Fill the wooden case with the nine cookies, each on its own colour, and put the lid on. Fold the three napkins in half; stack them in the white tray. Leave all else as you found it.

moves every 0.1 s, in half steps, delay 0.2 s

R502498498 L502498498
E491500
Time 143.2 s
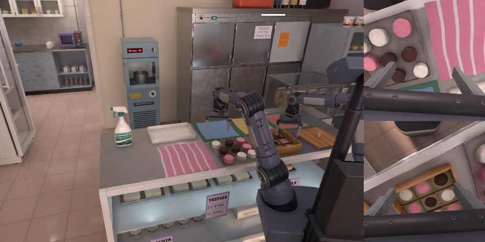C526 R657681563500600500400500509110e706604504 L553673561500600500400500510110e574600486

E467499
E433498
E401497
E380496
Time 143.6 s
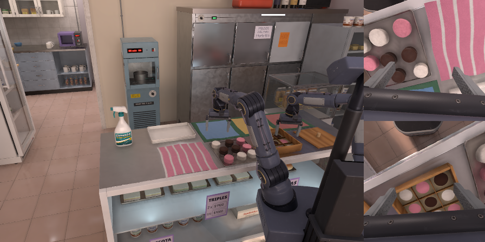C526 R657680563500600500400500509110e706604504 L553673561500600500400500510110e574600487

E373496
E382496
E408497
E443498
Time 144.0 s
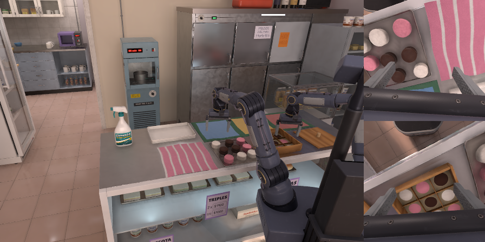C526 R657680563500600500400500509110e706604504 L553673561500600500400500510110e574600487

hold
hold
hold
hold
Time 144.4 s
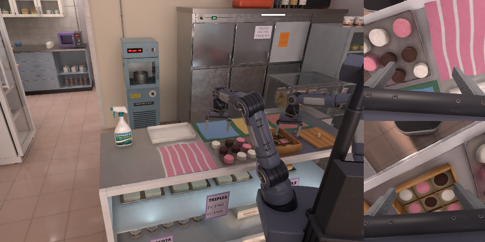C526 R657680563500600500400500509110e706604504 L553673561500600500400500510110e574600487

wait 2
E502500
E513499
E534496
E563493
E592489
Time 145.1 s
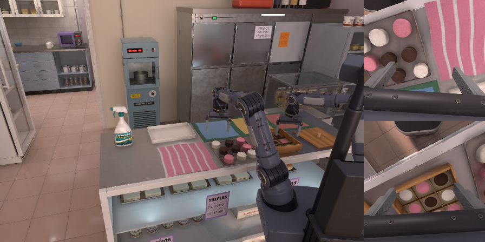C526 R657680563500600500400500509110e706604504 L553673561500600500400500510110e574600487

E619486
E641483
E656482
E664481
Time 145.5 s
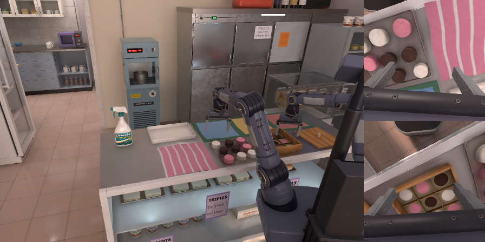C526 R657680563500600500400500509110e706604504 L553673561500600500400500510110e574600487

E666481
E661481
E650483
E631485
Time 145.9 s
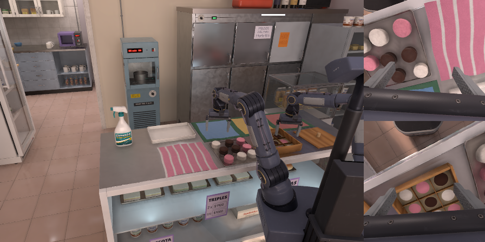C526 R657681563500600500400500509110e706604504 L553673561500600500400500510110e574600487

E605488
E576491
E544495
hold
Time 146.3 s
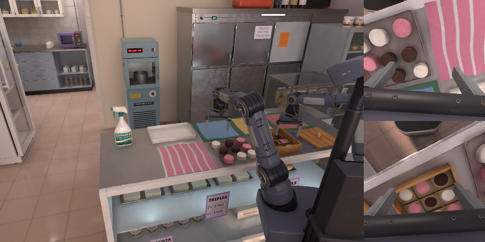C526 R657680563500600500400500509110e706604504 L553673561500600500400500510110e574600487

hold
hold
hold
hold
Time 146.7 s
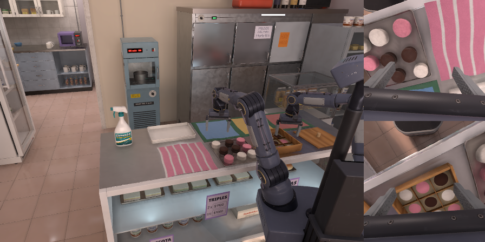C526 R657680563500600500400500509110e706604504 L553673561500600500400500510110e574600487

hold
B500499501
B503493509
B507481523
B512467539
B517456552
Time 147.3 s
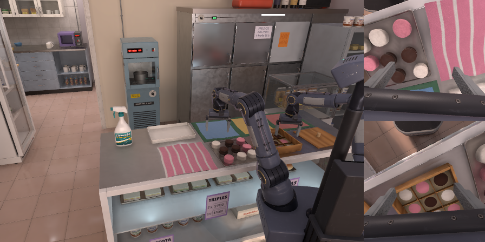C526 R657680563500600500400500508110e707604505 L553673560500600500400500509110e574600486

B521448562
B522446566
B522446566
B520450560
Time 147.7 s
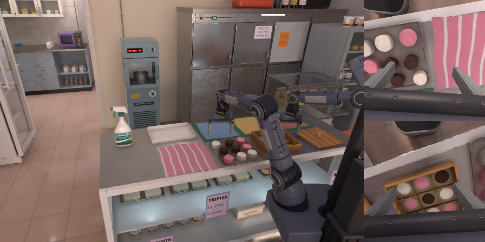C526 R659680568500600500400500494110e716604518 L557673550500600500400500494110e588600480

B516458551
B511470536
B506483520
hold
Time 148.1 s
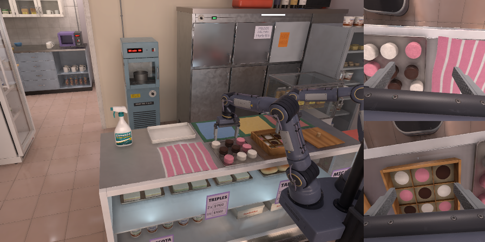C526 R660681575500600500403500476110e725604535 L563673539500600500403500476110e606600475

hold
hold
hold
hold
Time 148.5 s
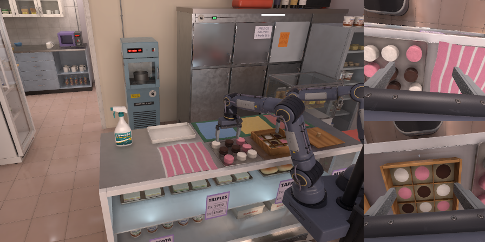C526 R660680576500600500404500473110e727604538 L563673536500600500404500473110e610600474

E493501
E471507
E438515
E404523
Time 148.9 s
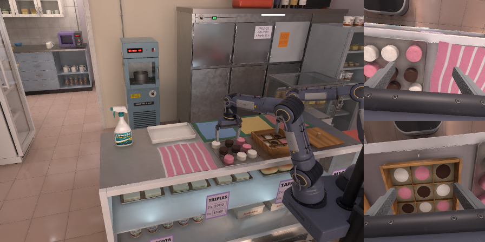C526 R660681576500600500404500473110e727604539 L564673536500600500404500473110e610600474

E377530
E362533
E362533
E375530
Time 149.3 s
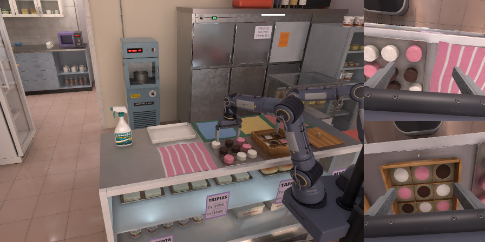C526 R660681576500600500404500473110e727604539 L564673536500600500404500473110e610600474

E401524
E437515
hold
hold
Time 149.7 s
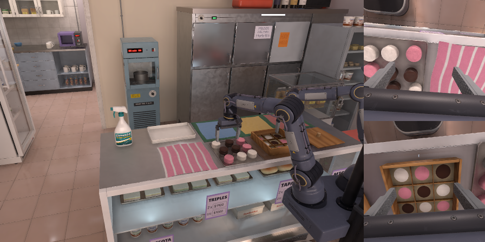C526 R660680576500600500404500473110e727604538 L564673536500600500404500473110e610600474

hold
hold
hold
hold
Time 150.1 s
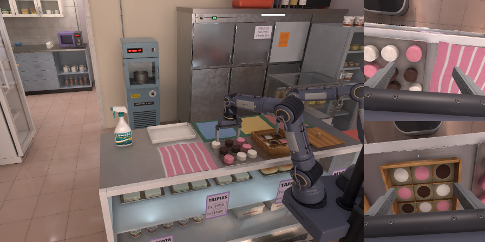C526 R660680576500600500404500473110e727604538 L564673536500600500404500473110e610600474

R510498501 L505500504500504500500
R521498506500500500495 L510502509500508500494
R536500512 L518506519500514500500
R548500515500500500490 L522508527500518500489
R561500521 L526510534500524500500
R572498524500500500488 L529512537502526501494
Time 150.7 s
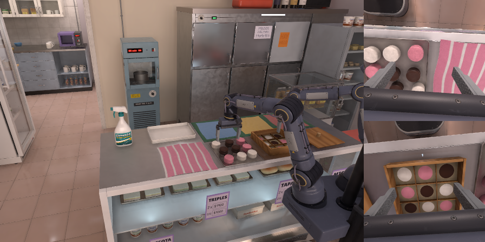C526 R664681577500600500404500473110e729603538 L565674538501600500402501479104e609600475

R583500529 L531514539501528502500
R589500531500500500494 L531512539499528502495
R589500531 L530512541500528500500
R587500530500500500495 L529514539500528500494
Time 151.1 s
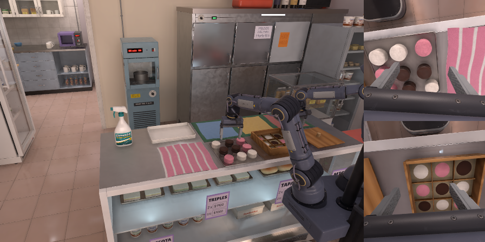C526 R678681583500600500404500473095e738601537 L570677546500600500400500498093e608601479

R587500530 L529514539500528500500
R589500533500500500494 L529514539502528501495
R587500530 L529512539502528501500
R587500530500500500494 L529514539500528500494
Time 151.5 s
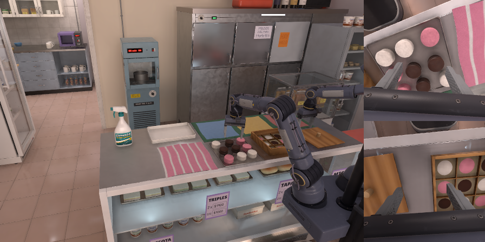C526 R697681590500600500404500473084e748600535 L576680556500600499402500519082e606603485

R589500531 L527520538500528500500
R587500530501500498495 L525524536500526500500
R583500529 L523532529500520500500
R572498526502500501497 L518538524502510501500
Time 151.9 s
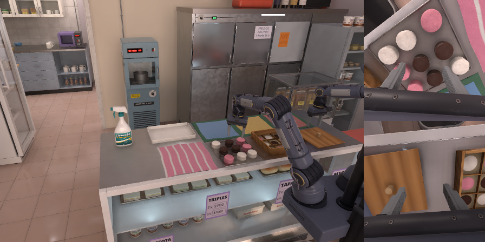C526 R716681597499600499404499472072e755601533 L582684564500600500408500539071e604605492

R565498522 L512542516502504501500
R557500520 L508540508
R546500515 L503532503
R536500512501500498496 L502526501
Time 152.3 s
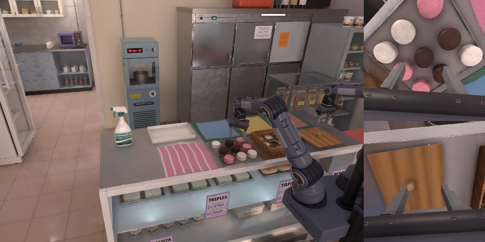C526 R732681604499600500404499472064e759601533 L586692570500600500412500548071e603608498

R525498507 L502518501
R517500505 L502512501
R510498501500500500500
R502498499
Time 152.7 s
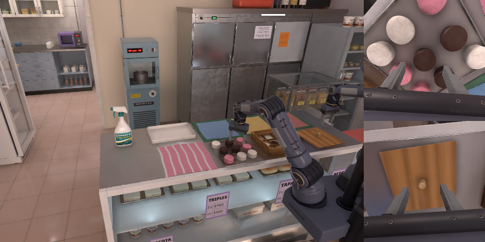C526 R740682607500600500404500472060e760602533 L587698571500600500412500548071e602610500

hold
hold
hold
hold
L499498496
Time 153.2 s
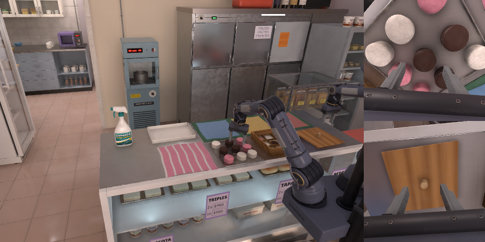C526 R741682607500600500404500472060e760602534 L587699571500600500412500548071e602610500

hold
hold
L501498498
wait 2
L501506498
L501516498
L501528498
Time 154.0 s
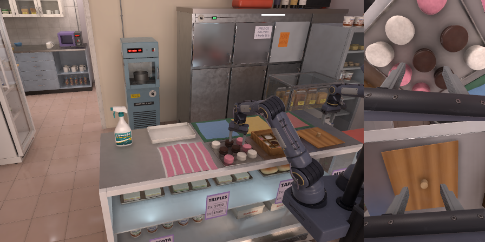C526 R741682607500600500404500472060e760602534 L587699571500600500412499548071e602610500

L502532499500502500500
L502532499
R501498496 L500530500501500498500
L500522500
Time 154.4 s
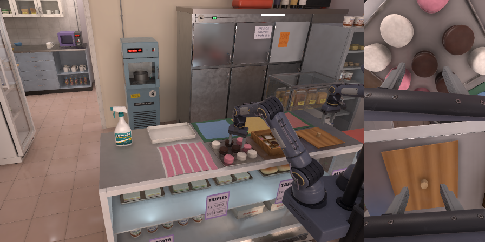C526 R741682607500600500404500472060e760602534 L587705571500600500413500549071e601611502

L501514498
hold
L501502498
hold
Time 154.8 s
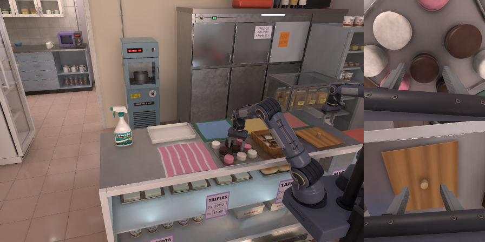C526 R741681607500600500404500472060e760602533 L587710571501600500413500548071e600613504

hold
L501498498500500500497
hold
hold
L502498499500500500497
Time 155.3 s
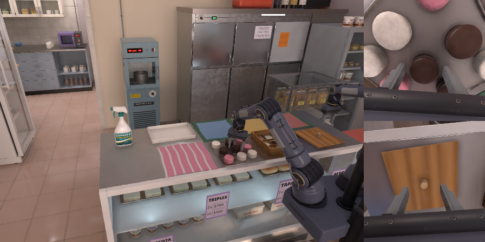C526 R741681607500600500404500472060e760602533 L587710571501600500412500548071e600613504

hold
L501498498500500500497
hold
L501498498500500500497
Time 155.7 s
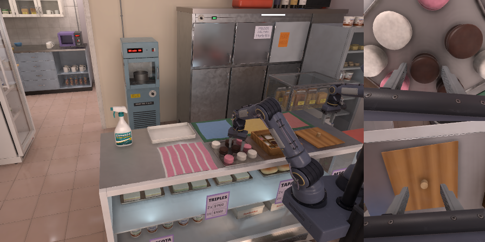C526 R741682607500600500404500472060e760602533 L587710571501600500412501548062e600613504

hold
L501498498500500500497
hold
L501500498500500500497
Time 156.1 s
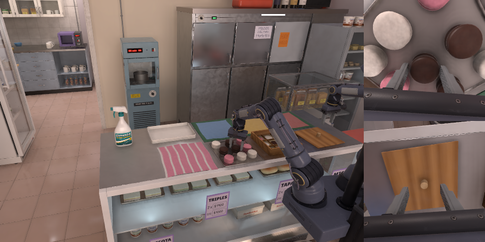C526 R741682607500600500404500472060e760602533 L587710571501600500413501548056e600613504

hold
L501500498500500500497
hold
L501500498500500500497
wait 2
L501490498
L501480498
R501498498 L502464499
L502450499
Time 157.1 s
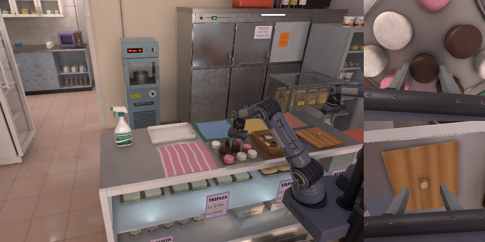C526 R741682607500600500404500472060e760602533 L587709571501600500412501548054e600613504

L510436503
L525436507
L550450514
L573474522
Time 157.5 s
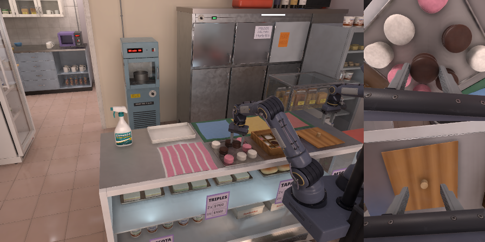C526 R741681607500600500404500472060e760602533 L587700572501600500413501548054e602610501

L586488528
L588496528
L590500527
L590500527502500501500
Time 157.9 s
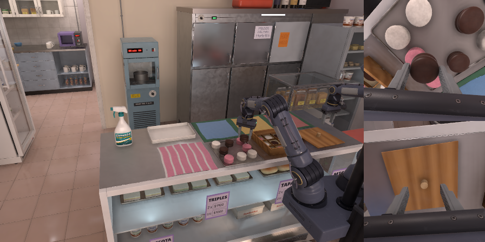C526 R741681607500600500404500472060e760602533 L601693576501600500412501548054e606608502

L588498526
L588498528
L588498528
L586498526
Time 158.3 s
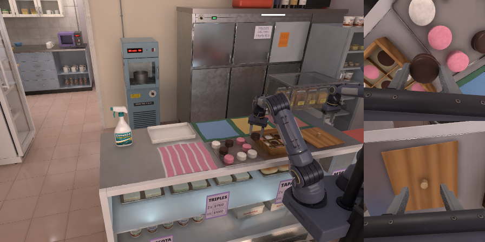C526 R741681607500600500404500472060e760602533 L621693583500600500412500548054e612608509

L586498526
L586500526
L579504524
L571508521
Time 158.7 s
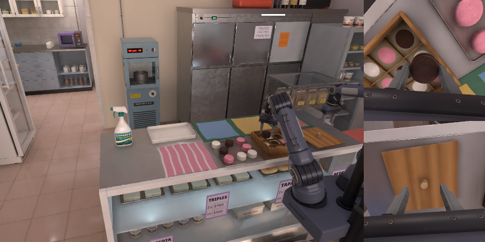C526 R741681607500600500404500472060e760602533 L640693589500600500413500548054e619610517

L553522517
L537534510
L517538505502500501500
L506534500
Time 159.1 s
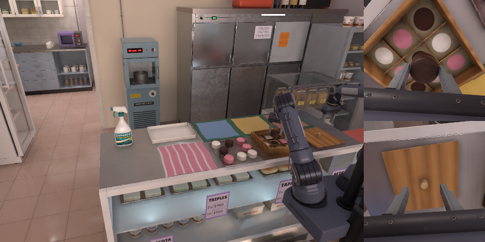C526 R741682607500600500404500472060e760602533 L655695594500600500413500548054e627613524

L501524498e494512513
L499516498
hold
hold
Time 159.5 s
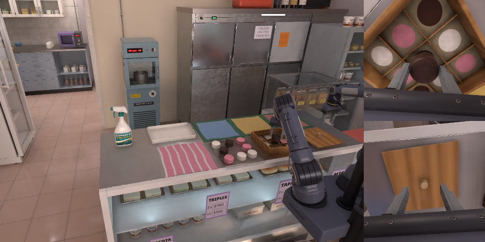C526 R741681607500600500404500472060e760602533 L657703595500600500413499548054e628616528

hold
hold
L501500498
L501504498
L499506498
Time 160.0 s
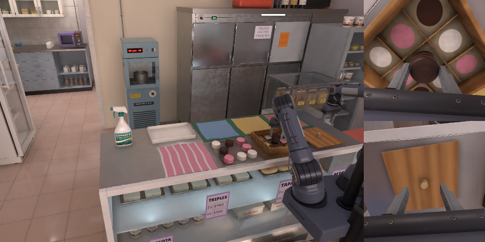C526 R741682607500600500404500472060e760602533 L657704595500600501413500548054e627616528

L499508498
L499508498
L499510498
L499510498
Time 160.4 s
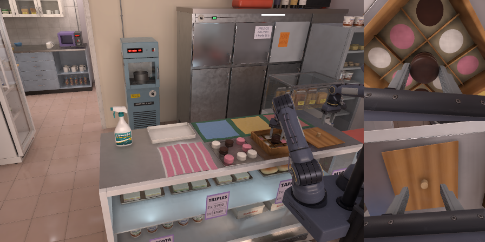C526 R741682607500600500404500472060e760602533 L657705595500600501413500549054e627617528

L499510498498500499500
L499508498
L499508498
L501508498
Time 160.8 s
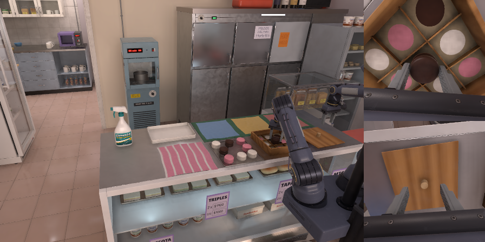C526 R741682607500600500404500472060e760602533 L657708595500600500413500548054e627618529

L501508498
L499498498
hold
hold
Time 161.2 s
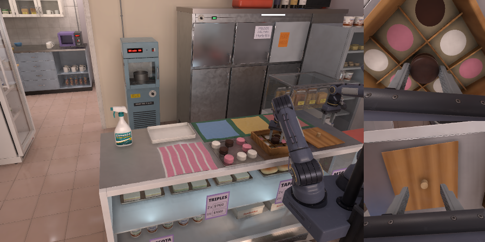C526 R741681607500600500404500472060e760602533 L657709595500600500412500548055e627618530

hold
hold
hold
L501498498500500500507
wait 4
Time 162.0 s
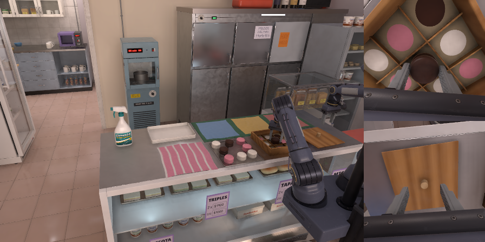C526 R741682607500600500404500472060e760602533 L657709595500600500413500548054e627618530

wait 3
L499490498
L499478498
L501462498
L496450499
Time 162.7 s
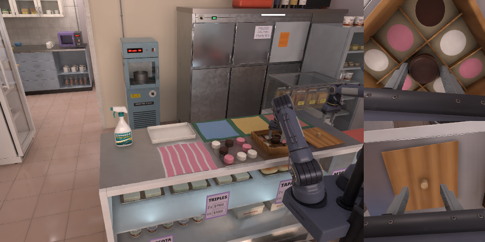C526 R741682607500600500404500472060e760602533 L657708595500600500413500548061e627618530

L474448495
L448454492
L424472492
L411488490500500500503
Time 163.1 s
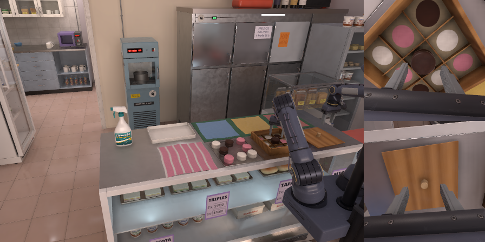C526 R741682607500600500404500472060e760602533 L655699595500600500413500549061e626615526

L403498490
L403500490500500500504
L403500490
L406498489
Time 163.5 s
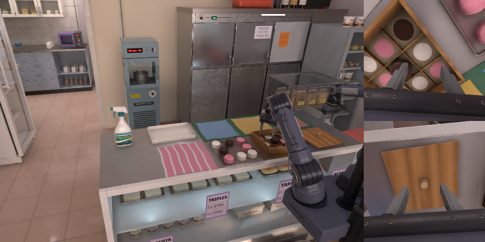C526 R741682607500600500404500472060e760602533 L637695593500600500413500549064e618613521

L404498488
L404498488
L403498490502500501503
L403498490
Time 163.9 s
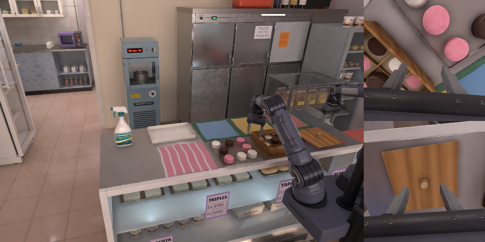C526 R741681607500600500404500472060e760602533 L616695591500600500413500549065e611614516

L405498491
L406500489
L414508489
L425518492
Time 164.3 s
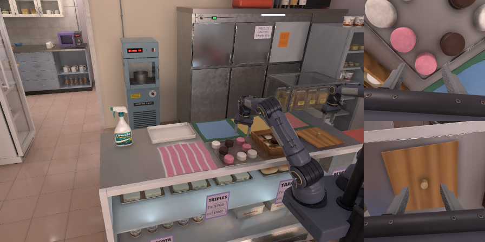C526 R741681607500600500404500472060e760602533 L596695589500600500413500549068e604616514

L450534495
L476546496
L492546498
L499540498
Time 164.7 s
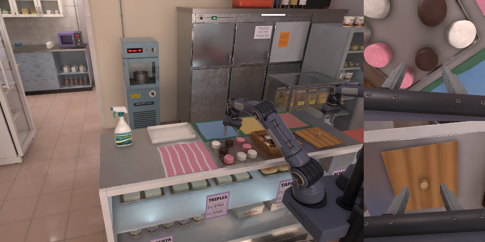C526 R741681607500600500404500472060e760602533 L580699588500600500413500549068e599620514

L501526498
L501518498
hold
hold
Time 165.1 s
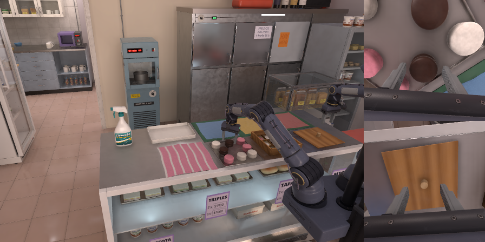C526 R741681607500600500404500472060e760602533 L579708588500600500413500549068e597622516

hold
hold
hold
L502498499
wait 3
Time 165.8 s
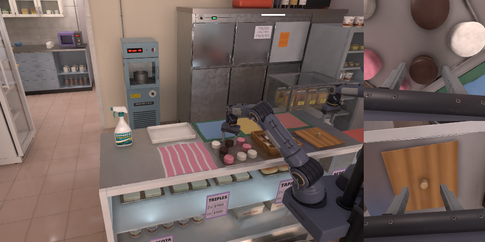C526 R741681607500600500404500472060e760602533 L579709588500600500413500548068e597623516

L501500498499500502497
hold
hold
hold
L501498498498500499497
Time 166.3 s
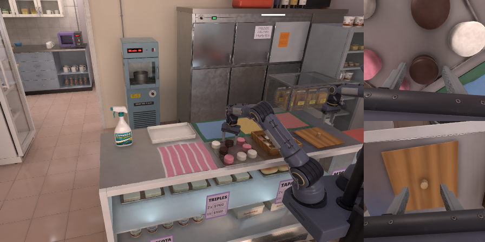C526 R741681607500600500404500472060e760602533 L579709588499600500413499549068e598623516

hold
L501500498500500500497
hold
L501498498500500500497
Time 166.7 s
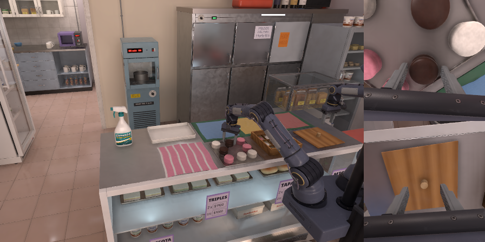C526 R741681607500600500404500472060e760602533 L579709588499600499413500549063e598623517

hold
L502498499500500500497
L501498498
L501496498502500501497
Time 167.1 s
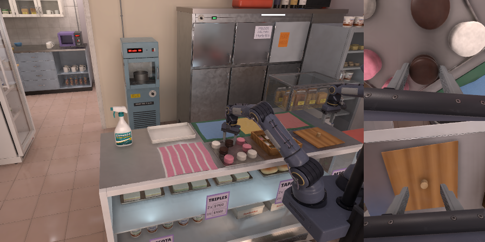C526 R741681607500600500404500472060e760602533 L579710588499600499413500549057e598623517

L501490498
L501480498500500500497
L501464498
L502450499
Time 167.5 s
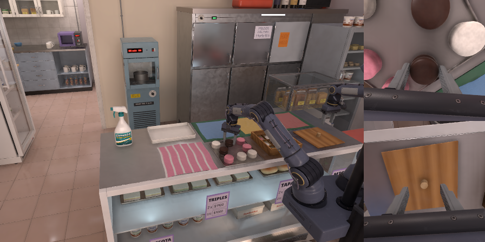C526 R741681607500600500404500472060e760602533 L579709588499600500413499548054e598623516

L508436500
L520432503500500500497
L546448513
L573468522
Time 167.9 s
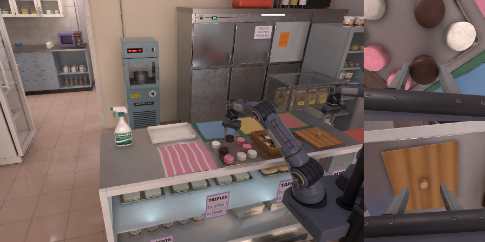C526 R741681607500600500404500472060e760602533 L580699588499600500413500549054e599620515

L586486526
L589494524
L589498524e523502521
L589498524
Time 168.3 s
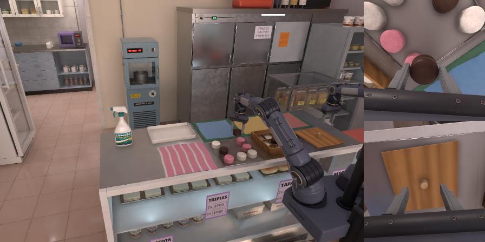C526 R741681607500600500404500472060e760602533 L593691592499600500413500549054e605617516

L591500525501500498500
L588498526
L588498526
L587498524
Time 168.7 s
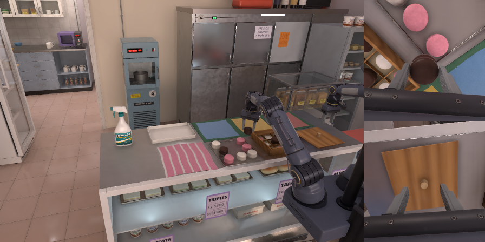C526 R741681607500600500404500472060e760602533 L612691598500600499413500549054e611617521

L589498524
L588498526
L590498527502500499500
L589498524
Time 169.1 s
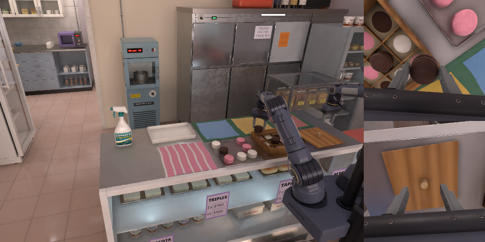C526 R741682607500600500404500472060e760602533 L631691604500600499413500549054e619619528

L587498524
L585498523
L579500522
L571502520
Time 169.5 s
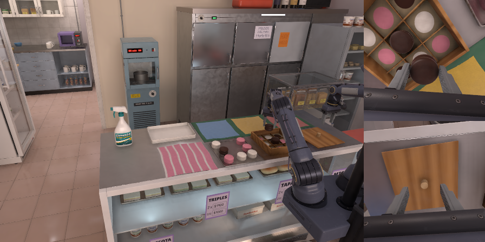C526 R741682607500600500404500472060e760602533 L650691611500600500413500548054e630623535

L556514515
L541528511
L520534503
L506532500
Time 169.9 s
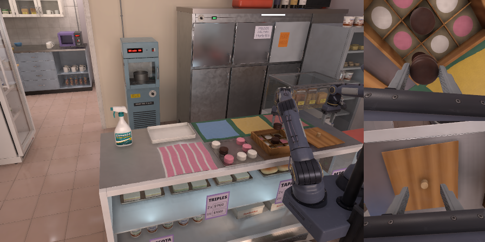C526 R741682607500600500404500472060e760602533 L666692615500600500413500549054e641628541

L499524498
L499516498
L499506498
L499502498
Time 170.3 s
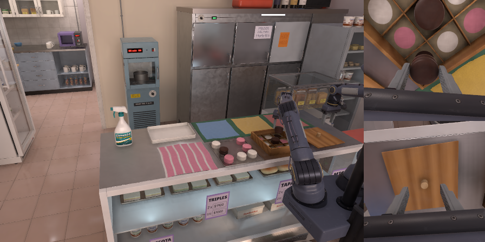C526 R741682607500600500404500472060e760602533 L669700616500600500413500548054e642631543

hold
hold
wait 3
L497498495
hold
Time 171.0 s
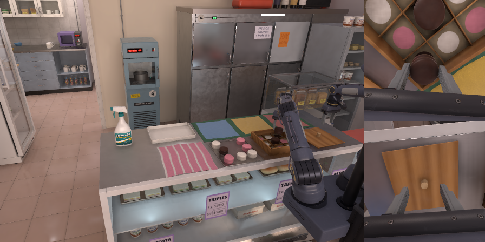C526 R741682607500600500404500472060e760602533 L669701616500600500413500549054e642631543

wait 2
L499500498
L499504498
L499508498
L499510498
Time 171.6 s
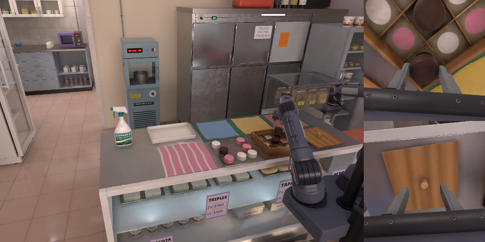C526 R741682607500600500404500472060e760602533 L669701616500600500413500549054e642631543

L499510498
L499508498
L499508498
L499508498
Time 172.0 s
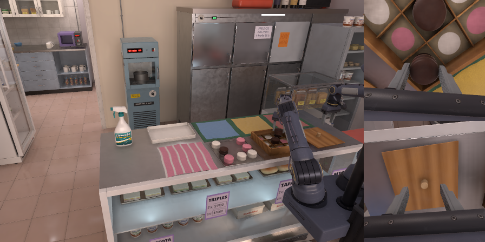C526 R741682607500600500404500472060e760602533 L669703616500600500413500549054e641632543

L499510498
L499510498
L499508498
L499508498
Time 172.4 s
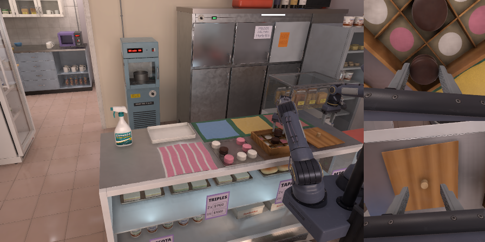C526 R741682607500600500404500472060e760602533 L669705616500600500413500549054e641632543

L499508498
L499508498
L499506498
hold
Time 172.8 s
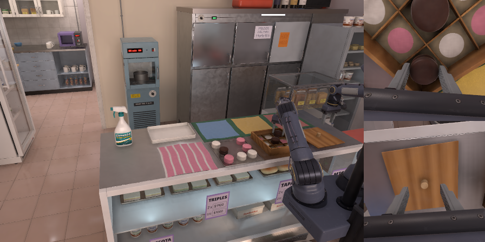C526 R741682607500600500404500472060e760602533 L668708616500600500413500549054e641633544

L499498498
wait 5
L499498498500500500507
hold
hold
hold
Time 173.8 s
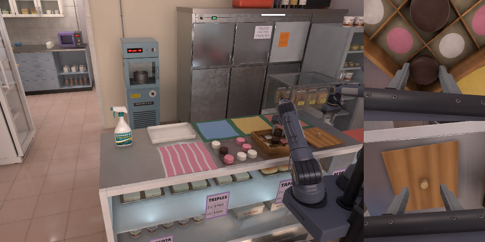C526 R741682607500600500404500472060e760602533 L668709616500600500413500548054e641633544

hold
hold
L499490498
L499478498
L501464498
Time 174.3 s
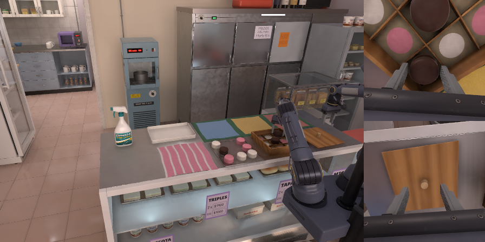C526 R741682607500600500404500472060e760602533 L668708616500600500413500549061e641633544

L497454495
L482444489
L464446480
L442466470
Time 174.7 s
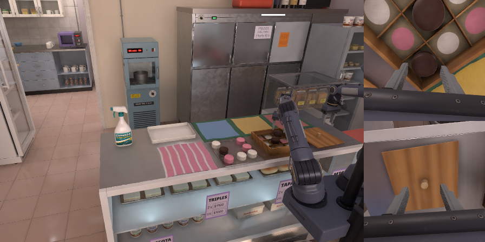C526 R741682607500600500404500472060e760602533 L668700616500600500413500549061e642631543

L422486460500498500503
L414498458
L416498458
L417498456
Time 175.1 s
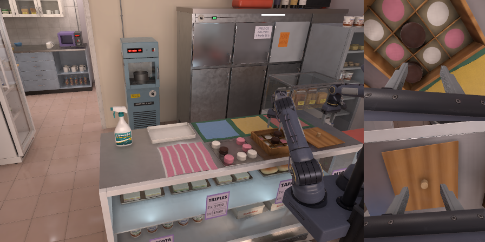C526 R741682607500600500404500472060e760602533 L655694609500600501412500548062e633623536

L417498456
L416498458
L416498458
L415498456
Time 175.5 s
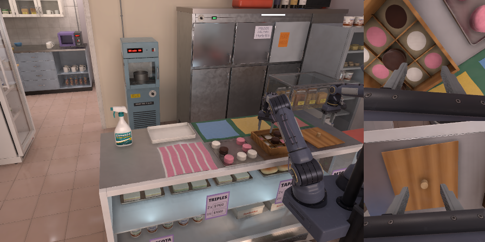C526 R741682607500600500404500472060e760602533 L637694600500600501412500548064e622617527

L417498456499500502503
L418498457
L418500459
L416498458
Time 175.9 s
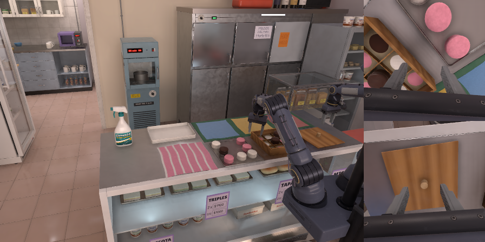C526 R741681607500600500404500472060e760602533 L618694591500600501412499548064e613613517

L418498459
L417498456
L417498456
L418498459
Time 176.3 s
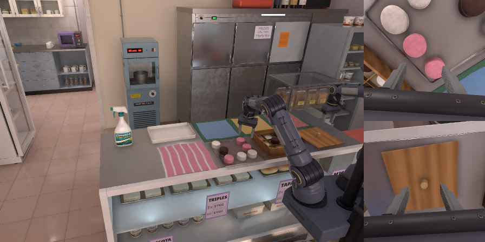C526 R741681607500600500404500472060e760602533 L600694583500600500412499548067e607611509

L418500459500500500503
L418498459
L422500460
L430512462
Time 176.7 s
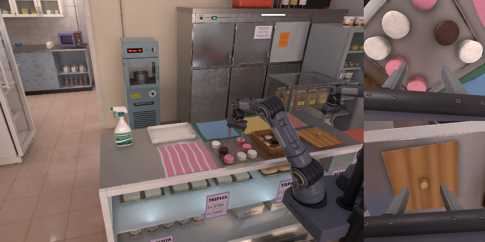C526 R741681607500600500404500472060e760602533 L582694574500600501412500548067e602610502

L441526467
L464540480
L486548492
L497546497
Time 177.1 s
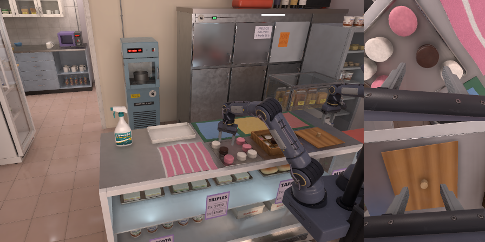C526 R741681607500600500404500472060e760602533 L568698566500600500412500548070e598611499

L501536498
L501526498
L502516499
hold
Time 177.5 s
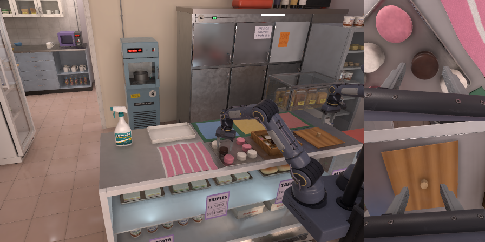C526 R741681607500600500404500472060e760602534 L567708566500600500412500548070e596614501

L501500498
L501498498
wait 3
L502498499
hold
L502498501
hold
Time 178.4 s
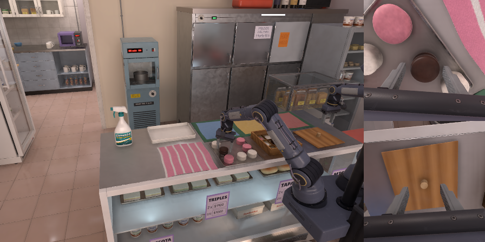C526 R741681607500600500404500472060e760602533 L567709566500600500412499548070e595615502

hold
hold
L501498498500500500497
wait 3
L502500499500500500497
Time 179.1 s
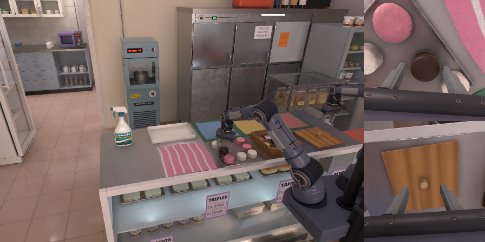C526 R741681607500600500404500472060e760602533 L567709566500600500412500548070e595615502

hold
L501498498500500500497
hold
L501498498500500500497
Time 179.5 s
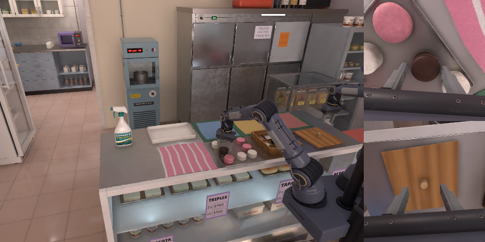C526 R741681607500600500404500472060e760602533 L568709566500600500412500548064e595615502

hold
L501498498500500500497
hold
L501498498500500500497
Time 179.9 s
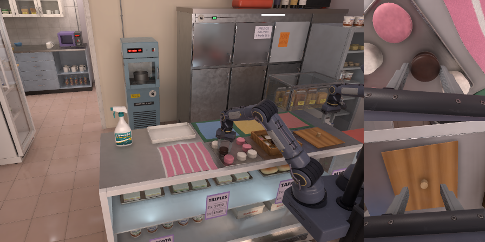C526 R741681607500600500404500472060e760602533 L567709566500600500412500548058e595615502

hold
L502498499500500500497
hold
L501498498500500500497
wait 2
L502490499
L502478499
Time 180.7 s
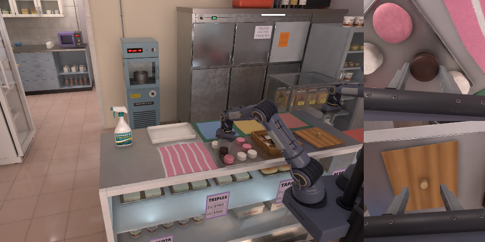C526 R741681607500600500404500472060e760602533 L567709566500600500412500548054e595615502

L501462498
L503450497
L513436499
L529432502
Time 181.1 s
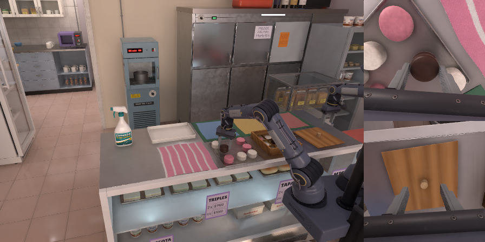C526 R741681607500600500404500472060e760602533 L567704566500600500412500548054e596614501

L557448503
L581474506
L593490507
L595496507
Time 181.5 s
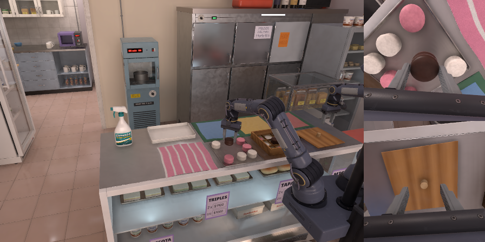C526 R741681607500600500404500472060e760602533 L576692567500600500412500548054e601609497

L595498507
L596500505500502500500
L594500505e513494506
L593498507
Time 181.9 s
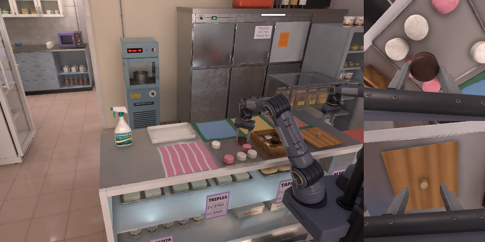C526 R741681607500600500404500472060e760602534 L597692569500600500412500548054e606606496

L593498507
L595498507
L597500508
L593500507
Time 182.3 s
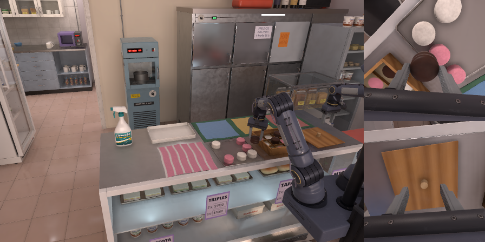C526 R741681607500600500404500472060e760602534 L617692571499600500413499548054e610604498

L586498505
L581500506
L563514505
L547528502
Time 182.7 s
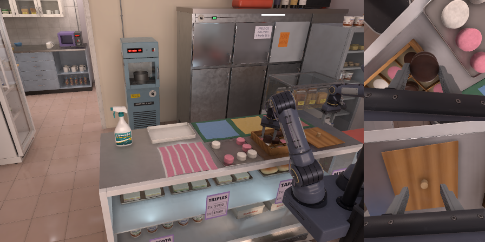C526 R741682607500600500404500472060e760602534 L637692573499600500413499549054e615604503

L525534501
L509532498
L501526498
L499518498
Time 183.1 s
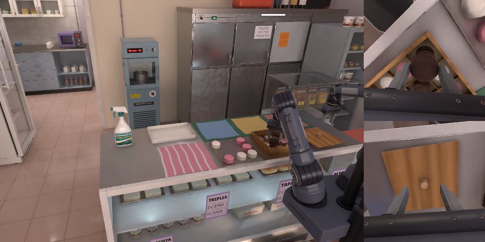C526 R741682607500600500404500472060e760602534 L646698574499600500413500549054e618605508

hold
L499500498
hold
hold
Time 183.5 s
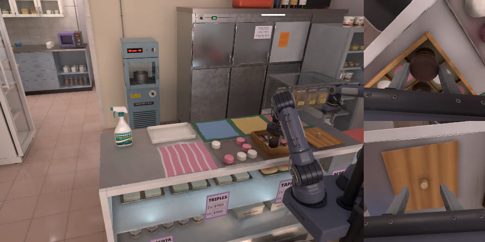C526 R741682607500600500404500472060e760602534 L645701574500600500413500549054e618606510

L501498498
L501500498
L501504498
L499508498
L499510498
L501510498
L501510498
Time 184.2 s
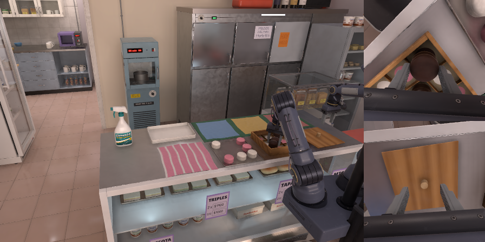C526 R741682607500600500404500472060e760602534 L645702574500600500413500549054e618606511

L501510498
L498510499
L498510499
L499510498502500499500
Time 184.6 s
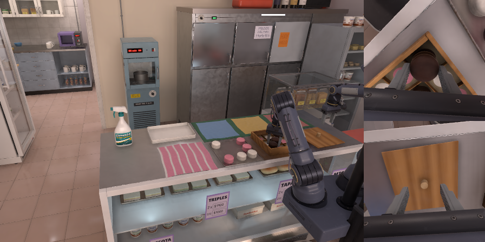C526 R741682607500600500404500472060e760602534 L646705574500600500413500549054e618607512

L501508498
L500508500
L500508500
L499504498
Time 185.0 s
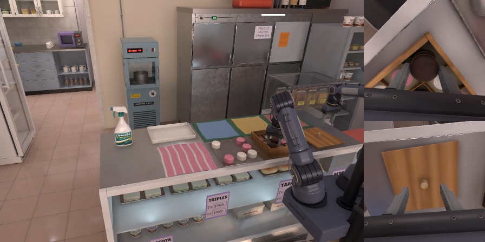C526 R741682607500600500404500472060e760602534 L645707574500600501413500548054e618607513

hold
L499498498
hold
hold
hold
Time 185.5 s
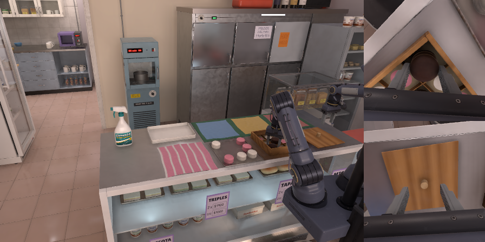C526 R741682607500600500404500472060e760602534 L645708575500600501413500548054e618608513

hold
hold
L501498498500500500507
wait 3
L499500498
hold
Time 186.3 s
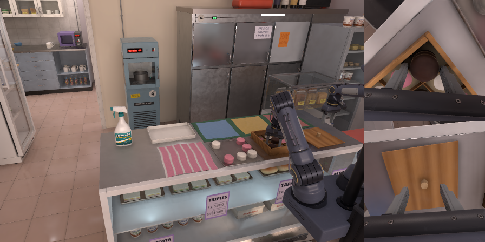C526 R741682607500600500404500472060e760602534 L645708575500600501413500548061e618608513

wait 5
L499500496
hold
L499498498
hold
hold
L501490498
L501480498
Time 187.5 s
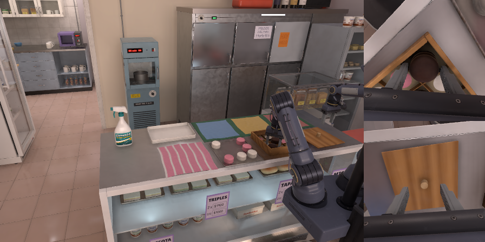C526 R741682607500600500404500472060e760602534 L645708574500600501413500548061e618608513

L501466498
L496454499
L484446498
L466448497500500500503
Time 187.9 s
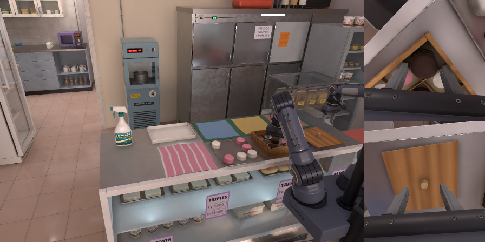C526 R741682607500600500404500472060e760602534 L645704574500600501413500549061e618607511

L438466498500502500500
L418488498499504502505
L409498500499506502500
L407498499
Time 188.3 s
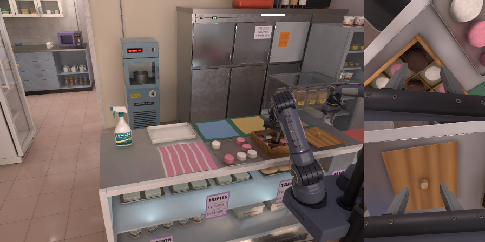C526 R741681607500600500404500472060e760602534 L638694574500600501413500549061e616604505

L409498498498504499500
L412502497500504500504
L426516498500504500500
L440530498
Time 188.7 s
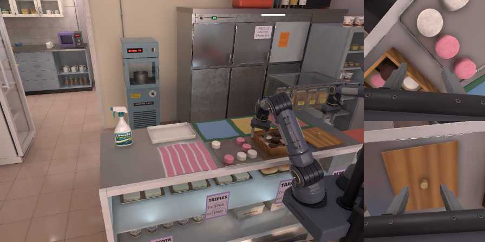C526 R741681607500600500404500472060e760602534 L618694574500600500415500552066e610606502

L465542499
L484548498
L496544499
L501536498
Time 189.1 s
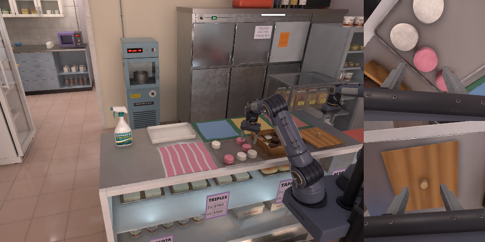C526 R741681607500600500404500472060e760602534 L605700574500600500416500554070e606608503

L501524498
L501514498
L501508498
hold
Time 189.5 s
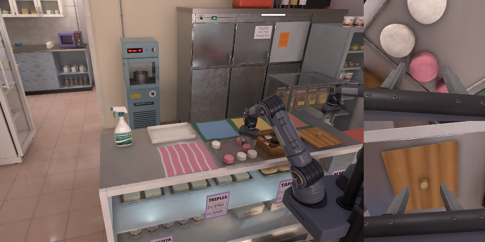C526 R741681607500600500404500472060e760602534 L604708574500600500416500554070e605610506

hold
hold
L501498498500502500497
hold
hold
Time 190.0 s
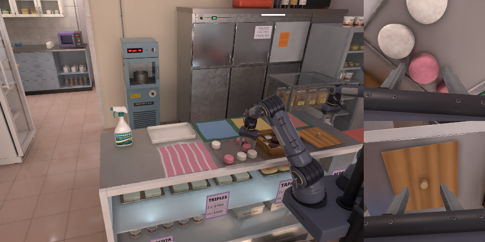C526 R741681607500600500404500472060e760602533 L604710574500600500416500554070e605611507

L501498498500500500497
hold
L501498498502500501497
hold
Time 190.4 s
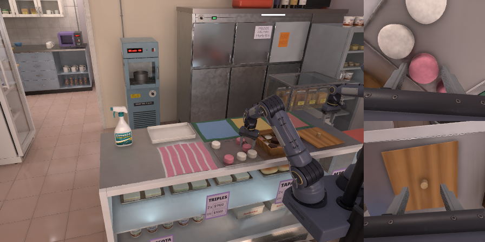C526 R741681607500600500404500472060e760602534 L604710574500600500416500554064e605611507

L501498498500500500497
hold
L502500499500500500497
hold
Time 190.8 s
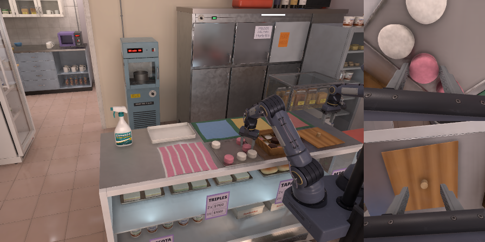C526 R741681607500600500404500472060e760602534 L604709574500600500416500554058e605611506

L501500498500500500497
hold
L499498498500500500497
hold
L501498498500500500497
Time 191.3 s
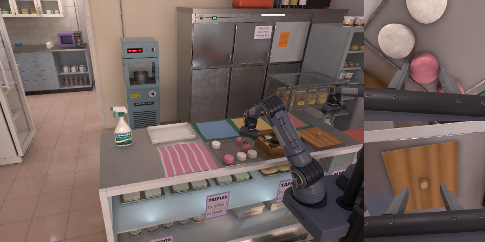C526 R741681607500600500404500472060e760602534 L605709574500600500416500554054e605611507

hold
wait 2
L501490498
L501478498
L501464498
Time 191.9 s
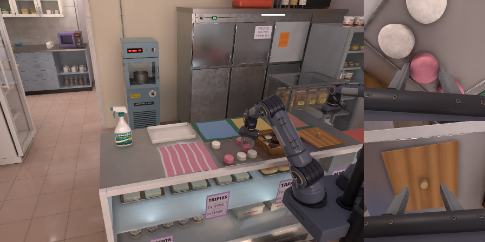C526 R741681607500600500404500472060e760602534 L605709574500600500416500554054e605611507

L502452499
L508436502
L521432506
L548446515
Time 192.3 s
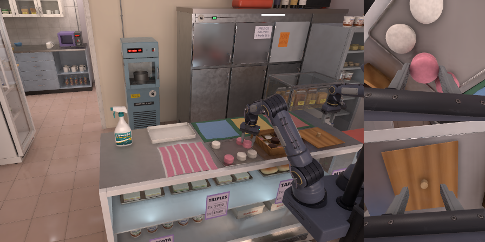C526 R741681607500600500404500472060e760602533 L605701574500600500416500554054e606609504

L572470524500502500500
L585488530
L587496530500502500500
L589498531500502500500
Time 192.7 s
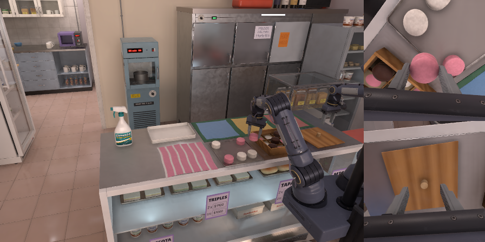C526 R741681607500600500404500472060e760602534 L616692579500600500417500555054e610607504

L587500530500502500500
L587500530500504500500
L587498530
L587498530502502499500
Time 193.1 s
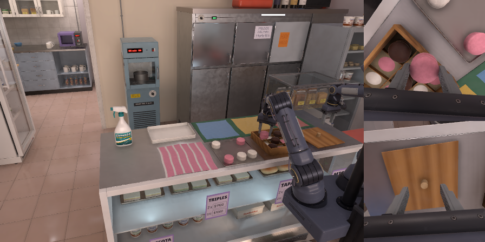C526 R741682607500600500404500472060e760602534 L635692586500600500417500556054e616608512

L587498530502502499500
L587498530
L585500530500504500500
L578502527
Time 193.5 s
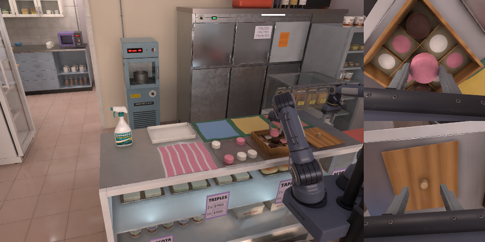C526 R741681607500600500404500472060e760602533 L654691593500600500418500558054e625611521

L572506524
L552520516
L531536508
L514540504
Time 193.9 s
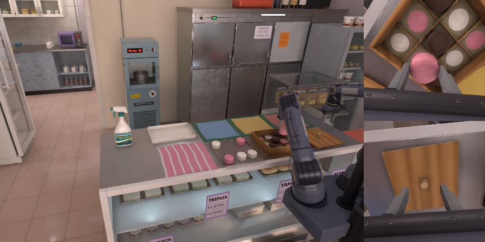C526 R741682607500600500404500472060e760602533 L671693599500600500419500559054e635616530

L504534501
L499524498
L497516497
L497508497
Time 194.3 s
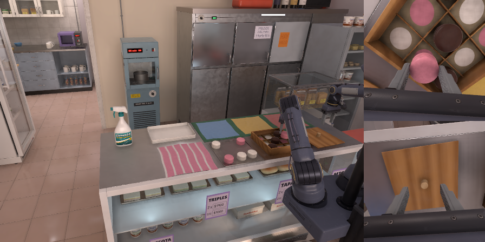C526 R741682607500600500404500472060e760602533 L674701600500600500419500559054e638620534

hold
L499498498500502500500
hold
hold
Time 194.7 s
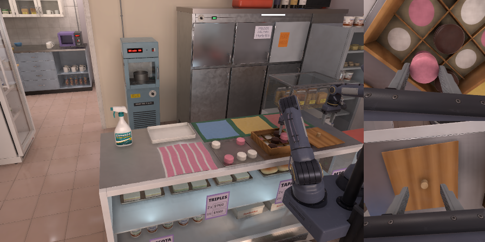C526 R741682607500600500404500472060e760602533 L674703600500600500419500559054e638620534

hold
L501502498
L501506498e495506505
L499508498e492508506
L499508498
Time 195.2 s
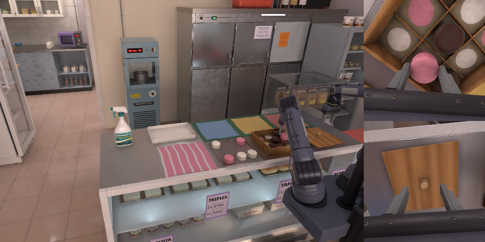C526 R741682607500600500404500472060e760602533 L674703600500600500420500560054e638620534

L499508498
L499508498
L499508498
L499508496
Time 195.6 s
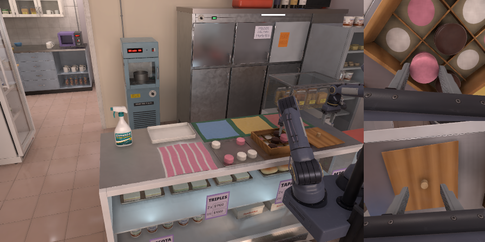C526 R741682607500600500404500472060e760602533 L674705600500600500420500560054e637622535

L499508498
L499506498
L499506498
L499506498
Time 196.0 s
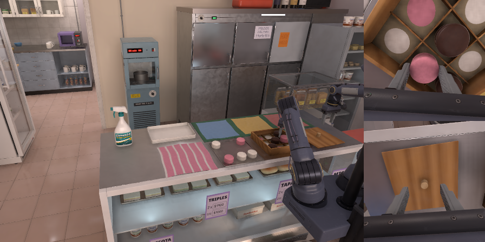C526 R741682607500600500404500472060e760602533 L674707600500600500420500560054e637622536

L499504498
hold
L499498498
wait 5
L499498498500500500508
hold
hold
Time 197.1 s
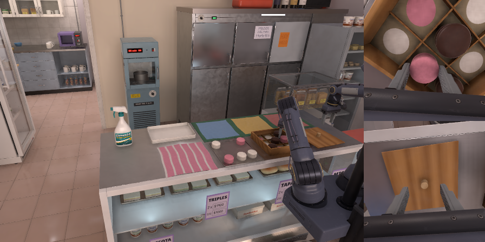C526 R741682607500600500404500472060e760602533 L674708600500600500420500560054e637623536

hold
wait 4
L499490498
L499478498
L499462496
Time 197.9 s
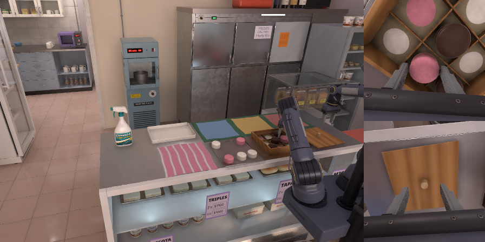C526 R741682607500600500404500472060e760602533 L674708600500600500420500560062e637623536

L497450495
L481444486
L459450476501498498500
L435468464501496498500
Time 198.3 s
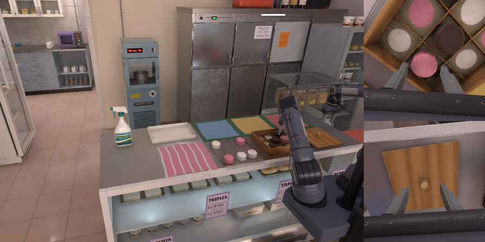C526 R741682607500600500404500472060e760602533 L673701600500600500420500560062e637620534

L421488456500494500500
L417498455
L415500454500496500503
L414500452500494500500
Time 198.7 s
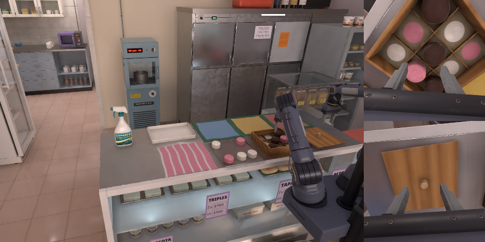C526 R741682607500600500404500472060e760602533 L661694593500600500418500558062e628613525

L416500452500494500500
L416498452500494500500
L416498452500494500500
L416498452500494500500
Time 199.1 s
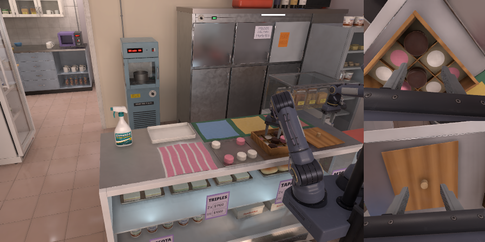C526 R741682607500600500404500472060e760602534 L643695583500600501416500555065e619608514

L416500452498494499500
L418500453
L418500453499496502503
L416498452499494502500
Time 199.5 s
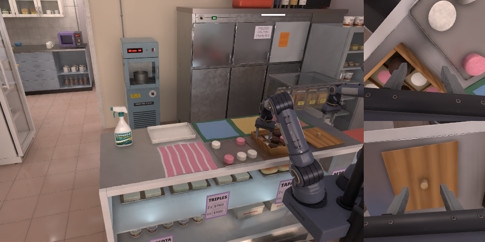C526 R741681607500600500404500472060e760602534 L625695573501600501414500551065e612605502

L415498454500494500500
L416500452500494500500
L416500452500494500500
L417498455500494500500
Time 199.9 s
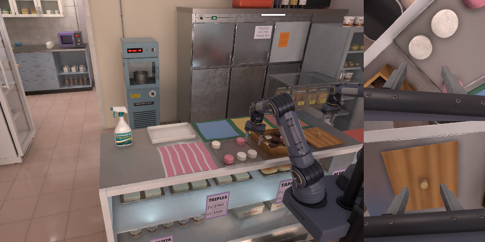C526 R741681607500600500404500472060e760602534 L607695563500600501412500548068e609603492

L417498455
L418500453499494502500
L420502453499494502500
L425512457500496500500
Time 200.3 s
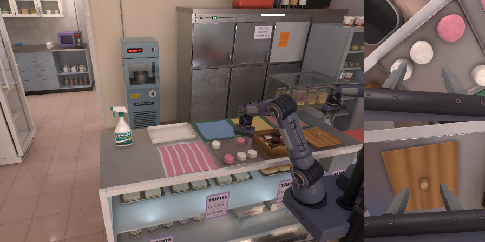C526 R741681607500600500404500472060e760602534 L589695553501600501410500544068e607602485

L439524465500496500500
L462540479
L484550489
L497548495
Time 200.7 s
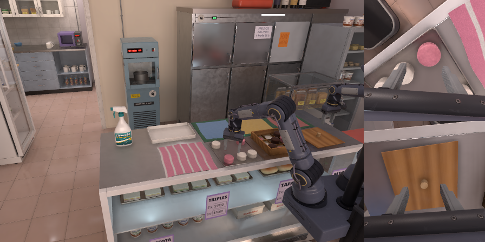C526 R741681607500600500404500472060e760602534 L573698544501600501409500541068e605603482

L501538498
L501526498
L501516498
L502506499
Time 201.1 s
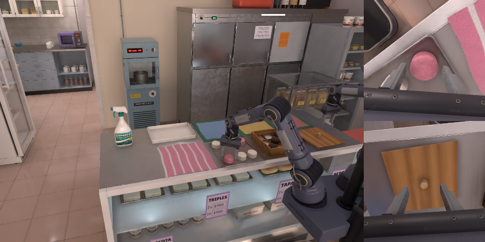C526 R741681607500600500404500472060e760602534 L571708543500600500409500541068e601605486

L502502499
hold
hold
L501498498500500500497
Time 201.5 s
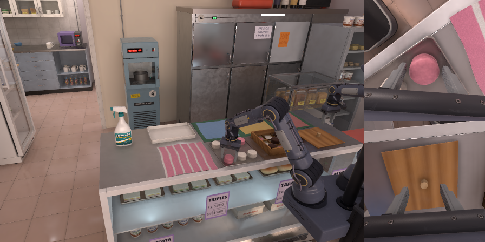C526 R741681607500600500404500472060e760602534 L571710543500600500409500540068e601606487

hold
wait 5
L501498498500500500497
hold
L501498498500500500497
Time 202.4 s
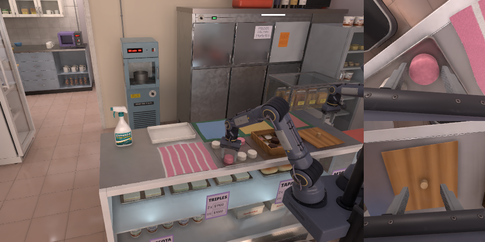C526 R741681607500600500404500472060e760602534 L571710543500600500409500540065e601606487

hold
L502500501500500500497
hold
L501498498502500501497
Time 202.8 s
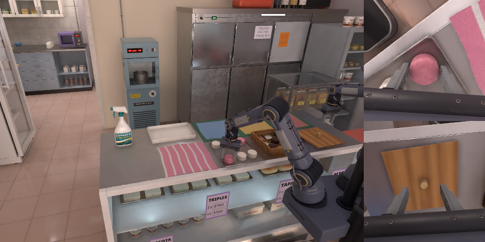C526 R741681607500600500404500472060e760602534 L571710543500600500409500540059e601606487

hold
L501498498500500500497
hold
L502498499500500500497
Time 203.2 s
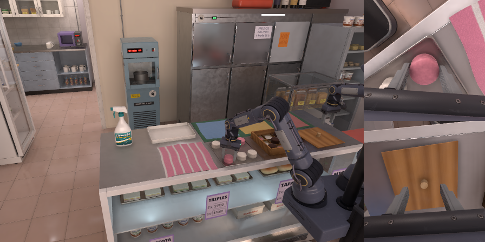C526 R741681607500600500404500472060e760602534 L571710543500600501409500540055e601606487

hold
L501498498
hold
L501494498
L501484498
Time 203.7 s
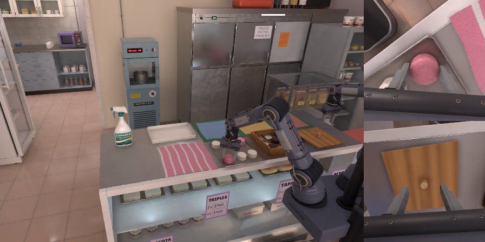C526 R741681607500600500404500472060e760602534 L571710543500600501409500540055e601606487

L501470498
L502456499
L506440502
L514428504
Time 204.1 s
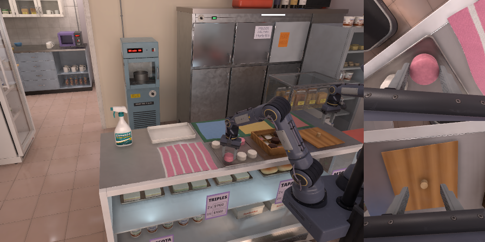C526 R741681607500600500404500472060e760602534 L571706543500600500409500540054e602605485

L534436511
L563458521
L583480529
L591494531500498500500
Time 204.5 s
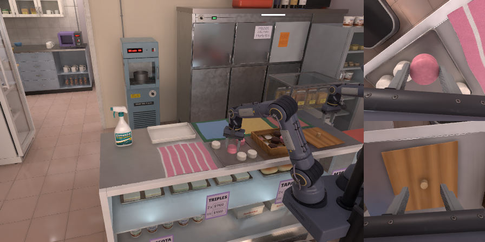C526 R741681607500600500404500472060e760602534 L576693545500600501408500540054e606602481

L591498531
L591498531
L589498531500498500500
L592500534
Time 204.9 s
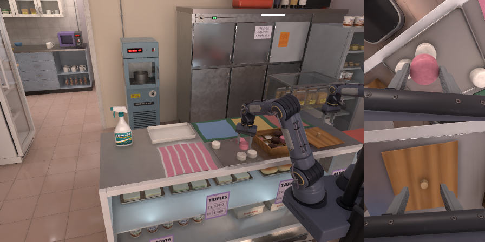C526 R741681607500600500404500472060e760602534 L595691552500600500408500539054e609600482

L590500533
L589498531
L589498531501498498500
L591498531
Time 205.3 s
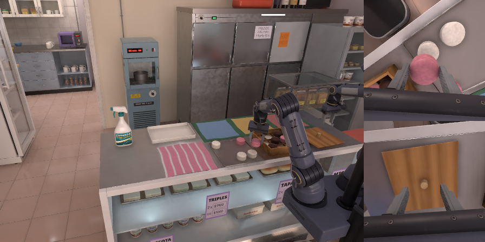C526 R741682607500600500404500472060e760602534 L614692560499600500408499539054e611601487

L591498531
L590498533500498500500
L589498532e521512553
L589498531
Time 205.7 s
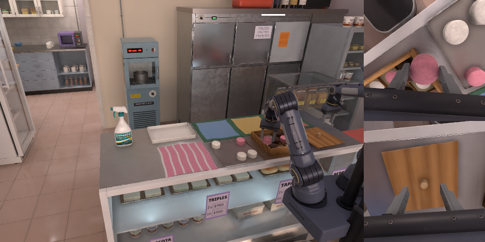C526 R741681607500600500404500472060e760602534 L634691567500600500407500538054e614602496

L587500530
L582500527500498500500
L566510522
L548528515
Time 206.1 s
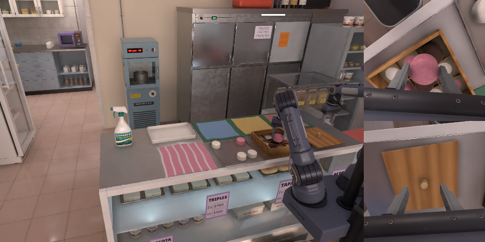C526 R741682607500600500404500472060e760602534 L653692575500600500407500537054e620604508

L525540509
L508540502
L501532498
L499522498
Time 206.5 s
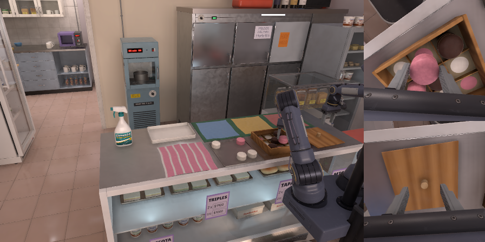C526 R741682607500600500404500472060e760602534 L662698578499600499407500536054e626607516

L499512498
hold
hold
hold
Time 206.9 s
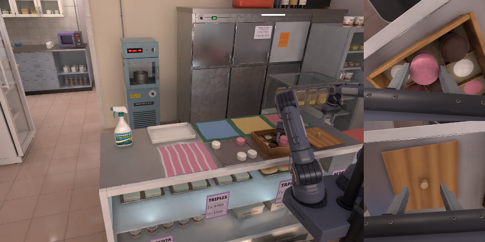C526 R741682607500600500404500472060e760602534 L662702578500600500407500536054e626608518

L499500498
L499506498
L499510498
L501510498
L501508498
L499508498
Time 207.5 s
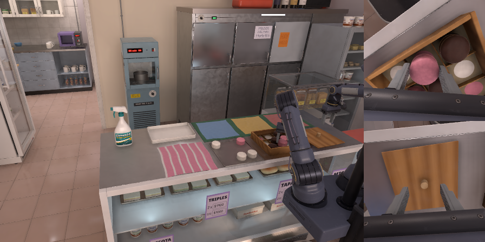C526 R741682607500600500404500472060e760602534 L662704578500600500407500536054e626609519

L498510499
L498510499501500498500
L499510498
L501510498
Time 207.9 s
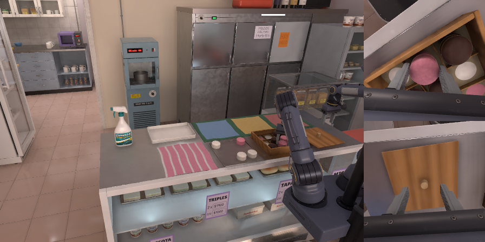C526 R741682607500600500404500472060e760602534 L662706578500600500407500536054e626609520

L501510498
L499508498502500501500
L499506498
hold
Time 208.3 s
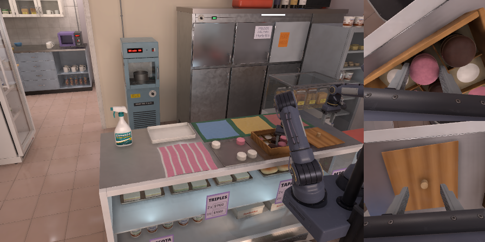C526 R741682607500600500404500472060e760602534 L662709578501600500407501536054e626610521

L499498498
hold
L501498498
hold
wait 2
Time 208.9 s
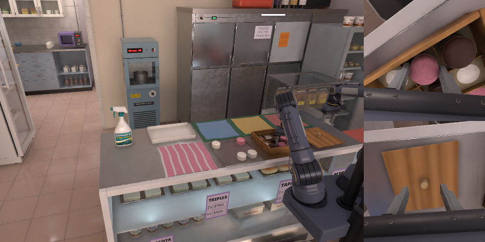C526 R741682607500600500404500472060e760602534 L661709578500600500407500536054e626610521

L499498498500500500507
hold
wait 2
L501500498
hold
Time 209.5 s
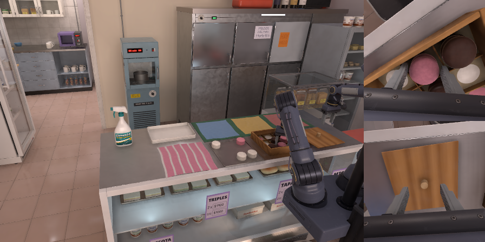C526 R741682607500600500404500472060e760602534 L662709578500600500407500536061e626610521

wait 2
L499488498
L499478498
L501464498
L497452497
L482442499
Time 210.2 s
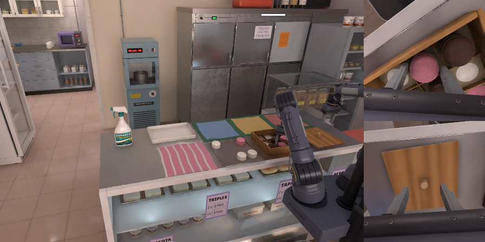C526 R741682607500600500404500472060e760602534 L662707578500600500407500536061e626609520

L463442500
L435462501
L415486502
L406498501
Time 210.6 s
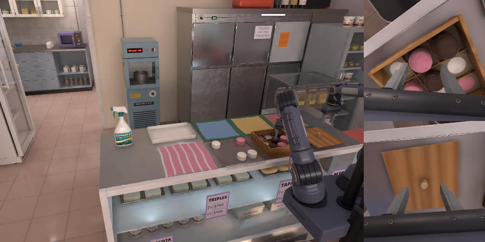C526 R741682607500600500404500472060e760602534 L658696578500600500407500536061e624606514

L402500500500498500503
L404500501
L406498501
L404498503
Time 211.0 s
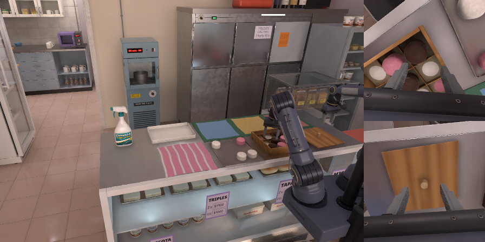C526 R741682607500600500404500472060e760602534 L638694579500600500406500535061e616606509

L404498503
L406500501
L406500501
L404500503499500502503
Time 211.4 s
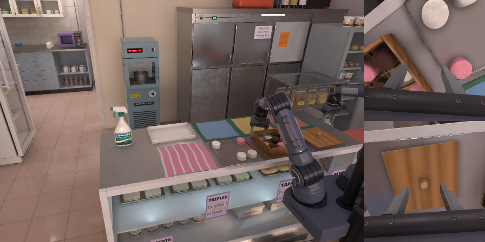C526 R741682607500600500404500472060e760602534 L618694580501600500406501535064e610607507

L404498503
L408498502
L404500503500500500504
L406500503
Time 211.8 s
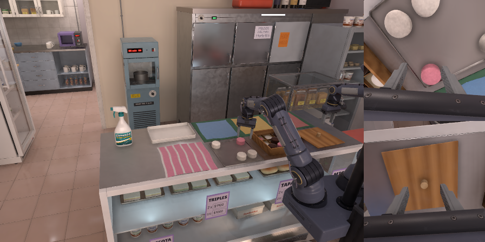C526 R741681607500600500404500472060e760602534 L598694580500600500406500535064e605610506

L406500501
L408498502
L410500502
L419512501
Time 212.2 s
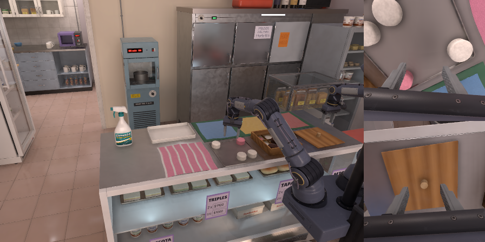C526 R741681607500600500404500472060e760602533 L577694581501600500406501535068e599616509

L434526500
L458540501
L482548499
L494546498
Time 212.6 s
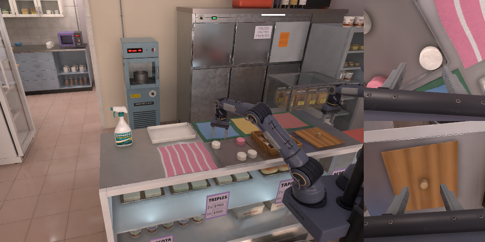C526 R741681607500600500404500472060e760602533 L559697582501600500406501535068e593624513

L501536498
L502526499
L502516499
hold
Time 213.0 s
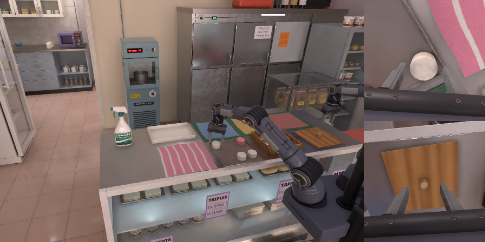C526 R741681607500600500404500472060e760602533 L556707582501600500406501535068e591628515

hold
L501498498
hold
L501498498500500500497
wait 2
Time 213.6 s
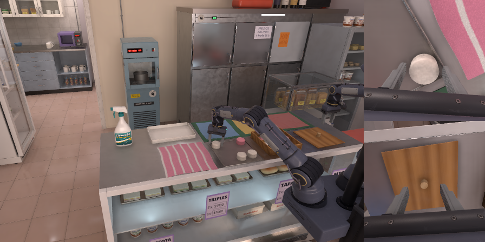C526 R741681607500600500404500472060e760602533 L556710582500600500406500535068e590628515

hold
L501498498500500500497
hold
L501500498500500500497
hold
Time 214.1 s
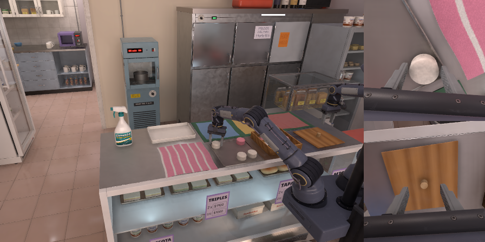C526 R741681607500600500404500472060e760602533 L556709582500600500406500535062e590628515

L502498499500500500497
hold
L501498498502500501497
hold
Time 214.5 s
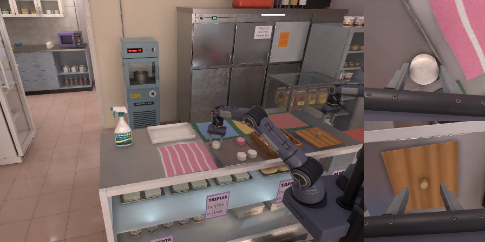C526 R741681607500600500404500472060e760602533 L556710582500600500406501535056e590628515

L501498498500500500497
hold
L501498498500500500497
hold
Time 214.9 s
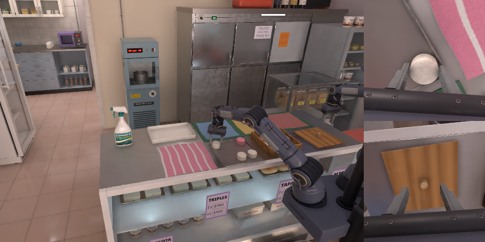C526 R741681607500600500404500472060e760602533 L556710582500600500406500535054e590628515

hold
L502490499
L502478499
L502464499500500500497
L502452499
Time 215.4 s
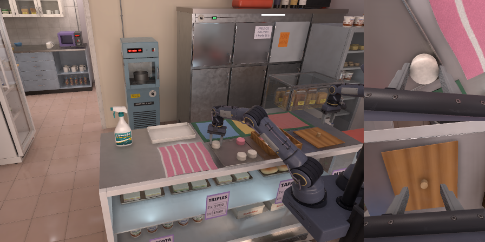C526 R741681607500600500404500472060e760602533 L556709582501600500406501535054e590628515

L508438500
L520432503
L544446512
L569466519
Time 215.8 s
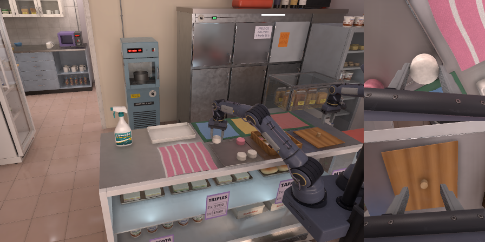C526 R741681607500600500404500472060e760602533 L558698582501600500406501535054e592625514

L585484523e524482504
L589494524e523486506
L587498524e526488511
L589498524e529490514
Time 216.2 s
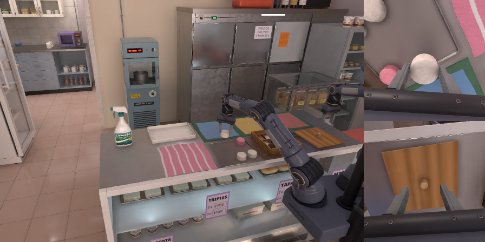C526 R741681607500600500404500472060e760602533 L572691587500600500406500535054e597620514

L589498524e529492516
L589500524e528496520
L589500524e529498522
L587498524e531500523
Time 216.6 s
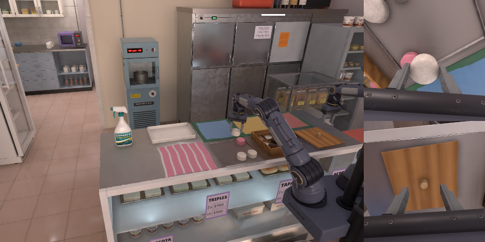C526 R741681607500600500404500472060e760602534 L591692593500600500406500535054e603618516

L589498524e532502525
L585498523e532504527
L586500526e536506528
L587500524502500501500e538508529
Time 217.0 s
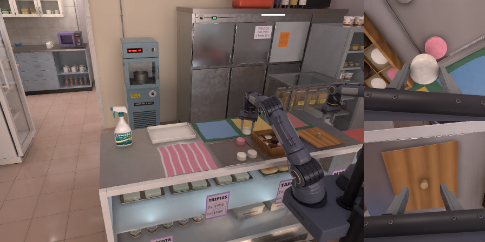C526 R741681607500600500404500472060e760602533 L610692598500600500406500535054e610617521

L587498524e538510529
L589498524
L585498523
L585500523500502500500
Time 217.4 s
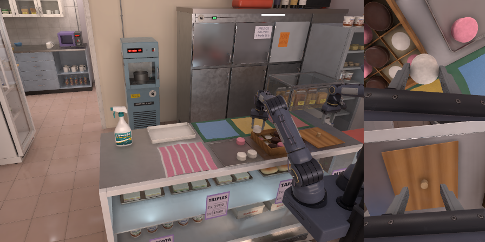C526 R741681607500600500404500472060e760602533 L629692604500600500406500535054e618618527

L581502522
L569506519
L550522514
L528536505
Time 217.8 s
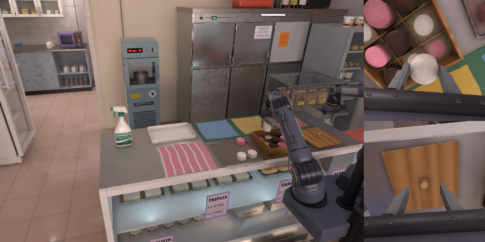C526 R741682607500600500404500472060e760602533 L647692610500600500407500536054e627621533

L510540501
L502534499
L499524498
L499516498
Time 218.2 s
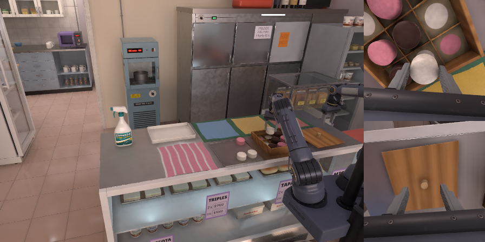C526 R741682607500600500404500472060e760602533 L652700612500600500407500536054e631625537

hold
hold
L499498498
hold
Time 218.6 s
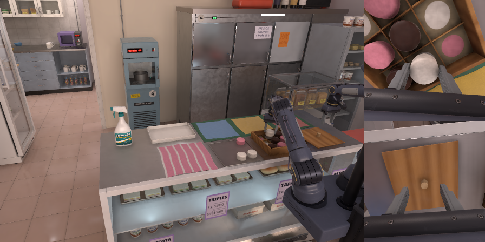C526 R741682607500600500404500472060e760602533 L652703612500600500407500536054e631626538

hold
L499502498
L499508498
L499510498
L499510498
L499508498500498500500
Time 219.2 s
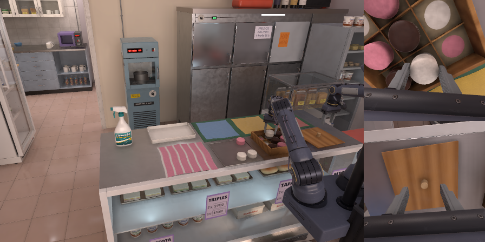C526 R741682607500600500404500472060e760602533 L652704612500600500407500536054e631626538

L499508498
L499510498
L499510498
L499510498
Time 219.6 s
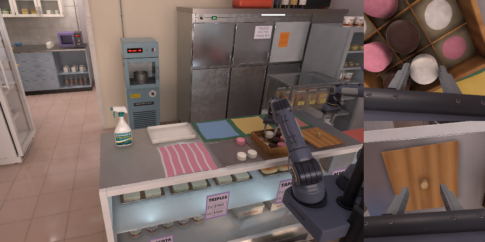C526 R741682607500600500404500472060e760602533 L652707611500600500406500535054e631627539

L499508498
L499504498
L499498498
hold
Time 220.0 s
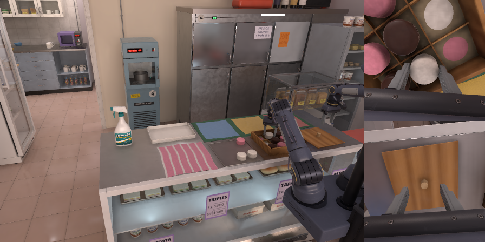C526 R741681607500600500404500472060e760602533 L652709612500600500406500535054e631628539

hold
hold
hold
L501498498
L501498498500500500507
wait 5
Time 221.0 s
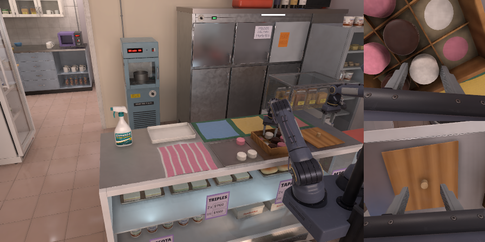C526 R741682607500600500404500472060e760602533 L652709612500600500406500535061e631628539

L499490498
L499478498
L501462498
L497450495
L484444483502502501500
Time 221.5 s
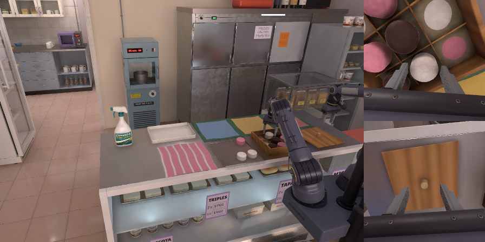C526 R741682607500600500404500472060e760602533 L652706612500600500406500535061e631627539

L468450466500504500503
L448468448500504500500
L436488437500506500500
L432498432500508500500
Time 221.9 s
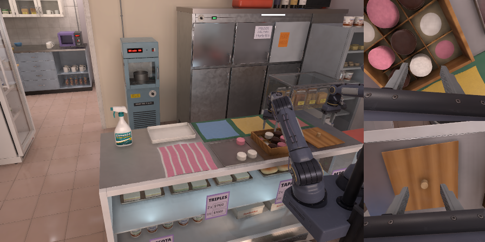C526 R741682607500600500404500472060e760602533 L648695607500600500407500537061e629621534

L430498429500508500500
L432498432500508500500
L432498432500508500500
L434500432498506499500
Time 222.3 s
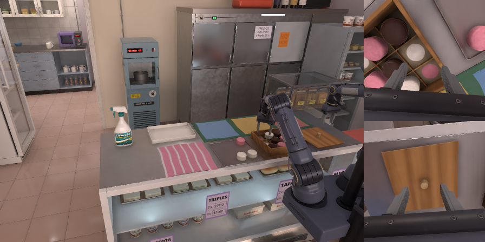C526 R741682607500600500404500472060e760602533 L633695592500600501409499542064e619613521

L432500432498506499503
L433498434500508500500
L432498430499508502504
L434498432499508502500
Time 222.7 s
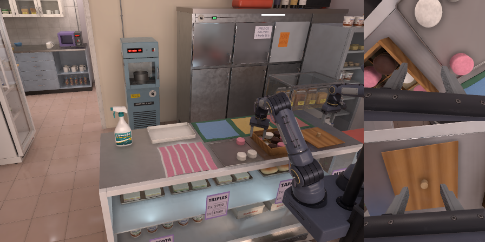C526 R741682607500600500404500472060e760602534 L618695578500600501412500547065e612607507

L432500432500508500500
L434500432500508500500
L435500433500506500500
L440510438498506499500
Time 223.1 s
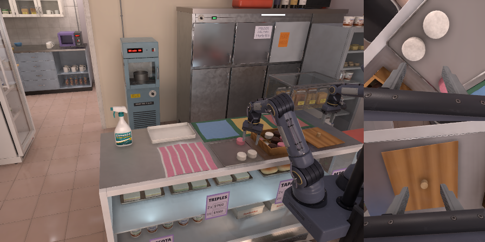C526 R741681607500600500404500472060e760602534 L604695564500600501415499552068e608603493

L450524449498506499500
L469540469
L485550486
L495546495
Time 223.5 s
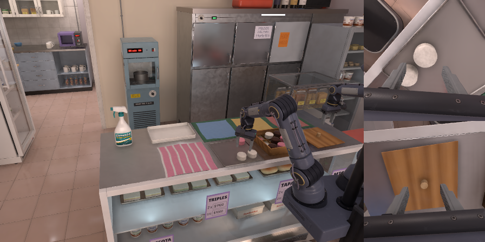C526 R741681607500600500404500472060e760602534 L592699552500600500417500556068e607602484

L501538498
L502526499
L501518498
L501508498
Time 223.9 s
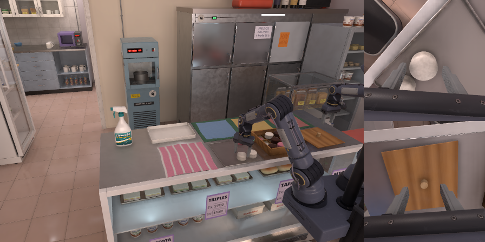C526 R741681607500600500404500472060e760602534 L591708551500600500417500556068e605604488

hold
hold
hold
L501498498502500501497
hold
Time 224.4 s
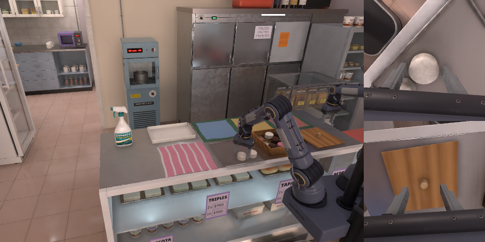C526 R741681607500600500404500472060e760602534 L591710551500600500417500556068e604604489

hold
hold
hold
L501498498500500500497
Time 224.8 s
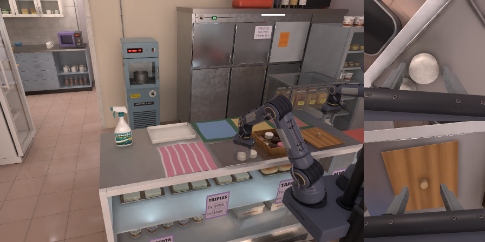C526 R741681607500600500404500472060e760602534 L591710551500600501417499556066e604604489

hold
L501498498500500500497
hold
L500498500500500500497
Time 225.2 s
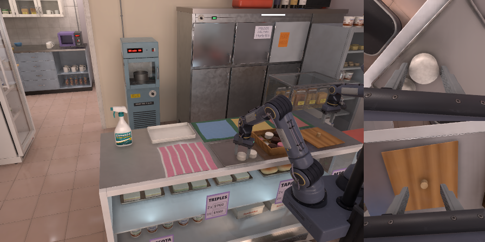C526 R741681607500600500404500472060e760602534 L591710551500600501417500556059e604604489

hold
L501500498500500500497
hold
L501500498500500500497
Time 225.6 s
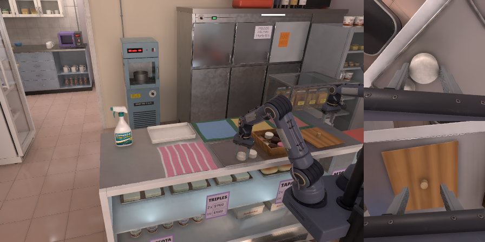C526 R741681607500600500404500472060e760602534 L591710551500600501417500556054e604604489

hold
L501500498500500500497
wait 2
L501490498
L501480498
L501464498500500500497
L502450499
L509436505
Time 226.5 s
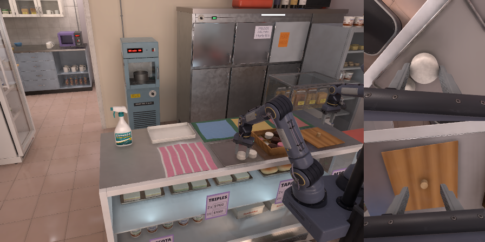C526 R741682607500600500404500472060e760602534 L591708551500600501417500556053e605604488

L518432511
L538448527
L558470545500502500500
L570486554
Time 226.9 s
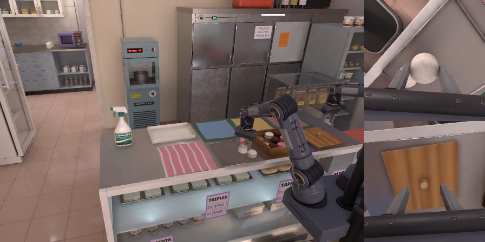C526 R741681607500600500404500472060e760602534 L593695552500600500417500556053e608601483

L572496555500502500500
L576498556500502500500
L574500555500502500500
L572500555500502500500
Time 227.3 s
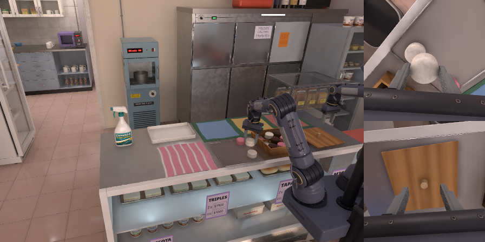C526 R741682607500600500404500472060e760602534 L606691563500600500418500557053e609602491

L573498557
L574498555502502501500
L573500553502504501500
L565502549
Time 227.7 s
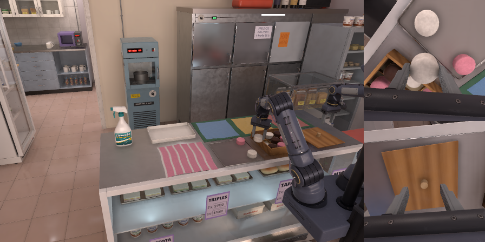C526 R741681607500600500404500472060e760602534 L622691576500600500419500558053e612605503

L560506545501502498500
L543520532
L528534520
L511538507
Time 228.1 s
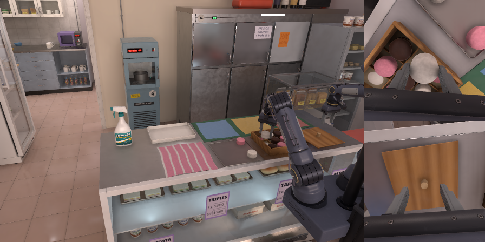C526 R741682607500600500404500472060e760602533 L637692587500600500420500560053e617609515

L502536501
L499526498
L499516498
hold
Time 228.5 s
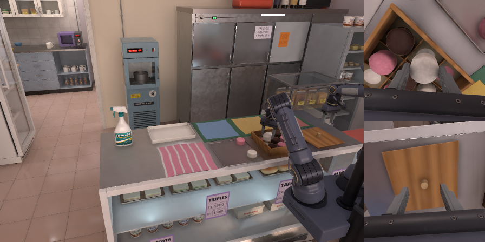C526 R741682607500600500404500472060e760602533 L640700590500600500420500560053e619612520

hold
L499498498
hold
L501500498
L501502498
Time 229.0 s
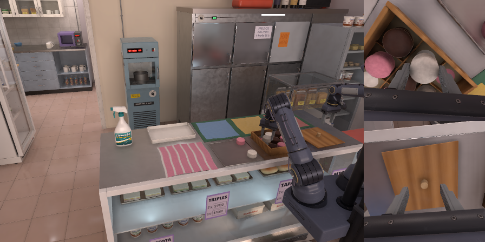C526 R741681607500600500404500472060e760602533 L640703590500600500420500560053e619613521

L499506498
L499508498
L499510498
L501508498e494508507
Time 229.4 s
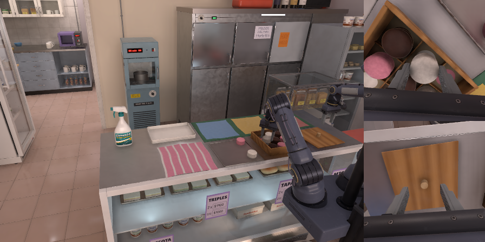C526 R741682607500600500404500472060e760602533 L640704590500600500420500560053e619613521

L501508498
L499508498
L499510498
L501510498
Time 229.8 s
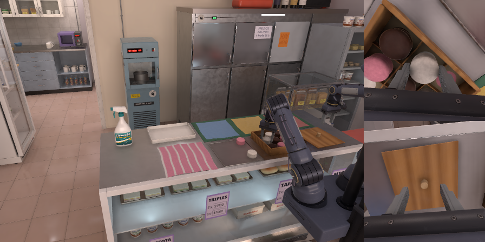C526 R741682607500600500404500472060e760602533 L640706590500600500420500560053e618614522

L501508498
L499508498
L499508498
hold
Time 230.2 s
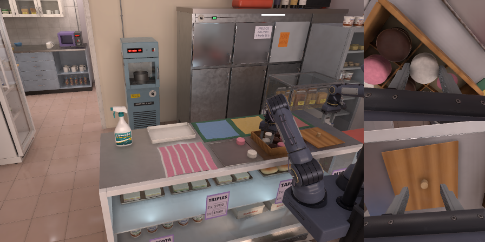C526 R741682607500600500404500472060e760602533 L640708590500600500420500560053e618615523

L501498498
hold
hold
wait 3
L499498498500500500508
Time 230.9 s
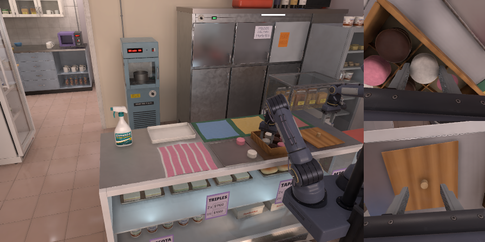C526 R741682607500600500404500472060e760602533 L640709590500600500420500560053e618615523

hold
hold
hold
hold
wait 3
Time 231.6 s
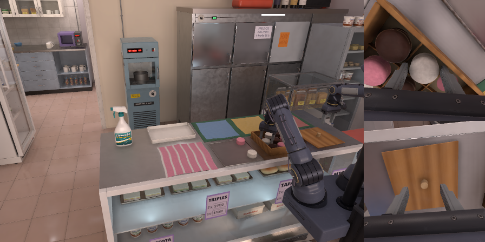C526 R741682607500600500404500472060e760602533 L640709590500600500420500560061e618615523

L501490498
L501478498
L501464498
L499454496
L491446489500496500500
L481448478500490500500
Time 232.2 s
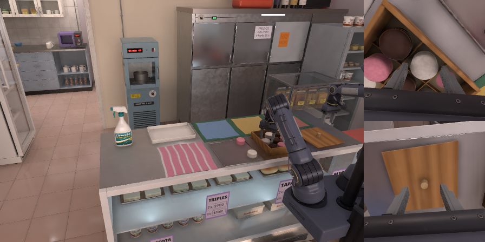C526 R741682607500600500404500472060e760602533 L640704590500600500420500560061e618614522

L468466464500480500500
L458486455500470500503
L453496452500466500500
L453500452500466500505
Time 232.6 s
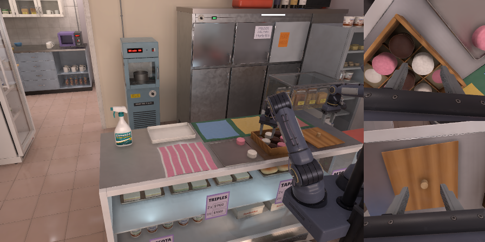C526 R741682607500600500404500472060e760602533 L636695586500600500415500553061e617609515

L455500452500466500500
L454498454500466500506
L454498454498466499500
L455500452498466499500
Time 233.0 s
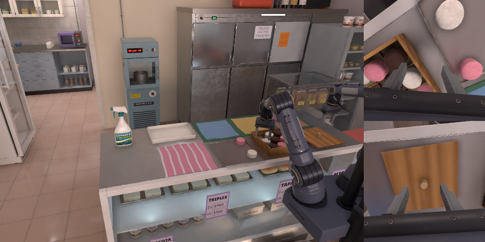C526 R741682607500600500404500472060e760602534 L626695576500600501405500530066e614605505

L455500452500466500500
L455500452500468500500
L456510455499470502500
L463524461499474502503
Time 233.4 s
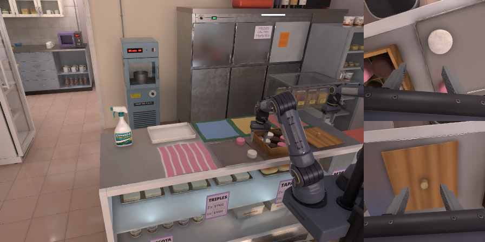C526 R741682607500600500404500472060e760602534 L617695567500600500400500505067e612602496

L476538473500484500500
L487548486
L495546495
L499538498
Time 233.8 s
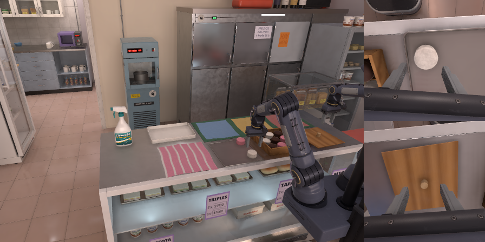C526 R741681607500600500404500472060e760602534 L609700559500600500401500486067e611601491

L501526498
L501516498
L501508498
hold
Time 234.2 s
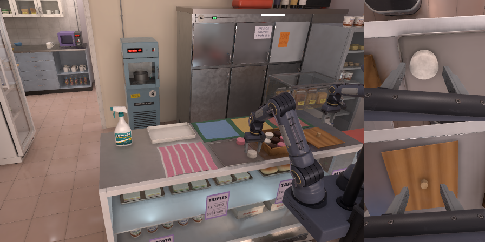C526 R741682607500600500404500472060e760602534 L608708558500600500401500487070e610603495

hold
hold
L501498498500500500497
hold
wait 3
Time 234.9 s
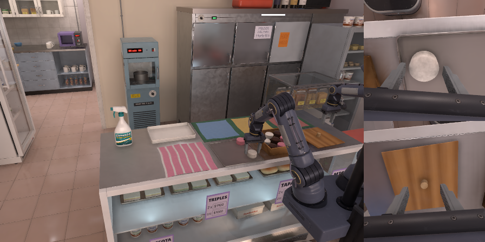C526 R741681607500600500404500472060e760602534 L608709558500600500401500487070e610603496

L501500498500500500497
hold
L501498498500500500497
hold
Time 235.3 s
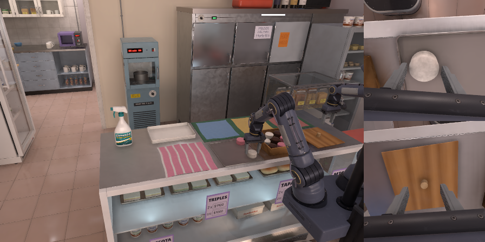C526 R741681607500600500404500472060e760602534 L608709558500600500401500487064e610603496

L501498498500500500497
hold
L501500498500500500497
hold
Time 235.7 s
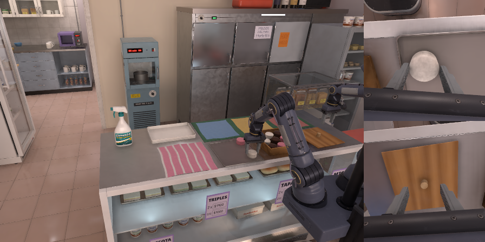C526 R741681607500600500404500472060e760602534 L608709558500600500401500487058e610603496

L501500498500500500497
hold
L501498498502500501497
hold
L501500498500500500497
hold
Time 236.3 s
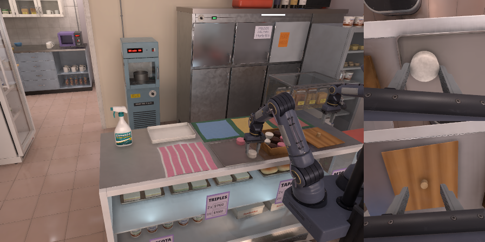C526 R741682607500600500404500472060e760602534 L608709558500600500401500487055e610603496

hold
L501490498
L501478498
L501462498
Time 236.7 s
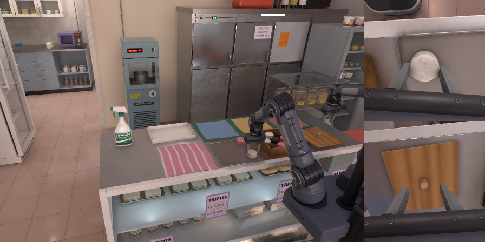C526 R741681607500600500404500472060e760602534 L608709558500600500401500487054e610603496

L502450499
L510438503500498500500
L523432506500496500500
L548450515500484500500
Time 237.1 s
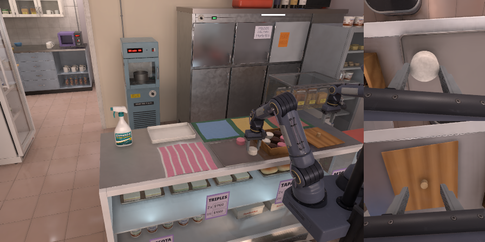C526 R741681607500600500404500472060e760602534 L609702558500600500401500487054e611602492

L570472523500472500500
L581490528500468500500
L585496530500466500500
L583498529500466500500
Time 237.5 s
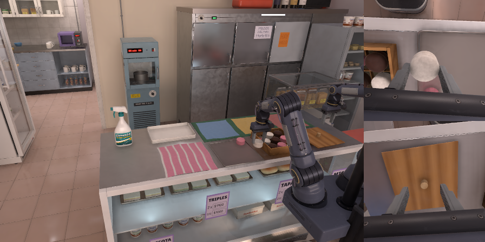C526 R741681607500600500404500472060e760602534 L618692562500600500403500475054e614600491

L584498527500466500500
L584500527501466498500
L584500527502466499500
L583498529502468501500
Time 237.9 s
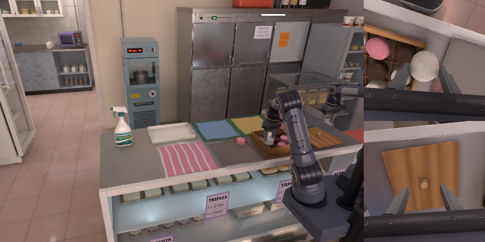C526 R741682607500600500404500472060e760602534 L636691569499600499413499451054e620600499

L585498530500466500500
L585498530501466498500
L584498527501466498500
L580498526502468499500
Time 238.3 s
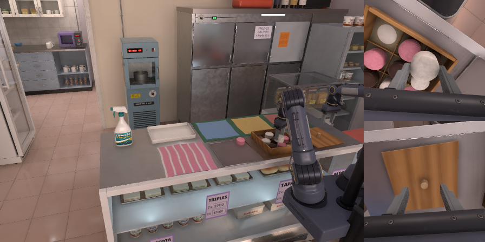C526 R741681607500600500404500472060e760602534 L655691575499600499428499431054e629602508

L572502524502472501500
L559514518500478500500
L542528514500484500500
L521534508
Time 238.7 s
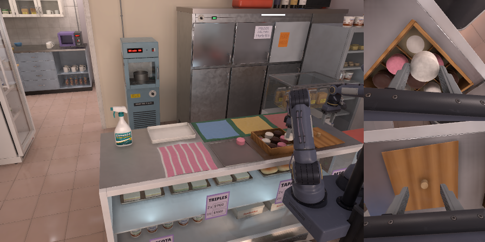C526 R741682607500600500404500472060e760602534 L672692582500600500446500416054e640605516

L506532500
L501526498
L499518498
hold
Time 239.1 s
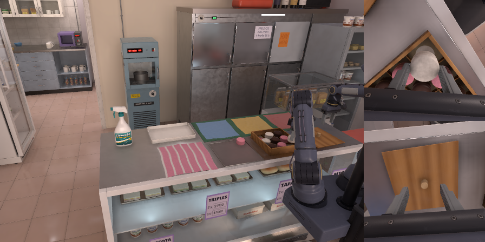C526 R741682607500600500404500472060e760602534 L678698584500600500452499412054e645608521

L499500498501500498500
hold
hold
L499500498
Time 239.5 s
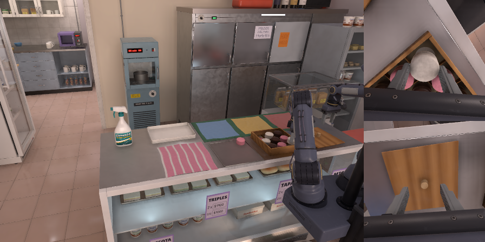C526 R741682607500600500404500472060e760602533 L678701584500600500452500412054e645608521

L499504498
L499508498
L499510498
L499508496
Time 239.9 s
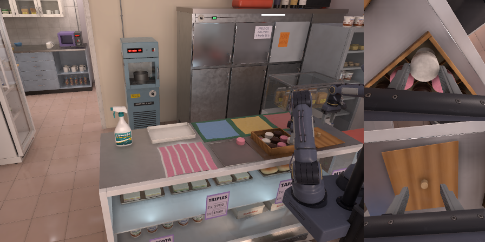C526 R741682607500600500404500472060e760602534 L678702584500600500452500412054e645608522

L497508495
L499508498e494506507
L499510498
L499508498
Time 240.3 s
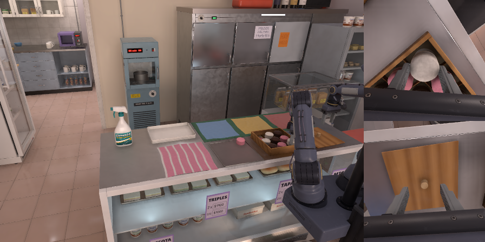C526 R741682607500600500404500472060e760602534 L678704584500600500452500412054e645609522

L499508498
L499508498
L499510498
L499508498
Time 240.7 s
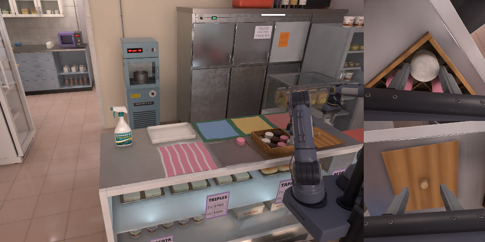C526 R741682607500600500404500472060e760602533 L678706584500600500452500412054e644610523

L499508498
L499506498
hold
L499498498
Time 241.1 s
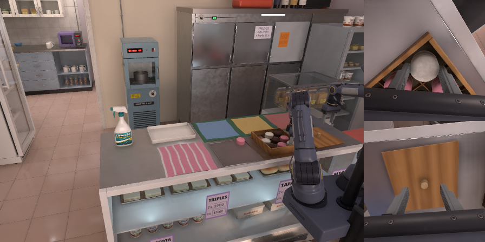C526 R741682607500600500404500472060e760602533 L678708584500600500452500412054e644610524

hold
hold
hold
hold
hold
L499498498500500500507
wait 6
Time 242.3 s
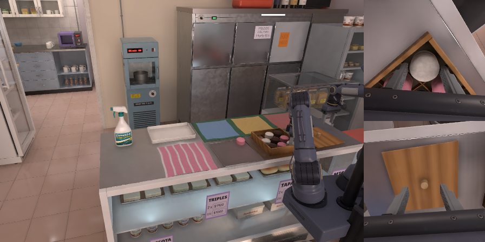C526 R741682607500600500404500472060e760602533 L678708584500600500452500412061e644610524

hold
L499490498
L499478498
L501462496
L497450497
L475446501
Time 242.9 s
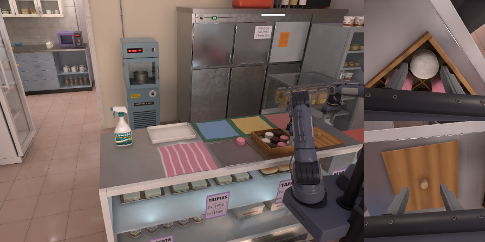C526 R741682607500600500404500472060e760602533 L678705584500600500452500412061e644610523

L449450505502500501500
L426472507
L410490511500500500503
L401498512
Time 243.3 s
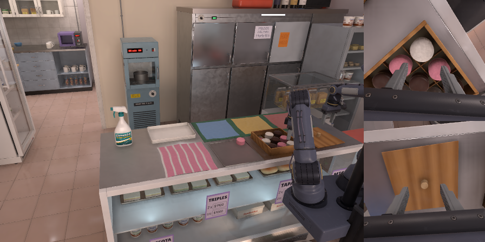C526 R741682607500600500404500472060e760602533 L671695584500600501452501412061e641607519

L401498512500500500504
L404498511
L402498510499500502504
L404498511
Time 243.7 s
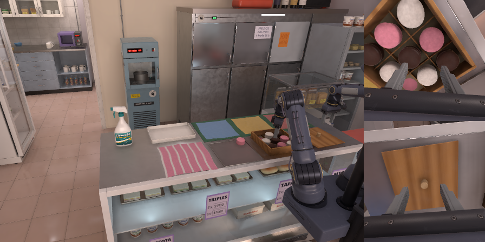C526 R741682607500600500404500472060e760602534 L650694587500600500452501412066e632606517

L406498510
L406498512
L404500511502500501503
L404500511
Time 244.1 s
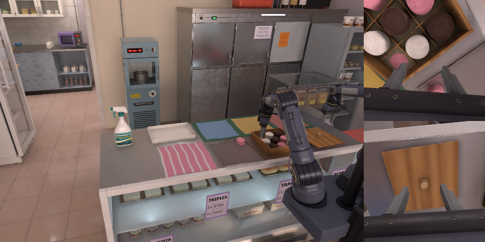C526 R741682607500600500404500472060e760602533 L629694590500600500452500412066e624608516

L406500512
L412508509
L425520509
L451538505
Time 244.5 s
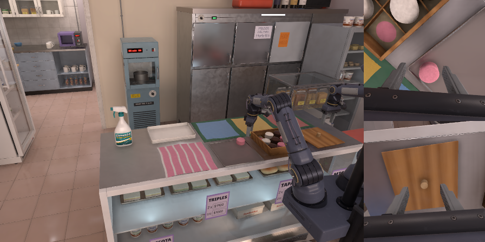C526 R741681607500600500404500472060e760602533 L609695593500600501452501412069e617611517

L477550502
L494548498
L499538498
L501526498
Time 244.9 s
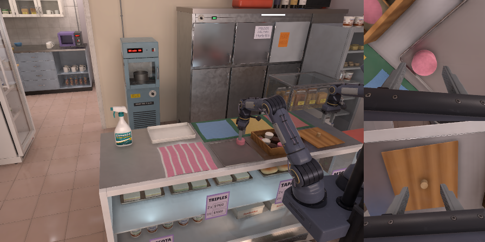C526 R741681607500600500404500472060e760602533 L600703594500600500452500412069e613616521

L501518498
L499508498
hold
L501498498
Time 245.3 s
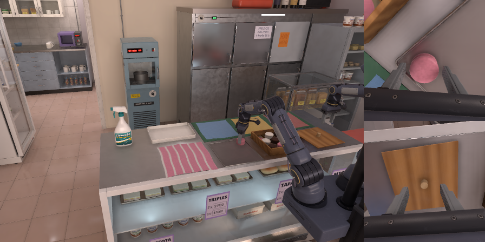C526 R741681607500600500404500472060e760602533 L600709594500600501452500412069e612618523

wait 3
L501498498500500500497
hold
hold
L499498498500500500497
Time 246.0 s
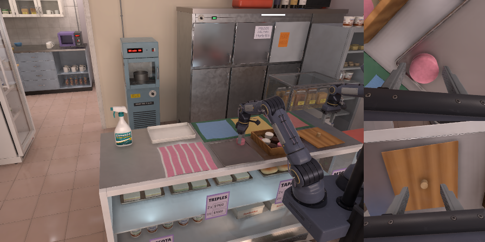C526 R741681607500600500404500472060e760602533 L600709594500600501452500412069e612618523

hold
L501500498500500500497
hold
L501498498500500500497
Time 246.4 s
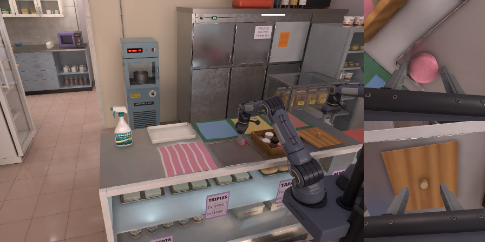C526 R741681607500600500404500472060e760602533 L599709594500600500452500412060e612618523

hold
L501498498500500500497
hold
L501500498500500500497
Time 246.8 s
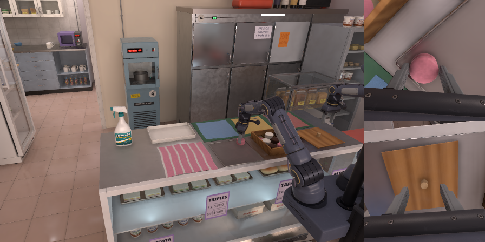C526 R741681607500600500404500472060e760602533 L600709594500600500452500412055e612618523

hold
L501500498500500500497
hold
L501500498500500500497
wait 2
L501490498
L501478498
L499460498
L502446499
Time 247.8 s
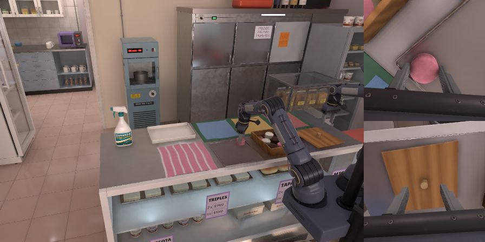C526 R741682607500600500404500472060e760602533 L600709594500600500452500412054e612618523

L514434504
L531432508
L557450518e519494505
L580478526
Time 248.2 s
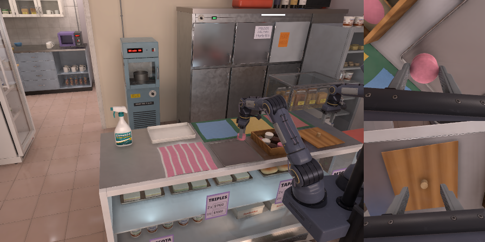C526 R741681607500600500404500472060e760602533 L601698594500600500452500412054e614615520

L589494531
L592498529
L588498528
L578500525
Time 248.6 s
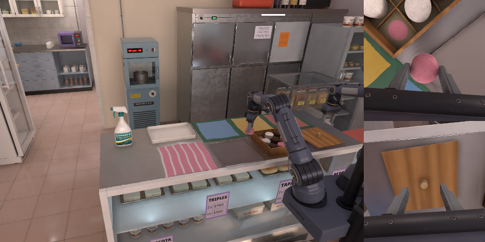C526 R741682607500600500404500472060e760602533 L615692600500600500452500412054e620614523

L563512519
L548526515
L525534507
L510534503
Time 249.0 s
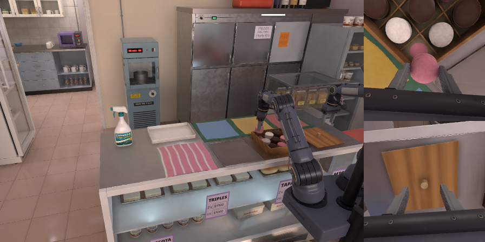C526 R741682607500600500404500472060e760602533 L633693606499600500452500412054e628617529

L501528498
L499518498
hold
hold
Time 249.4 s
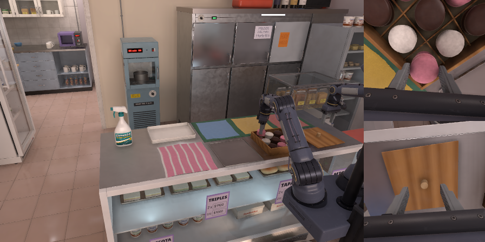C526 R741682607500600500404500472060e760602533 L636700607500600500452500412054e629619532

L499498498
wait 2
L499502498
L499508498
L499510498
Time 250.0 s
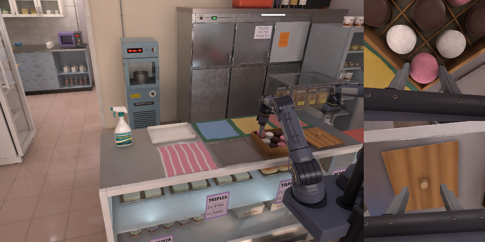C526 R741682607500600500404500472060e760602533 L636701607500600500452500412054e629619532

L499510498
L499510498
L501510498
L501510498
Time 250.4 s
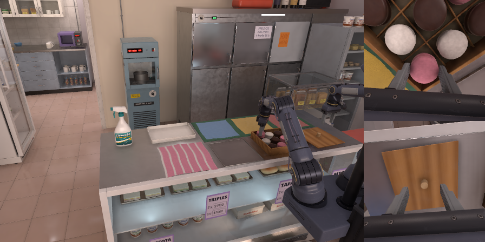C526 R741682607500600500404500472060e760602533 L636703607500600500452500412054e629620532

L499510498
L499510498501500498500
L499510498
L501508498
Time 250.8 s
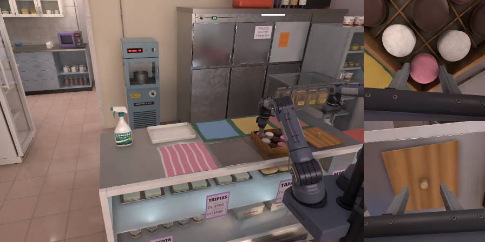C526 R741682607500600500404500472060e760602533 L636706607500600500452500412054e629621533

L501506498
L501504498
L499498498
hold
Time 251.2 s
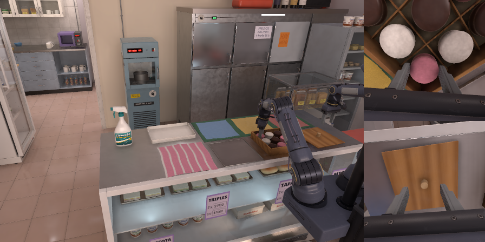C526 R741682607500600500404500472060e760602533 L636708607500600500452500412054e628621534

hold
hold
hold
hold
L501498498500500500507
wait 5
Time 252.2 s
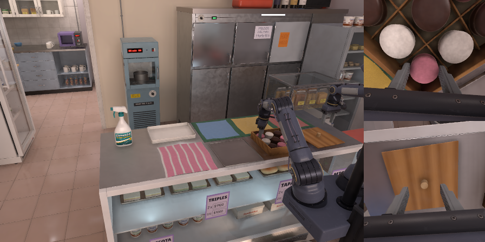C526 R741682607500600500404500472060e760602533 L636708607500600500452500412058e629621534

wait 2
R498500499 L499490498
R499504502500500500497 L499478498
R498508506500498500500 L499462498
R498510508 L499450496
R497514510500498500500 L498436493
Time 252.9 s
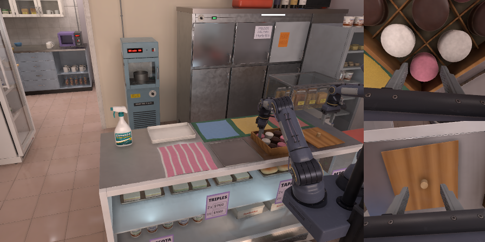C526 R741682607500600500404500472060e760602534 L636706607500600500452500412061e629621533

R497518512500498500494 L492430485502502501500
R496522515500496500500 L479444469500514500500
R495524517500496500495 L465462453500526500500
R495530517502496501500 L457478445500532500500
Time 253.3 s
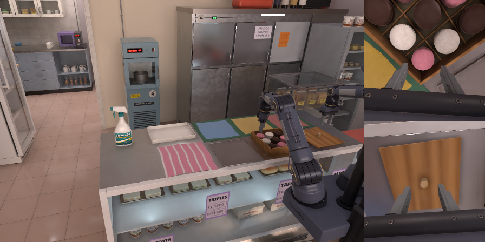C526 R741685610500600500404500471051e759603537 L635693606500600501451501413061e628616529

R496534515502496501500 L454488440500534500500
R498536514 L457492438500534500500
R499536510 L456492440500532500500
R498536506 L454492440499534502500
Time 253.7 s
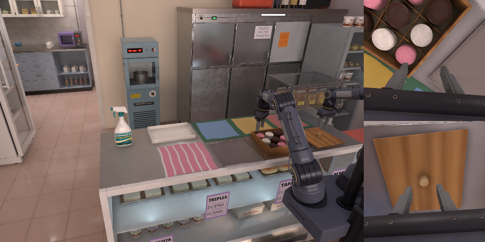C526 R740692614500600500405500468046e758606543 L627688595500600501433501426061e622609518

R498536501 L455490438498534501500
R500532500 L456490440498534499500
R501530498 L456492440500534500500
R501526496 L455492438500534500500
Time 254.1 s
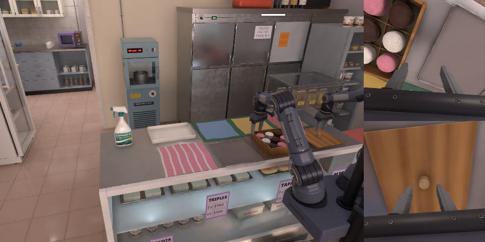C526 R739700616500600500405500467046e757609547 L617686582500600501417500445061e616605506

R501522498 L457492438500534500500
R501520498 L459492445500532500500
R501518498 L464492451499528502500
R501514498 L472494459498522501500
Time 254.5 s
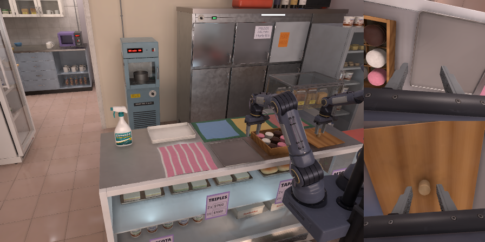C526 R739706616500600500405500467046e757610549 L608685569500600501405501468061e612602494

R501510498 L476494466498518499500
R501506498 L484496477500512500500
R501504498 L490496483500508500500
hold
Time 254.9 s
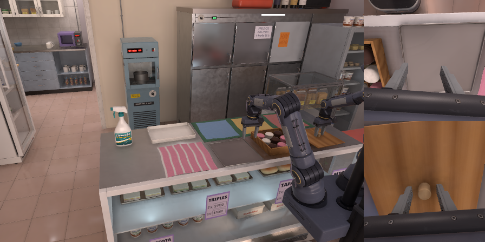C526 R739710616500600500405500467046e757611550 L601683560500600500401500486061e611600486

hold
hold
R499498498500500500460
R499498498500500500460
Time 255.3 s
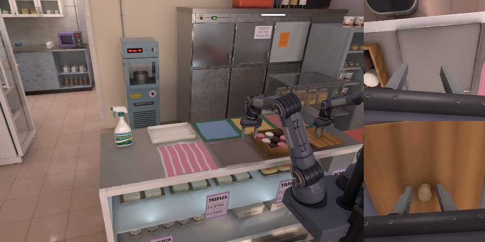C526 R740711616500600500405500467046e757611551 L600683559500600500401500489061e611600484

R501498498500500500460
L499500498
hold
R500500500500500500465
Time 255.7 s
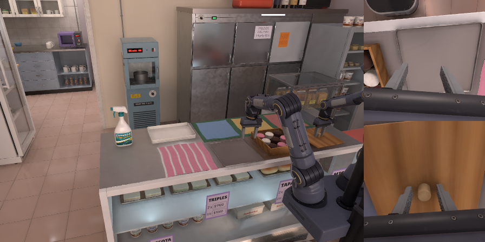C526 R739711616500600500405500467042e756611551 L600683559500600500401500489061e611600485

hold
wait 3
R501492498
R501482498
R499468498
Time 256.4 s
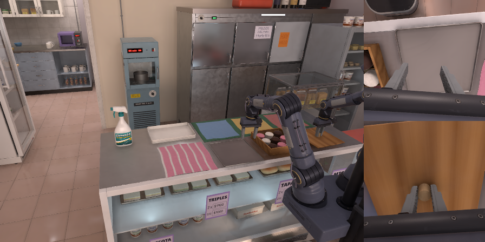C526 R739711616500600500405500467024e756611551 L600683558500600500401500489061e611600485

R499456498
R499444498 L501498496
R495436496
R477438494 L501498498
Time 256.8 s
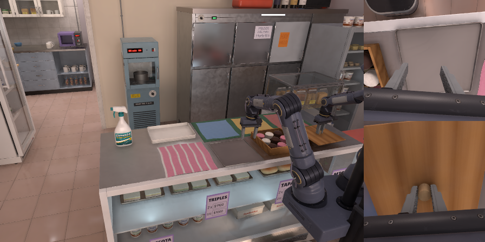C526 R739704616500600500405500467024e757610549 L600683558500600500401500489061e611600485

R458444488
R440462484
R431484481
R425496479500502500500
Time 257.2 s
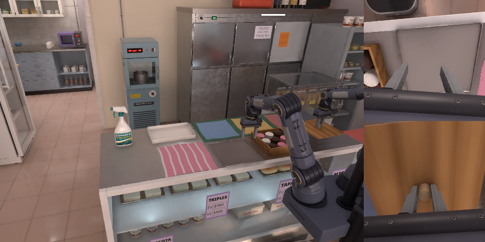C526 R733692614500600500405500468024e756607544 L600683558500600500401500489061e611600484

R425498479
R425498479
R425498479
R427498478500502500500
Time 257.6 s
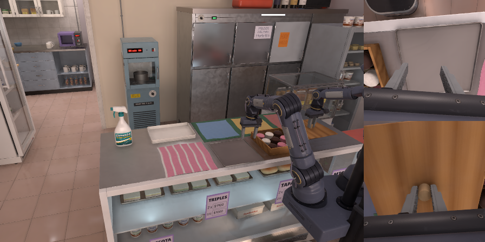C526 R717691610500600500405500469024e750605544 L600683558500600500401500489061e611600485

R425496478
R425496479
R424496481
R425498479500502500500
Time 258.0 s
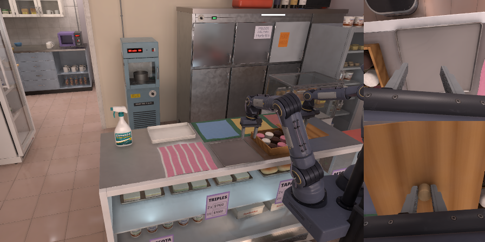C526 R700691606500600500405500470024e744606545 L600683558500600500401500489061e611600484

R427498480
R425498479
R427496480
R425496479501502502500
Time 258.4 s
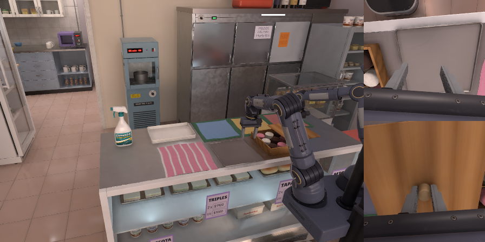C526 R684691602501600500404501471024e735607547 L600683558500600500401500489061e611600484

R429498480
R433498480500502500500
R442498484
R450500486
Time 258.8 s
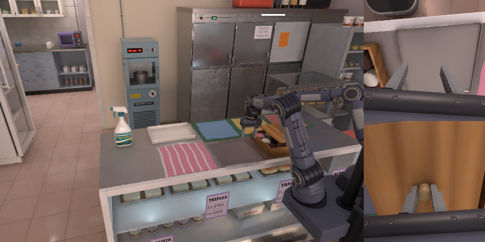C526 R668691598500600500404500472024e725609548 L600683558500600500401500489061e611600484

R460506487
R475514491
R489518495
R499518498
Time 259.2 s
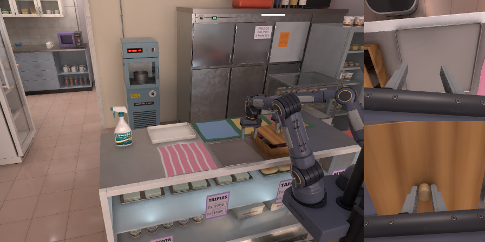C526 R658693595501600500404501472024e717612548 L599683558500600500401500489061e611600484

R502512499
hold
hold
hold
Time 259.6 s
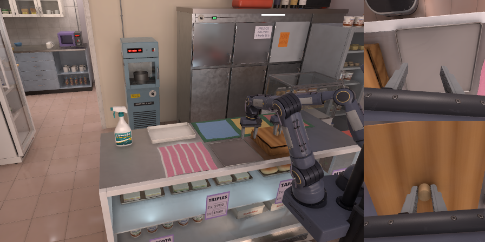C526 R657696595500600500404500472024e716613549 L599683558500600500401500489061e611600484

hold
hold
R504496499
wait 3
R501498498500502500500
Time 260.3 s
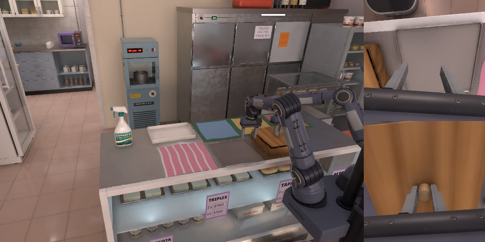C526 R657696595500600500404500472024e716613549 L599683558500600500401500489061e611600484

R501502498
R500504500
R500504500
R501504498
R503502497
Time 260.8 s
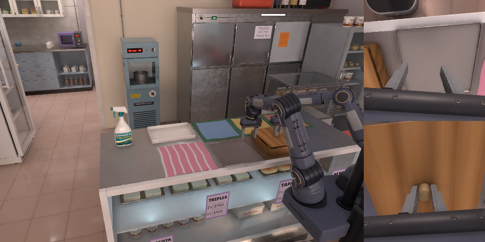C526 R657697595501600500404500473024e715614549 L599683558500600500401500489061e611600484

R502502499
R502502499
R502502499
R502502499
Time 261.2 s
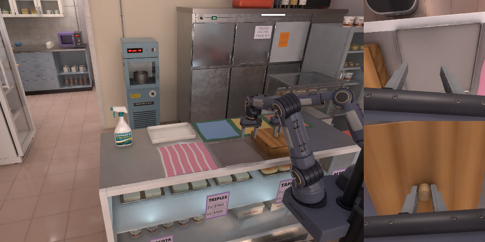C526 R657699595501600500404500473024e715614550 L599683558500600500401500489061e611600484

R502502499
R502502499
R502502499
R502504499
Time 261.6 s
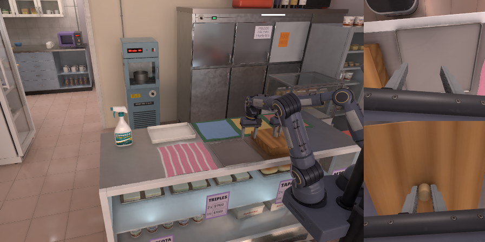C526 R657700595500600500404500473024e715614550 L600683558500600500401500489061e611600484

R502496499500500500500
hold
hold
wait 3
R501498498
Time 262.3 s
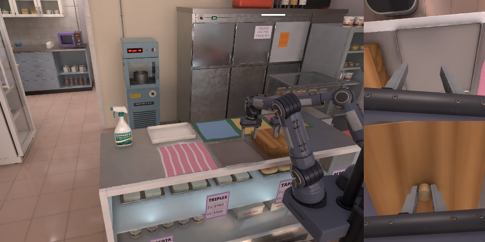C526 R657700595500600500404500473024e715614550 L599683558500600500401500489061e611600484

R501502496
R503506497
R503510497
hold
hold
R503508497
hold
hold
hold
R502496499
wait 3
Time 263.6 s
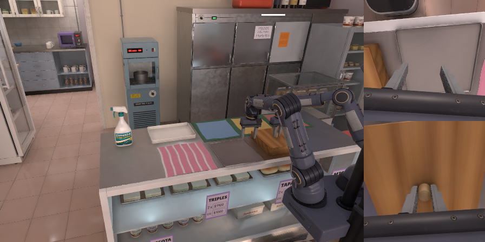C526 R657700595500600500404500473024e715614550 L599683558500600500401500489061e611600485

R501498498500500500519
hold
hold
R502498499
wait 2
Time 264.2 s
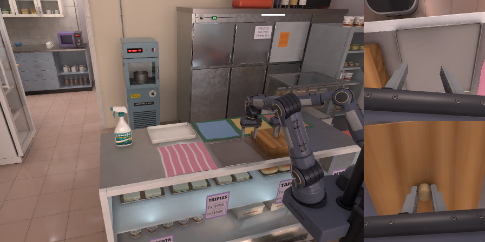C526 R656700595500600500404500473027e715614550 L599683558500600500401500489061e611600484

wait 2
R503496497 L507496496500506500500
R503488497 L512494493500514500497
R503468497 L517492490500520500500
R503452497 L519492491500522500500
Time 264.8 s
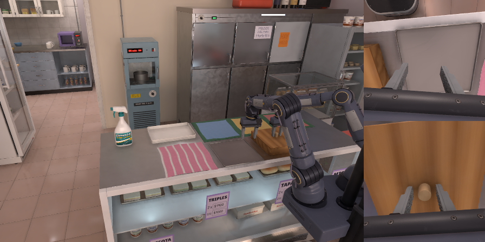C526 R656699595500600500404500473043e715614550 L600683558500600500400500491061e611600484

R510446494 L522492489500524500500
R519448491500496500500 L522492489500524500500
R528458487500484500500 L522490489500524500500
R538470483500472500500 L522490489500526500497
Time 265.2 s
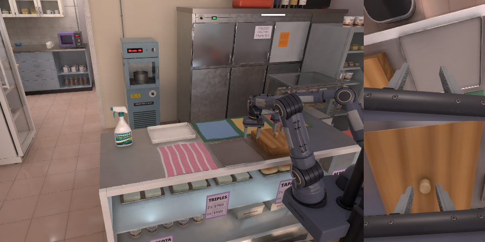C526 R657691595500600500404500473043e717612548 L603682556500600500400500507058e612599482

R545482479500466500500 L522492489500526500500
R546488477500466500500 L522492489500524500500
R548490478500464500500 L522492489500524500500
R547490480500466500500 L520492489500524500500
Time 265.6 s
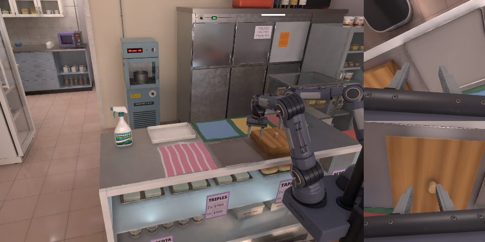C526 R664684591500600500410500457043e725607544 L608680555501600500403500526055e613598479

R547490480500466500500 L520492489500526500500
R548488478500466500500 L522490489500526500496
R546488477500466500500 L522490489499524502500
R545490479501466498500 L520492489499524502500
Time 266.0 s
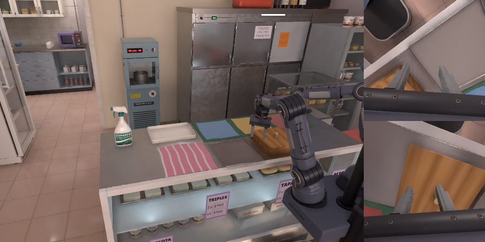C526 R674682587500600500424500435043e735603541 L612679553501600500410500543055e613598477

R545490479501466498500 L519492491500526500500
R546490477500466500500 L519492491500526500500
R548490478500466500500 L520492489500524500500
R545490479500466500500 L520492489500524500496
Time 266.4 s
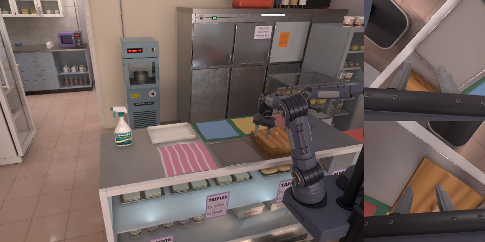C526 R684680583500600501444501417043e744601536 L616677551500600500420500560051e614598475

R545488479498466499500 L522492489500524500500
R545490479498466499500 L522492489500524500500
R548490478500466500500 L520492489500524500500
R546490477500466500500 L520492489500524500500
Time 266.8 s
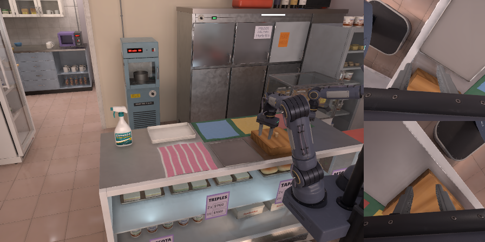C526 R694678579500600500467500406043e752599530 L620676549500600500432500573047e615597473

R544490477500466500500 L520492489500526500500
R545490479501466498500 L520492489500526500496
R546488477501466498500 L520492489500524500500
R546490477500466500500 L520492489500524500500
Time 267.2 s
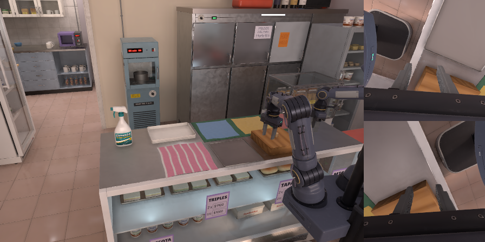C526 R703676574499600500492500400043e760597523 L624674547500600500447500585047e615597471

R541490480500470500500 L519492491500524500497
R535492485500474500500 L517492490500522500500
R526494487500480500500 L513494491500516500500
R517496490500488500500 L510496492500512500500
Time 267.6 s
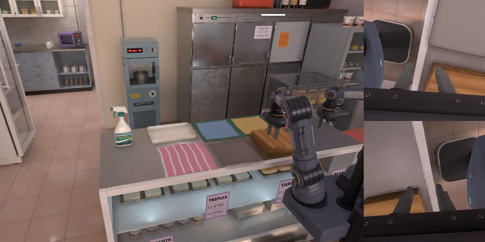C526 R713674570499600501517501401043e766597514 L628673545499600500463500593042e616597470

R508498494501494498500
R503498497
hold
L501498498
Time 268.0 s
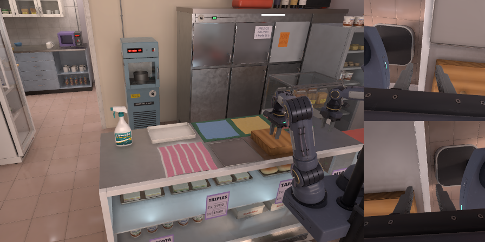C526 R717673568500600501527501404043e768597511 L631672544499600500472500596042e616597469

hold
hold
hold
R499500498
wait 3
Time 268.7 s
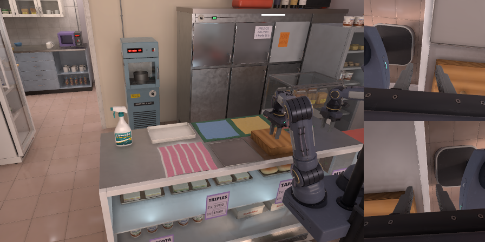C526 R717673568500600501528501404043e767597511 L631672544500600500472500596042e616597469

E506500
E524497
E553494
E585490
E614487
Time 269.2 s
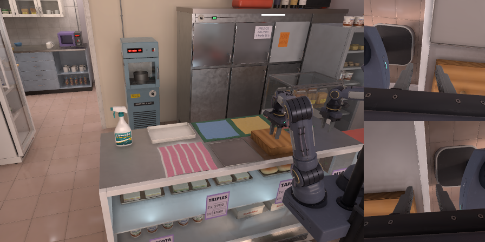C526 R717673568500600501528501404043e767597511 L630672544500600500472500596042e616597469

E638484
E652482
E659481
E656482
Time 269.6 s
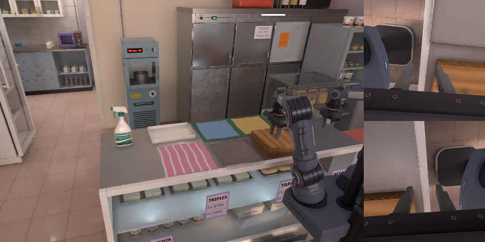C526 R717673568500600501528501404043e767597511 L630672544500600500472500596042e616597469

E643483
E622486
E594489
E562493
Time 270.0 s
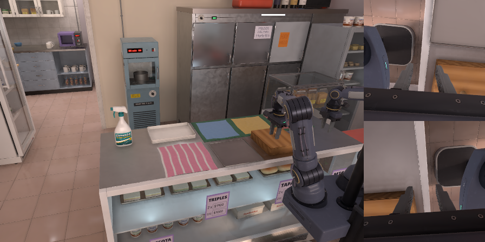C526 R717673568500600501528501404043e767597511 L630672544500600500472500596042e616597469

hold
hold
hold
hold
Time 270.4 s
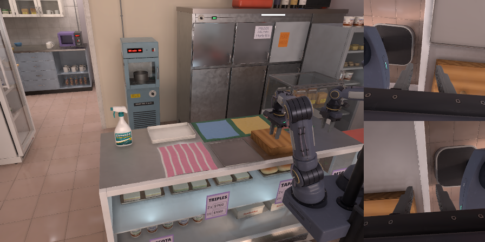C526 R717673568500600501528501404043e767597511 L630672544500600500472500596042e616597469

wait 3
B500501500
B500504500
B499507500
B499511500
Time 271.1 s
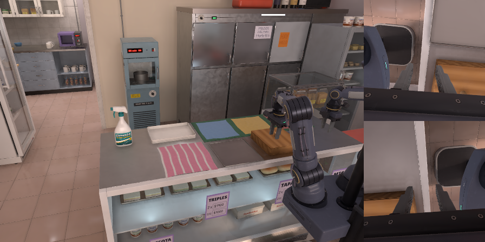C526 R717673568500600501528501404043e767597511 L630672544499600500472500596042e616597469

B499515500
B499518500
B498522500
B498525500
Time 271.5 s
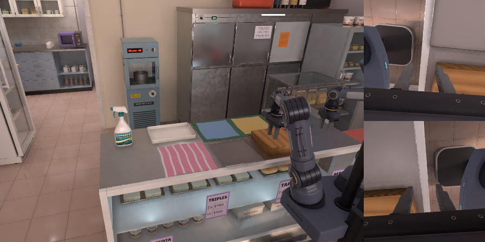C526 R713673567500600501528501404043e763597509 L626672542499600500472500596042e612597467

B498529500
B498532500
B498536500
B497539500
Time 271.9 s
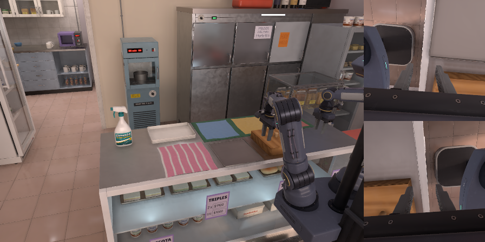C526 R702673563500600501528501404043e753597506 L616672539499600500472500596042e601597464

B497541500
B497544500
B497548500
B496551500
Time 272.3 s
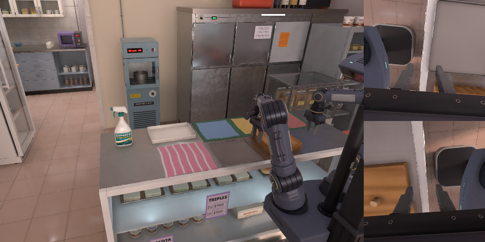C526 R687673557500600501528501404043e737597500 L600672533499600500472500596042e586597458

B496554500
B496557500
B496558500
B496562500
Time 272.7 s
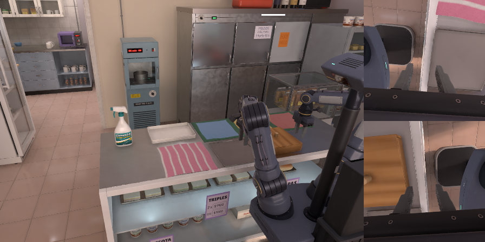C526 R666674550500600501528501404043e717597493 L580672526499600500472500596042e565597450

R498498498 B496562500
B495565500
B495567500
B495570500
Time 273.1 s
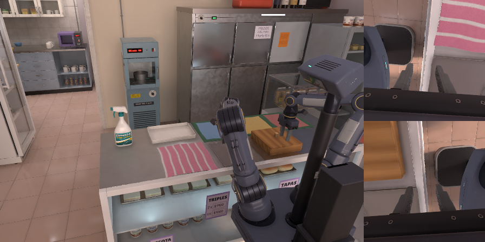C526 R641673541500600501528501404043e692597484 L555672517499600500472500596042e540597442

B495571500
B495573500
B495573500
B494574500
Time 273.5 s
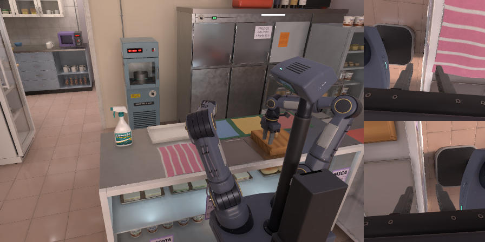C526 R614673531500600501528501404043e664597474 L527672507499600500472500596042e512597432

B494575500
B495574501
B495577500
B495577500
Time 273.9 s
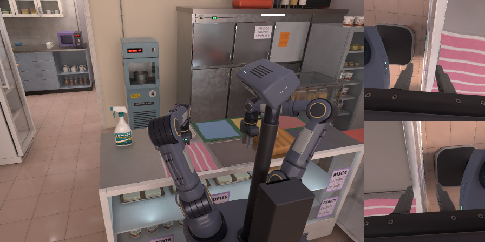C526 R583673520500600501528501404043e634597463 L497672496500600500472500596042e482597421

B494576500
B494577500
B494577500
B495576500
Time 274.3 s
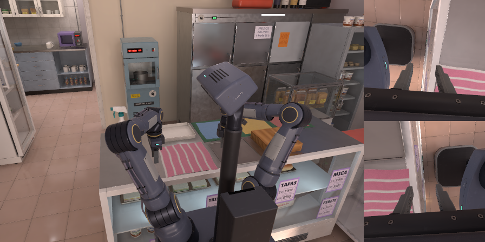C526 R552673509500600501528501404043e603597452 L466672485500600500472500596042e451597409

B495577500
B495575500
B495574500
B495572500
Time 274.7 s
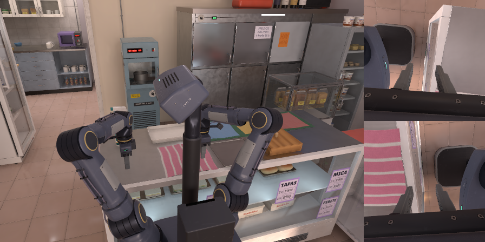C526 R520673498500600501528501404043e571597440 L434672473500600500472500596042e420597398

B495571500
B494571500
B495568500
B495566500
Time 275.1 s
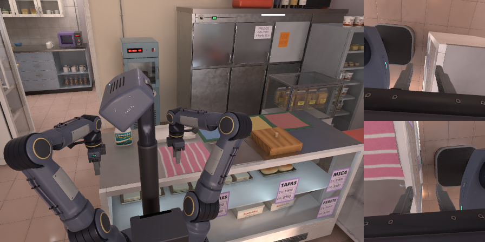C526 R491673487500600501528501404043e541597430 L405672463499600500472500596042e390597387

B495564500
B496564500
B496561500
B496558500
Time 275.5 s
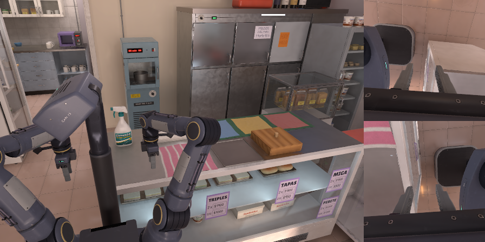C526 R463673477500600501528501404043e514597420 L377672453500600500472500596042e363597377

B496556500
B496554500
B496550501
B496548500
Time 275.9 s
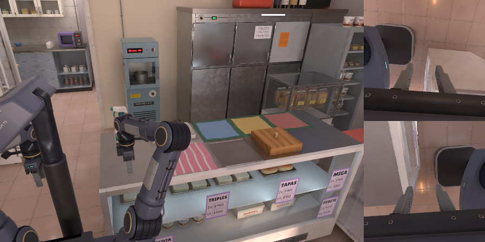C526 R439673468500600501528501404043e490597411 L353672444500600500472500596042e338597369

B497545500
B497542500
B497539500
B498536500
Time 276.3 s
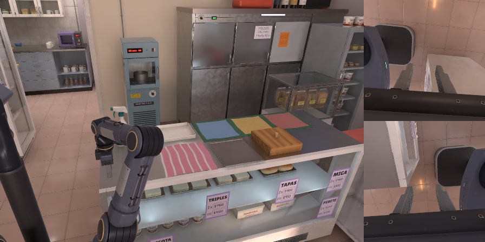C526 R419673461500600501528501404043e470597404 L333672436500600500472500596042e319597361

B498532500
B498528500
B498525500
B498522500
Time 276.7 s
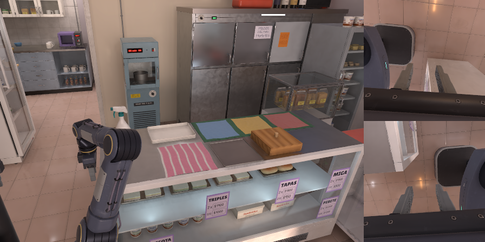C526 R404673456500600501528501404043e455597399 L318672431500600500472500596042e304597356

B499518500
B499515500
B499511500
B499507500
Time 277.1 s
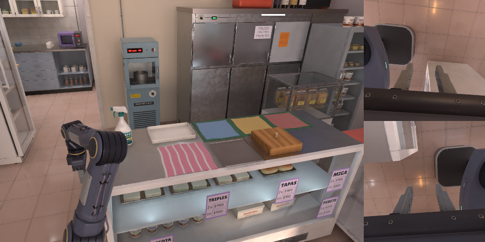C526 R395673452500600501528501404043e446597395 L309672428500600500472500596042e295597353

hold
B503502500
B508505500
B515510500
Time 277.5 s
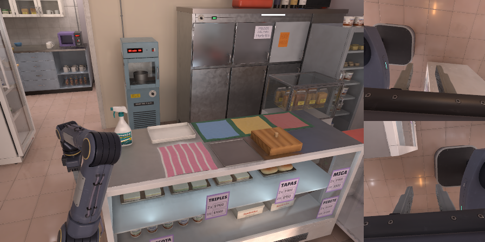C526 R392673451500600501528501404043e443597394 L306672427500600500472500596042e292597352

B523514500
B530518500
B536523500
B541526500
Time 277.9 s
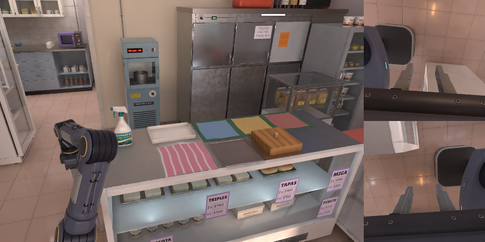C526 R387673456500600501528501404043e438597399 L301672431499600500472500596042e286597356

B547530500
B551532500
B555534500
B559536500
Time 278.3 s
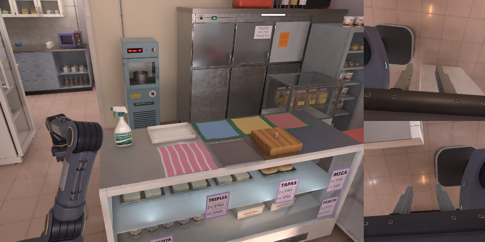C526 R372673470500600501528501404043e422597413 L286672445499600500472500596042e271597370

B560537500
B559537500
B561538500
B559538500
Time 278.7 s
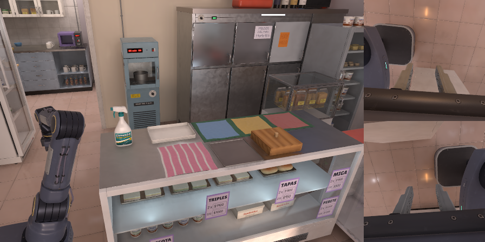C526 R350674490500600501528500404043e401597432 L264672465500600500472500596042e250597390

B556535500
B554533500
B550532500
B545529500
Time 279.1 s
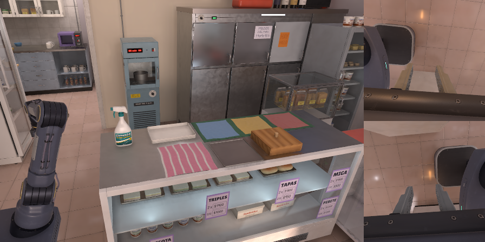C526 R328673510500600501528501404043e379597452 L241672485500600500472500596042e227597410

B541526500
B535522500
B528517500
B522513500
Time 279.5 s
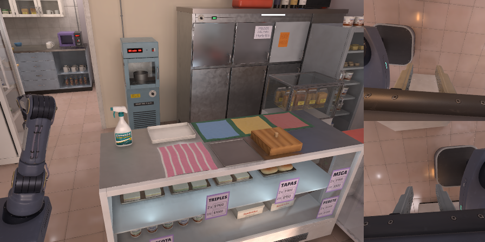C526 R310673526500600501528501404043e361597468 L224672501500600500472500596042e209597426

B514509500
B507505500
hold
hold
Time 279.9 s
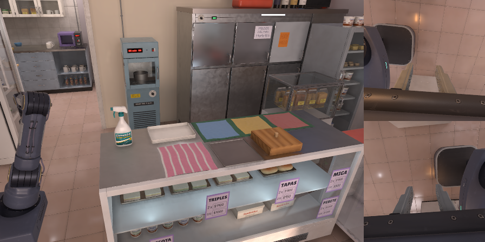C526 R302673533500600501528501404043e353597476 L215672509500600500472500596042e201597433

hold
hold
hold
hold
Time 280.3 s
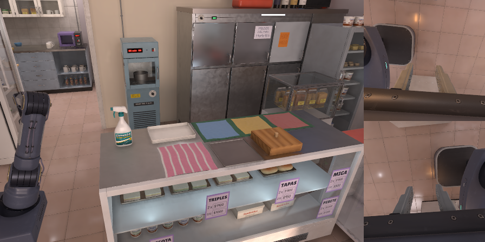C526 R301673533500600501528501404043e352597476 L215672509499600500472500596042e201597434

hold
E491500
E471501
E443502
E412503
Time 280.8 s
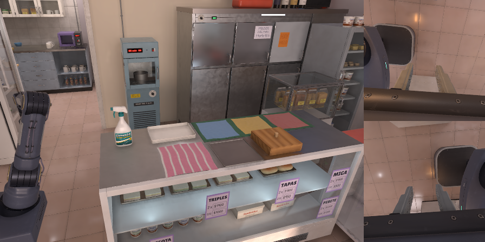C526 R301673534500600501528501404043e352597476 L215672509500600500472500596042e201597434

E384503
E361504
E345505
E336505
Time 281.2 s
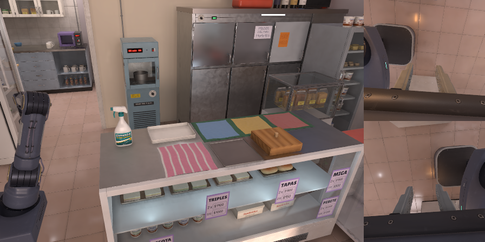C526 R301673534500600501528501404043e352597476 L215672509500600500472500596042e201597434

E337505
E347505
E365505
E388504
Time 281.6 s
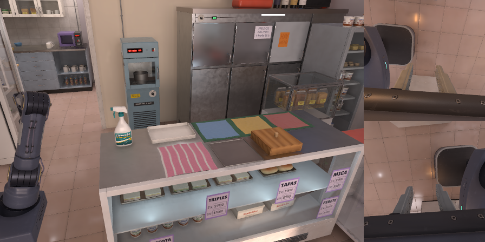C526 R301673534500600501528501404043e352597476 L215672509500600500472500596042e201597434

E417503
E449501
hold
hold
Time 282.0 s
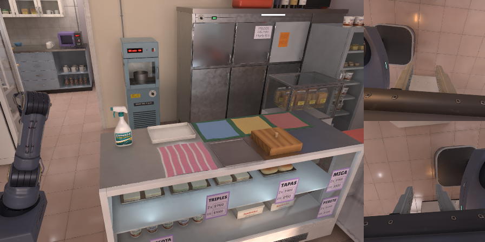C526 R301673534500600501528501404043e352597476 L215672509500600500472500596042e201597434

hold
hold
hold
hold
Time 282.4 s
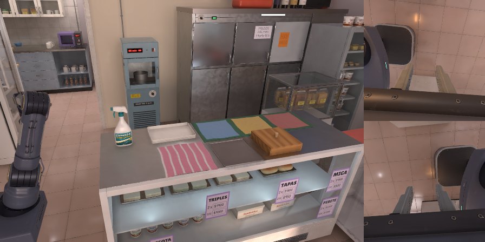C526 R301673534500600501528501404043e352597476 L215672509500600500472500596042e201597434

hold
B503500500
B508500500
B514500500
B521500500
B527500500
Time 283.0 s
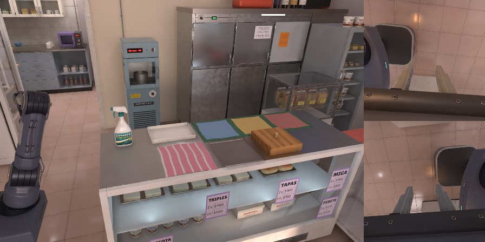C526 R301673535500600501528501404043e352597478 L215672511499600500472500596042e200597435

B533500501
B538501501
B543501501
B549500500
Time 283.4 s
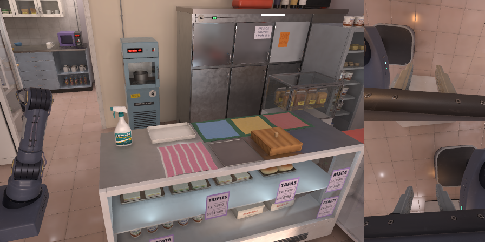C526 R297673547500600501528501404043e349597488 L211672523499600500472500596042e197597446

B554500500
B557500501
B562500501
B565500501
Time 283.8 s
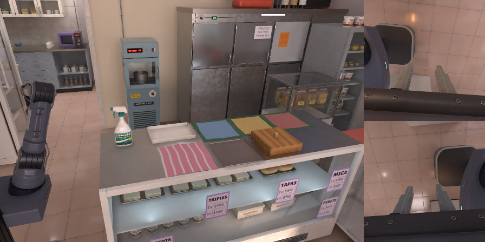C526 R291673568500600501528501404043e343597508 L205672543499600500472500596042e191597465

B568501501
B571501501
B572500500
B573500500
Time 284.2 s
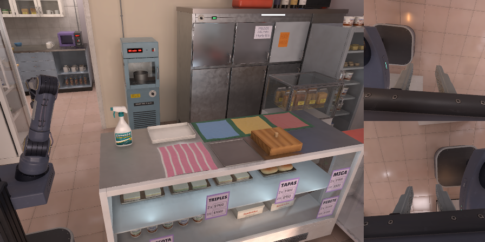C526 R283673596500600501528501404043e335597535 L197672570499600500472500596042e184597492

B573500501
B574501501
B573501501
B574501501
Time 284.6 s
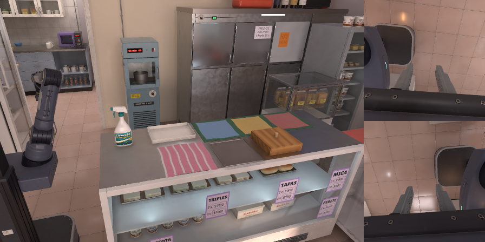C526 R274673626500600501528501404043e326597565 L188672601500600500471500596042e175597522

B572500501
B571500501
B567500501
B562500500
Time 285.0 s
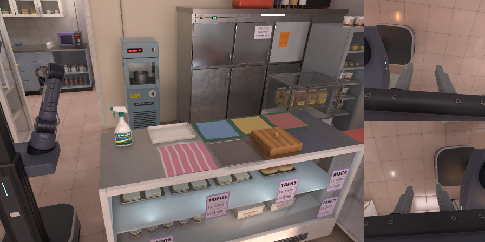C526 R264673656500600501529501404043e317597596 L178672631500600500471500596042e166597552

B560500500
B557501501
B552501501
B548500501
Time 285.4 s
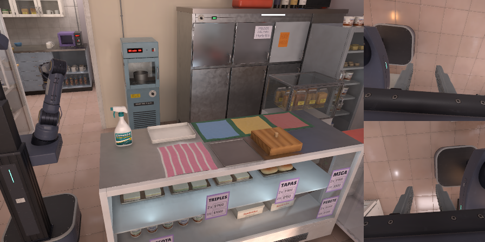C526 R256673682500600501529501404043e309597623 L170672657499600500471500596042e158597578

B541500500
B538500500
B532500500
B527500501
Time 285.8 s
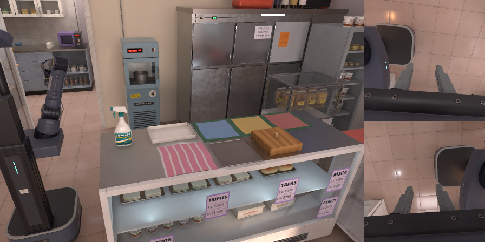C526 R250673702500600501529501404043e303597643 L165672676499600500471500596042e152597598

B519500501
B513500500
B507500500
B503500498
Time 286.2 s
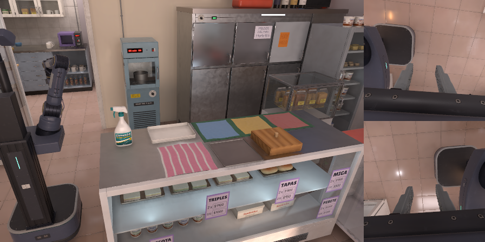C526 R247673712500600501529501404043e299597654 L161672686500600500471500596042e148597609

B505500494
B510500488
B515500481
B520500473
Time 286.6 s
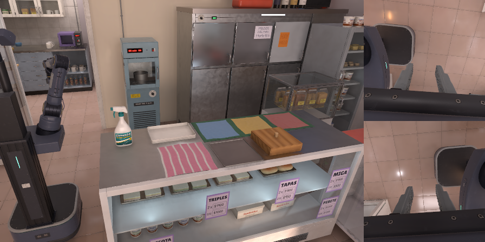C526 R248673713500600501528501404043e299597656 L162671688499600500472500596042e147597612

B525499467
B530499461
B534499456
B539498449
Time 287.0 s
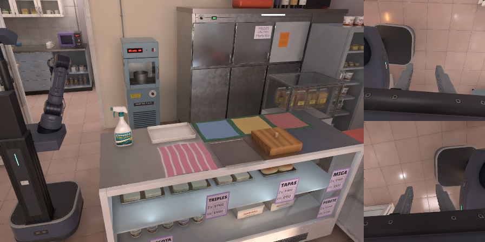C526 R254673721500600501520501402043e299597659 L166672703500600500480500598042e145597627

B544498443
B547498440
B550497435
B553496430
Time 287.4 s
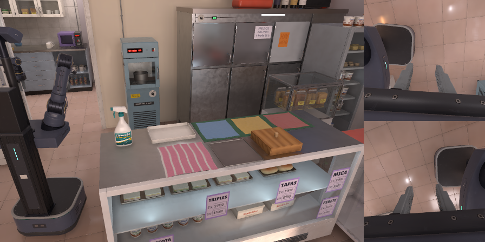C526 R266673733500600501504501400043e302597664 L177672729500600500496500600042e145597656

B557496425
B560496423
B562496420
B563495419
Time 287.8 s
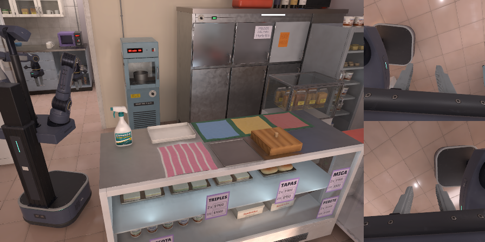C526 R286673745501600501483501402043e306597670 L198672761500600500517500599042e150597694

B564495417
B564495416
B566495413
B567495414
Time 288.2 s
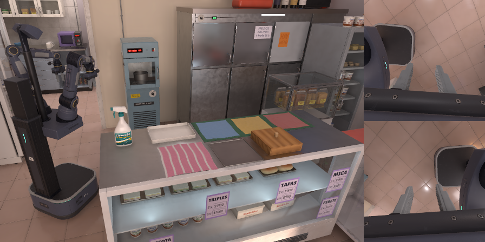C526 R312673754501600500459501409043e313597677 L230672791500600500541500591042e168597738

B565495417
B564495417
B562495418
B561495420
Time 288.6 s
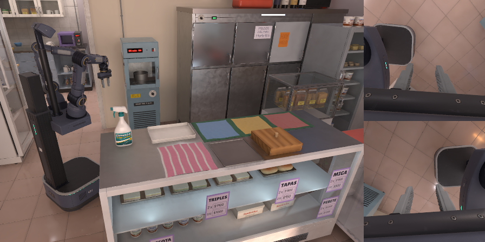C526 R340673757501600500437501422043e321597682 L271672813500600500563500578042e197597778

B559496423
B556496427
B553497431
B551497433
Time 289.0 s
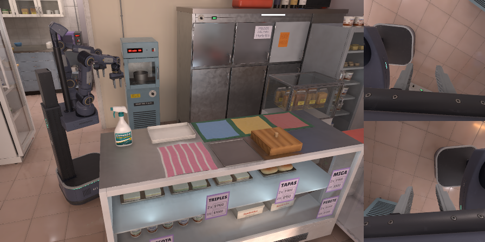C526 R366674752501600500420501439043e330597684 L312672823500600500579500561042e232597807

B548497438
B544497443
B540498448
B535499455
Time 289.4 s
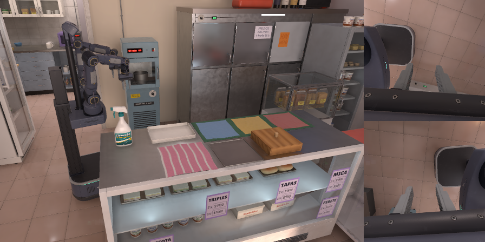C526 R386673744501600500410501456043e337597684 L347672824500600500590500544042e266597824

B530499461
B526499466
B521500473
B516500479
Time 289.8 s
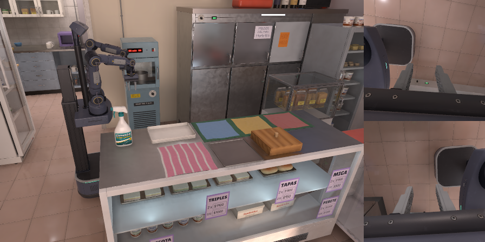C526 R398673736501600500405501468043e343597683 L370672821500600500595500532042e292597832

B511500486
B505500493
hold
hold
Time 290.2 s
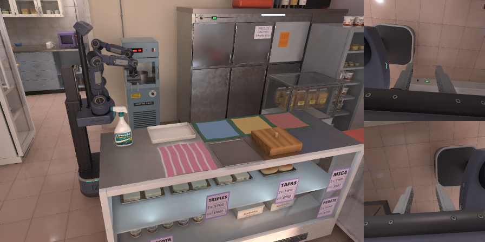C526 R403673732501600500404501474043e345597682 L380672819500600501596500527042e304597834

hold
hold
hold
B504500500
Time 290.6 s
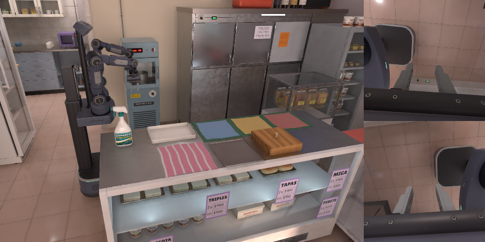C526 R403673732501600500404501474043e345597682 L380672819500600501596500526042e305597834

B510500500
B518500500
B524500501
B531500501
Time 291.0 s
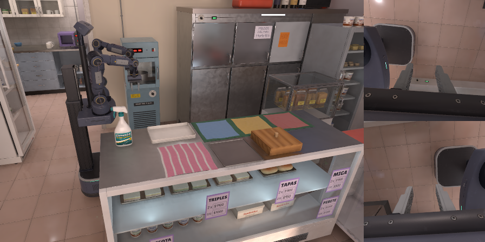C526 R406673733501600500404501474043e347597683 L382672819500600501596500526042e307597835

B538500501
B543501500
B548501501
B554500501
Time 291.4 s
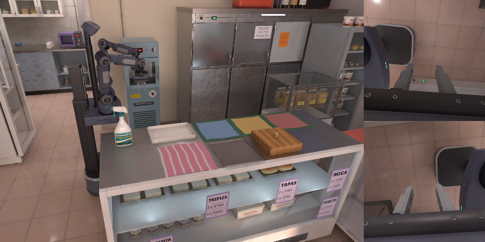C526 R420673737501600500404501473043e360597686 L396672823500600501596500527042e319597838

B559500501
B562500501
B566501501
B567501501
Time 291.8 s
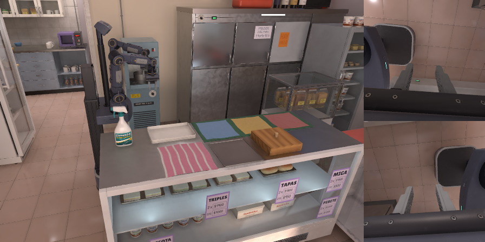C526 R443673743501600500404501473043e382597692 L419672830500600501596500527042e341597844

L496498500 B572501501
B573500502
B574500502
B572500501
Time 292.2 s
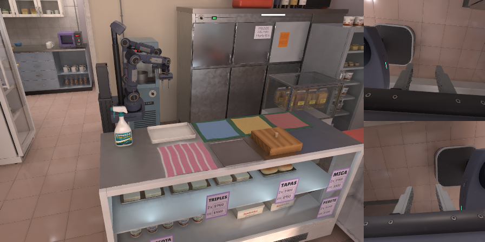C526 R471673752501600500404501473043e410597701 L447672838500600501596500527042e369597852

B572501501
B571501501
B570501501
B566500501
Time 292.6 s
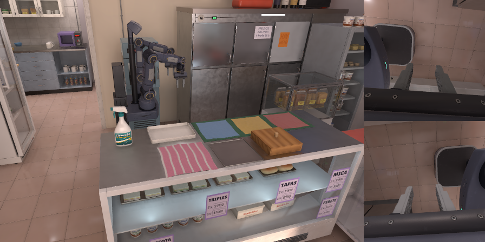C526 R502673761501600500404501473043e441597709 L477672847500600501596500528042e399597861

B563500501
B559500501
B554501501
B550501501
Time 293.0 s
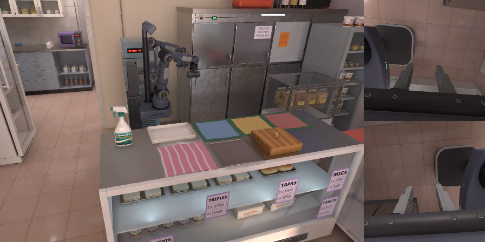C526 R530673769501600500404501472043e469597717 L505672855500600500596500528042e427597869

B546500501
B539500501
B533500501
B527500501
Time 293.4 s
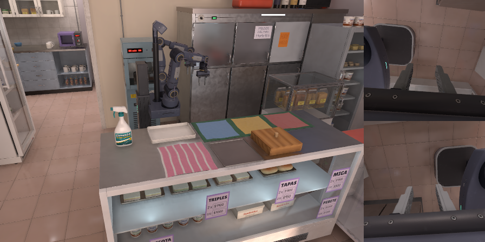C526 R550674776501600500404500472043e490597724 L525672862500600500596500528042e447597875

B519500500
B513500500
B506500500
B503501498
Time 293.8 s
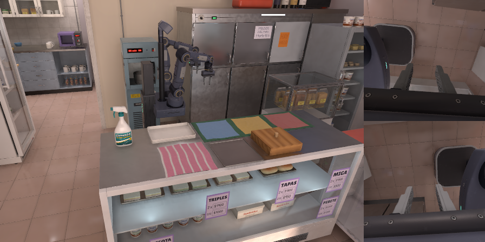C526 R560673778501600500404501472043e502597727 L535672865500600500596500528042e458597878

B504501492
B507501485
B510502478
B514503471
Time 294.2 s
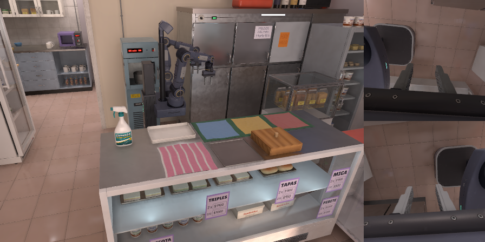C526 R561673778501600500404501473043e503597728 L537672864500600500596500527042e462597879

B517503465
B520504460
B523504454
B526504447
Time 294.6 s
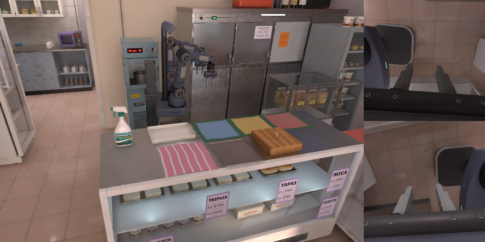C526 R565673772501600500402501482043e503597727 L549672860500600500598500518042e474597882

B528505441
B531505436
B533505433
B535505429
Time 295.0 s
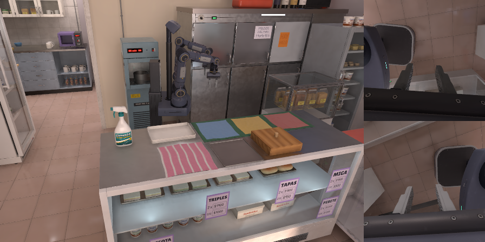C526 R570673760501600500400501499043e502597726 L569672850500600501600500501042e497597884

B537506423
B538506423
B540506418
B541505416
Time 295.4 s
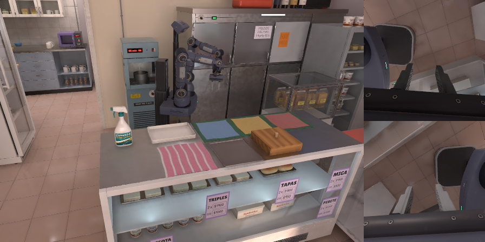C526 R574673744501600500402501520043e500597726 L592672831500600501598500480042e528597880

B541505417
B542506416
B543506413
B541506416
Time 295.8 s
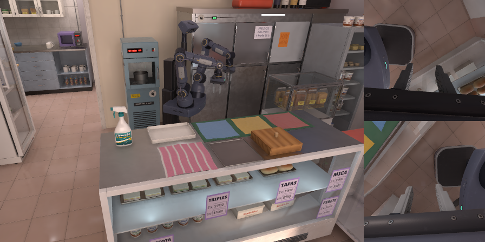C526 R573673724500600499410501544043e497597725 L613672804500600500590500456042e563597868

B541506416
B540506418
B539505420
B539505422
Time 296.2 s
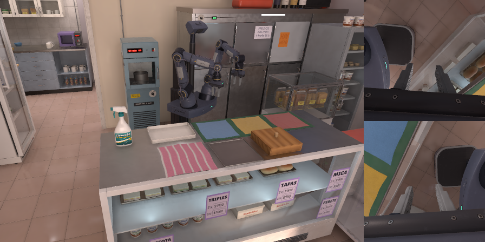C526 R568673705500600499425501566043e494597725 L627672773500600500576500435042e595597847

B537505425
B536506427
B534505431
B531505437
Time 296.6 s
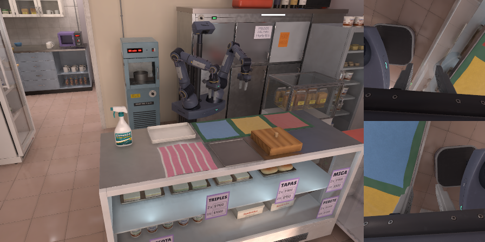C526 R559673689500600499442501581043e492597726 L632672741500600500558500419042e618597821

B529505441
B525504447
B523504452
B521504458
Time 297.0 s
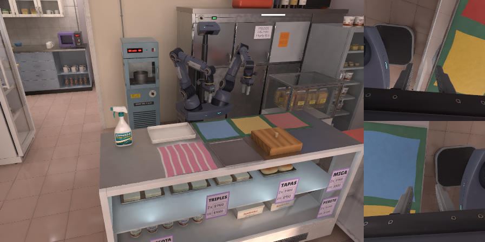C526 R549673678500600499458501591043e491597727 L631672716500600500542500409042e632597795

B518503464
B514502471
B511502477
B508502484
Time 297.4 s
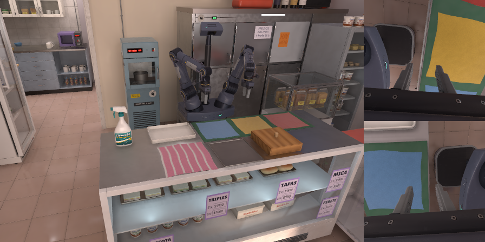C526 R542674672500600499469501595043e489597728 L628672700500600500531500405042e639597777

B505501491
hold
hold
hold
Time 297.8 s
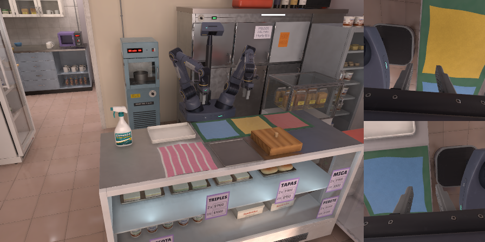C526 R539673671500600499473501596043e489597729 L626672695500600500527500404042e641597770

hold
E501501
E509511
E523529
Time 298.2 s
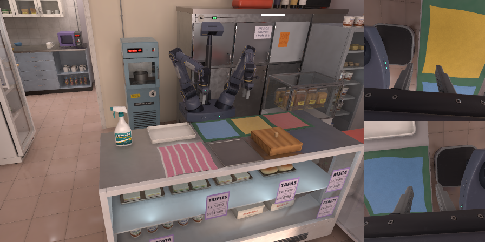C526 R539673671500600499473501596043e489597728 L626672695500600500527500404042e641597770

E534542
E531538
hold
hold
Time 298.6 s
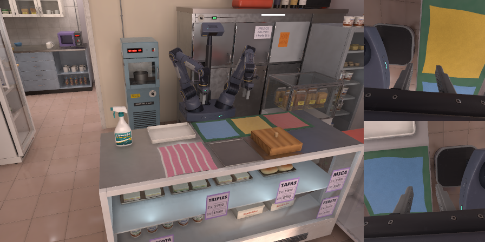C526 R539673671500600499473501596043e489597728 L626672695500600500527500404042e641597770

hold
hold
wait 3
R501502496 L495502495
R501504488 L492504485
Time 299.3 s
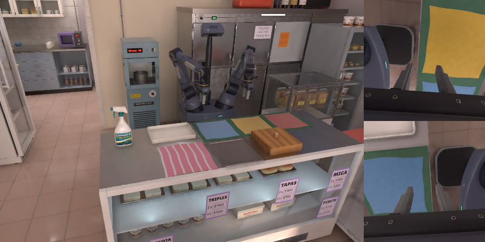C526 R539673671500600499473501596043e489597728 L626672695500600500527500404042e641597770

R502508476 L485508469
R503510466 L480512457
R504516453 L476518444
R505518443 L470520434
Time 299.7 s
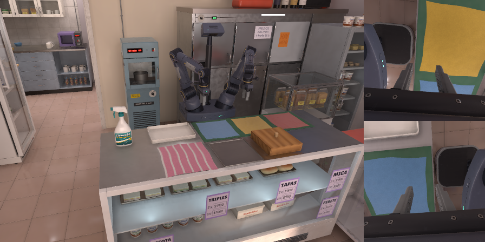C526 R540675667500600499473501596043e490597726 L624673690501600500527500404042e641597765

R507522436 L466522425
R508524430 L465524422
R508524425 L463526420
R508524423 L463526420
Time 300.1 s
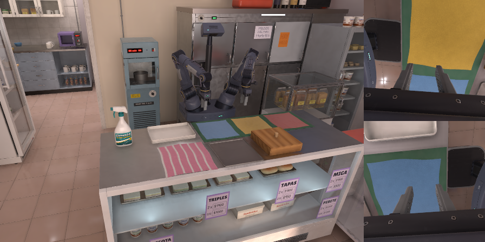C526 R541679653500600500473500596043e495598715 L617678674500600501527501404042e642599748

R508526423500498500500 L464526418
R509526426 L463524420
R509526428 L463524420
R507528427 L463524420
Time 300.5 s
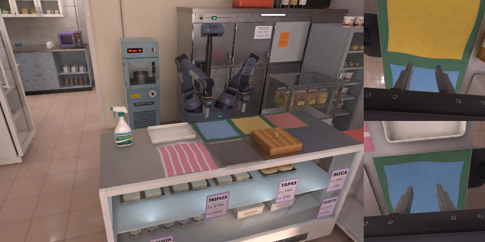C526 R543685637500600500472500596043e501603701 L610684656500600501527501404042e638605729

R507534434 L467528423
R507544442 L466534425
R507550458 L473546439
R505552474 L477556453
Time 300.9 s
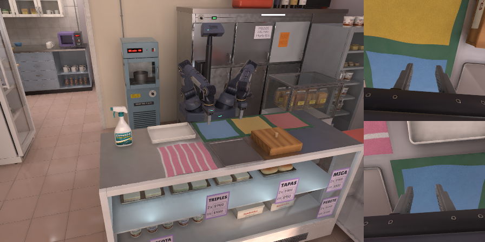C526 R545692621500600500472500596043e507611688 L602690639500600501527501404042e631615712

R504548486 L487558472
R502544492 L492554483
R503536497 L496544493
R502530499 L497538497
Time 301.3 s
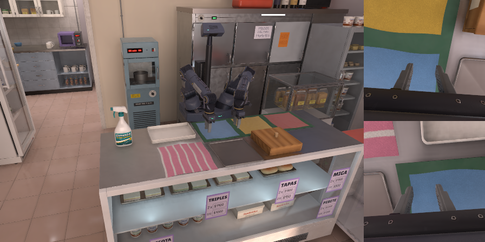C526 R546703615500600500472500596043e510617680 L598702629501600501527500404042e625625701

R500518500 L499526498
R499512502 L500516500
L500506500
R501500502
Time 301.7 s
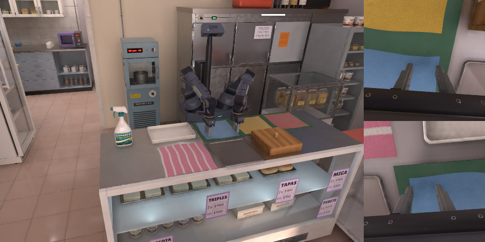C526 R546709615500600500472500596043e511620678 L597709628500600500527500404042e624629698

hold
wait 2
R500504500 L503504505499498502500
R500510500501500498500 L504510507
R500512500 L505512505
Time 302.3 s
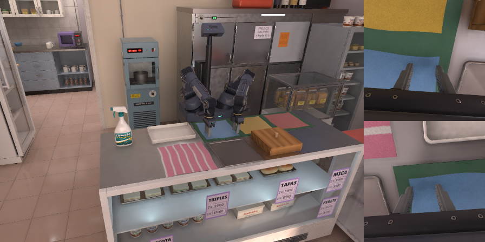C526 R546710615500600500472500596043e511620678 L597710628500600500527500404042e624629698

R500510500 L501510502
R499508502 L499508502
R499504502 L501504502
hold
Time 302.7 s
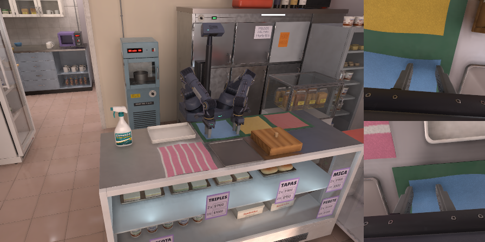C526 R546712614501600500472500596043e511621676 L598712628500600500528500404042e625629698

hold
hold
R501500502 L499500502
R501504502 L499502502
R501506502 L499506502
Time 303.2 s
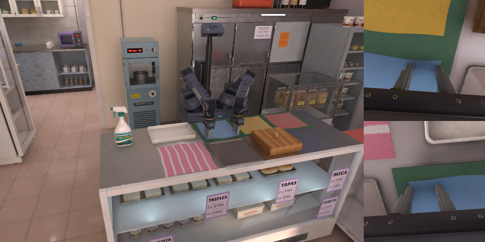C526 R546713614501600500472500596043e511621676 L598713628500600500528500404042e625630698

R499504502 L501506502
R499504502 L501506502
R499506504 L501504502
L501506502
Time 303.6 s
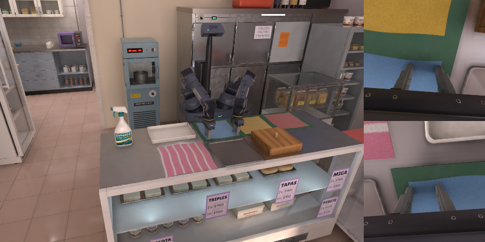C526 R547714614501600500472500596043e511622676 L598714628500600500528500404042e625630697

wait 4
R499504502
hold
hold
R499504504500500500495 L501506502500500500495
hold
L501504502
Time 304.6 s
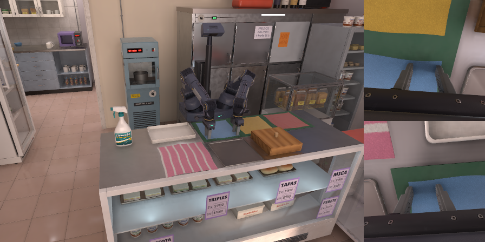C526 R547714614501600500472500596043e511622676 L598714628499600500528500404042e625630697

hold
hold
hold
R499504502500500500495 L501506502500500500495
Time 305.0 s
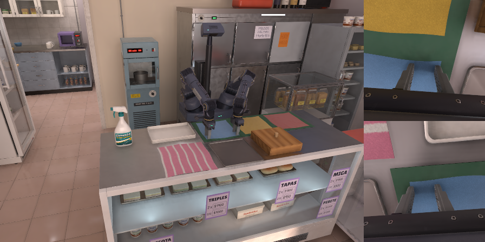C526 R546714614501600500472500596039e511622676 L598714628499600500528500404038e625630697

hold
L501504502
hold
R499506502500500500495 L501506502500500500496
R499504502
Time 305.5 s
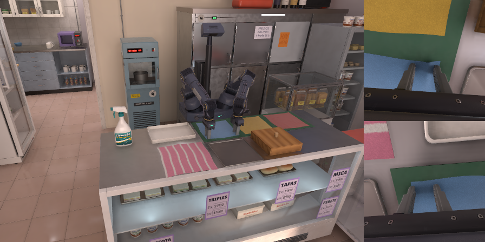C526 R546714614501600500472500596034e511622676 L598714628499600500528500404034e625630697

L501504502
hold
R499504502500500500495 L501506502500500500494
hold
L501504502
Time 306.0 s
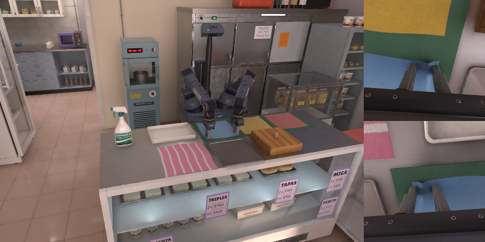C526 R546714614501600500472500596030e511622676 L598714628499600500528500404031e625630697

hold
R499506502499500502495 L501506502501500498496
R499504502
R499504502500500500500 L501504502500500500500
hold
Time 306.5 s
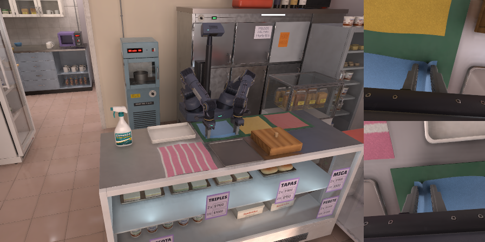C526 R546714614500600500472500596022e511622676 L598714628500600500528500404022e625630697

R499504502500500500496 L501506502500500500495
hold
hold
L501504502
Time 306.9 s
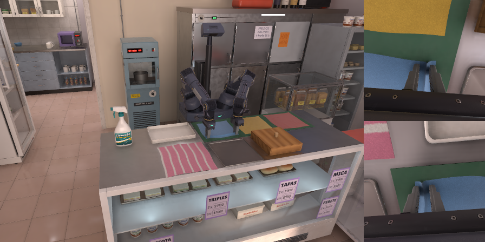C526 R546714614500600500472500596019e511622676 L598714628500600500528500404018e625630697

R499506502500500500494 L501504502500500500495
hold
R499504502 L501506502
hold
R499504502500500500493 L501506502500500500493
R499504502500500500493 L501504502500500500493
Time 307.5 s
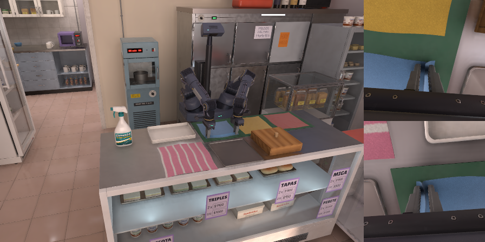C526 R546714614500600500472500596014e511622676 L598714628499600500528500404014e625630697

R499504504500500500495
L501506504
hold
hold
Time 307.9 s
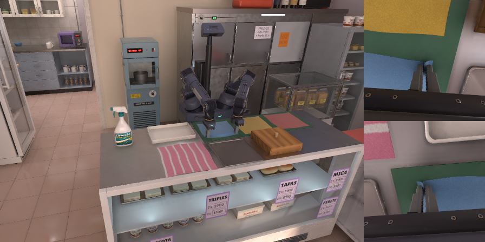C526 R546714614500600500472500596004e511622676 L598714628499600500528500404006e625630697

hold
R499506502
hold
hold
R499504504
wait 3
L501504504
hold
R499506502 L501506504
hold
R499504504
hold
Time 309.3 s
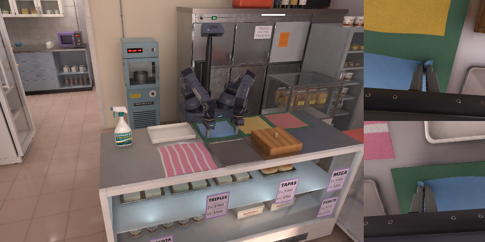C526 R546714614500600500472500596002e511622676 L598714628499600499528500404006e625630698

hold
hold
R499506502
hold
hold
R499504504
hold
hold
hold
L501504504
R499506502
L501506504
hold
R499504504
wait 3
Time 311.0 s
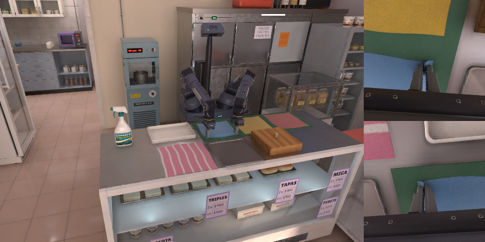C526 R546714614500600500472500596002e511622676 L598714628499600499528500404005e625630697

R499506502
hold
hold
R499504504
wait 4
R499506502
L501504504
hold
R499504504 L501506504
hold
hold
hold
R499506502
hold
hold
hold
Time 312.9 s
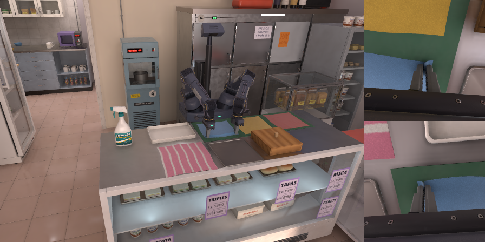C526 R546714614500600500472500596002e511622676 L598714628499600499528500404005e625630698

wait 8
L499498502500500500500
hold
L499500502500500500495
hold
L501500502500500500505
hold
hold
hold
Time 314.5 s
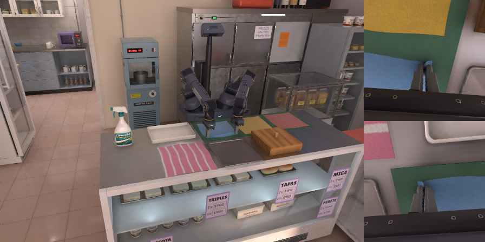C526 R546714614500600500472500596002e511622676 L598714628499600499528500404004e625630697

hold
hold
L500500500500500500495
hold
hold
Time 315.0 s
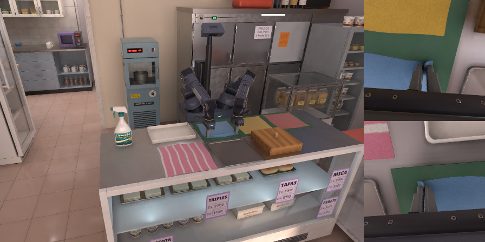C526 R546714614500600500472500596002e511622676 L598714628499600499528500404008e625630698

hold
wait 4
R498500506 L498498506
R498494508 L497496510
R497486512 L498488514501500498500
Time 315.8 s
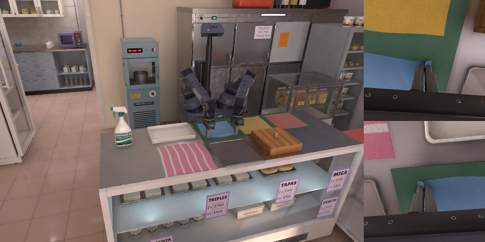C526 R546714614500600500472500596002e511622676 L598714628499600500528500404002e625630697

R498478516 L498480516
R496474522498500501500 L497474520496502499500
R496472524494500500500 L496472522494502498500
R495470526492500498500 L496472524492500498500
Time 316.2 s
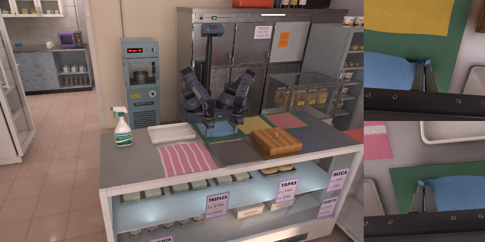C526 R546712616500600500472500596002e510620678 L597712630500600500528500404002e625628699

R495470526491500495500 L495472526492500498500
R497472528492500498500 L495470528492500498500
R497472528492500498500 L495470528490500497500
R494474530490500497500 L494474530490500497500
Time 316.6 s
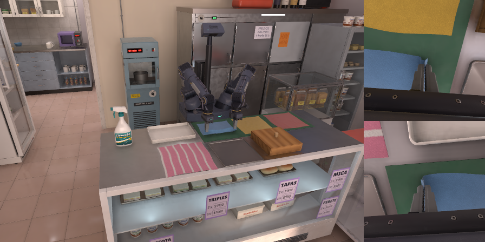C526 R545706621502600495473506596002e507613685 L596707635502600495527494404002e626621705

R494476531490500497500 L494478531492500498500
R493482533490500497500 L494482531490500497500
R493486535488500497500 L493486533486500496500
R492492537486500496500 L493490535486500496500
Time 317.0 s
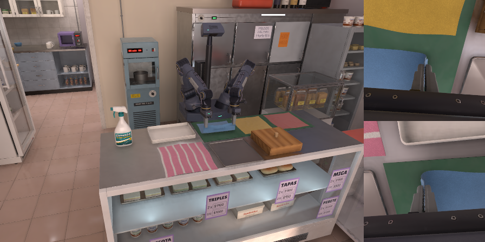C526 R543701627503599488473513595002e503607693 L595701641504599488527487405002e627614712

R492494537485500496500 L495494536486500496500
R493498535485500496500 L495500536485500496500
R494502538486500496500 L493502535485500496500
R494504538486500496500 L493504535486500496500
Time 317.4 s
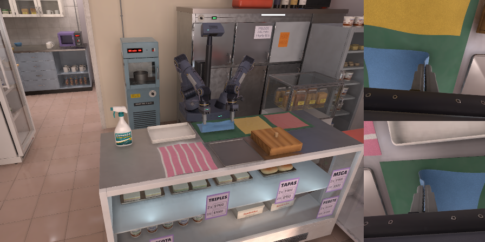C526 R542699634506597478473523594002e499602703 L593699648506597478527477406002e627607720

R493506535486500496500 L493508533486500496500
R494508531486500496500 L494510531486500496500
R494512531488500497500 L494510531488500497500
R495512528490500497500 L495510526492500498500
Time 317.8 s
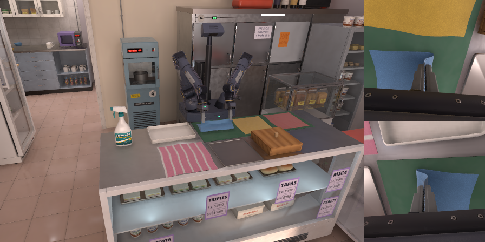C526 R540700642509594468474533591002e496599711 L591700655509594468526466409002e625603727

R496512522492500498500 L496512522492500498500
R495510517494500498500 L497512518494500498500
R496508515494500498500 L498508516494500498500
R499506512 L499506512
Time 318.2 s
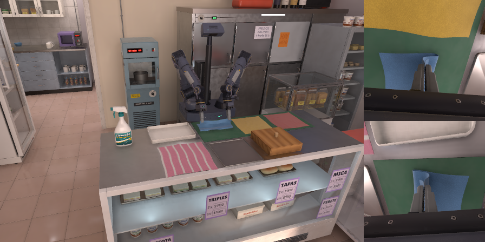C526 R539703647511592461475540588002e495598716 L590703660511591461525459412002e622601731

R499504510498500499500 L500504508496500499500
L501502504
hold
hold
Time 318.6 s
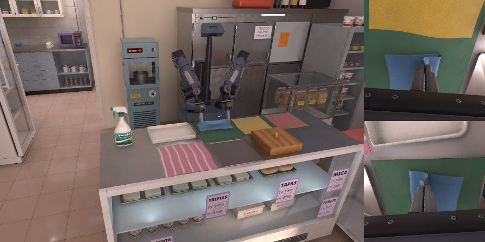C526 R538705649512590459475543587002e494598717 L590705662512590458525456413002e620600732

hold
R498502506496500499500 L498500506498500499500
R498504508494500498500 L497504510496500499500
R499506512492500498500 L499508512495500497500
R498510514492500498500 L498510514493500496500
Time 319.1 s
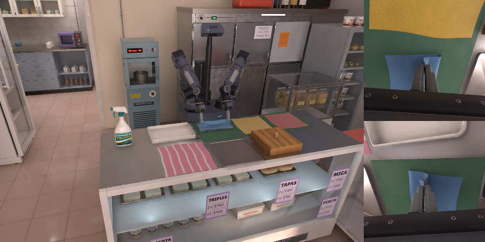C526 R538705650512590458475544586002e494598718 L590705663512590457525456414002e620600732

R496512515490500499500 L498512516490500497500
R498512516490500499500 L498512516490498497500
R498514516490500497500 L498514514490498497500
R498514514490500497500 L499514510490500497500
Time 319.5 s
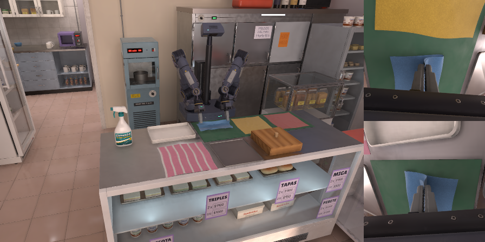C526 R537707652513587453476549584002e495597719 L589707665514587453524451416002e616599733

R499514510492500498500 L499514510492500498500
R500512506492500498500 L500510508494500498500
R499510504 L501508504496500499500
R499506504496500499500 L499506502496500499500
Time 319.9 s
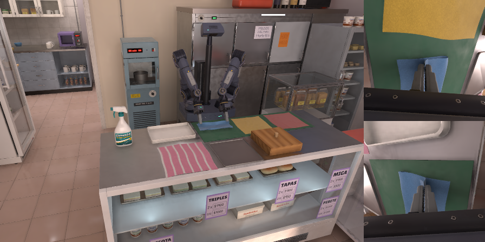C526 R537710655515584447477555580002e496597717 L589710667516583447523445420002e611599733

hold
hold
L501500502
hold
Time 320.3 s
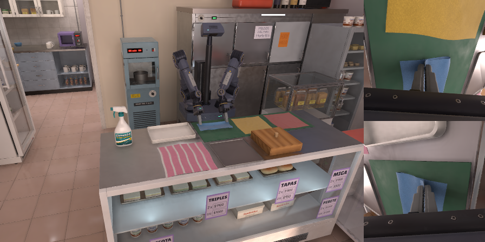C526 R537712655515582445477557579002e496598715 L588712668516582445523443421002e609599733

R501498502
L501498502
hold
R501498502
hold
R501498502
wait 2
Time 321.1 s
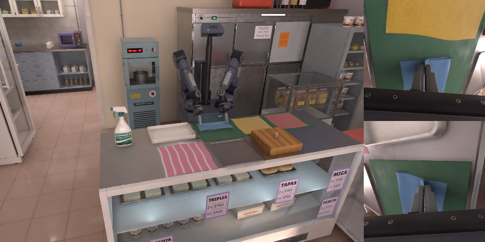C526 R537712655515582445477557579002e496598715 L589712668516582445523443421002e609599732

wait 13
R502498501499498498514 L500498500500500500514
R502496499499498498518 L501496498498502499518
R501494498 L502496499
R501494496500500500522 L502494499500500500515
R503494497 L502496499
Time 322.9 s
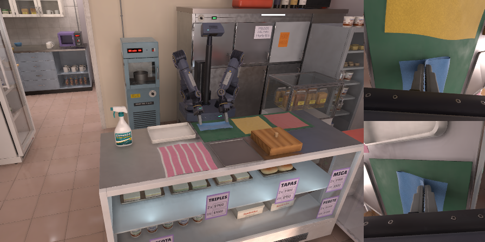C526 R537712655517582445477558578002e496598715 L589712667516582445522443421008e609599732

R503496497502500501503 L503496497
R503494497 L503494497
R502494499 L501494498500500500504
R499492504 L499492502
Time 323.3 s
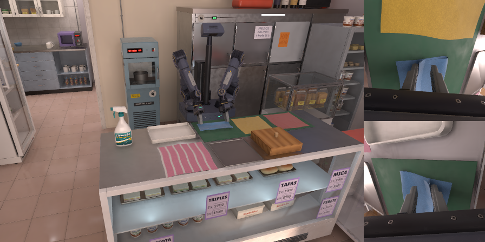C526 R537711654517582445477558578026e496598716 L589711666516582445522443421023e610599733

R498492508498500499504 L500492506
R497490512 L499490512
R498488514 L496488514499500502504
R498484516 L496484515
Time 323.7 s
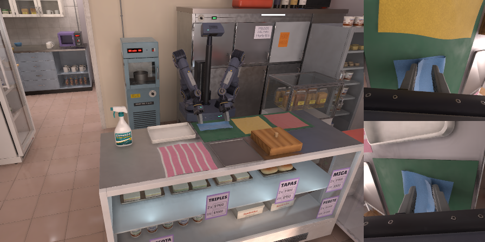C526 R537710654517582445477558578030e496597718 L589710666516582445522443421027e611599734

R495482517500500500504 L497482520
R494480521 L496482522
R494480521 L494480521500500500504
R495480519 L494478521
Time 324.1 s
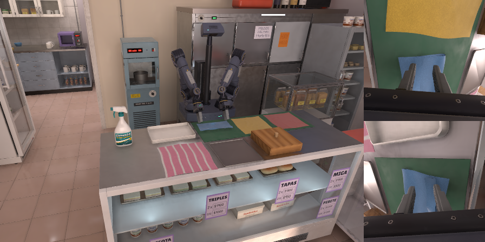C526 R537707657517581444477558578034e493597723 L588707669516582445523443421031e613597737

R495480519500500500504 L497480520
R497482518 L498484516
R498486514 L497486512
hold
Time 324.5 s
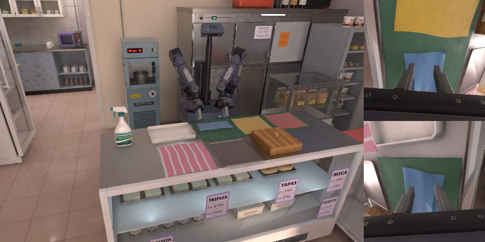C526 R535703661517581445477558578038e488597731 L587702673516582445523443421035e615596742

L499498504500500500503
hold
hold
hold
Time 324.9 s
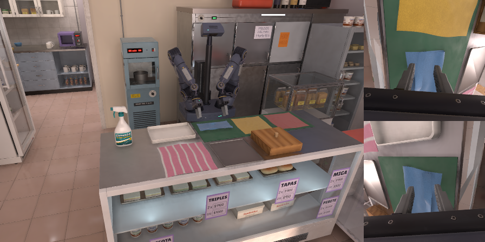C526 R535701663517581445477558578038e486597734 L586701675516582445523443421035e616595743

hold
hold
hold
R506494500505502503500 L508494500506500502500
R515488498513502506500 L516490500514500504500
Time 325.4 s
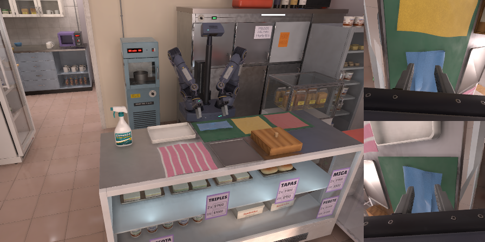C526 R535701662517581445477558578038e486597734 L586701675516582445522443421038e616595743

R527484499523500508500 L529484499521500506500
R533482501529500508503 L533480499527500507503
R539480502533500509500 L537478500531500508500
R539478500533500509500 L539478500533500509500
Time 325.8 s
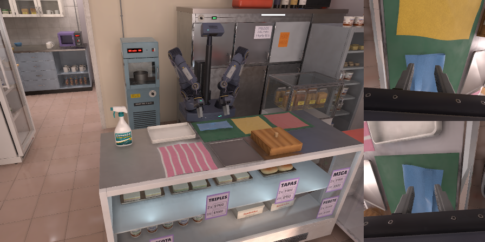C526 R538699662513587452476549583038e488597732 L590699675514587453524451416038e622595745

R541480501533500509500 L541480503533500509500
R543482503531500508500 L541482503530500510500
R549484503525500507500e549500457 L545484502525500509500
R554488500517500505500 L554488500515500504500
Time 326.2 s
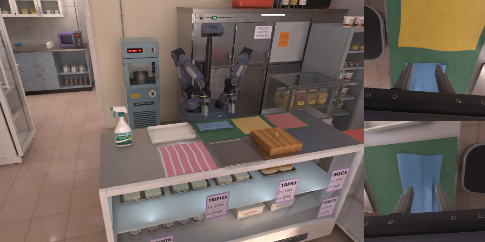C526 R546695662507596475473526593041e495596723 L598695674508596475527474407041e630597745

R565494499510500503500 L566494499508500500500
R575498497506502502500 L577498500506500502500
R583502497504500501500 L583502499506500502500
R585504498506500502500 L585504500506500502500
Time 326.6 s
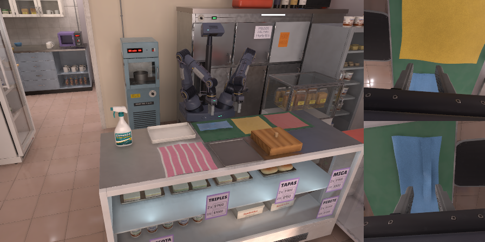C526 R558692661503599489472512595041e505597714 L610692674504599488528487405041e635598745

R583506497506500502500 L585504500506500502500
R583506497504500501500 L583504499506500500500
R583504499504500501500 L583504499506500500500
R585504500506500500500 L585504500506500502500
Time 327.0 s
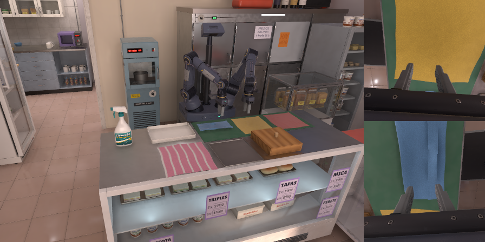C526 R576693661501600493472507596041e519599706 L628693674502600492528492404041e640599747

R585504498506500500500 L585504500504500501500
R583506497504500501500 L583506499504500501500
R578516496504500501500 L577516498504500499500
R568528495504500501500 L565528497504500499500
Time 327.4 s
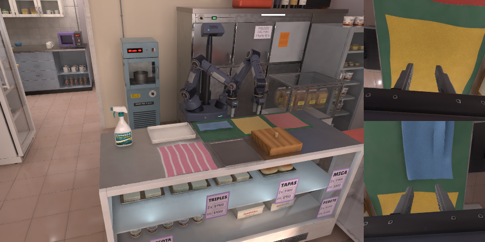C526 R595695660500600497473503596041e533605699 L646694673501600496527496404041e644601746

R549542494 L547540496
R526548495501500498500 L526546495
R508544494 L509542496500500500500
R501538496 L501536496
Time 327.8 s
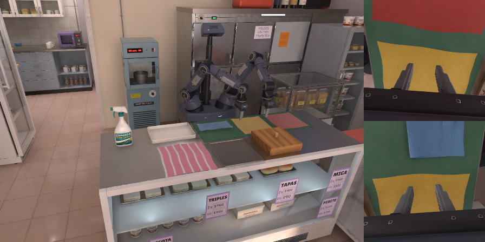C526 R610701659499600500472499596041e547613695 L661700672500600500527500404041e649605741

R499526498 L499526498
R498516499 L499516498
L498508501
R498502501
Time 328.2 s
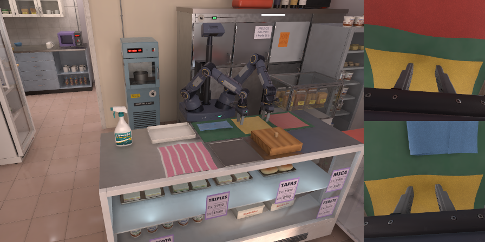C526 R611709658499600500473500596041e549616692 L663709671500600500527500404041e650607737

hold
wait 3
R496498499 L496496499
hold
R496498501
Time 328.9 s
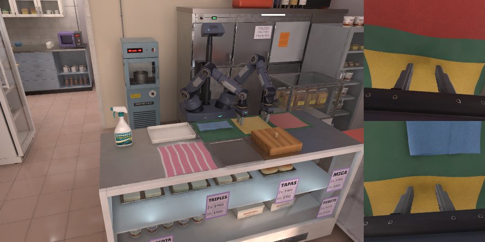C526 R611710658500600500473500596041e550616692 L663710671500600500527500404041e651608736

hold
R498498501
hold
R496502499 L498502501
R495508497 L500510500
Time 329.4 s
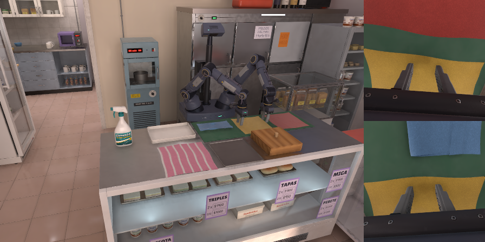C526 R611710658500600500473500596041e549616692 L662710671500600500527500404041e650608736

R495510497 L502516501
R496510499 L499514502
R496510501 L497508503501498498500
R497508503 L498506501
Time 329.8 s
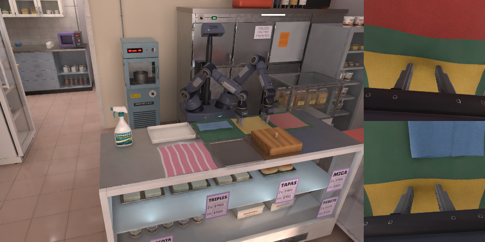C526 R610712657500600500473500596041e550617691 L663712671500600500527500404041e651609735

R498504501 L498504499500500500500
hold
hold
hold
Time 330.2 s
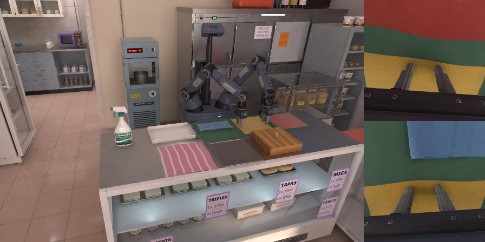C526 R610714657500600500473500596041e550618691 L663714671500600500528500404041e651609734

R498500501
R498504501 L498500501
R498506501 L498504501
R498504501 L498506501
R498506501 L498504501
hold
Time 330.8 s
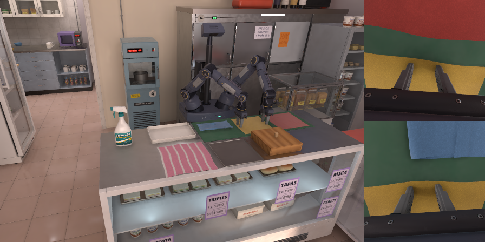C526 R610714657500600500473500596041e550618690 L663714671500600500528500404041e651609733

hold
R498504501
hold
hold
R498504501500500500494 L498504501500500500493
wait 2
L498502501500500500504
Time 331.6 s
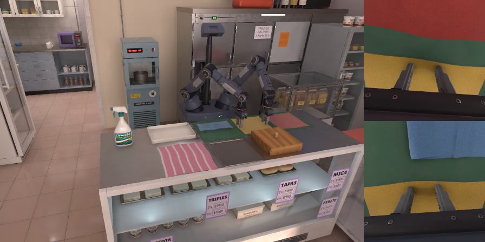C526 R610714657500600500473500596041e550618690 L663714671500600500528500404041e651609733

hold
hold
R498504501500500500493 L499504502500500500493
hold
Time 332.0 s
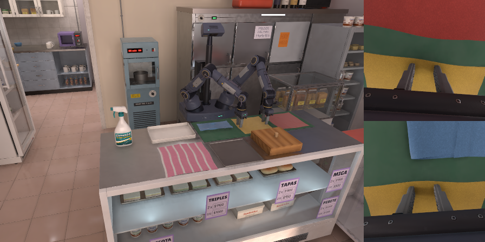C526 R610714657500600500473500596036e550618690 L663714671501600500528500404036e651609733

hold
hold
L497502503
hold
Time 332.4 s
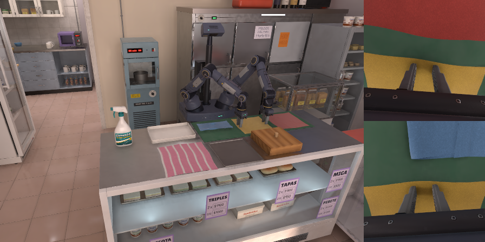C526 R610714657500600500473500596030e550618690 L663714671500600500528500404030e651609733

R498504501500500500493 L498504501500500500494
hold
hold
R498506501500500500504
hold
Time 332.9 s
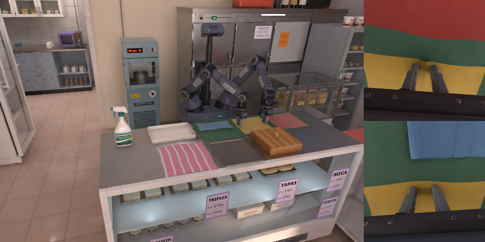C526 R610714657500600500473500596030e550618690 L663714671501600500528500404024e651609733

R498504501
R498504501500500500493 L499502502500500500493
hold
L498504501
R498504501500500500504
L499504502500500500504
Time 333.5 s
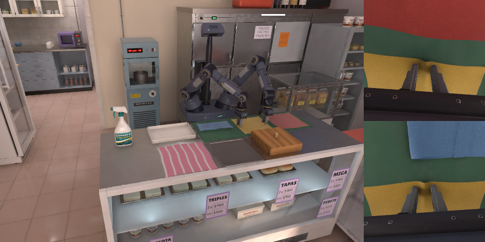C526 R610714657500600500473500596024e550618690 L663714671501600500528500404024e651609733

hold
R498506501500500500491 L499504502500500500491
R498506501500500500491 L499502502500500500491
R498504501500500500491 L499504502500500500491
R498504501500500500492
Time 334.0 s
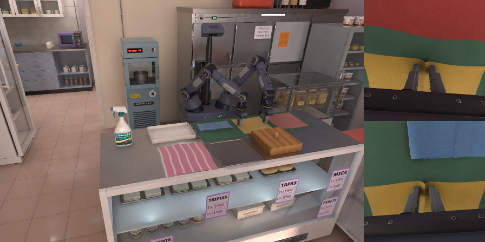C526 R610714657500600500473500596018e550618690 L663714671500600500528500404018e651609733

R498504501500500500495 L497504503500500500495
R497504503500500500495 L497504503500500500495
R497506503500500500495 L499504504500500500495
R498504501 L499504502
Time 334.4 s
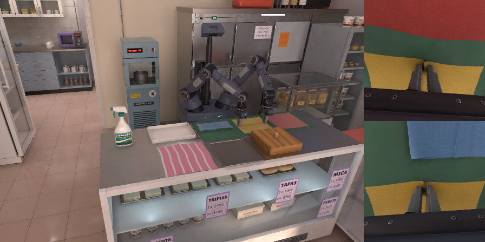C526 R610714657500600500473500596010e550618690 L663714671500600500528500404009e651609733

hold
hold
hold
hold
R498506501
hold
R498504501
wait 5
R498506501
hold
R498504501
hold
hold
hold
R498506501
hold
R498504501
hold
hold
hold
R498506501
hold
R498504501
hold
hold
hold
R498506501
hold
R498504501
hold
hold
hold
R498506501
hold
R498504501
hold
hold
hold
R498506501
hold
hold
hold
R498500501 L499498502
R498494501 L499492502
R498484501 L498484501
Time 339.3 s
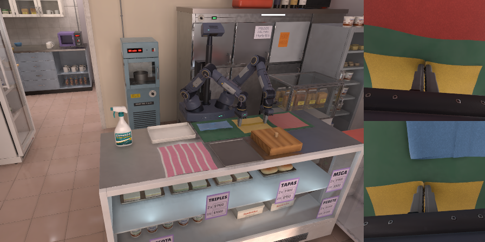C526 R610714657500600500473500596002e550618690 L663714671500600500528500404002e651609733

R498474501 L497474503500500500500
R498468501 L498468501
R498466501 L498464501
R498462499 L498462499
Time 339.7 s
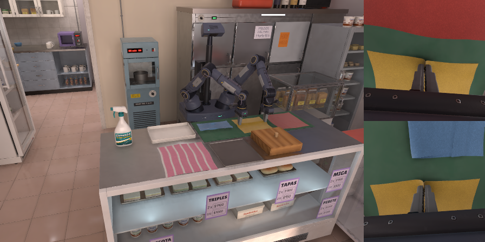C526 R610711657500600500473500596002e549617691 L663711671500600500528500404002e651608735

R499460498 L499462498
R499462496 L500462494
R500462492 L500462494
R501462490 L500462492
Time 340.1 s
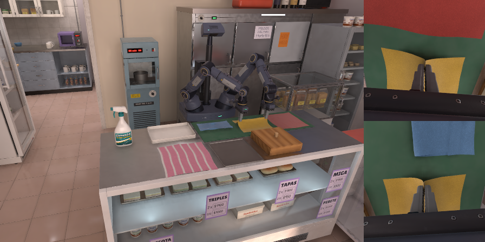C526 R610703656500600500472500596002e547615693 L663703670500600500528500404002e650607738

R501464490 L501462490
R501466488 L504464486
R502466486 L504464485
R502466486 L502466486
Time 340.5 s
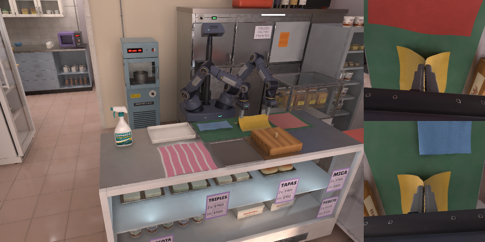C526 R611695654500600500472500596002e547614693 L663695668500600500528500404002e649606739

R501470488 L501470488
R501472488 L501472490
R501476490 L501476490
R500480492 L500478492
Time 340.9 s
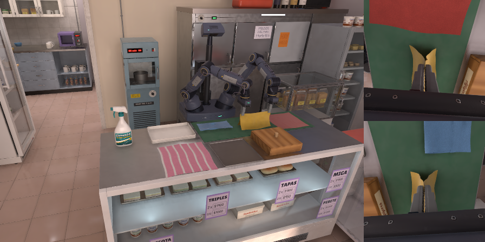C526 R612688651500600500472500596002e547614693 L665688665500600500528500404002e649606738

R499484496 L500482494
R499486496 L501486496
R499490498 L499492498
L498494499
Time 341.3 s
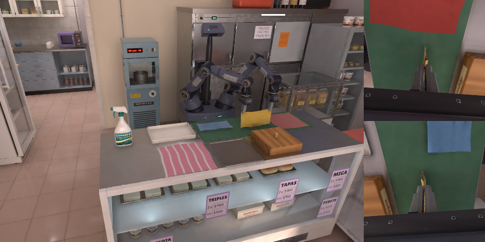C526 R613684649500600500473500596002e548615692 L665684663500600500528500404002e648606737

hold
R498498501
hold
hold
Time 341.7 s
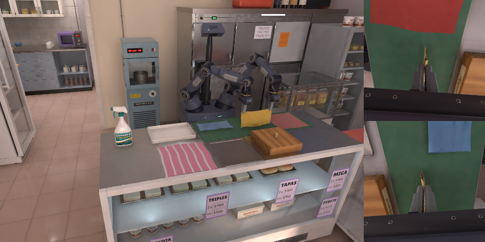C526 R613683648500600500473500596002e548615692 L665683662500600500528500404002e648606737

hold
hold
hold
hold
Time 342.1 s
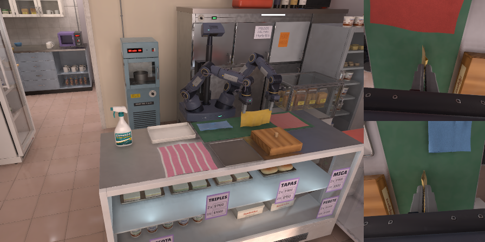C526 R613683648500600500472500596002e548615692 L665683662500600500528500404002e648606737

hold
hold
hold
hold
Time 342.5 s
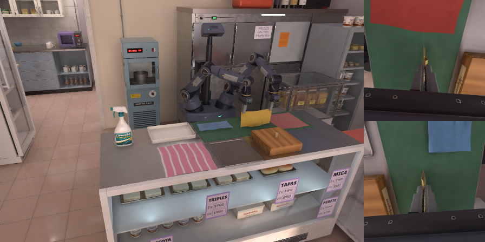C526 R613683648500600500472500596002e548615692 L665683662500600500528500404002e648606737

hold
Le492500492
Le482496489
L498498501500500500500e478494488
Le478494488
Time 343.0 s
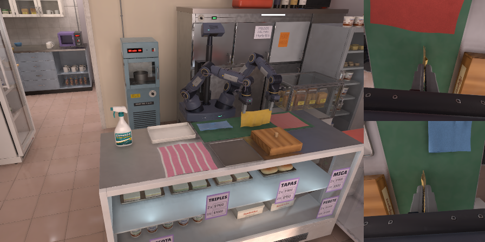C526 R613683648500600500472500596002e548615692 L665683662500600500528500404002e647606737

Le478496488
R497502503 L497502503
R496506507 L496506507
R494512513501498498500 L497512512
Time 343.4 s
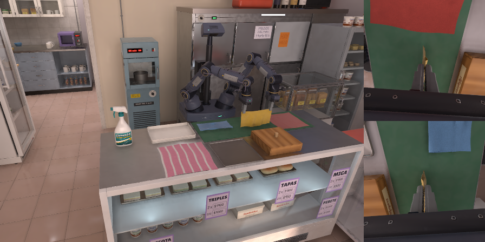C526 R613683648500600500472500596002e548615692 L665683662500600500528500404002e643604735

R493516517 L494514515
R493518519496500499500 L493518519496500499500
R492518521492500498500 L492520521492500498500
R492520523490500497500 L492520523490500497500
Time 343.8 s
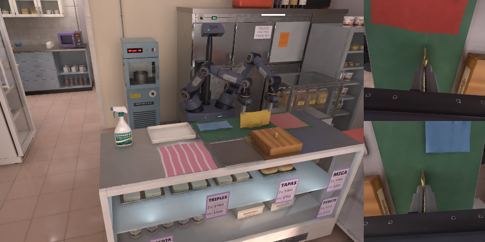C526 R612687651500600500472500596002e547614693 L664686665500600500528500404002e642604736

R490518520488500497500 L492518521488500497500
R492518521486500496500 L492518521487500494500
R492518521487500494500 L492518521487500494500
R492518521487500494500 L492516523488500497500
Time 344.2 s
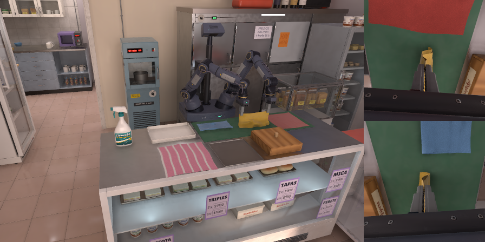C526 R611691655502600492472508596002e544610696 L663691669502600492528492404002e642602742

R492518521488500497500 L492516523488500497500
R492516523488500497500 L492516521486500496500
R490516520486500496500 L492518521486500496500
R492518521486500496500 L492518523486500496500
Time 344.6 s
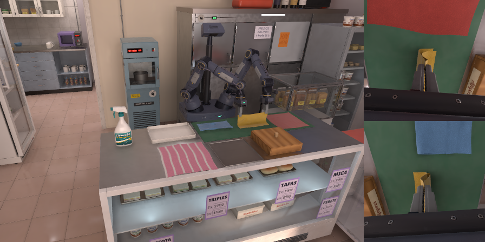C526 R610695659505598483472518594002e542607701 L662695673505598483527482405002e642599749

R492518521486500496500 L492518523486500496500
R492518523488500497500 L492516521488500497500
R492518523488500497500 L492516521488500497500
R492518521486500496500 L492516523486500496500
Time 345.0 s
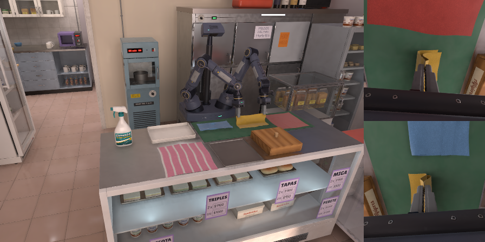C526 R608699664508596473473528592002e541604706 L661700678508596473527472408002e642598756

R492516523486500496500 L492518523487500494500
R492516523486500496500 L492518523489500495500
R492516521486500496500 L492518521488500497500
R492518521488500497500 L494516521486500496500
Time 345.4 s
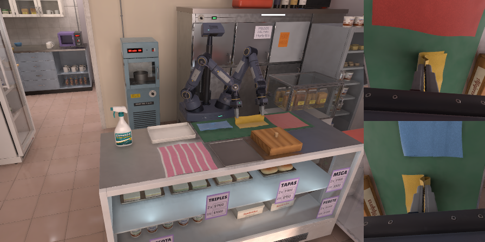C526 R607703668511593464474537589002e543602712 L659704682511593465526463411002e642597761

R492518523488500497500 L494516523486500496500
R492516523486500496500 L492514523486500496500
R491514525486500496500 L492514523488500497500
R492512523488500497500 L494514523489500495500
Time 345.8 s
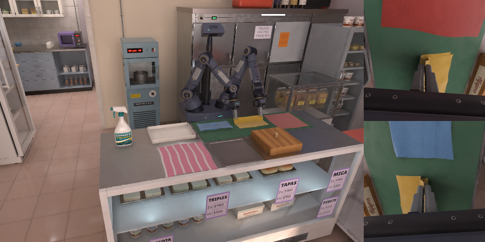C526 R606708673513589456475546585002e546601719 L658708687513589456525454415002e641597764

R492512521490500497500 L492512521491500495500e471490484
R491510518492500498500 L489512520492500498500e458488472
R491508516492500498500 L491508516492500498500e450488464
R494506513493500496500 L496504515494500498500e451492466
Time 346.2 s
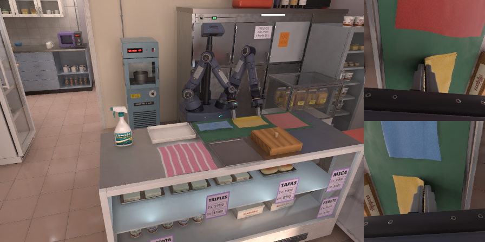C526 R605711677515585449476553581002e550600729 L657711691515585449523447418002e638596763

R495504511 L497502512494500498500e464496474
R496502507498500499500 Le479498484
R497500503
L499498502
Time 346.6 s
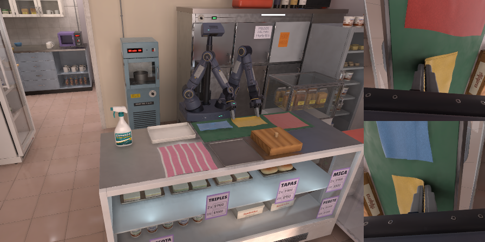C526 R604712680517582446477557579002e553601735 L656712694515582445523443421002e629594757

hold
hold
hold
R498498499498502499514 L498498499501498498514
R499496498498502499518 L501496498499498498518
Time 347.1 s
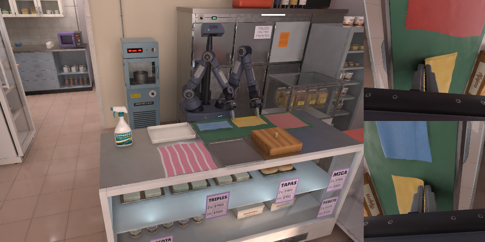C526 R604712680516582446477557579002e553601736 L656712694515582445523443421002e628594756

R499496498 L501494498
R499494496500500500522 L499494498500500500522
R501494496 L499494496
R499494496 L500494494500500500511
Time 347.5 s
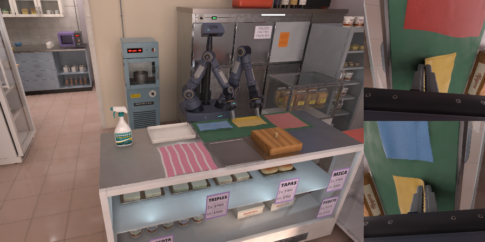C526 R604712679516582445478558579010e554601736 L656712693517582445523442421002e627594755

R499494496 L499492496
R499494498498500499504 L499492498
R499492504 L498492501
R498492508500500500500 L496492507500500500504
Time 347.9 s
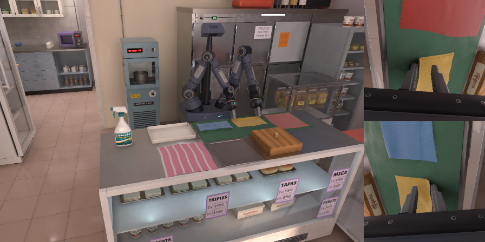C526 R604711678516582445477557579024e553601735 L657711692516582445523443421025e629594758

R495490511 L495488511
R494486513500500500504 L492486514
R494484515504500501500 L487486519505502503500
R493484517510500503503 L493484519510502503505
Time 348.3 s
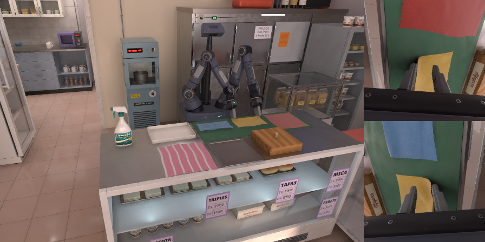C526 R604709679516582445477558579028e552600735 L656709693516582445523443421029e631594763

R493482519514500504500 L500482515512498501500e629564605
R495478519517500505503 L504476516514496502503e603566579
R493478517517500505500 L493478517517500505500e565548544
R492480514517500505504 L491478516519500505504e535530524
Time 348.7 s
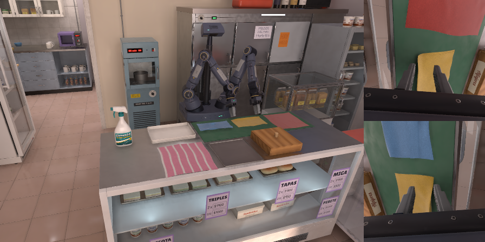C526 R603706682514585449476553582035e545598732 L656706696515585450524448418034e649602782

R493484511515500504500 L493482512517500505500e519516507
R495486509514500504500 L494486509514500504500
L497492505
hold
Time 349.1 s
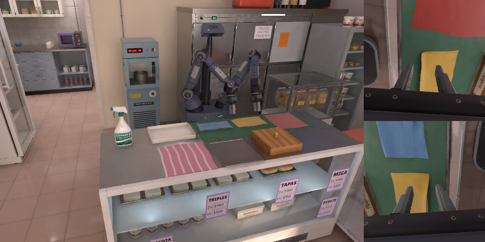C526 R602702685511591461475541588042e539597725 L655702699512591461526460412041e659610789

hold
hold
B500502500
B500510500
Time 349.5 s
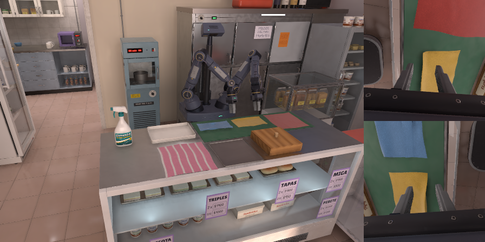C526 R602701686511592463474538589042e538597724 L654701700511593464526462411041e660610789

B500521500
B499532501
B499541501
B499549501
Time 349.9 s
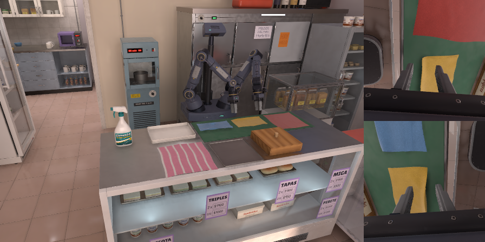C526 R607701687511592464474538589042e542597725 L660701701511593464526462411041e664610790

B499556501
B499562502
B499566502
B499568502
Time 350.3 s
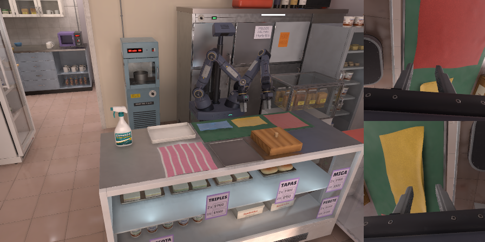C526 R629701694511592463474538589042e561597731 L681701708511593464527462411041e683610796

B499568501
B499567501
B499563502
B499556502
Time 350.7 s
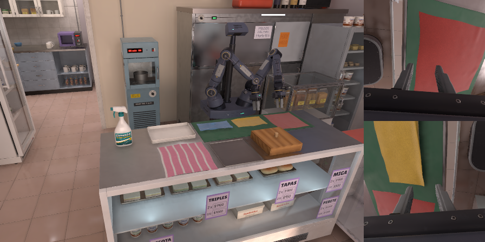C526 R657701702511592463474538589042e589597739 L710701717511593464527462411041e710610805

B499550501
B499542501
B499532501
B499521500
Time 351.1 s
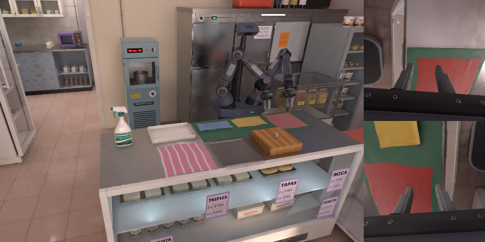C526 R680701709511592464473538588042e613597746 L732701724511593464527462412041e734610813

B500510500
hold
hold
hold
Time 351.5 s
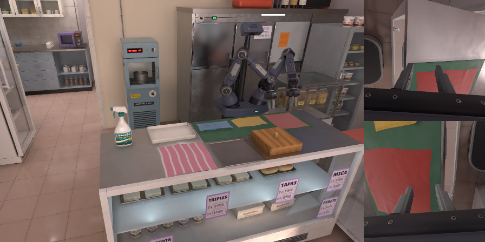C526 R688701712511592463473538588042e622597749 L740701727511593464528462412041e744610816

hold
hold
Le479484494
L496498501e462470489
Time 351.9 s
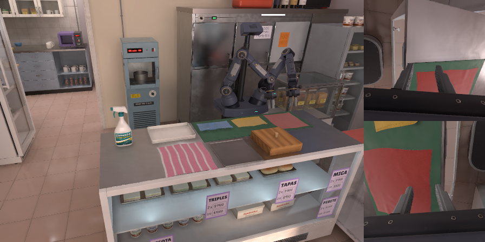C526 R688701712511592464473538588042e623597749 L740701726511593464528462412041e744610816

Le458470486
Le464476488
Le468480489
Le472484490
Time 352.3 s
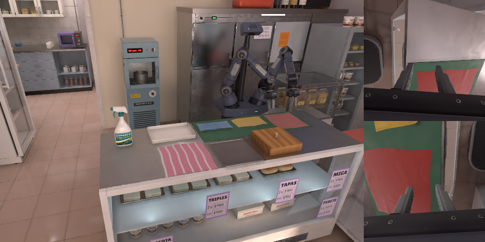C526 R688701712511592464473538588042e623597749 L740701726512593464527462412041e737605814

R495498495502500501500 L497498497502500501500
R493498488504500501500 L495498488504500501500e474482468
R492498477508500502500 L493498475508502502500e458472442
R489498464512500503500 L489496464512502503500e440466419
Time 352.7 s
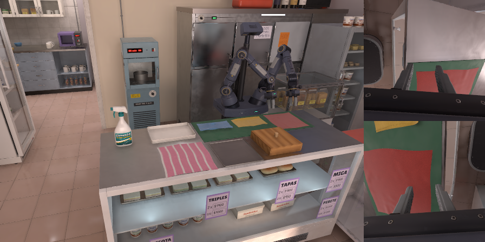C526 R687701711511593464473537589042e623597748 L739701726511593465528463411041e732602811

R485496450515502504500 L487494451513500504500e426468396
R483496441517502505500 L484494439517500505500
R481496434519500505500 L482496432519502505500
R480496430521500506500 L481496428521502506500
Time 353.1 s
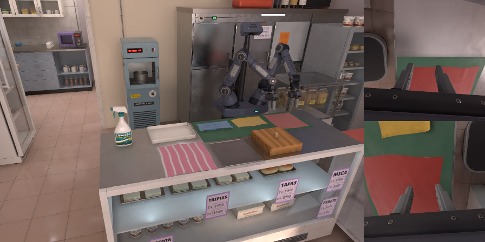C526 R685700702508596473473528592042e621598741 L738700717509596474528472408041e719595794

R482498432521502506500 L482498431521502506500
R483502435521502506500 L482500432519502507500
R489514445517500505500 L487512442515500506500
R493528459513500504500 L492528456512500503500
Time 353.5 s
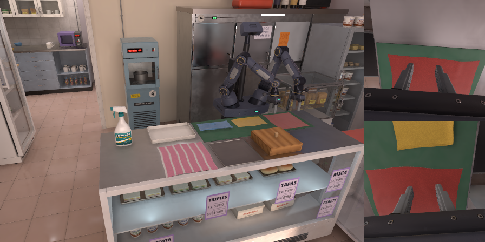C526 R682700687503599489472512595042e620603729 L734700701504599490527489404041e709596770

R497534474508500502500 L497536472510500503500
R500532485506500502500 L500534485506500502500
R502526494 L500526494504500501500e496518470
R501518496502500501500 L501516496e496512478
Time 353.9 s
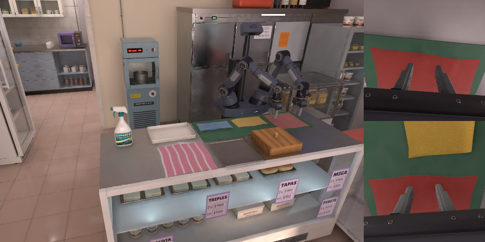C526 R681706678500600498472502596042e623609719 L733706692501600499528499404041e707602754

R499510498 L501508498e497508487
hold
hold
hold
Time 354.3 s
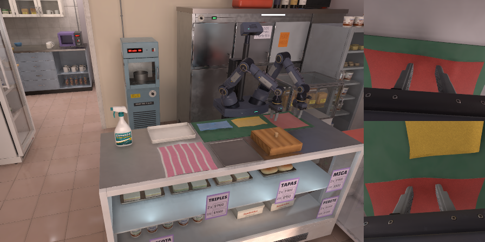C526 R681710677500600500472500596042e625612716 L733710691500600500528500404041e706605749

hold
hold
L499500502
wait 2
L499500502
R500506500 L501504502
R501512498501500498500 L501510502
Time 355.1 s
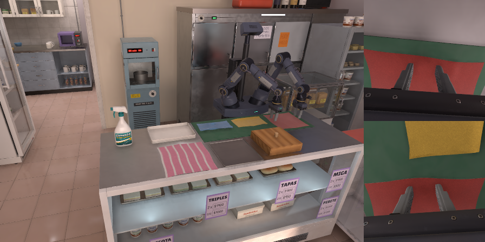C526 R681710677500600500472500596042e625612716 L733710691500600500528500404041e706605749

R499514498 L499512502
R498510501 L498510501
R497508503 L498508501
R499506502 L499506502
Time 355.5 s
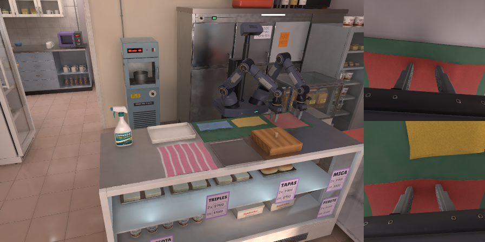C526 R681713677500600500472500596042e625613715 L734712691500600500528500404041e707606748

hold
hold
R498498501
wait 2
R499502502 L498500501
R499504502 L498504501
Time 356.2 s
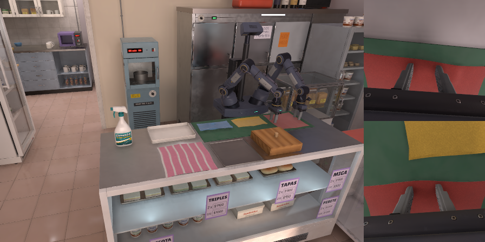C526 R681714677500600500472500596042e626614715 L734714691500600500528500404041e707606747

R498506501 L498506501
R498506501 L499504502
R498506501 L499504502
hold
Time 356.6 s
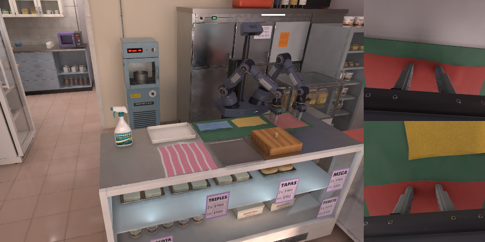C526 R681714677500600500472500596042e626614715 L734714691500600500528500404041e707606747

hold
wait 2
R498506501500500500491 L499504502499500502492
hold
hold
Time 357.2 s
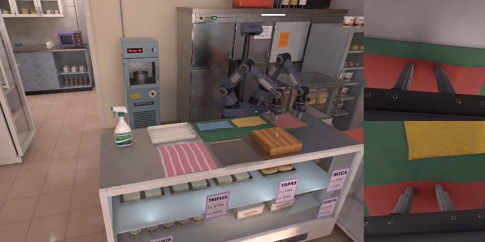C526 R681714677501600500472500596042e626614714 L734714691500600500528500404041e707607747

R498504501
hold
hold
R498506501500500500493 L499504502500500500492
hold
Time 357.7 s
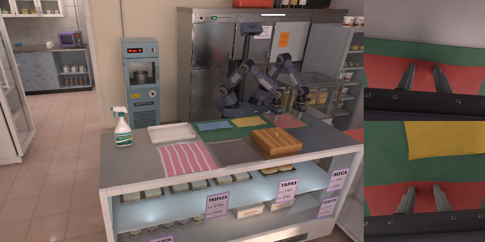C526 R681714677501600500472500596034e626614714 L734714691500600500528500404034e707607747

R498504501 L500502500
hold
R498504501500500500492 L499504502500500500493
hold
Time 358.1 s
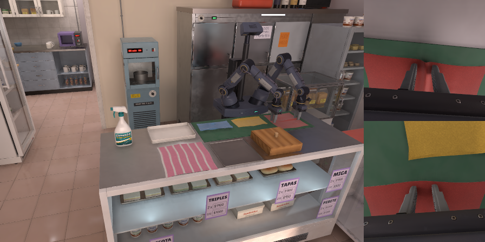C526 R681714677501600500472500596028e626614714 L734714691500600500528500404027e707607747

R498506501
hold
R498504501500502500492 L499504502500500500492
hold
R498506501
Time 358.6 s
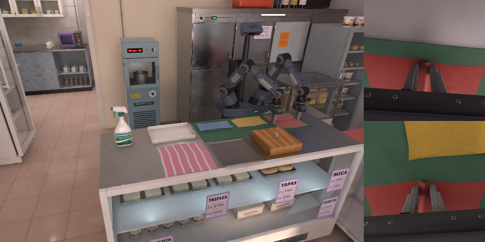C526 R681714677501600500472500596021e626614714 L734714691500600500528500404021e707607747

hold
R498506501500500500493 L499504502500500500493
R498504501500500500493 L499504502500500500493
hold
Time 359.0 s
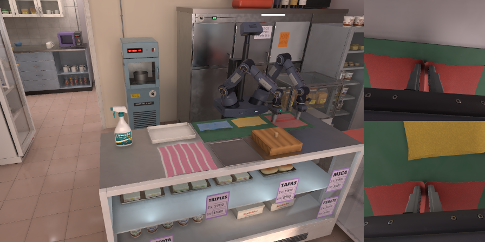C526 R681714677501600500473500596008e626614714 L734714691500600500528500404007e707607747

R498506501500500500495
hold
L499504504500498500495
hold
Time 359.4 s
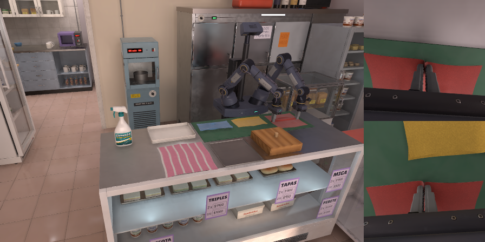C526 R681714677501600500473500596002e626614714 L734714691500600500528500404004e707607747

R498504501
hold
hold
R498506501
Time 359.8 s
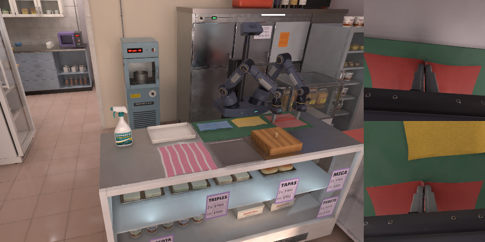C526 R681714677501600500473500596002e626614714 L734714691500600499528500404002e707607747

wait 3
R498500501 L499498504
R498492501 L499490504
R498480501499498502500 L499480502
R499470502 L499470502501502498500
R499464502 L499464502
R500460500 L498458499
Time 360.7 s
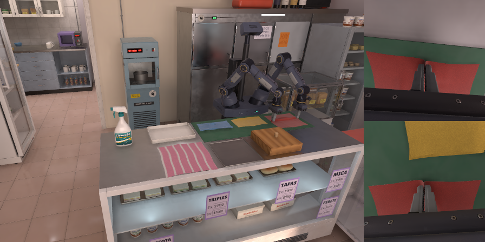C526 R681712677500600500472500596002e625613715 L734712691500600500528500404002e707606748

R501458498 L499456498502500501500
R502454494501500502500 L502456494
R503456490 L503458490
R503458488500500500500 L504458487
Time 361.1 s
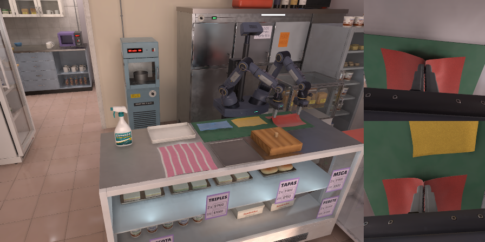C526 R681703676500600500472500596002e624611717 L734703691500600501527501404002e707604752

R502460484 L502458484
R505460483 L503460482
R505464481 L504462480e494504490
R505464483 L505464483e493506490
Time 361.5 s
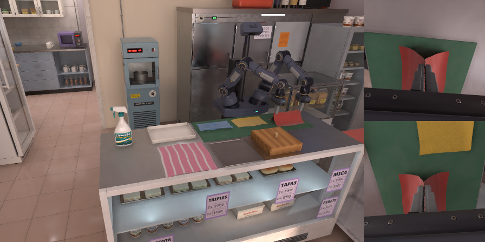C526 R682694673499600500472500596002e623610718 L735694687500600501527501404002e707603753

R502468484 L502468484
R502470486 L502472486
R503476488 L503476488
R502482492 L502480492
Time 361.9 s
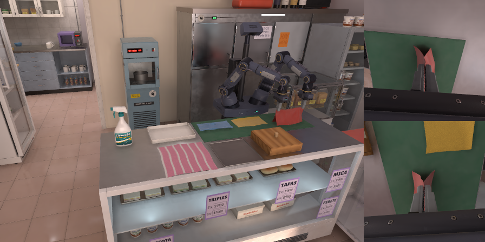C526 R684687669499600500472500596002e624611717 L736687683500600501527501404002e706604752

R502486494 L499486496
R499488496 L499490496
hold
hold
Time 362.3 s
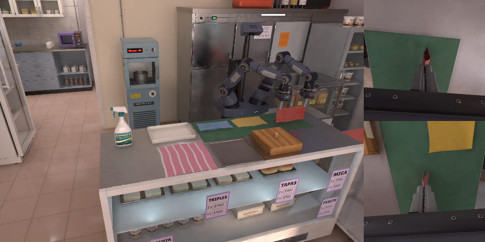C526 R684683667499600500472500596002e625612716 L736683681500600501527501404002e707604751

L499498502
hold
hold
hold
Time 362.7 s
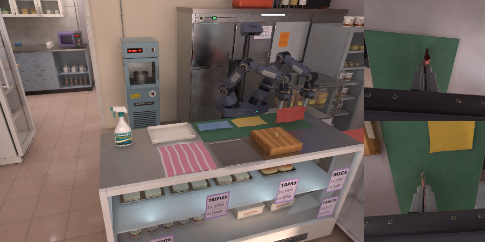C526 R684683667499600500472500596002e625612716 L737683681500600501527501404002e707604750

hold
hold
hold
hold
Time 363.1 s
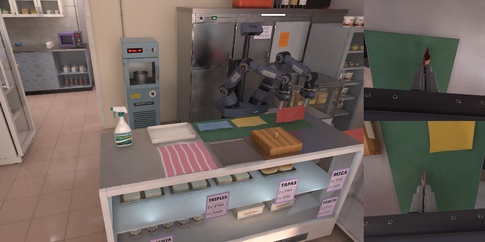C526 R684683667499600500472500596002e625612716 L737683681500600501527501404002e707604751

hold
hold
hold
R498502506 L496502505
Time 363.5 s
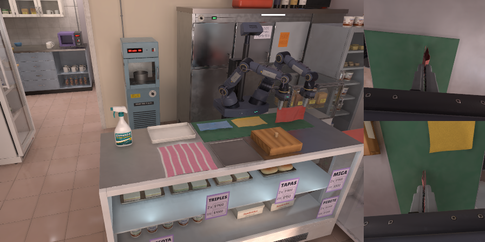C526 R684683667499600500472500596002e625612716 L737683681500600501527501404002e707604751

R497508510 L495508509498500499500
R496514513 L496514513
R494518515499500498500 L496518515498500499500
R493520517497500497500 L493520519494500498500
R492520521492502498500 L492518521490500497500
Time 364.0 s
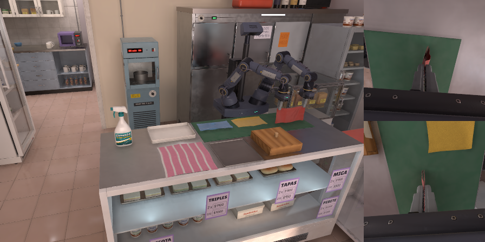C526 R684685668499600500472500596002e624612717 L736685682500600500527500404002e707604752

R493520523488500497500 L494518521488500497500
R493518523487500496500 L494518521487500496500
R494518521487500496500 L493520523487500496500
R494518521487500496500 L493518523487500496500
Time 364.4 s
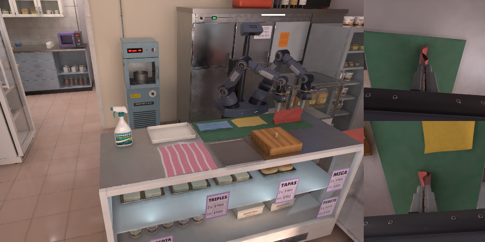C526 R683689672501600495472505596002e621608720 L735689686502600494527494404002e707601757

R492520521487500496500 L494518521487500496500
R492518523487500496500 L492518521485500496500
R492518523487500496500 L492518521487500496500
R493518523485500496500 L492518523487500496500
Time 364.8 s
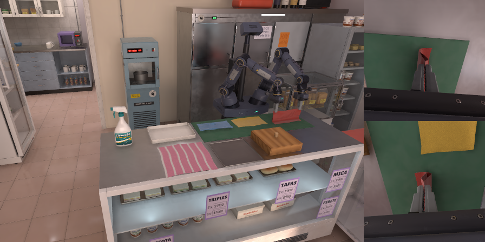C526 R682694676504599485473516595002e619605725 L734694690504599484527484405002e708598764

R494518521487500496500 L493518523487500496500
R493516523487500496500 L493518523487500496500
R492518523487500496500 L494516521487500496500
R492518523487500496500 L492516521485500496500
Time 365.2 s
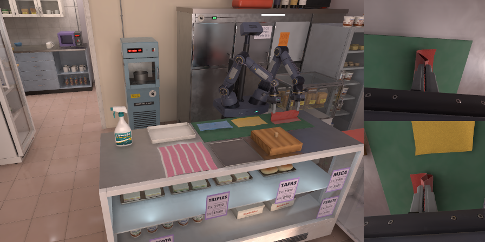C526 R680698681507597475473526593002e618602730 L733698695507596474526473407002e709596771

R492518521487500496500 L492518523485500496500
R494516521487500496500 L493518523487500496500
R494518521487500496500 L494516521487500496500
R493518523485500496500 L494516521487498496500
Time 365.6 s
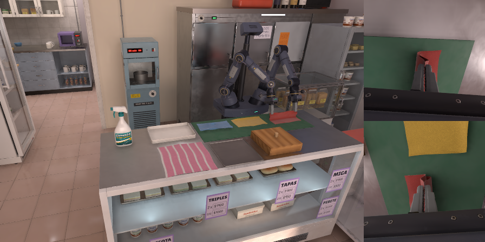C526 R679702685510593465474536590002e618600735 L731702699510593464526463411002e710595776

R492516523485500496500 L492518523487500496500
R492516523487500496500 L492516523487500496500
R492516521487500496500e539498553 L493514523485500496500
R494516521485500496500e549502568 L493514523485500496500
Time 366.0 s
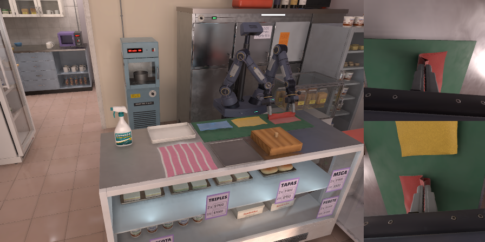C526 R678706690513589456475546585002e622598742 L730706704513588455525453415002e709594779

R493514523483500495500e554508575 L494514521485500496500
R492512523483500495500 L493514519485500496500
R493510519487500496500 L493510517487500496500
R496508515490500497500 L496508515490500497500
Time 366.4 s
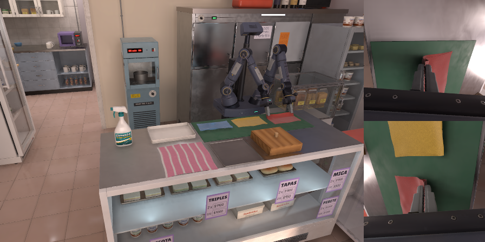C526 R677710694516583446477556579002e632599756 L729710708515582445523443421002e708594778

R495504509492502498500 L496506513492500498500e506502493
R496502507494500498500 L495502509494500498500e505502495
R496502505496500499500 L496500505e501500496
Le499500498
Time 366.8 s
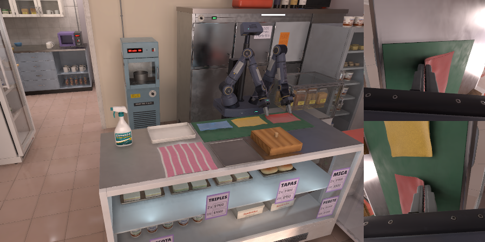C526 R676712697518578440479563575002e641603772 L728712711517577439522437426002e708594776

hold
hold
hold
R500496500500500500514 L498498499499500498514
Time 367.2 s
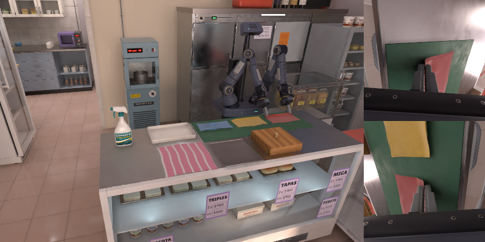C526 R676712698518577438479564574002e644605776 L728712712518577438522436426002e708594776

R501496498500500500518 L499496498499500498518
R499496498 L499494498
R499494498500500500522 L499494496500500500522
R501492496 L499494496
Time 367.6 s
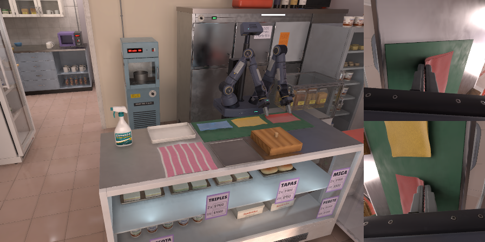C526 R676712697518577438479564574002e643604775 L728712711518576438521435427002e707594775

R500494494500500500509 L499492496500500500507
R499494496 L501494496
R498494499 L501494498
R497492503 L497492503
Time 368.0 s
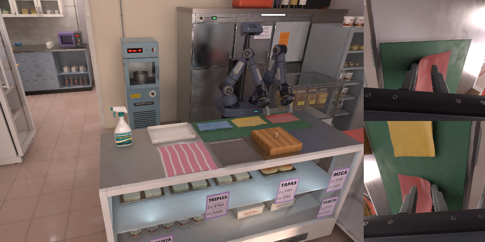C526 R676711696518577439479564574027e641603772 L728711710518576438521435427026e707594776

R496492507500500500504 L496492507500500500504
R497492512506500502500 L495490511506500500500
R496490513512500503500 L496486513512500501500
R494484515515500504500 L494484515515500504500
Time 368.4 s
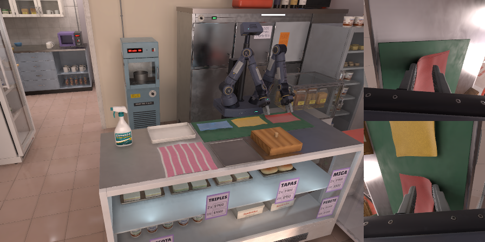C526 R676709696518577439479564574031e639601771 L728710710518576438521435427030e708594778

R493482517519500505505 L493484517519500507505
R493482517523500507500 L493482517523500507500
R494480513525500507500 L494478515526500505503
R495478509527500508500 L495478509527500506500e485498510
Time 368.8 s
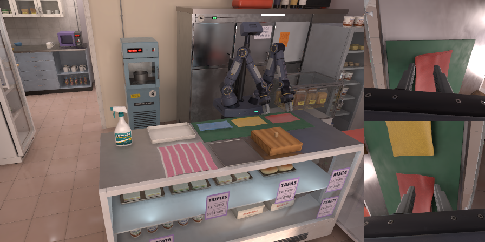C526 R675707699515584447477555580036e626596757 L727707713515583447523445420035e706593786

R498476506529500508507 L498478506529500508504e491500495
R500478500527500506500 L500478500527500508500
R501482498522500504500 L501480498521500506500
R501488498513500504500 L499488498513500504500
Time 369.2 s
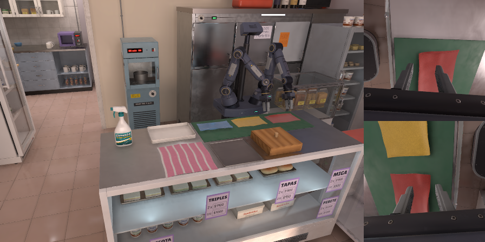C526 R674702701509593465474536590043e615596745 L727702715511593465525463410042e703592789

hold
hold
hold
hold
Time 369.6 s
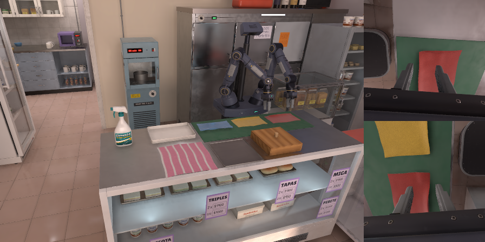C526 R675700701507597476473525593043e613597741 L727700714508597475526474407042e703592786

hold
hold
R498500499
hold
R499500502
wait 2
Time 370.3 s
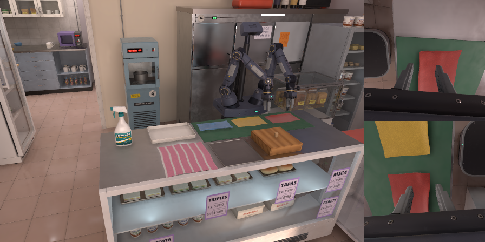C526 R675700700507597475473526593043e613597741 L727700715508597475526474407042e703592786

B500497500
B500490500
B500483500
B500476500
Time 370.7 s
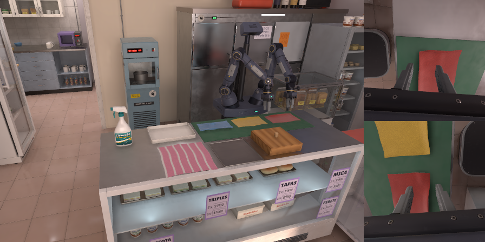C526 R674700700507597475473526593043e613597740 L726700714507597475526474407042e702592786

B500469500
B500462500
B500458499
B499451499
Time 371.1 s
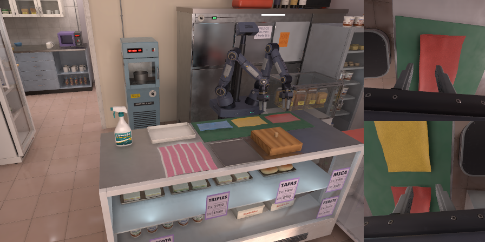C526 R663700697507597475473526593043e603597738 L715700711507597475526474407042e693592783

B499446500
R496498501 B500442500
B500437500
L498498501 B500433499
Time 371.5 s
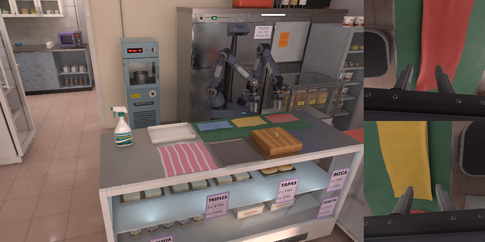C526 R642700691507597475474526593043e583597732 L694700705507597475526474407042e673592777

B500432499
B500430500
B499427500
B499427499
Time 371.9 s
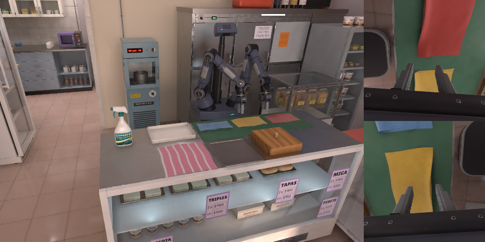C526 R614700683507597475474526593043e556597724 L666700697507597475526474407042e646592769

B500427499
B500429500
B500429500
B500432499
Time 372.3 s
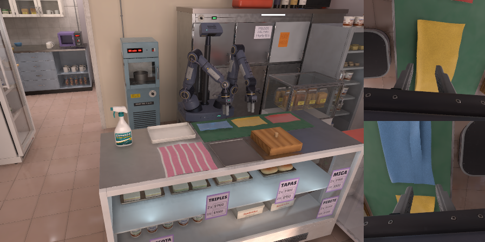C526 R583700675507597475474526593043e526597716 L635700688507597475526474407042e616592761

B499433499
B499438500
B500440500
B500446499
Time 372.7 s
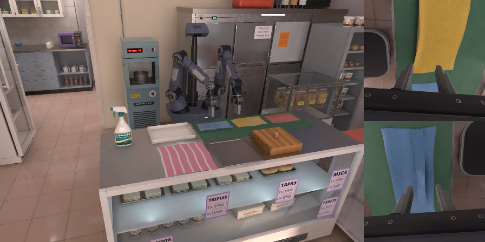C526 R555700667507597475474526593043e497597708 L607700680507597475526474407042e587592753

B500452499
B500457500
B500462500
B500469500
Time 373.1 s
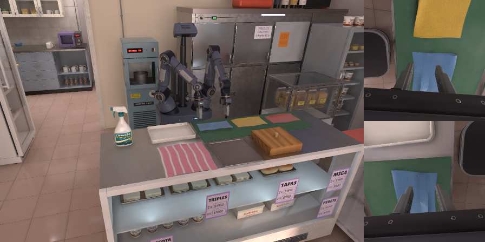C526 R533700660507597475474526593043e474597702 L585700674507597475525474407042e564592746

B500476500
B500483500
B500490500
hold
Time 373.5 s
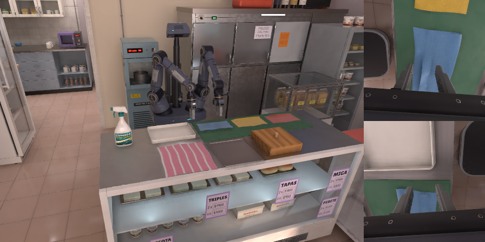C526 R521700657507597475474526593043e461597698 L573700671508597475525474407042e550592742

hold
hold
hold
hold
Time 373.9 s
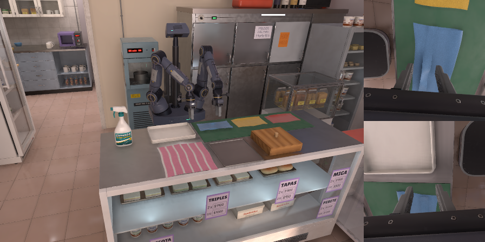C526 R519700657507597475474526593043e458597697 L572700670507597475526474407042e548592742

R505500495502500501500 L504498495502500501500
R513500489506500502496 L512498487506500502497
R522500479510500503500 L523500477510500503500
R529500469512500503493 L531500469512500503500
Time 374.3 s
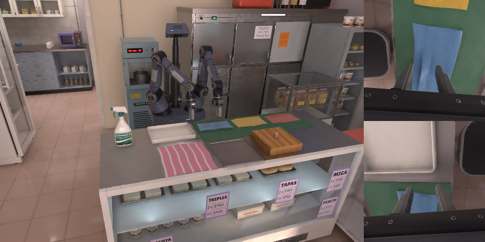C526 R520700656506597476474524593043e459597697 L572700669507597476526475407042e548592741

R540500459515498504500 L538500459515498504500
R548500453517498505500 L544500452517498505493
R551502452520500503496 L548502447519498505500
R548504455518500503495 L545502450519500505500
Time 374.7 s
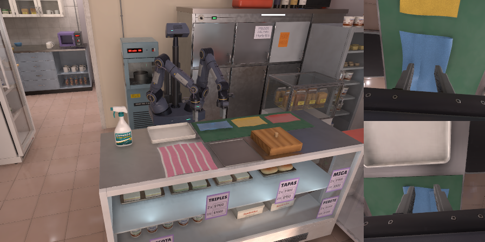C526 R528700648503599487473514595036e465601689 L580700662504599486527486405033e548595728

R540512461515500504500 L536512458515500504500e508540419
R531522469512500503500 L530524467512500503500e507540429
R521530477508500502500 L519530476508500502500e509534444
R511530484504500501500 L510528486504500501500e508524463
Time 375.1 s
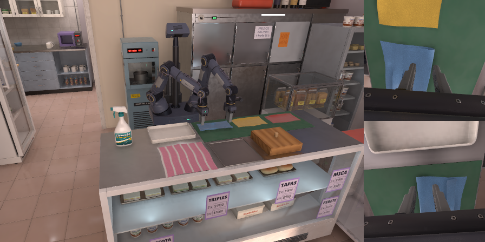C526 R538702639500600500473500596031e476611678 L589702651500600500528500404032e550602709

R504522493 L504522493
R501514498501500498500 L501516498500500500500
R500508500 L500506500
R500502500500500500500
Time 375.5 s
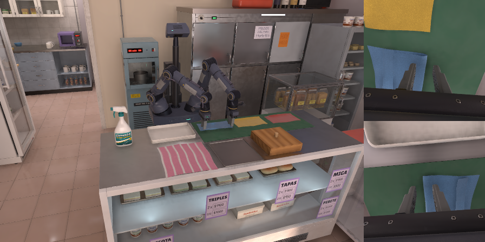C526 R541708636499600503472497596031e481617673 L592708648499600503527503404032e552608700

hold
R498498501
hold
hold
R498498501
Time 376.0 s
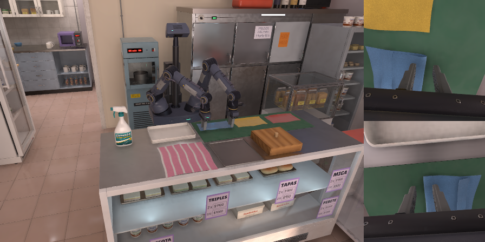C526 R541709635499600503472497596031e481618672 L592709648499600503528503404032e552608700

L498498501
R498496501
hold
R498498501
L498498501
R497504503 L497502503502500501500
R494512507 L498510508
R494518507 L500516508
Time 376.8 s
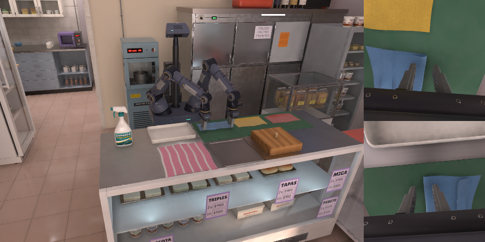C526 R541709635499600503472497596031e481618672 L592709648499600503528503404032e552608700

R495516503 L498514506
R498512501 L499512502
R498510501 L498510499
R498506501 L498506501
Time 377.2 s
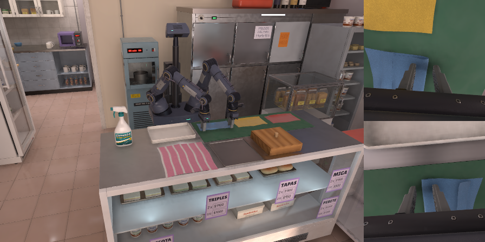C526 R540712636499600503472497596031e481618672 L592712649499600504528504404032e552609699

R498502501
hold
hold
hold
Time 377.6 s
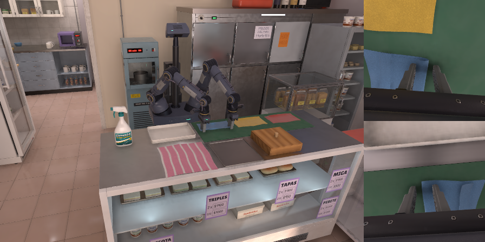C526 R540714636499600503472497596031e481619672 L592714649499600504528504404032e553610698

R499500502 L499500502
R499504502 L499502502
R499504502 L498502501
R498504501 L498502501
R498506501 L498504501
L499504502
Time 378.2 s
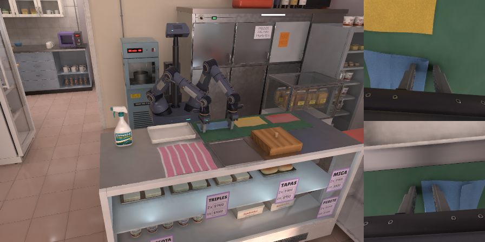C526 R540714636499600503472497596031e482619671 L592714649499600504528504404032e553610698

L499504502
R498504501
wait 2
R497504503500500500496 L499504502500500500494
R496504505 L499504504
R496504505500500500492 L498502506500500500490
R496504507 L498502508
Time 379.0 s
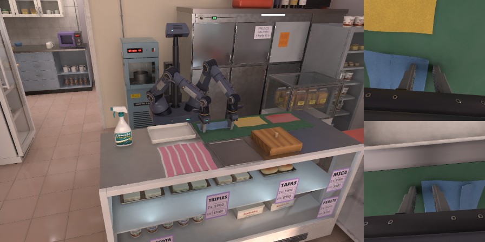C526 R540714636499600503472497596030e482619671 L592714649499600504528504404031e553610697

R495504509500500500488 L496502507500500500487
R496504505 L496502505
R497504503500500500495 L496502505500500500494
R496504505 L496502507
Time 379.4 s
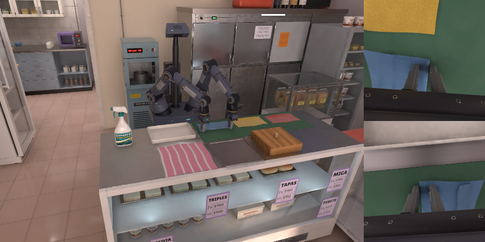C526 R540714637499600503473496596019e481619672 L591714650499600504527504404019e553610698

R495504509500498500492 L497502510500500500493
R494504513500498500493 L496502513500500500493
R494504515 L498504516
hold
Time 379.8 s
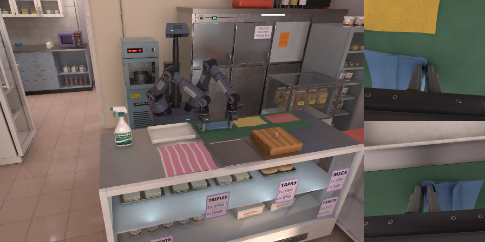C526 R540714638500600503472497596009e481618672 L591714650499600503527503404007e553609699

L498502508
R495504505502502501495
R495504505502502501495
R495504505501500502495 L500502506
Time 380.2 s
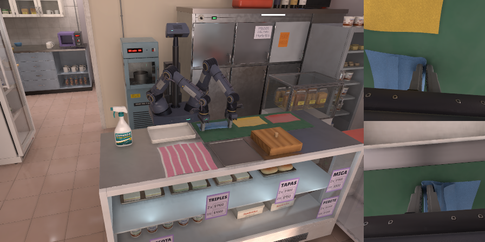C526 R540714639500600503472497596009e481617672 L591714651499600503527503404007e553609700

hold
hold
R495504505500500500500
hold
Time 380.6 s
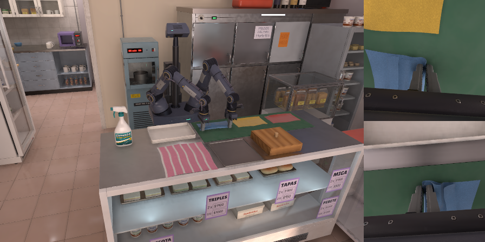C526 R540714639499600503472497596007e481618672 L591714651499600503527503404007e553609700

hold
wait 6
L498498501500500500500
hold
L499500502500500500495
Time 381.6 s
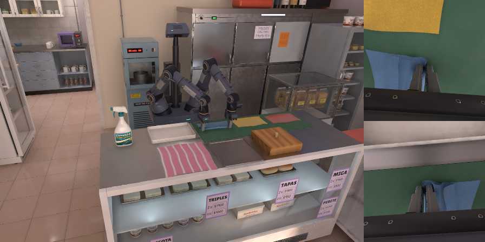C526 R539714639500600503472497596007e481617673 L591714651499600503527503404007e553609700

hold
L498498501
hold
hold
hold
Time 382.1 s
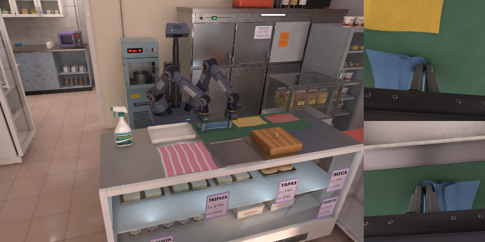C526 R539714639500600503472497596007e481617673 L590714651498600503527503404004e553608700

hold
L499500502500500500508
hold
hold
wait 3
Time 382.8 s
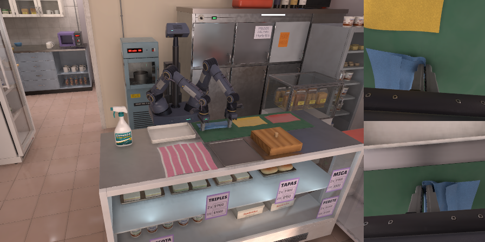C526 R539714639500600503472497596007e481617673 L590714651498600503527503404002e553609700

L498498501500500500490
hold
hold
hold
hold
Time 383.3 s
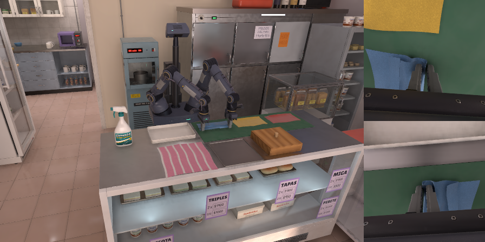C526 R539714639500600503472497596007e481617673 L590714651498600503527504404008e553609700

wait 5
R495498503 L499496504499500498500
R495492503 L500492506
R497484503498500499500 L500484506499500498500
R497478503496500499500 L499478502497500497500
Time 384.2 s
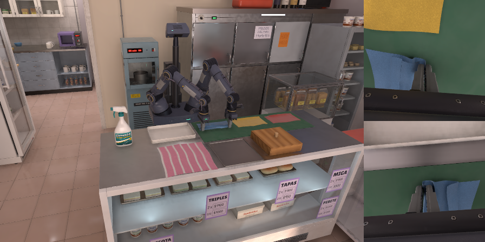C526 R539714639499600503472497596007e481617673 L590714651499600503527503404002e553608700

R497472503 L498472501497500497500
R497466503498502499500 L497468503
R499466504 L498466506498498499500
R498464506 L496464507
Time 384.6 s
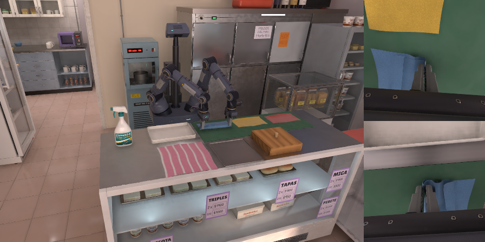C526 R539710639500600502472498596007e479615674 L591710652500600501527501404002e552606703

R496464507 L496464507
R496464507 L496464505
R496464505 L498464506
R498464506 L496462505e492492514
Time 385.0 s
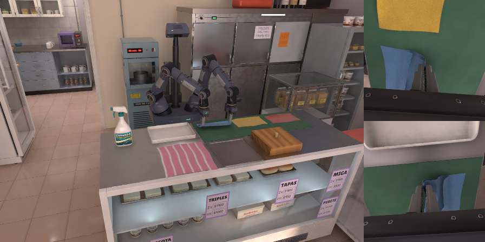C526 R539702640500600501473499596007e477612677 L590703653501600500528500404002e552603708

R498464506 L496462505
R497464503 L496464505
R497464503 L497464503
R499464504 L498464501
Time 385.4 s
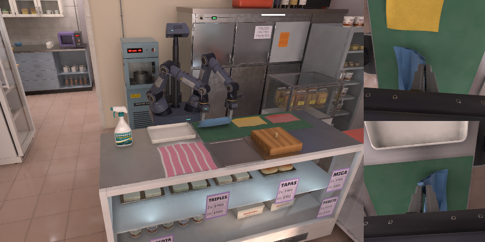C526 R539695641500600501473499596007e475610678 L590695654501600500528500404002e551601712

R499462502 L498464501
R498464501 L498464501
R498466501 L498466501
R498468501 L498466501
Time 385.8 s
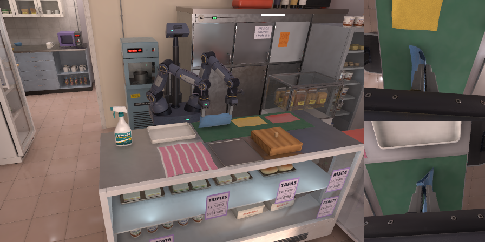C526 R539687641500600501473499596007e473608680 L590687654501600500528500404002e551599716

R499472502 L497470503
R499476502 L499476504
R499478502 L499478502e494500498
R498482501 L498482499
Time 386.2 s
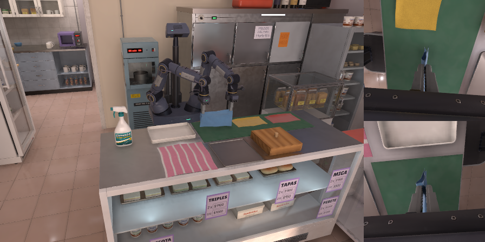C526 R538680641500600501473499596007e473608681 L590680654501600500528500404002e551598719

R498486501 L496486501
R498490501 L498490501
R498494501
hold
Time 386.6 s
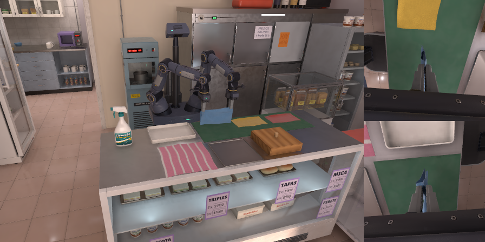C526 R539677641500600501473499596007e472607681 L590677654501600500528500404002e550598719

hold
hold
hold
hold
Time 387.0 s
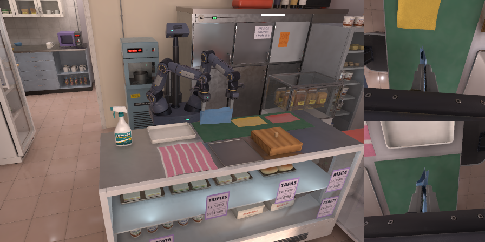C526 R538676641500600501473499596007e472607682 L590676654501600500528500404002e550598719

hold
hold
hold
hold
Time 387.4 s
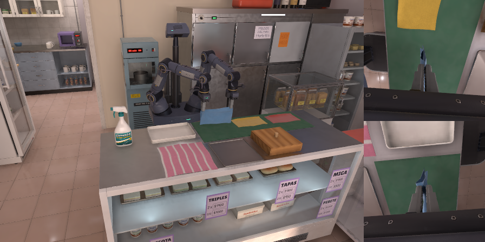C526 R538676641500600501473499596007e472607682 L590676654501600500528500404002e550598719

hold
hold
hold
hold
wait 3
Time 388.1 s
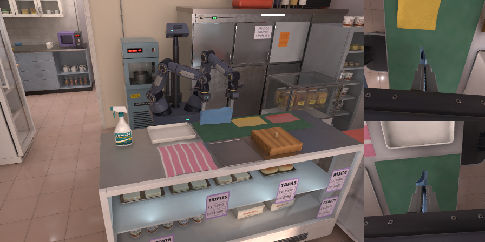C526 R538676641500600501473499596007e472607682 L590676654501600500528500404002e550598719

hold
hold
hold
hold
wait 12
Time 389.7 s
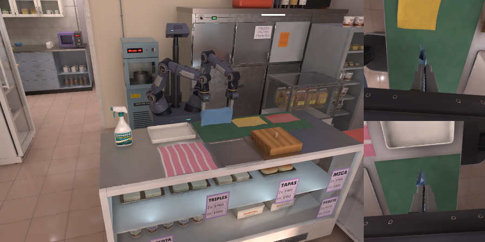C526 R538676641500600501473499596002e472607682 L590676654501600500528500404002e550598719

hold
hold
hold
hold
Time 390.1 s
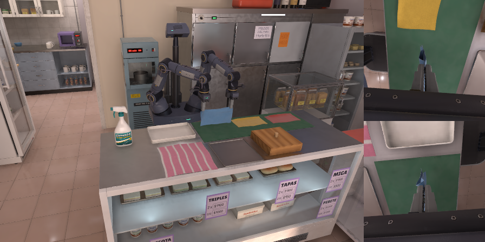C526 R538676641500600501473499596002e472607682 L590676654501600500528500404002e550598719

hold
hold
hold
R493496502 L493496502
R487494503 L487494503
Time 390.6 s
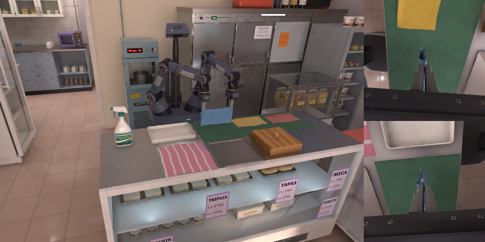C526 R538676641500600501473499596002e472607682 L590676654501600500528500404002e550598719

R479494500498500499500 L479494502
R475494501 L475492501
R466492501 L467490499
R461490500 L463490500500502500500
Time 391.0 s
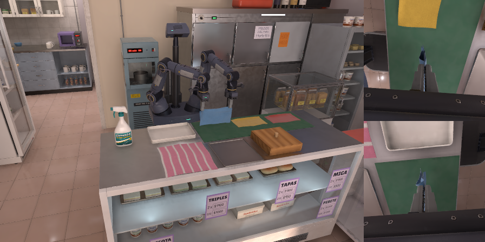C526 R536675641500600501473499596002e470606682 L587676654501600500528500404002e550597720

R454488500 L454490500
R450490501 L448490500
R442490501498498501500 L442490501
R438492500 L438492500e476496510
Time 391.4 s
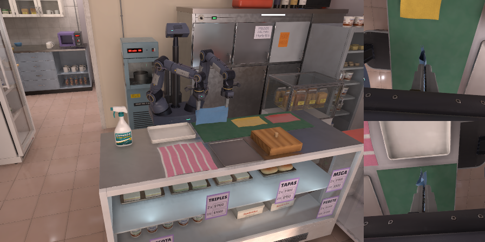C526 R529674641500600500473500596002e464603684 L580674654501600500527500404002e547596723

R434494498500500500500 L434496500e473496507
R434498498 L434498498e475498508
R434498498 L432498498499500502500e476498506
R434498500 L432498500
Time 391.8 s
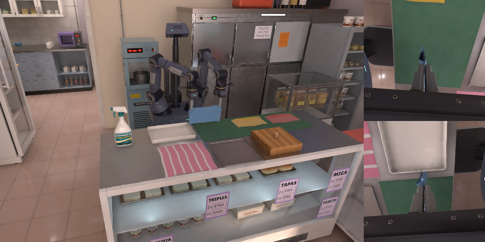C526 R516672640500600499472501596002e454600687 L567673653501600500527500404002e543595726

R430498499 L432498500
R432498498 L434500498
R434498498 L434500498
R436498499 L434498498
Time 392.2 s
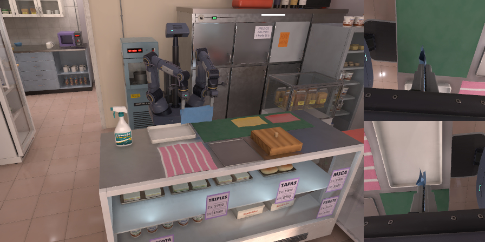C526 R501672640500600499472501596002e443598691 L552672653500600500527500404002e538595727

R434498498 L434498500e466504501
R432500498 L434500500
R432498500 L432500498
R435498501 L434498498
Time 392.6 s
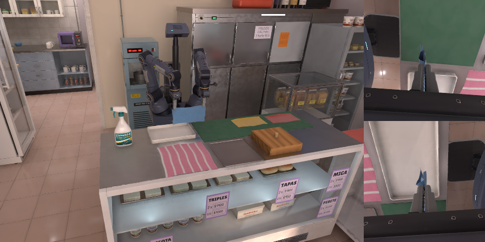C526 R487672639500600499472501596002e435597695 L538673652500600500527500404002e532595728

R438498500 L438498500
R438498500 L438500500
R440498500 L442500501
R446498500 L446500502e468508497
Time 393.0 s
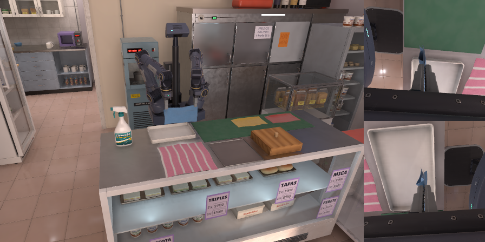C526 R472672638500600499472501596002e428596700 L523673651500600500527500404002e526596727

R452498499 L451498499
R456500500 L457500499
R460502501 L460502501
R465504501 L466504503
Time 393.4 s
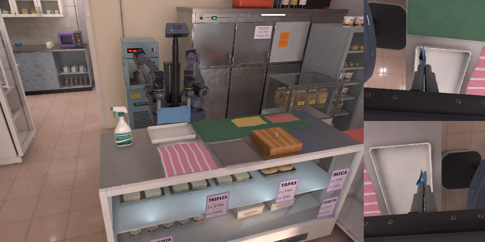C526 R460672637500600500472501596002e423596705 L511673650500600500528500404002e520598727

R472508503 L474510503
R481514503 L481514503
R489516503 L489516503
R495516503 L495516503
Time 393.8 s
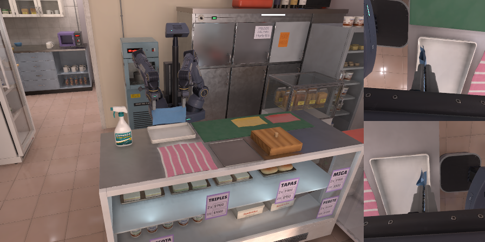C526 R452674637500600500472500596002e421596707 L504674650500600501527500404002e516599726

R499512504 L501512504
R501508502 L501508502
L501504502
hold
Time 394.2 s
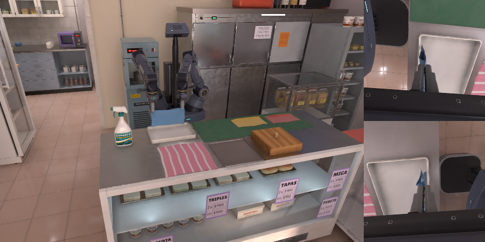C526 R450677637500600500472500596002e421596707 L502678650500600501528500404002e515600725

hold
hold
hold
hold
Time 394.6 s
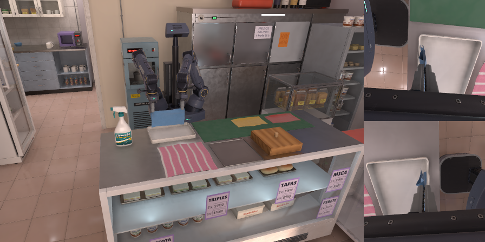C526 R450678637500600500472500596002e421597707 L502678650500600500527500404002e515600725

R505498504 L505498504
hold
R505498504
hold
hold
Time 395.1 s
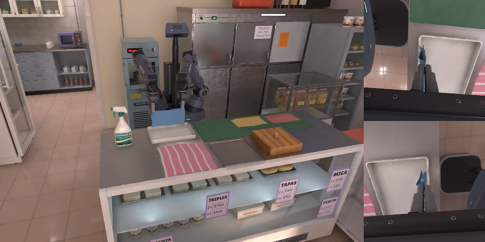C526 R451678637500600500472500596002e421596707 L502678651500600500527500404002e515600725

hold
R502502501 L502504501
R503508497 L503508497
R502516492 L505514491
R503520488 L506518487498500499500
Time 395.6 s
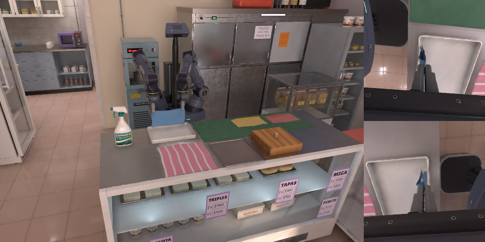C526 R451678637500600500472500596002e421596706 L502679650500600500527500404002e515600725

R506520487 L504520485e488512482
R506520485502500501500 L504520485502500501500e488514476
R507522483506500502500 L507522483506500502500e493516467
R507520481508500502500 L507522481507500504500e497516464
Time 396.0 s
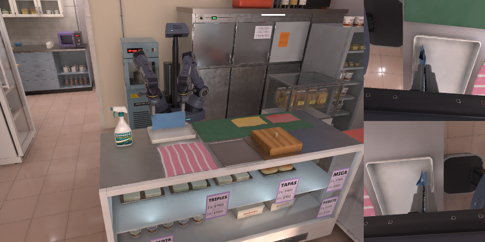C526 R452683634500600500472500596002e423597703 L503683647501600500527500404002e514601722

R507520483508500502500 L507520481507498504500
R507520483508500502500 L507518483508500502500
R507520483508500502500 L506520485508500502500
R507518483508500502500 L507520483510500503500
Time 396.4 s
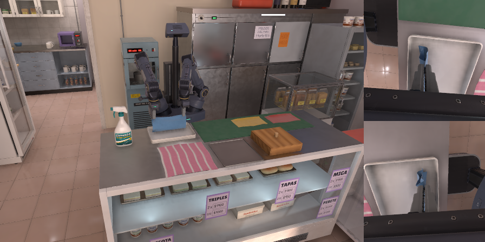C526 R453688630498600506472494596002e427598695 L504688642498600506528506404002e513605714

R507518483510500503500e528512460 L507520483510500503500
R507520483510500503500 L507520483510500503500
R507520481508500502500 L509520482507500504500
R505520483507500504500 L507518483507500504500
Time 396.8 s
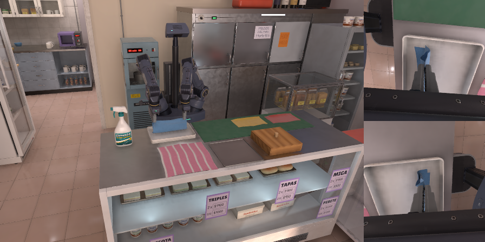C526 R454692626497599513472487595002e432600687 L505693638497599513527513405002e513609706

R507520483509500505500 L507518483510500503500
R507520481510500503500 L507520483510500503500
R507518481508500502500 L507520483508500502500
R507518483508500502500 L507520483508500502500
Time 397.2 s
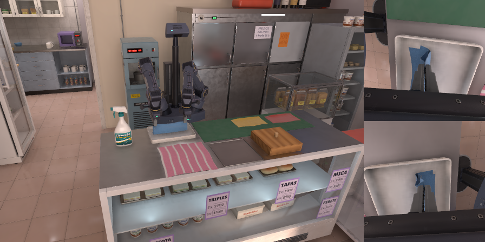C526 R456697621494598519473480594002e437604678 L507697634495598520527520406002e514615698

R506518485510500503500 L507520483510500503500
R507520483510500503500 L507520481510500503500
R507520481508500502500 L507520483507500504500
R507520483508500502500 L507518483507500504500
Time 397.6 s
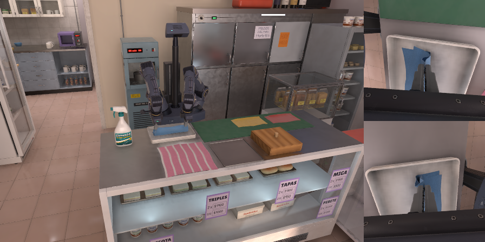C526 R457701617492596526473473592002e441609670 L508701630493596526527527408002e515621691

R507518483510500503500 L507518483510498503500
R507518481510500503500 L507518481510498503500
R507516481510500503500 L507518481510500503500
R507516481509500505500 L507516481510500503500
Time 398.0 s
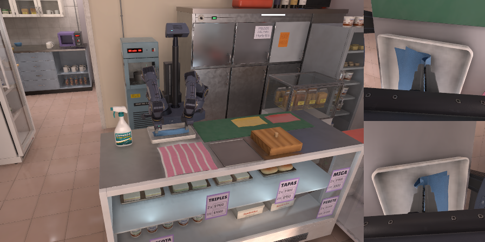C526 R458706612491594533474466590002e444616663 L509706625491594533527534410002e518629683

R507516481507500504500 L507516481510500503500
R507514483508500502500 L507514483508500502500
R506510487508500502500 L506512487507500504500
R505508491506500502500 L505510491505500504500
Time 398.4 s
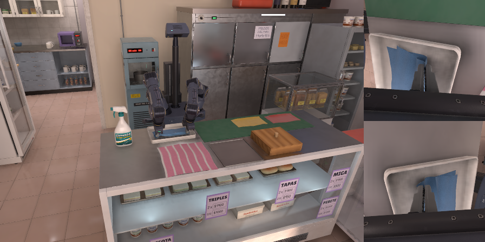C526 R459710608488591539475459588002e448623656 L511710621489591539526541412002e521640676

R504506493504500501500 L505508495504500501500
R504504495 L502504499502500501500
R502502499502500501500 L502502501502500501500
R501500502
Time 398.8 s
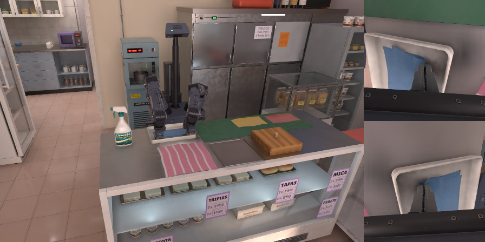C526 R460712605488589543475455586002e450629652 L511712618488590543525544414002e524648671

hold
hold
R501498504500500500514 L501498504500500500514
R500496506500502500518 L500496506500500500518
R500496506 L500496508
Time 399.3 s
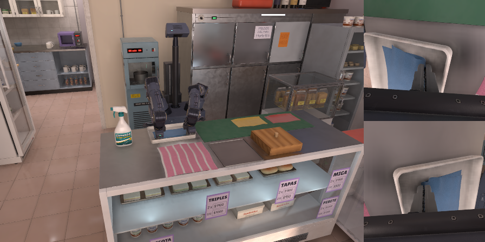C526 R460712605487589544475455586002e450631651 L511712618488589543525545414002e525650671

R498494508498500501518 L499494510500500500522
R497494510 L499494510
R499494510500500500500 L501494511500500500509
R500494508 L500494508
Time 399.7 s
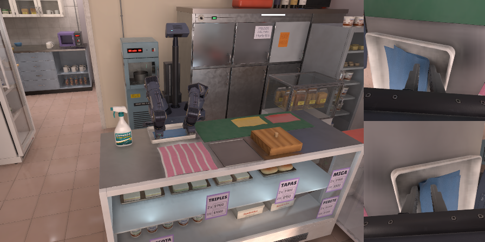C526 R460711606487589543476455586024e450629651 L511711619488589544525545414023e524648671

R500494506500500500505 L500494506
R501492502 L501494504
R502492501 L502492501499500502504
R502488499496500499500 L503488497496500501500
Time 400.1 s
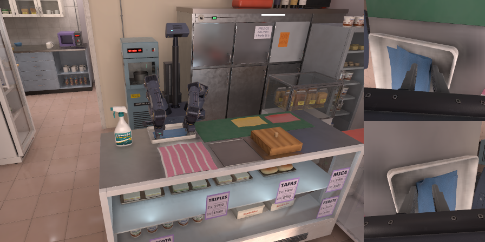C526 R460710607487589543476455586029e450628652 L511710620488589544525545414026e524646672

R503486497490500497503 L503486497490500497500
R504482495487500496500 L503482497487500496500
R504480493485500496503 L504482495485500496505
R504478493483500495500 L504480493483500495500e482470520
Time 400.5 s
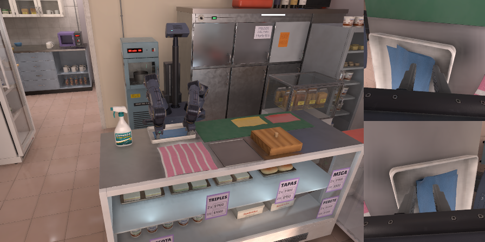C526 R460708606489591539475459588032e449626654 L511708619489591540525541412030e524644673

R504476495481500495503 L504476495481500495500
R502476499479500494500 L502474499479500494500
R501476502479500494505 L501474502479500494507
R501476504481500495500 L501476504481500495500
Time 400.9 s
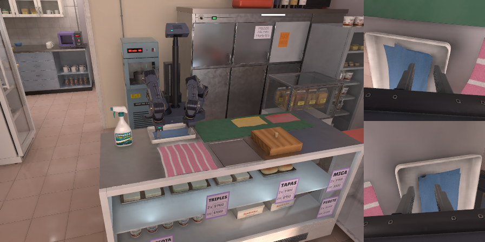C526 R461704604492596527474472592038e446620659 L512704617492596527527528408035e520636678

R501478504483500495500 L501480504483500495500
R501486504 L501488504488500497500
R499494502496500499500
hold
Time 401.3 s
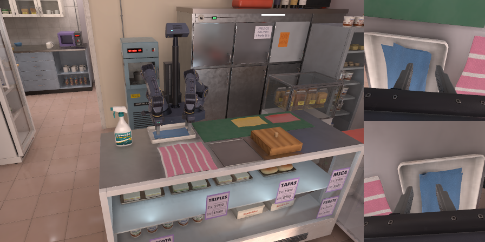C526 R460699605496599514473486595043e443612666 L512699618496599514527515405042e517626686

R501498502
L501498504500500500495
L501500511
L499502518496500499485
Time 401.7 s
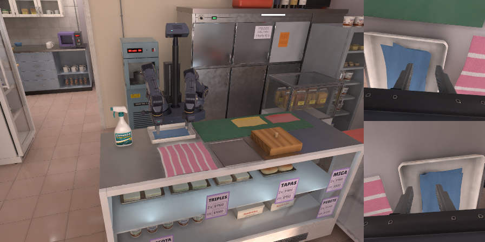C526 R460699605497599513473486595043e442612667 L512699618496599513528514405042e516625687

L499506527492500498500
L496508536492500498485
L496510545491500495500
L494512550489500495486
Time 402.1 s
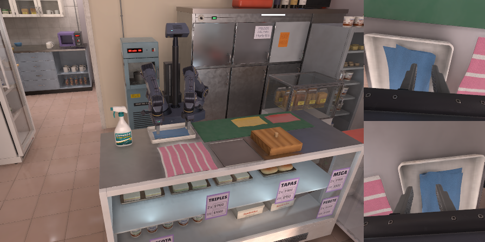C526 R460699605497599513473486595043e442612667 L511701622497599510528510404021e515621691

L494514552488500497500
L494520550490500497500e481474545
L495526540494500498500e482488528
L494530529
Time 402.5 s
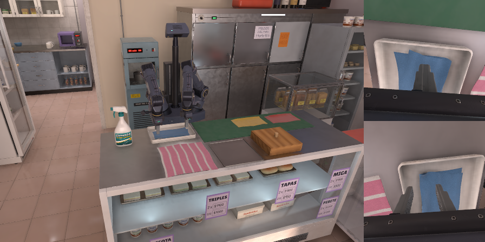C526 R460699605497599513473486595043e442612667 L509704632500600502528502404000e512613701

L497530518
L499526510
L501520504
L501514502
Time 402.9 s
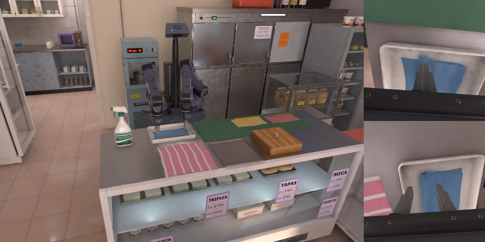C526 R460699605497599513473486595043e442612667 L508710637500600501528500404000e509612705

L501506502
hold
hold
hold
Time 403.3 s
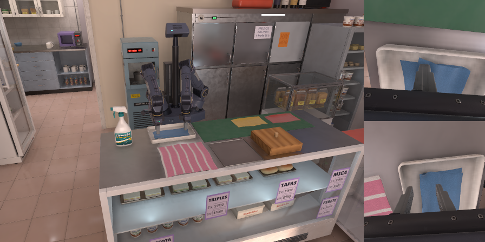C526 R460699605497599513473486595043e442612667 L508713637500600501528500404000e509613704

L501500502
L501502502
L501502502
L501502502
L501502502
L501502502
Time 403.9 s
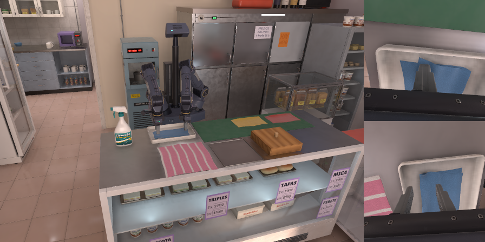C526 R460699605497599513473486595043e442612667 L508714637500600501528500404000e509613704

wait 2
L499500504
L498500508
L497502512
L495502511
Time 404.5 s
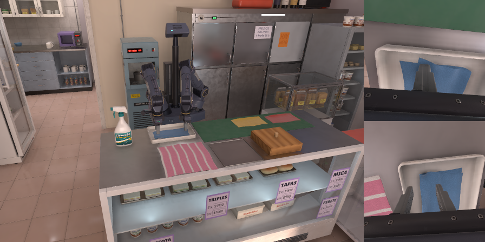C526 R460699605497599513473486595043e442612667 L508714637500600501528500404000e509613704

L495500511
L495502511
L495502509
hold
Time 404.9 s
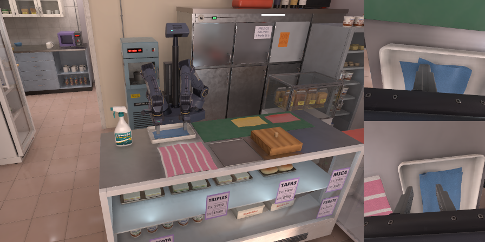C526 R460699605497599513473486595043e442612667 L507714639500600500528500404000e508613705

hold
hold
L501496502
L501488504
L503480503
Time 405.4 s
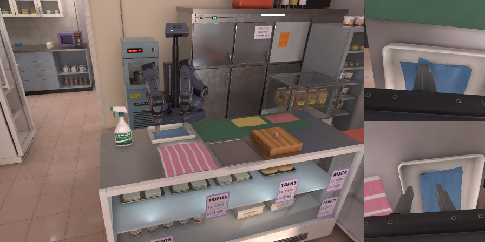C526 R460699605497599513473486595043e442612667 L506714640500600500528500404000e508612705

L507474504
L514480508498502501500
L522490512
L524500511500500500500
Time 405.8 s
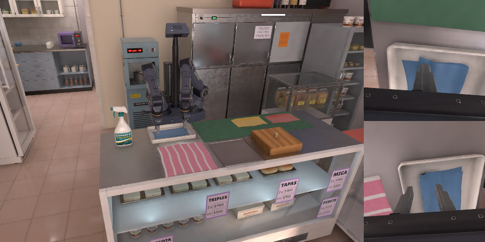C526 R460699605497599513473486595043e442612667 L507710640500600500528500404000e509611707

L520504510
L512506508
L507506506
hold
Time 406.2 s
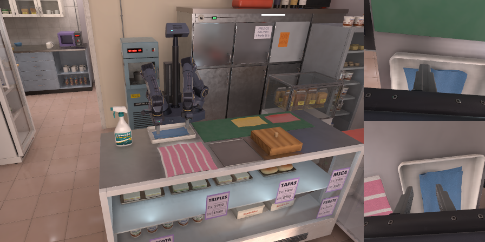C526 R460699605497599513473486595043e442612667 L511710642500600500527500404000e512609708

L501502502
hold
hold
L499504502
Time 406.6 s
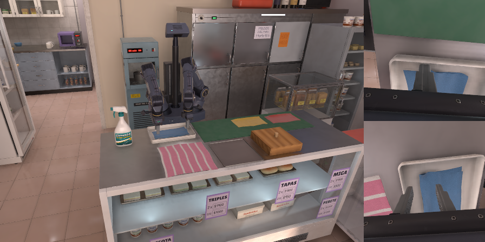C526 R460699605497599513473486595043e442612667 L512711643500600500527500404000e512609708

L499508502500498500500
L499510502
L501508502
L501506502
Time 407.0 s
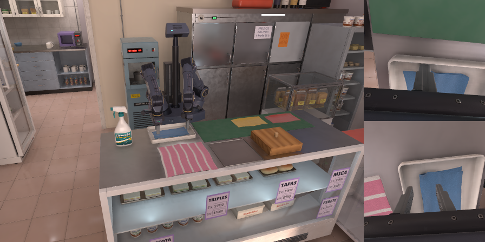C526 R460699605497599513473486595043e442612667 L512713642500600500528500404000e512609707

L501504502
hold
hold
hold
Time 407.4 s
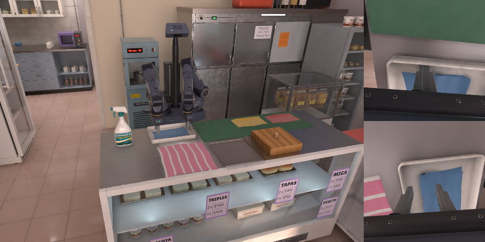C526 R460699605497599513473486595043e442612667 L512714642500600500528500404000e511610707

hold
L501500502
L501502502
hold
L501502502
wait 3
L501502504
L500502508
L499502512
L498502514
L498502514
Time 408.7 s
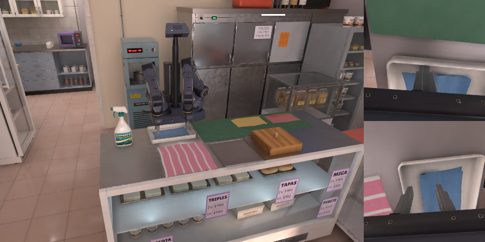C526 R460699605497599513473486595043e442612667 L512714643500600500528500404000e511610707

L499502512
L499502512
L499502512
L499502510
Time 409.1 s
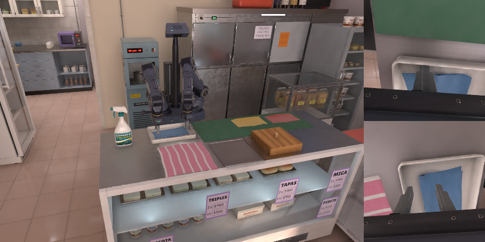C526 R460699605497599513473486595043e442612667 L511714645500600500528500404000e511609708

hold
hold
L501502504
hold
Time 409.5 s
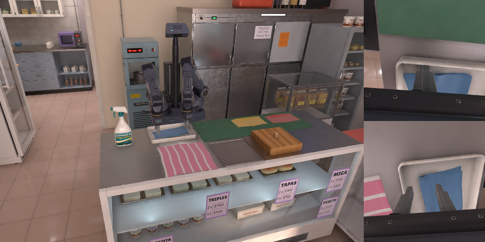C526 R460699605497599513473486595043e442612667 L510714646500600500528500404000e511608709

L501498504
L501492504
L503488503500502500500
L503488503
L505492504
L507496506
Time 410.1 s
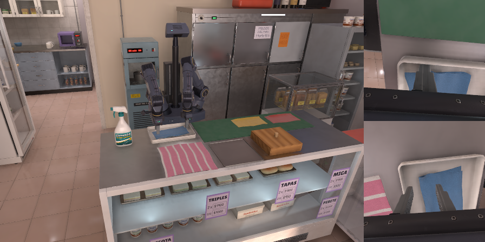C526 R460699605497599513473486595043e442612667 L511713646500600500527500404000e512608710

L507500506
L503506503
L501508502
L499508502
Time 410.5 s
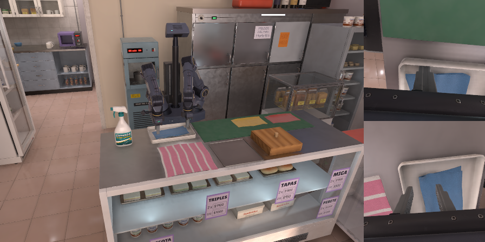C526 R460699605497599513473486595043e442612667 L512712647500600500527500404000e512607710

L501506502
hold
hold
hold
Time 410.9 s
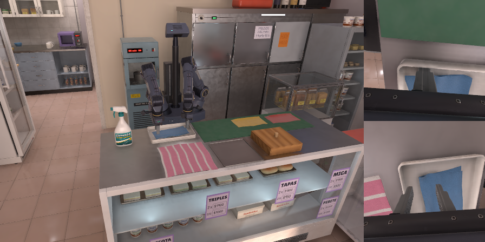C526 R460699605497599513473486595043e442612667 L512714647500600500527500404000e512608709

hold
hold
L501502502
hold
L501502502
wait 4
L500502506
L499502510
L499500512
L499500512
L499502510
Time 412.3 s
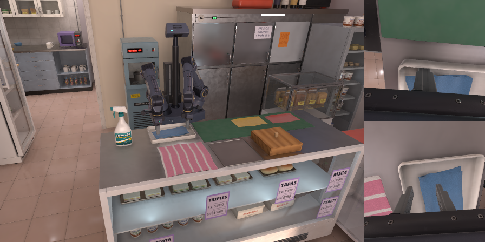C526 R460699605497599513473486595043e442612667 L511714647500600500527500404000e512607710

L500502508
hold
hold
hold
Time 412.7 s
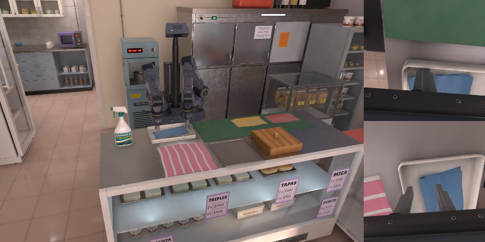C526 R460699605497599513473486595043e442612667 L511714649500600500527500404000e512607711

R501500502498500501497 L499494504
R503504503496500501500 L499484504
R503506503494500498500 L500472500
R503508503492500498489 L500462494500498500516
R505512504490500497500 L496462478
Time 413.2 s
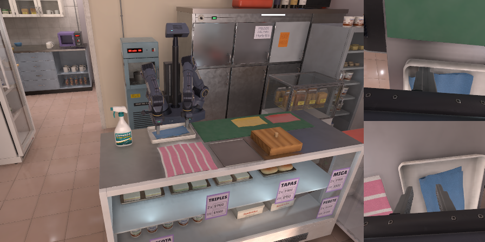C526 R461700605496599512473488595042e442611668 L511713649500600500527500404000e512606712

R507514504488498497495 L492466461500500500526
R505516504488498497500 L494476446
R503516503490500497500 L495486443e492528461
R503516503492500498500 L500496440e491532456
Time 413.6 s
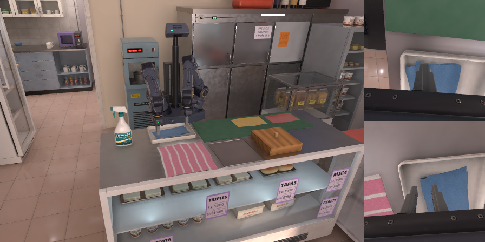C526 R461703605498600505472495596026e441610669 L510705644500600500528500404000e513606711

R503514503 L503502445
R503512503 L503506451
R501512502 L503512459
R501508502 L503518474
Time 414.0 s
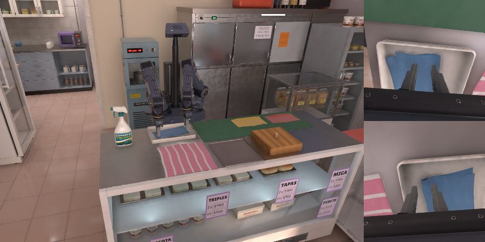C526 R462706605500600499472500596026e440609670 L509704631500600501528501404026e512612702

R501506502 L502520486
R501504502 L501518496
R501504504 L502512501
L501506502
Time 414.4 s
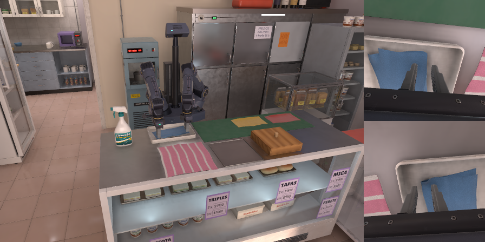C526 R462709605500600500472500596026e441610670 L510708624500600501528501404026e512617696

hold
hold
hold
R508506500 L507506506
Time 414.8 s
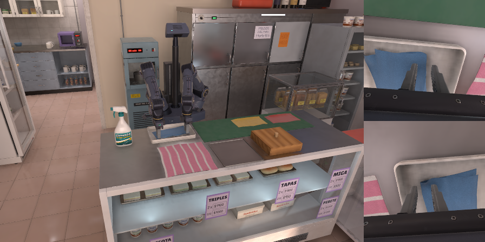C526 R462709605500600500472500596026e441610669 L510710624500600500528500404026e512618696

R512514501502502501500 L509514511
R510516501 L508514508498500501500
R506512502500500500500 L503510505
R501508502 L499508502
R499504504 L499506502
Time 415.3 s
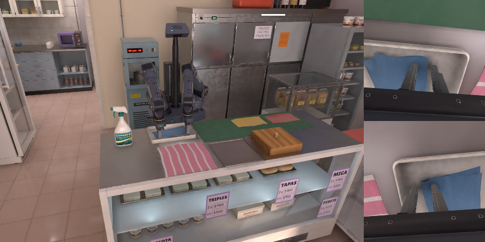C526 R464712605500600501473499596026e442611668 L511712625500600500528500404026e513618696

R501502502
R501500502 L501500502
R501498502
hold
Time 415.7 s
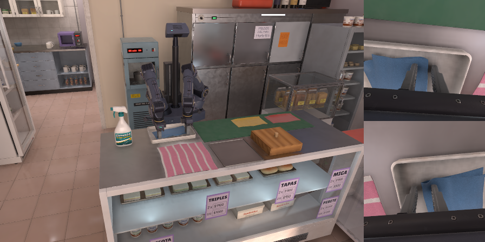C526 R464713605500600500472500596026e442612667 L511713625500600499528499404026e513618695

hold
R501500502 L501500502
R501502502 L501504502
R501504502 L501504502
R501504502 L501504502
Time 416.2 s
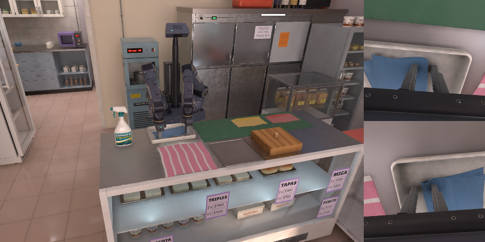C526 R464714605500600500472500596026e442612667 L511714625500600499528499404026e513618695

R501506502 L501506502
hold
L501504502
R501504502
hold
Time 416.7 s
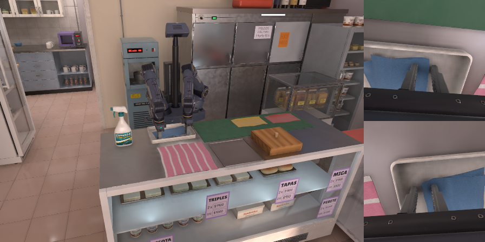C526 R464714605500600500472500596026e442612667 L511714625500600499528500404026e513618695

hold
R501504502500500500496 L501504502500500500496
hold
L501502502
hold
R501504502500500500496 L501504502500500500495
hold
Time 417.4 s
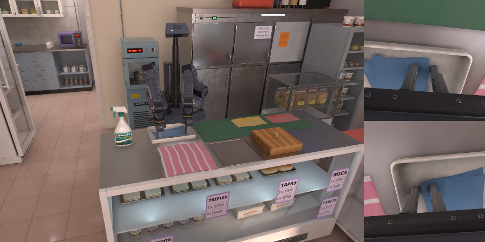C526 R464714605499600501473499596022e442612667 L511714625500600500528500404022e513618695

hold
hold
R499502502498500499496 L501502502498500499495
hold
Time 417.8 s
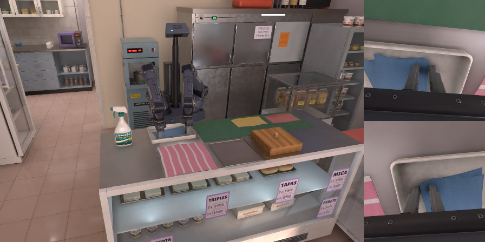C526 R464714605499600501473499596019e442612666 L511714625499600500528500404018e513618695

R499504502500500500497 L501504502
hold
R501504502500500500494 L501504502500500500493
R501504502500500500494 L501504502500500500493
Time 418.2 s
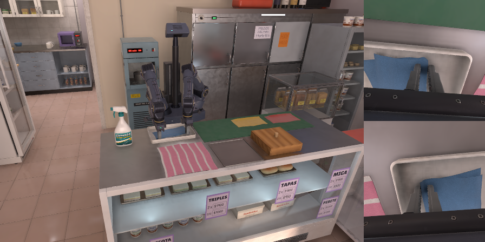C526 R464714605500600501473499596012e442612667 L511714625500600499528499404014e513618695

hold
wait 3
L501502502
hold
L501504502
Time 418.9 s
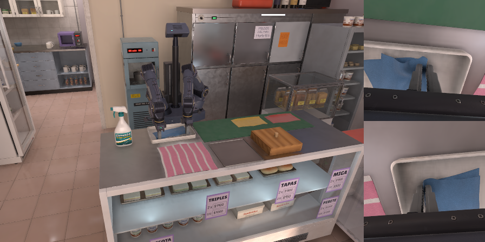C526 R464714605500600501473499596004e442612667 L511714625500600499528499404008e513618695

L501504502500500500495
hold
hold
hold
hold
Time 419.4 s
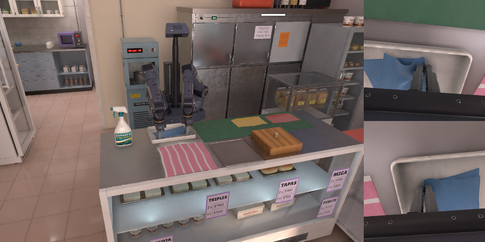C526 R464714605500600500473499596004e442612667 L511714625500600499528499404005e513618695

hold
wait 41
R501498502
hold
R501500502500500500495
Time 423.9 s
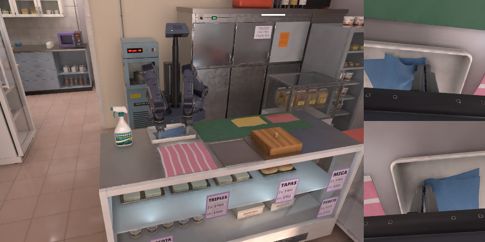C526 R464714605500600501473499596004e442612667 L511714625500600499528499404002e513618695

hold
R499498502500500500507
hold
hold
hold
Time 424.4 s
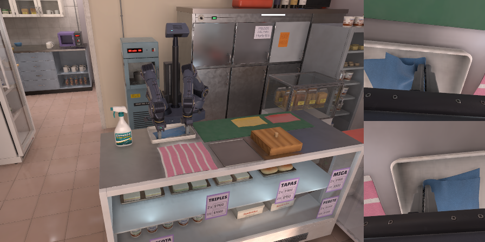C526 R464714605500600501473499596002e442612667 L511714625500600499528499404002e513618695

R501500502500500500495
R501500502500500500495
R501498502498500499495
hold
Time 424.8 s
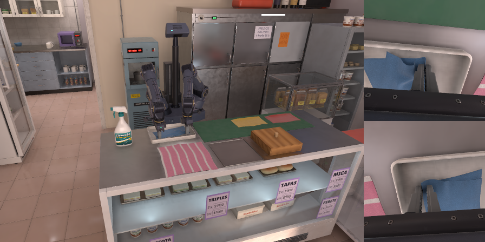C526 R464714605500600501473499596009e442612666 L511714625500600499528499404002e513618695

hold
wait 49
R499496504 L503498505
R498492506 L503490505
R497480510499498502500 L500478506
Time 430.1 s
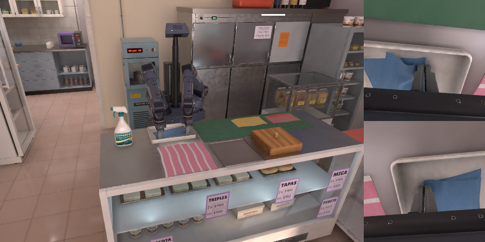C526 R464714605500600500473500596002e442612667 L511714625500600499528499404002e513618695

R496468513 L500468508502502499500
R495460519 L499460512
R493458525 L498454516
R493452531 L497448520
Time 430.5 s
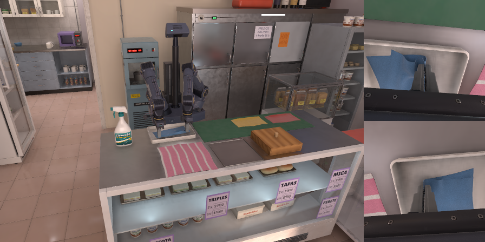C526 R463709607500600500472500596002e441610669 L511709626500600500527500404002e513617697

R493450533 L496446522
R492448531 L499444518
R493446525 L498444514e500484523
R497444520 L499444510
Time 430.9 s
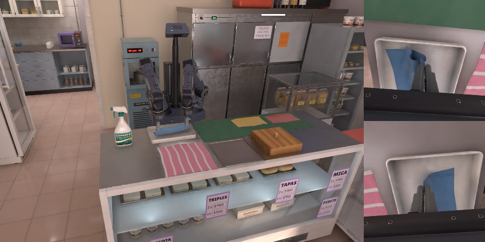C526 R461699613499600500472500596002e437605677 L509698630500600500527500404002e515611702

R499444512 L500444506
R500444508 L501446502
R500448506 L501452502
R501454504 L501458502
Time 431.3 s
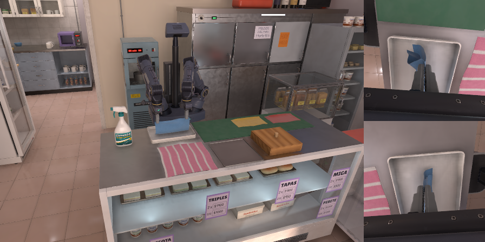C526 R460687616500600500472500596002e434601684 L509686631500600500527500404002e516608707

R501460504 L501462502
R501468504 L501468502
R501474504 L501476502
R501480502 L501482502
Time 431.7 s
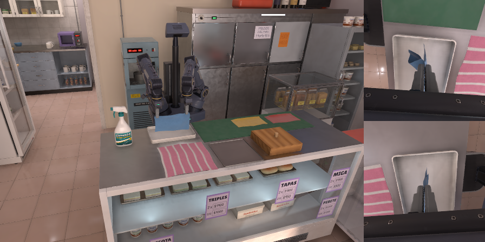C526 R460678617500600500472500596002e433600688 L509677631500600501527500404002e517606708

R499486502 L501488502
R499492502 L501492502
hold
R501498502
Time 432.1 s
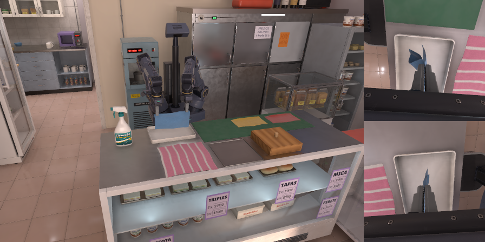C526 R460675617499600500472500596002e432599689 L509674631500600501527501404002e518606709

L501500502
hold
hold
hold
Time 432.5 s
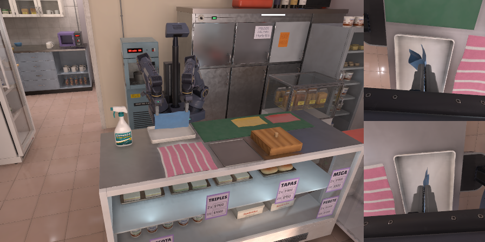C526 R460674617499600500472500596002e432599689 L509674631500600501527501404002e518606709

hold
hold
R507498504 L508498502
R515498504 L515498504
R526498503 L526498505
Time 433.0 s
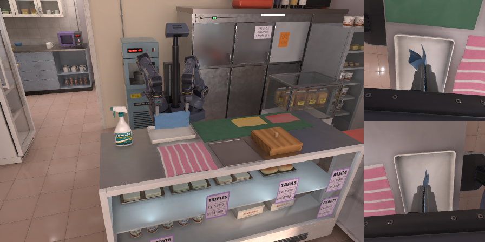C526 R460674617499600500472500596002e432599689 L509674631500600501527501404002e518606709

R534498503 L534498503e508496502
R542498505 L545498504500498500500e512496503
R552496506 L552498506
R563496505 L562496507
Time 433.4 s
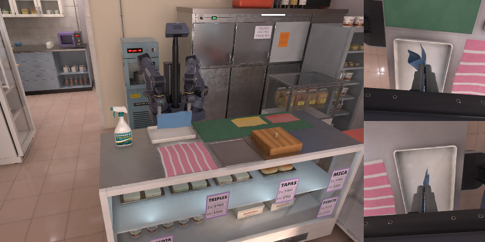C526 R465674617499600500472500596002e434599688 L514674631500600501527501404002e520605709

R571496505 L571498507498500499500
R575496506 L577498507
R579496507499500498500 L581498506
R582498504 L582498504e529498493
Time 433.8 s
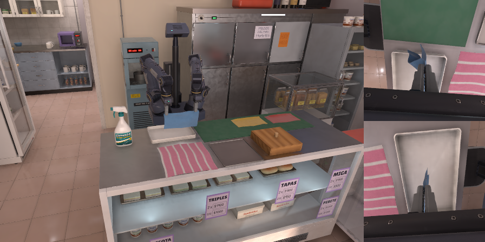C526 R477674618499600500472500596002e440600685 L526674632500600500528500404002e526603710

R579498499 L579498501
R578500495498502499500 L578500495496500499500
R577500490496500499500 L577500490
R578500488494500498500 L578500488495500496500
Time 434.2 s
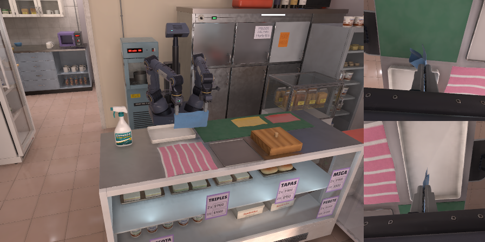C526 R494674618500600500472500596002e448602681 L544674633500600500528500404002e533602710

R578502486494500498500 L578502488495498496500
R576502488494500498500 L576502488494498498500e526512480
R578502486494500498500 L578502486494500498500e527514476
R576500488 L576502488e531514477
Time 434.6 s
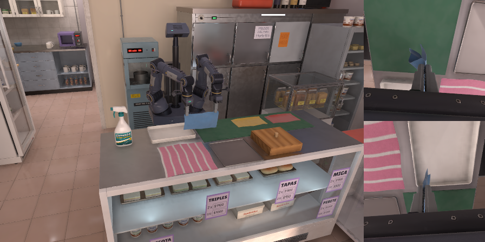C526 R511674616501600497473503596002e459606676 L560674630501600496528496404002e540603707

R576500488495500496500 L578500488496500499500e534514476
R576502488 L577502486494500498500
R577502486494500498500 L577502486495500496500
R575508485494500498500 L576508488495500496500
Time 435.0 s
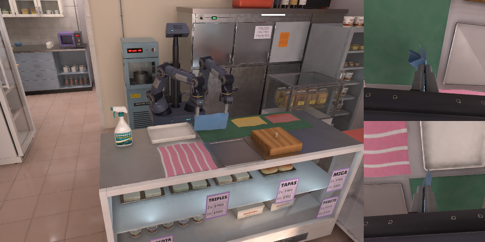C526 R528675612502600494473507596002e472613672 L578675627501600494528493404002e547605703

R570516488492500498500 L572516489492500498500
R547536496488500497500 L547534496488500497500
R525552507483500495500 L525550507483500495500
R501546525479500494500 L501546525479500492500
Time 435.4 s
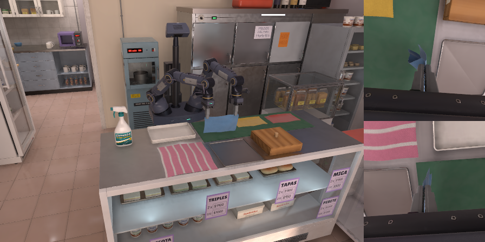C526 R545677609503599490473511596002e485624669 L594677624503599489528489405002e554609699

R489530540479500492500e474442549 L488530542479500492500e488466553
R485522548481500493500e476448551 L485520548481500495500e489466555
R484518543483500495500 L486516544485500496500
R486514536487500496500 L488516536487500496500
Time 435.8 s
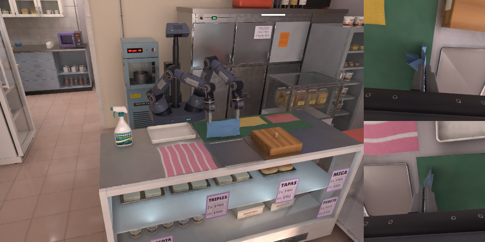C526 R548686614507597476473525593002e483616676 L597687628507597476527475407002e554604707

R489512532488500497500 L489512532488500497500
R490510528490500497500 L491508526490500497500
R491506525490500497500 L494506523492500498500
R493504517 L493504517494500498500
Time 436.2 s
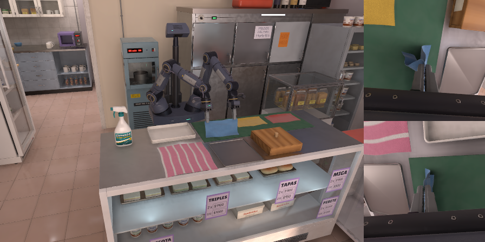C526 R545690622510593466475535590002e479608685 L594690636510593465526464410002e554599717

R497502512496500499500 L494502513496500499500
R496502505
L497500503498500499500
hold
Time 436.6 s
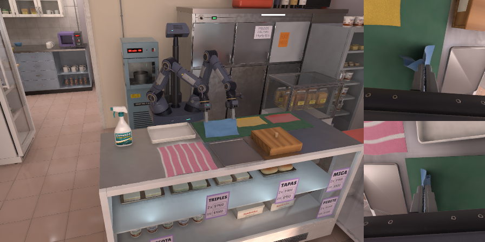C526 R544691625511592461475540588002e478606689 L593692640511592461526460412002e555597722

hold
hold
R498498501
R496498501
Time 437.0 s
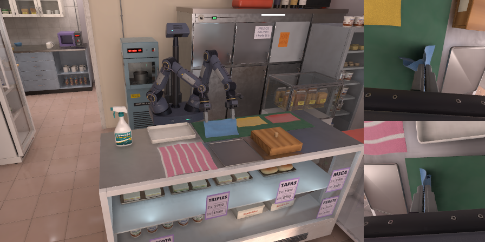C526 R544692626511591461475540588002e478606689 L593692640511591461526459412002e555597722

R494498500 L496496501
hold
hold
hold
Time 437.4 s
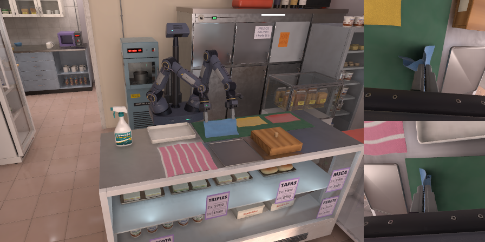C526 R544692625511591461475540588002e478606689 L593692640511591461526459412002e555597723

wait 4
R496504505498500499500 L496504505499500498500
R495508511496500499500 L495508509497500497500
R493514517494500498500 L493514517494500498500
R492518523492500498500 L494518521492500498500
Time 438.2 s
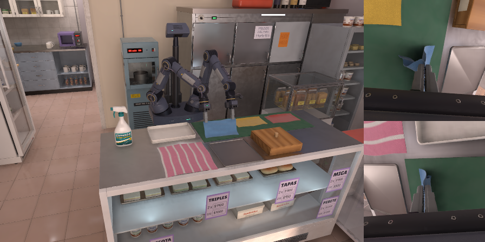C526 R543692626511591461475541588002e478605689 L592693641512591460525458413002e555597723

R490520528490500497500 L492520529493500496500
R488520536492500498500 L490520537493500496500
R486518542494500498500 L486516542494500498500
R485514546494500500500 L485514546496500499500
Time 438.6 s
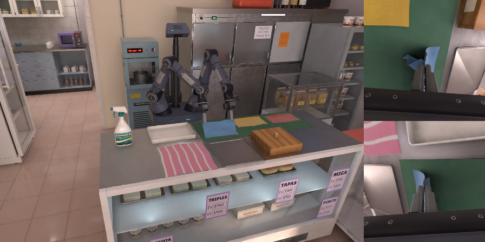C526 R542697631513589455476547585002e478604694 L591697645513589456525454415002e556596726

R485512548 L485512548496500499500
R485512548496500499500 L485510548496500499500
R485514546496500499500 L485512546496500499500
R485514546496500499500 L486514544496500499500
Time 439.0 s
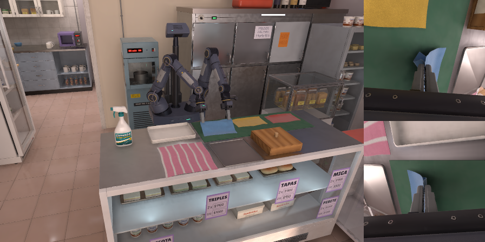C526 R539700641513587452476550583002e479601701 L588700655514587452524450417002e558595734

R486516544496500499500 L488518544
R487518540 L489518540499500498500
R488520536 L488518536
R487518532 L489516532
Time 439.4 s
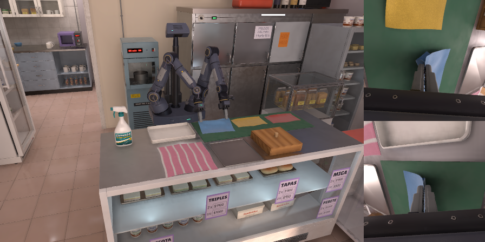C526 R536703650514585450476552582002e479600709 L586704664514586450524448418002e560594741

R489514526498500499500 L491514526
R492512523 L492510521498500499500
R493508517 L496508515
R495504511 L497506512
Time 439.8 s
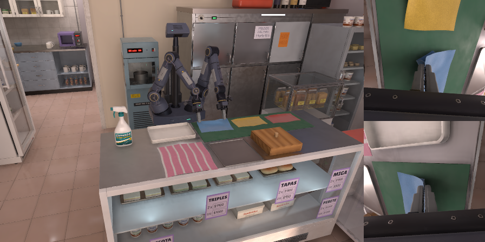C526 R535707656515585449476553581002e481600715 L584707670515585450523448418002e560594743

R496502507
L497498503
hold
hold
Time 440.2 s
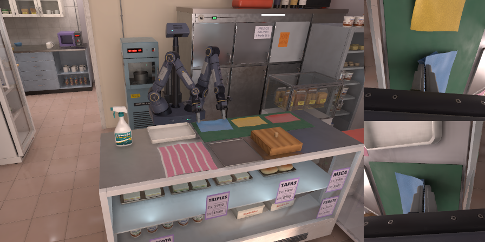C526 R534709658515585449476553581002e482600717 L584709672515585449523447418002e561594744

R497502503 L499502504
R498506506 L496504505
R498508508 L495508509
R495508509 L495510511
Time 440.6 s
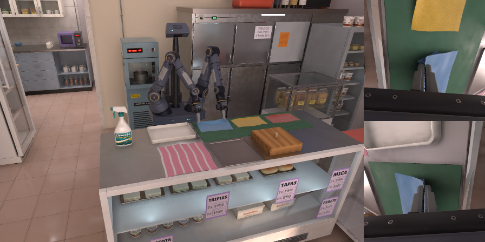C526 R534709658515585449476553581002e482600717 L584709672515585449523447418002e561594744

R495510509 L497510510
R495508509 L496508507
R496506507 L496506507
R496504505 L496504505
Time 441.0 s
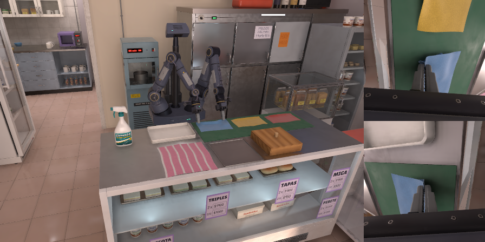C526 R534711660514585449476553581002e484601719 L583711674515585449523447418002e562594743

R497502503 L497500503
hold
L498498501
hold
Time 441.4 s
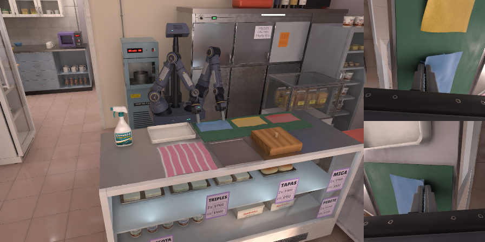C526 R534712661514585449476553581002e485602720 L583712675515585449523447418002e563595742

hold
R498498499501500498514 L498498499498500501514
R499496498501500498518 L499496498498500501518
R499496498 L501494498
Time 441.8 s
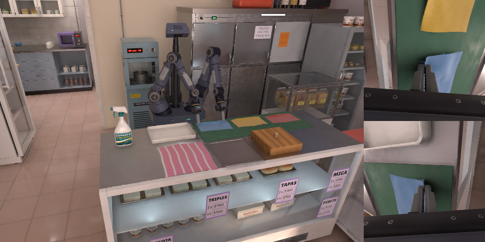C526 R534712661515585449476553581002e485602720 L583712675515585449523447418002e563595742

R499494496500500500522 L499494496500500500518
R499494496 L499494496
R500494494 L499494496
R501494496 L499494496
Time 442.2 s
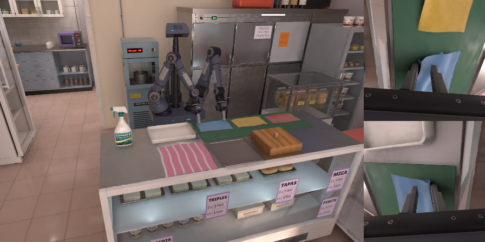C526 R534711659515585449477553582024e484601719 L583711674514585449524447419024e564595743

R501494498500500500504 L499494498500500500504
R498492501 L498492501
R496492505 L496492505
R495490509504500501500 L496490507504500501500
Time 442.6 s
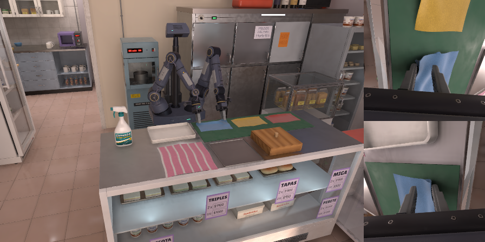C526 R534711658515585449477553582028e484601717 L583711673514585449524447419028e564595743

R495488511508500502504 L495486509508500502504
R495484509510500501500 L495484511512500503500e473492509
R495482511512500503503 L494482513514500502503e469492508
R494478513515500504500 L495478511516500502500e471494509
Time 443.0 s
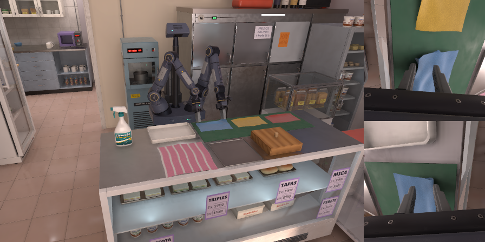C526 R534708660514587453476549584032e480600715 L583708674513587452524450417032e561594746

R495478511519500505503 L497476512517500505503e476496506
R496476507519500505500 L498476508517500505500
R497476503519500505504 L497476503519500505504
R498478501517500505500 L498478501517500505500
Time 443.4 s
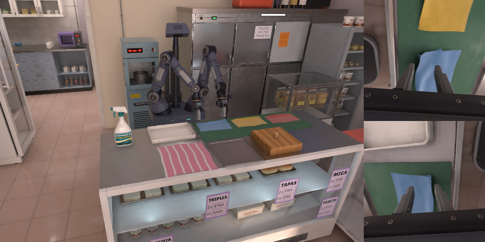C526 R533704662511592464475538589038e474598708 L582704676510592463526462411038e555593747

R499480498515500504500 L498480499515500504500
R500488500 L500486500
hold
L497498503500500500500
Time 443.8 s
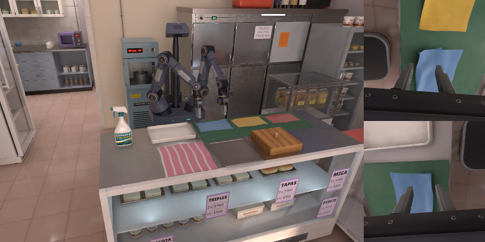C526 R533700662508596475473526593042e469598701 L582700676507596474527473407042e552592745

L498500501
hold
hold
R497498495502500501500 L501498496502500501500
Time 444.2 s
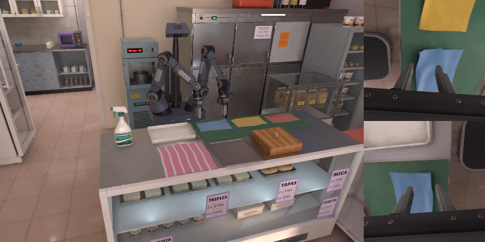C526 R533700662507597475473526593042e469598701 L582700676507597475527474407042e552592745

R499498487506500502500 L503498488504500501500
R502500478508500500500 L508498479508500502500
R504500472510500501500 L510496472510500503500
R504498464513500504500 L514496462514500502500
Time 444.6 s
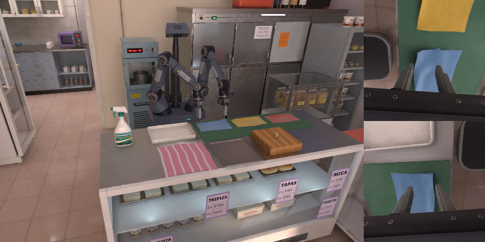C526 R533700660507597478473523593042e469598699 L583700674506597477527476407042e552592742

R506498456517500505500 L517498455516500502500
R505500452519500505500 L520498450517500505500
R506502450519500505500 L520500450517500505500
R507508452515500504500 L520506451515500504500
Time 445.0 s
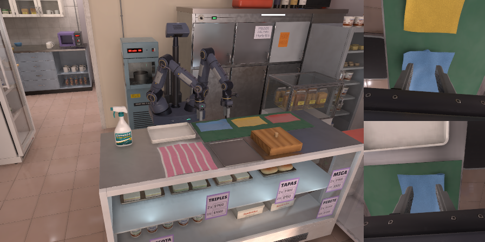C526 R535700651504599489473512595042e471602691 L587699665504599488527487405042e549595728

R505518460510500503500 L516516459512500503500e498536425
R504524472506500502500 L512524470508500502500
R501528482504500501500 L508528479504500501500
R500526492 L503526490502500501500
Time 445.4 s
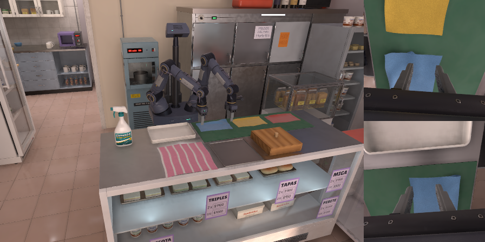C526 R536702641501600499472501596042e476609681 L591702655501600499528499404042e549601711

R499524498 L501524498
R498516499 L500518500
R498510501 L498510499
R498506501 L498504501
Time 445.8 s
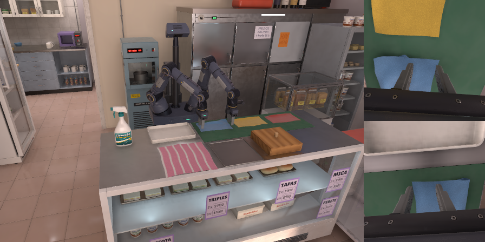C526 R537708639500600500472500596042e478612677 L592708653500600501528501404042e550605704

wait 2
R499498502
R499500502 L499500502
R499506502 L498508501
R499514504 L498516501
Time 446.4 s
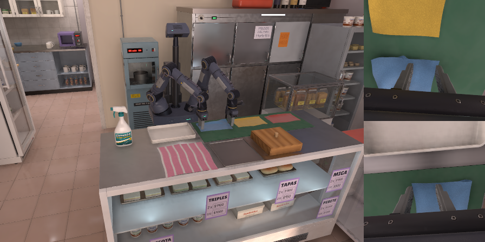C526 R537709639500600500472500596042e479613677 L592709653500600500528500404042e550606703

R499516502 L498518501
R499512502 L498514501
R499508502 L498508501
R498506501 L498504501
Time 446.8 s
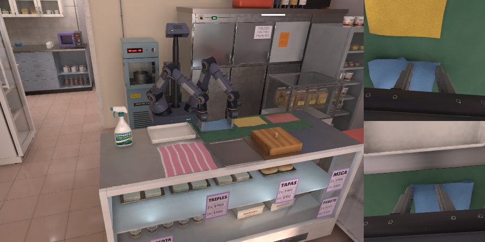C526 R537712640500600500472500596042e480614676 L592712653500600500528500404042e551607701

hold
hold
hold
R499500502
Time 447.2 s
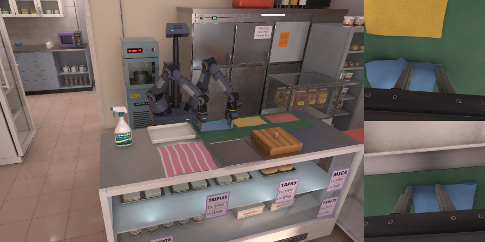C526 R537714639500600500472500596042e480614676 L592714653500600500528500404042e551607701

R499502502 L498502501
R499504502
R498504501 L499504502
R498506501
hold
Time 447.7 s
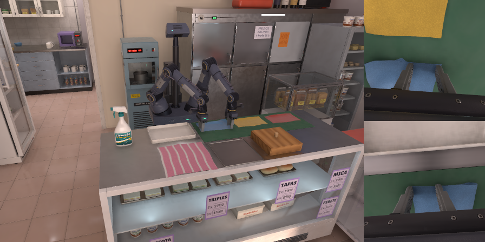C526 R537714640500600500472500596042e480615676 L592714653500600500528500404042e551608701

L498504501
hold
R498504501
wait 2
R498504501499500502492 L499502502498500499492
hold
R498504501500500500491
hold
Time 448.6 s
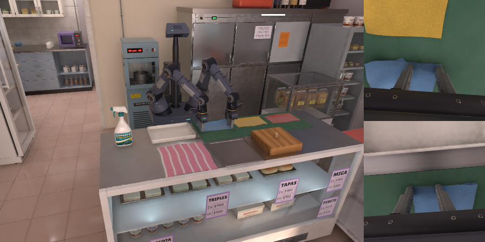C526 R537714640500600500472500596042e480615676 L592714653500600500528500404042e551608700

hold
hold
R498504501500500500493 L498502499500500500493
hold
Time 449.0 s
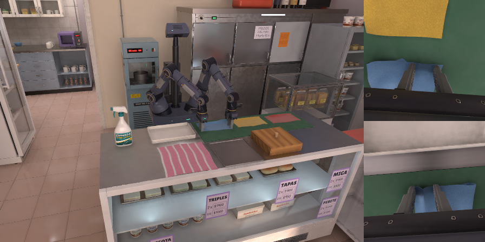C526 R537714640500600501472500596034e480615676 L592714653500600500528500404034e551608700

hold
L500502500498500499500
R498504501499500502493 L500502500498500499492
hold
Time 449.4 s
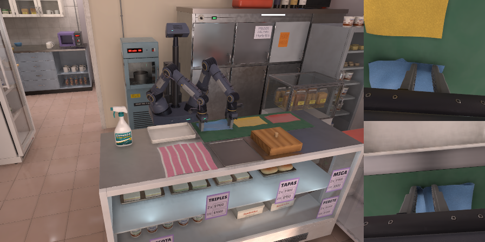C526 R537714640501600501472500596027e480615675 L592714653500600501528501404027e551608700

hold
hold
R498504501500500500492 L498504499498500499493
hold
L498502499
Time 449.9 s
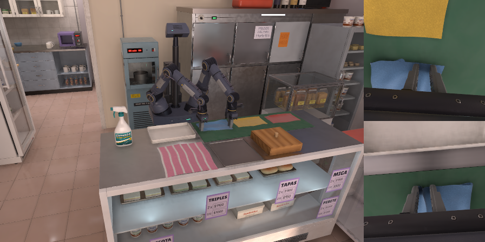C526 R537714640500600500472500596021e481615676 L592714653500600501528501404020e552608700

hold
R498506501500500500493 L498502499498500499493
R498504501500500500493 L498502499498500499493
L498502501500500500495
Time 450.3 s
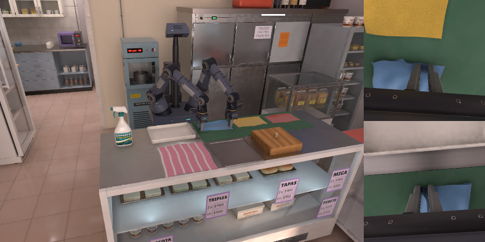C526 R537714639500600501472500596007e480615675 L592714653500600500528500404006e552608700

hold
hold
hold
hold
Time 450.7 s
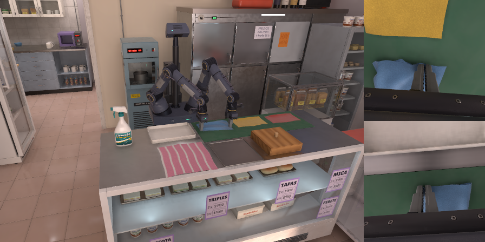C526 R537714639501600500472500596004e480615675 L592714653500600500528500404003e552608700

hold
R497506503
hold
R497504503
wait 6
R497506503 L500504500
hold
L498502499
R497504503
hold
hold
hold
hold
R497506503
hold
hold
R497504503
hold
hold
hold
hold
R497506503
hold
hold
R497504503
hold
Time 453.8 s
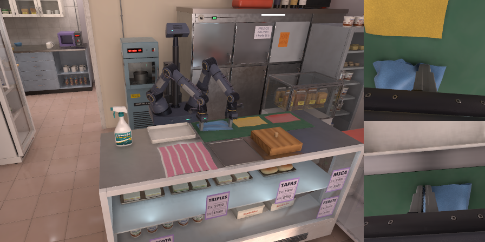C526 R537714639501600500472500596004e480615676 L592714653500600500528501404000e552608700

hold
hold
hold
R497506503
hold
hold
R497504503
hold
hold
hold
R498506501
hold
R497504503
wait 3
R499498502500500500500
hold
R498500501500500500495
R498500501
hold
hold
R498500501500500500510 L499496502
R498500501500500500508 L498488499498500499520
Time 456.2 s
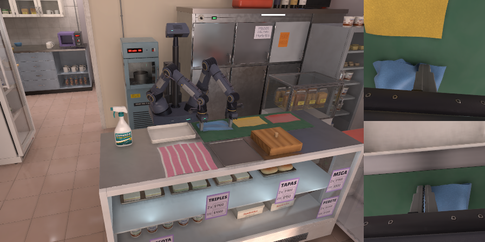C526 R537714640501600501472500596003e480615676 L592714653500600501528501404000e552608700

L499482498
L497480497499500498540
L497484495499500498540
R500500500500500500495 L498488493500500500534
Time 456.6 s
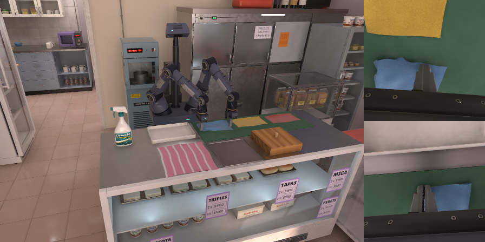C526 R537714640500600501472499596002e480615675 L592712653500600500528500404000e552607702

R500500500500500500495 L498494493
L498498493
L499500498
L500504500
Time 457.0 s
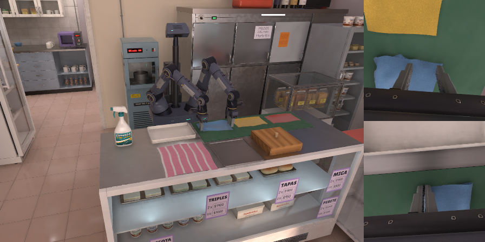C526 R537714639500600501472499596002e480615675 L592710651500600500528500404044e551607702

L499508502
L498512501
L498512501
L498510501
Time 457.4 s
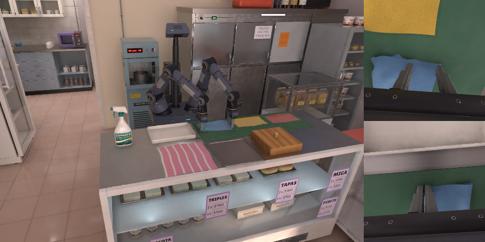C526 R537714639500600501472499596002e480615675 L592711651500600500528500404044e551607701

L498508501
L498506501
hold
hold
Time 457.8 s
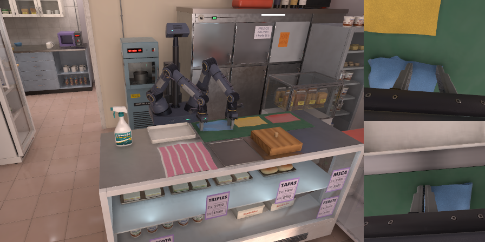C526 R537714639500600501472499596002e480615675 L592714651500600500528500404044e552608700

hold
hold
L499502502
hold
L499504502
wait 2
L500506500
hold
L499504502498500499497
L499504502498500499509
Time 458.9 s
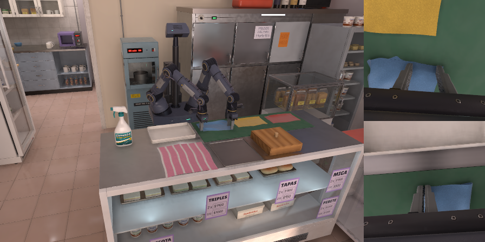C526 R537714639500600501472499596002e480615675 L592714651500600500528500404044e552609699

L499504502498500499490
L499504502498500499510
hold
L500504500498500499503
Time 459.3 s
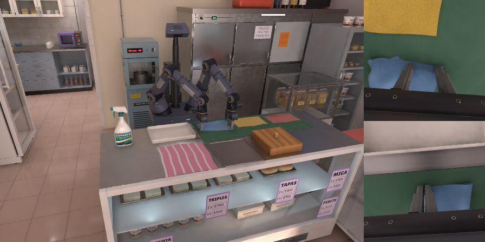C526 R537714639500600501472499596002e480615675 L592714651500600500528500404042e552609699

hold
hold
hold
L498504499498500499497
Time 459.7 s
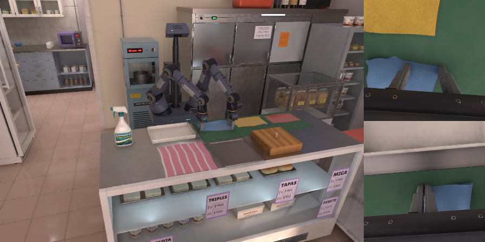C526 R537714639500600501472499596002e480615675 L592714650500600500528500404053e552609699

hold
hold
hold
L500504500498500499495
hold
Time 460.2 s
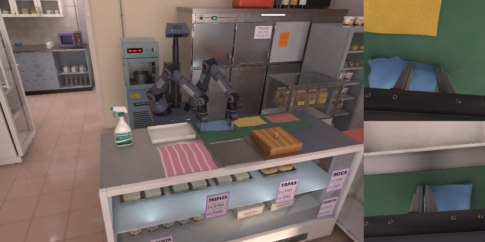C526 R537714639500600501472499596002e480615675 L592714651500600500528500404042e552609699

hold
L500506500
L500504500499500498493
hold
hold
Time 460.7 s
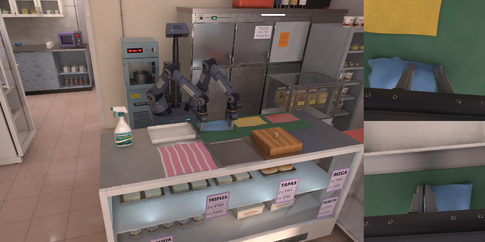C526 R537714639500600501472499596002e480615675 L592714651500600500528500404038e552609699

L498506499
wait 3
L500504500500500500500
L499504502500500500494
hold
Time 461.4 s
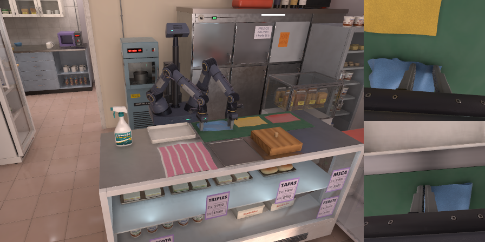C526 R537714639500600501472499596002e480615675 L592714651500600501528501404031e552609699

hold
hold
hold
L498506501
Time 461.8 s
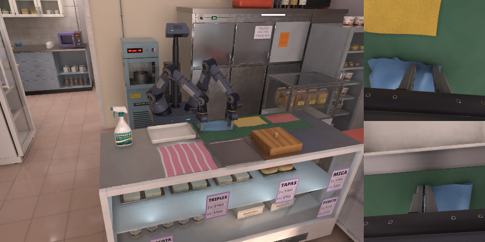C526 R537714639500600501472499596002e480615675 L592714651500600501528501404029e552609699

L498504501500500500493
hold
L499506502
hold
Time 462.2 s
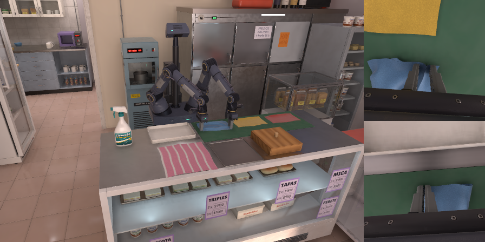C526 R537714639500600501472499596002e480615675 L592714651500600501528501404019e552609699

L499504502500500500493
hold
L499506504
hold
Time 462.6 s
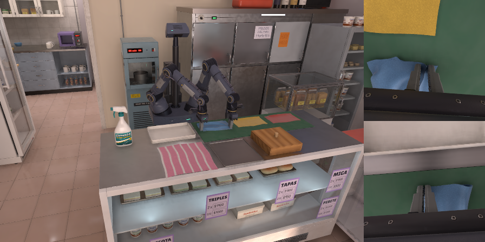C526 R537714639500600501472499596002e480615675 L592714650500600501528501404013e552609699

hold
hold
L499504504500500500493
L499504504500500500493
L499504504500500500493
L499504504500500500495
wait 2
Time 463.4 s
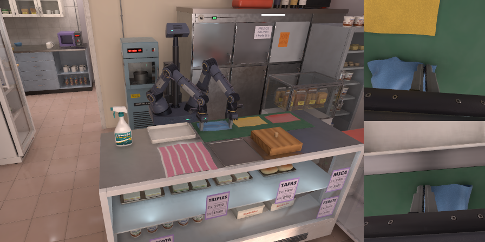C526 R537714639500600501472499596002e480615675 L592714650500600500527500404003e552609699

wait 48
R497496503 L499500504
R497492503498500501500 L498492506
R496482505 L498480508
R496472507 L495470509
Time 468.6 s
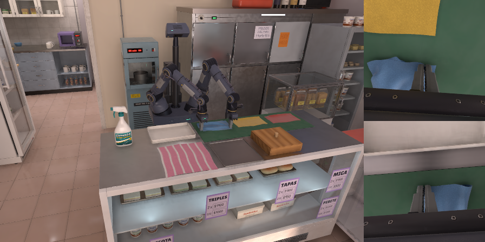C526 R537714639500600501472499596002e480615675 L592714650500600500527500404002e552609699

R495464511 L494464515
R495460517 L492460521
R494454523 L490454528
R491450526 L489452534
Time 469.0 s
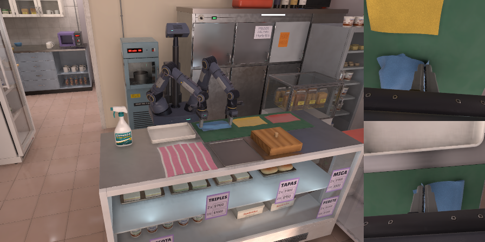C526 R536708641500600500472500596002e478612678 L591708653500600500527500404002e552606703

R490446528 L488450536e490476545
R491448526 L488450536
R494446523 L490448530
R495444517 L493448525
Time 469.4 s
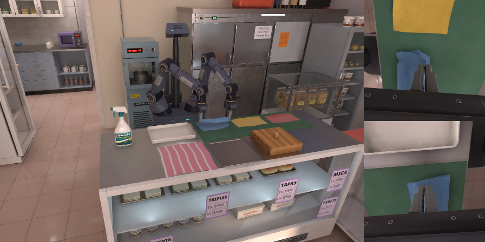C526 R535697647500600500472500596002e474607683 L589698660500600500527500404002e550600714

R497440512 L495442517
R498442506 L495440509
R498442501 L496440505
R498442501 L498440501e496496515
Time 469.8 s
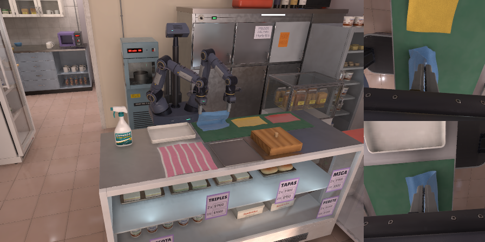C526 R534685650500600500472500596002e469603687 L588686664500600500528500404002e550596725

R499440502 L498440501
R499440502 L498440501
R498444501 L499442502
R498448501 L498444501
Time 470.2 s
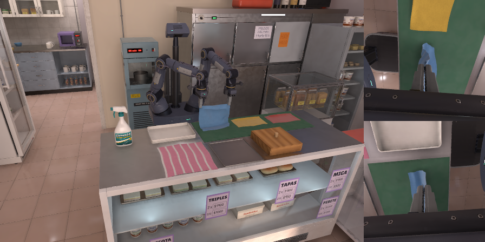C526 R534672650500600500472500596002e467602688 L588673664500600500527500404002e550594730

R500450500 L498448501
R499456502 L498454501
R498462501 L498460501
R498466501 L498464501
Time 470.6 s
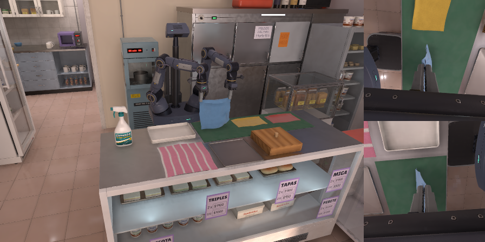C526 R534661649500600500472500596002e467601689 L588661664500600500527500404002e552594733

R498474501 L498472501
R499480502 L498478501500498500500e491500493
R499484502 L498482501
R498488501 L498486501
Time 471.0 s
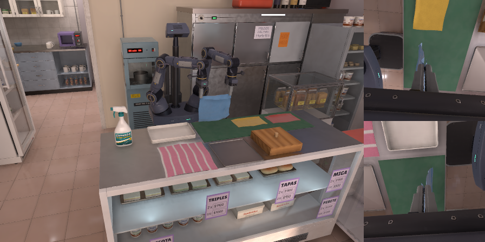C526 R534655649500600500472500596002e467601690 L588655664500600500528500404002e552594734

R498492501
hold
L498498501
R498500501
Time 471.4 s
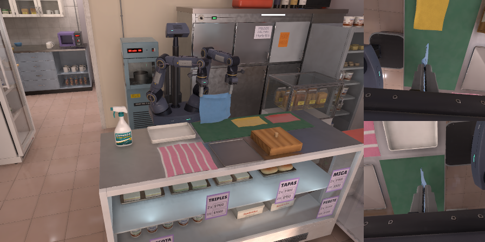C526 R534652649500600500472500596002e467601690 L588652664500600501528501404002e551594733

hold
hold
hold
hold
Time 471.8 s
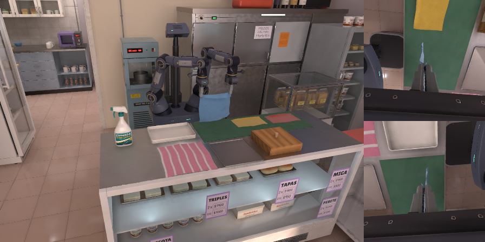C526 R534653649500600500472500596002e468601690 L588652664500600501528501404002e551594733

hold
hold
hold
hold
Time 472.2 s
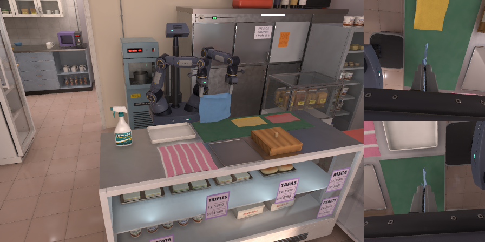C526 R534653649500600500472500596002e468601690 L588652664500600501528501404002e551594733

hold
hold
hold
hold
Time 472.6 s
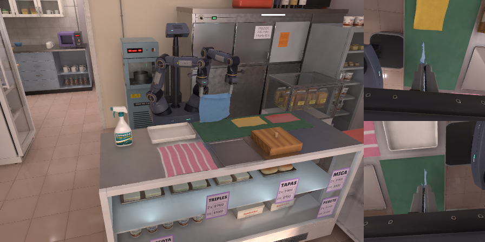C526 R534653649500600500472500596002e468601690 L588652664500600501528501404002e551594733

hold
hold
hold
hold
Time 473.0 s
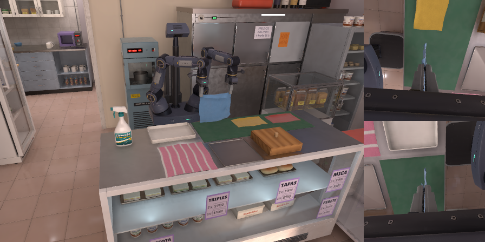C526 R534653649500600500472500596002e468601690 L588652664500600501528501404002e551594733

hold
hold
hold
hold
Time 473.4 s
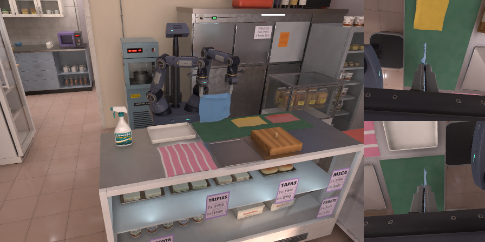C526 R534653649500600500472500596002e468601690 L588652664500600501528501404002e551594733

hold
hold
R496500507 L496500507
R494500515 L494500515
R491500525 L494500523
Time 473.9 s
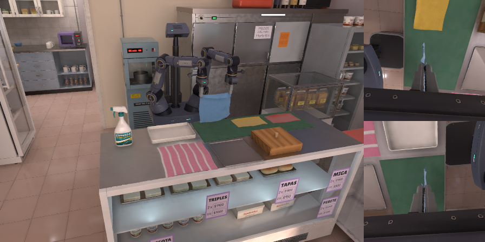C526 R534653649500600500472500596002e468601690 L588652664500600501528501404002e551594733

R490500530 L492500531
R487502538 L487502538
R486504544 L485504546
R484512550 L484510552
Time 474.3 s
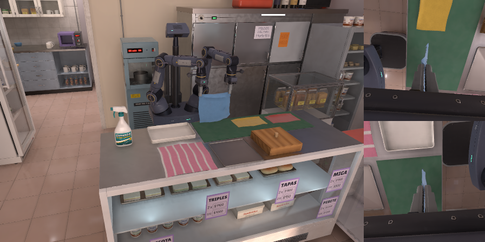C526 R533653654500600500472500596002e465600692 L587653668500600500528500404002e553593739

R485522548 L484520550500502500500
R491540526502502501500 L492538529
R498552499e507502498 L496552505502500501500
R503552474504500501500e523508485 L503550480506500500500
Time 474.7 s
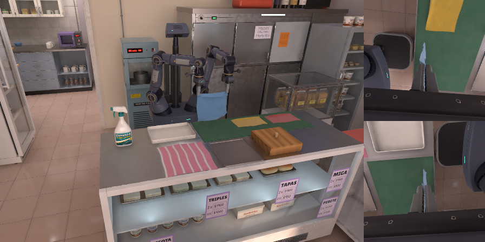C526 R530656663500600499472500596002e459597696 L584656678500600500528500404002e566595754

R506544462506500502500 L506542464506500500500
R508542455508500502500 L510542455506500502500
R510542455508500502500 L512542456506500502500
R512540456506500502500 L513540454506500502500e468516406
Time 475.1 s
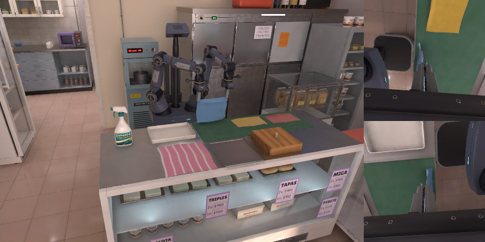C526 R531667659499600502473497596002e463598693 L585666675500600504528503404002e556593744

R510540455506500500500 L510540455506500502500e477522411
R510540457506500500500 L510540457506500502500e490526416
R510540457506500502500 L512540458506500502500e496528422
R512540456506500502500 L512540456506500502500
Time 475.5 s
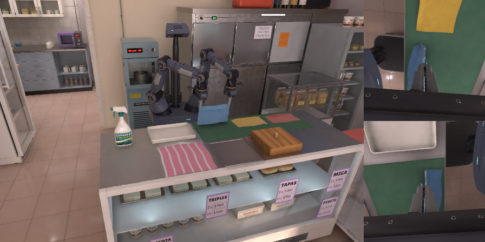C526 R534676649497600508473491596002e470604685 L588676665498600509528509404002e549596724

R512542456506500502500 L512542456504500501500
R512542456502500501500 L510542455
R510542455496500499500 L510540455496500499500
R510542455494500498500 L510542455
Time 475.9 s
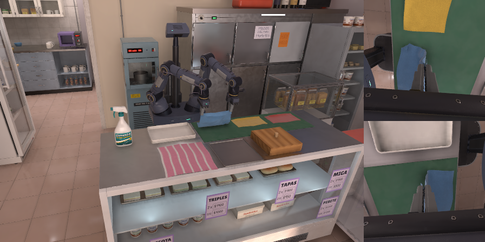C526 R537685639496599513473486595002e477612677 L591685655497599514527514405002e549603708

R510540457 L512542458494500498500
R510540457496500499500 L512540458
R509538461494500498500 L511536461496500499500e505534460
R510534465 L508534465496500499500e504534464
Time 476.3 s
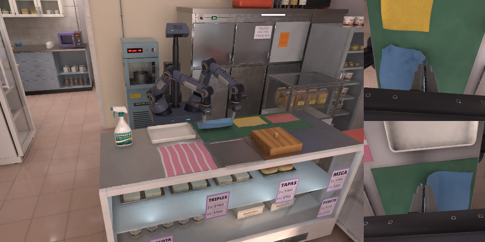C526 R540694629496599511473488595002e482619671 L593695645497599511527512405002e551609698

R507528469497500497500 L507528469496500499500e506530471
R505524472 L507524473496500499500
R506522479496500499500 L506522477
R505518483 L503518480496500499500
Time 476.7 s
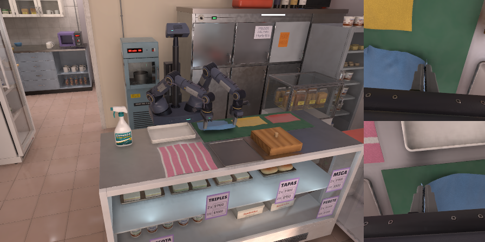C526 R542702621497600509473491596002e486626667 L596702637497600509527510404002e553616691

R502514486 L502514486
R499510489 L500508492
R500506492498500499500 L500506494
hold
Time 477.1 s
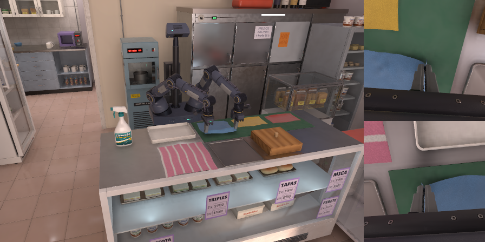C526 R543706617497600507473492596002e488631664 L597707632498600507527508404002e554620687

R499500502 L500500500
hold
hold
hold
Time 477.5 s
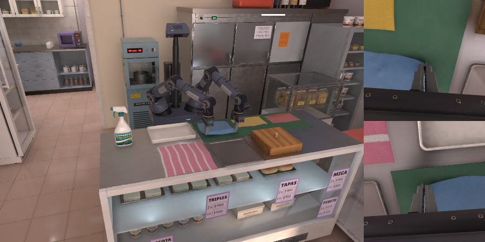C526 R544708616498600506473493596002e488632664 L598708631498600507527507404002e554621686

R497502503497500497500 L497502503496500499500
R496506505495500496500 L496506505492500498500
R498510508492500498500 L494508507490500497500
R497514510490500497500 L493512509490500497500
R497514512 L495512511492500498500
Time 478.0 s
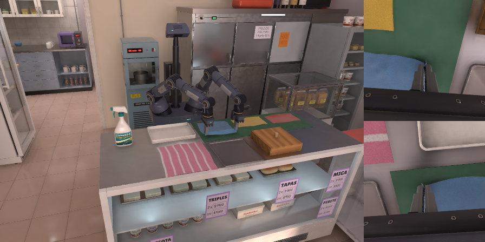C526 R543708616499600505473495596002e487630665 L597709632499600505528505404002e554620687

R494510513 L494510513
R494510515 L494510513
R494508513 L495510511
R497508510 L497508510
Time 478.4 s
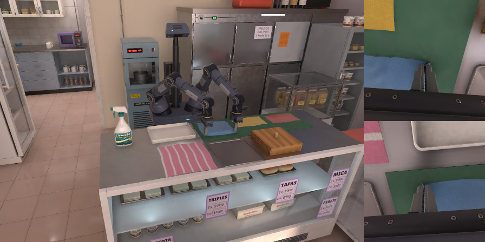C526 R543712618500600500472500596002e486627666 L597711634500600499528499404002e553617690

R498508506 L496506505
L497502503
hold
hold
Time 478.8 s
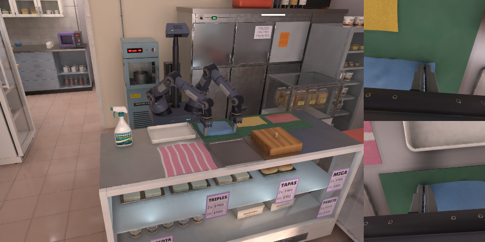C526 R543713620500600500473500596002e486627667 L596713635500600500528500404002e553617690

hold
L499500502
R498500501
R498502501
R498502501 L498500501
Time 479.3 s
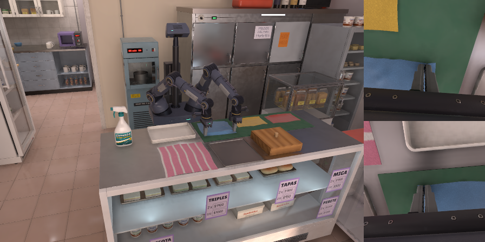C526 R543714620500600500472500596002e486627667 L596714635500600500528500404002e553617690

R498502501 L498502501
R498504501
hold
R498504501
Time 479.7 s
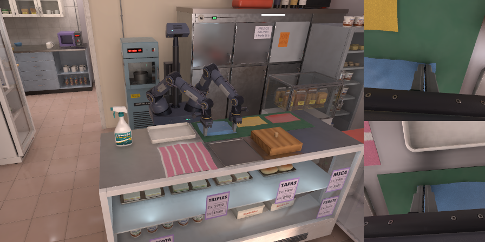C526 R542714620500600500472500596002e486627667 L596714636500600500528500404002e553617690

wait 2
R498504499 L500498500
R500502494 L502500494
R501502490 L501500490
R501502488 L501500490
R501502490498500499512 L503500490501500498512
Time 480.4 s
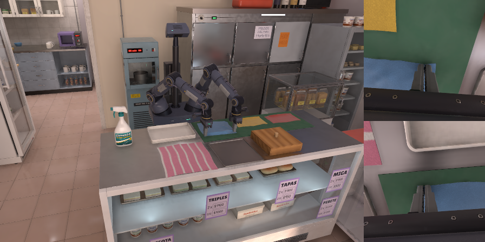C526 R543714619500600501472500596002e486627666 L596714635500600500528500404002e553618689

R501502490 L503500490
R501502488500500500518 L503500490500500500518
R501502490 L502500492
R500502492500500500522 L500500492500500500523
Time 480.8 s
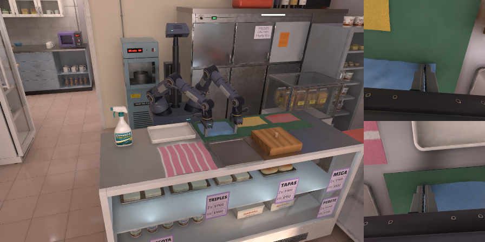C526 R543714617500600500472500596002e487629666 L597714632501600500528500404002e554619688

R500502492 L500498492
R500500492500500500506 L500498492500500500506
R500500492 L500500492
R500502492498500499504 L500498494498500499504
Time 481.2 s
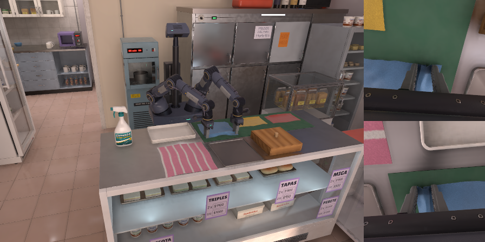C526 R544714615500600501472500596032e488631664 L598714630500600500528500404032e555621687

R500502492 L502496492
R500502492 L502498492
R500502494 L499502496
R499502496 L499500498
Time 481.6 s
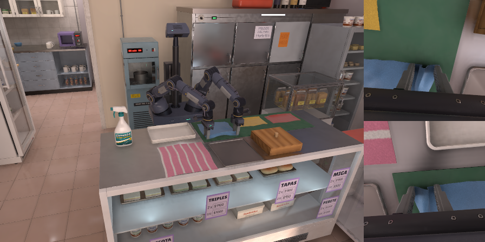C526 R545714613500600500472500596036e488633664 L598714628501600500528499404036e555622686

L498500499
hold
hold
hold
R498496499 L498494501
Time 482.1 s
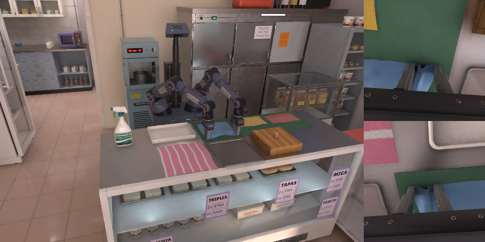C526 R545714612500600500472500596036e489634663 L598714628500600500528500404036e555623685

R498488499500500500504 L498486501500500500504
R498476501 L499474502
R498466506498502499506 L499464504500500500506
R496462515 L494462513
R491464525 L491464525
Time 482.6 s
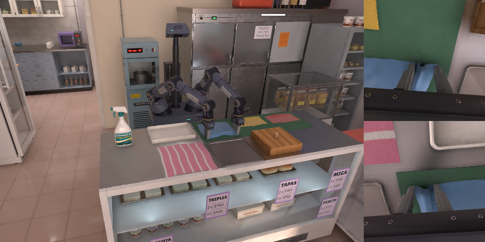C526 R545712612500600500472500596036e488633663 L598712628500600500528500404036e555622686

R490470530 L490470530
R489478532 L489478532
R490486528 L492486529
R492488523 L494488523
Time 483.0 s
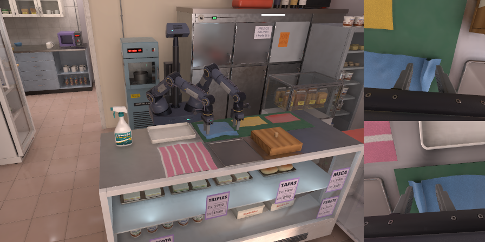C526 R544705616500600499473501596042e486627667 L597705632500600500528500404042e554616691

R493490517 L493490517
R496494513 L494492513
R498496508
hold
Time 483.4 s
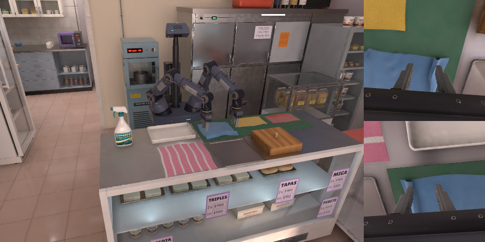C526 R542703621500600499473501596042e484622670 L596702636500600500528500404042e553612695

R498498501
hold
L497498503500500500497
R497500503 L493498509e492500498
R498500508 L491498516
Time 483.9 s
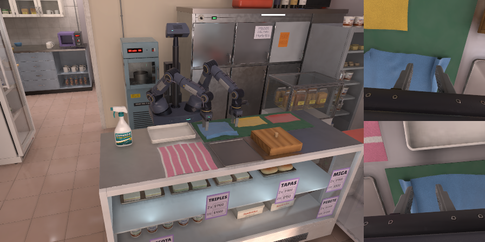C526 R542702622500600500473501596042e483621670 L596702637500600500528500404042e553612696

R497500510 L487498525500500500494
R497500512 L482496535500500500483
R496500515 L475498545
R497502518 L471498554500500500489
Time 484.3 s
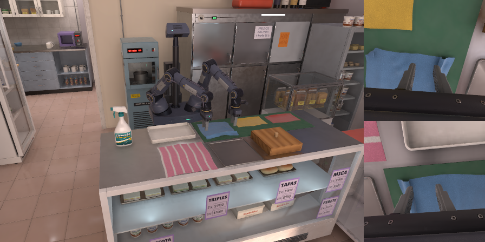C526 R542702623500600500473500596042e483621670 L594702640500600500527500404033e552610698

R497502520502498501500 L467498561
R495502519 L468496564500500500489e483472545
R495502517500500500500 L469498560
R495502517 L471502554
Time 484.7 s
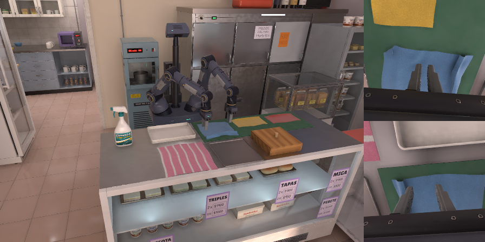C526 R542703626500600500472500596042e482619672 L588702651500600500528500404011e549603707

R498500514 L478512544
R499500512 L483522533
R497500510 L488526522
R497500510 L491524516
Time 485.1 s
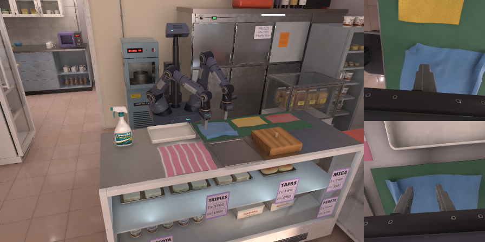C526 R541704629500600500472500596042e482617673 L583703662500600500528500404000e547599716

R497500510 L495518511
L496510507
R497500503 L496504505
hold
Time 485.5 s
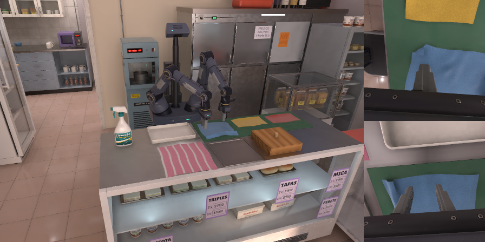C526 R541704631500600500472500596042e481617674 L581708666500600500528500404000e547599716

hold
hold
L505506495
L508514492500498500500
L506518493
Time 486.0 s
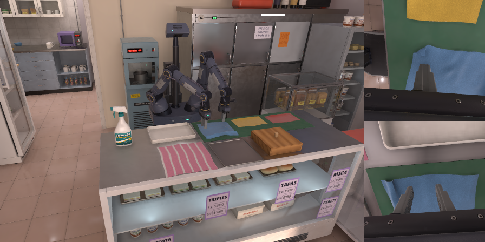C526 R541704631500600500472500596042e481616674 L581709666500600500528500404000e547599716

L501514498
L499510502
L501508504
L502504507
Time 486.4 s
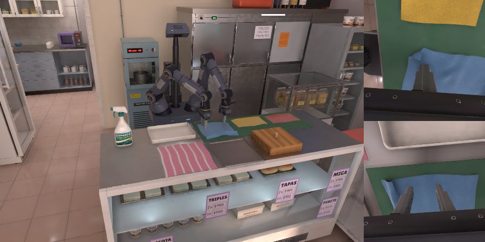C526 R541704631500600500472500596042e481616674 L582712665500600500529500404000e548601712

L504500509
L504498509
L502496507
L502494507
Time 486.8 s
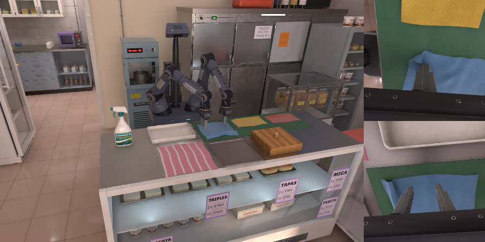C526 R541704631500600500472500596042e481616674 L583714666500600500528500404000e549601712

L502492507
L504492507e496500501
L504492507
L504492509
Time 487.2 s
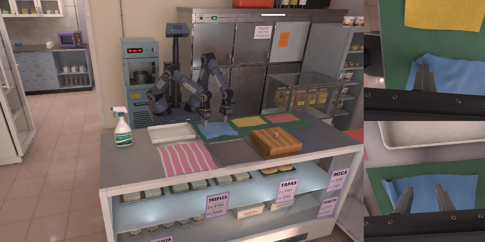C526 R541704631500600500472500596042e481616674 L584713667500600500528500404000e550600713

L505494512
L505496512
L506498510
L508498510
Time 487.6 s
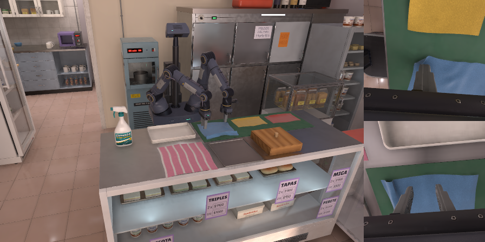C526 R541704631500600500472500596042e481617674 L585712669500600500528500404000e550600714

L507500512
L507504512
L505506512
L504506509
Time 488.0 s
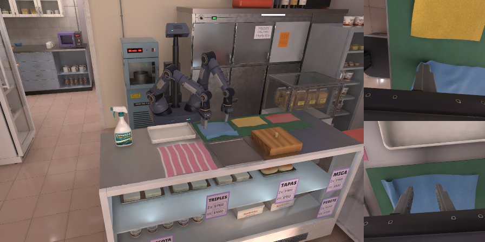C526 R541704631500600500472500596042e481617674 L587712671500600500528500404000e551599715

L504504507
L502504507
L501502504
hold
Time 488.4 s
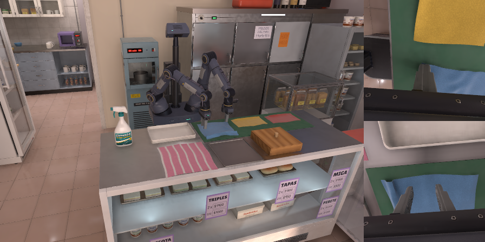C526 R541704631500600500472500596042e481617674 L588713673500600500528500404000e552599715

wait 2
L498500501
L498502501
hold
L498502501
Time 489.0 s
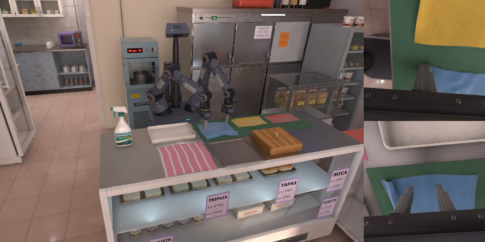C526 R541704631500600500472500596042e481617674 L589714673500600500528500404000e552600715

hold
L498502501
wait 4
L498494501
L498486501
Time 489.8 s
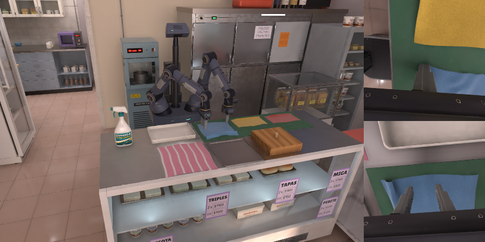C526 R541704632500600500472500596042e481617674 L589714673500600500528500404000e553600715

L499474502500502500500
L501464496500502500510
L500466477500500500509
L501476457501500498519
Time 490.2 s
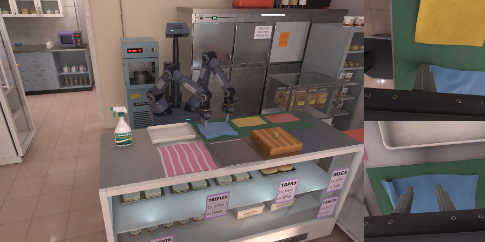C526 R541704631500600500472500596042e481617674 L589711673500600500528500404000e552599717

L505484443
L506490439500500500519e493522450
L506494441
L505494445500500500527
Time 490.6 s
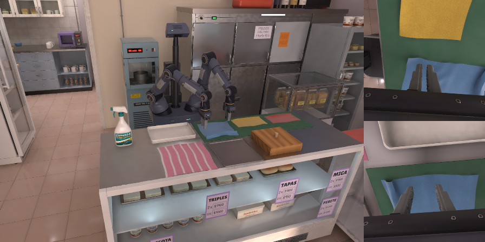C526 R541704631500600500472500596042e481617674 L590706663500600501528500404008e551600714

L503494451
L503494457498500499504
L503494466
L501496475
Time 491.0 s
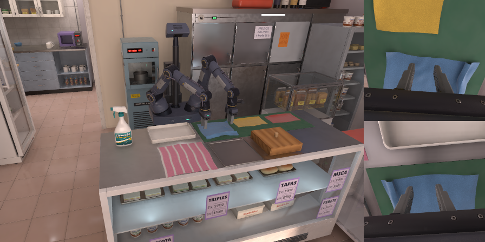C526 R541704631500600500472500596042e481616674 L591705651500600501528501404040e551605705

L501498482
L499498487
hold
L498498499500500500503
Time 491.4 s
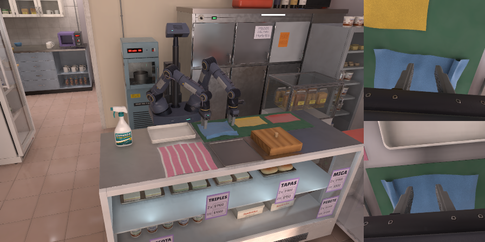C526 R541704631500600500472500596042e481616674 L592705646500600500528500404040e551607701

hold
hold
hold
hold
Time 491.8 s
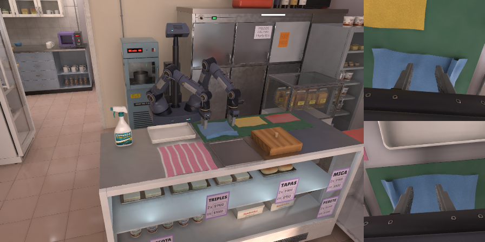C526 R541704631500600500472500596042e481616674 L592705645500600500528500404043e551608701

hold
R497510503 L499510502
R496524505 L500522500
R497530503 L498528499e497514481
R499528502 L498524501e497514482
R498522501 L498520501
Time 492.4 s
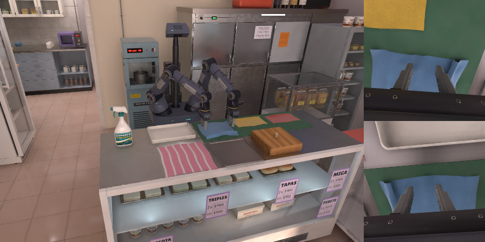C526 R540707632500600500472500596042e482617674 L592707645500600500528500404043e552608699

R497518503500498500500 L498516501
R498514501 L498512501
R499510502 L499508502
hold
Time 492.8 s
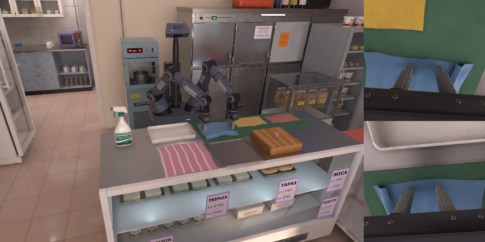C526 R540712632500600500472500596042e483619672 L592712645500600500528500404043e551610697

L498500501
hold
L498498501
hold
R498502501 L499500502
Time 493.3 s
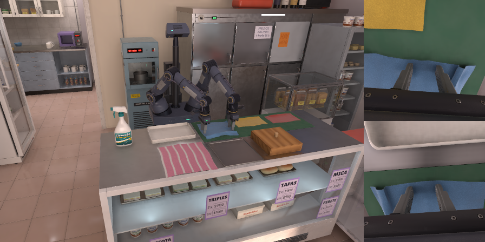C526 R541714632500600500472500596042e483619672 L592714645500600500528500404043e552611696

R498506501 L498502501
R498508501 L498504501
R498506501 L498506501
R498508501 L499506502
L499506502500500500497
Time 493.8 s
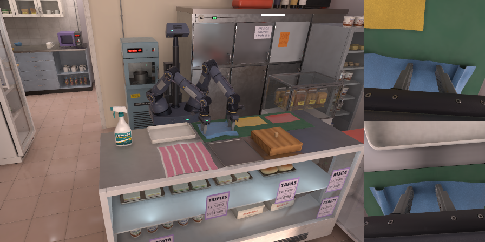C526 R541714632500600500472500596042e483620672 L592714645500600500528500404043e552611696

L499506502502500501509
hold
L499506502500500500500
L499506502500500500490
hold
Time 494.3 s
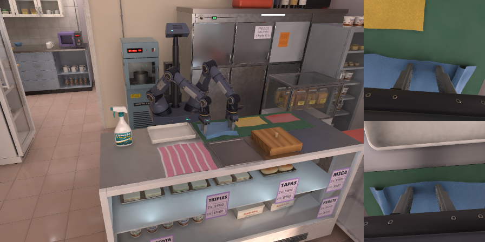C526 R541714632500600500472500596042e483620672 L592714645500600500527500404042e552611696

hold
hold
L499506502502500501510
L499506504502500501508
hold
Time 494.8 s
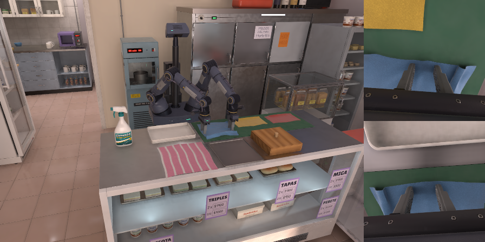C526 R541714632500600500472500596042e483620672 L592714645500600500527500404033e552611696

hold
hold
L501506498500500500500
hold
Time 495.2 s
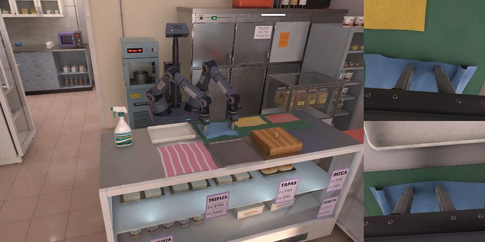C526 R541714632500600500471500596042e483620672 L592714645500600501527501404040e552611696

hold
R498506501500500500492 L499506498500500500494
hold
L500504500
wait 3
R498506501500500500492 L498504501500500500492
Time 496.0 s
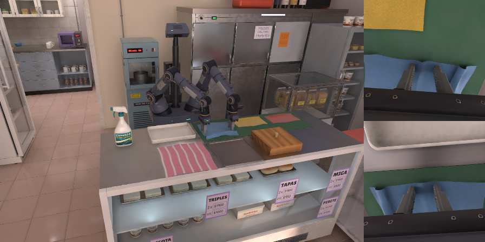C526 R541714632500600500472500596035e483620672 L592714645500600500527500404035e552611696

hold
hold
hold
hold
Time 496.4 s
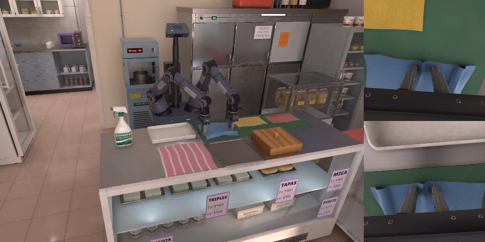C526 R541714632500600500471500596028e483620672 L592714645500600500527500404028e552611696

hold
R498506501500500500492 L497504503502500501492
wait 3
L499504504
R499498502 L499498502500500500500
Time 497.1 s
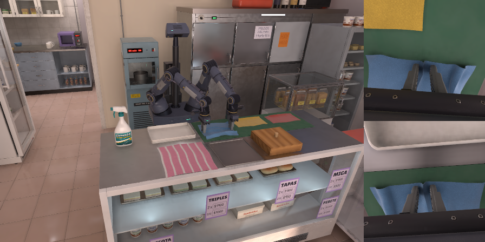C526 R541714632500600500471500596021e483620672 L592714645500600500527500404021e552611696

hold
hold
R498500501
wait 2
L498500501
R498502501 L498502501
R498504501 L498504501
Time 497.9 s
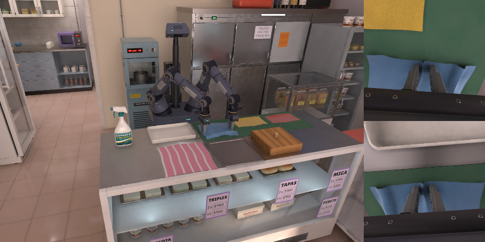C526 R541714632500600500471500596020e483620672 L592714645500600500527500404020e552611696

R498506501
hold
R498506501500500500494 L498504501500500500494
hold
R498506501500500500493 L498504501500500500493
hold
R498504501500500500486 L498504501500500500486
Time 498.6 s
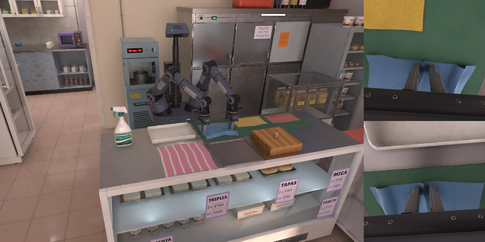C526 R541714632500600500471500596014e483620672 L592714645500600500527500404013e552611696

hold
L499502498
hold
hold
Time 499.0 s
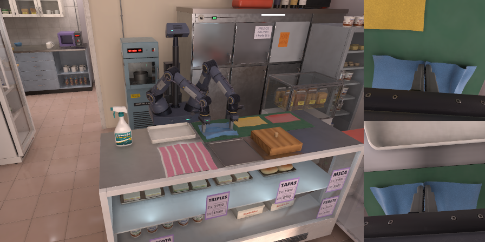C526 R541714632500600500471500596002e483620672 L592714645500600500527500404002e552611696

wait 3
R498498501 L498496499
R498490501 L498488499
R499476502 L499474502
R499462502 L499462504
R499452502 L497452503
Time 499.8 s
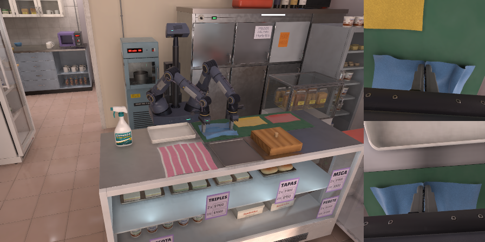C526 R540714632500600500472500596002e483619672 L592714645500600500527500404002e552611696

R498442501500502500500 L498442501
R498432501 L498432501500498500500
R498428499 L499428504e494484523
R500420500 L497420503e493484525
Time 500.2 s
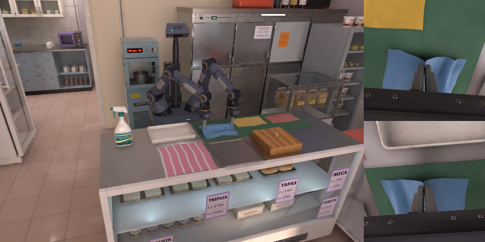C526 R541704632500600500472500596002e481616674 L592704645500600500527500404002e552607701

R498420499 L497420503e496486524
R492418498 L493418504e496486524
R484424498 L483422502e494488521
R460440495 L459440497e485490517
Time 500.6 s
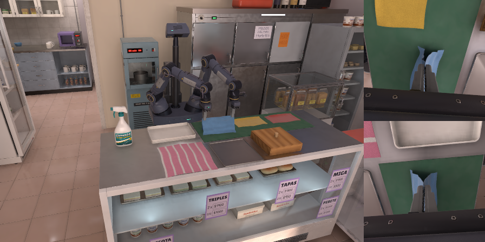C526 R541687631500600500472500596002e478613677 L592687645500600500528500404002e550603708

R436464491 L436464493e474492512
R421482487 L420482488e469494508
R416494487 L416494487e468496504
R416500487 L416500487e466498501
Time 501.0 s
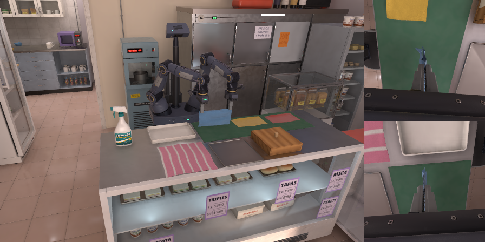C526 R533675630500600500472500596002e472609679 L584675644500600500528500404002e547600712

R418500488 L418500488e467500499
R416498487 L416500487e465502499
R420498488 L418498488e465504499
R418498490 L418498488e466504497
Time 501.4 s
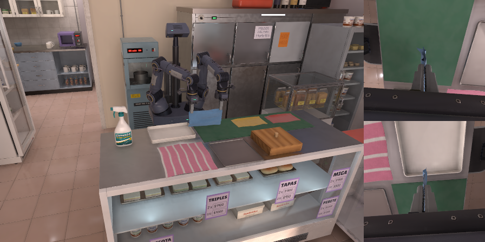C526 R515674627500600500472500596002e459604681 L566674641501600500528500404002e540600714

R418498490 L418498488499500502500e466506497
R418498488 L418500490e464508494
R418500488 L418500490
R418500488 L418498488
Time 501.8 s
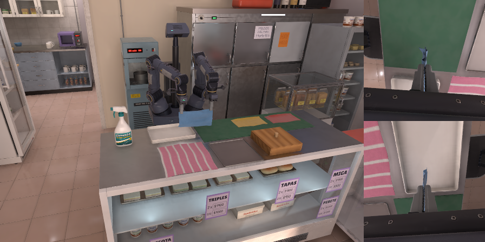C526 R498674624501600500472500596002e449601683 L549674638500600500528500404002e532600713

R422500489 L423498487
R426498490 L427500488
R432498492 L432500492
R438498491 L438498493e467514491
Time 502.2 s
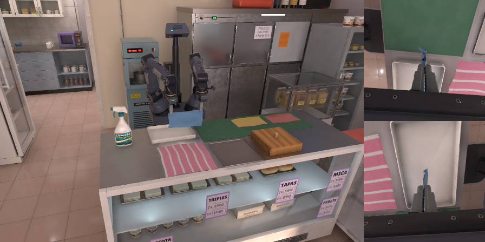C526 R481674620500600500472500596002e440600686 L532674635500600500528500404002e525602712

R446498493 L446498493
R454498494 L454498494
R460498495 L460498495
R469498498 L469500498
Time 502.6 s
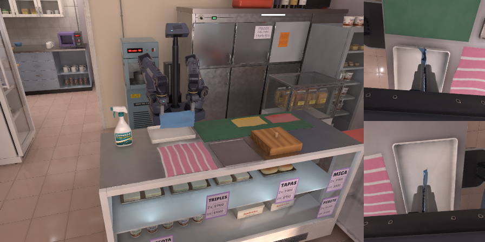C526 R467674618500600500472500596002e434600688 L518674632500600500528500404002e518605710

R473498499 L474500497
R482498499 L482498499
R488498499 L487498501
hold
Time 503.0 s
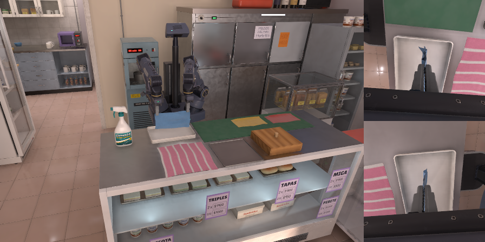C526 R459674617500600500472500596002e432600689 L510674631500600500528500404002e515607709

hold
hold
hold
hold
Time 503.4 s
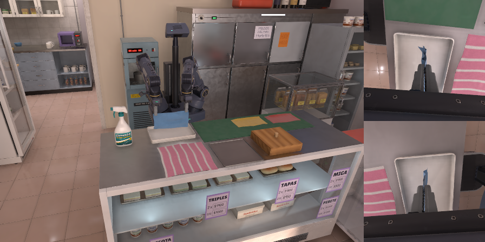C526 R457674616500600500472500596002e432600689 L508674631500600500528500404002e515607709

R503498503 L503500503
R505498504 L505500504
hold
hold
hold
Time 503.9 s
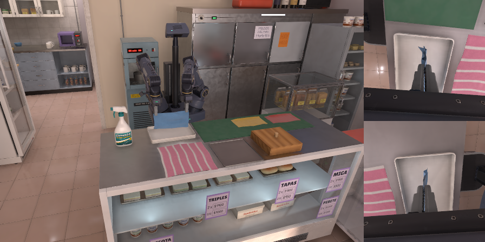C526 R458674616500600500472500596002e432600689 L509674631500600500528500404002e515607709

hold
R500500508 L500500508
R498502516 L498502514
R496502524 L496502522
R493504527 L492504529
R490508535 L490508537e490490528
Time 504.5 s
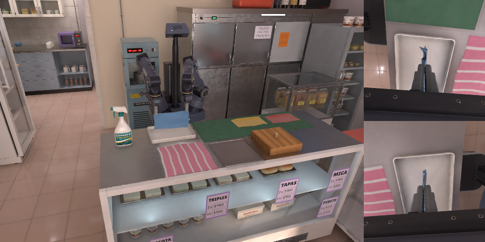C526 R458675618500600500472500596002e431599690 L509674632500600500528500404002e515606710

R488510542 L489510540
R488512544502500501500 L490514545
R490518543 L490518543
R493530533506500502500 L493530533506500502500
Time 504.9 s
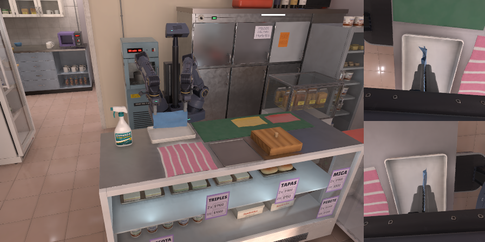C526 R455677624500600500472500596002e428598696 L506676639500600500528500404002e514604716

R497538520511500505500 L497540520512500503500
R502542501517500507500 L502542501517500505500
R506538485519500505500 L506540487519500505500
R509532475521500506500 L509532475521500506500
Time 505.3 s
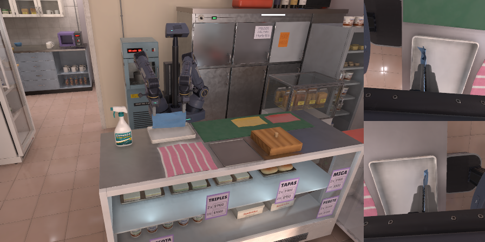C526 R453683631499600504472495596002e427598697 L504683646499600504528504404002e513603718

R510528472523500506500 L510526472523500506500
R510526470521500506500 L510526470521500506500e504548426
R510526470517500505500 L510528470519500507500e504550433
R510528472513500504500 L510530472513500506500
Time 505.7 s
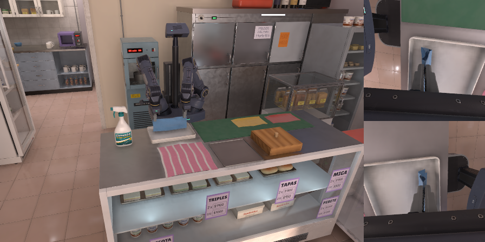C526 R455690626494598520473479594002e434602682 L506690641495598520527520406002e514610704

R510530472510500503500 L510530470510500503500
R510530470508500502500 L510530470508500502500
R510530470508500502500 L510532470508500502500
R510532470508500502500e532542453 L510532470510500503500
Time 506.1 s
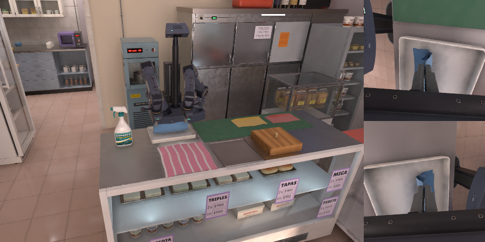C526 R457697619491595531474467591002e440610670 L508697633492595531526532409002e515620691

R510530470507500504500e531544457 L510530472509500505500
R509528474507500504500 L511528474507500504500
R509526475508500502500 L509528474506500502500
R508524477506500502500 L508524477506500502500
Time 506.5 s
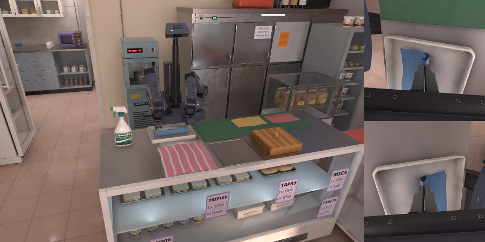C526 R459704612489592537475461589002e446619660 L510704626490592537525539411002e518632681

R507520481504500501500 L507520481506500502500
R506514485504500501500 L506516485504500501500
R505512489504500501500 L505514489504500501500
R504510493 L504510493
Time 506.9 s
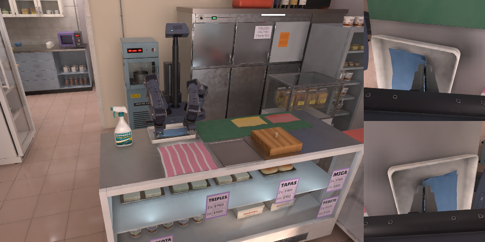C526 R461710606488590542475457587002e449627653 L512709621488590542525543413002e522643674

R504506495502500501500 L503506497
L502500501
hold
hold
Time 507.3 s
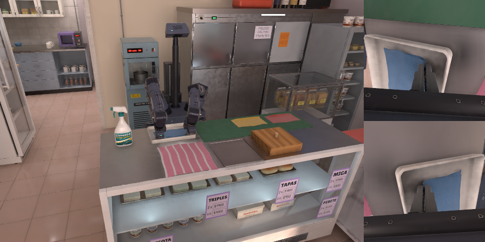C526 R461712604488589544475455586002e451632650 L512712618488589543525545414002e524649671

hold
R501498504500500500514 L501498504502498501514
R500496506499498502518 L500498506501498502518
R500494508 L500498508
R500494508500500500514 L499494510500500500522
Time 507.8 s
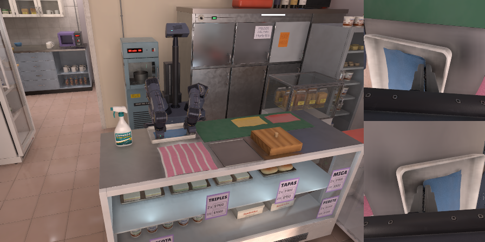C526 R461712604488589544475454586002e451632650 L512712618488589544525545414002e524650671

R498494508 L499494510
R497494510 L499494510500500500506
L500494508
R500494506500500500504 L500494506
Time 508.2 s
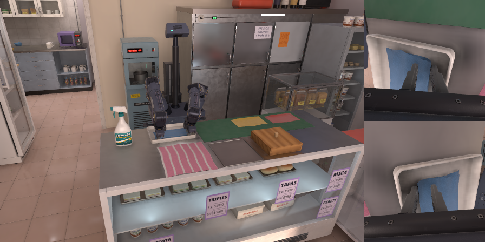C526 R461711605487589544475454585024e451631651 L512711619487589544525546415024e524648672

R501494502 L501494502
R502490501498500499500 L502492501500500500504
R502488499494500498500 L502488499496500499500
R503486497490500497504 L503486497490500497500
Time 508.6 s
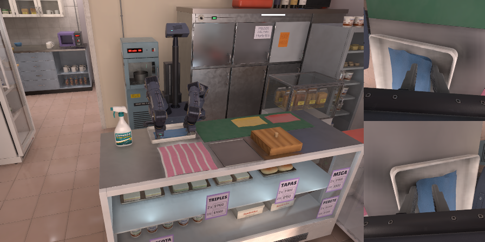C526 R461710606487589544475454585028e450630651 L512710620487589544525546415026e524646672

R504482495488500497500 L503482497487500496500
R504480493487500496503 L504482495487500496505
R504478493483500495500 L504478495483500495500
R504478495479500494503 L505478495479500494503
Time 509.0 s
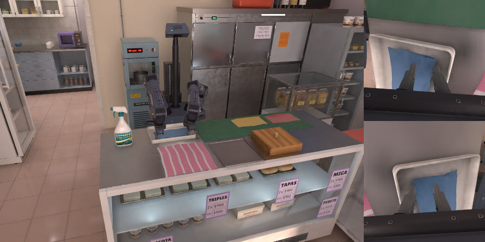C526 R461708605489592539474460588032e449626654 L512708619489591539526541412030e523642674

R502474499477500494500 L502474499477500494500
R501474502479500494504 L502474501479500494504e478458533
R501476502481500495500 L501476502481500495500
R501478504483500495500 L501480504483500495500
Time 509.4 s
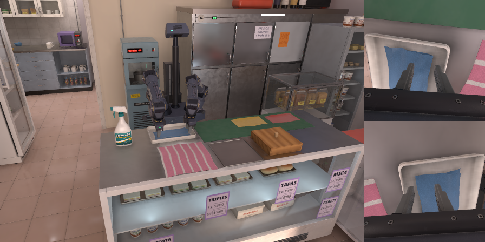C526 R461703603493597525473474593038e446619660 L513703617492596525527527408038e520633680

L501486504
R501494504 L501494504496500499500
hold
hold
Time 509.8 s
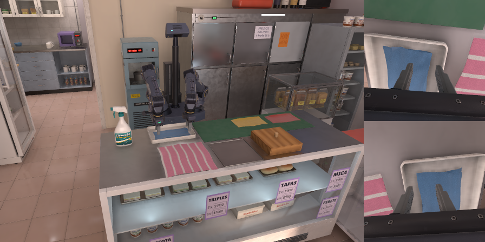C526 R461699604496599514472486595042e443613666 L512699618496599514528515405042e516626687

hold
hold
R506496510498500501500 L506496510498500499500
R510492517494500500497 L512492518496500499497
R517488528492500498500 L518486526492502498500
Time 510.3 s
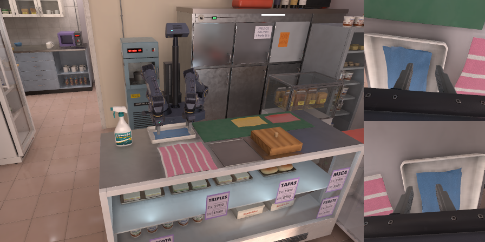C526 R461699603496599514472486595042e443613666 L512699618496599514528514405042e516625687

R523484535490500497500 L523484535490502497500
R531480544488500497500 L533482546488500497500
R540478552485500496495 L541478553487500496500
R550480561483500495500 L551478562483500495495e508442575
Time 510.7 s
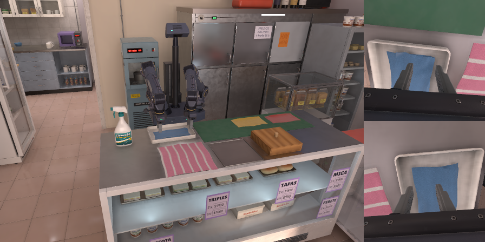C526 R465697608497600508472491596040e442608672 L516697623497600509527509404042e516618694

R558482568483500495500 L560482568483500495500
R566486568485500496500 L566488570485500494500
R569494565488500497500 L569492565487500494500
R572500563488500497500 L572498561488500497500
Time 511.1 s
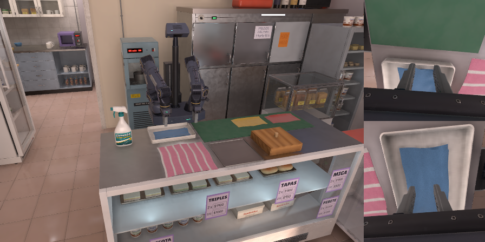C526 R474693621500600496472504596035e439601684 L526693635500600497528497404034e519605710

R572502561488500497500 L573502559490500497500e538472556
R572504561489500495500 L574504562489500495500e538476556
R573504559489500495500 L572504561489500495500e544478558
R573504559488500497500 L574504562488500497500e551482557
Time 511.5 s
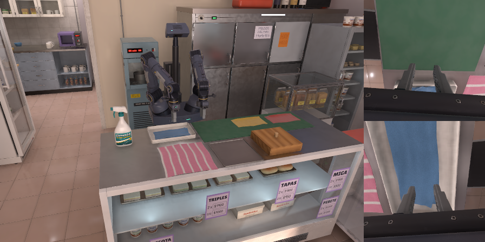C526 R490693634503599487472513595035e440597692 L541693649503599488527488405034e528597724

R572506561488500497500 L575506560488500497500
R571506559490500497500 L571504557489500495500
R568504556490500497500e544496520 L568504556491500495500
R561504550490498497500e542496522 L560504552490500497500
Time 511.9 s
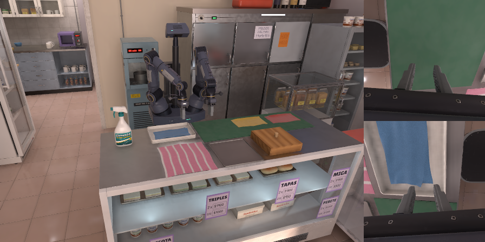C526 R505694647505597478473522594035e446596696 L557694662505598479527478406034e539593737

R552504545491498495500 L554502546490498497500
R545504539493500496500 L547502540493498496500
R539502533494500498500 L540502534495500496500
R534500528494500498500 L533500530497500497500
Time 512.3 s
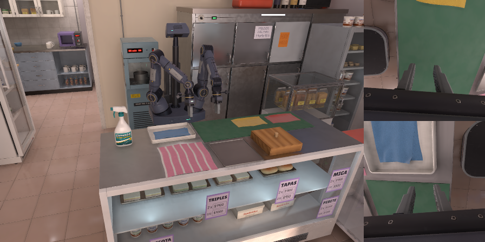C526 R519696658508596471473530592035e455595700 L571695673507596471526471408034e551592751

R525500523 L525500523497500497500
R516500517496500499500 L518500517
R509500511 L511498511498500499500
R505500505
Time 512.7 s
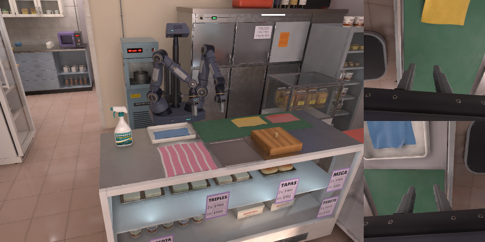C526 R526696664509594468474533590035e461596703 L578696679509594468526467409034e553593756

L501498504
hold
hold
hold
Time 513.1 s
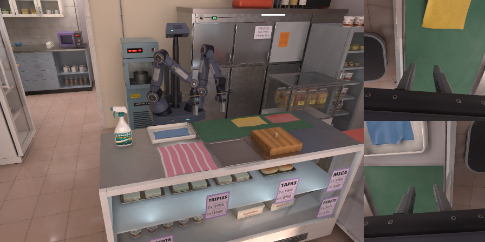C526 R528696666509594467474535590035e462596703 L580696680509594467526466409034e552593757

hold
R498498501 L496498499
R496498501 L494498498
hold
R496500501
hold
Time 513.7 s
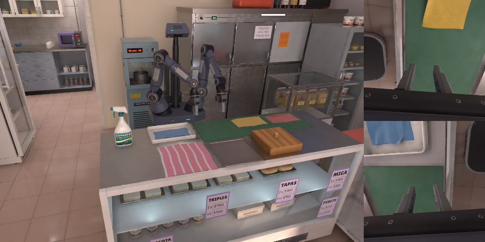C526 R528696665509594467474534590035e462596703 L580696680509594467526466409034e552593757

hold
B500502500
B500509500
L499500502 B500519500
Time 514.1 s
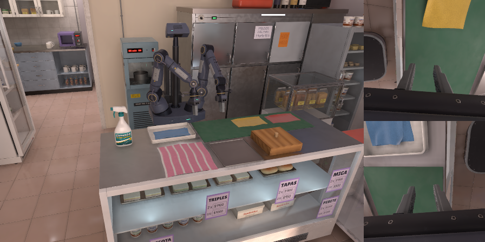C526 R527697665509594467474534590035e462596703 L580696680509594467526466409034e552593757

B500531501
R503498503500500500500 B500542501
B500550501
B500557501
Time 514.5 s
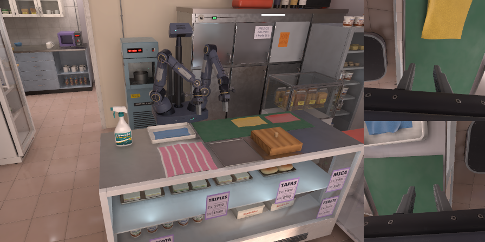C526 R537696668509594467474534590035e469596705 L589696683509594468526466409034e559593759

B500562501
B500565500
B500566501
B500564501
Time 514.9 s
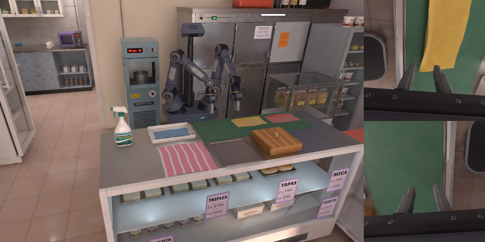C526 R562696675509594467473534590035e492595712 L614696690509594468526466409034e582593766

B500561501
B500556501
B500548501
B500539500
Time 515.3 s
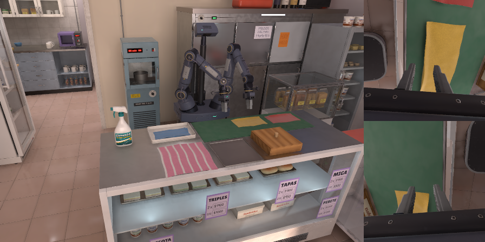C526 R588696683509594467473534590035e519596719 L640696698509594467526466410034e609593774

B500526500
B500515500
hold
hold
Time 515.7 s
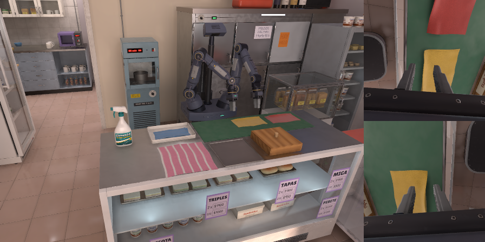C526 R603696687509594467473534590035e535595724 L655696702509594467526466410034e625593778

hold
hold
R501504498506500502497 L501506498506500502497
R500508494512500503500 L499510496512500503500
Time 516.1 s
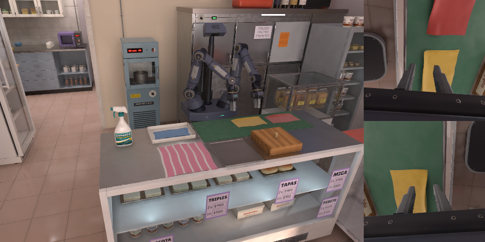C526 R603696687509594467473534590035e536595724 L655696702509594468526466410034e626593779

R498510491513500504500 L500512492513500504500e547506480
R500510494512500501494 L500508494512500503500e543508481
R497508495512500501500 L502504494510500503497e519504478
R497508495512500503500 L502502494510500501500e482496462
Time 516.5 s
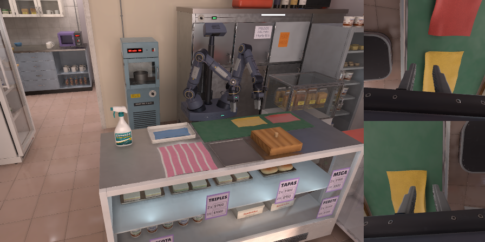C526 R603698686507596474472527592028e538597721 L655698701507597475527474407031e634594776

R498510493513500504496 L500508492512500501496
R499516489521502506500 L502516486519500505500
R500522485527502508500 L502524484527500508500
R500526485523500507500 L502530484523500507500
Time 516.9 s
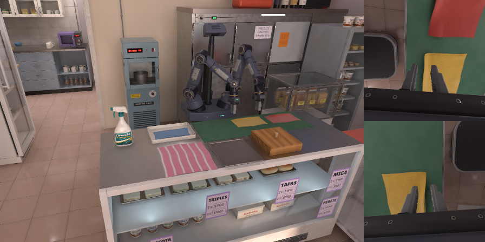C526 R603701684504599484472516595024e539598716 L656700699505599484527483405024e632593768

R500528492515500504500 L501532490517500505500
R499526498508500502500 L501528498
R498524499 L499522502501500502497
R498518501 L499516502
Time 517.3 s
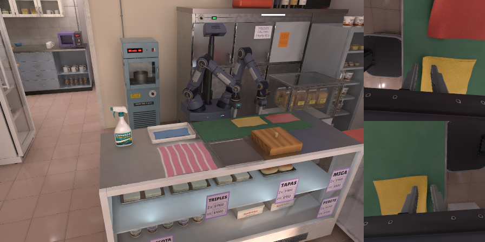C526 R603707681500600499472501596024e543603707 L657707695500600500528500404024e627596748

R499510502 L498510499
R498504499 L498504501
hold
hold
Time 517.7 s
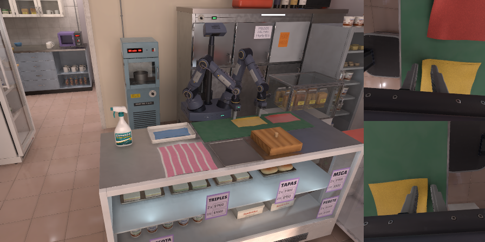C526 R603710681500600500472500596024e545605705 L657710695499600500528500404021e627597744

hold
R499500502
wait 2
L499500502
R496504501499500498500 L500506500499500498500e491504487
R496510499497500497500 L498512499
R496512499 L496512499
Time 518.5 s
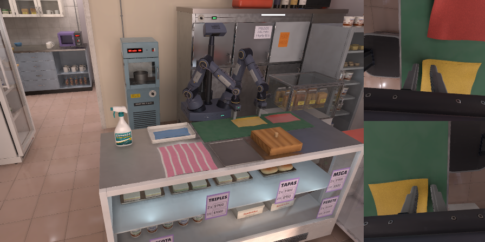C526 R603710681500600500472500596024e545605705 L657710696499600500528500404021e627597744

R498512501498500499500 L498510501
R498508501 L499508502
R498504501 L499504502
L499502502
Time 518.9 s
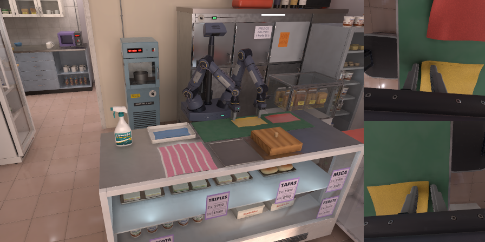C526 R603713680501600498472502596024e546605705 L657713695500600499528499404021e626598741

R499500502
hold
hold
hold
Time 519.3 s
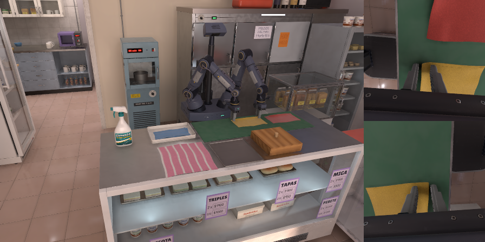C526 R603714681501600498472502596024e546605705 L657714695500600499528499404021e626598740

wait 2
R498500501 L498500501
R498502501
R498504501 L498502501
hold
R499504502 L499502502
R500504500500500500493 L499502502500500500496
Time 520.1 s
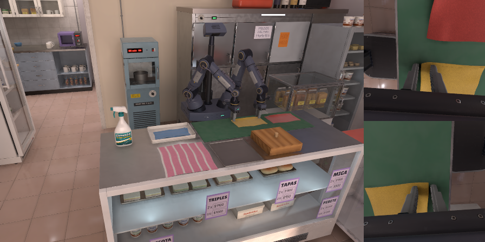C526 R603714681501600498472502596024e546606705 L657714695500600499528499404021e626598740

hold
R498502501
hold
L498500501
hold
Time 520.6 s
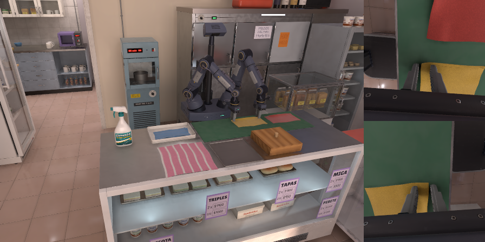C526 R603714680501600498472503596019e546606705 L657714695501600499528499404017e626598740

hold
L499502504500500500497
L499502504500500500491
L499500504
R499502502500500500494
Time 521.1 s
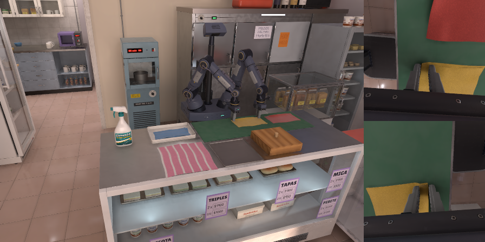C526 R603714680501600498472503596018e546606705 L657714695501600499528499404010e626598740

hold
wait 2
L498502501500500500503
hold
L498500501
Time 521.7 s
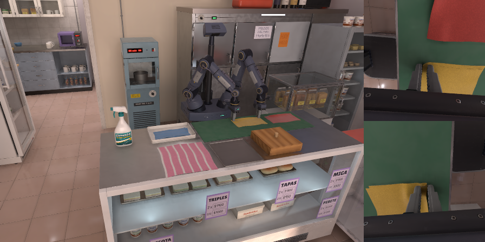C526 R603714681501600498472503596013e546606705 L657714695501600499528499404009e626598740

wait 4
R498502499500500500494 L500500500500500500494
R499502498500500500494 L500500500500500500494
R499502496500500500494 L499500498500500500494
R500502494 L499500498500500500495
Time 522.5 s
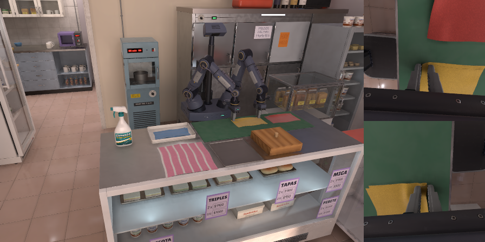C526 R603714680501600498472503596013e546606705 L657714695501600499528499404012e626598740

R500502494
R499502496500502500495
hold
hold
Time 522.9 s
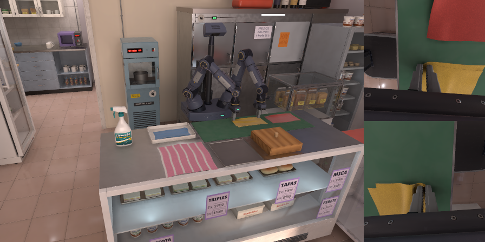C526 R603714680501600498472502596004e547606704 L657714695500600500528499404007e626598740

hold
hold
hold
hold
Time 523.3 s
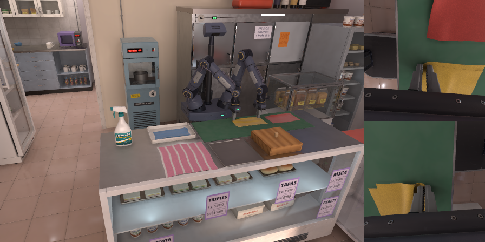C526 R604714679501600498473502596002e547606704 L657714695500600500528500404007e626598740

R496500499 L501502498
R496498499 L501500498
R498498501 L501498498
R498496501
hold
R498498501 L500500500498500499490
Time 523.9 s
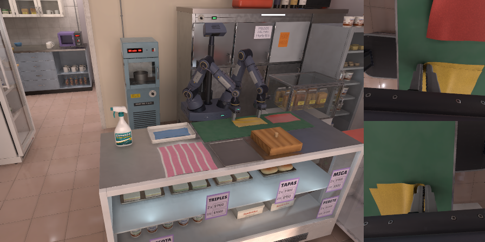C526 R604714679501600498473502596002e547606704 L657714695500600500528500404006e626598740

L499502502
hold
hold
L498504506502500499500
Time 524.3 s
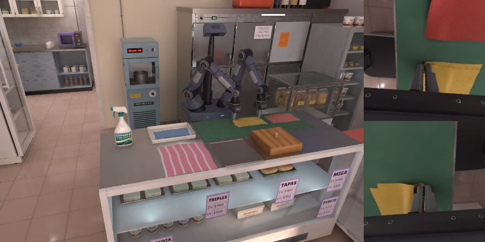C526 R603714679501600498473502596002e546606704 L657713694500600498528498404002e627598741

hold
hold
R498494501 L500498506
R498486499501498502500 L500490506
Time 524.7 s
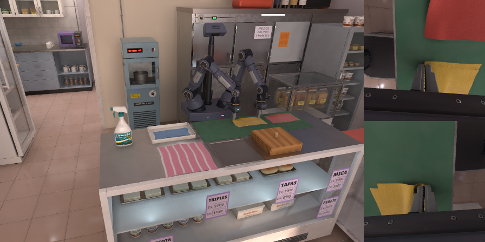C526 R603714679501600498473502596002e546606704 L657713694501600499528498404002e626598741

R499476498 L499480502504500501500
R500472494501500502500 L502472494
R502466486502500501500 L503466488
R504462480 L505462481
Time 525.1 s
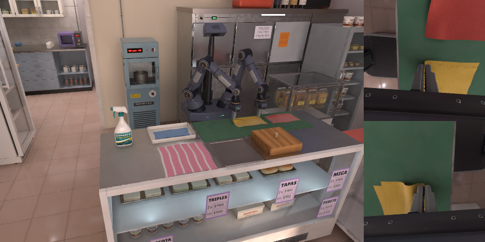C526 R604710679500600499472501596002e545605704 L657710694500600500528500404002e626598742

R506456473 L508458473
R509454467 L509456467
R510454463 L510454463e492504485
R508454463 L510454463
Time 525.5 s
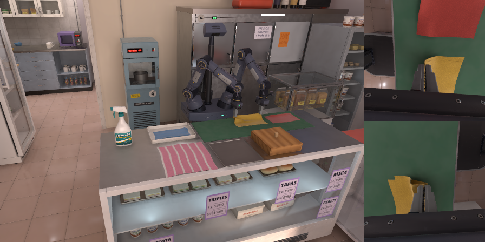C526 R605702674500600500472500596002e543605704 L658702689500600501528501404002e626597743

R507452467 L507452467
R506450471 L506450471
R505450474 L507450475
R506450479 L506450479
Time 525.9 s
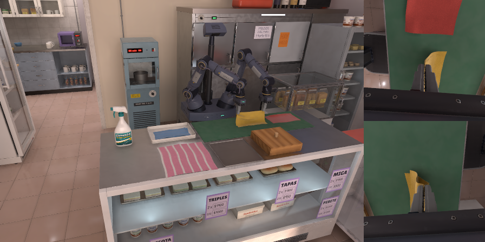C526 R607692666500600500472500596002e543606703 L660692681500600501528501404002e625598741

R505454483 L505454483
R502456484 L502458486
R501464488 L501464488
R501468490 L501468490e493504490
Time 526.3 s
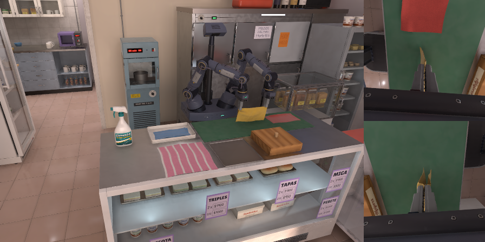C526 R609681661500600500472500596002e544606702 L662682677500600501528501404002e625598741

R502474492 L502474492
R502478494 L500478494
R499482496 L499484496
R499488498 L499488498
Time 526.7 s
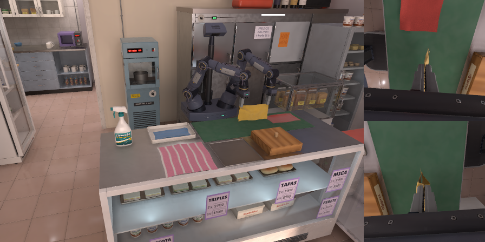C526 R610675658500600500472500596002e544607702 L663676674500600501528501404002e625598740

R498494499
hold
hold
hold
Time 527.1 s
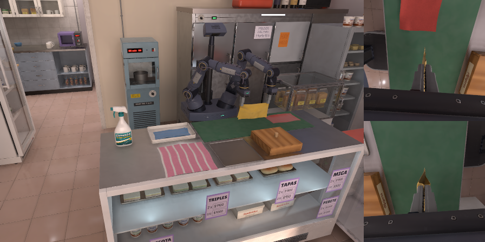C526 R610673658500600500472500596002e545607701 L663674673500600501528501404002e625598740

L499498502
hold
hold
hold
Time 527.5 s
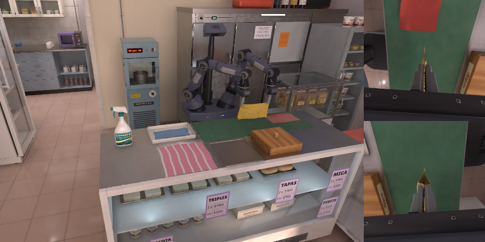C526 R610673658500600500472500596002e545607701 L663674673500600501528501404002e625598740

hold
hold
hold
hold
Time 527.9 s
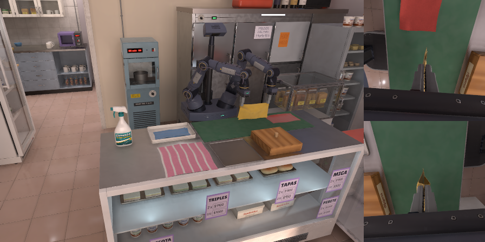C526 R610673658500600500472500596002e545607701 L663674673500600501528501404002e625598740

hold
hold
B500496500
B500486500
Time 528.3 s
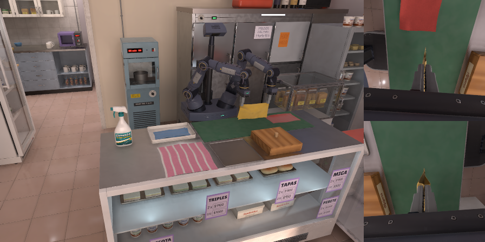C526 R610673658500600500472500596002e545607701 L663674673500600501528501404002e625598740

B500474500
R492498500500500500500 B499463499
B499453499
B499446499
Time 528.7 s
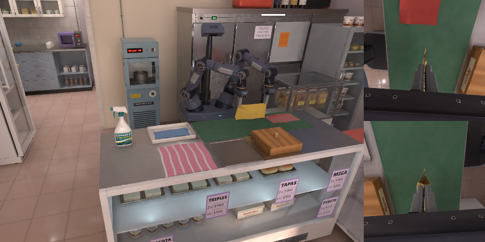C526 R603673656500600500472500596002e539607700 L656674671499600500528501404002e619598738

B499439499
B499437499
B499434499
B499436498
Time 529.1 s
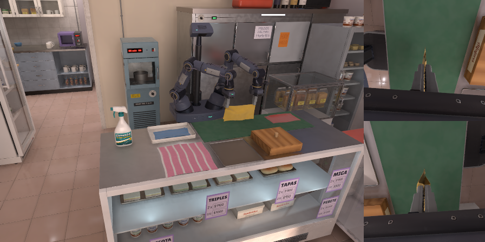C526 R579673649500600500472500596002e517607694 L631674665500600501527501404002e597598732

B499438498
B499442499
B499451499
B499459499
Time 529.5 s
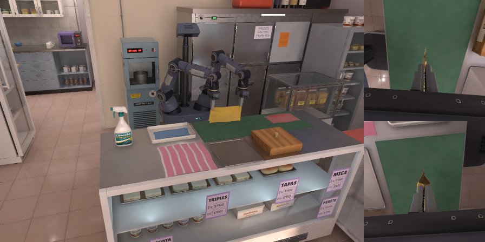C526 R552673642500600500473500596002e490607687 L604674657500600501527501404002e570598725

B499471499
B500481500
hold
hold
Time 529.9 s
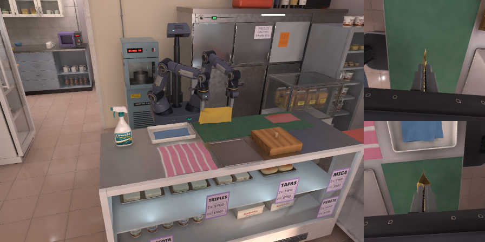C526 R536673638500600500473500596002e473607682 L589674653500600501527501404002e553598720

hold
hold
hold
hold
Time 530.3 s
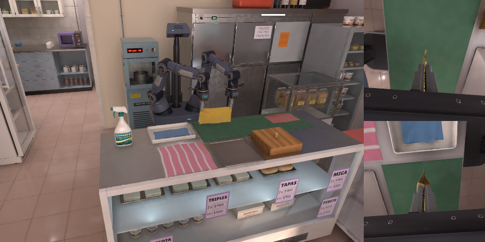C526 R536673638499600500473500596002e471607682 L589674653500600501527501404002e551598720

hold
hold
hold
hold
hold
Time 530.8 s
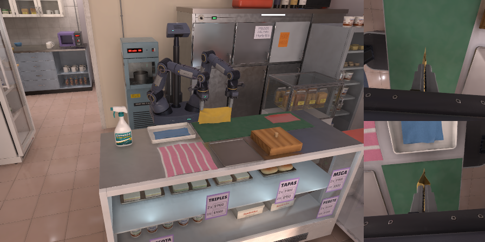C526 R535673638500600500473500596002e471607682 L588674653500600501527501404002e551598720

R492498500 L492498500
R485498496 L485498496
R474498491 L473496493
R464498488 L466496489
R452496485 L454496485
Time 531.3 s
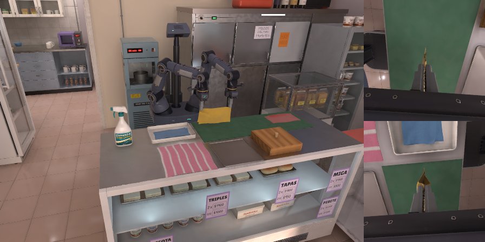C526 R534673637500600500473500596002e470607682 L587674652500600501527501404002e551598719

R445496481 L447496481
R436496476 L436496476
R428496474 L428496474e464506486
R424496473 L426494474e462506486
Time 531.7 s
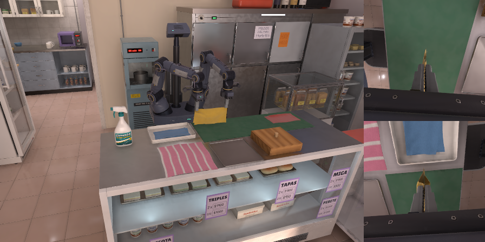C526 R525673633500600500473500596002e464605682 L578673649500600501527501404002e547598719

R421496472 L422494473e463508484
R422496473 L424494473498498499500
R423496471 L422496473
R423496471 L421494470
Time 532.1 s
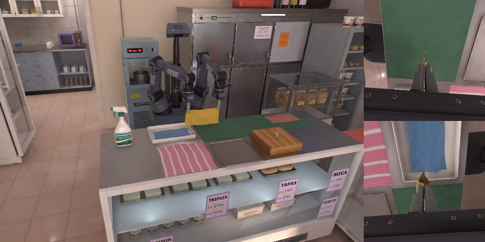C526 R509672627500600500473500596002e454603682 L563672642500600501527501404002e540599716

R421496470500498500500 L423496471
R424496469 L425498469e461520475
R425498465498500499500 L425498465498500499500
R427498464 L427498464
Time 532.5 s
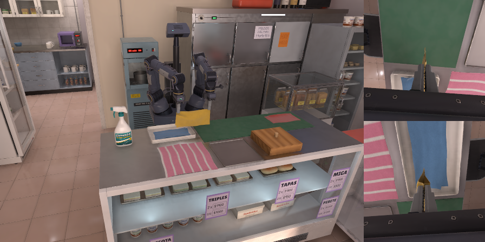C526 R493672620500600500472500596002e446602683 L546672635501600500528500404002e533602712

R431498465 L430498467496500499500
R432498467496500501500 L432500467
R438498471 L438500469
R443498472 L445500473498500501500
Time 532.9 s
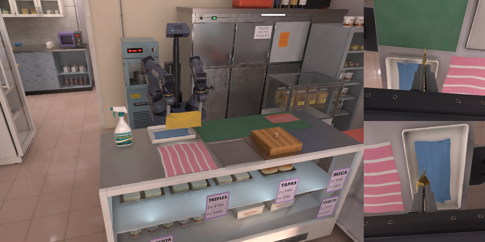C526 R477671612501600499472501596002e440603682 L530671627501600499528499404002e525607706

R453502475498500499500 L452502477
R462510481496500499500 L462508481496500499500e476522481
R471516486 L473516486496500499500e476520487
R482520491496500499500 L484520491496500499500
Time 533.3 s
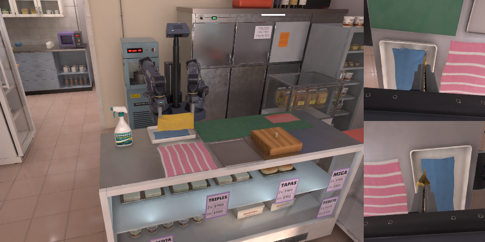C526 R464672605501600497472503596002e437604680 L517672621501600498528497404002e520612701

R493522496496500499500 L493522494494500498500
R500516500496500501500 L500518500
R500510500496500501500 L501512502
R501506502
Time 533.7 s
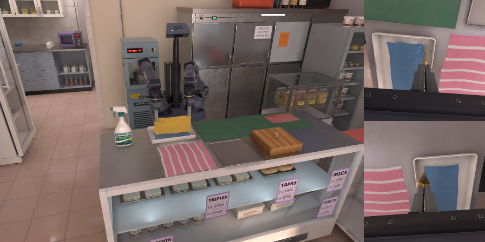C526 R460676602502600495472506596002e435605680 L513676618502600495528494404002e517615699

hold
L503500503
hold
hold
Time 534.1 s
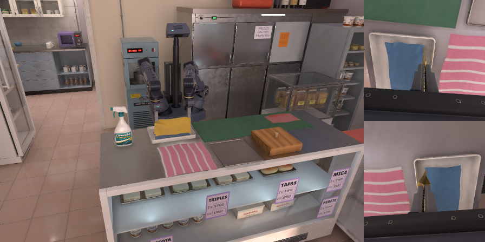C526 R460678602502600493472507596002e435605680 L513678618502600494528494404002e516615700

L501498502498500499500
R503496503
hold
hold
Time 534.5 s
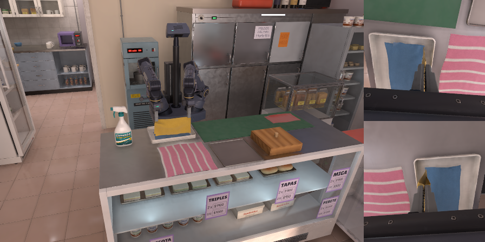C526 R460678602502600493472507596002e435605680 L513678618502600494528493404002e516615700

hold
hold
hold
R503504503 L503504505
R503510505499500498500 L503510505
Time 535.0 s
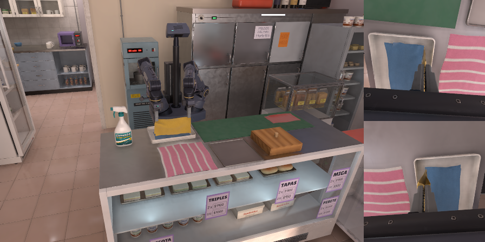C526 R460678602502600493472507596002e435605680 L513678618503600493528493404002e516614700

R502516509 L502516507498500501500
R501522513496500499500 L501522513496500501500
R499526518492500498500 L499524518490500499500
R498524522486500496500 L498526522485500496500
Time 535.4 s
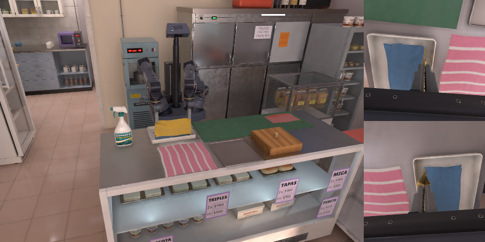C526 R460681603503600492472508596002e434605680 L513681618502600492528492404002e516614701

R495524528483500495500 L494526529483500495500
R492522531481500495500 L494522531481500495500
R494522531481500495500 L495522532483500495500
R495524532485500496500 L495524532485500496500
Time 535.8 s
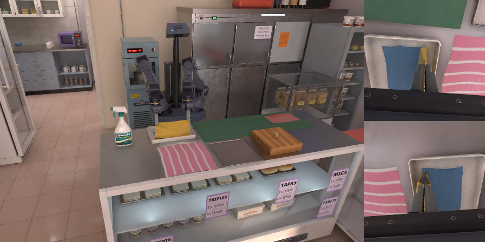C526 R459687608506598482473519594002e431602686 L512687623505598482527481406002e513610709

R494526529486500496500 L494526529486500496500e477492537
R494526529486500496500 L494524529486500496500
R494524531486500496500 L494526529486500496500
R494526531486500496500 L494526531486500496500
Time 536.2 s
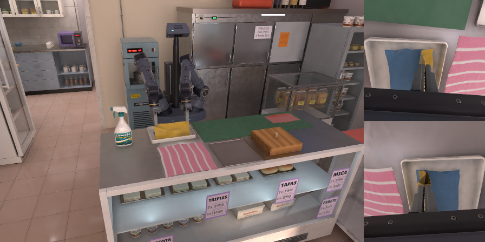C526 R458693614509595471474530592002e427600694 L510693629508595471527470408002e509606718

R492526529486500496500 L492526531486500496500
R494526529488500497500 L494526529488500497500
R494526531492500498500 L494528529492500498500
R494528529494500498500 L494530529494500498500
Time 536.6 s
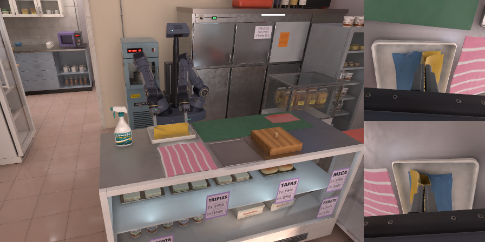C526 R456699620512592462475540588002e424598700 L509699635510592461526460412002e505605725

R495528528 L495528528
R495528528498500501500 L495528528498500499500
R496524524 L496524524498500499500
R496520522498500499500 L494522521
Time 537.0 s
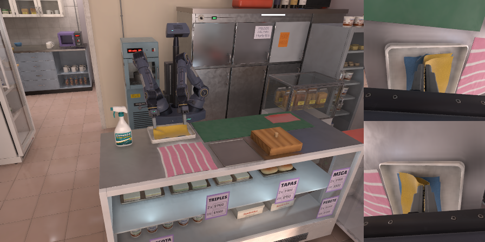C526 R454705626513590458475543587002e424598702 L507705641511590458525457414002e502606729

R497516518 L495516517498500499500
R498514516498500499500 L498514516
R499510512 L499510512
R500506508 L500506508
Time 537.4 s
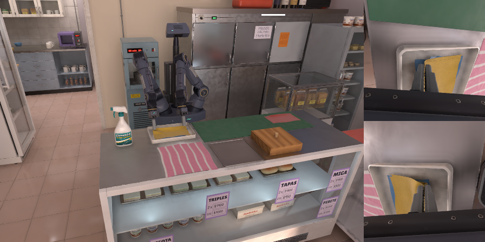C526 R453710630513590457476544586002e424598702 L506710645512589457525455414002e499607731

L500502506
L501500504498500499500
hold
R501498502
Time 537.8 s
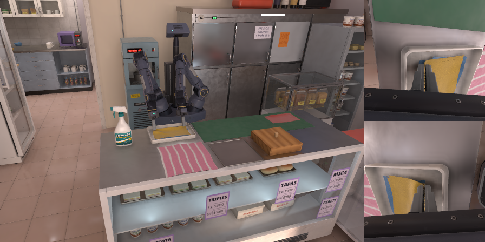C526 R453711631513589457475545586002e425598701 L506711646512589457525455414002e499607731

hold
hold
L503498503
L505498504
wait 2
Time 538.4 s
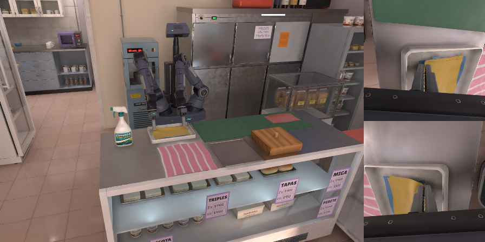C526 R453711631513589457476545586002e425598701 L506711646512589456525455414002e498608731

hold
L502500501
L502502499
L503504497
L502504499
hold
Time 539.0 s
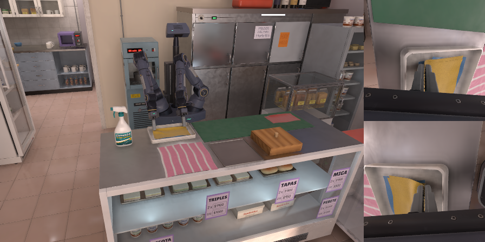C526 R453711631513589457476545586002e425598701 L506711646512589456525455414002e498608731

hold
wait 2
L502500501
hold
hold
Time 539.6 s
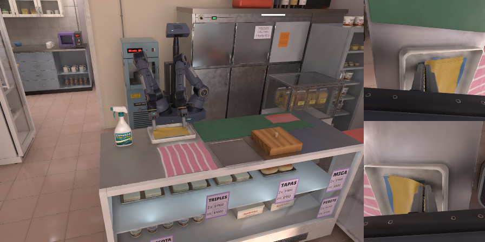C526 R453711631513589457476545586002e425598701 L506712645512589456525455414002e498608730

L501500502
hold
L504500501
hold
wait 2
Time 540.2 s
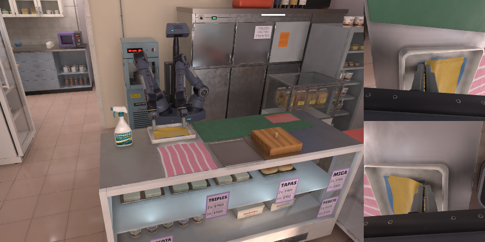C526 R453711631513589457476545586002e425598701 L506713645512589456525455414002e498608729

L502500501
L502500499
L503498497
L503498497
L504500495
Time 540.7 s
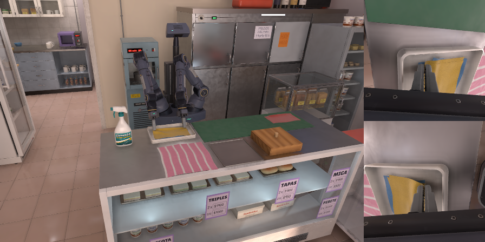C526 R453711631513589457476545586002e425598701 L506713644512589456525455414002e498608729

L503500497
L505498497
hold
hold
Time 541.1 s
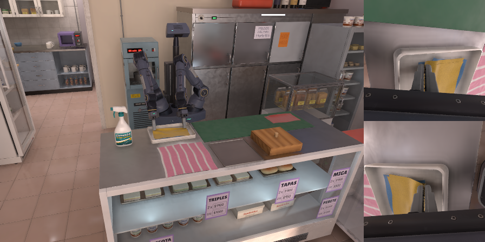C526 R453711631513589457476545586002e425598701 L507713643512589456525455414002e499608728

hold
L501494502501500498500
L501490502
L501488504
L500488506
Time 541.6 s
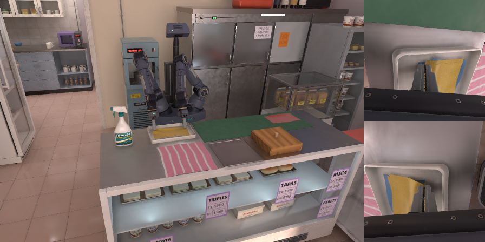C526 R453711631513589457476545586002e425598701 L507712643512589457525455414002e499608728

L499492510
L499498512
L499502512
L499502512
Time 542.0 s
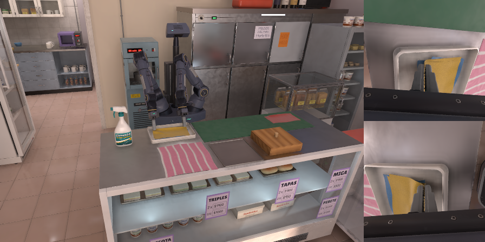C526 R453711631513589457476545586002e425598701 L507710644513589457524455414002e499608729

L499502512
L499500510
hold
hold
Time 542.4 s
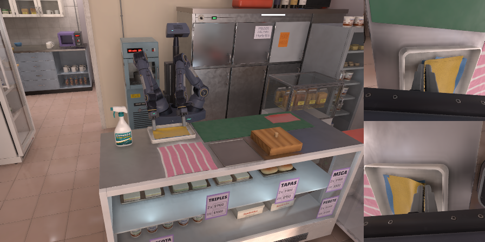C526 R453711631513589457476545586002e425598701 L506711646513589457524455414002e498608731

hold
R502498501498500501514 L502498501498500499514
R502496499498500501518 L502496499498500499518
R502496499 L502496499
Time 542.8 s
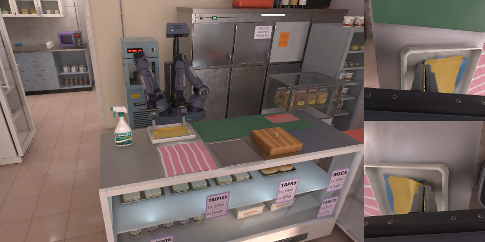C526 R453711631513589457476545586002e425598701 L506711646513589457524455414002e498608731

R503494497498500499522 L503496497500498500522
R503494497 L504496495
R504494495500500500513 L504494495500500500506
R503494497 L505494497
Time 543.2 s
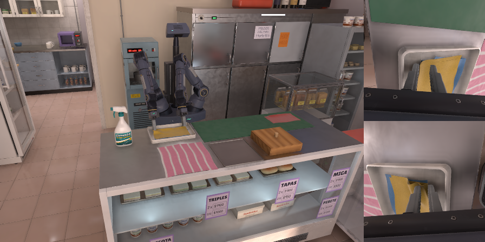C526 R453711630513589456475546585020e425598701 L506710645513589456525454415024e498608731

R502494499 L502494501
R501492502 L501492502
R499490504500500500504 L501490504499500502504
R498488506503500503500 L500488506503500503500
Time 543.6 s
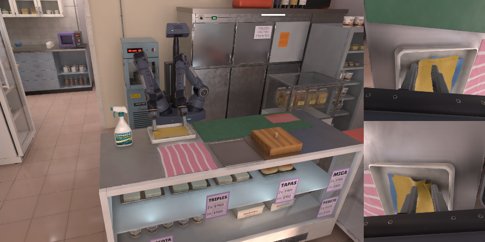C526 R454710629513589456475546585026e425598701 L507709644513589456525454414026e499608730

R500486506507500504500 L500486508508500502500
R500484508512500503500 L498484508512500503500
R499482510515500504505 L499482510515500504505
R499480510517500505500 L499480510517500505500
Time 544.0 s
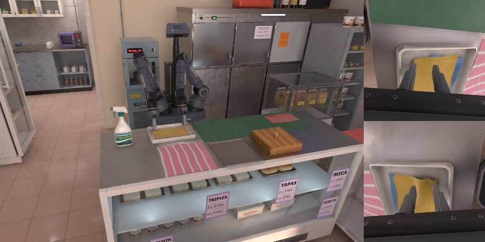C526 R453707629511591460475542587030e424598703 L506707645512591460525458413030e501606731

R502476509519500505503 L500478508519500505503
R500474508521500506500 L500476506521500506500
R500476506521500506504 L501476504521500506504
R501476502519500505500 L501476502519500505500
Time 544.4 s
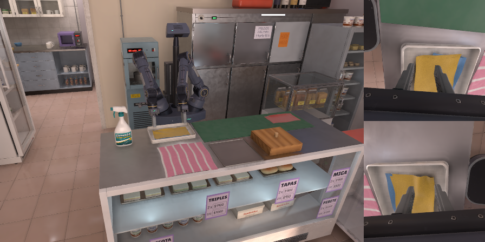C526 R453703631508596472473529592038e423598703 L506703646508596473527471408038e506604729

R502480501517500505500 L501480502517500507500e512502480
R501486502 L501488502e506502487
R501494502 L501496502504500501500
R501498502500500500500
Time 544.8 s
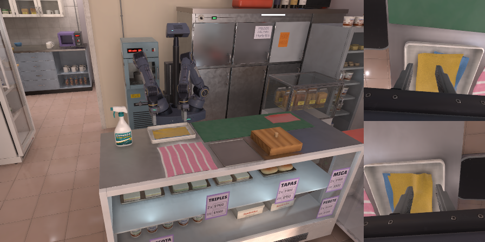C526 R453699631504599486473515595042e424598701 L506698646504599486528485405042e510603724

hold
R503498503500500500497 L502498501500500500497
R509496505 L509496505
R517492507501500502490 L516494509
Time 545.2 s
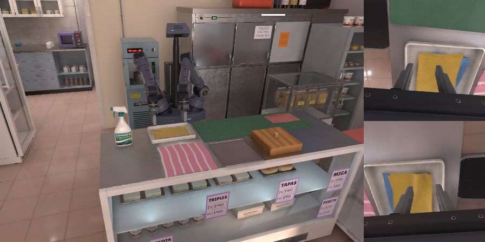C526 R453698631504599486473514595042e424598700 L506698647504599487528486405042e511603723

R528490512503500503500 L528490512501500502500
R539488515504500501487 L539488515504500501485
R551488518504500501500 L553488519504500501500
R562488523506500502500 L562490523504500501500
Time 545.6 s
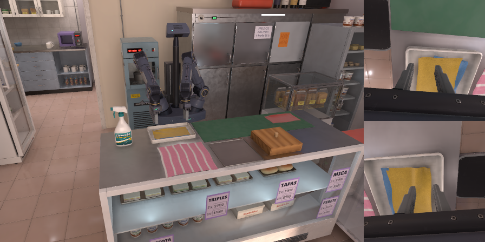C526 R457697633503599488472513595026e425598700 L510697648503599488528487405032e513602724

R576492527 L575494529e540484513
R585498531 L583498531e539484515
R588504534 L587502532502500501500e546484515
R587506532502500501500 L587506532e547488511
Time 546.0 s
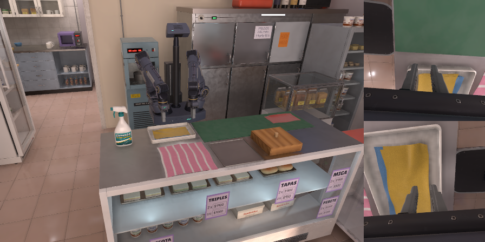C526 R471695637502600491472510596024e428598698 L524695653503599490528490404024e522598726

R587508530 L587508532e547490511
R587508532 L587508532e547490511
R588508534 L588508534502500501500e547492509
R587508532502500501500 L586506534
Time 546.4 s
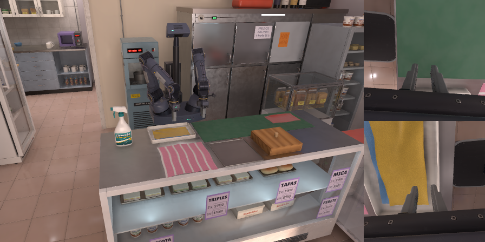C526 R490697644502600492472509596024e436598693 L543697660502600491528491404024e532595730

R585506531 L583506531
R581506530 L579506528
R571506528e554508492 L571506528502500499500
R564506524501500498500e549508495 L562506525
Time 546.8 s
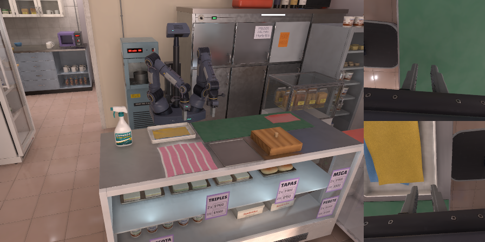C526 R509699651501600492472508596024e448599689 L561699666502600491528491404024e543594732

R554504521e543508495 L554504521
R545504516 L547502517
R538502514 L538502514
R530502512502500501500 L530502512
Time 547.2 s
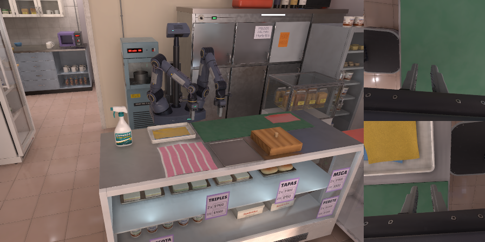C526 R522700656501600493473507596024e459601687 L575700671502600493528492404024e550594733

R522500510 L520500510
R514500508 L513500506
L505498504
hold
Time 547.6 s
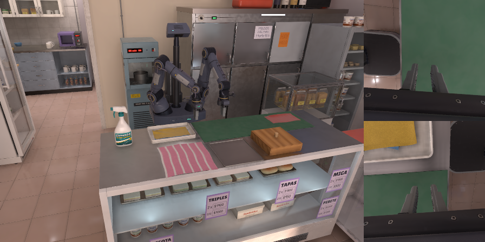C526 R528701658501600494473506596024e464603686 L581700673502600493528492404024e553594734

hold
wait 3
R496500499 L496500501
hold
L496498501
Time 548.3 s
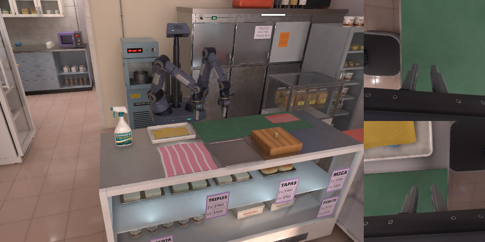C526 R529701658501600494473506596024e465603686 L581700673502600493528492404024e553594734

hold
hold
hold
B500504500
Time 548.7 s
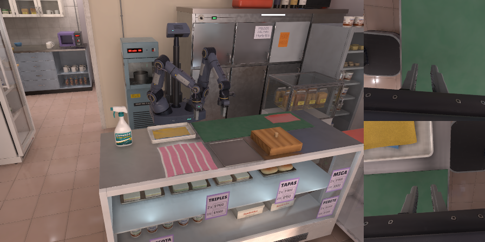C526 R528701658501600494473506596024e465603686 L581700673502600493528492404024e553594734

B500510500
B500517500
B500525500
B500532500
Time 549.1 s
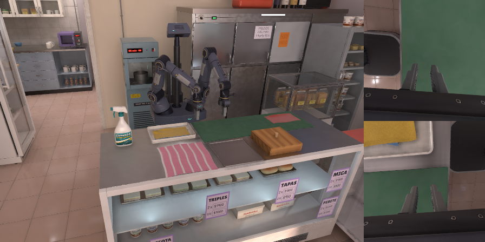C526 R531701658501600494473506596024e466603687 L583700674502600493528492404024e555594734

B500539500
B499544500
B499550500
B500555500
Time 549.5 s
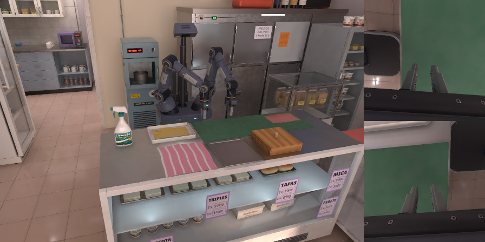C526 R545701662501600494473506596024e479603690 L597700678502600493528492404024e568594738

L501500502 B500560500
B500565500
B499568500
B499570501
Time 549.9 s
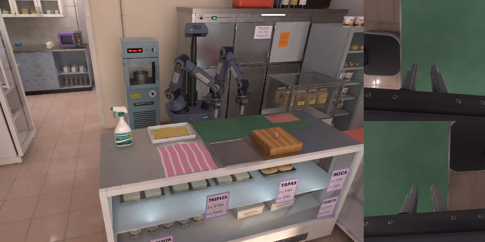C526 R568701669501600494473506596024e501603697 L620701684502600493528492404024e590594744

B500573500
B500573500
B500572500
B499573500
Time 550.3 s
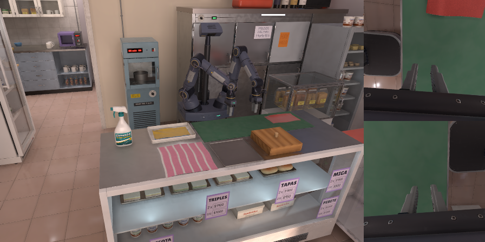C526 R598701678501600494473506596024e530603705 L650701693502600493528492404024e619594753

B499570500
B500569500
B500566501
B499562501
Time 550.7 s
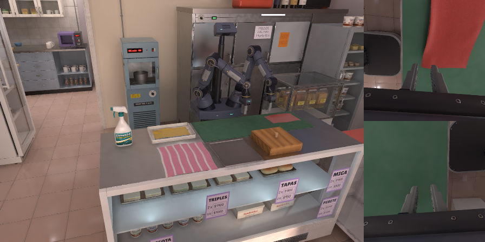C526 R628701686501600494472506596024e560603714 L680701702502600493528492404024e649594762

B499559500
R497498503 B500554500
B500549500
B500542500
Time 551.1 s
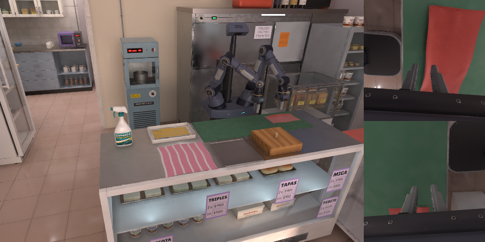C526 R653701694501600494472506596024e587603721 L706701709502600493528492404024e675594769

B500537500
B500531500
B500524500
B500516500
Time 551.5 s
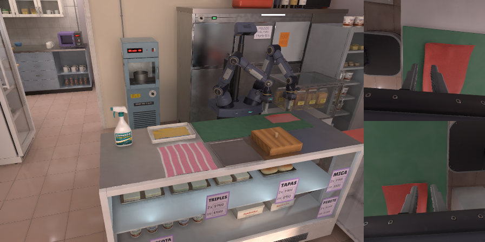C526 R670701699501600494472506596024e605603727 L723701714502600493528492404024e694594774

B500509500
hold
hold
hold
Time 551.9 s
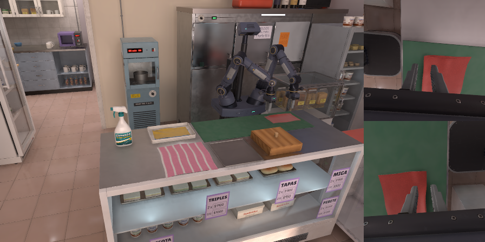C526 R676701700501600494472506596024e612603729 L729701716502600493528492404024e701594776

hold
R498502501 L498502499
R496508499 L496508499502500501500
R495514496502500501500 L497512497504500501500
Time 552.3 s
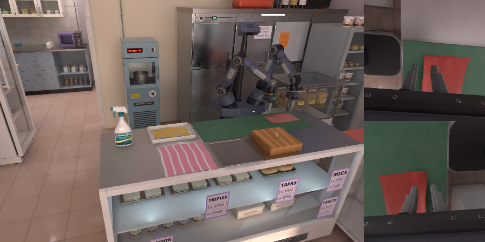C526 R676701700501600494472506596024e613603729 L729701716502600493528492404024e701594776

R495516496504500501500 L497516495504500501500
R495520496504500499500 L497520495506500502500
R496524499 L497522495506500502500
R496524499502500501500 L495524495506500502500
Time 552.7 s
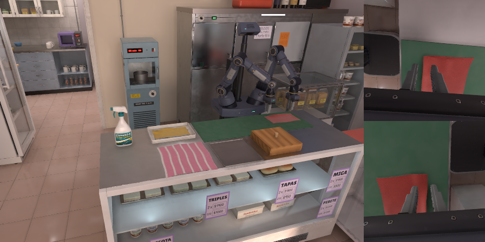C526 R676704699501600496472504596024e613604727 L728704715501600496528495404024e700595772

R496522499502500501500 L497524497
R496522499 L498524499502500501500
R498518501 L498520501
R498514501 L498516501
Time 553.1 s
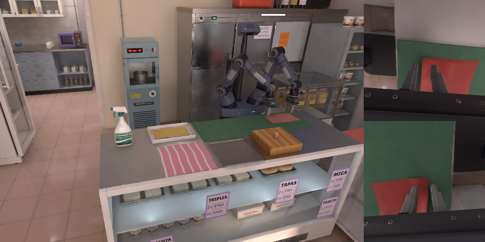C526 R675710699501600497472503596024e615605725 L728710713500600499528499404024e699597765

R499512502 L498512501
R499510502 L499508502
R498508501 L499506502
hold
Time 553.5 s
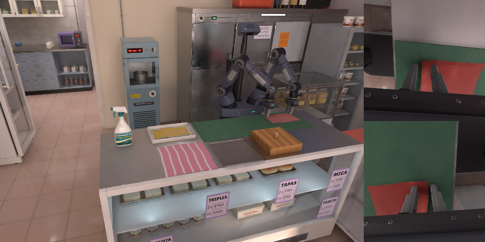C526 R675713699501600497472503596024e616607723 L728713713500600500528500404024e700598761

hold
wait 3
R501498502
hold
hold
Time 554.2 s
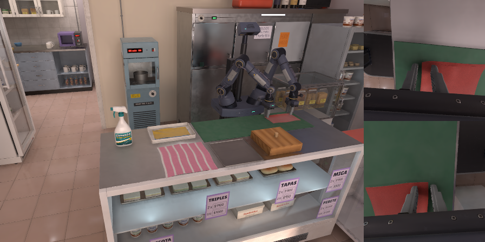C526 R675714699501600497472503596024e617607723 L728714713500600500528499404024e700599761

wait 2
R498500499 L499500502
R498502499 L499502502
R499504502 L498502501
R499504502 L498502501
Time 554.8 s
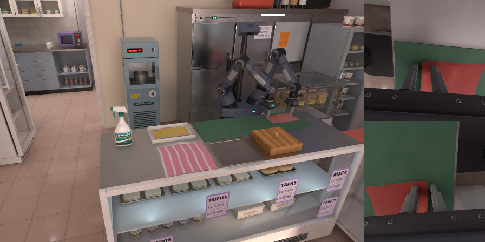C526 R675714699501600497472503596024e617607723 L728714713500600499528499404024e700599761

hold
R498504501500500500493 L499502502500500500493
hold
R499502502
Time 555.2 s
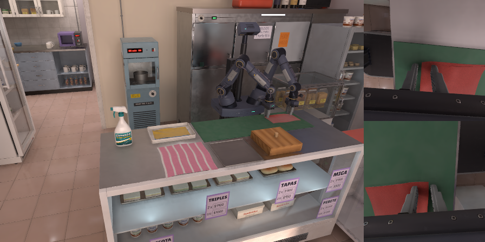C526 R675714698501600497472503596024e617607723 L728714713500600499528499404024e700599760

hold
R497502503502500501493 L497500503500500500494
hold
hold
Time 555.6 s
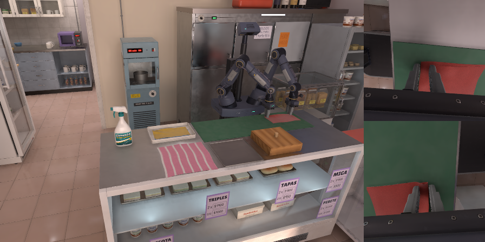C526 R675714698501600497472503596013e617607723 L728714713500600499528499404012e700599760

hold
hold
L499502504
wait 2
R498502499500500500494 L498502501502500501494
R499502498500500500494 L498502501502500501494
R499502496500500500494 L499502502500500500494
R500502494 L500502500
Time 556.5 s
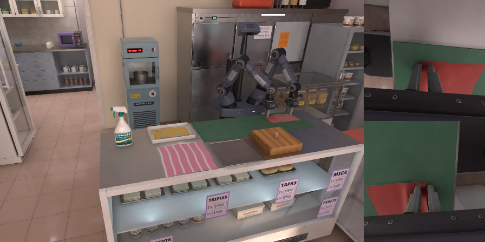C526 R675714699501600498472502596012e617607723 L728714713500600499528499404011e700599760

L500502500500500500495
L498502501
R496504499 L498500501
R496502499
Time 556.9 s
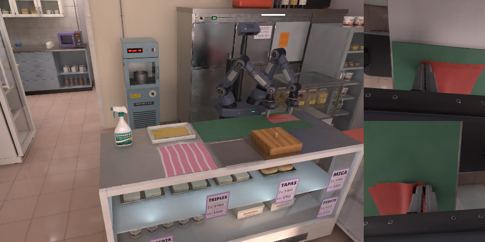C526 R676714698501600498472503596005e617608722 L728714713500600499528499404000e700599760

L498498501
R493500502
L499498502
hold
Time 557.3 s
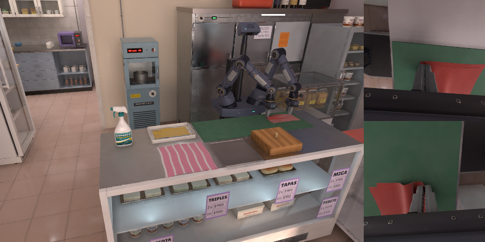C526 R676714697501600498472503596004e617608722 L728714713500600499528499404000e700599760

R498502501
hold
L498498501
hold
L498492501
L498486501500500500524
L497484503498500499500
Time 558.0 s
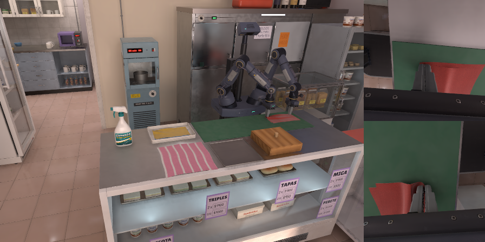C526 R676714697501600498472503596003e617608722 L728714713500600499528499404000e700599760

L495486503
L495488505496500499500
hold
L497498503
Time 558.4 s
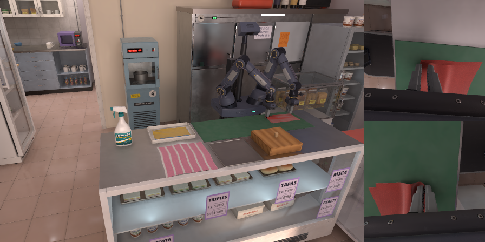C526 R676714697501600498472503596003e617608722 L728711713500600498528498404017e700598763

L498502501
L498506501
L498508501
L498510501
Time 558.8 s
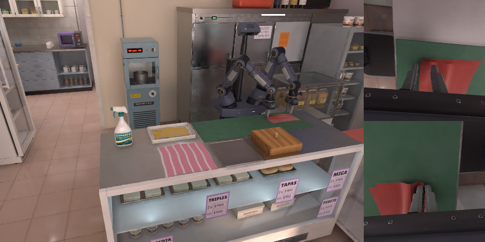C526 R676714697501600498472503596003e617608722 L727711713501600497528497404024e700597765

L498508501
L499506502
L499504502
hold
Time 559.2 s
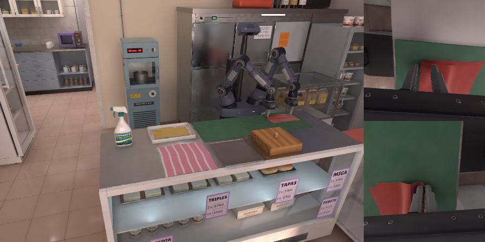C526 R676714697501600498472503596003e617608722 L727713713501600497528497404024e700598763

hold
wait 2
L498500501
L498502501
L499504502
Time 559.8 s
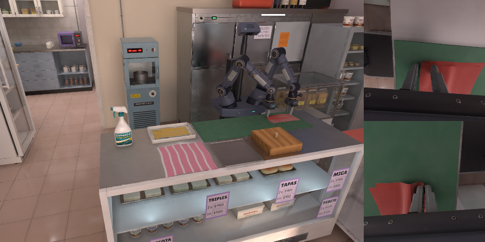C526 R676714697501600498472503596003e617608722 L727714713501600497528497404024e700598762

hold
L498502501
L498502501498500499494
hold
hold
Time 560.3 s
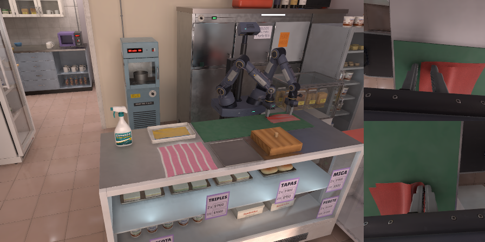C526 R676714697501600498472503596003e617608722 L727714713501600497528497404024e700598762

hold
hold
hold
L499502504502500501493
hold
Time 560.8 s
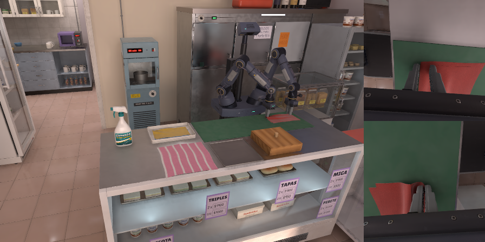C526 R676714697501600498472503596003e617608722 L727714713501600496528496404018e701598762

hold
hold
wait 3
L498502501498500499500
L498502501496500499500
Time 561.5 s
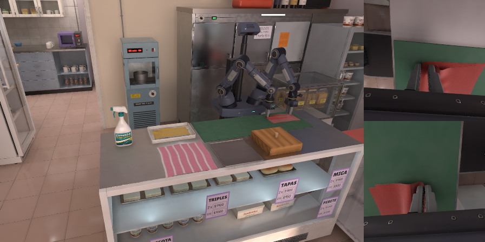C526 R676714697501600498472503596003e617608722 L727714713501600496528496404013e701598762

hold
L498502499500500500493
L498502499500500500493
L501504498500500500493
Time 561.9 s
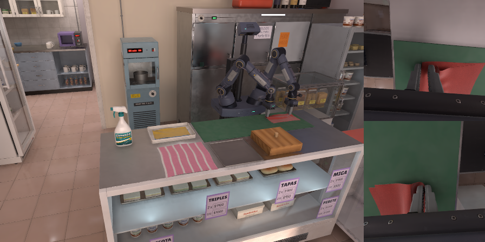C526 R676714697501600498472503596003e617608722 L727714713501600495528495404013e701598763

L501502496498500499495
L502502494
hold
hold
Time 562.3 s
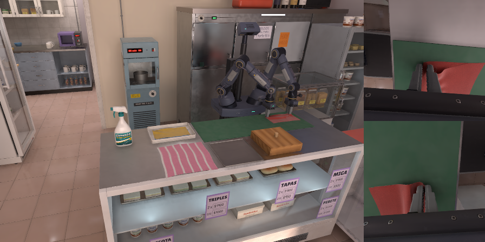C526 R676714697501600498472503596003e617608722 L727714713501600495528495404008e701598763

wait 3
L501500498501500498513
L501496498
L498494499
L498492501500500500500
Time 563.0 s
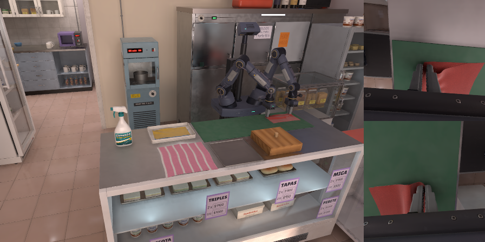C526 R676714697501600498472503596003e617608722 L727714713502600495528495404006e701598762

L497490503502500501500
L499486504
L498480506504500501500
L499476504504500501500
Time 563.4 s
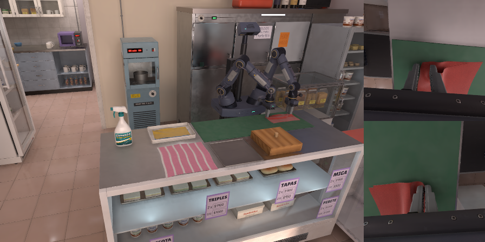C526 R676714697501600498472503596003e617608722 L727713712502600496528496404020e700598763

L498474499506500502500
L499472496
L501476488502500501500
L504480478
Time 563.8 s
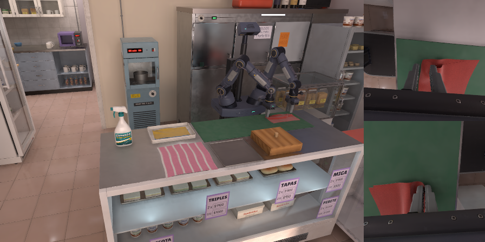C526 R676714697501600498472503596003e617608722 L727708713501600499528499404020e700597765

L505488474
L506492477
L504496486
hold
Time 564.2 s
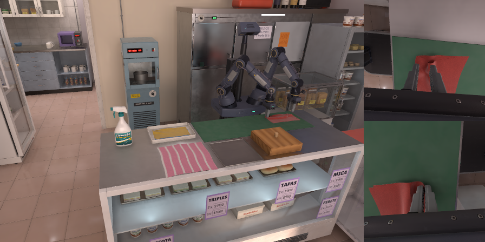C526 R676714697501600498472503596003e617608722 L729704708500600500528500404020e700598764

L498498501
hold
L498498499500500500497
L502500494
L503500488
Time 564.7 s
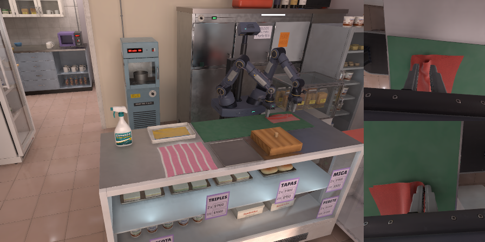C526 R676714697501600498472503596003e617608722 L729704707500600500528500404020e700598763

L505502481
L508504471500500500483e493514467
L511508468
L510512465
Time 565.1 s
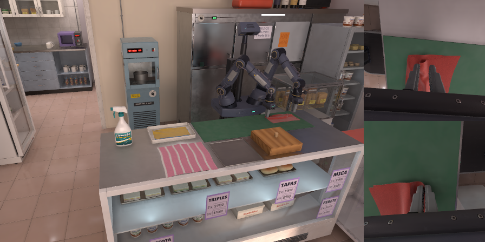C526 R676714697501600498472503596003e617608722 L730704704500600500528500404017e700599760

L507520473
L504528485
L502526494
L500524500
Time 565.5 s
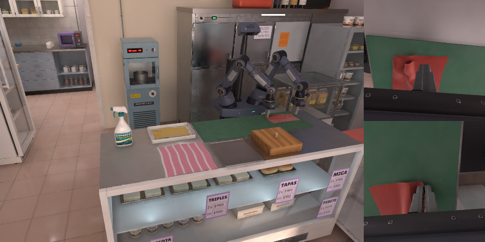C526 R676714697501600498472503596003e617608722 L732708697500600501528501404000e700603752

L500516500
L498510499
L498504499
hold
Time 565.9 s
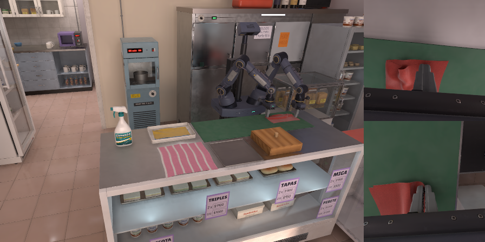C526 R676714697501600498472503596003e617608722 L733713696500600500528500404000e701605748

hold
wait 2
L498500501
hold
L499502502
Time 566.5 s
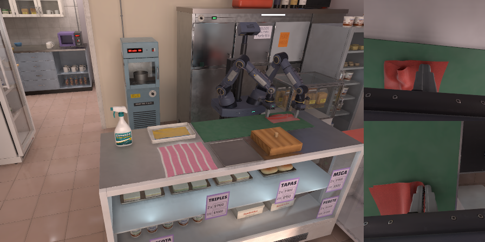C526 R676714697501600498472503596003e617608722 L733714695500600500528500404000e701606748

L499502502
hold
L498500501
hold
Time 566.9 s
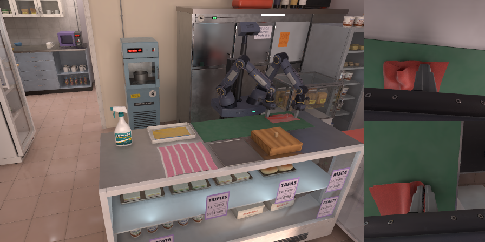C526 R676714697501600498472503596003e617608722 L733714695500600500528500404000e701606747

hold
L498500499
L499500496
L501500490
L503500488
L503500490
L503500490
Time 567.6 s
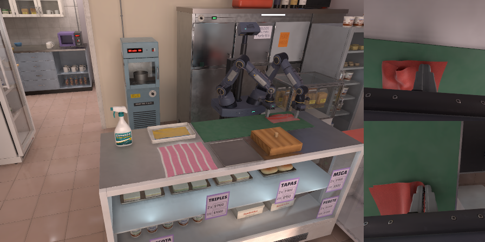C526 R676714697501600498472503596003e617608722 L733714694500600500528500404000e701607747

L502500492
hold
hold
hold
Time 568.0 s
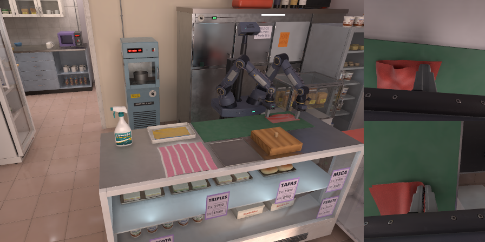C526 R676714697501600498472503596003e617608722 L734714692500600500528500404000e701608745

L499500498
L500500494
L503500490
L503500488
L503500490
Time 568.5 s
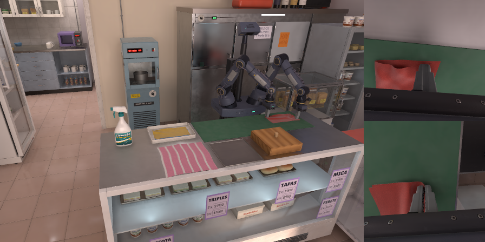C526 R676714697501600498472503596003e617608722 L734714691500600500528500404000e701608745

L503500490
L503500490
L503500490
L502500492
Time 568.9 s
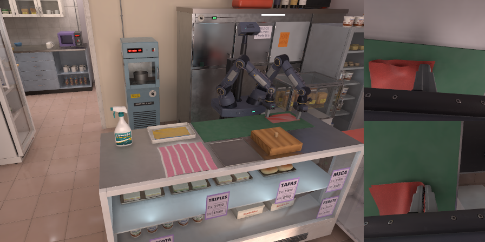C526 R676714697501600498472503596003e617608722 L735714689500600500528500404000e702609743

L501500496
hold
hold
hold
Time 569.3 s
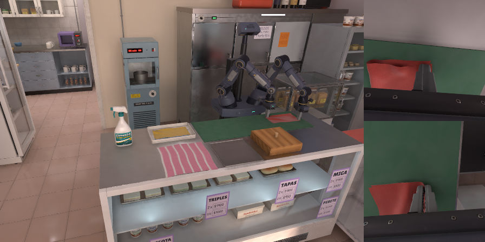C526 R676714697501600498472503596003e617608722 L736714687500600500528500404000e702610742

L498492499
L498484499
L499470502
L498462508499500498510
L492464523499500498508
L485470539500502500515
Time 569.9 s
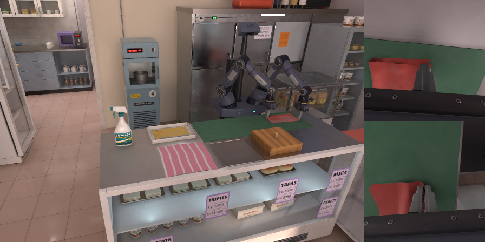C526 R676714697501600498472502596003e617608722 L736711687500600500528500404000e702609743

L481480553
L480488559500500500517e492474543
L478492558
L480494559502500501503
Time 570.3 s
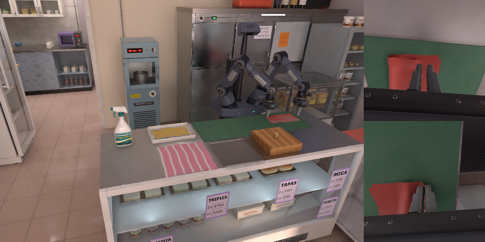C526 R676714697501600498472503596003e617608722 L733705694501600500527499404015e701603752

L482500551
L484504543
L490512528
L493518517
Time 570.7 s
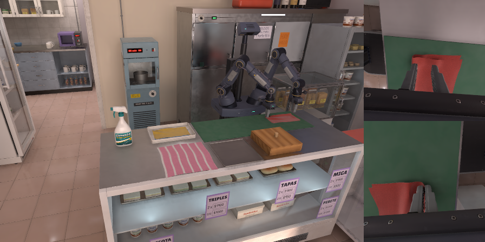C526 R676714697501600498472503596003e617608722 L729704706500600500527500404026e701598762

L496518507
L496514505
hold
hold
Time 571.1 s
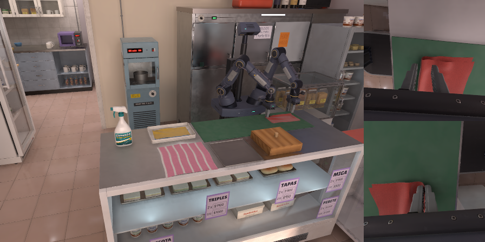C526 R676714697501600498472503596003e617608722 L728708710500600500527500404026e701598763

hold
L500506500498500499500
L500514500
L498516499
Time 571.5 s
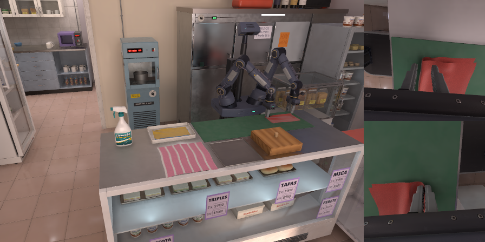C526 R676714697501600498472503596003e617608722 L728709710500600500527500404026e701598763

L498512499
L498510499
L499508502
L499504502
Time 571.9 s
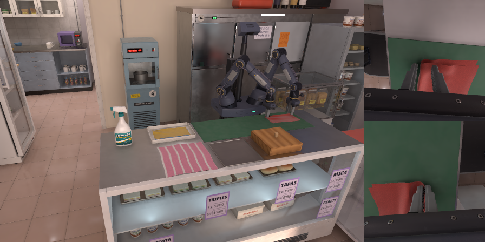C526 R676714697501600498472503596003e617608722 L728712710500600500527500404026e701599760

L498502501
hold
hold
L499498502500500500494
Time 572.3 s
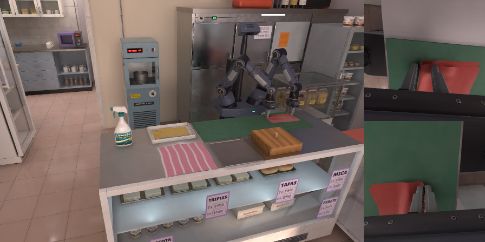C526 R676714697501600498472503596003e617608722 L728713710500600500527499404026e701599759

hold
hold
L498500501
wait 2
L499498502500500500494
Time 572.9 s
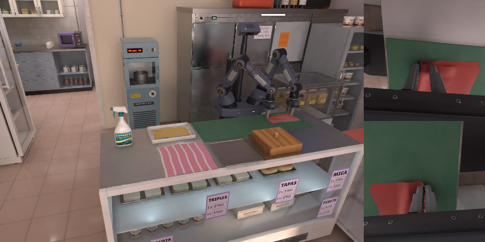C526 R676714697501600498472503596003e617608722 L728714710500600500527500404020e701600759

L500498500
hold
L499498498
hold
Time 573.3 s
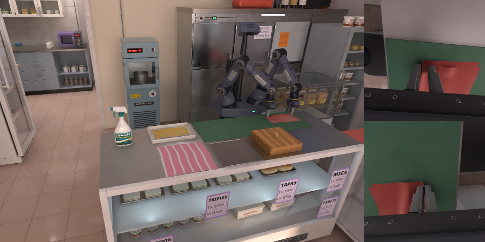C526 R676714697501600498472503596003e617608722 L728714709500600500527500404014e702600759

hold
hold
hold
L498498499500500500486
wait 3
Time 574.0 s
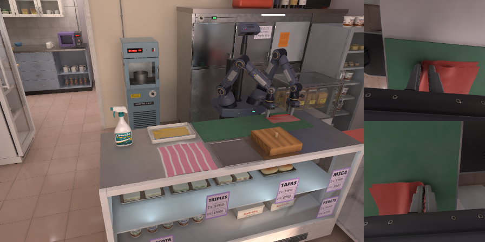C526 R676714697501600498472503596003e617608722 L728713709500600500527500404014e702600759

hold
hold
hold
hold
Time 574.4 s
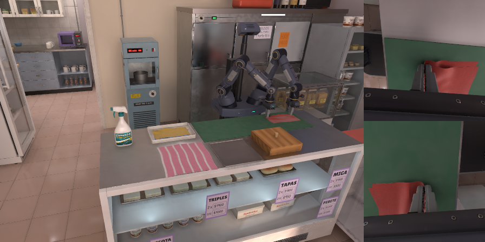C526 R676714697501600498472503596003e617608722 L728713709500600500527500404002e702600759

R498494501 L499494502
R498488499 L499488502e493498504
R501480498502500501495 L498480501
R501474496504500501500 L498474499
R502470492 L502470494500498500500
R502464484 L503464490
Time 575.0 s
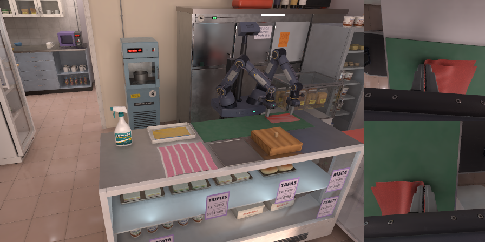C526 R676712697501600498472502596003e616607723 L728711709500600500527500404002e701599760

R504460478 L504460485
R507458475 L504456478
R508456471 L506454477
R508456469 L506454477
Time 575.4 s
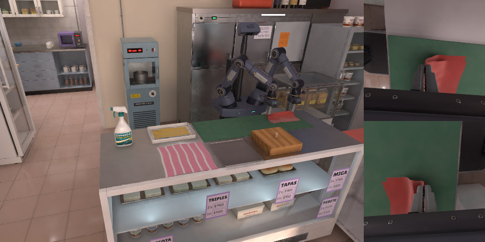C526 R676704694500600500472500596002e614607723 L729704707500600500528500404002e701598763

R506456471 L506454477
R505454472 L506452479e493500494
R506452477 L503452480
R505450481 L502452484
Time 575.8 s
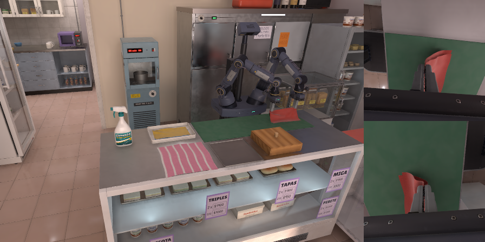C526 R678695687500600500472500596002e614607722 L730694701500600500528500404002e701598764

R504452485 L504452486
R503454488 L503454488
R501460490 L501460490
R501462490 L500464492
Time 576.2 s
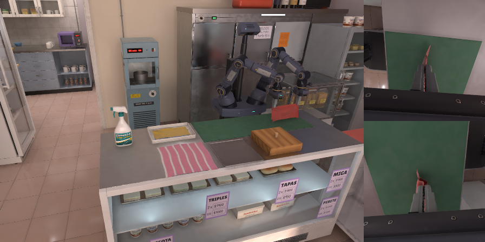C526 R680684682500600500472501596002e614607722 L732684697500600500528500404002e700597764

R502466492 L500470494
R502470494 L502472494
R499478496 L502478494
R499480496 L499482496
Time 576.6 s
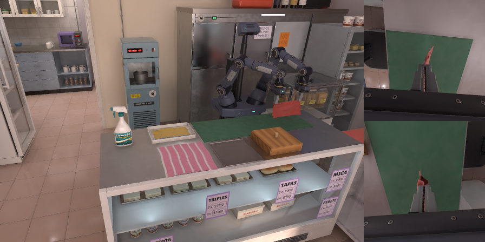C526 R681676680500600500472500596002e615607722 L732676695500600500528500404002e701597764

R501486496 L498486499
R501490498 L500488500
hold
R498496501500500500500
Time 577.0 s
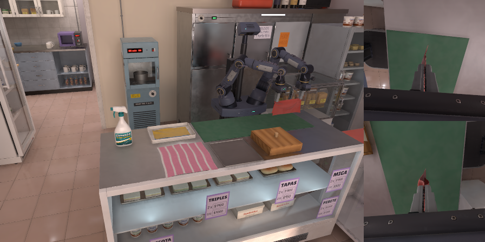C526 R681672678500600500472500596002e615607722 L732672694500600500528500404002e701597764

hold
hold
hold
hold
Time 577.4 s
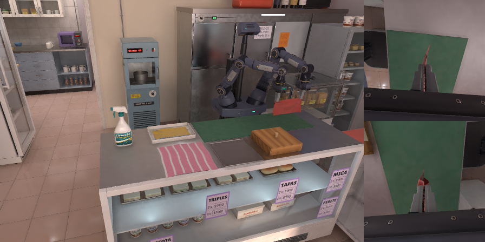C526 R681672678500600500472500596002e616607722 L733671693500600500528500404002e701598764

hold
L498498501
hold
hold
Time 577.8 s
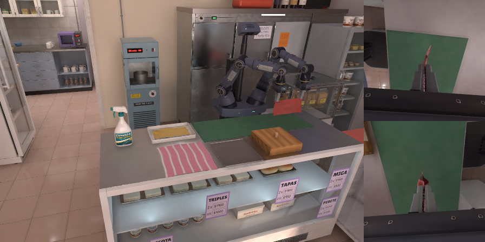C526 R681672678500600500472500596002e616607722 L733672693500600500528500404002e701598764

hold
hold
hold
hold
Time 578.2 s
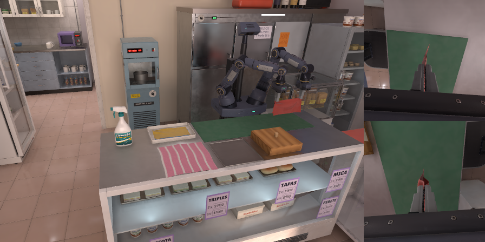C526 R681672678500600500472500596002e616607722 L733671693500600500528500404002e701598764

hold
hold
B500496500
B500488500
R496498501500500500500 B500480500
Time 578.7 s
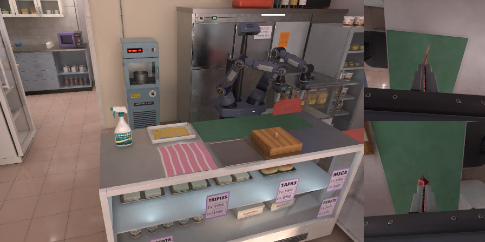C526 R681672678500600500472500596002e616607722 L733671693500600500528500404002e701598764

B500474500
B500468501
B501460501
B501455501
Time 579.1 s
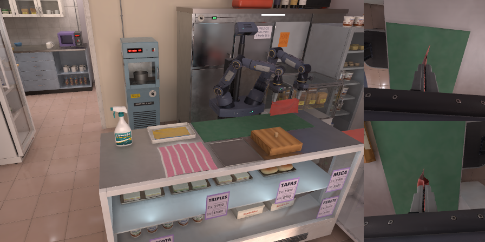C526 R674672676500600500472500596002e608607720 L725671691500600500528500404002e693598762

B500449501
B500444501
B500439501
B500436500
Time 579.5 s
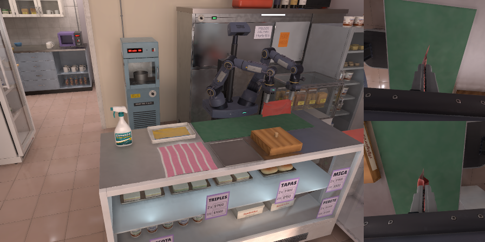C526 R656672671500600500472500596002e590607714 L708672686500600500528500404002e675598757

B501432501
B501431501
B501428501
B500426501
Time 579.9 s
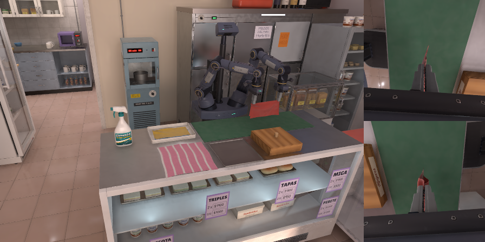C526 R630672663500600500472500596002e564607706 L681671679500600500529500404002e649598749

B500427501
B500428501
B501430501
B501430501
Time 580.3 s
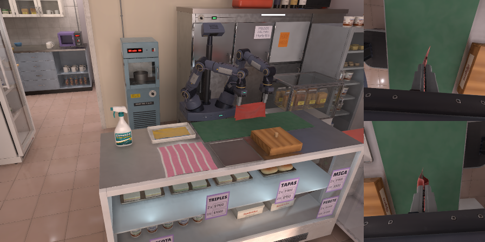C526 R600672655500600500471500596002e534607697 L651671670500600500529500404002e619598740

B501434501
B500437501
B500441501
B500448500
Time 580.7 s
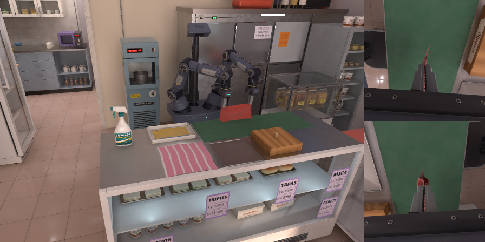C526 R572672646500600500471500596002e506607689 L623671662500600500529500404002e591598732

B500452500
B500458501
B501463501
B501470500
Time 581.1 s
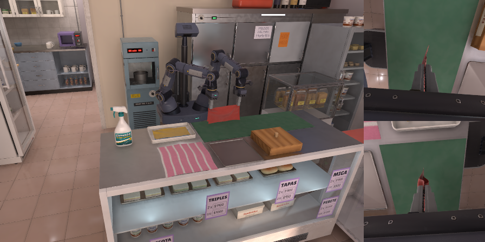C526 R549672639500600500471500596002e484607682 L601671655500600500529500404002e568598725

B500477500
B500485500
B500492500
hold
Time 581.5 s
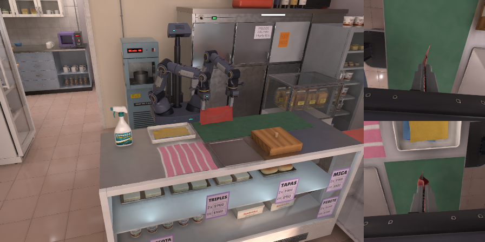C526 R536672635500600500471500596002e471607678 L588671651500600500530500404002e555598721

hold
hold
hold
hold
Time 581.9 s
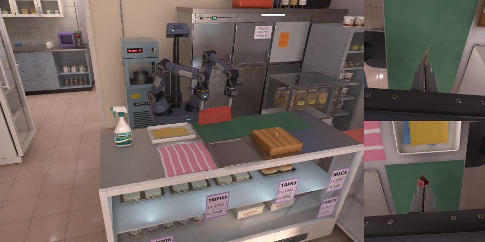C526 R535672635500600500471500596002e469607677 L586671651500600500530500404002e553598721

hold
R492498500 L492498500
R484498497 L484498497
R473498494 L473498494
R465498490 L465498490
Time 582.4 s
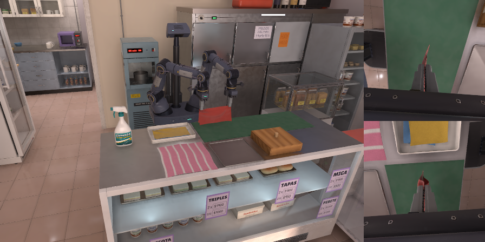C526 R535672635500600500471500596002e469607677 L586671651500600500530500404002e553598721

R456498487 L456498487
R448498485 L448498485
R438498484 L437498480500502500500
R431498480500502500500 L429498477
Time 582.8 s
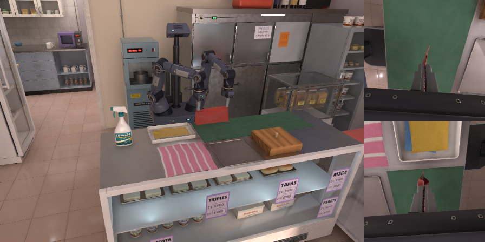C526 R528671632500600500471500596002e464606678 L579671648500600500530500404002e551597720

R425498478 L428498477e465506484
R423496478 L426496476e461506483
R423496478 L422496475
R423498478 L422498475500502500500
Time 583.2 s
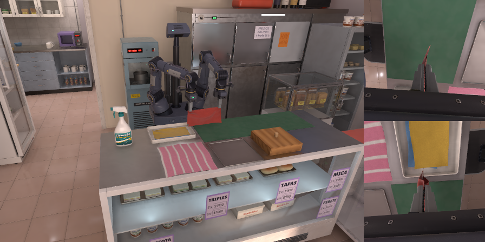C526 R513671628500600500472500596002e454604679 L565671643500600500529500404002e545598718

R422498475 L424498474
R424498474500502500500 L426498474
R425498472 L425498472498500501500
R427498471498500501500 L426498468e460520474
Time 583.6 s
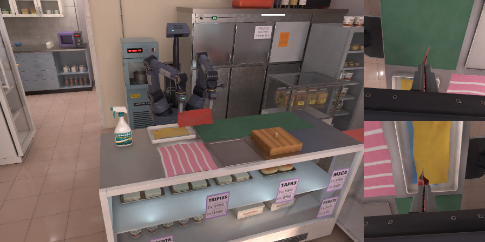C526 R497671622500600500472500596002e445602680 L548671637501600500528500404002e538600714

R426496468 L427500466
R430498467498500499500 L432500468498500499500
R436498469496500499500 L436498471496500499500
R441498473 L439498474
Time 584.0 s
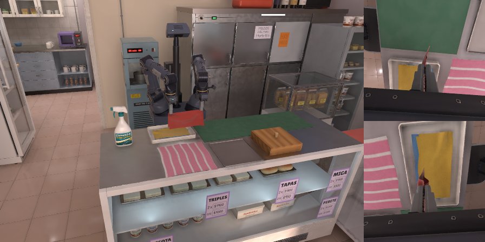C526 R481671615500600499472501596002e439602681 L532671630500600499528499404002e530604708

R448498477 L447500476
R452502478498500499500 L455502476498500501500
R461508483 L461508483496500501500
R470514487496500501500 L470514487
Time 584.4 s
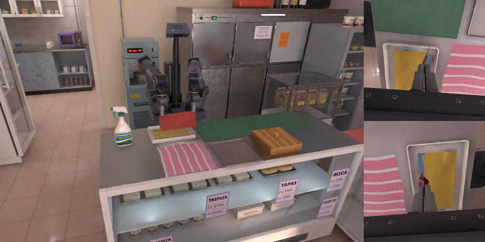C526 R468671608501600498472503596002e435603681 L519671623501600498528498404002e524609703

R484518491494500500500 L481518493496500499500
R493520496 L495520496494500498500
R498516499496500499500 L500518500
R501510502 L502512501
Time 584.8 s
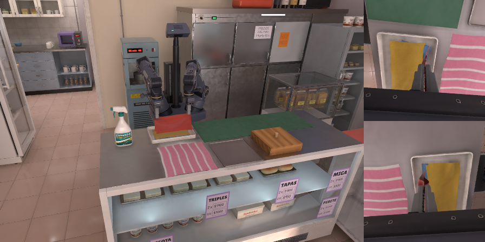C526 R461674605501600495472505596002e433604680 L512674619501600496528496404002e520612700

R501504502 L501506502498500499500
hold
hold
hold
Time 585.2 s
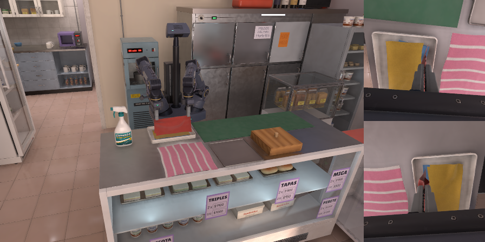C526 R460677604502600494472507596002e432604680 L512677619502600494528493404002e520612701

hold
hold
R503498503 L503498503
L505498504
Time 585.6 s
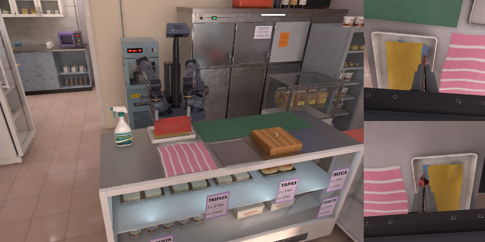C526 R460677604502600494472507596002e432604680 L512677619502600493528493404002e520611701

R503498503
hold
hold
hold
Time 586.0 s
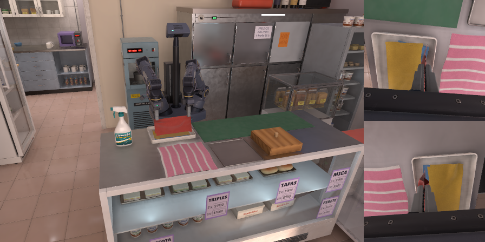C526 R460677604502600494472507596002e432604680 L512677619502600493528493404002e520611701

R503504505498500499500 L501504502e492504498
R503512505 L501512504
R500520506498502499500 L500520506498500499500
R500526508496502499500 L500526508496502499500
R499528516488500497500 L498530514490502497500
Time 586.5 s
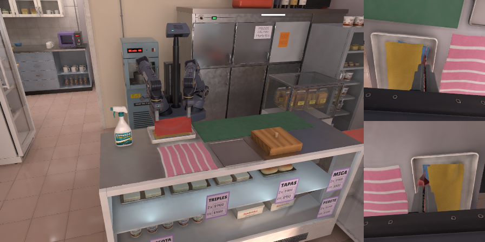C526 R461679605502600493472507596002e432603681 L512679619502600493528493404002e519612701

R498528522483500495500 L496530522484500497500
R494528527479500494500 L494528529478500496500
R494526529479500494500 L495526530479500494500
R493526531481500494500 L495526532481500494500
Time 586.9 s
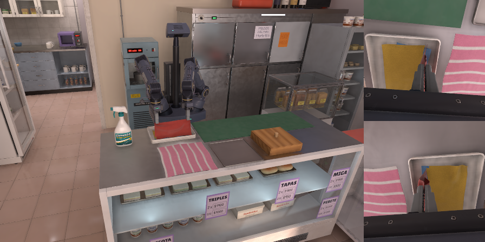C526 R460686608505599484473517595002e430602685 L511686622504599485527484405002e517609706

R495526532485500496500 L493526531483500495500
R495528532487500496500 L493526531485500496500
R493530531486500498500 L493530531487500496500
R491528531484500497500 L493528531487500496500e473500534
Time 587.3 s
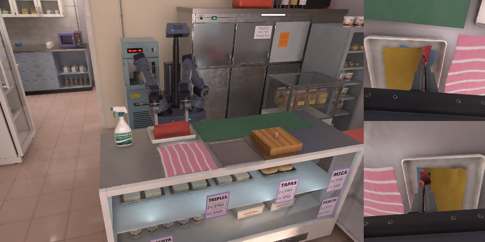C526 R458692614509595471474530592002e426599693 L510692629508595471526470408002e514605716

R493526531487500496500 L493526531487500496500e470502533
R493528531488500497500 L493528531488500497500
R493530531490500497500 L495530532490500497500
R495530530492500498500 L494532529492500498500
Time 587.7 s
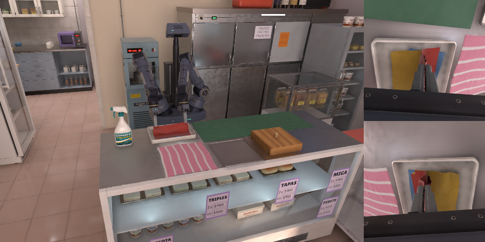C526 R456698620511592462475540588002e423598699 L508698635511592462525460412002e508604724

R495528530 L494530529
R495526526498500499500 L494528527498500499500
R495524524498500499500 L495524524
R496520520 L496518520498500499500
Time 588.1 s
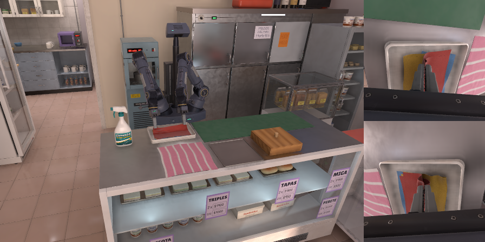C526 R455705626512590458476544586002e423598701 L506705641512590458525456413002e504605728

R497514516 L497514516
R499510512498500499500 L498512514
R499508510 L499508510
hold
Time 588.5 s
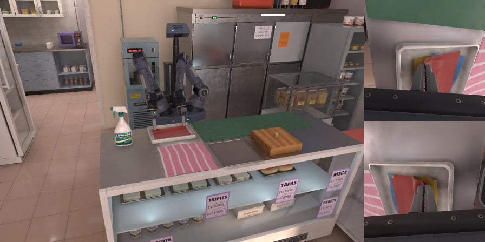C526 R454709629513589457476545586002e423598701 L505709644513589457524455414002e501606729

R501498504
hold
R501498502 L501498502498500501500
hold
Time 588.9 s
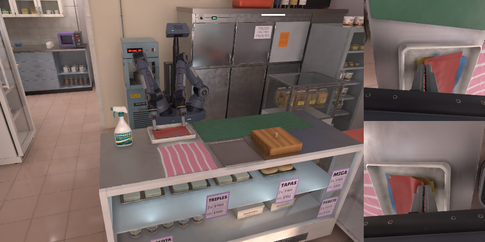C526 R454710630513589456476546586002e423598700 L505710645512589457524455414002e501606729

hold
R502496501499500502514 L502498501501500498514
R502496499499500502518 L502498499501498498518
R503496497 L503496497
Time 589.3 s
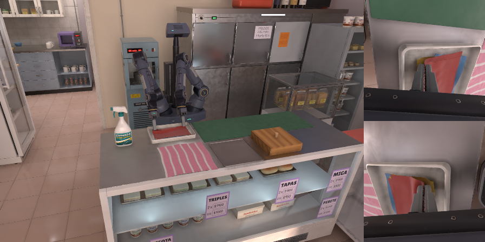C526 R454710630513589456476546586002e423598700 L505710645512589456525455414002e501606730

R503496497500500500522 L503494497500500500514
R503494497 L503494497
R504494495500500500506 L504494495
R503494497 L503494497
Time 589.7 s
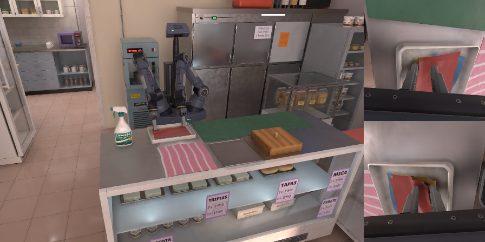C526 R454710629512589456475545586024e424598700 L505710644513589457525455414024e501606729

R502494499 L502494499500500500504
R501492502 L501494502
R501490504499500502504 L501492504
R498488506503500503500 L500490506504500501500
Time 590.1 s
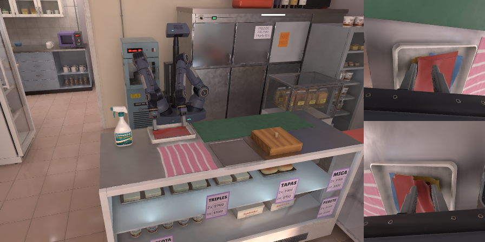C526 R454709628512589457475545586026e424598700 L506709643513589457525455414028e501606729

R498486506508500502500 L500486508508500502504
R500484508512500503500 L500484508512500503500
R500482513513500504505 L499482510513500506503
R501478511517500505500 L499478510517500505500
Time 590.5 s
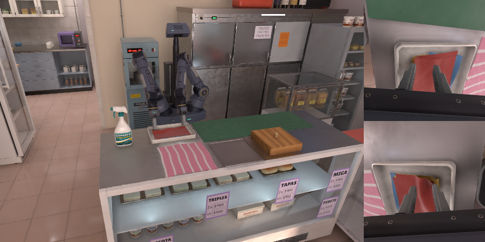C526 R454706629511591460475541587030e423598702 L505706644512591461525459412032e503605729

R499476510521500506503 L500476508521500506503
R500476506521500506500 L500476506521500506500
R501476504521500506504 L501476504519500506504e520498483
R501476502519500506500 L501478504519500506500e514502481
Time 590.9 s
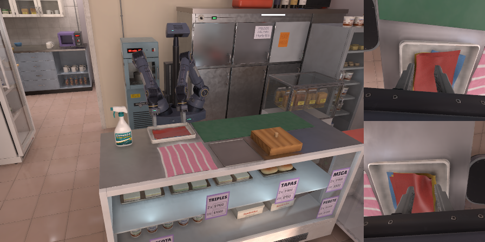C526 R453702631507596473473528592038e422597702 L505702645508596473527472408038e509603726

R501480502515500504500 L501480502517500505500
R502488501510500503500 L502488501510500503500
R501494502
hold
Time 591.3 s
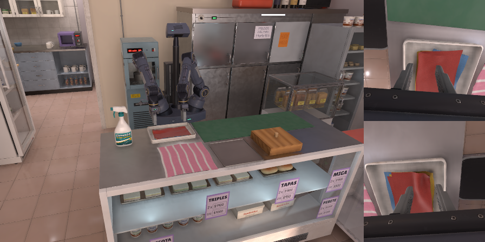C526 R454698631504599485473515595042e423598700 L505697645505599486527485405042e513602722

hold
R502494501500500500503 L503492503502500501505
R500488500502500501510 L506484502502500501515
R501482498 L510476501503500503500
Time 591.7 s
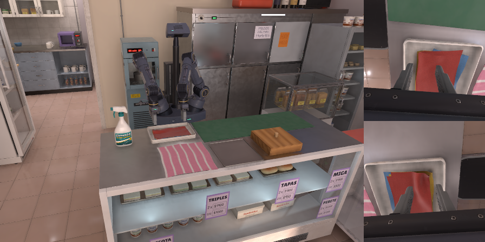C526 R454697631503599486472514595042e423598699 L505697645504599487527486405042e513602722

R501476498502500501520 L515466500503500503531
R499470498504500501500 L521456500506500502500
R497464495504500501528 L527450501508500502531
R498458493506500502500 L539450501508500502500
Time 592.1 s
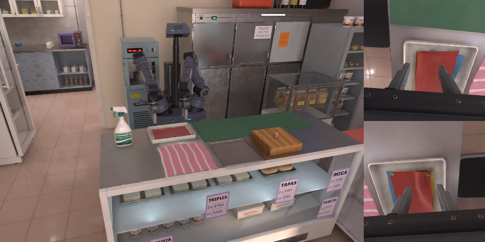C526 R453693630503599488472512595055e423598700 L507691645503599489528489405061e517601722

R496456493506500502512 L551452502506500502511
R495456490506500502500 L559458505506500502500e530490503
R493460490506500502509 L560468507506500502506e527492501
R491464489506500502500 L558476507506500502500
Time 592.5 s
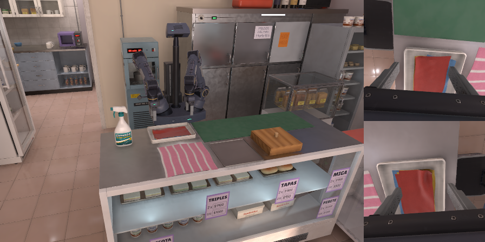C526 R452685628502600492472508596087e423598700 L516681645501600494528494404094e524599722

R491468489506500502507 L555480505504498501505
R492472491506500502500 L546482507
R494476492504500501505 L540482507502500501503
R493480494504500501500 L532486505
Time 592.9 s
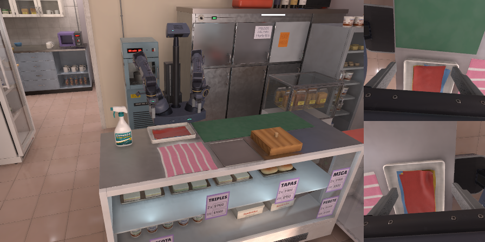C526 R450677625501600497472504596103e424598699 L528676646500600498528498404105e530597723

R495484494 L526488503502500501500
R497488497502500501500 L520492504
R498490499 L513494504
hold
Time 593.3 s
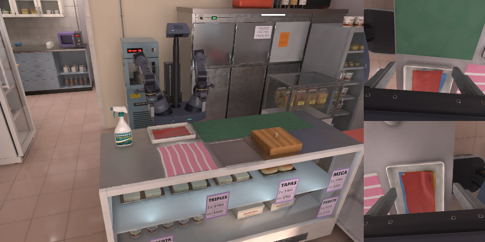C526 R449674623500600499472501596108e425598697 L534673647500600500528500404108e534597724

L503498503
hold
L501500502502500501500
hold
hold
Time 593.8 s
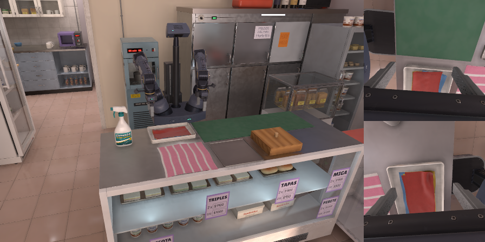C526 R449673623500600500472500596108e425599696 L535673647500600500528500404108e535596724

hold
hold
L501498502
hold
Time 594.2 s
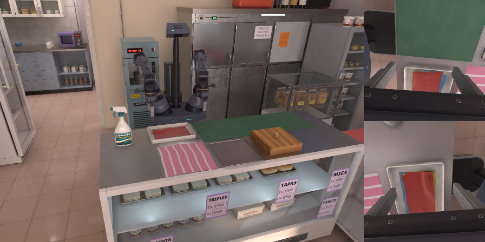C526 R449673623500600500472500596108e425599696 L536673647499600500528501404108e535597723

hold
hold
hold
hold
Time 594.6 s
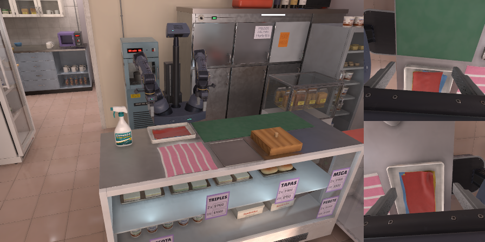C526 R449673623500600500472501596108e425599696 L536673647499600501528501404108e535597723

hold
hold
hold
hold
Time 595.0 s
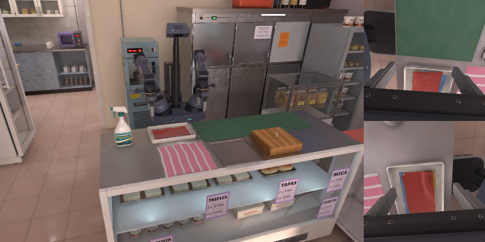C526 R449673623500600500472501596108e425599696 L536673647499600501528501404108e535597723

done
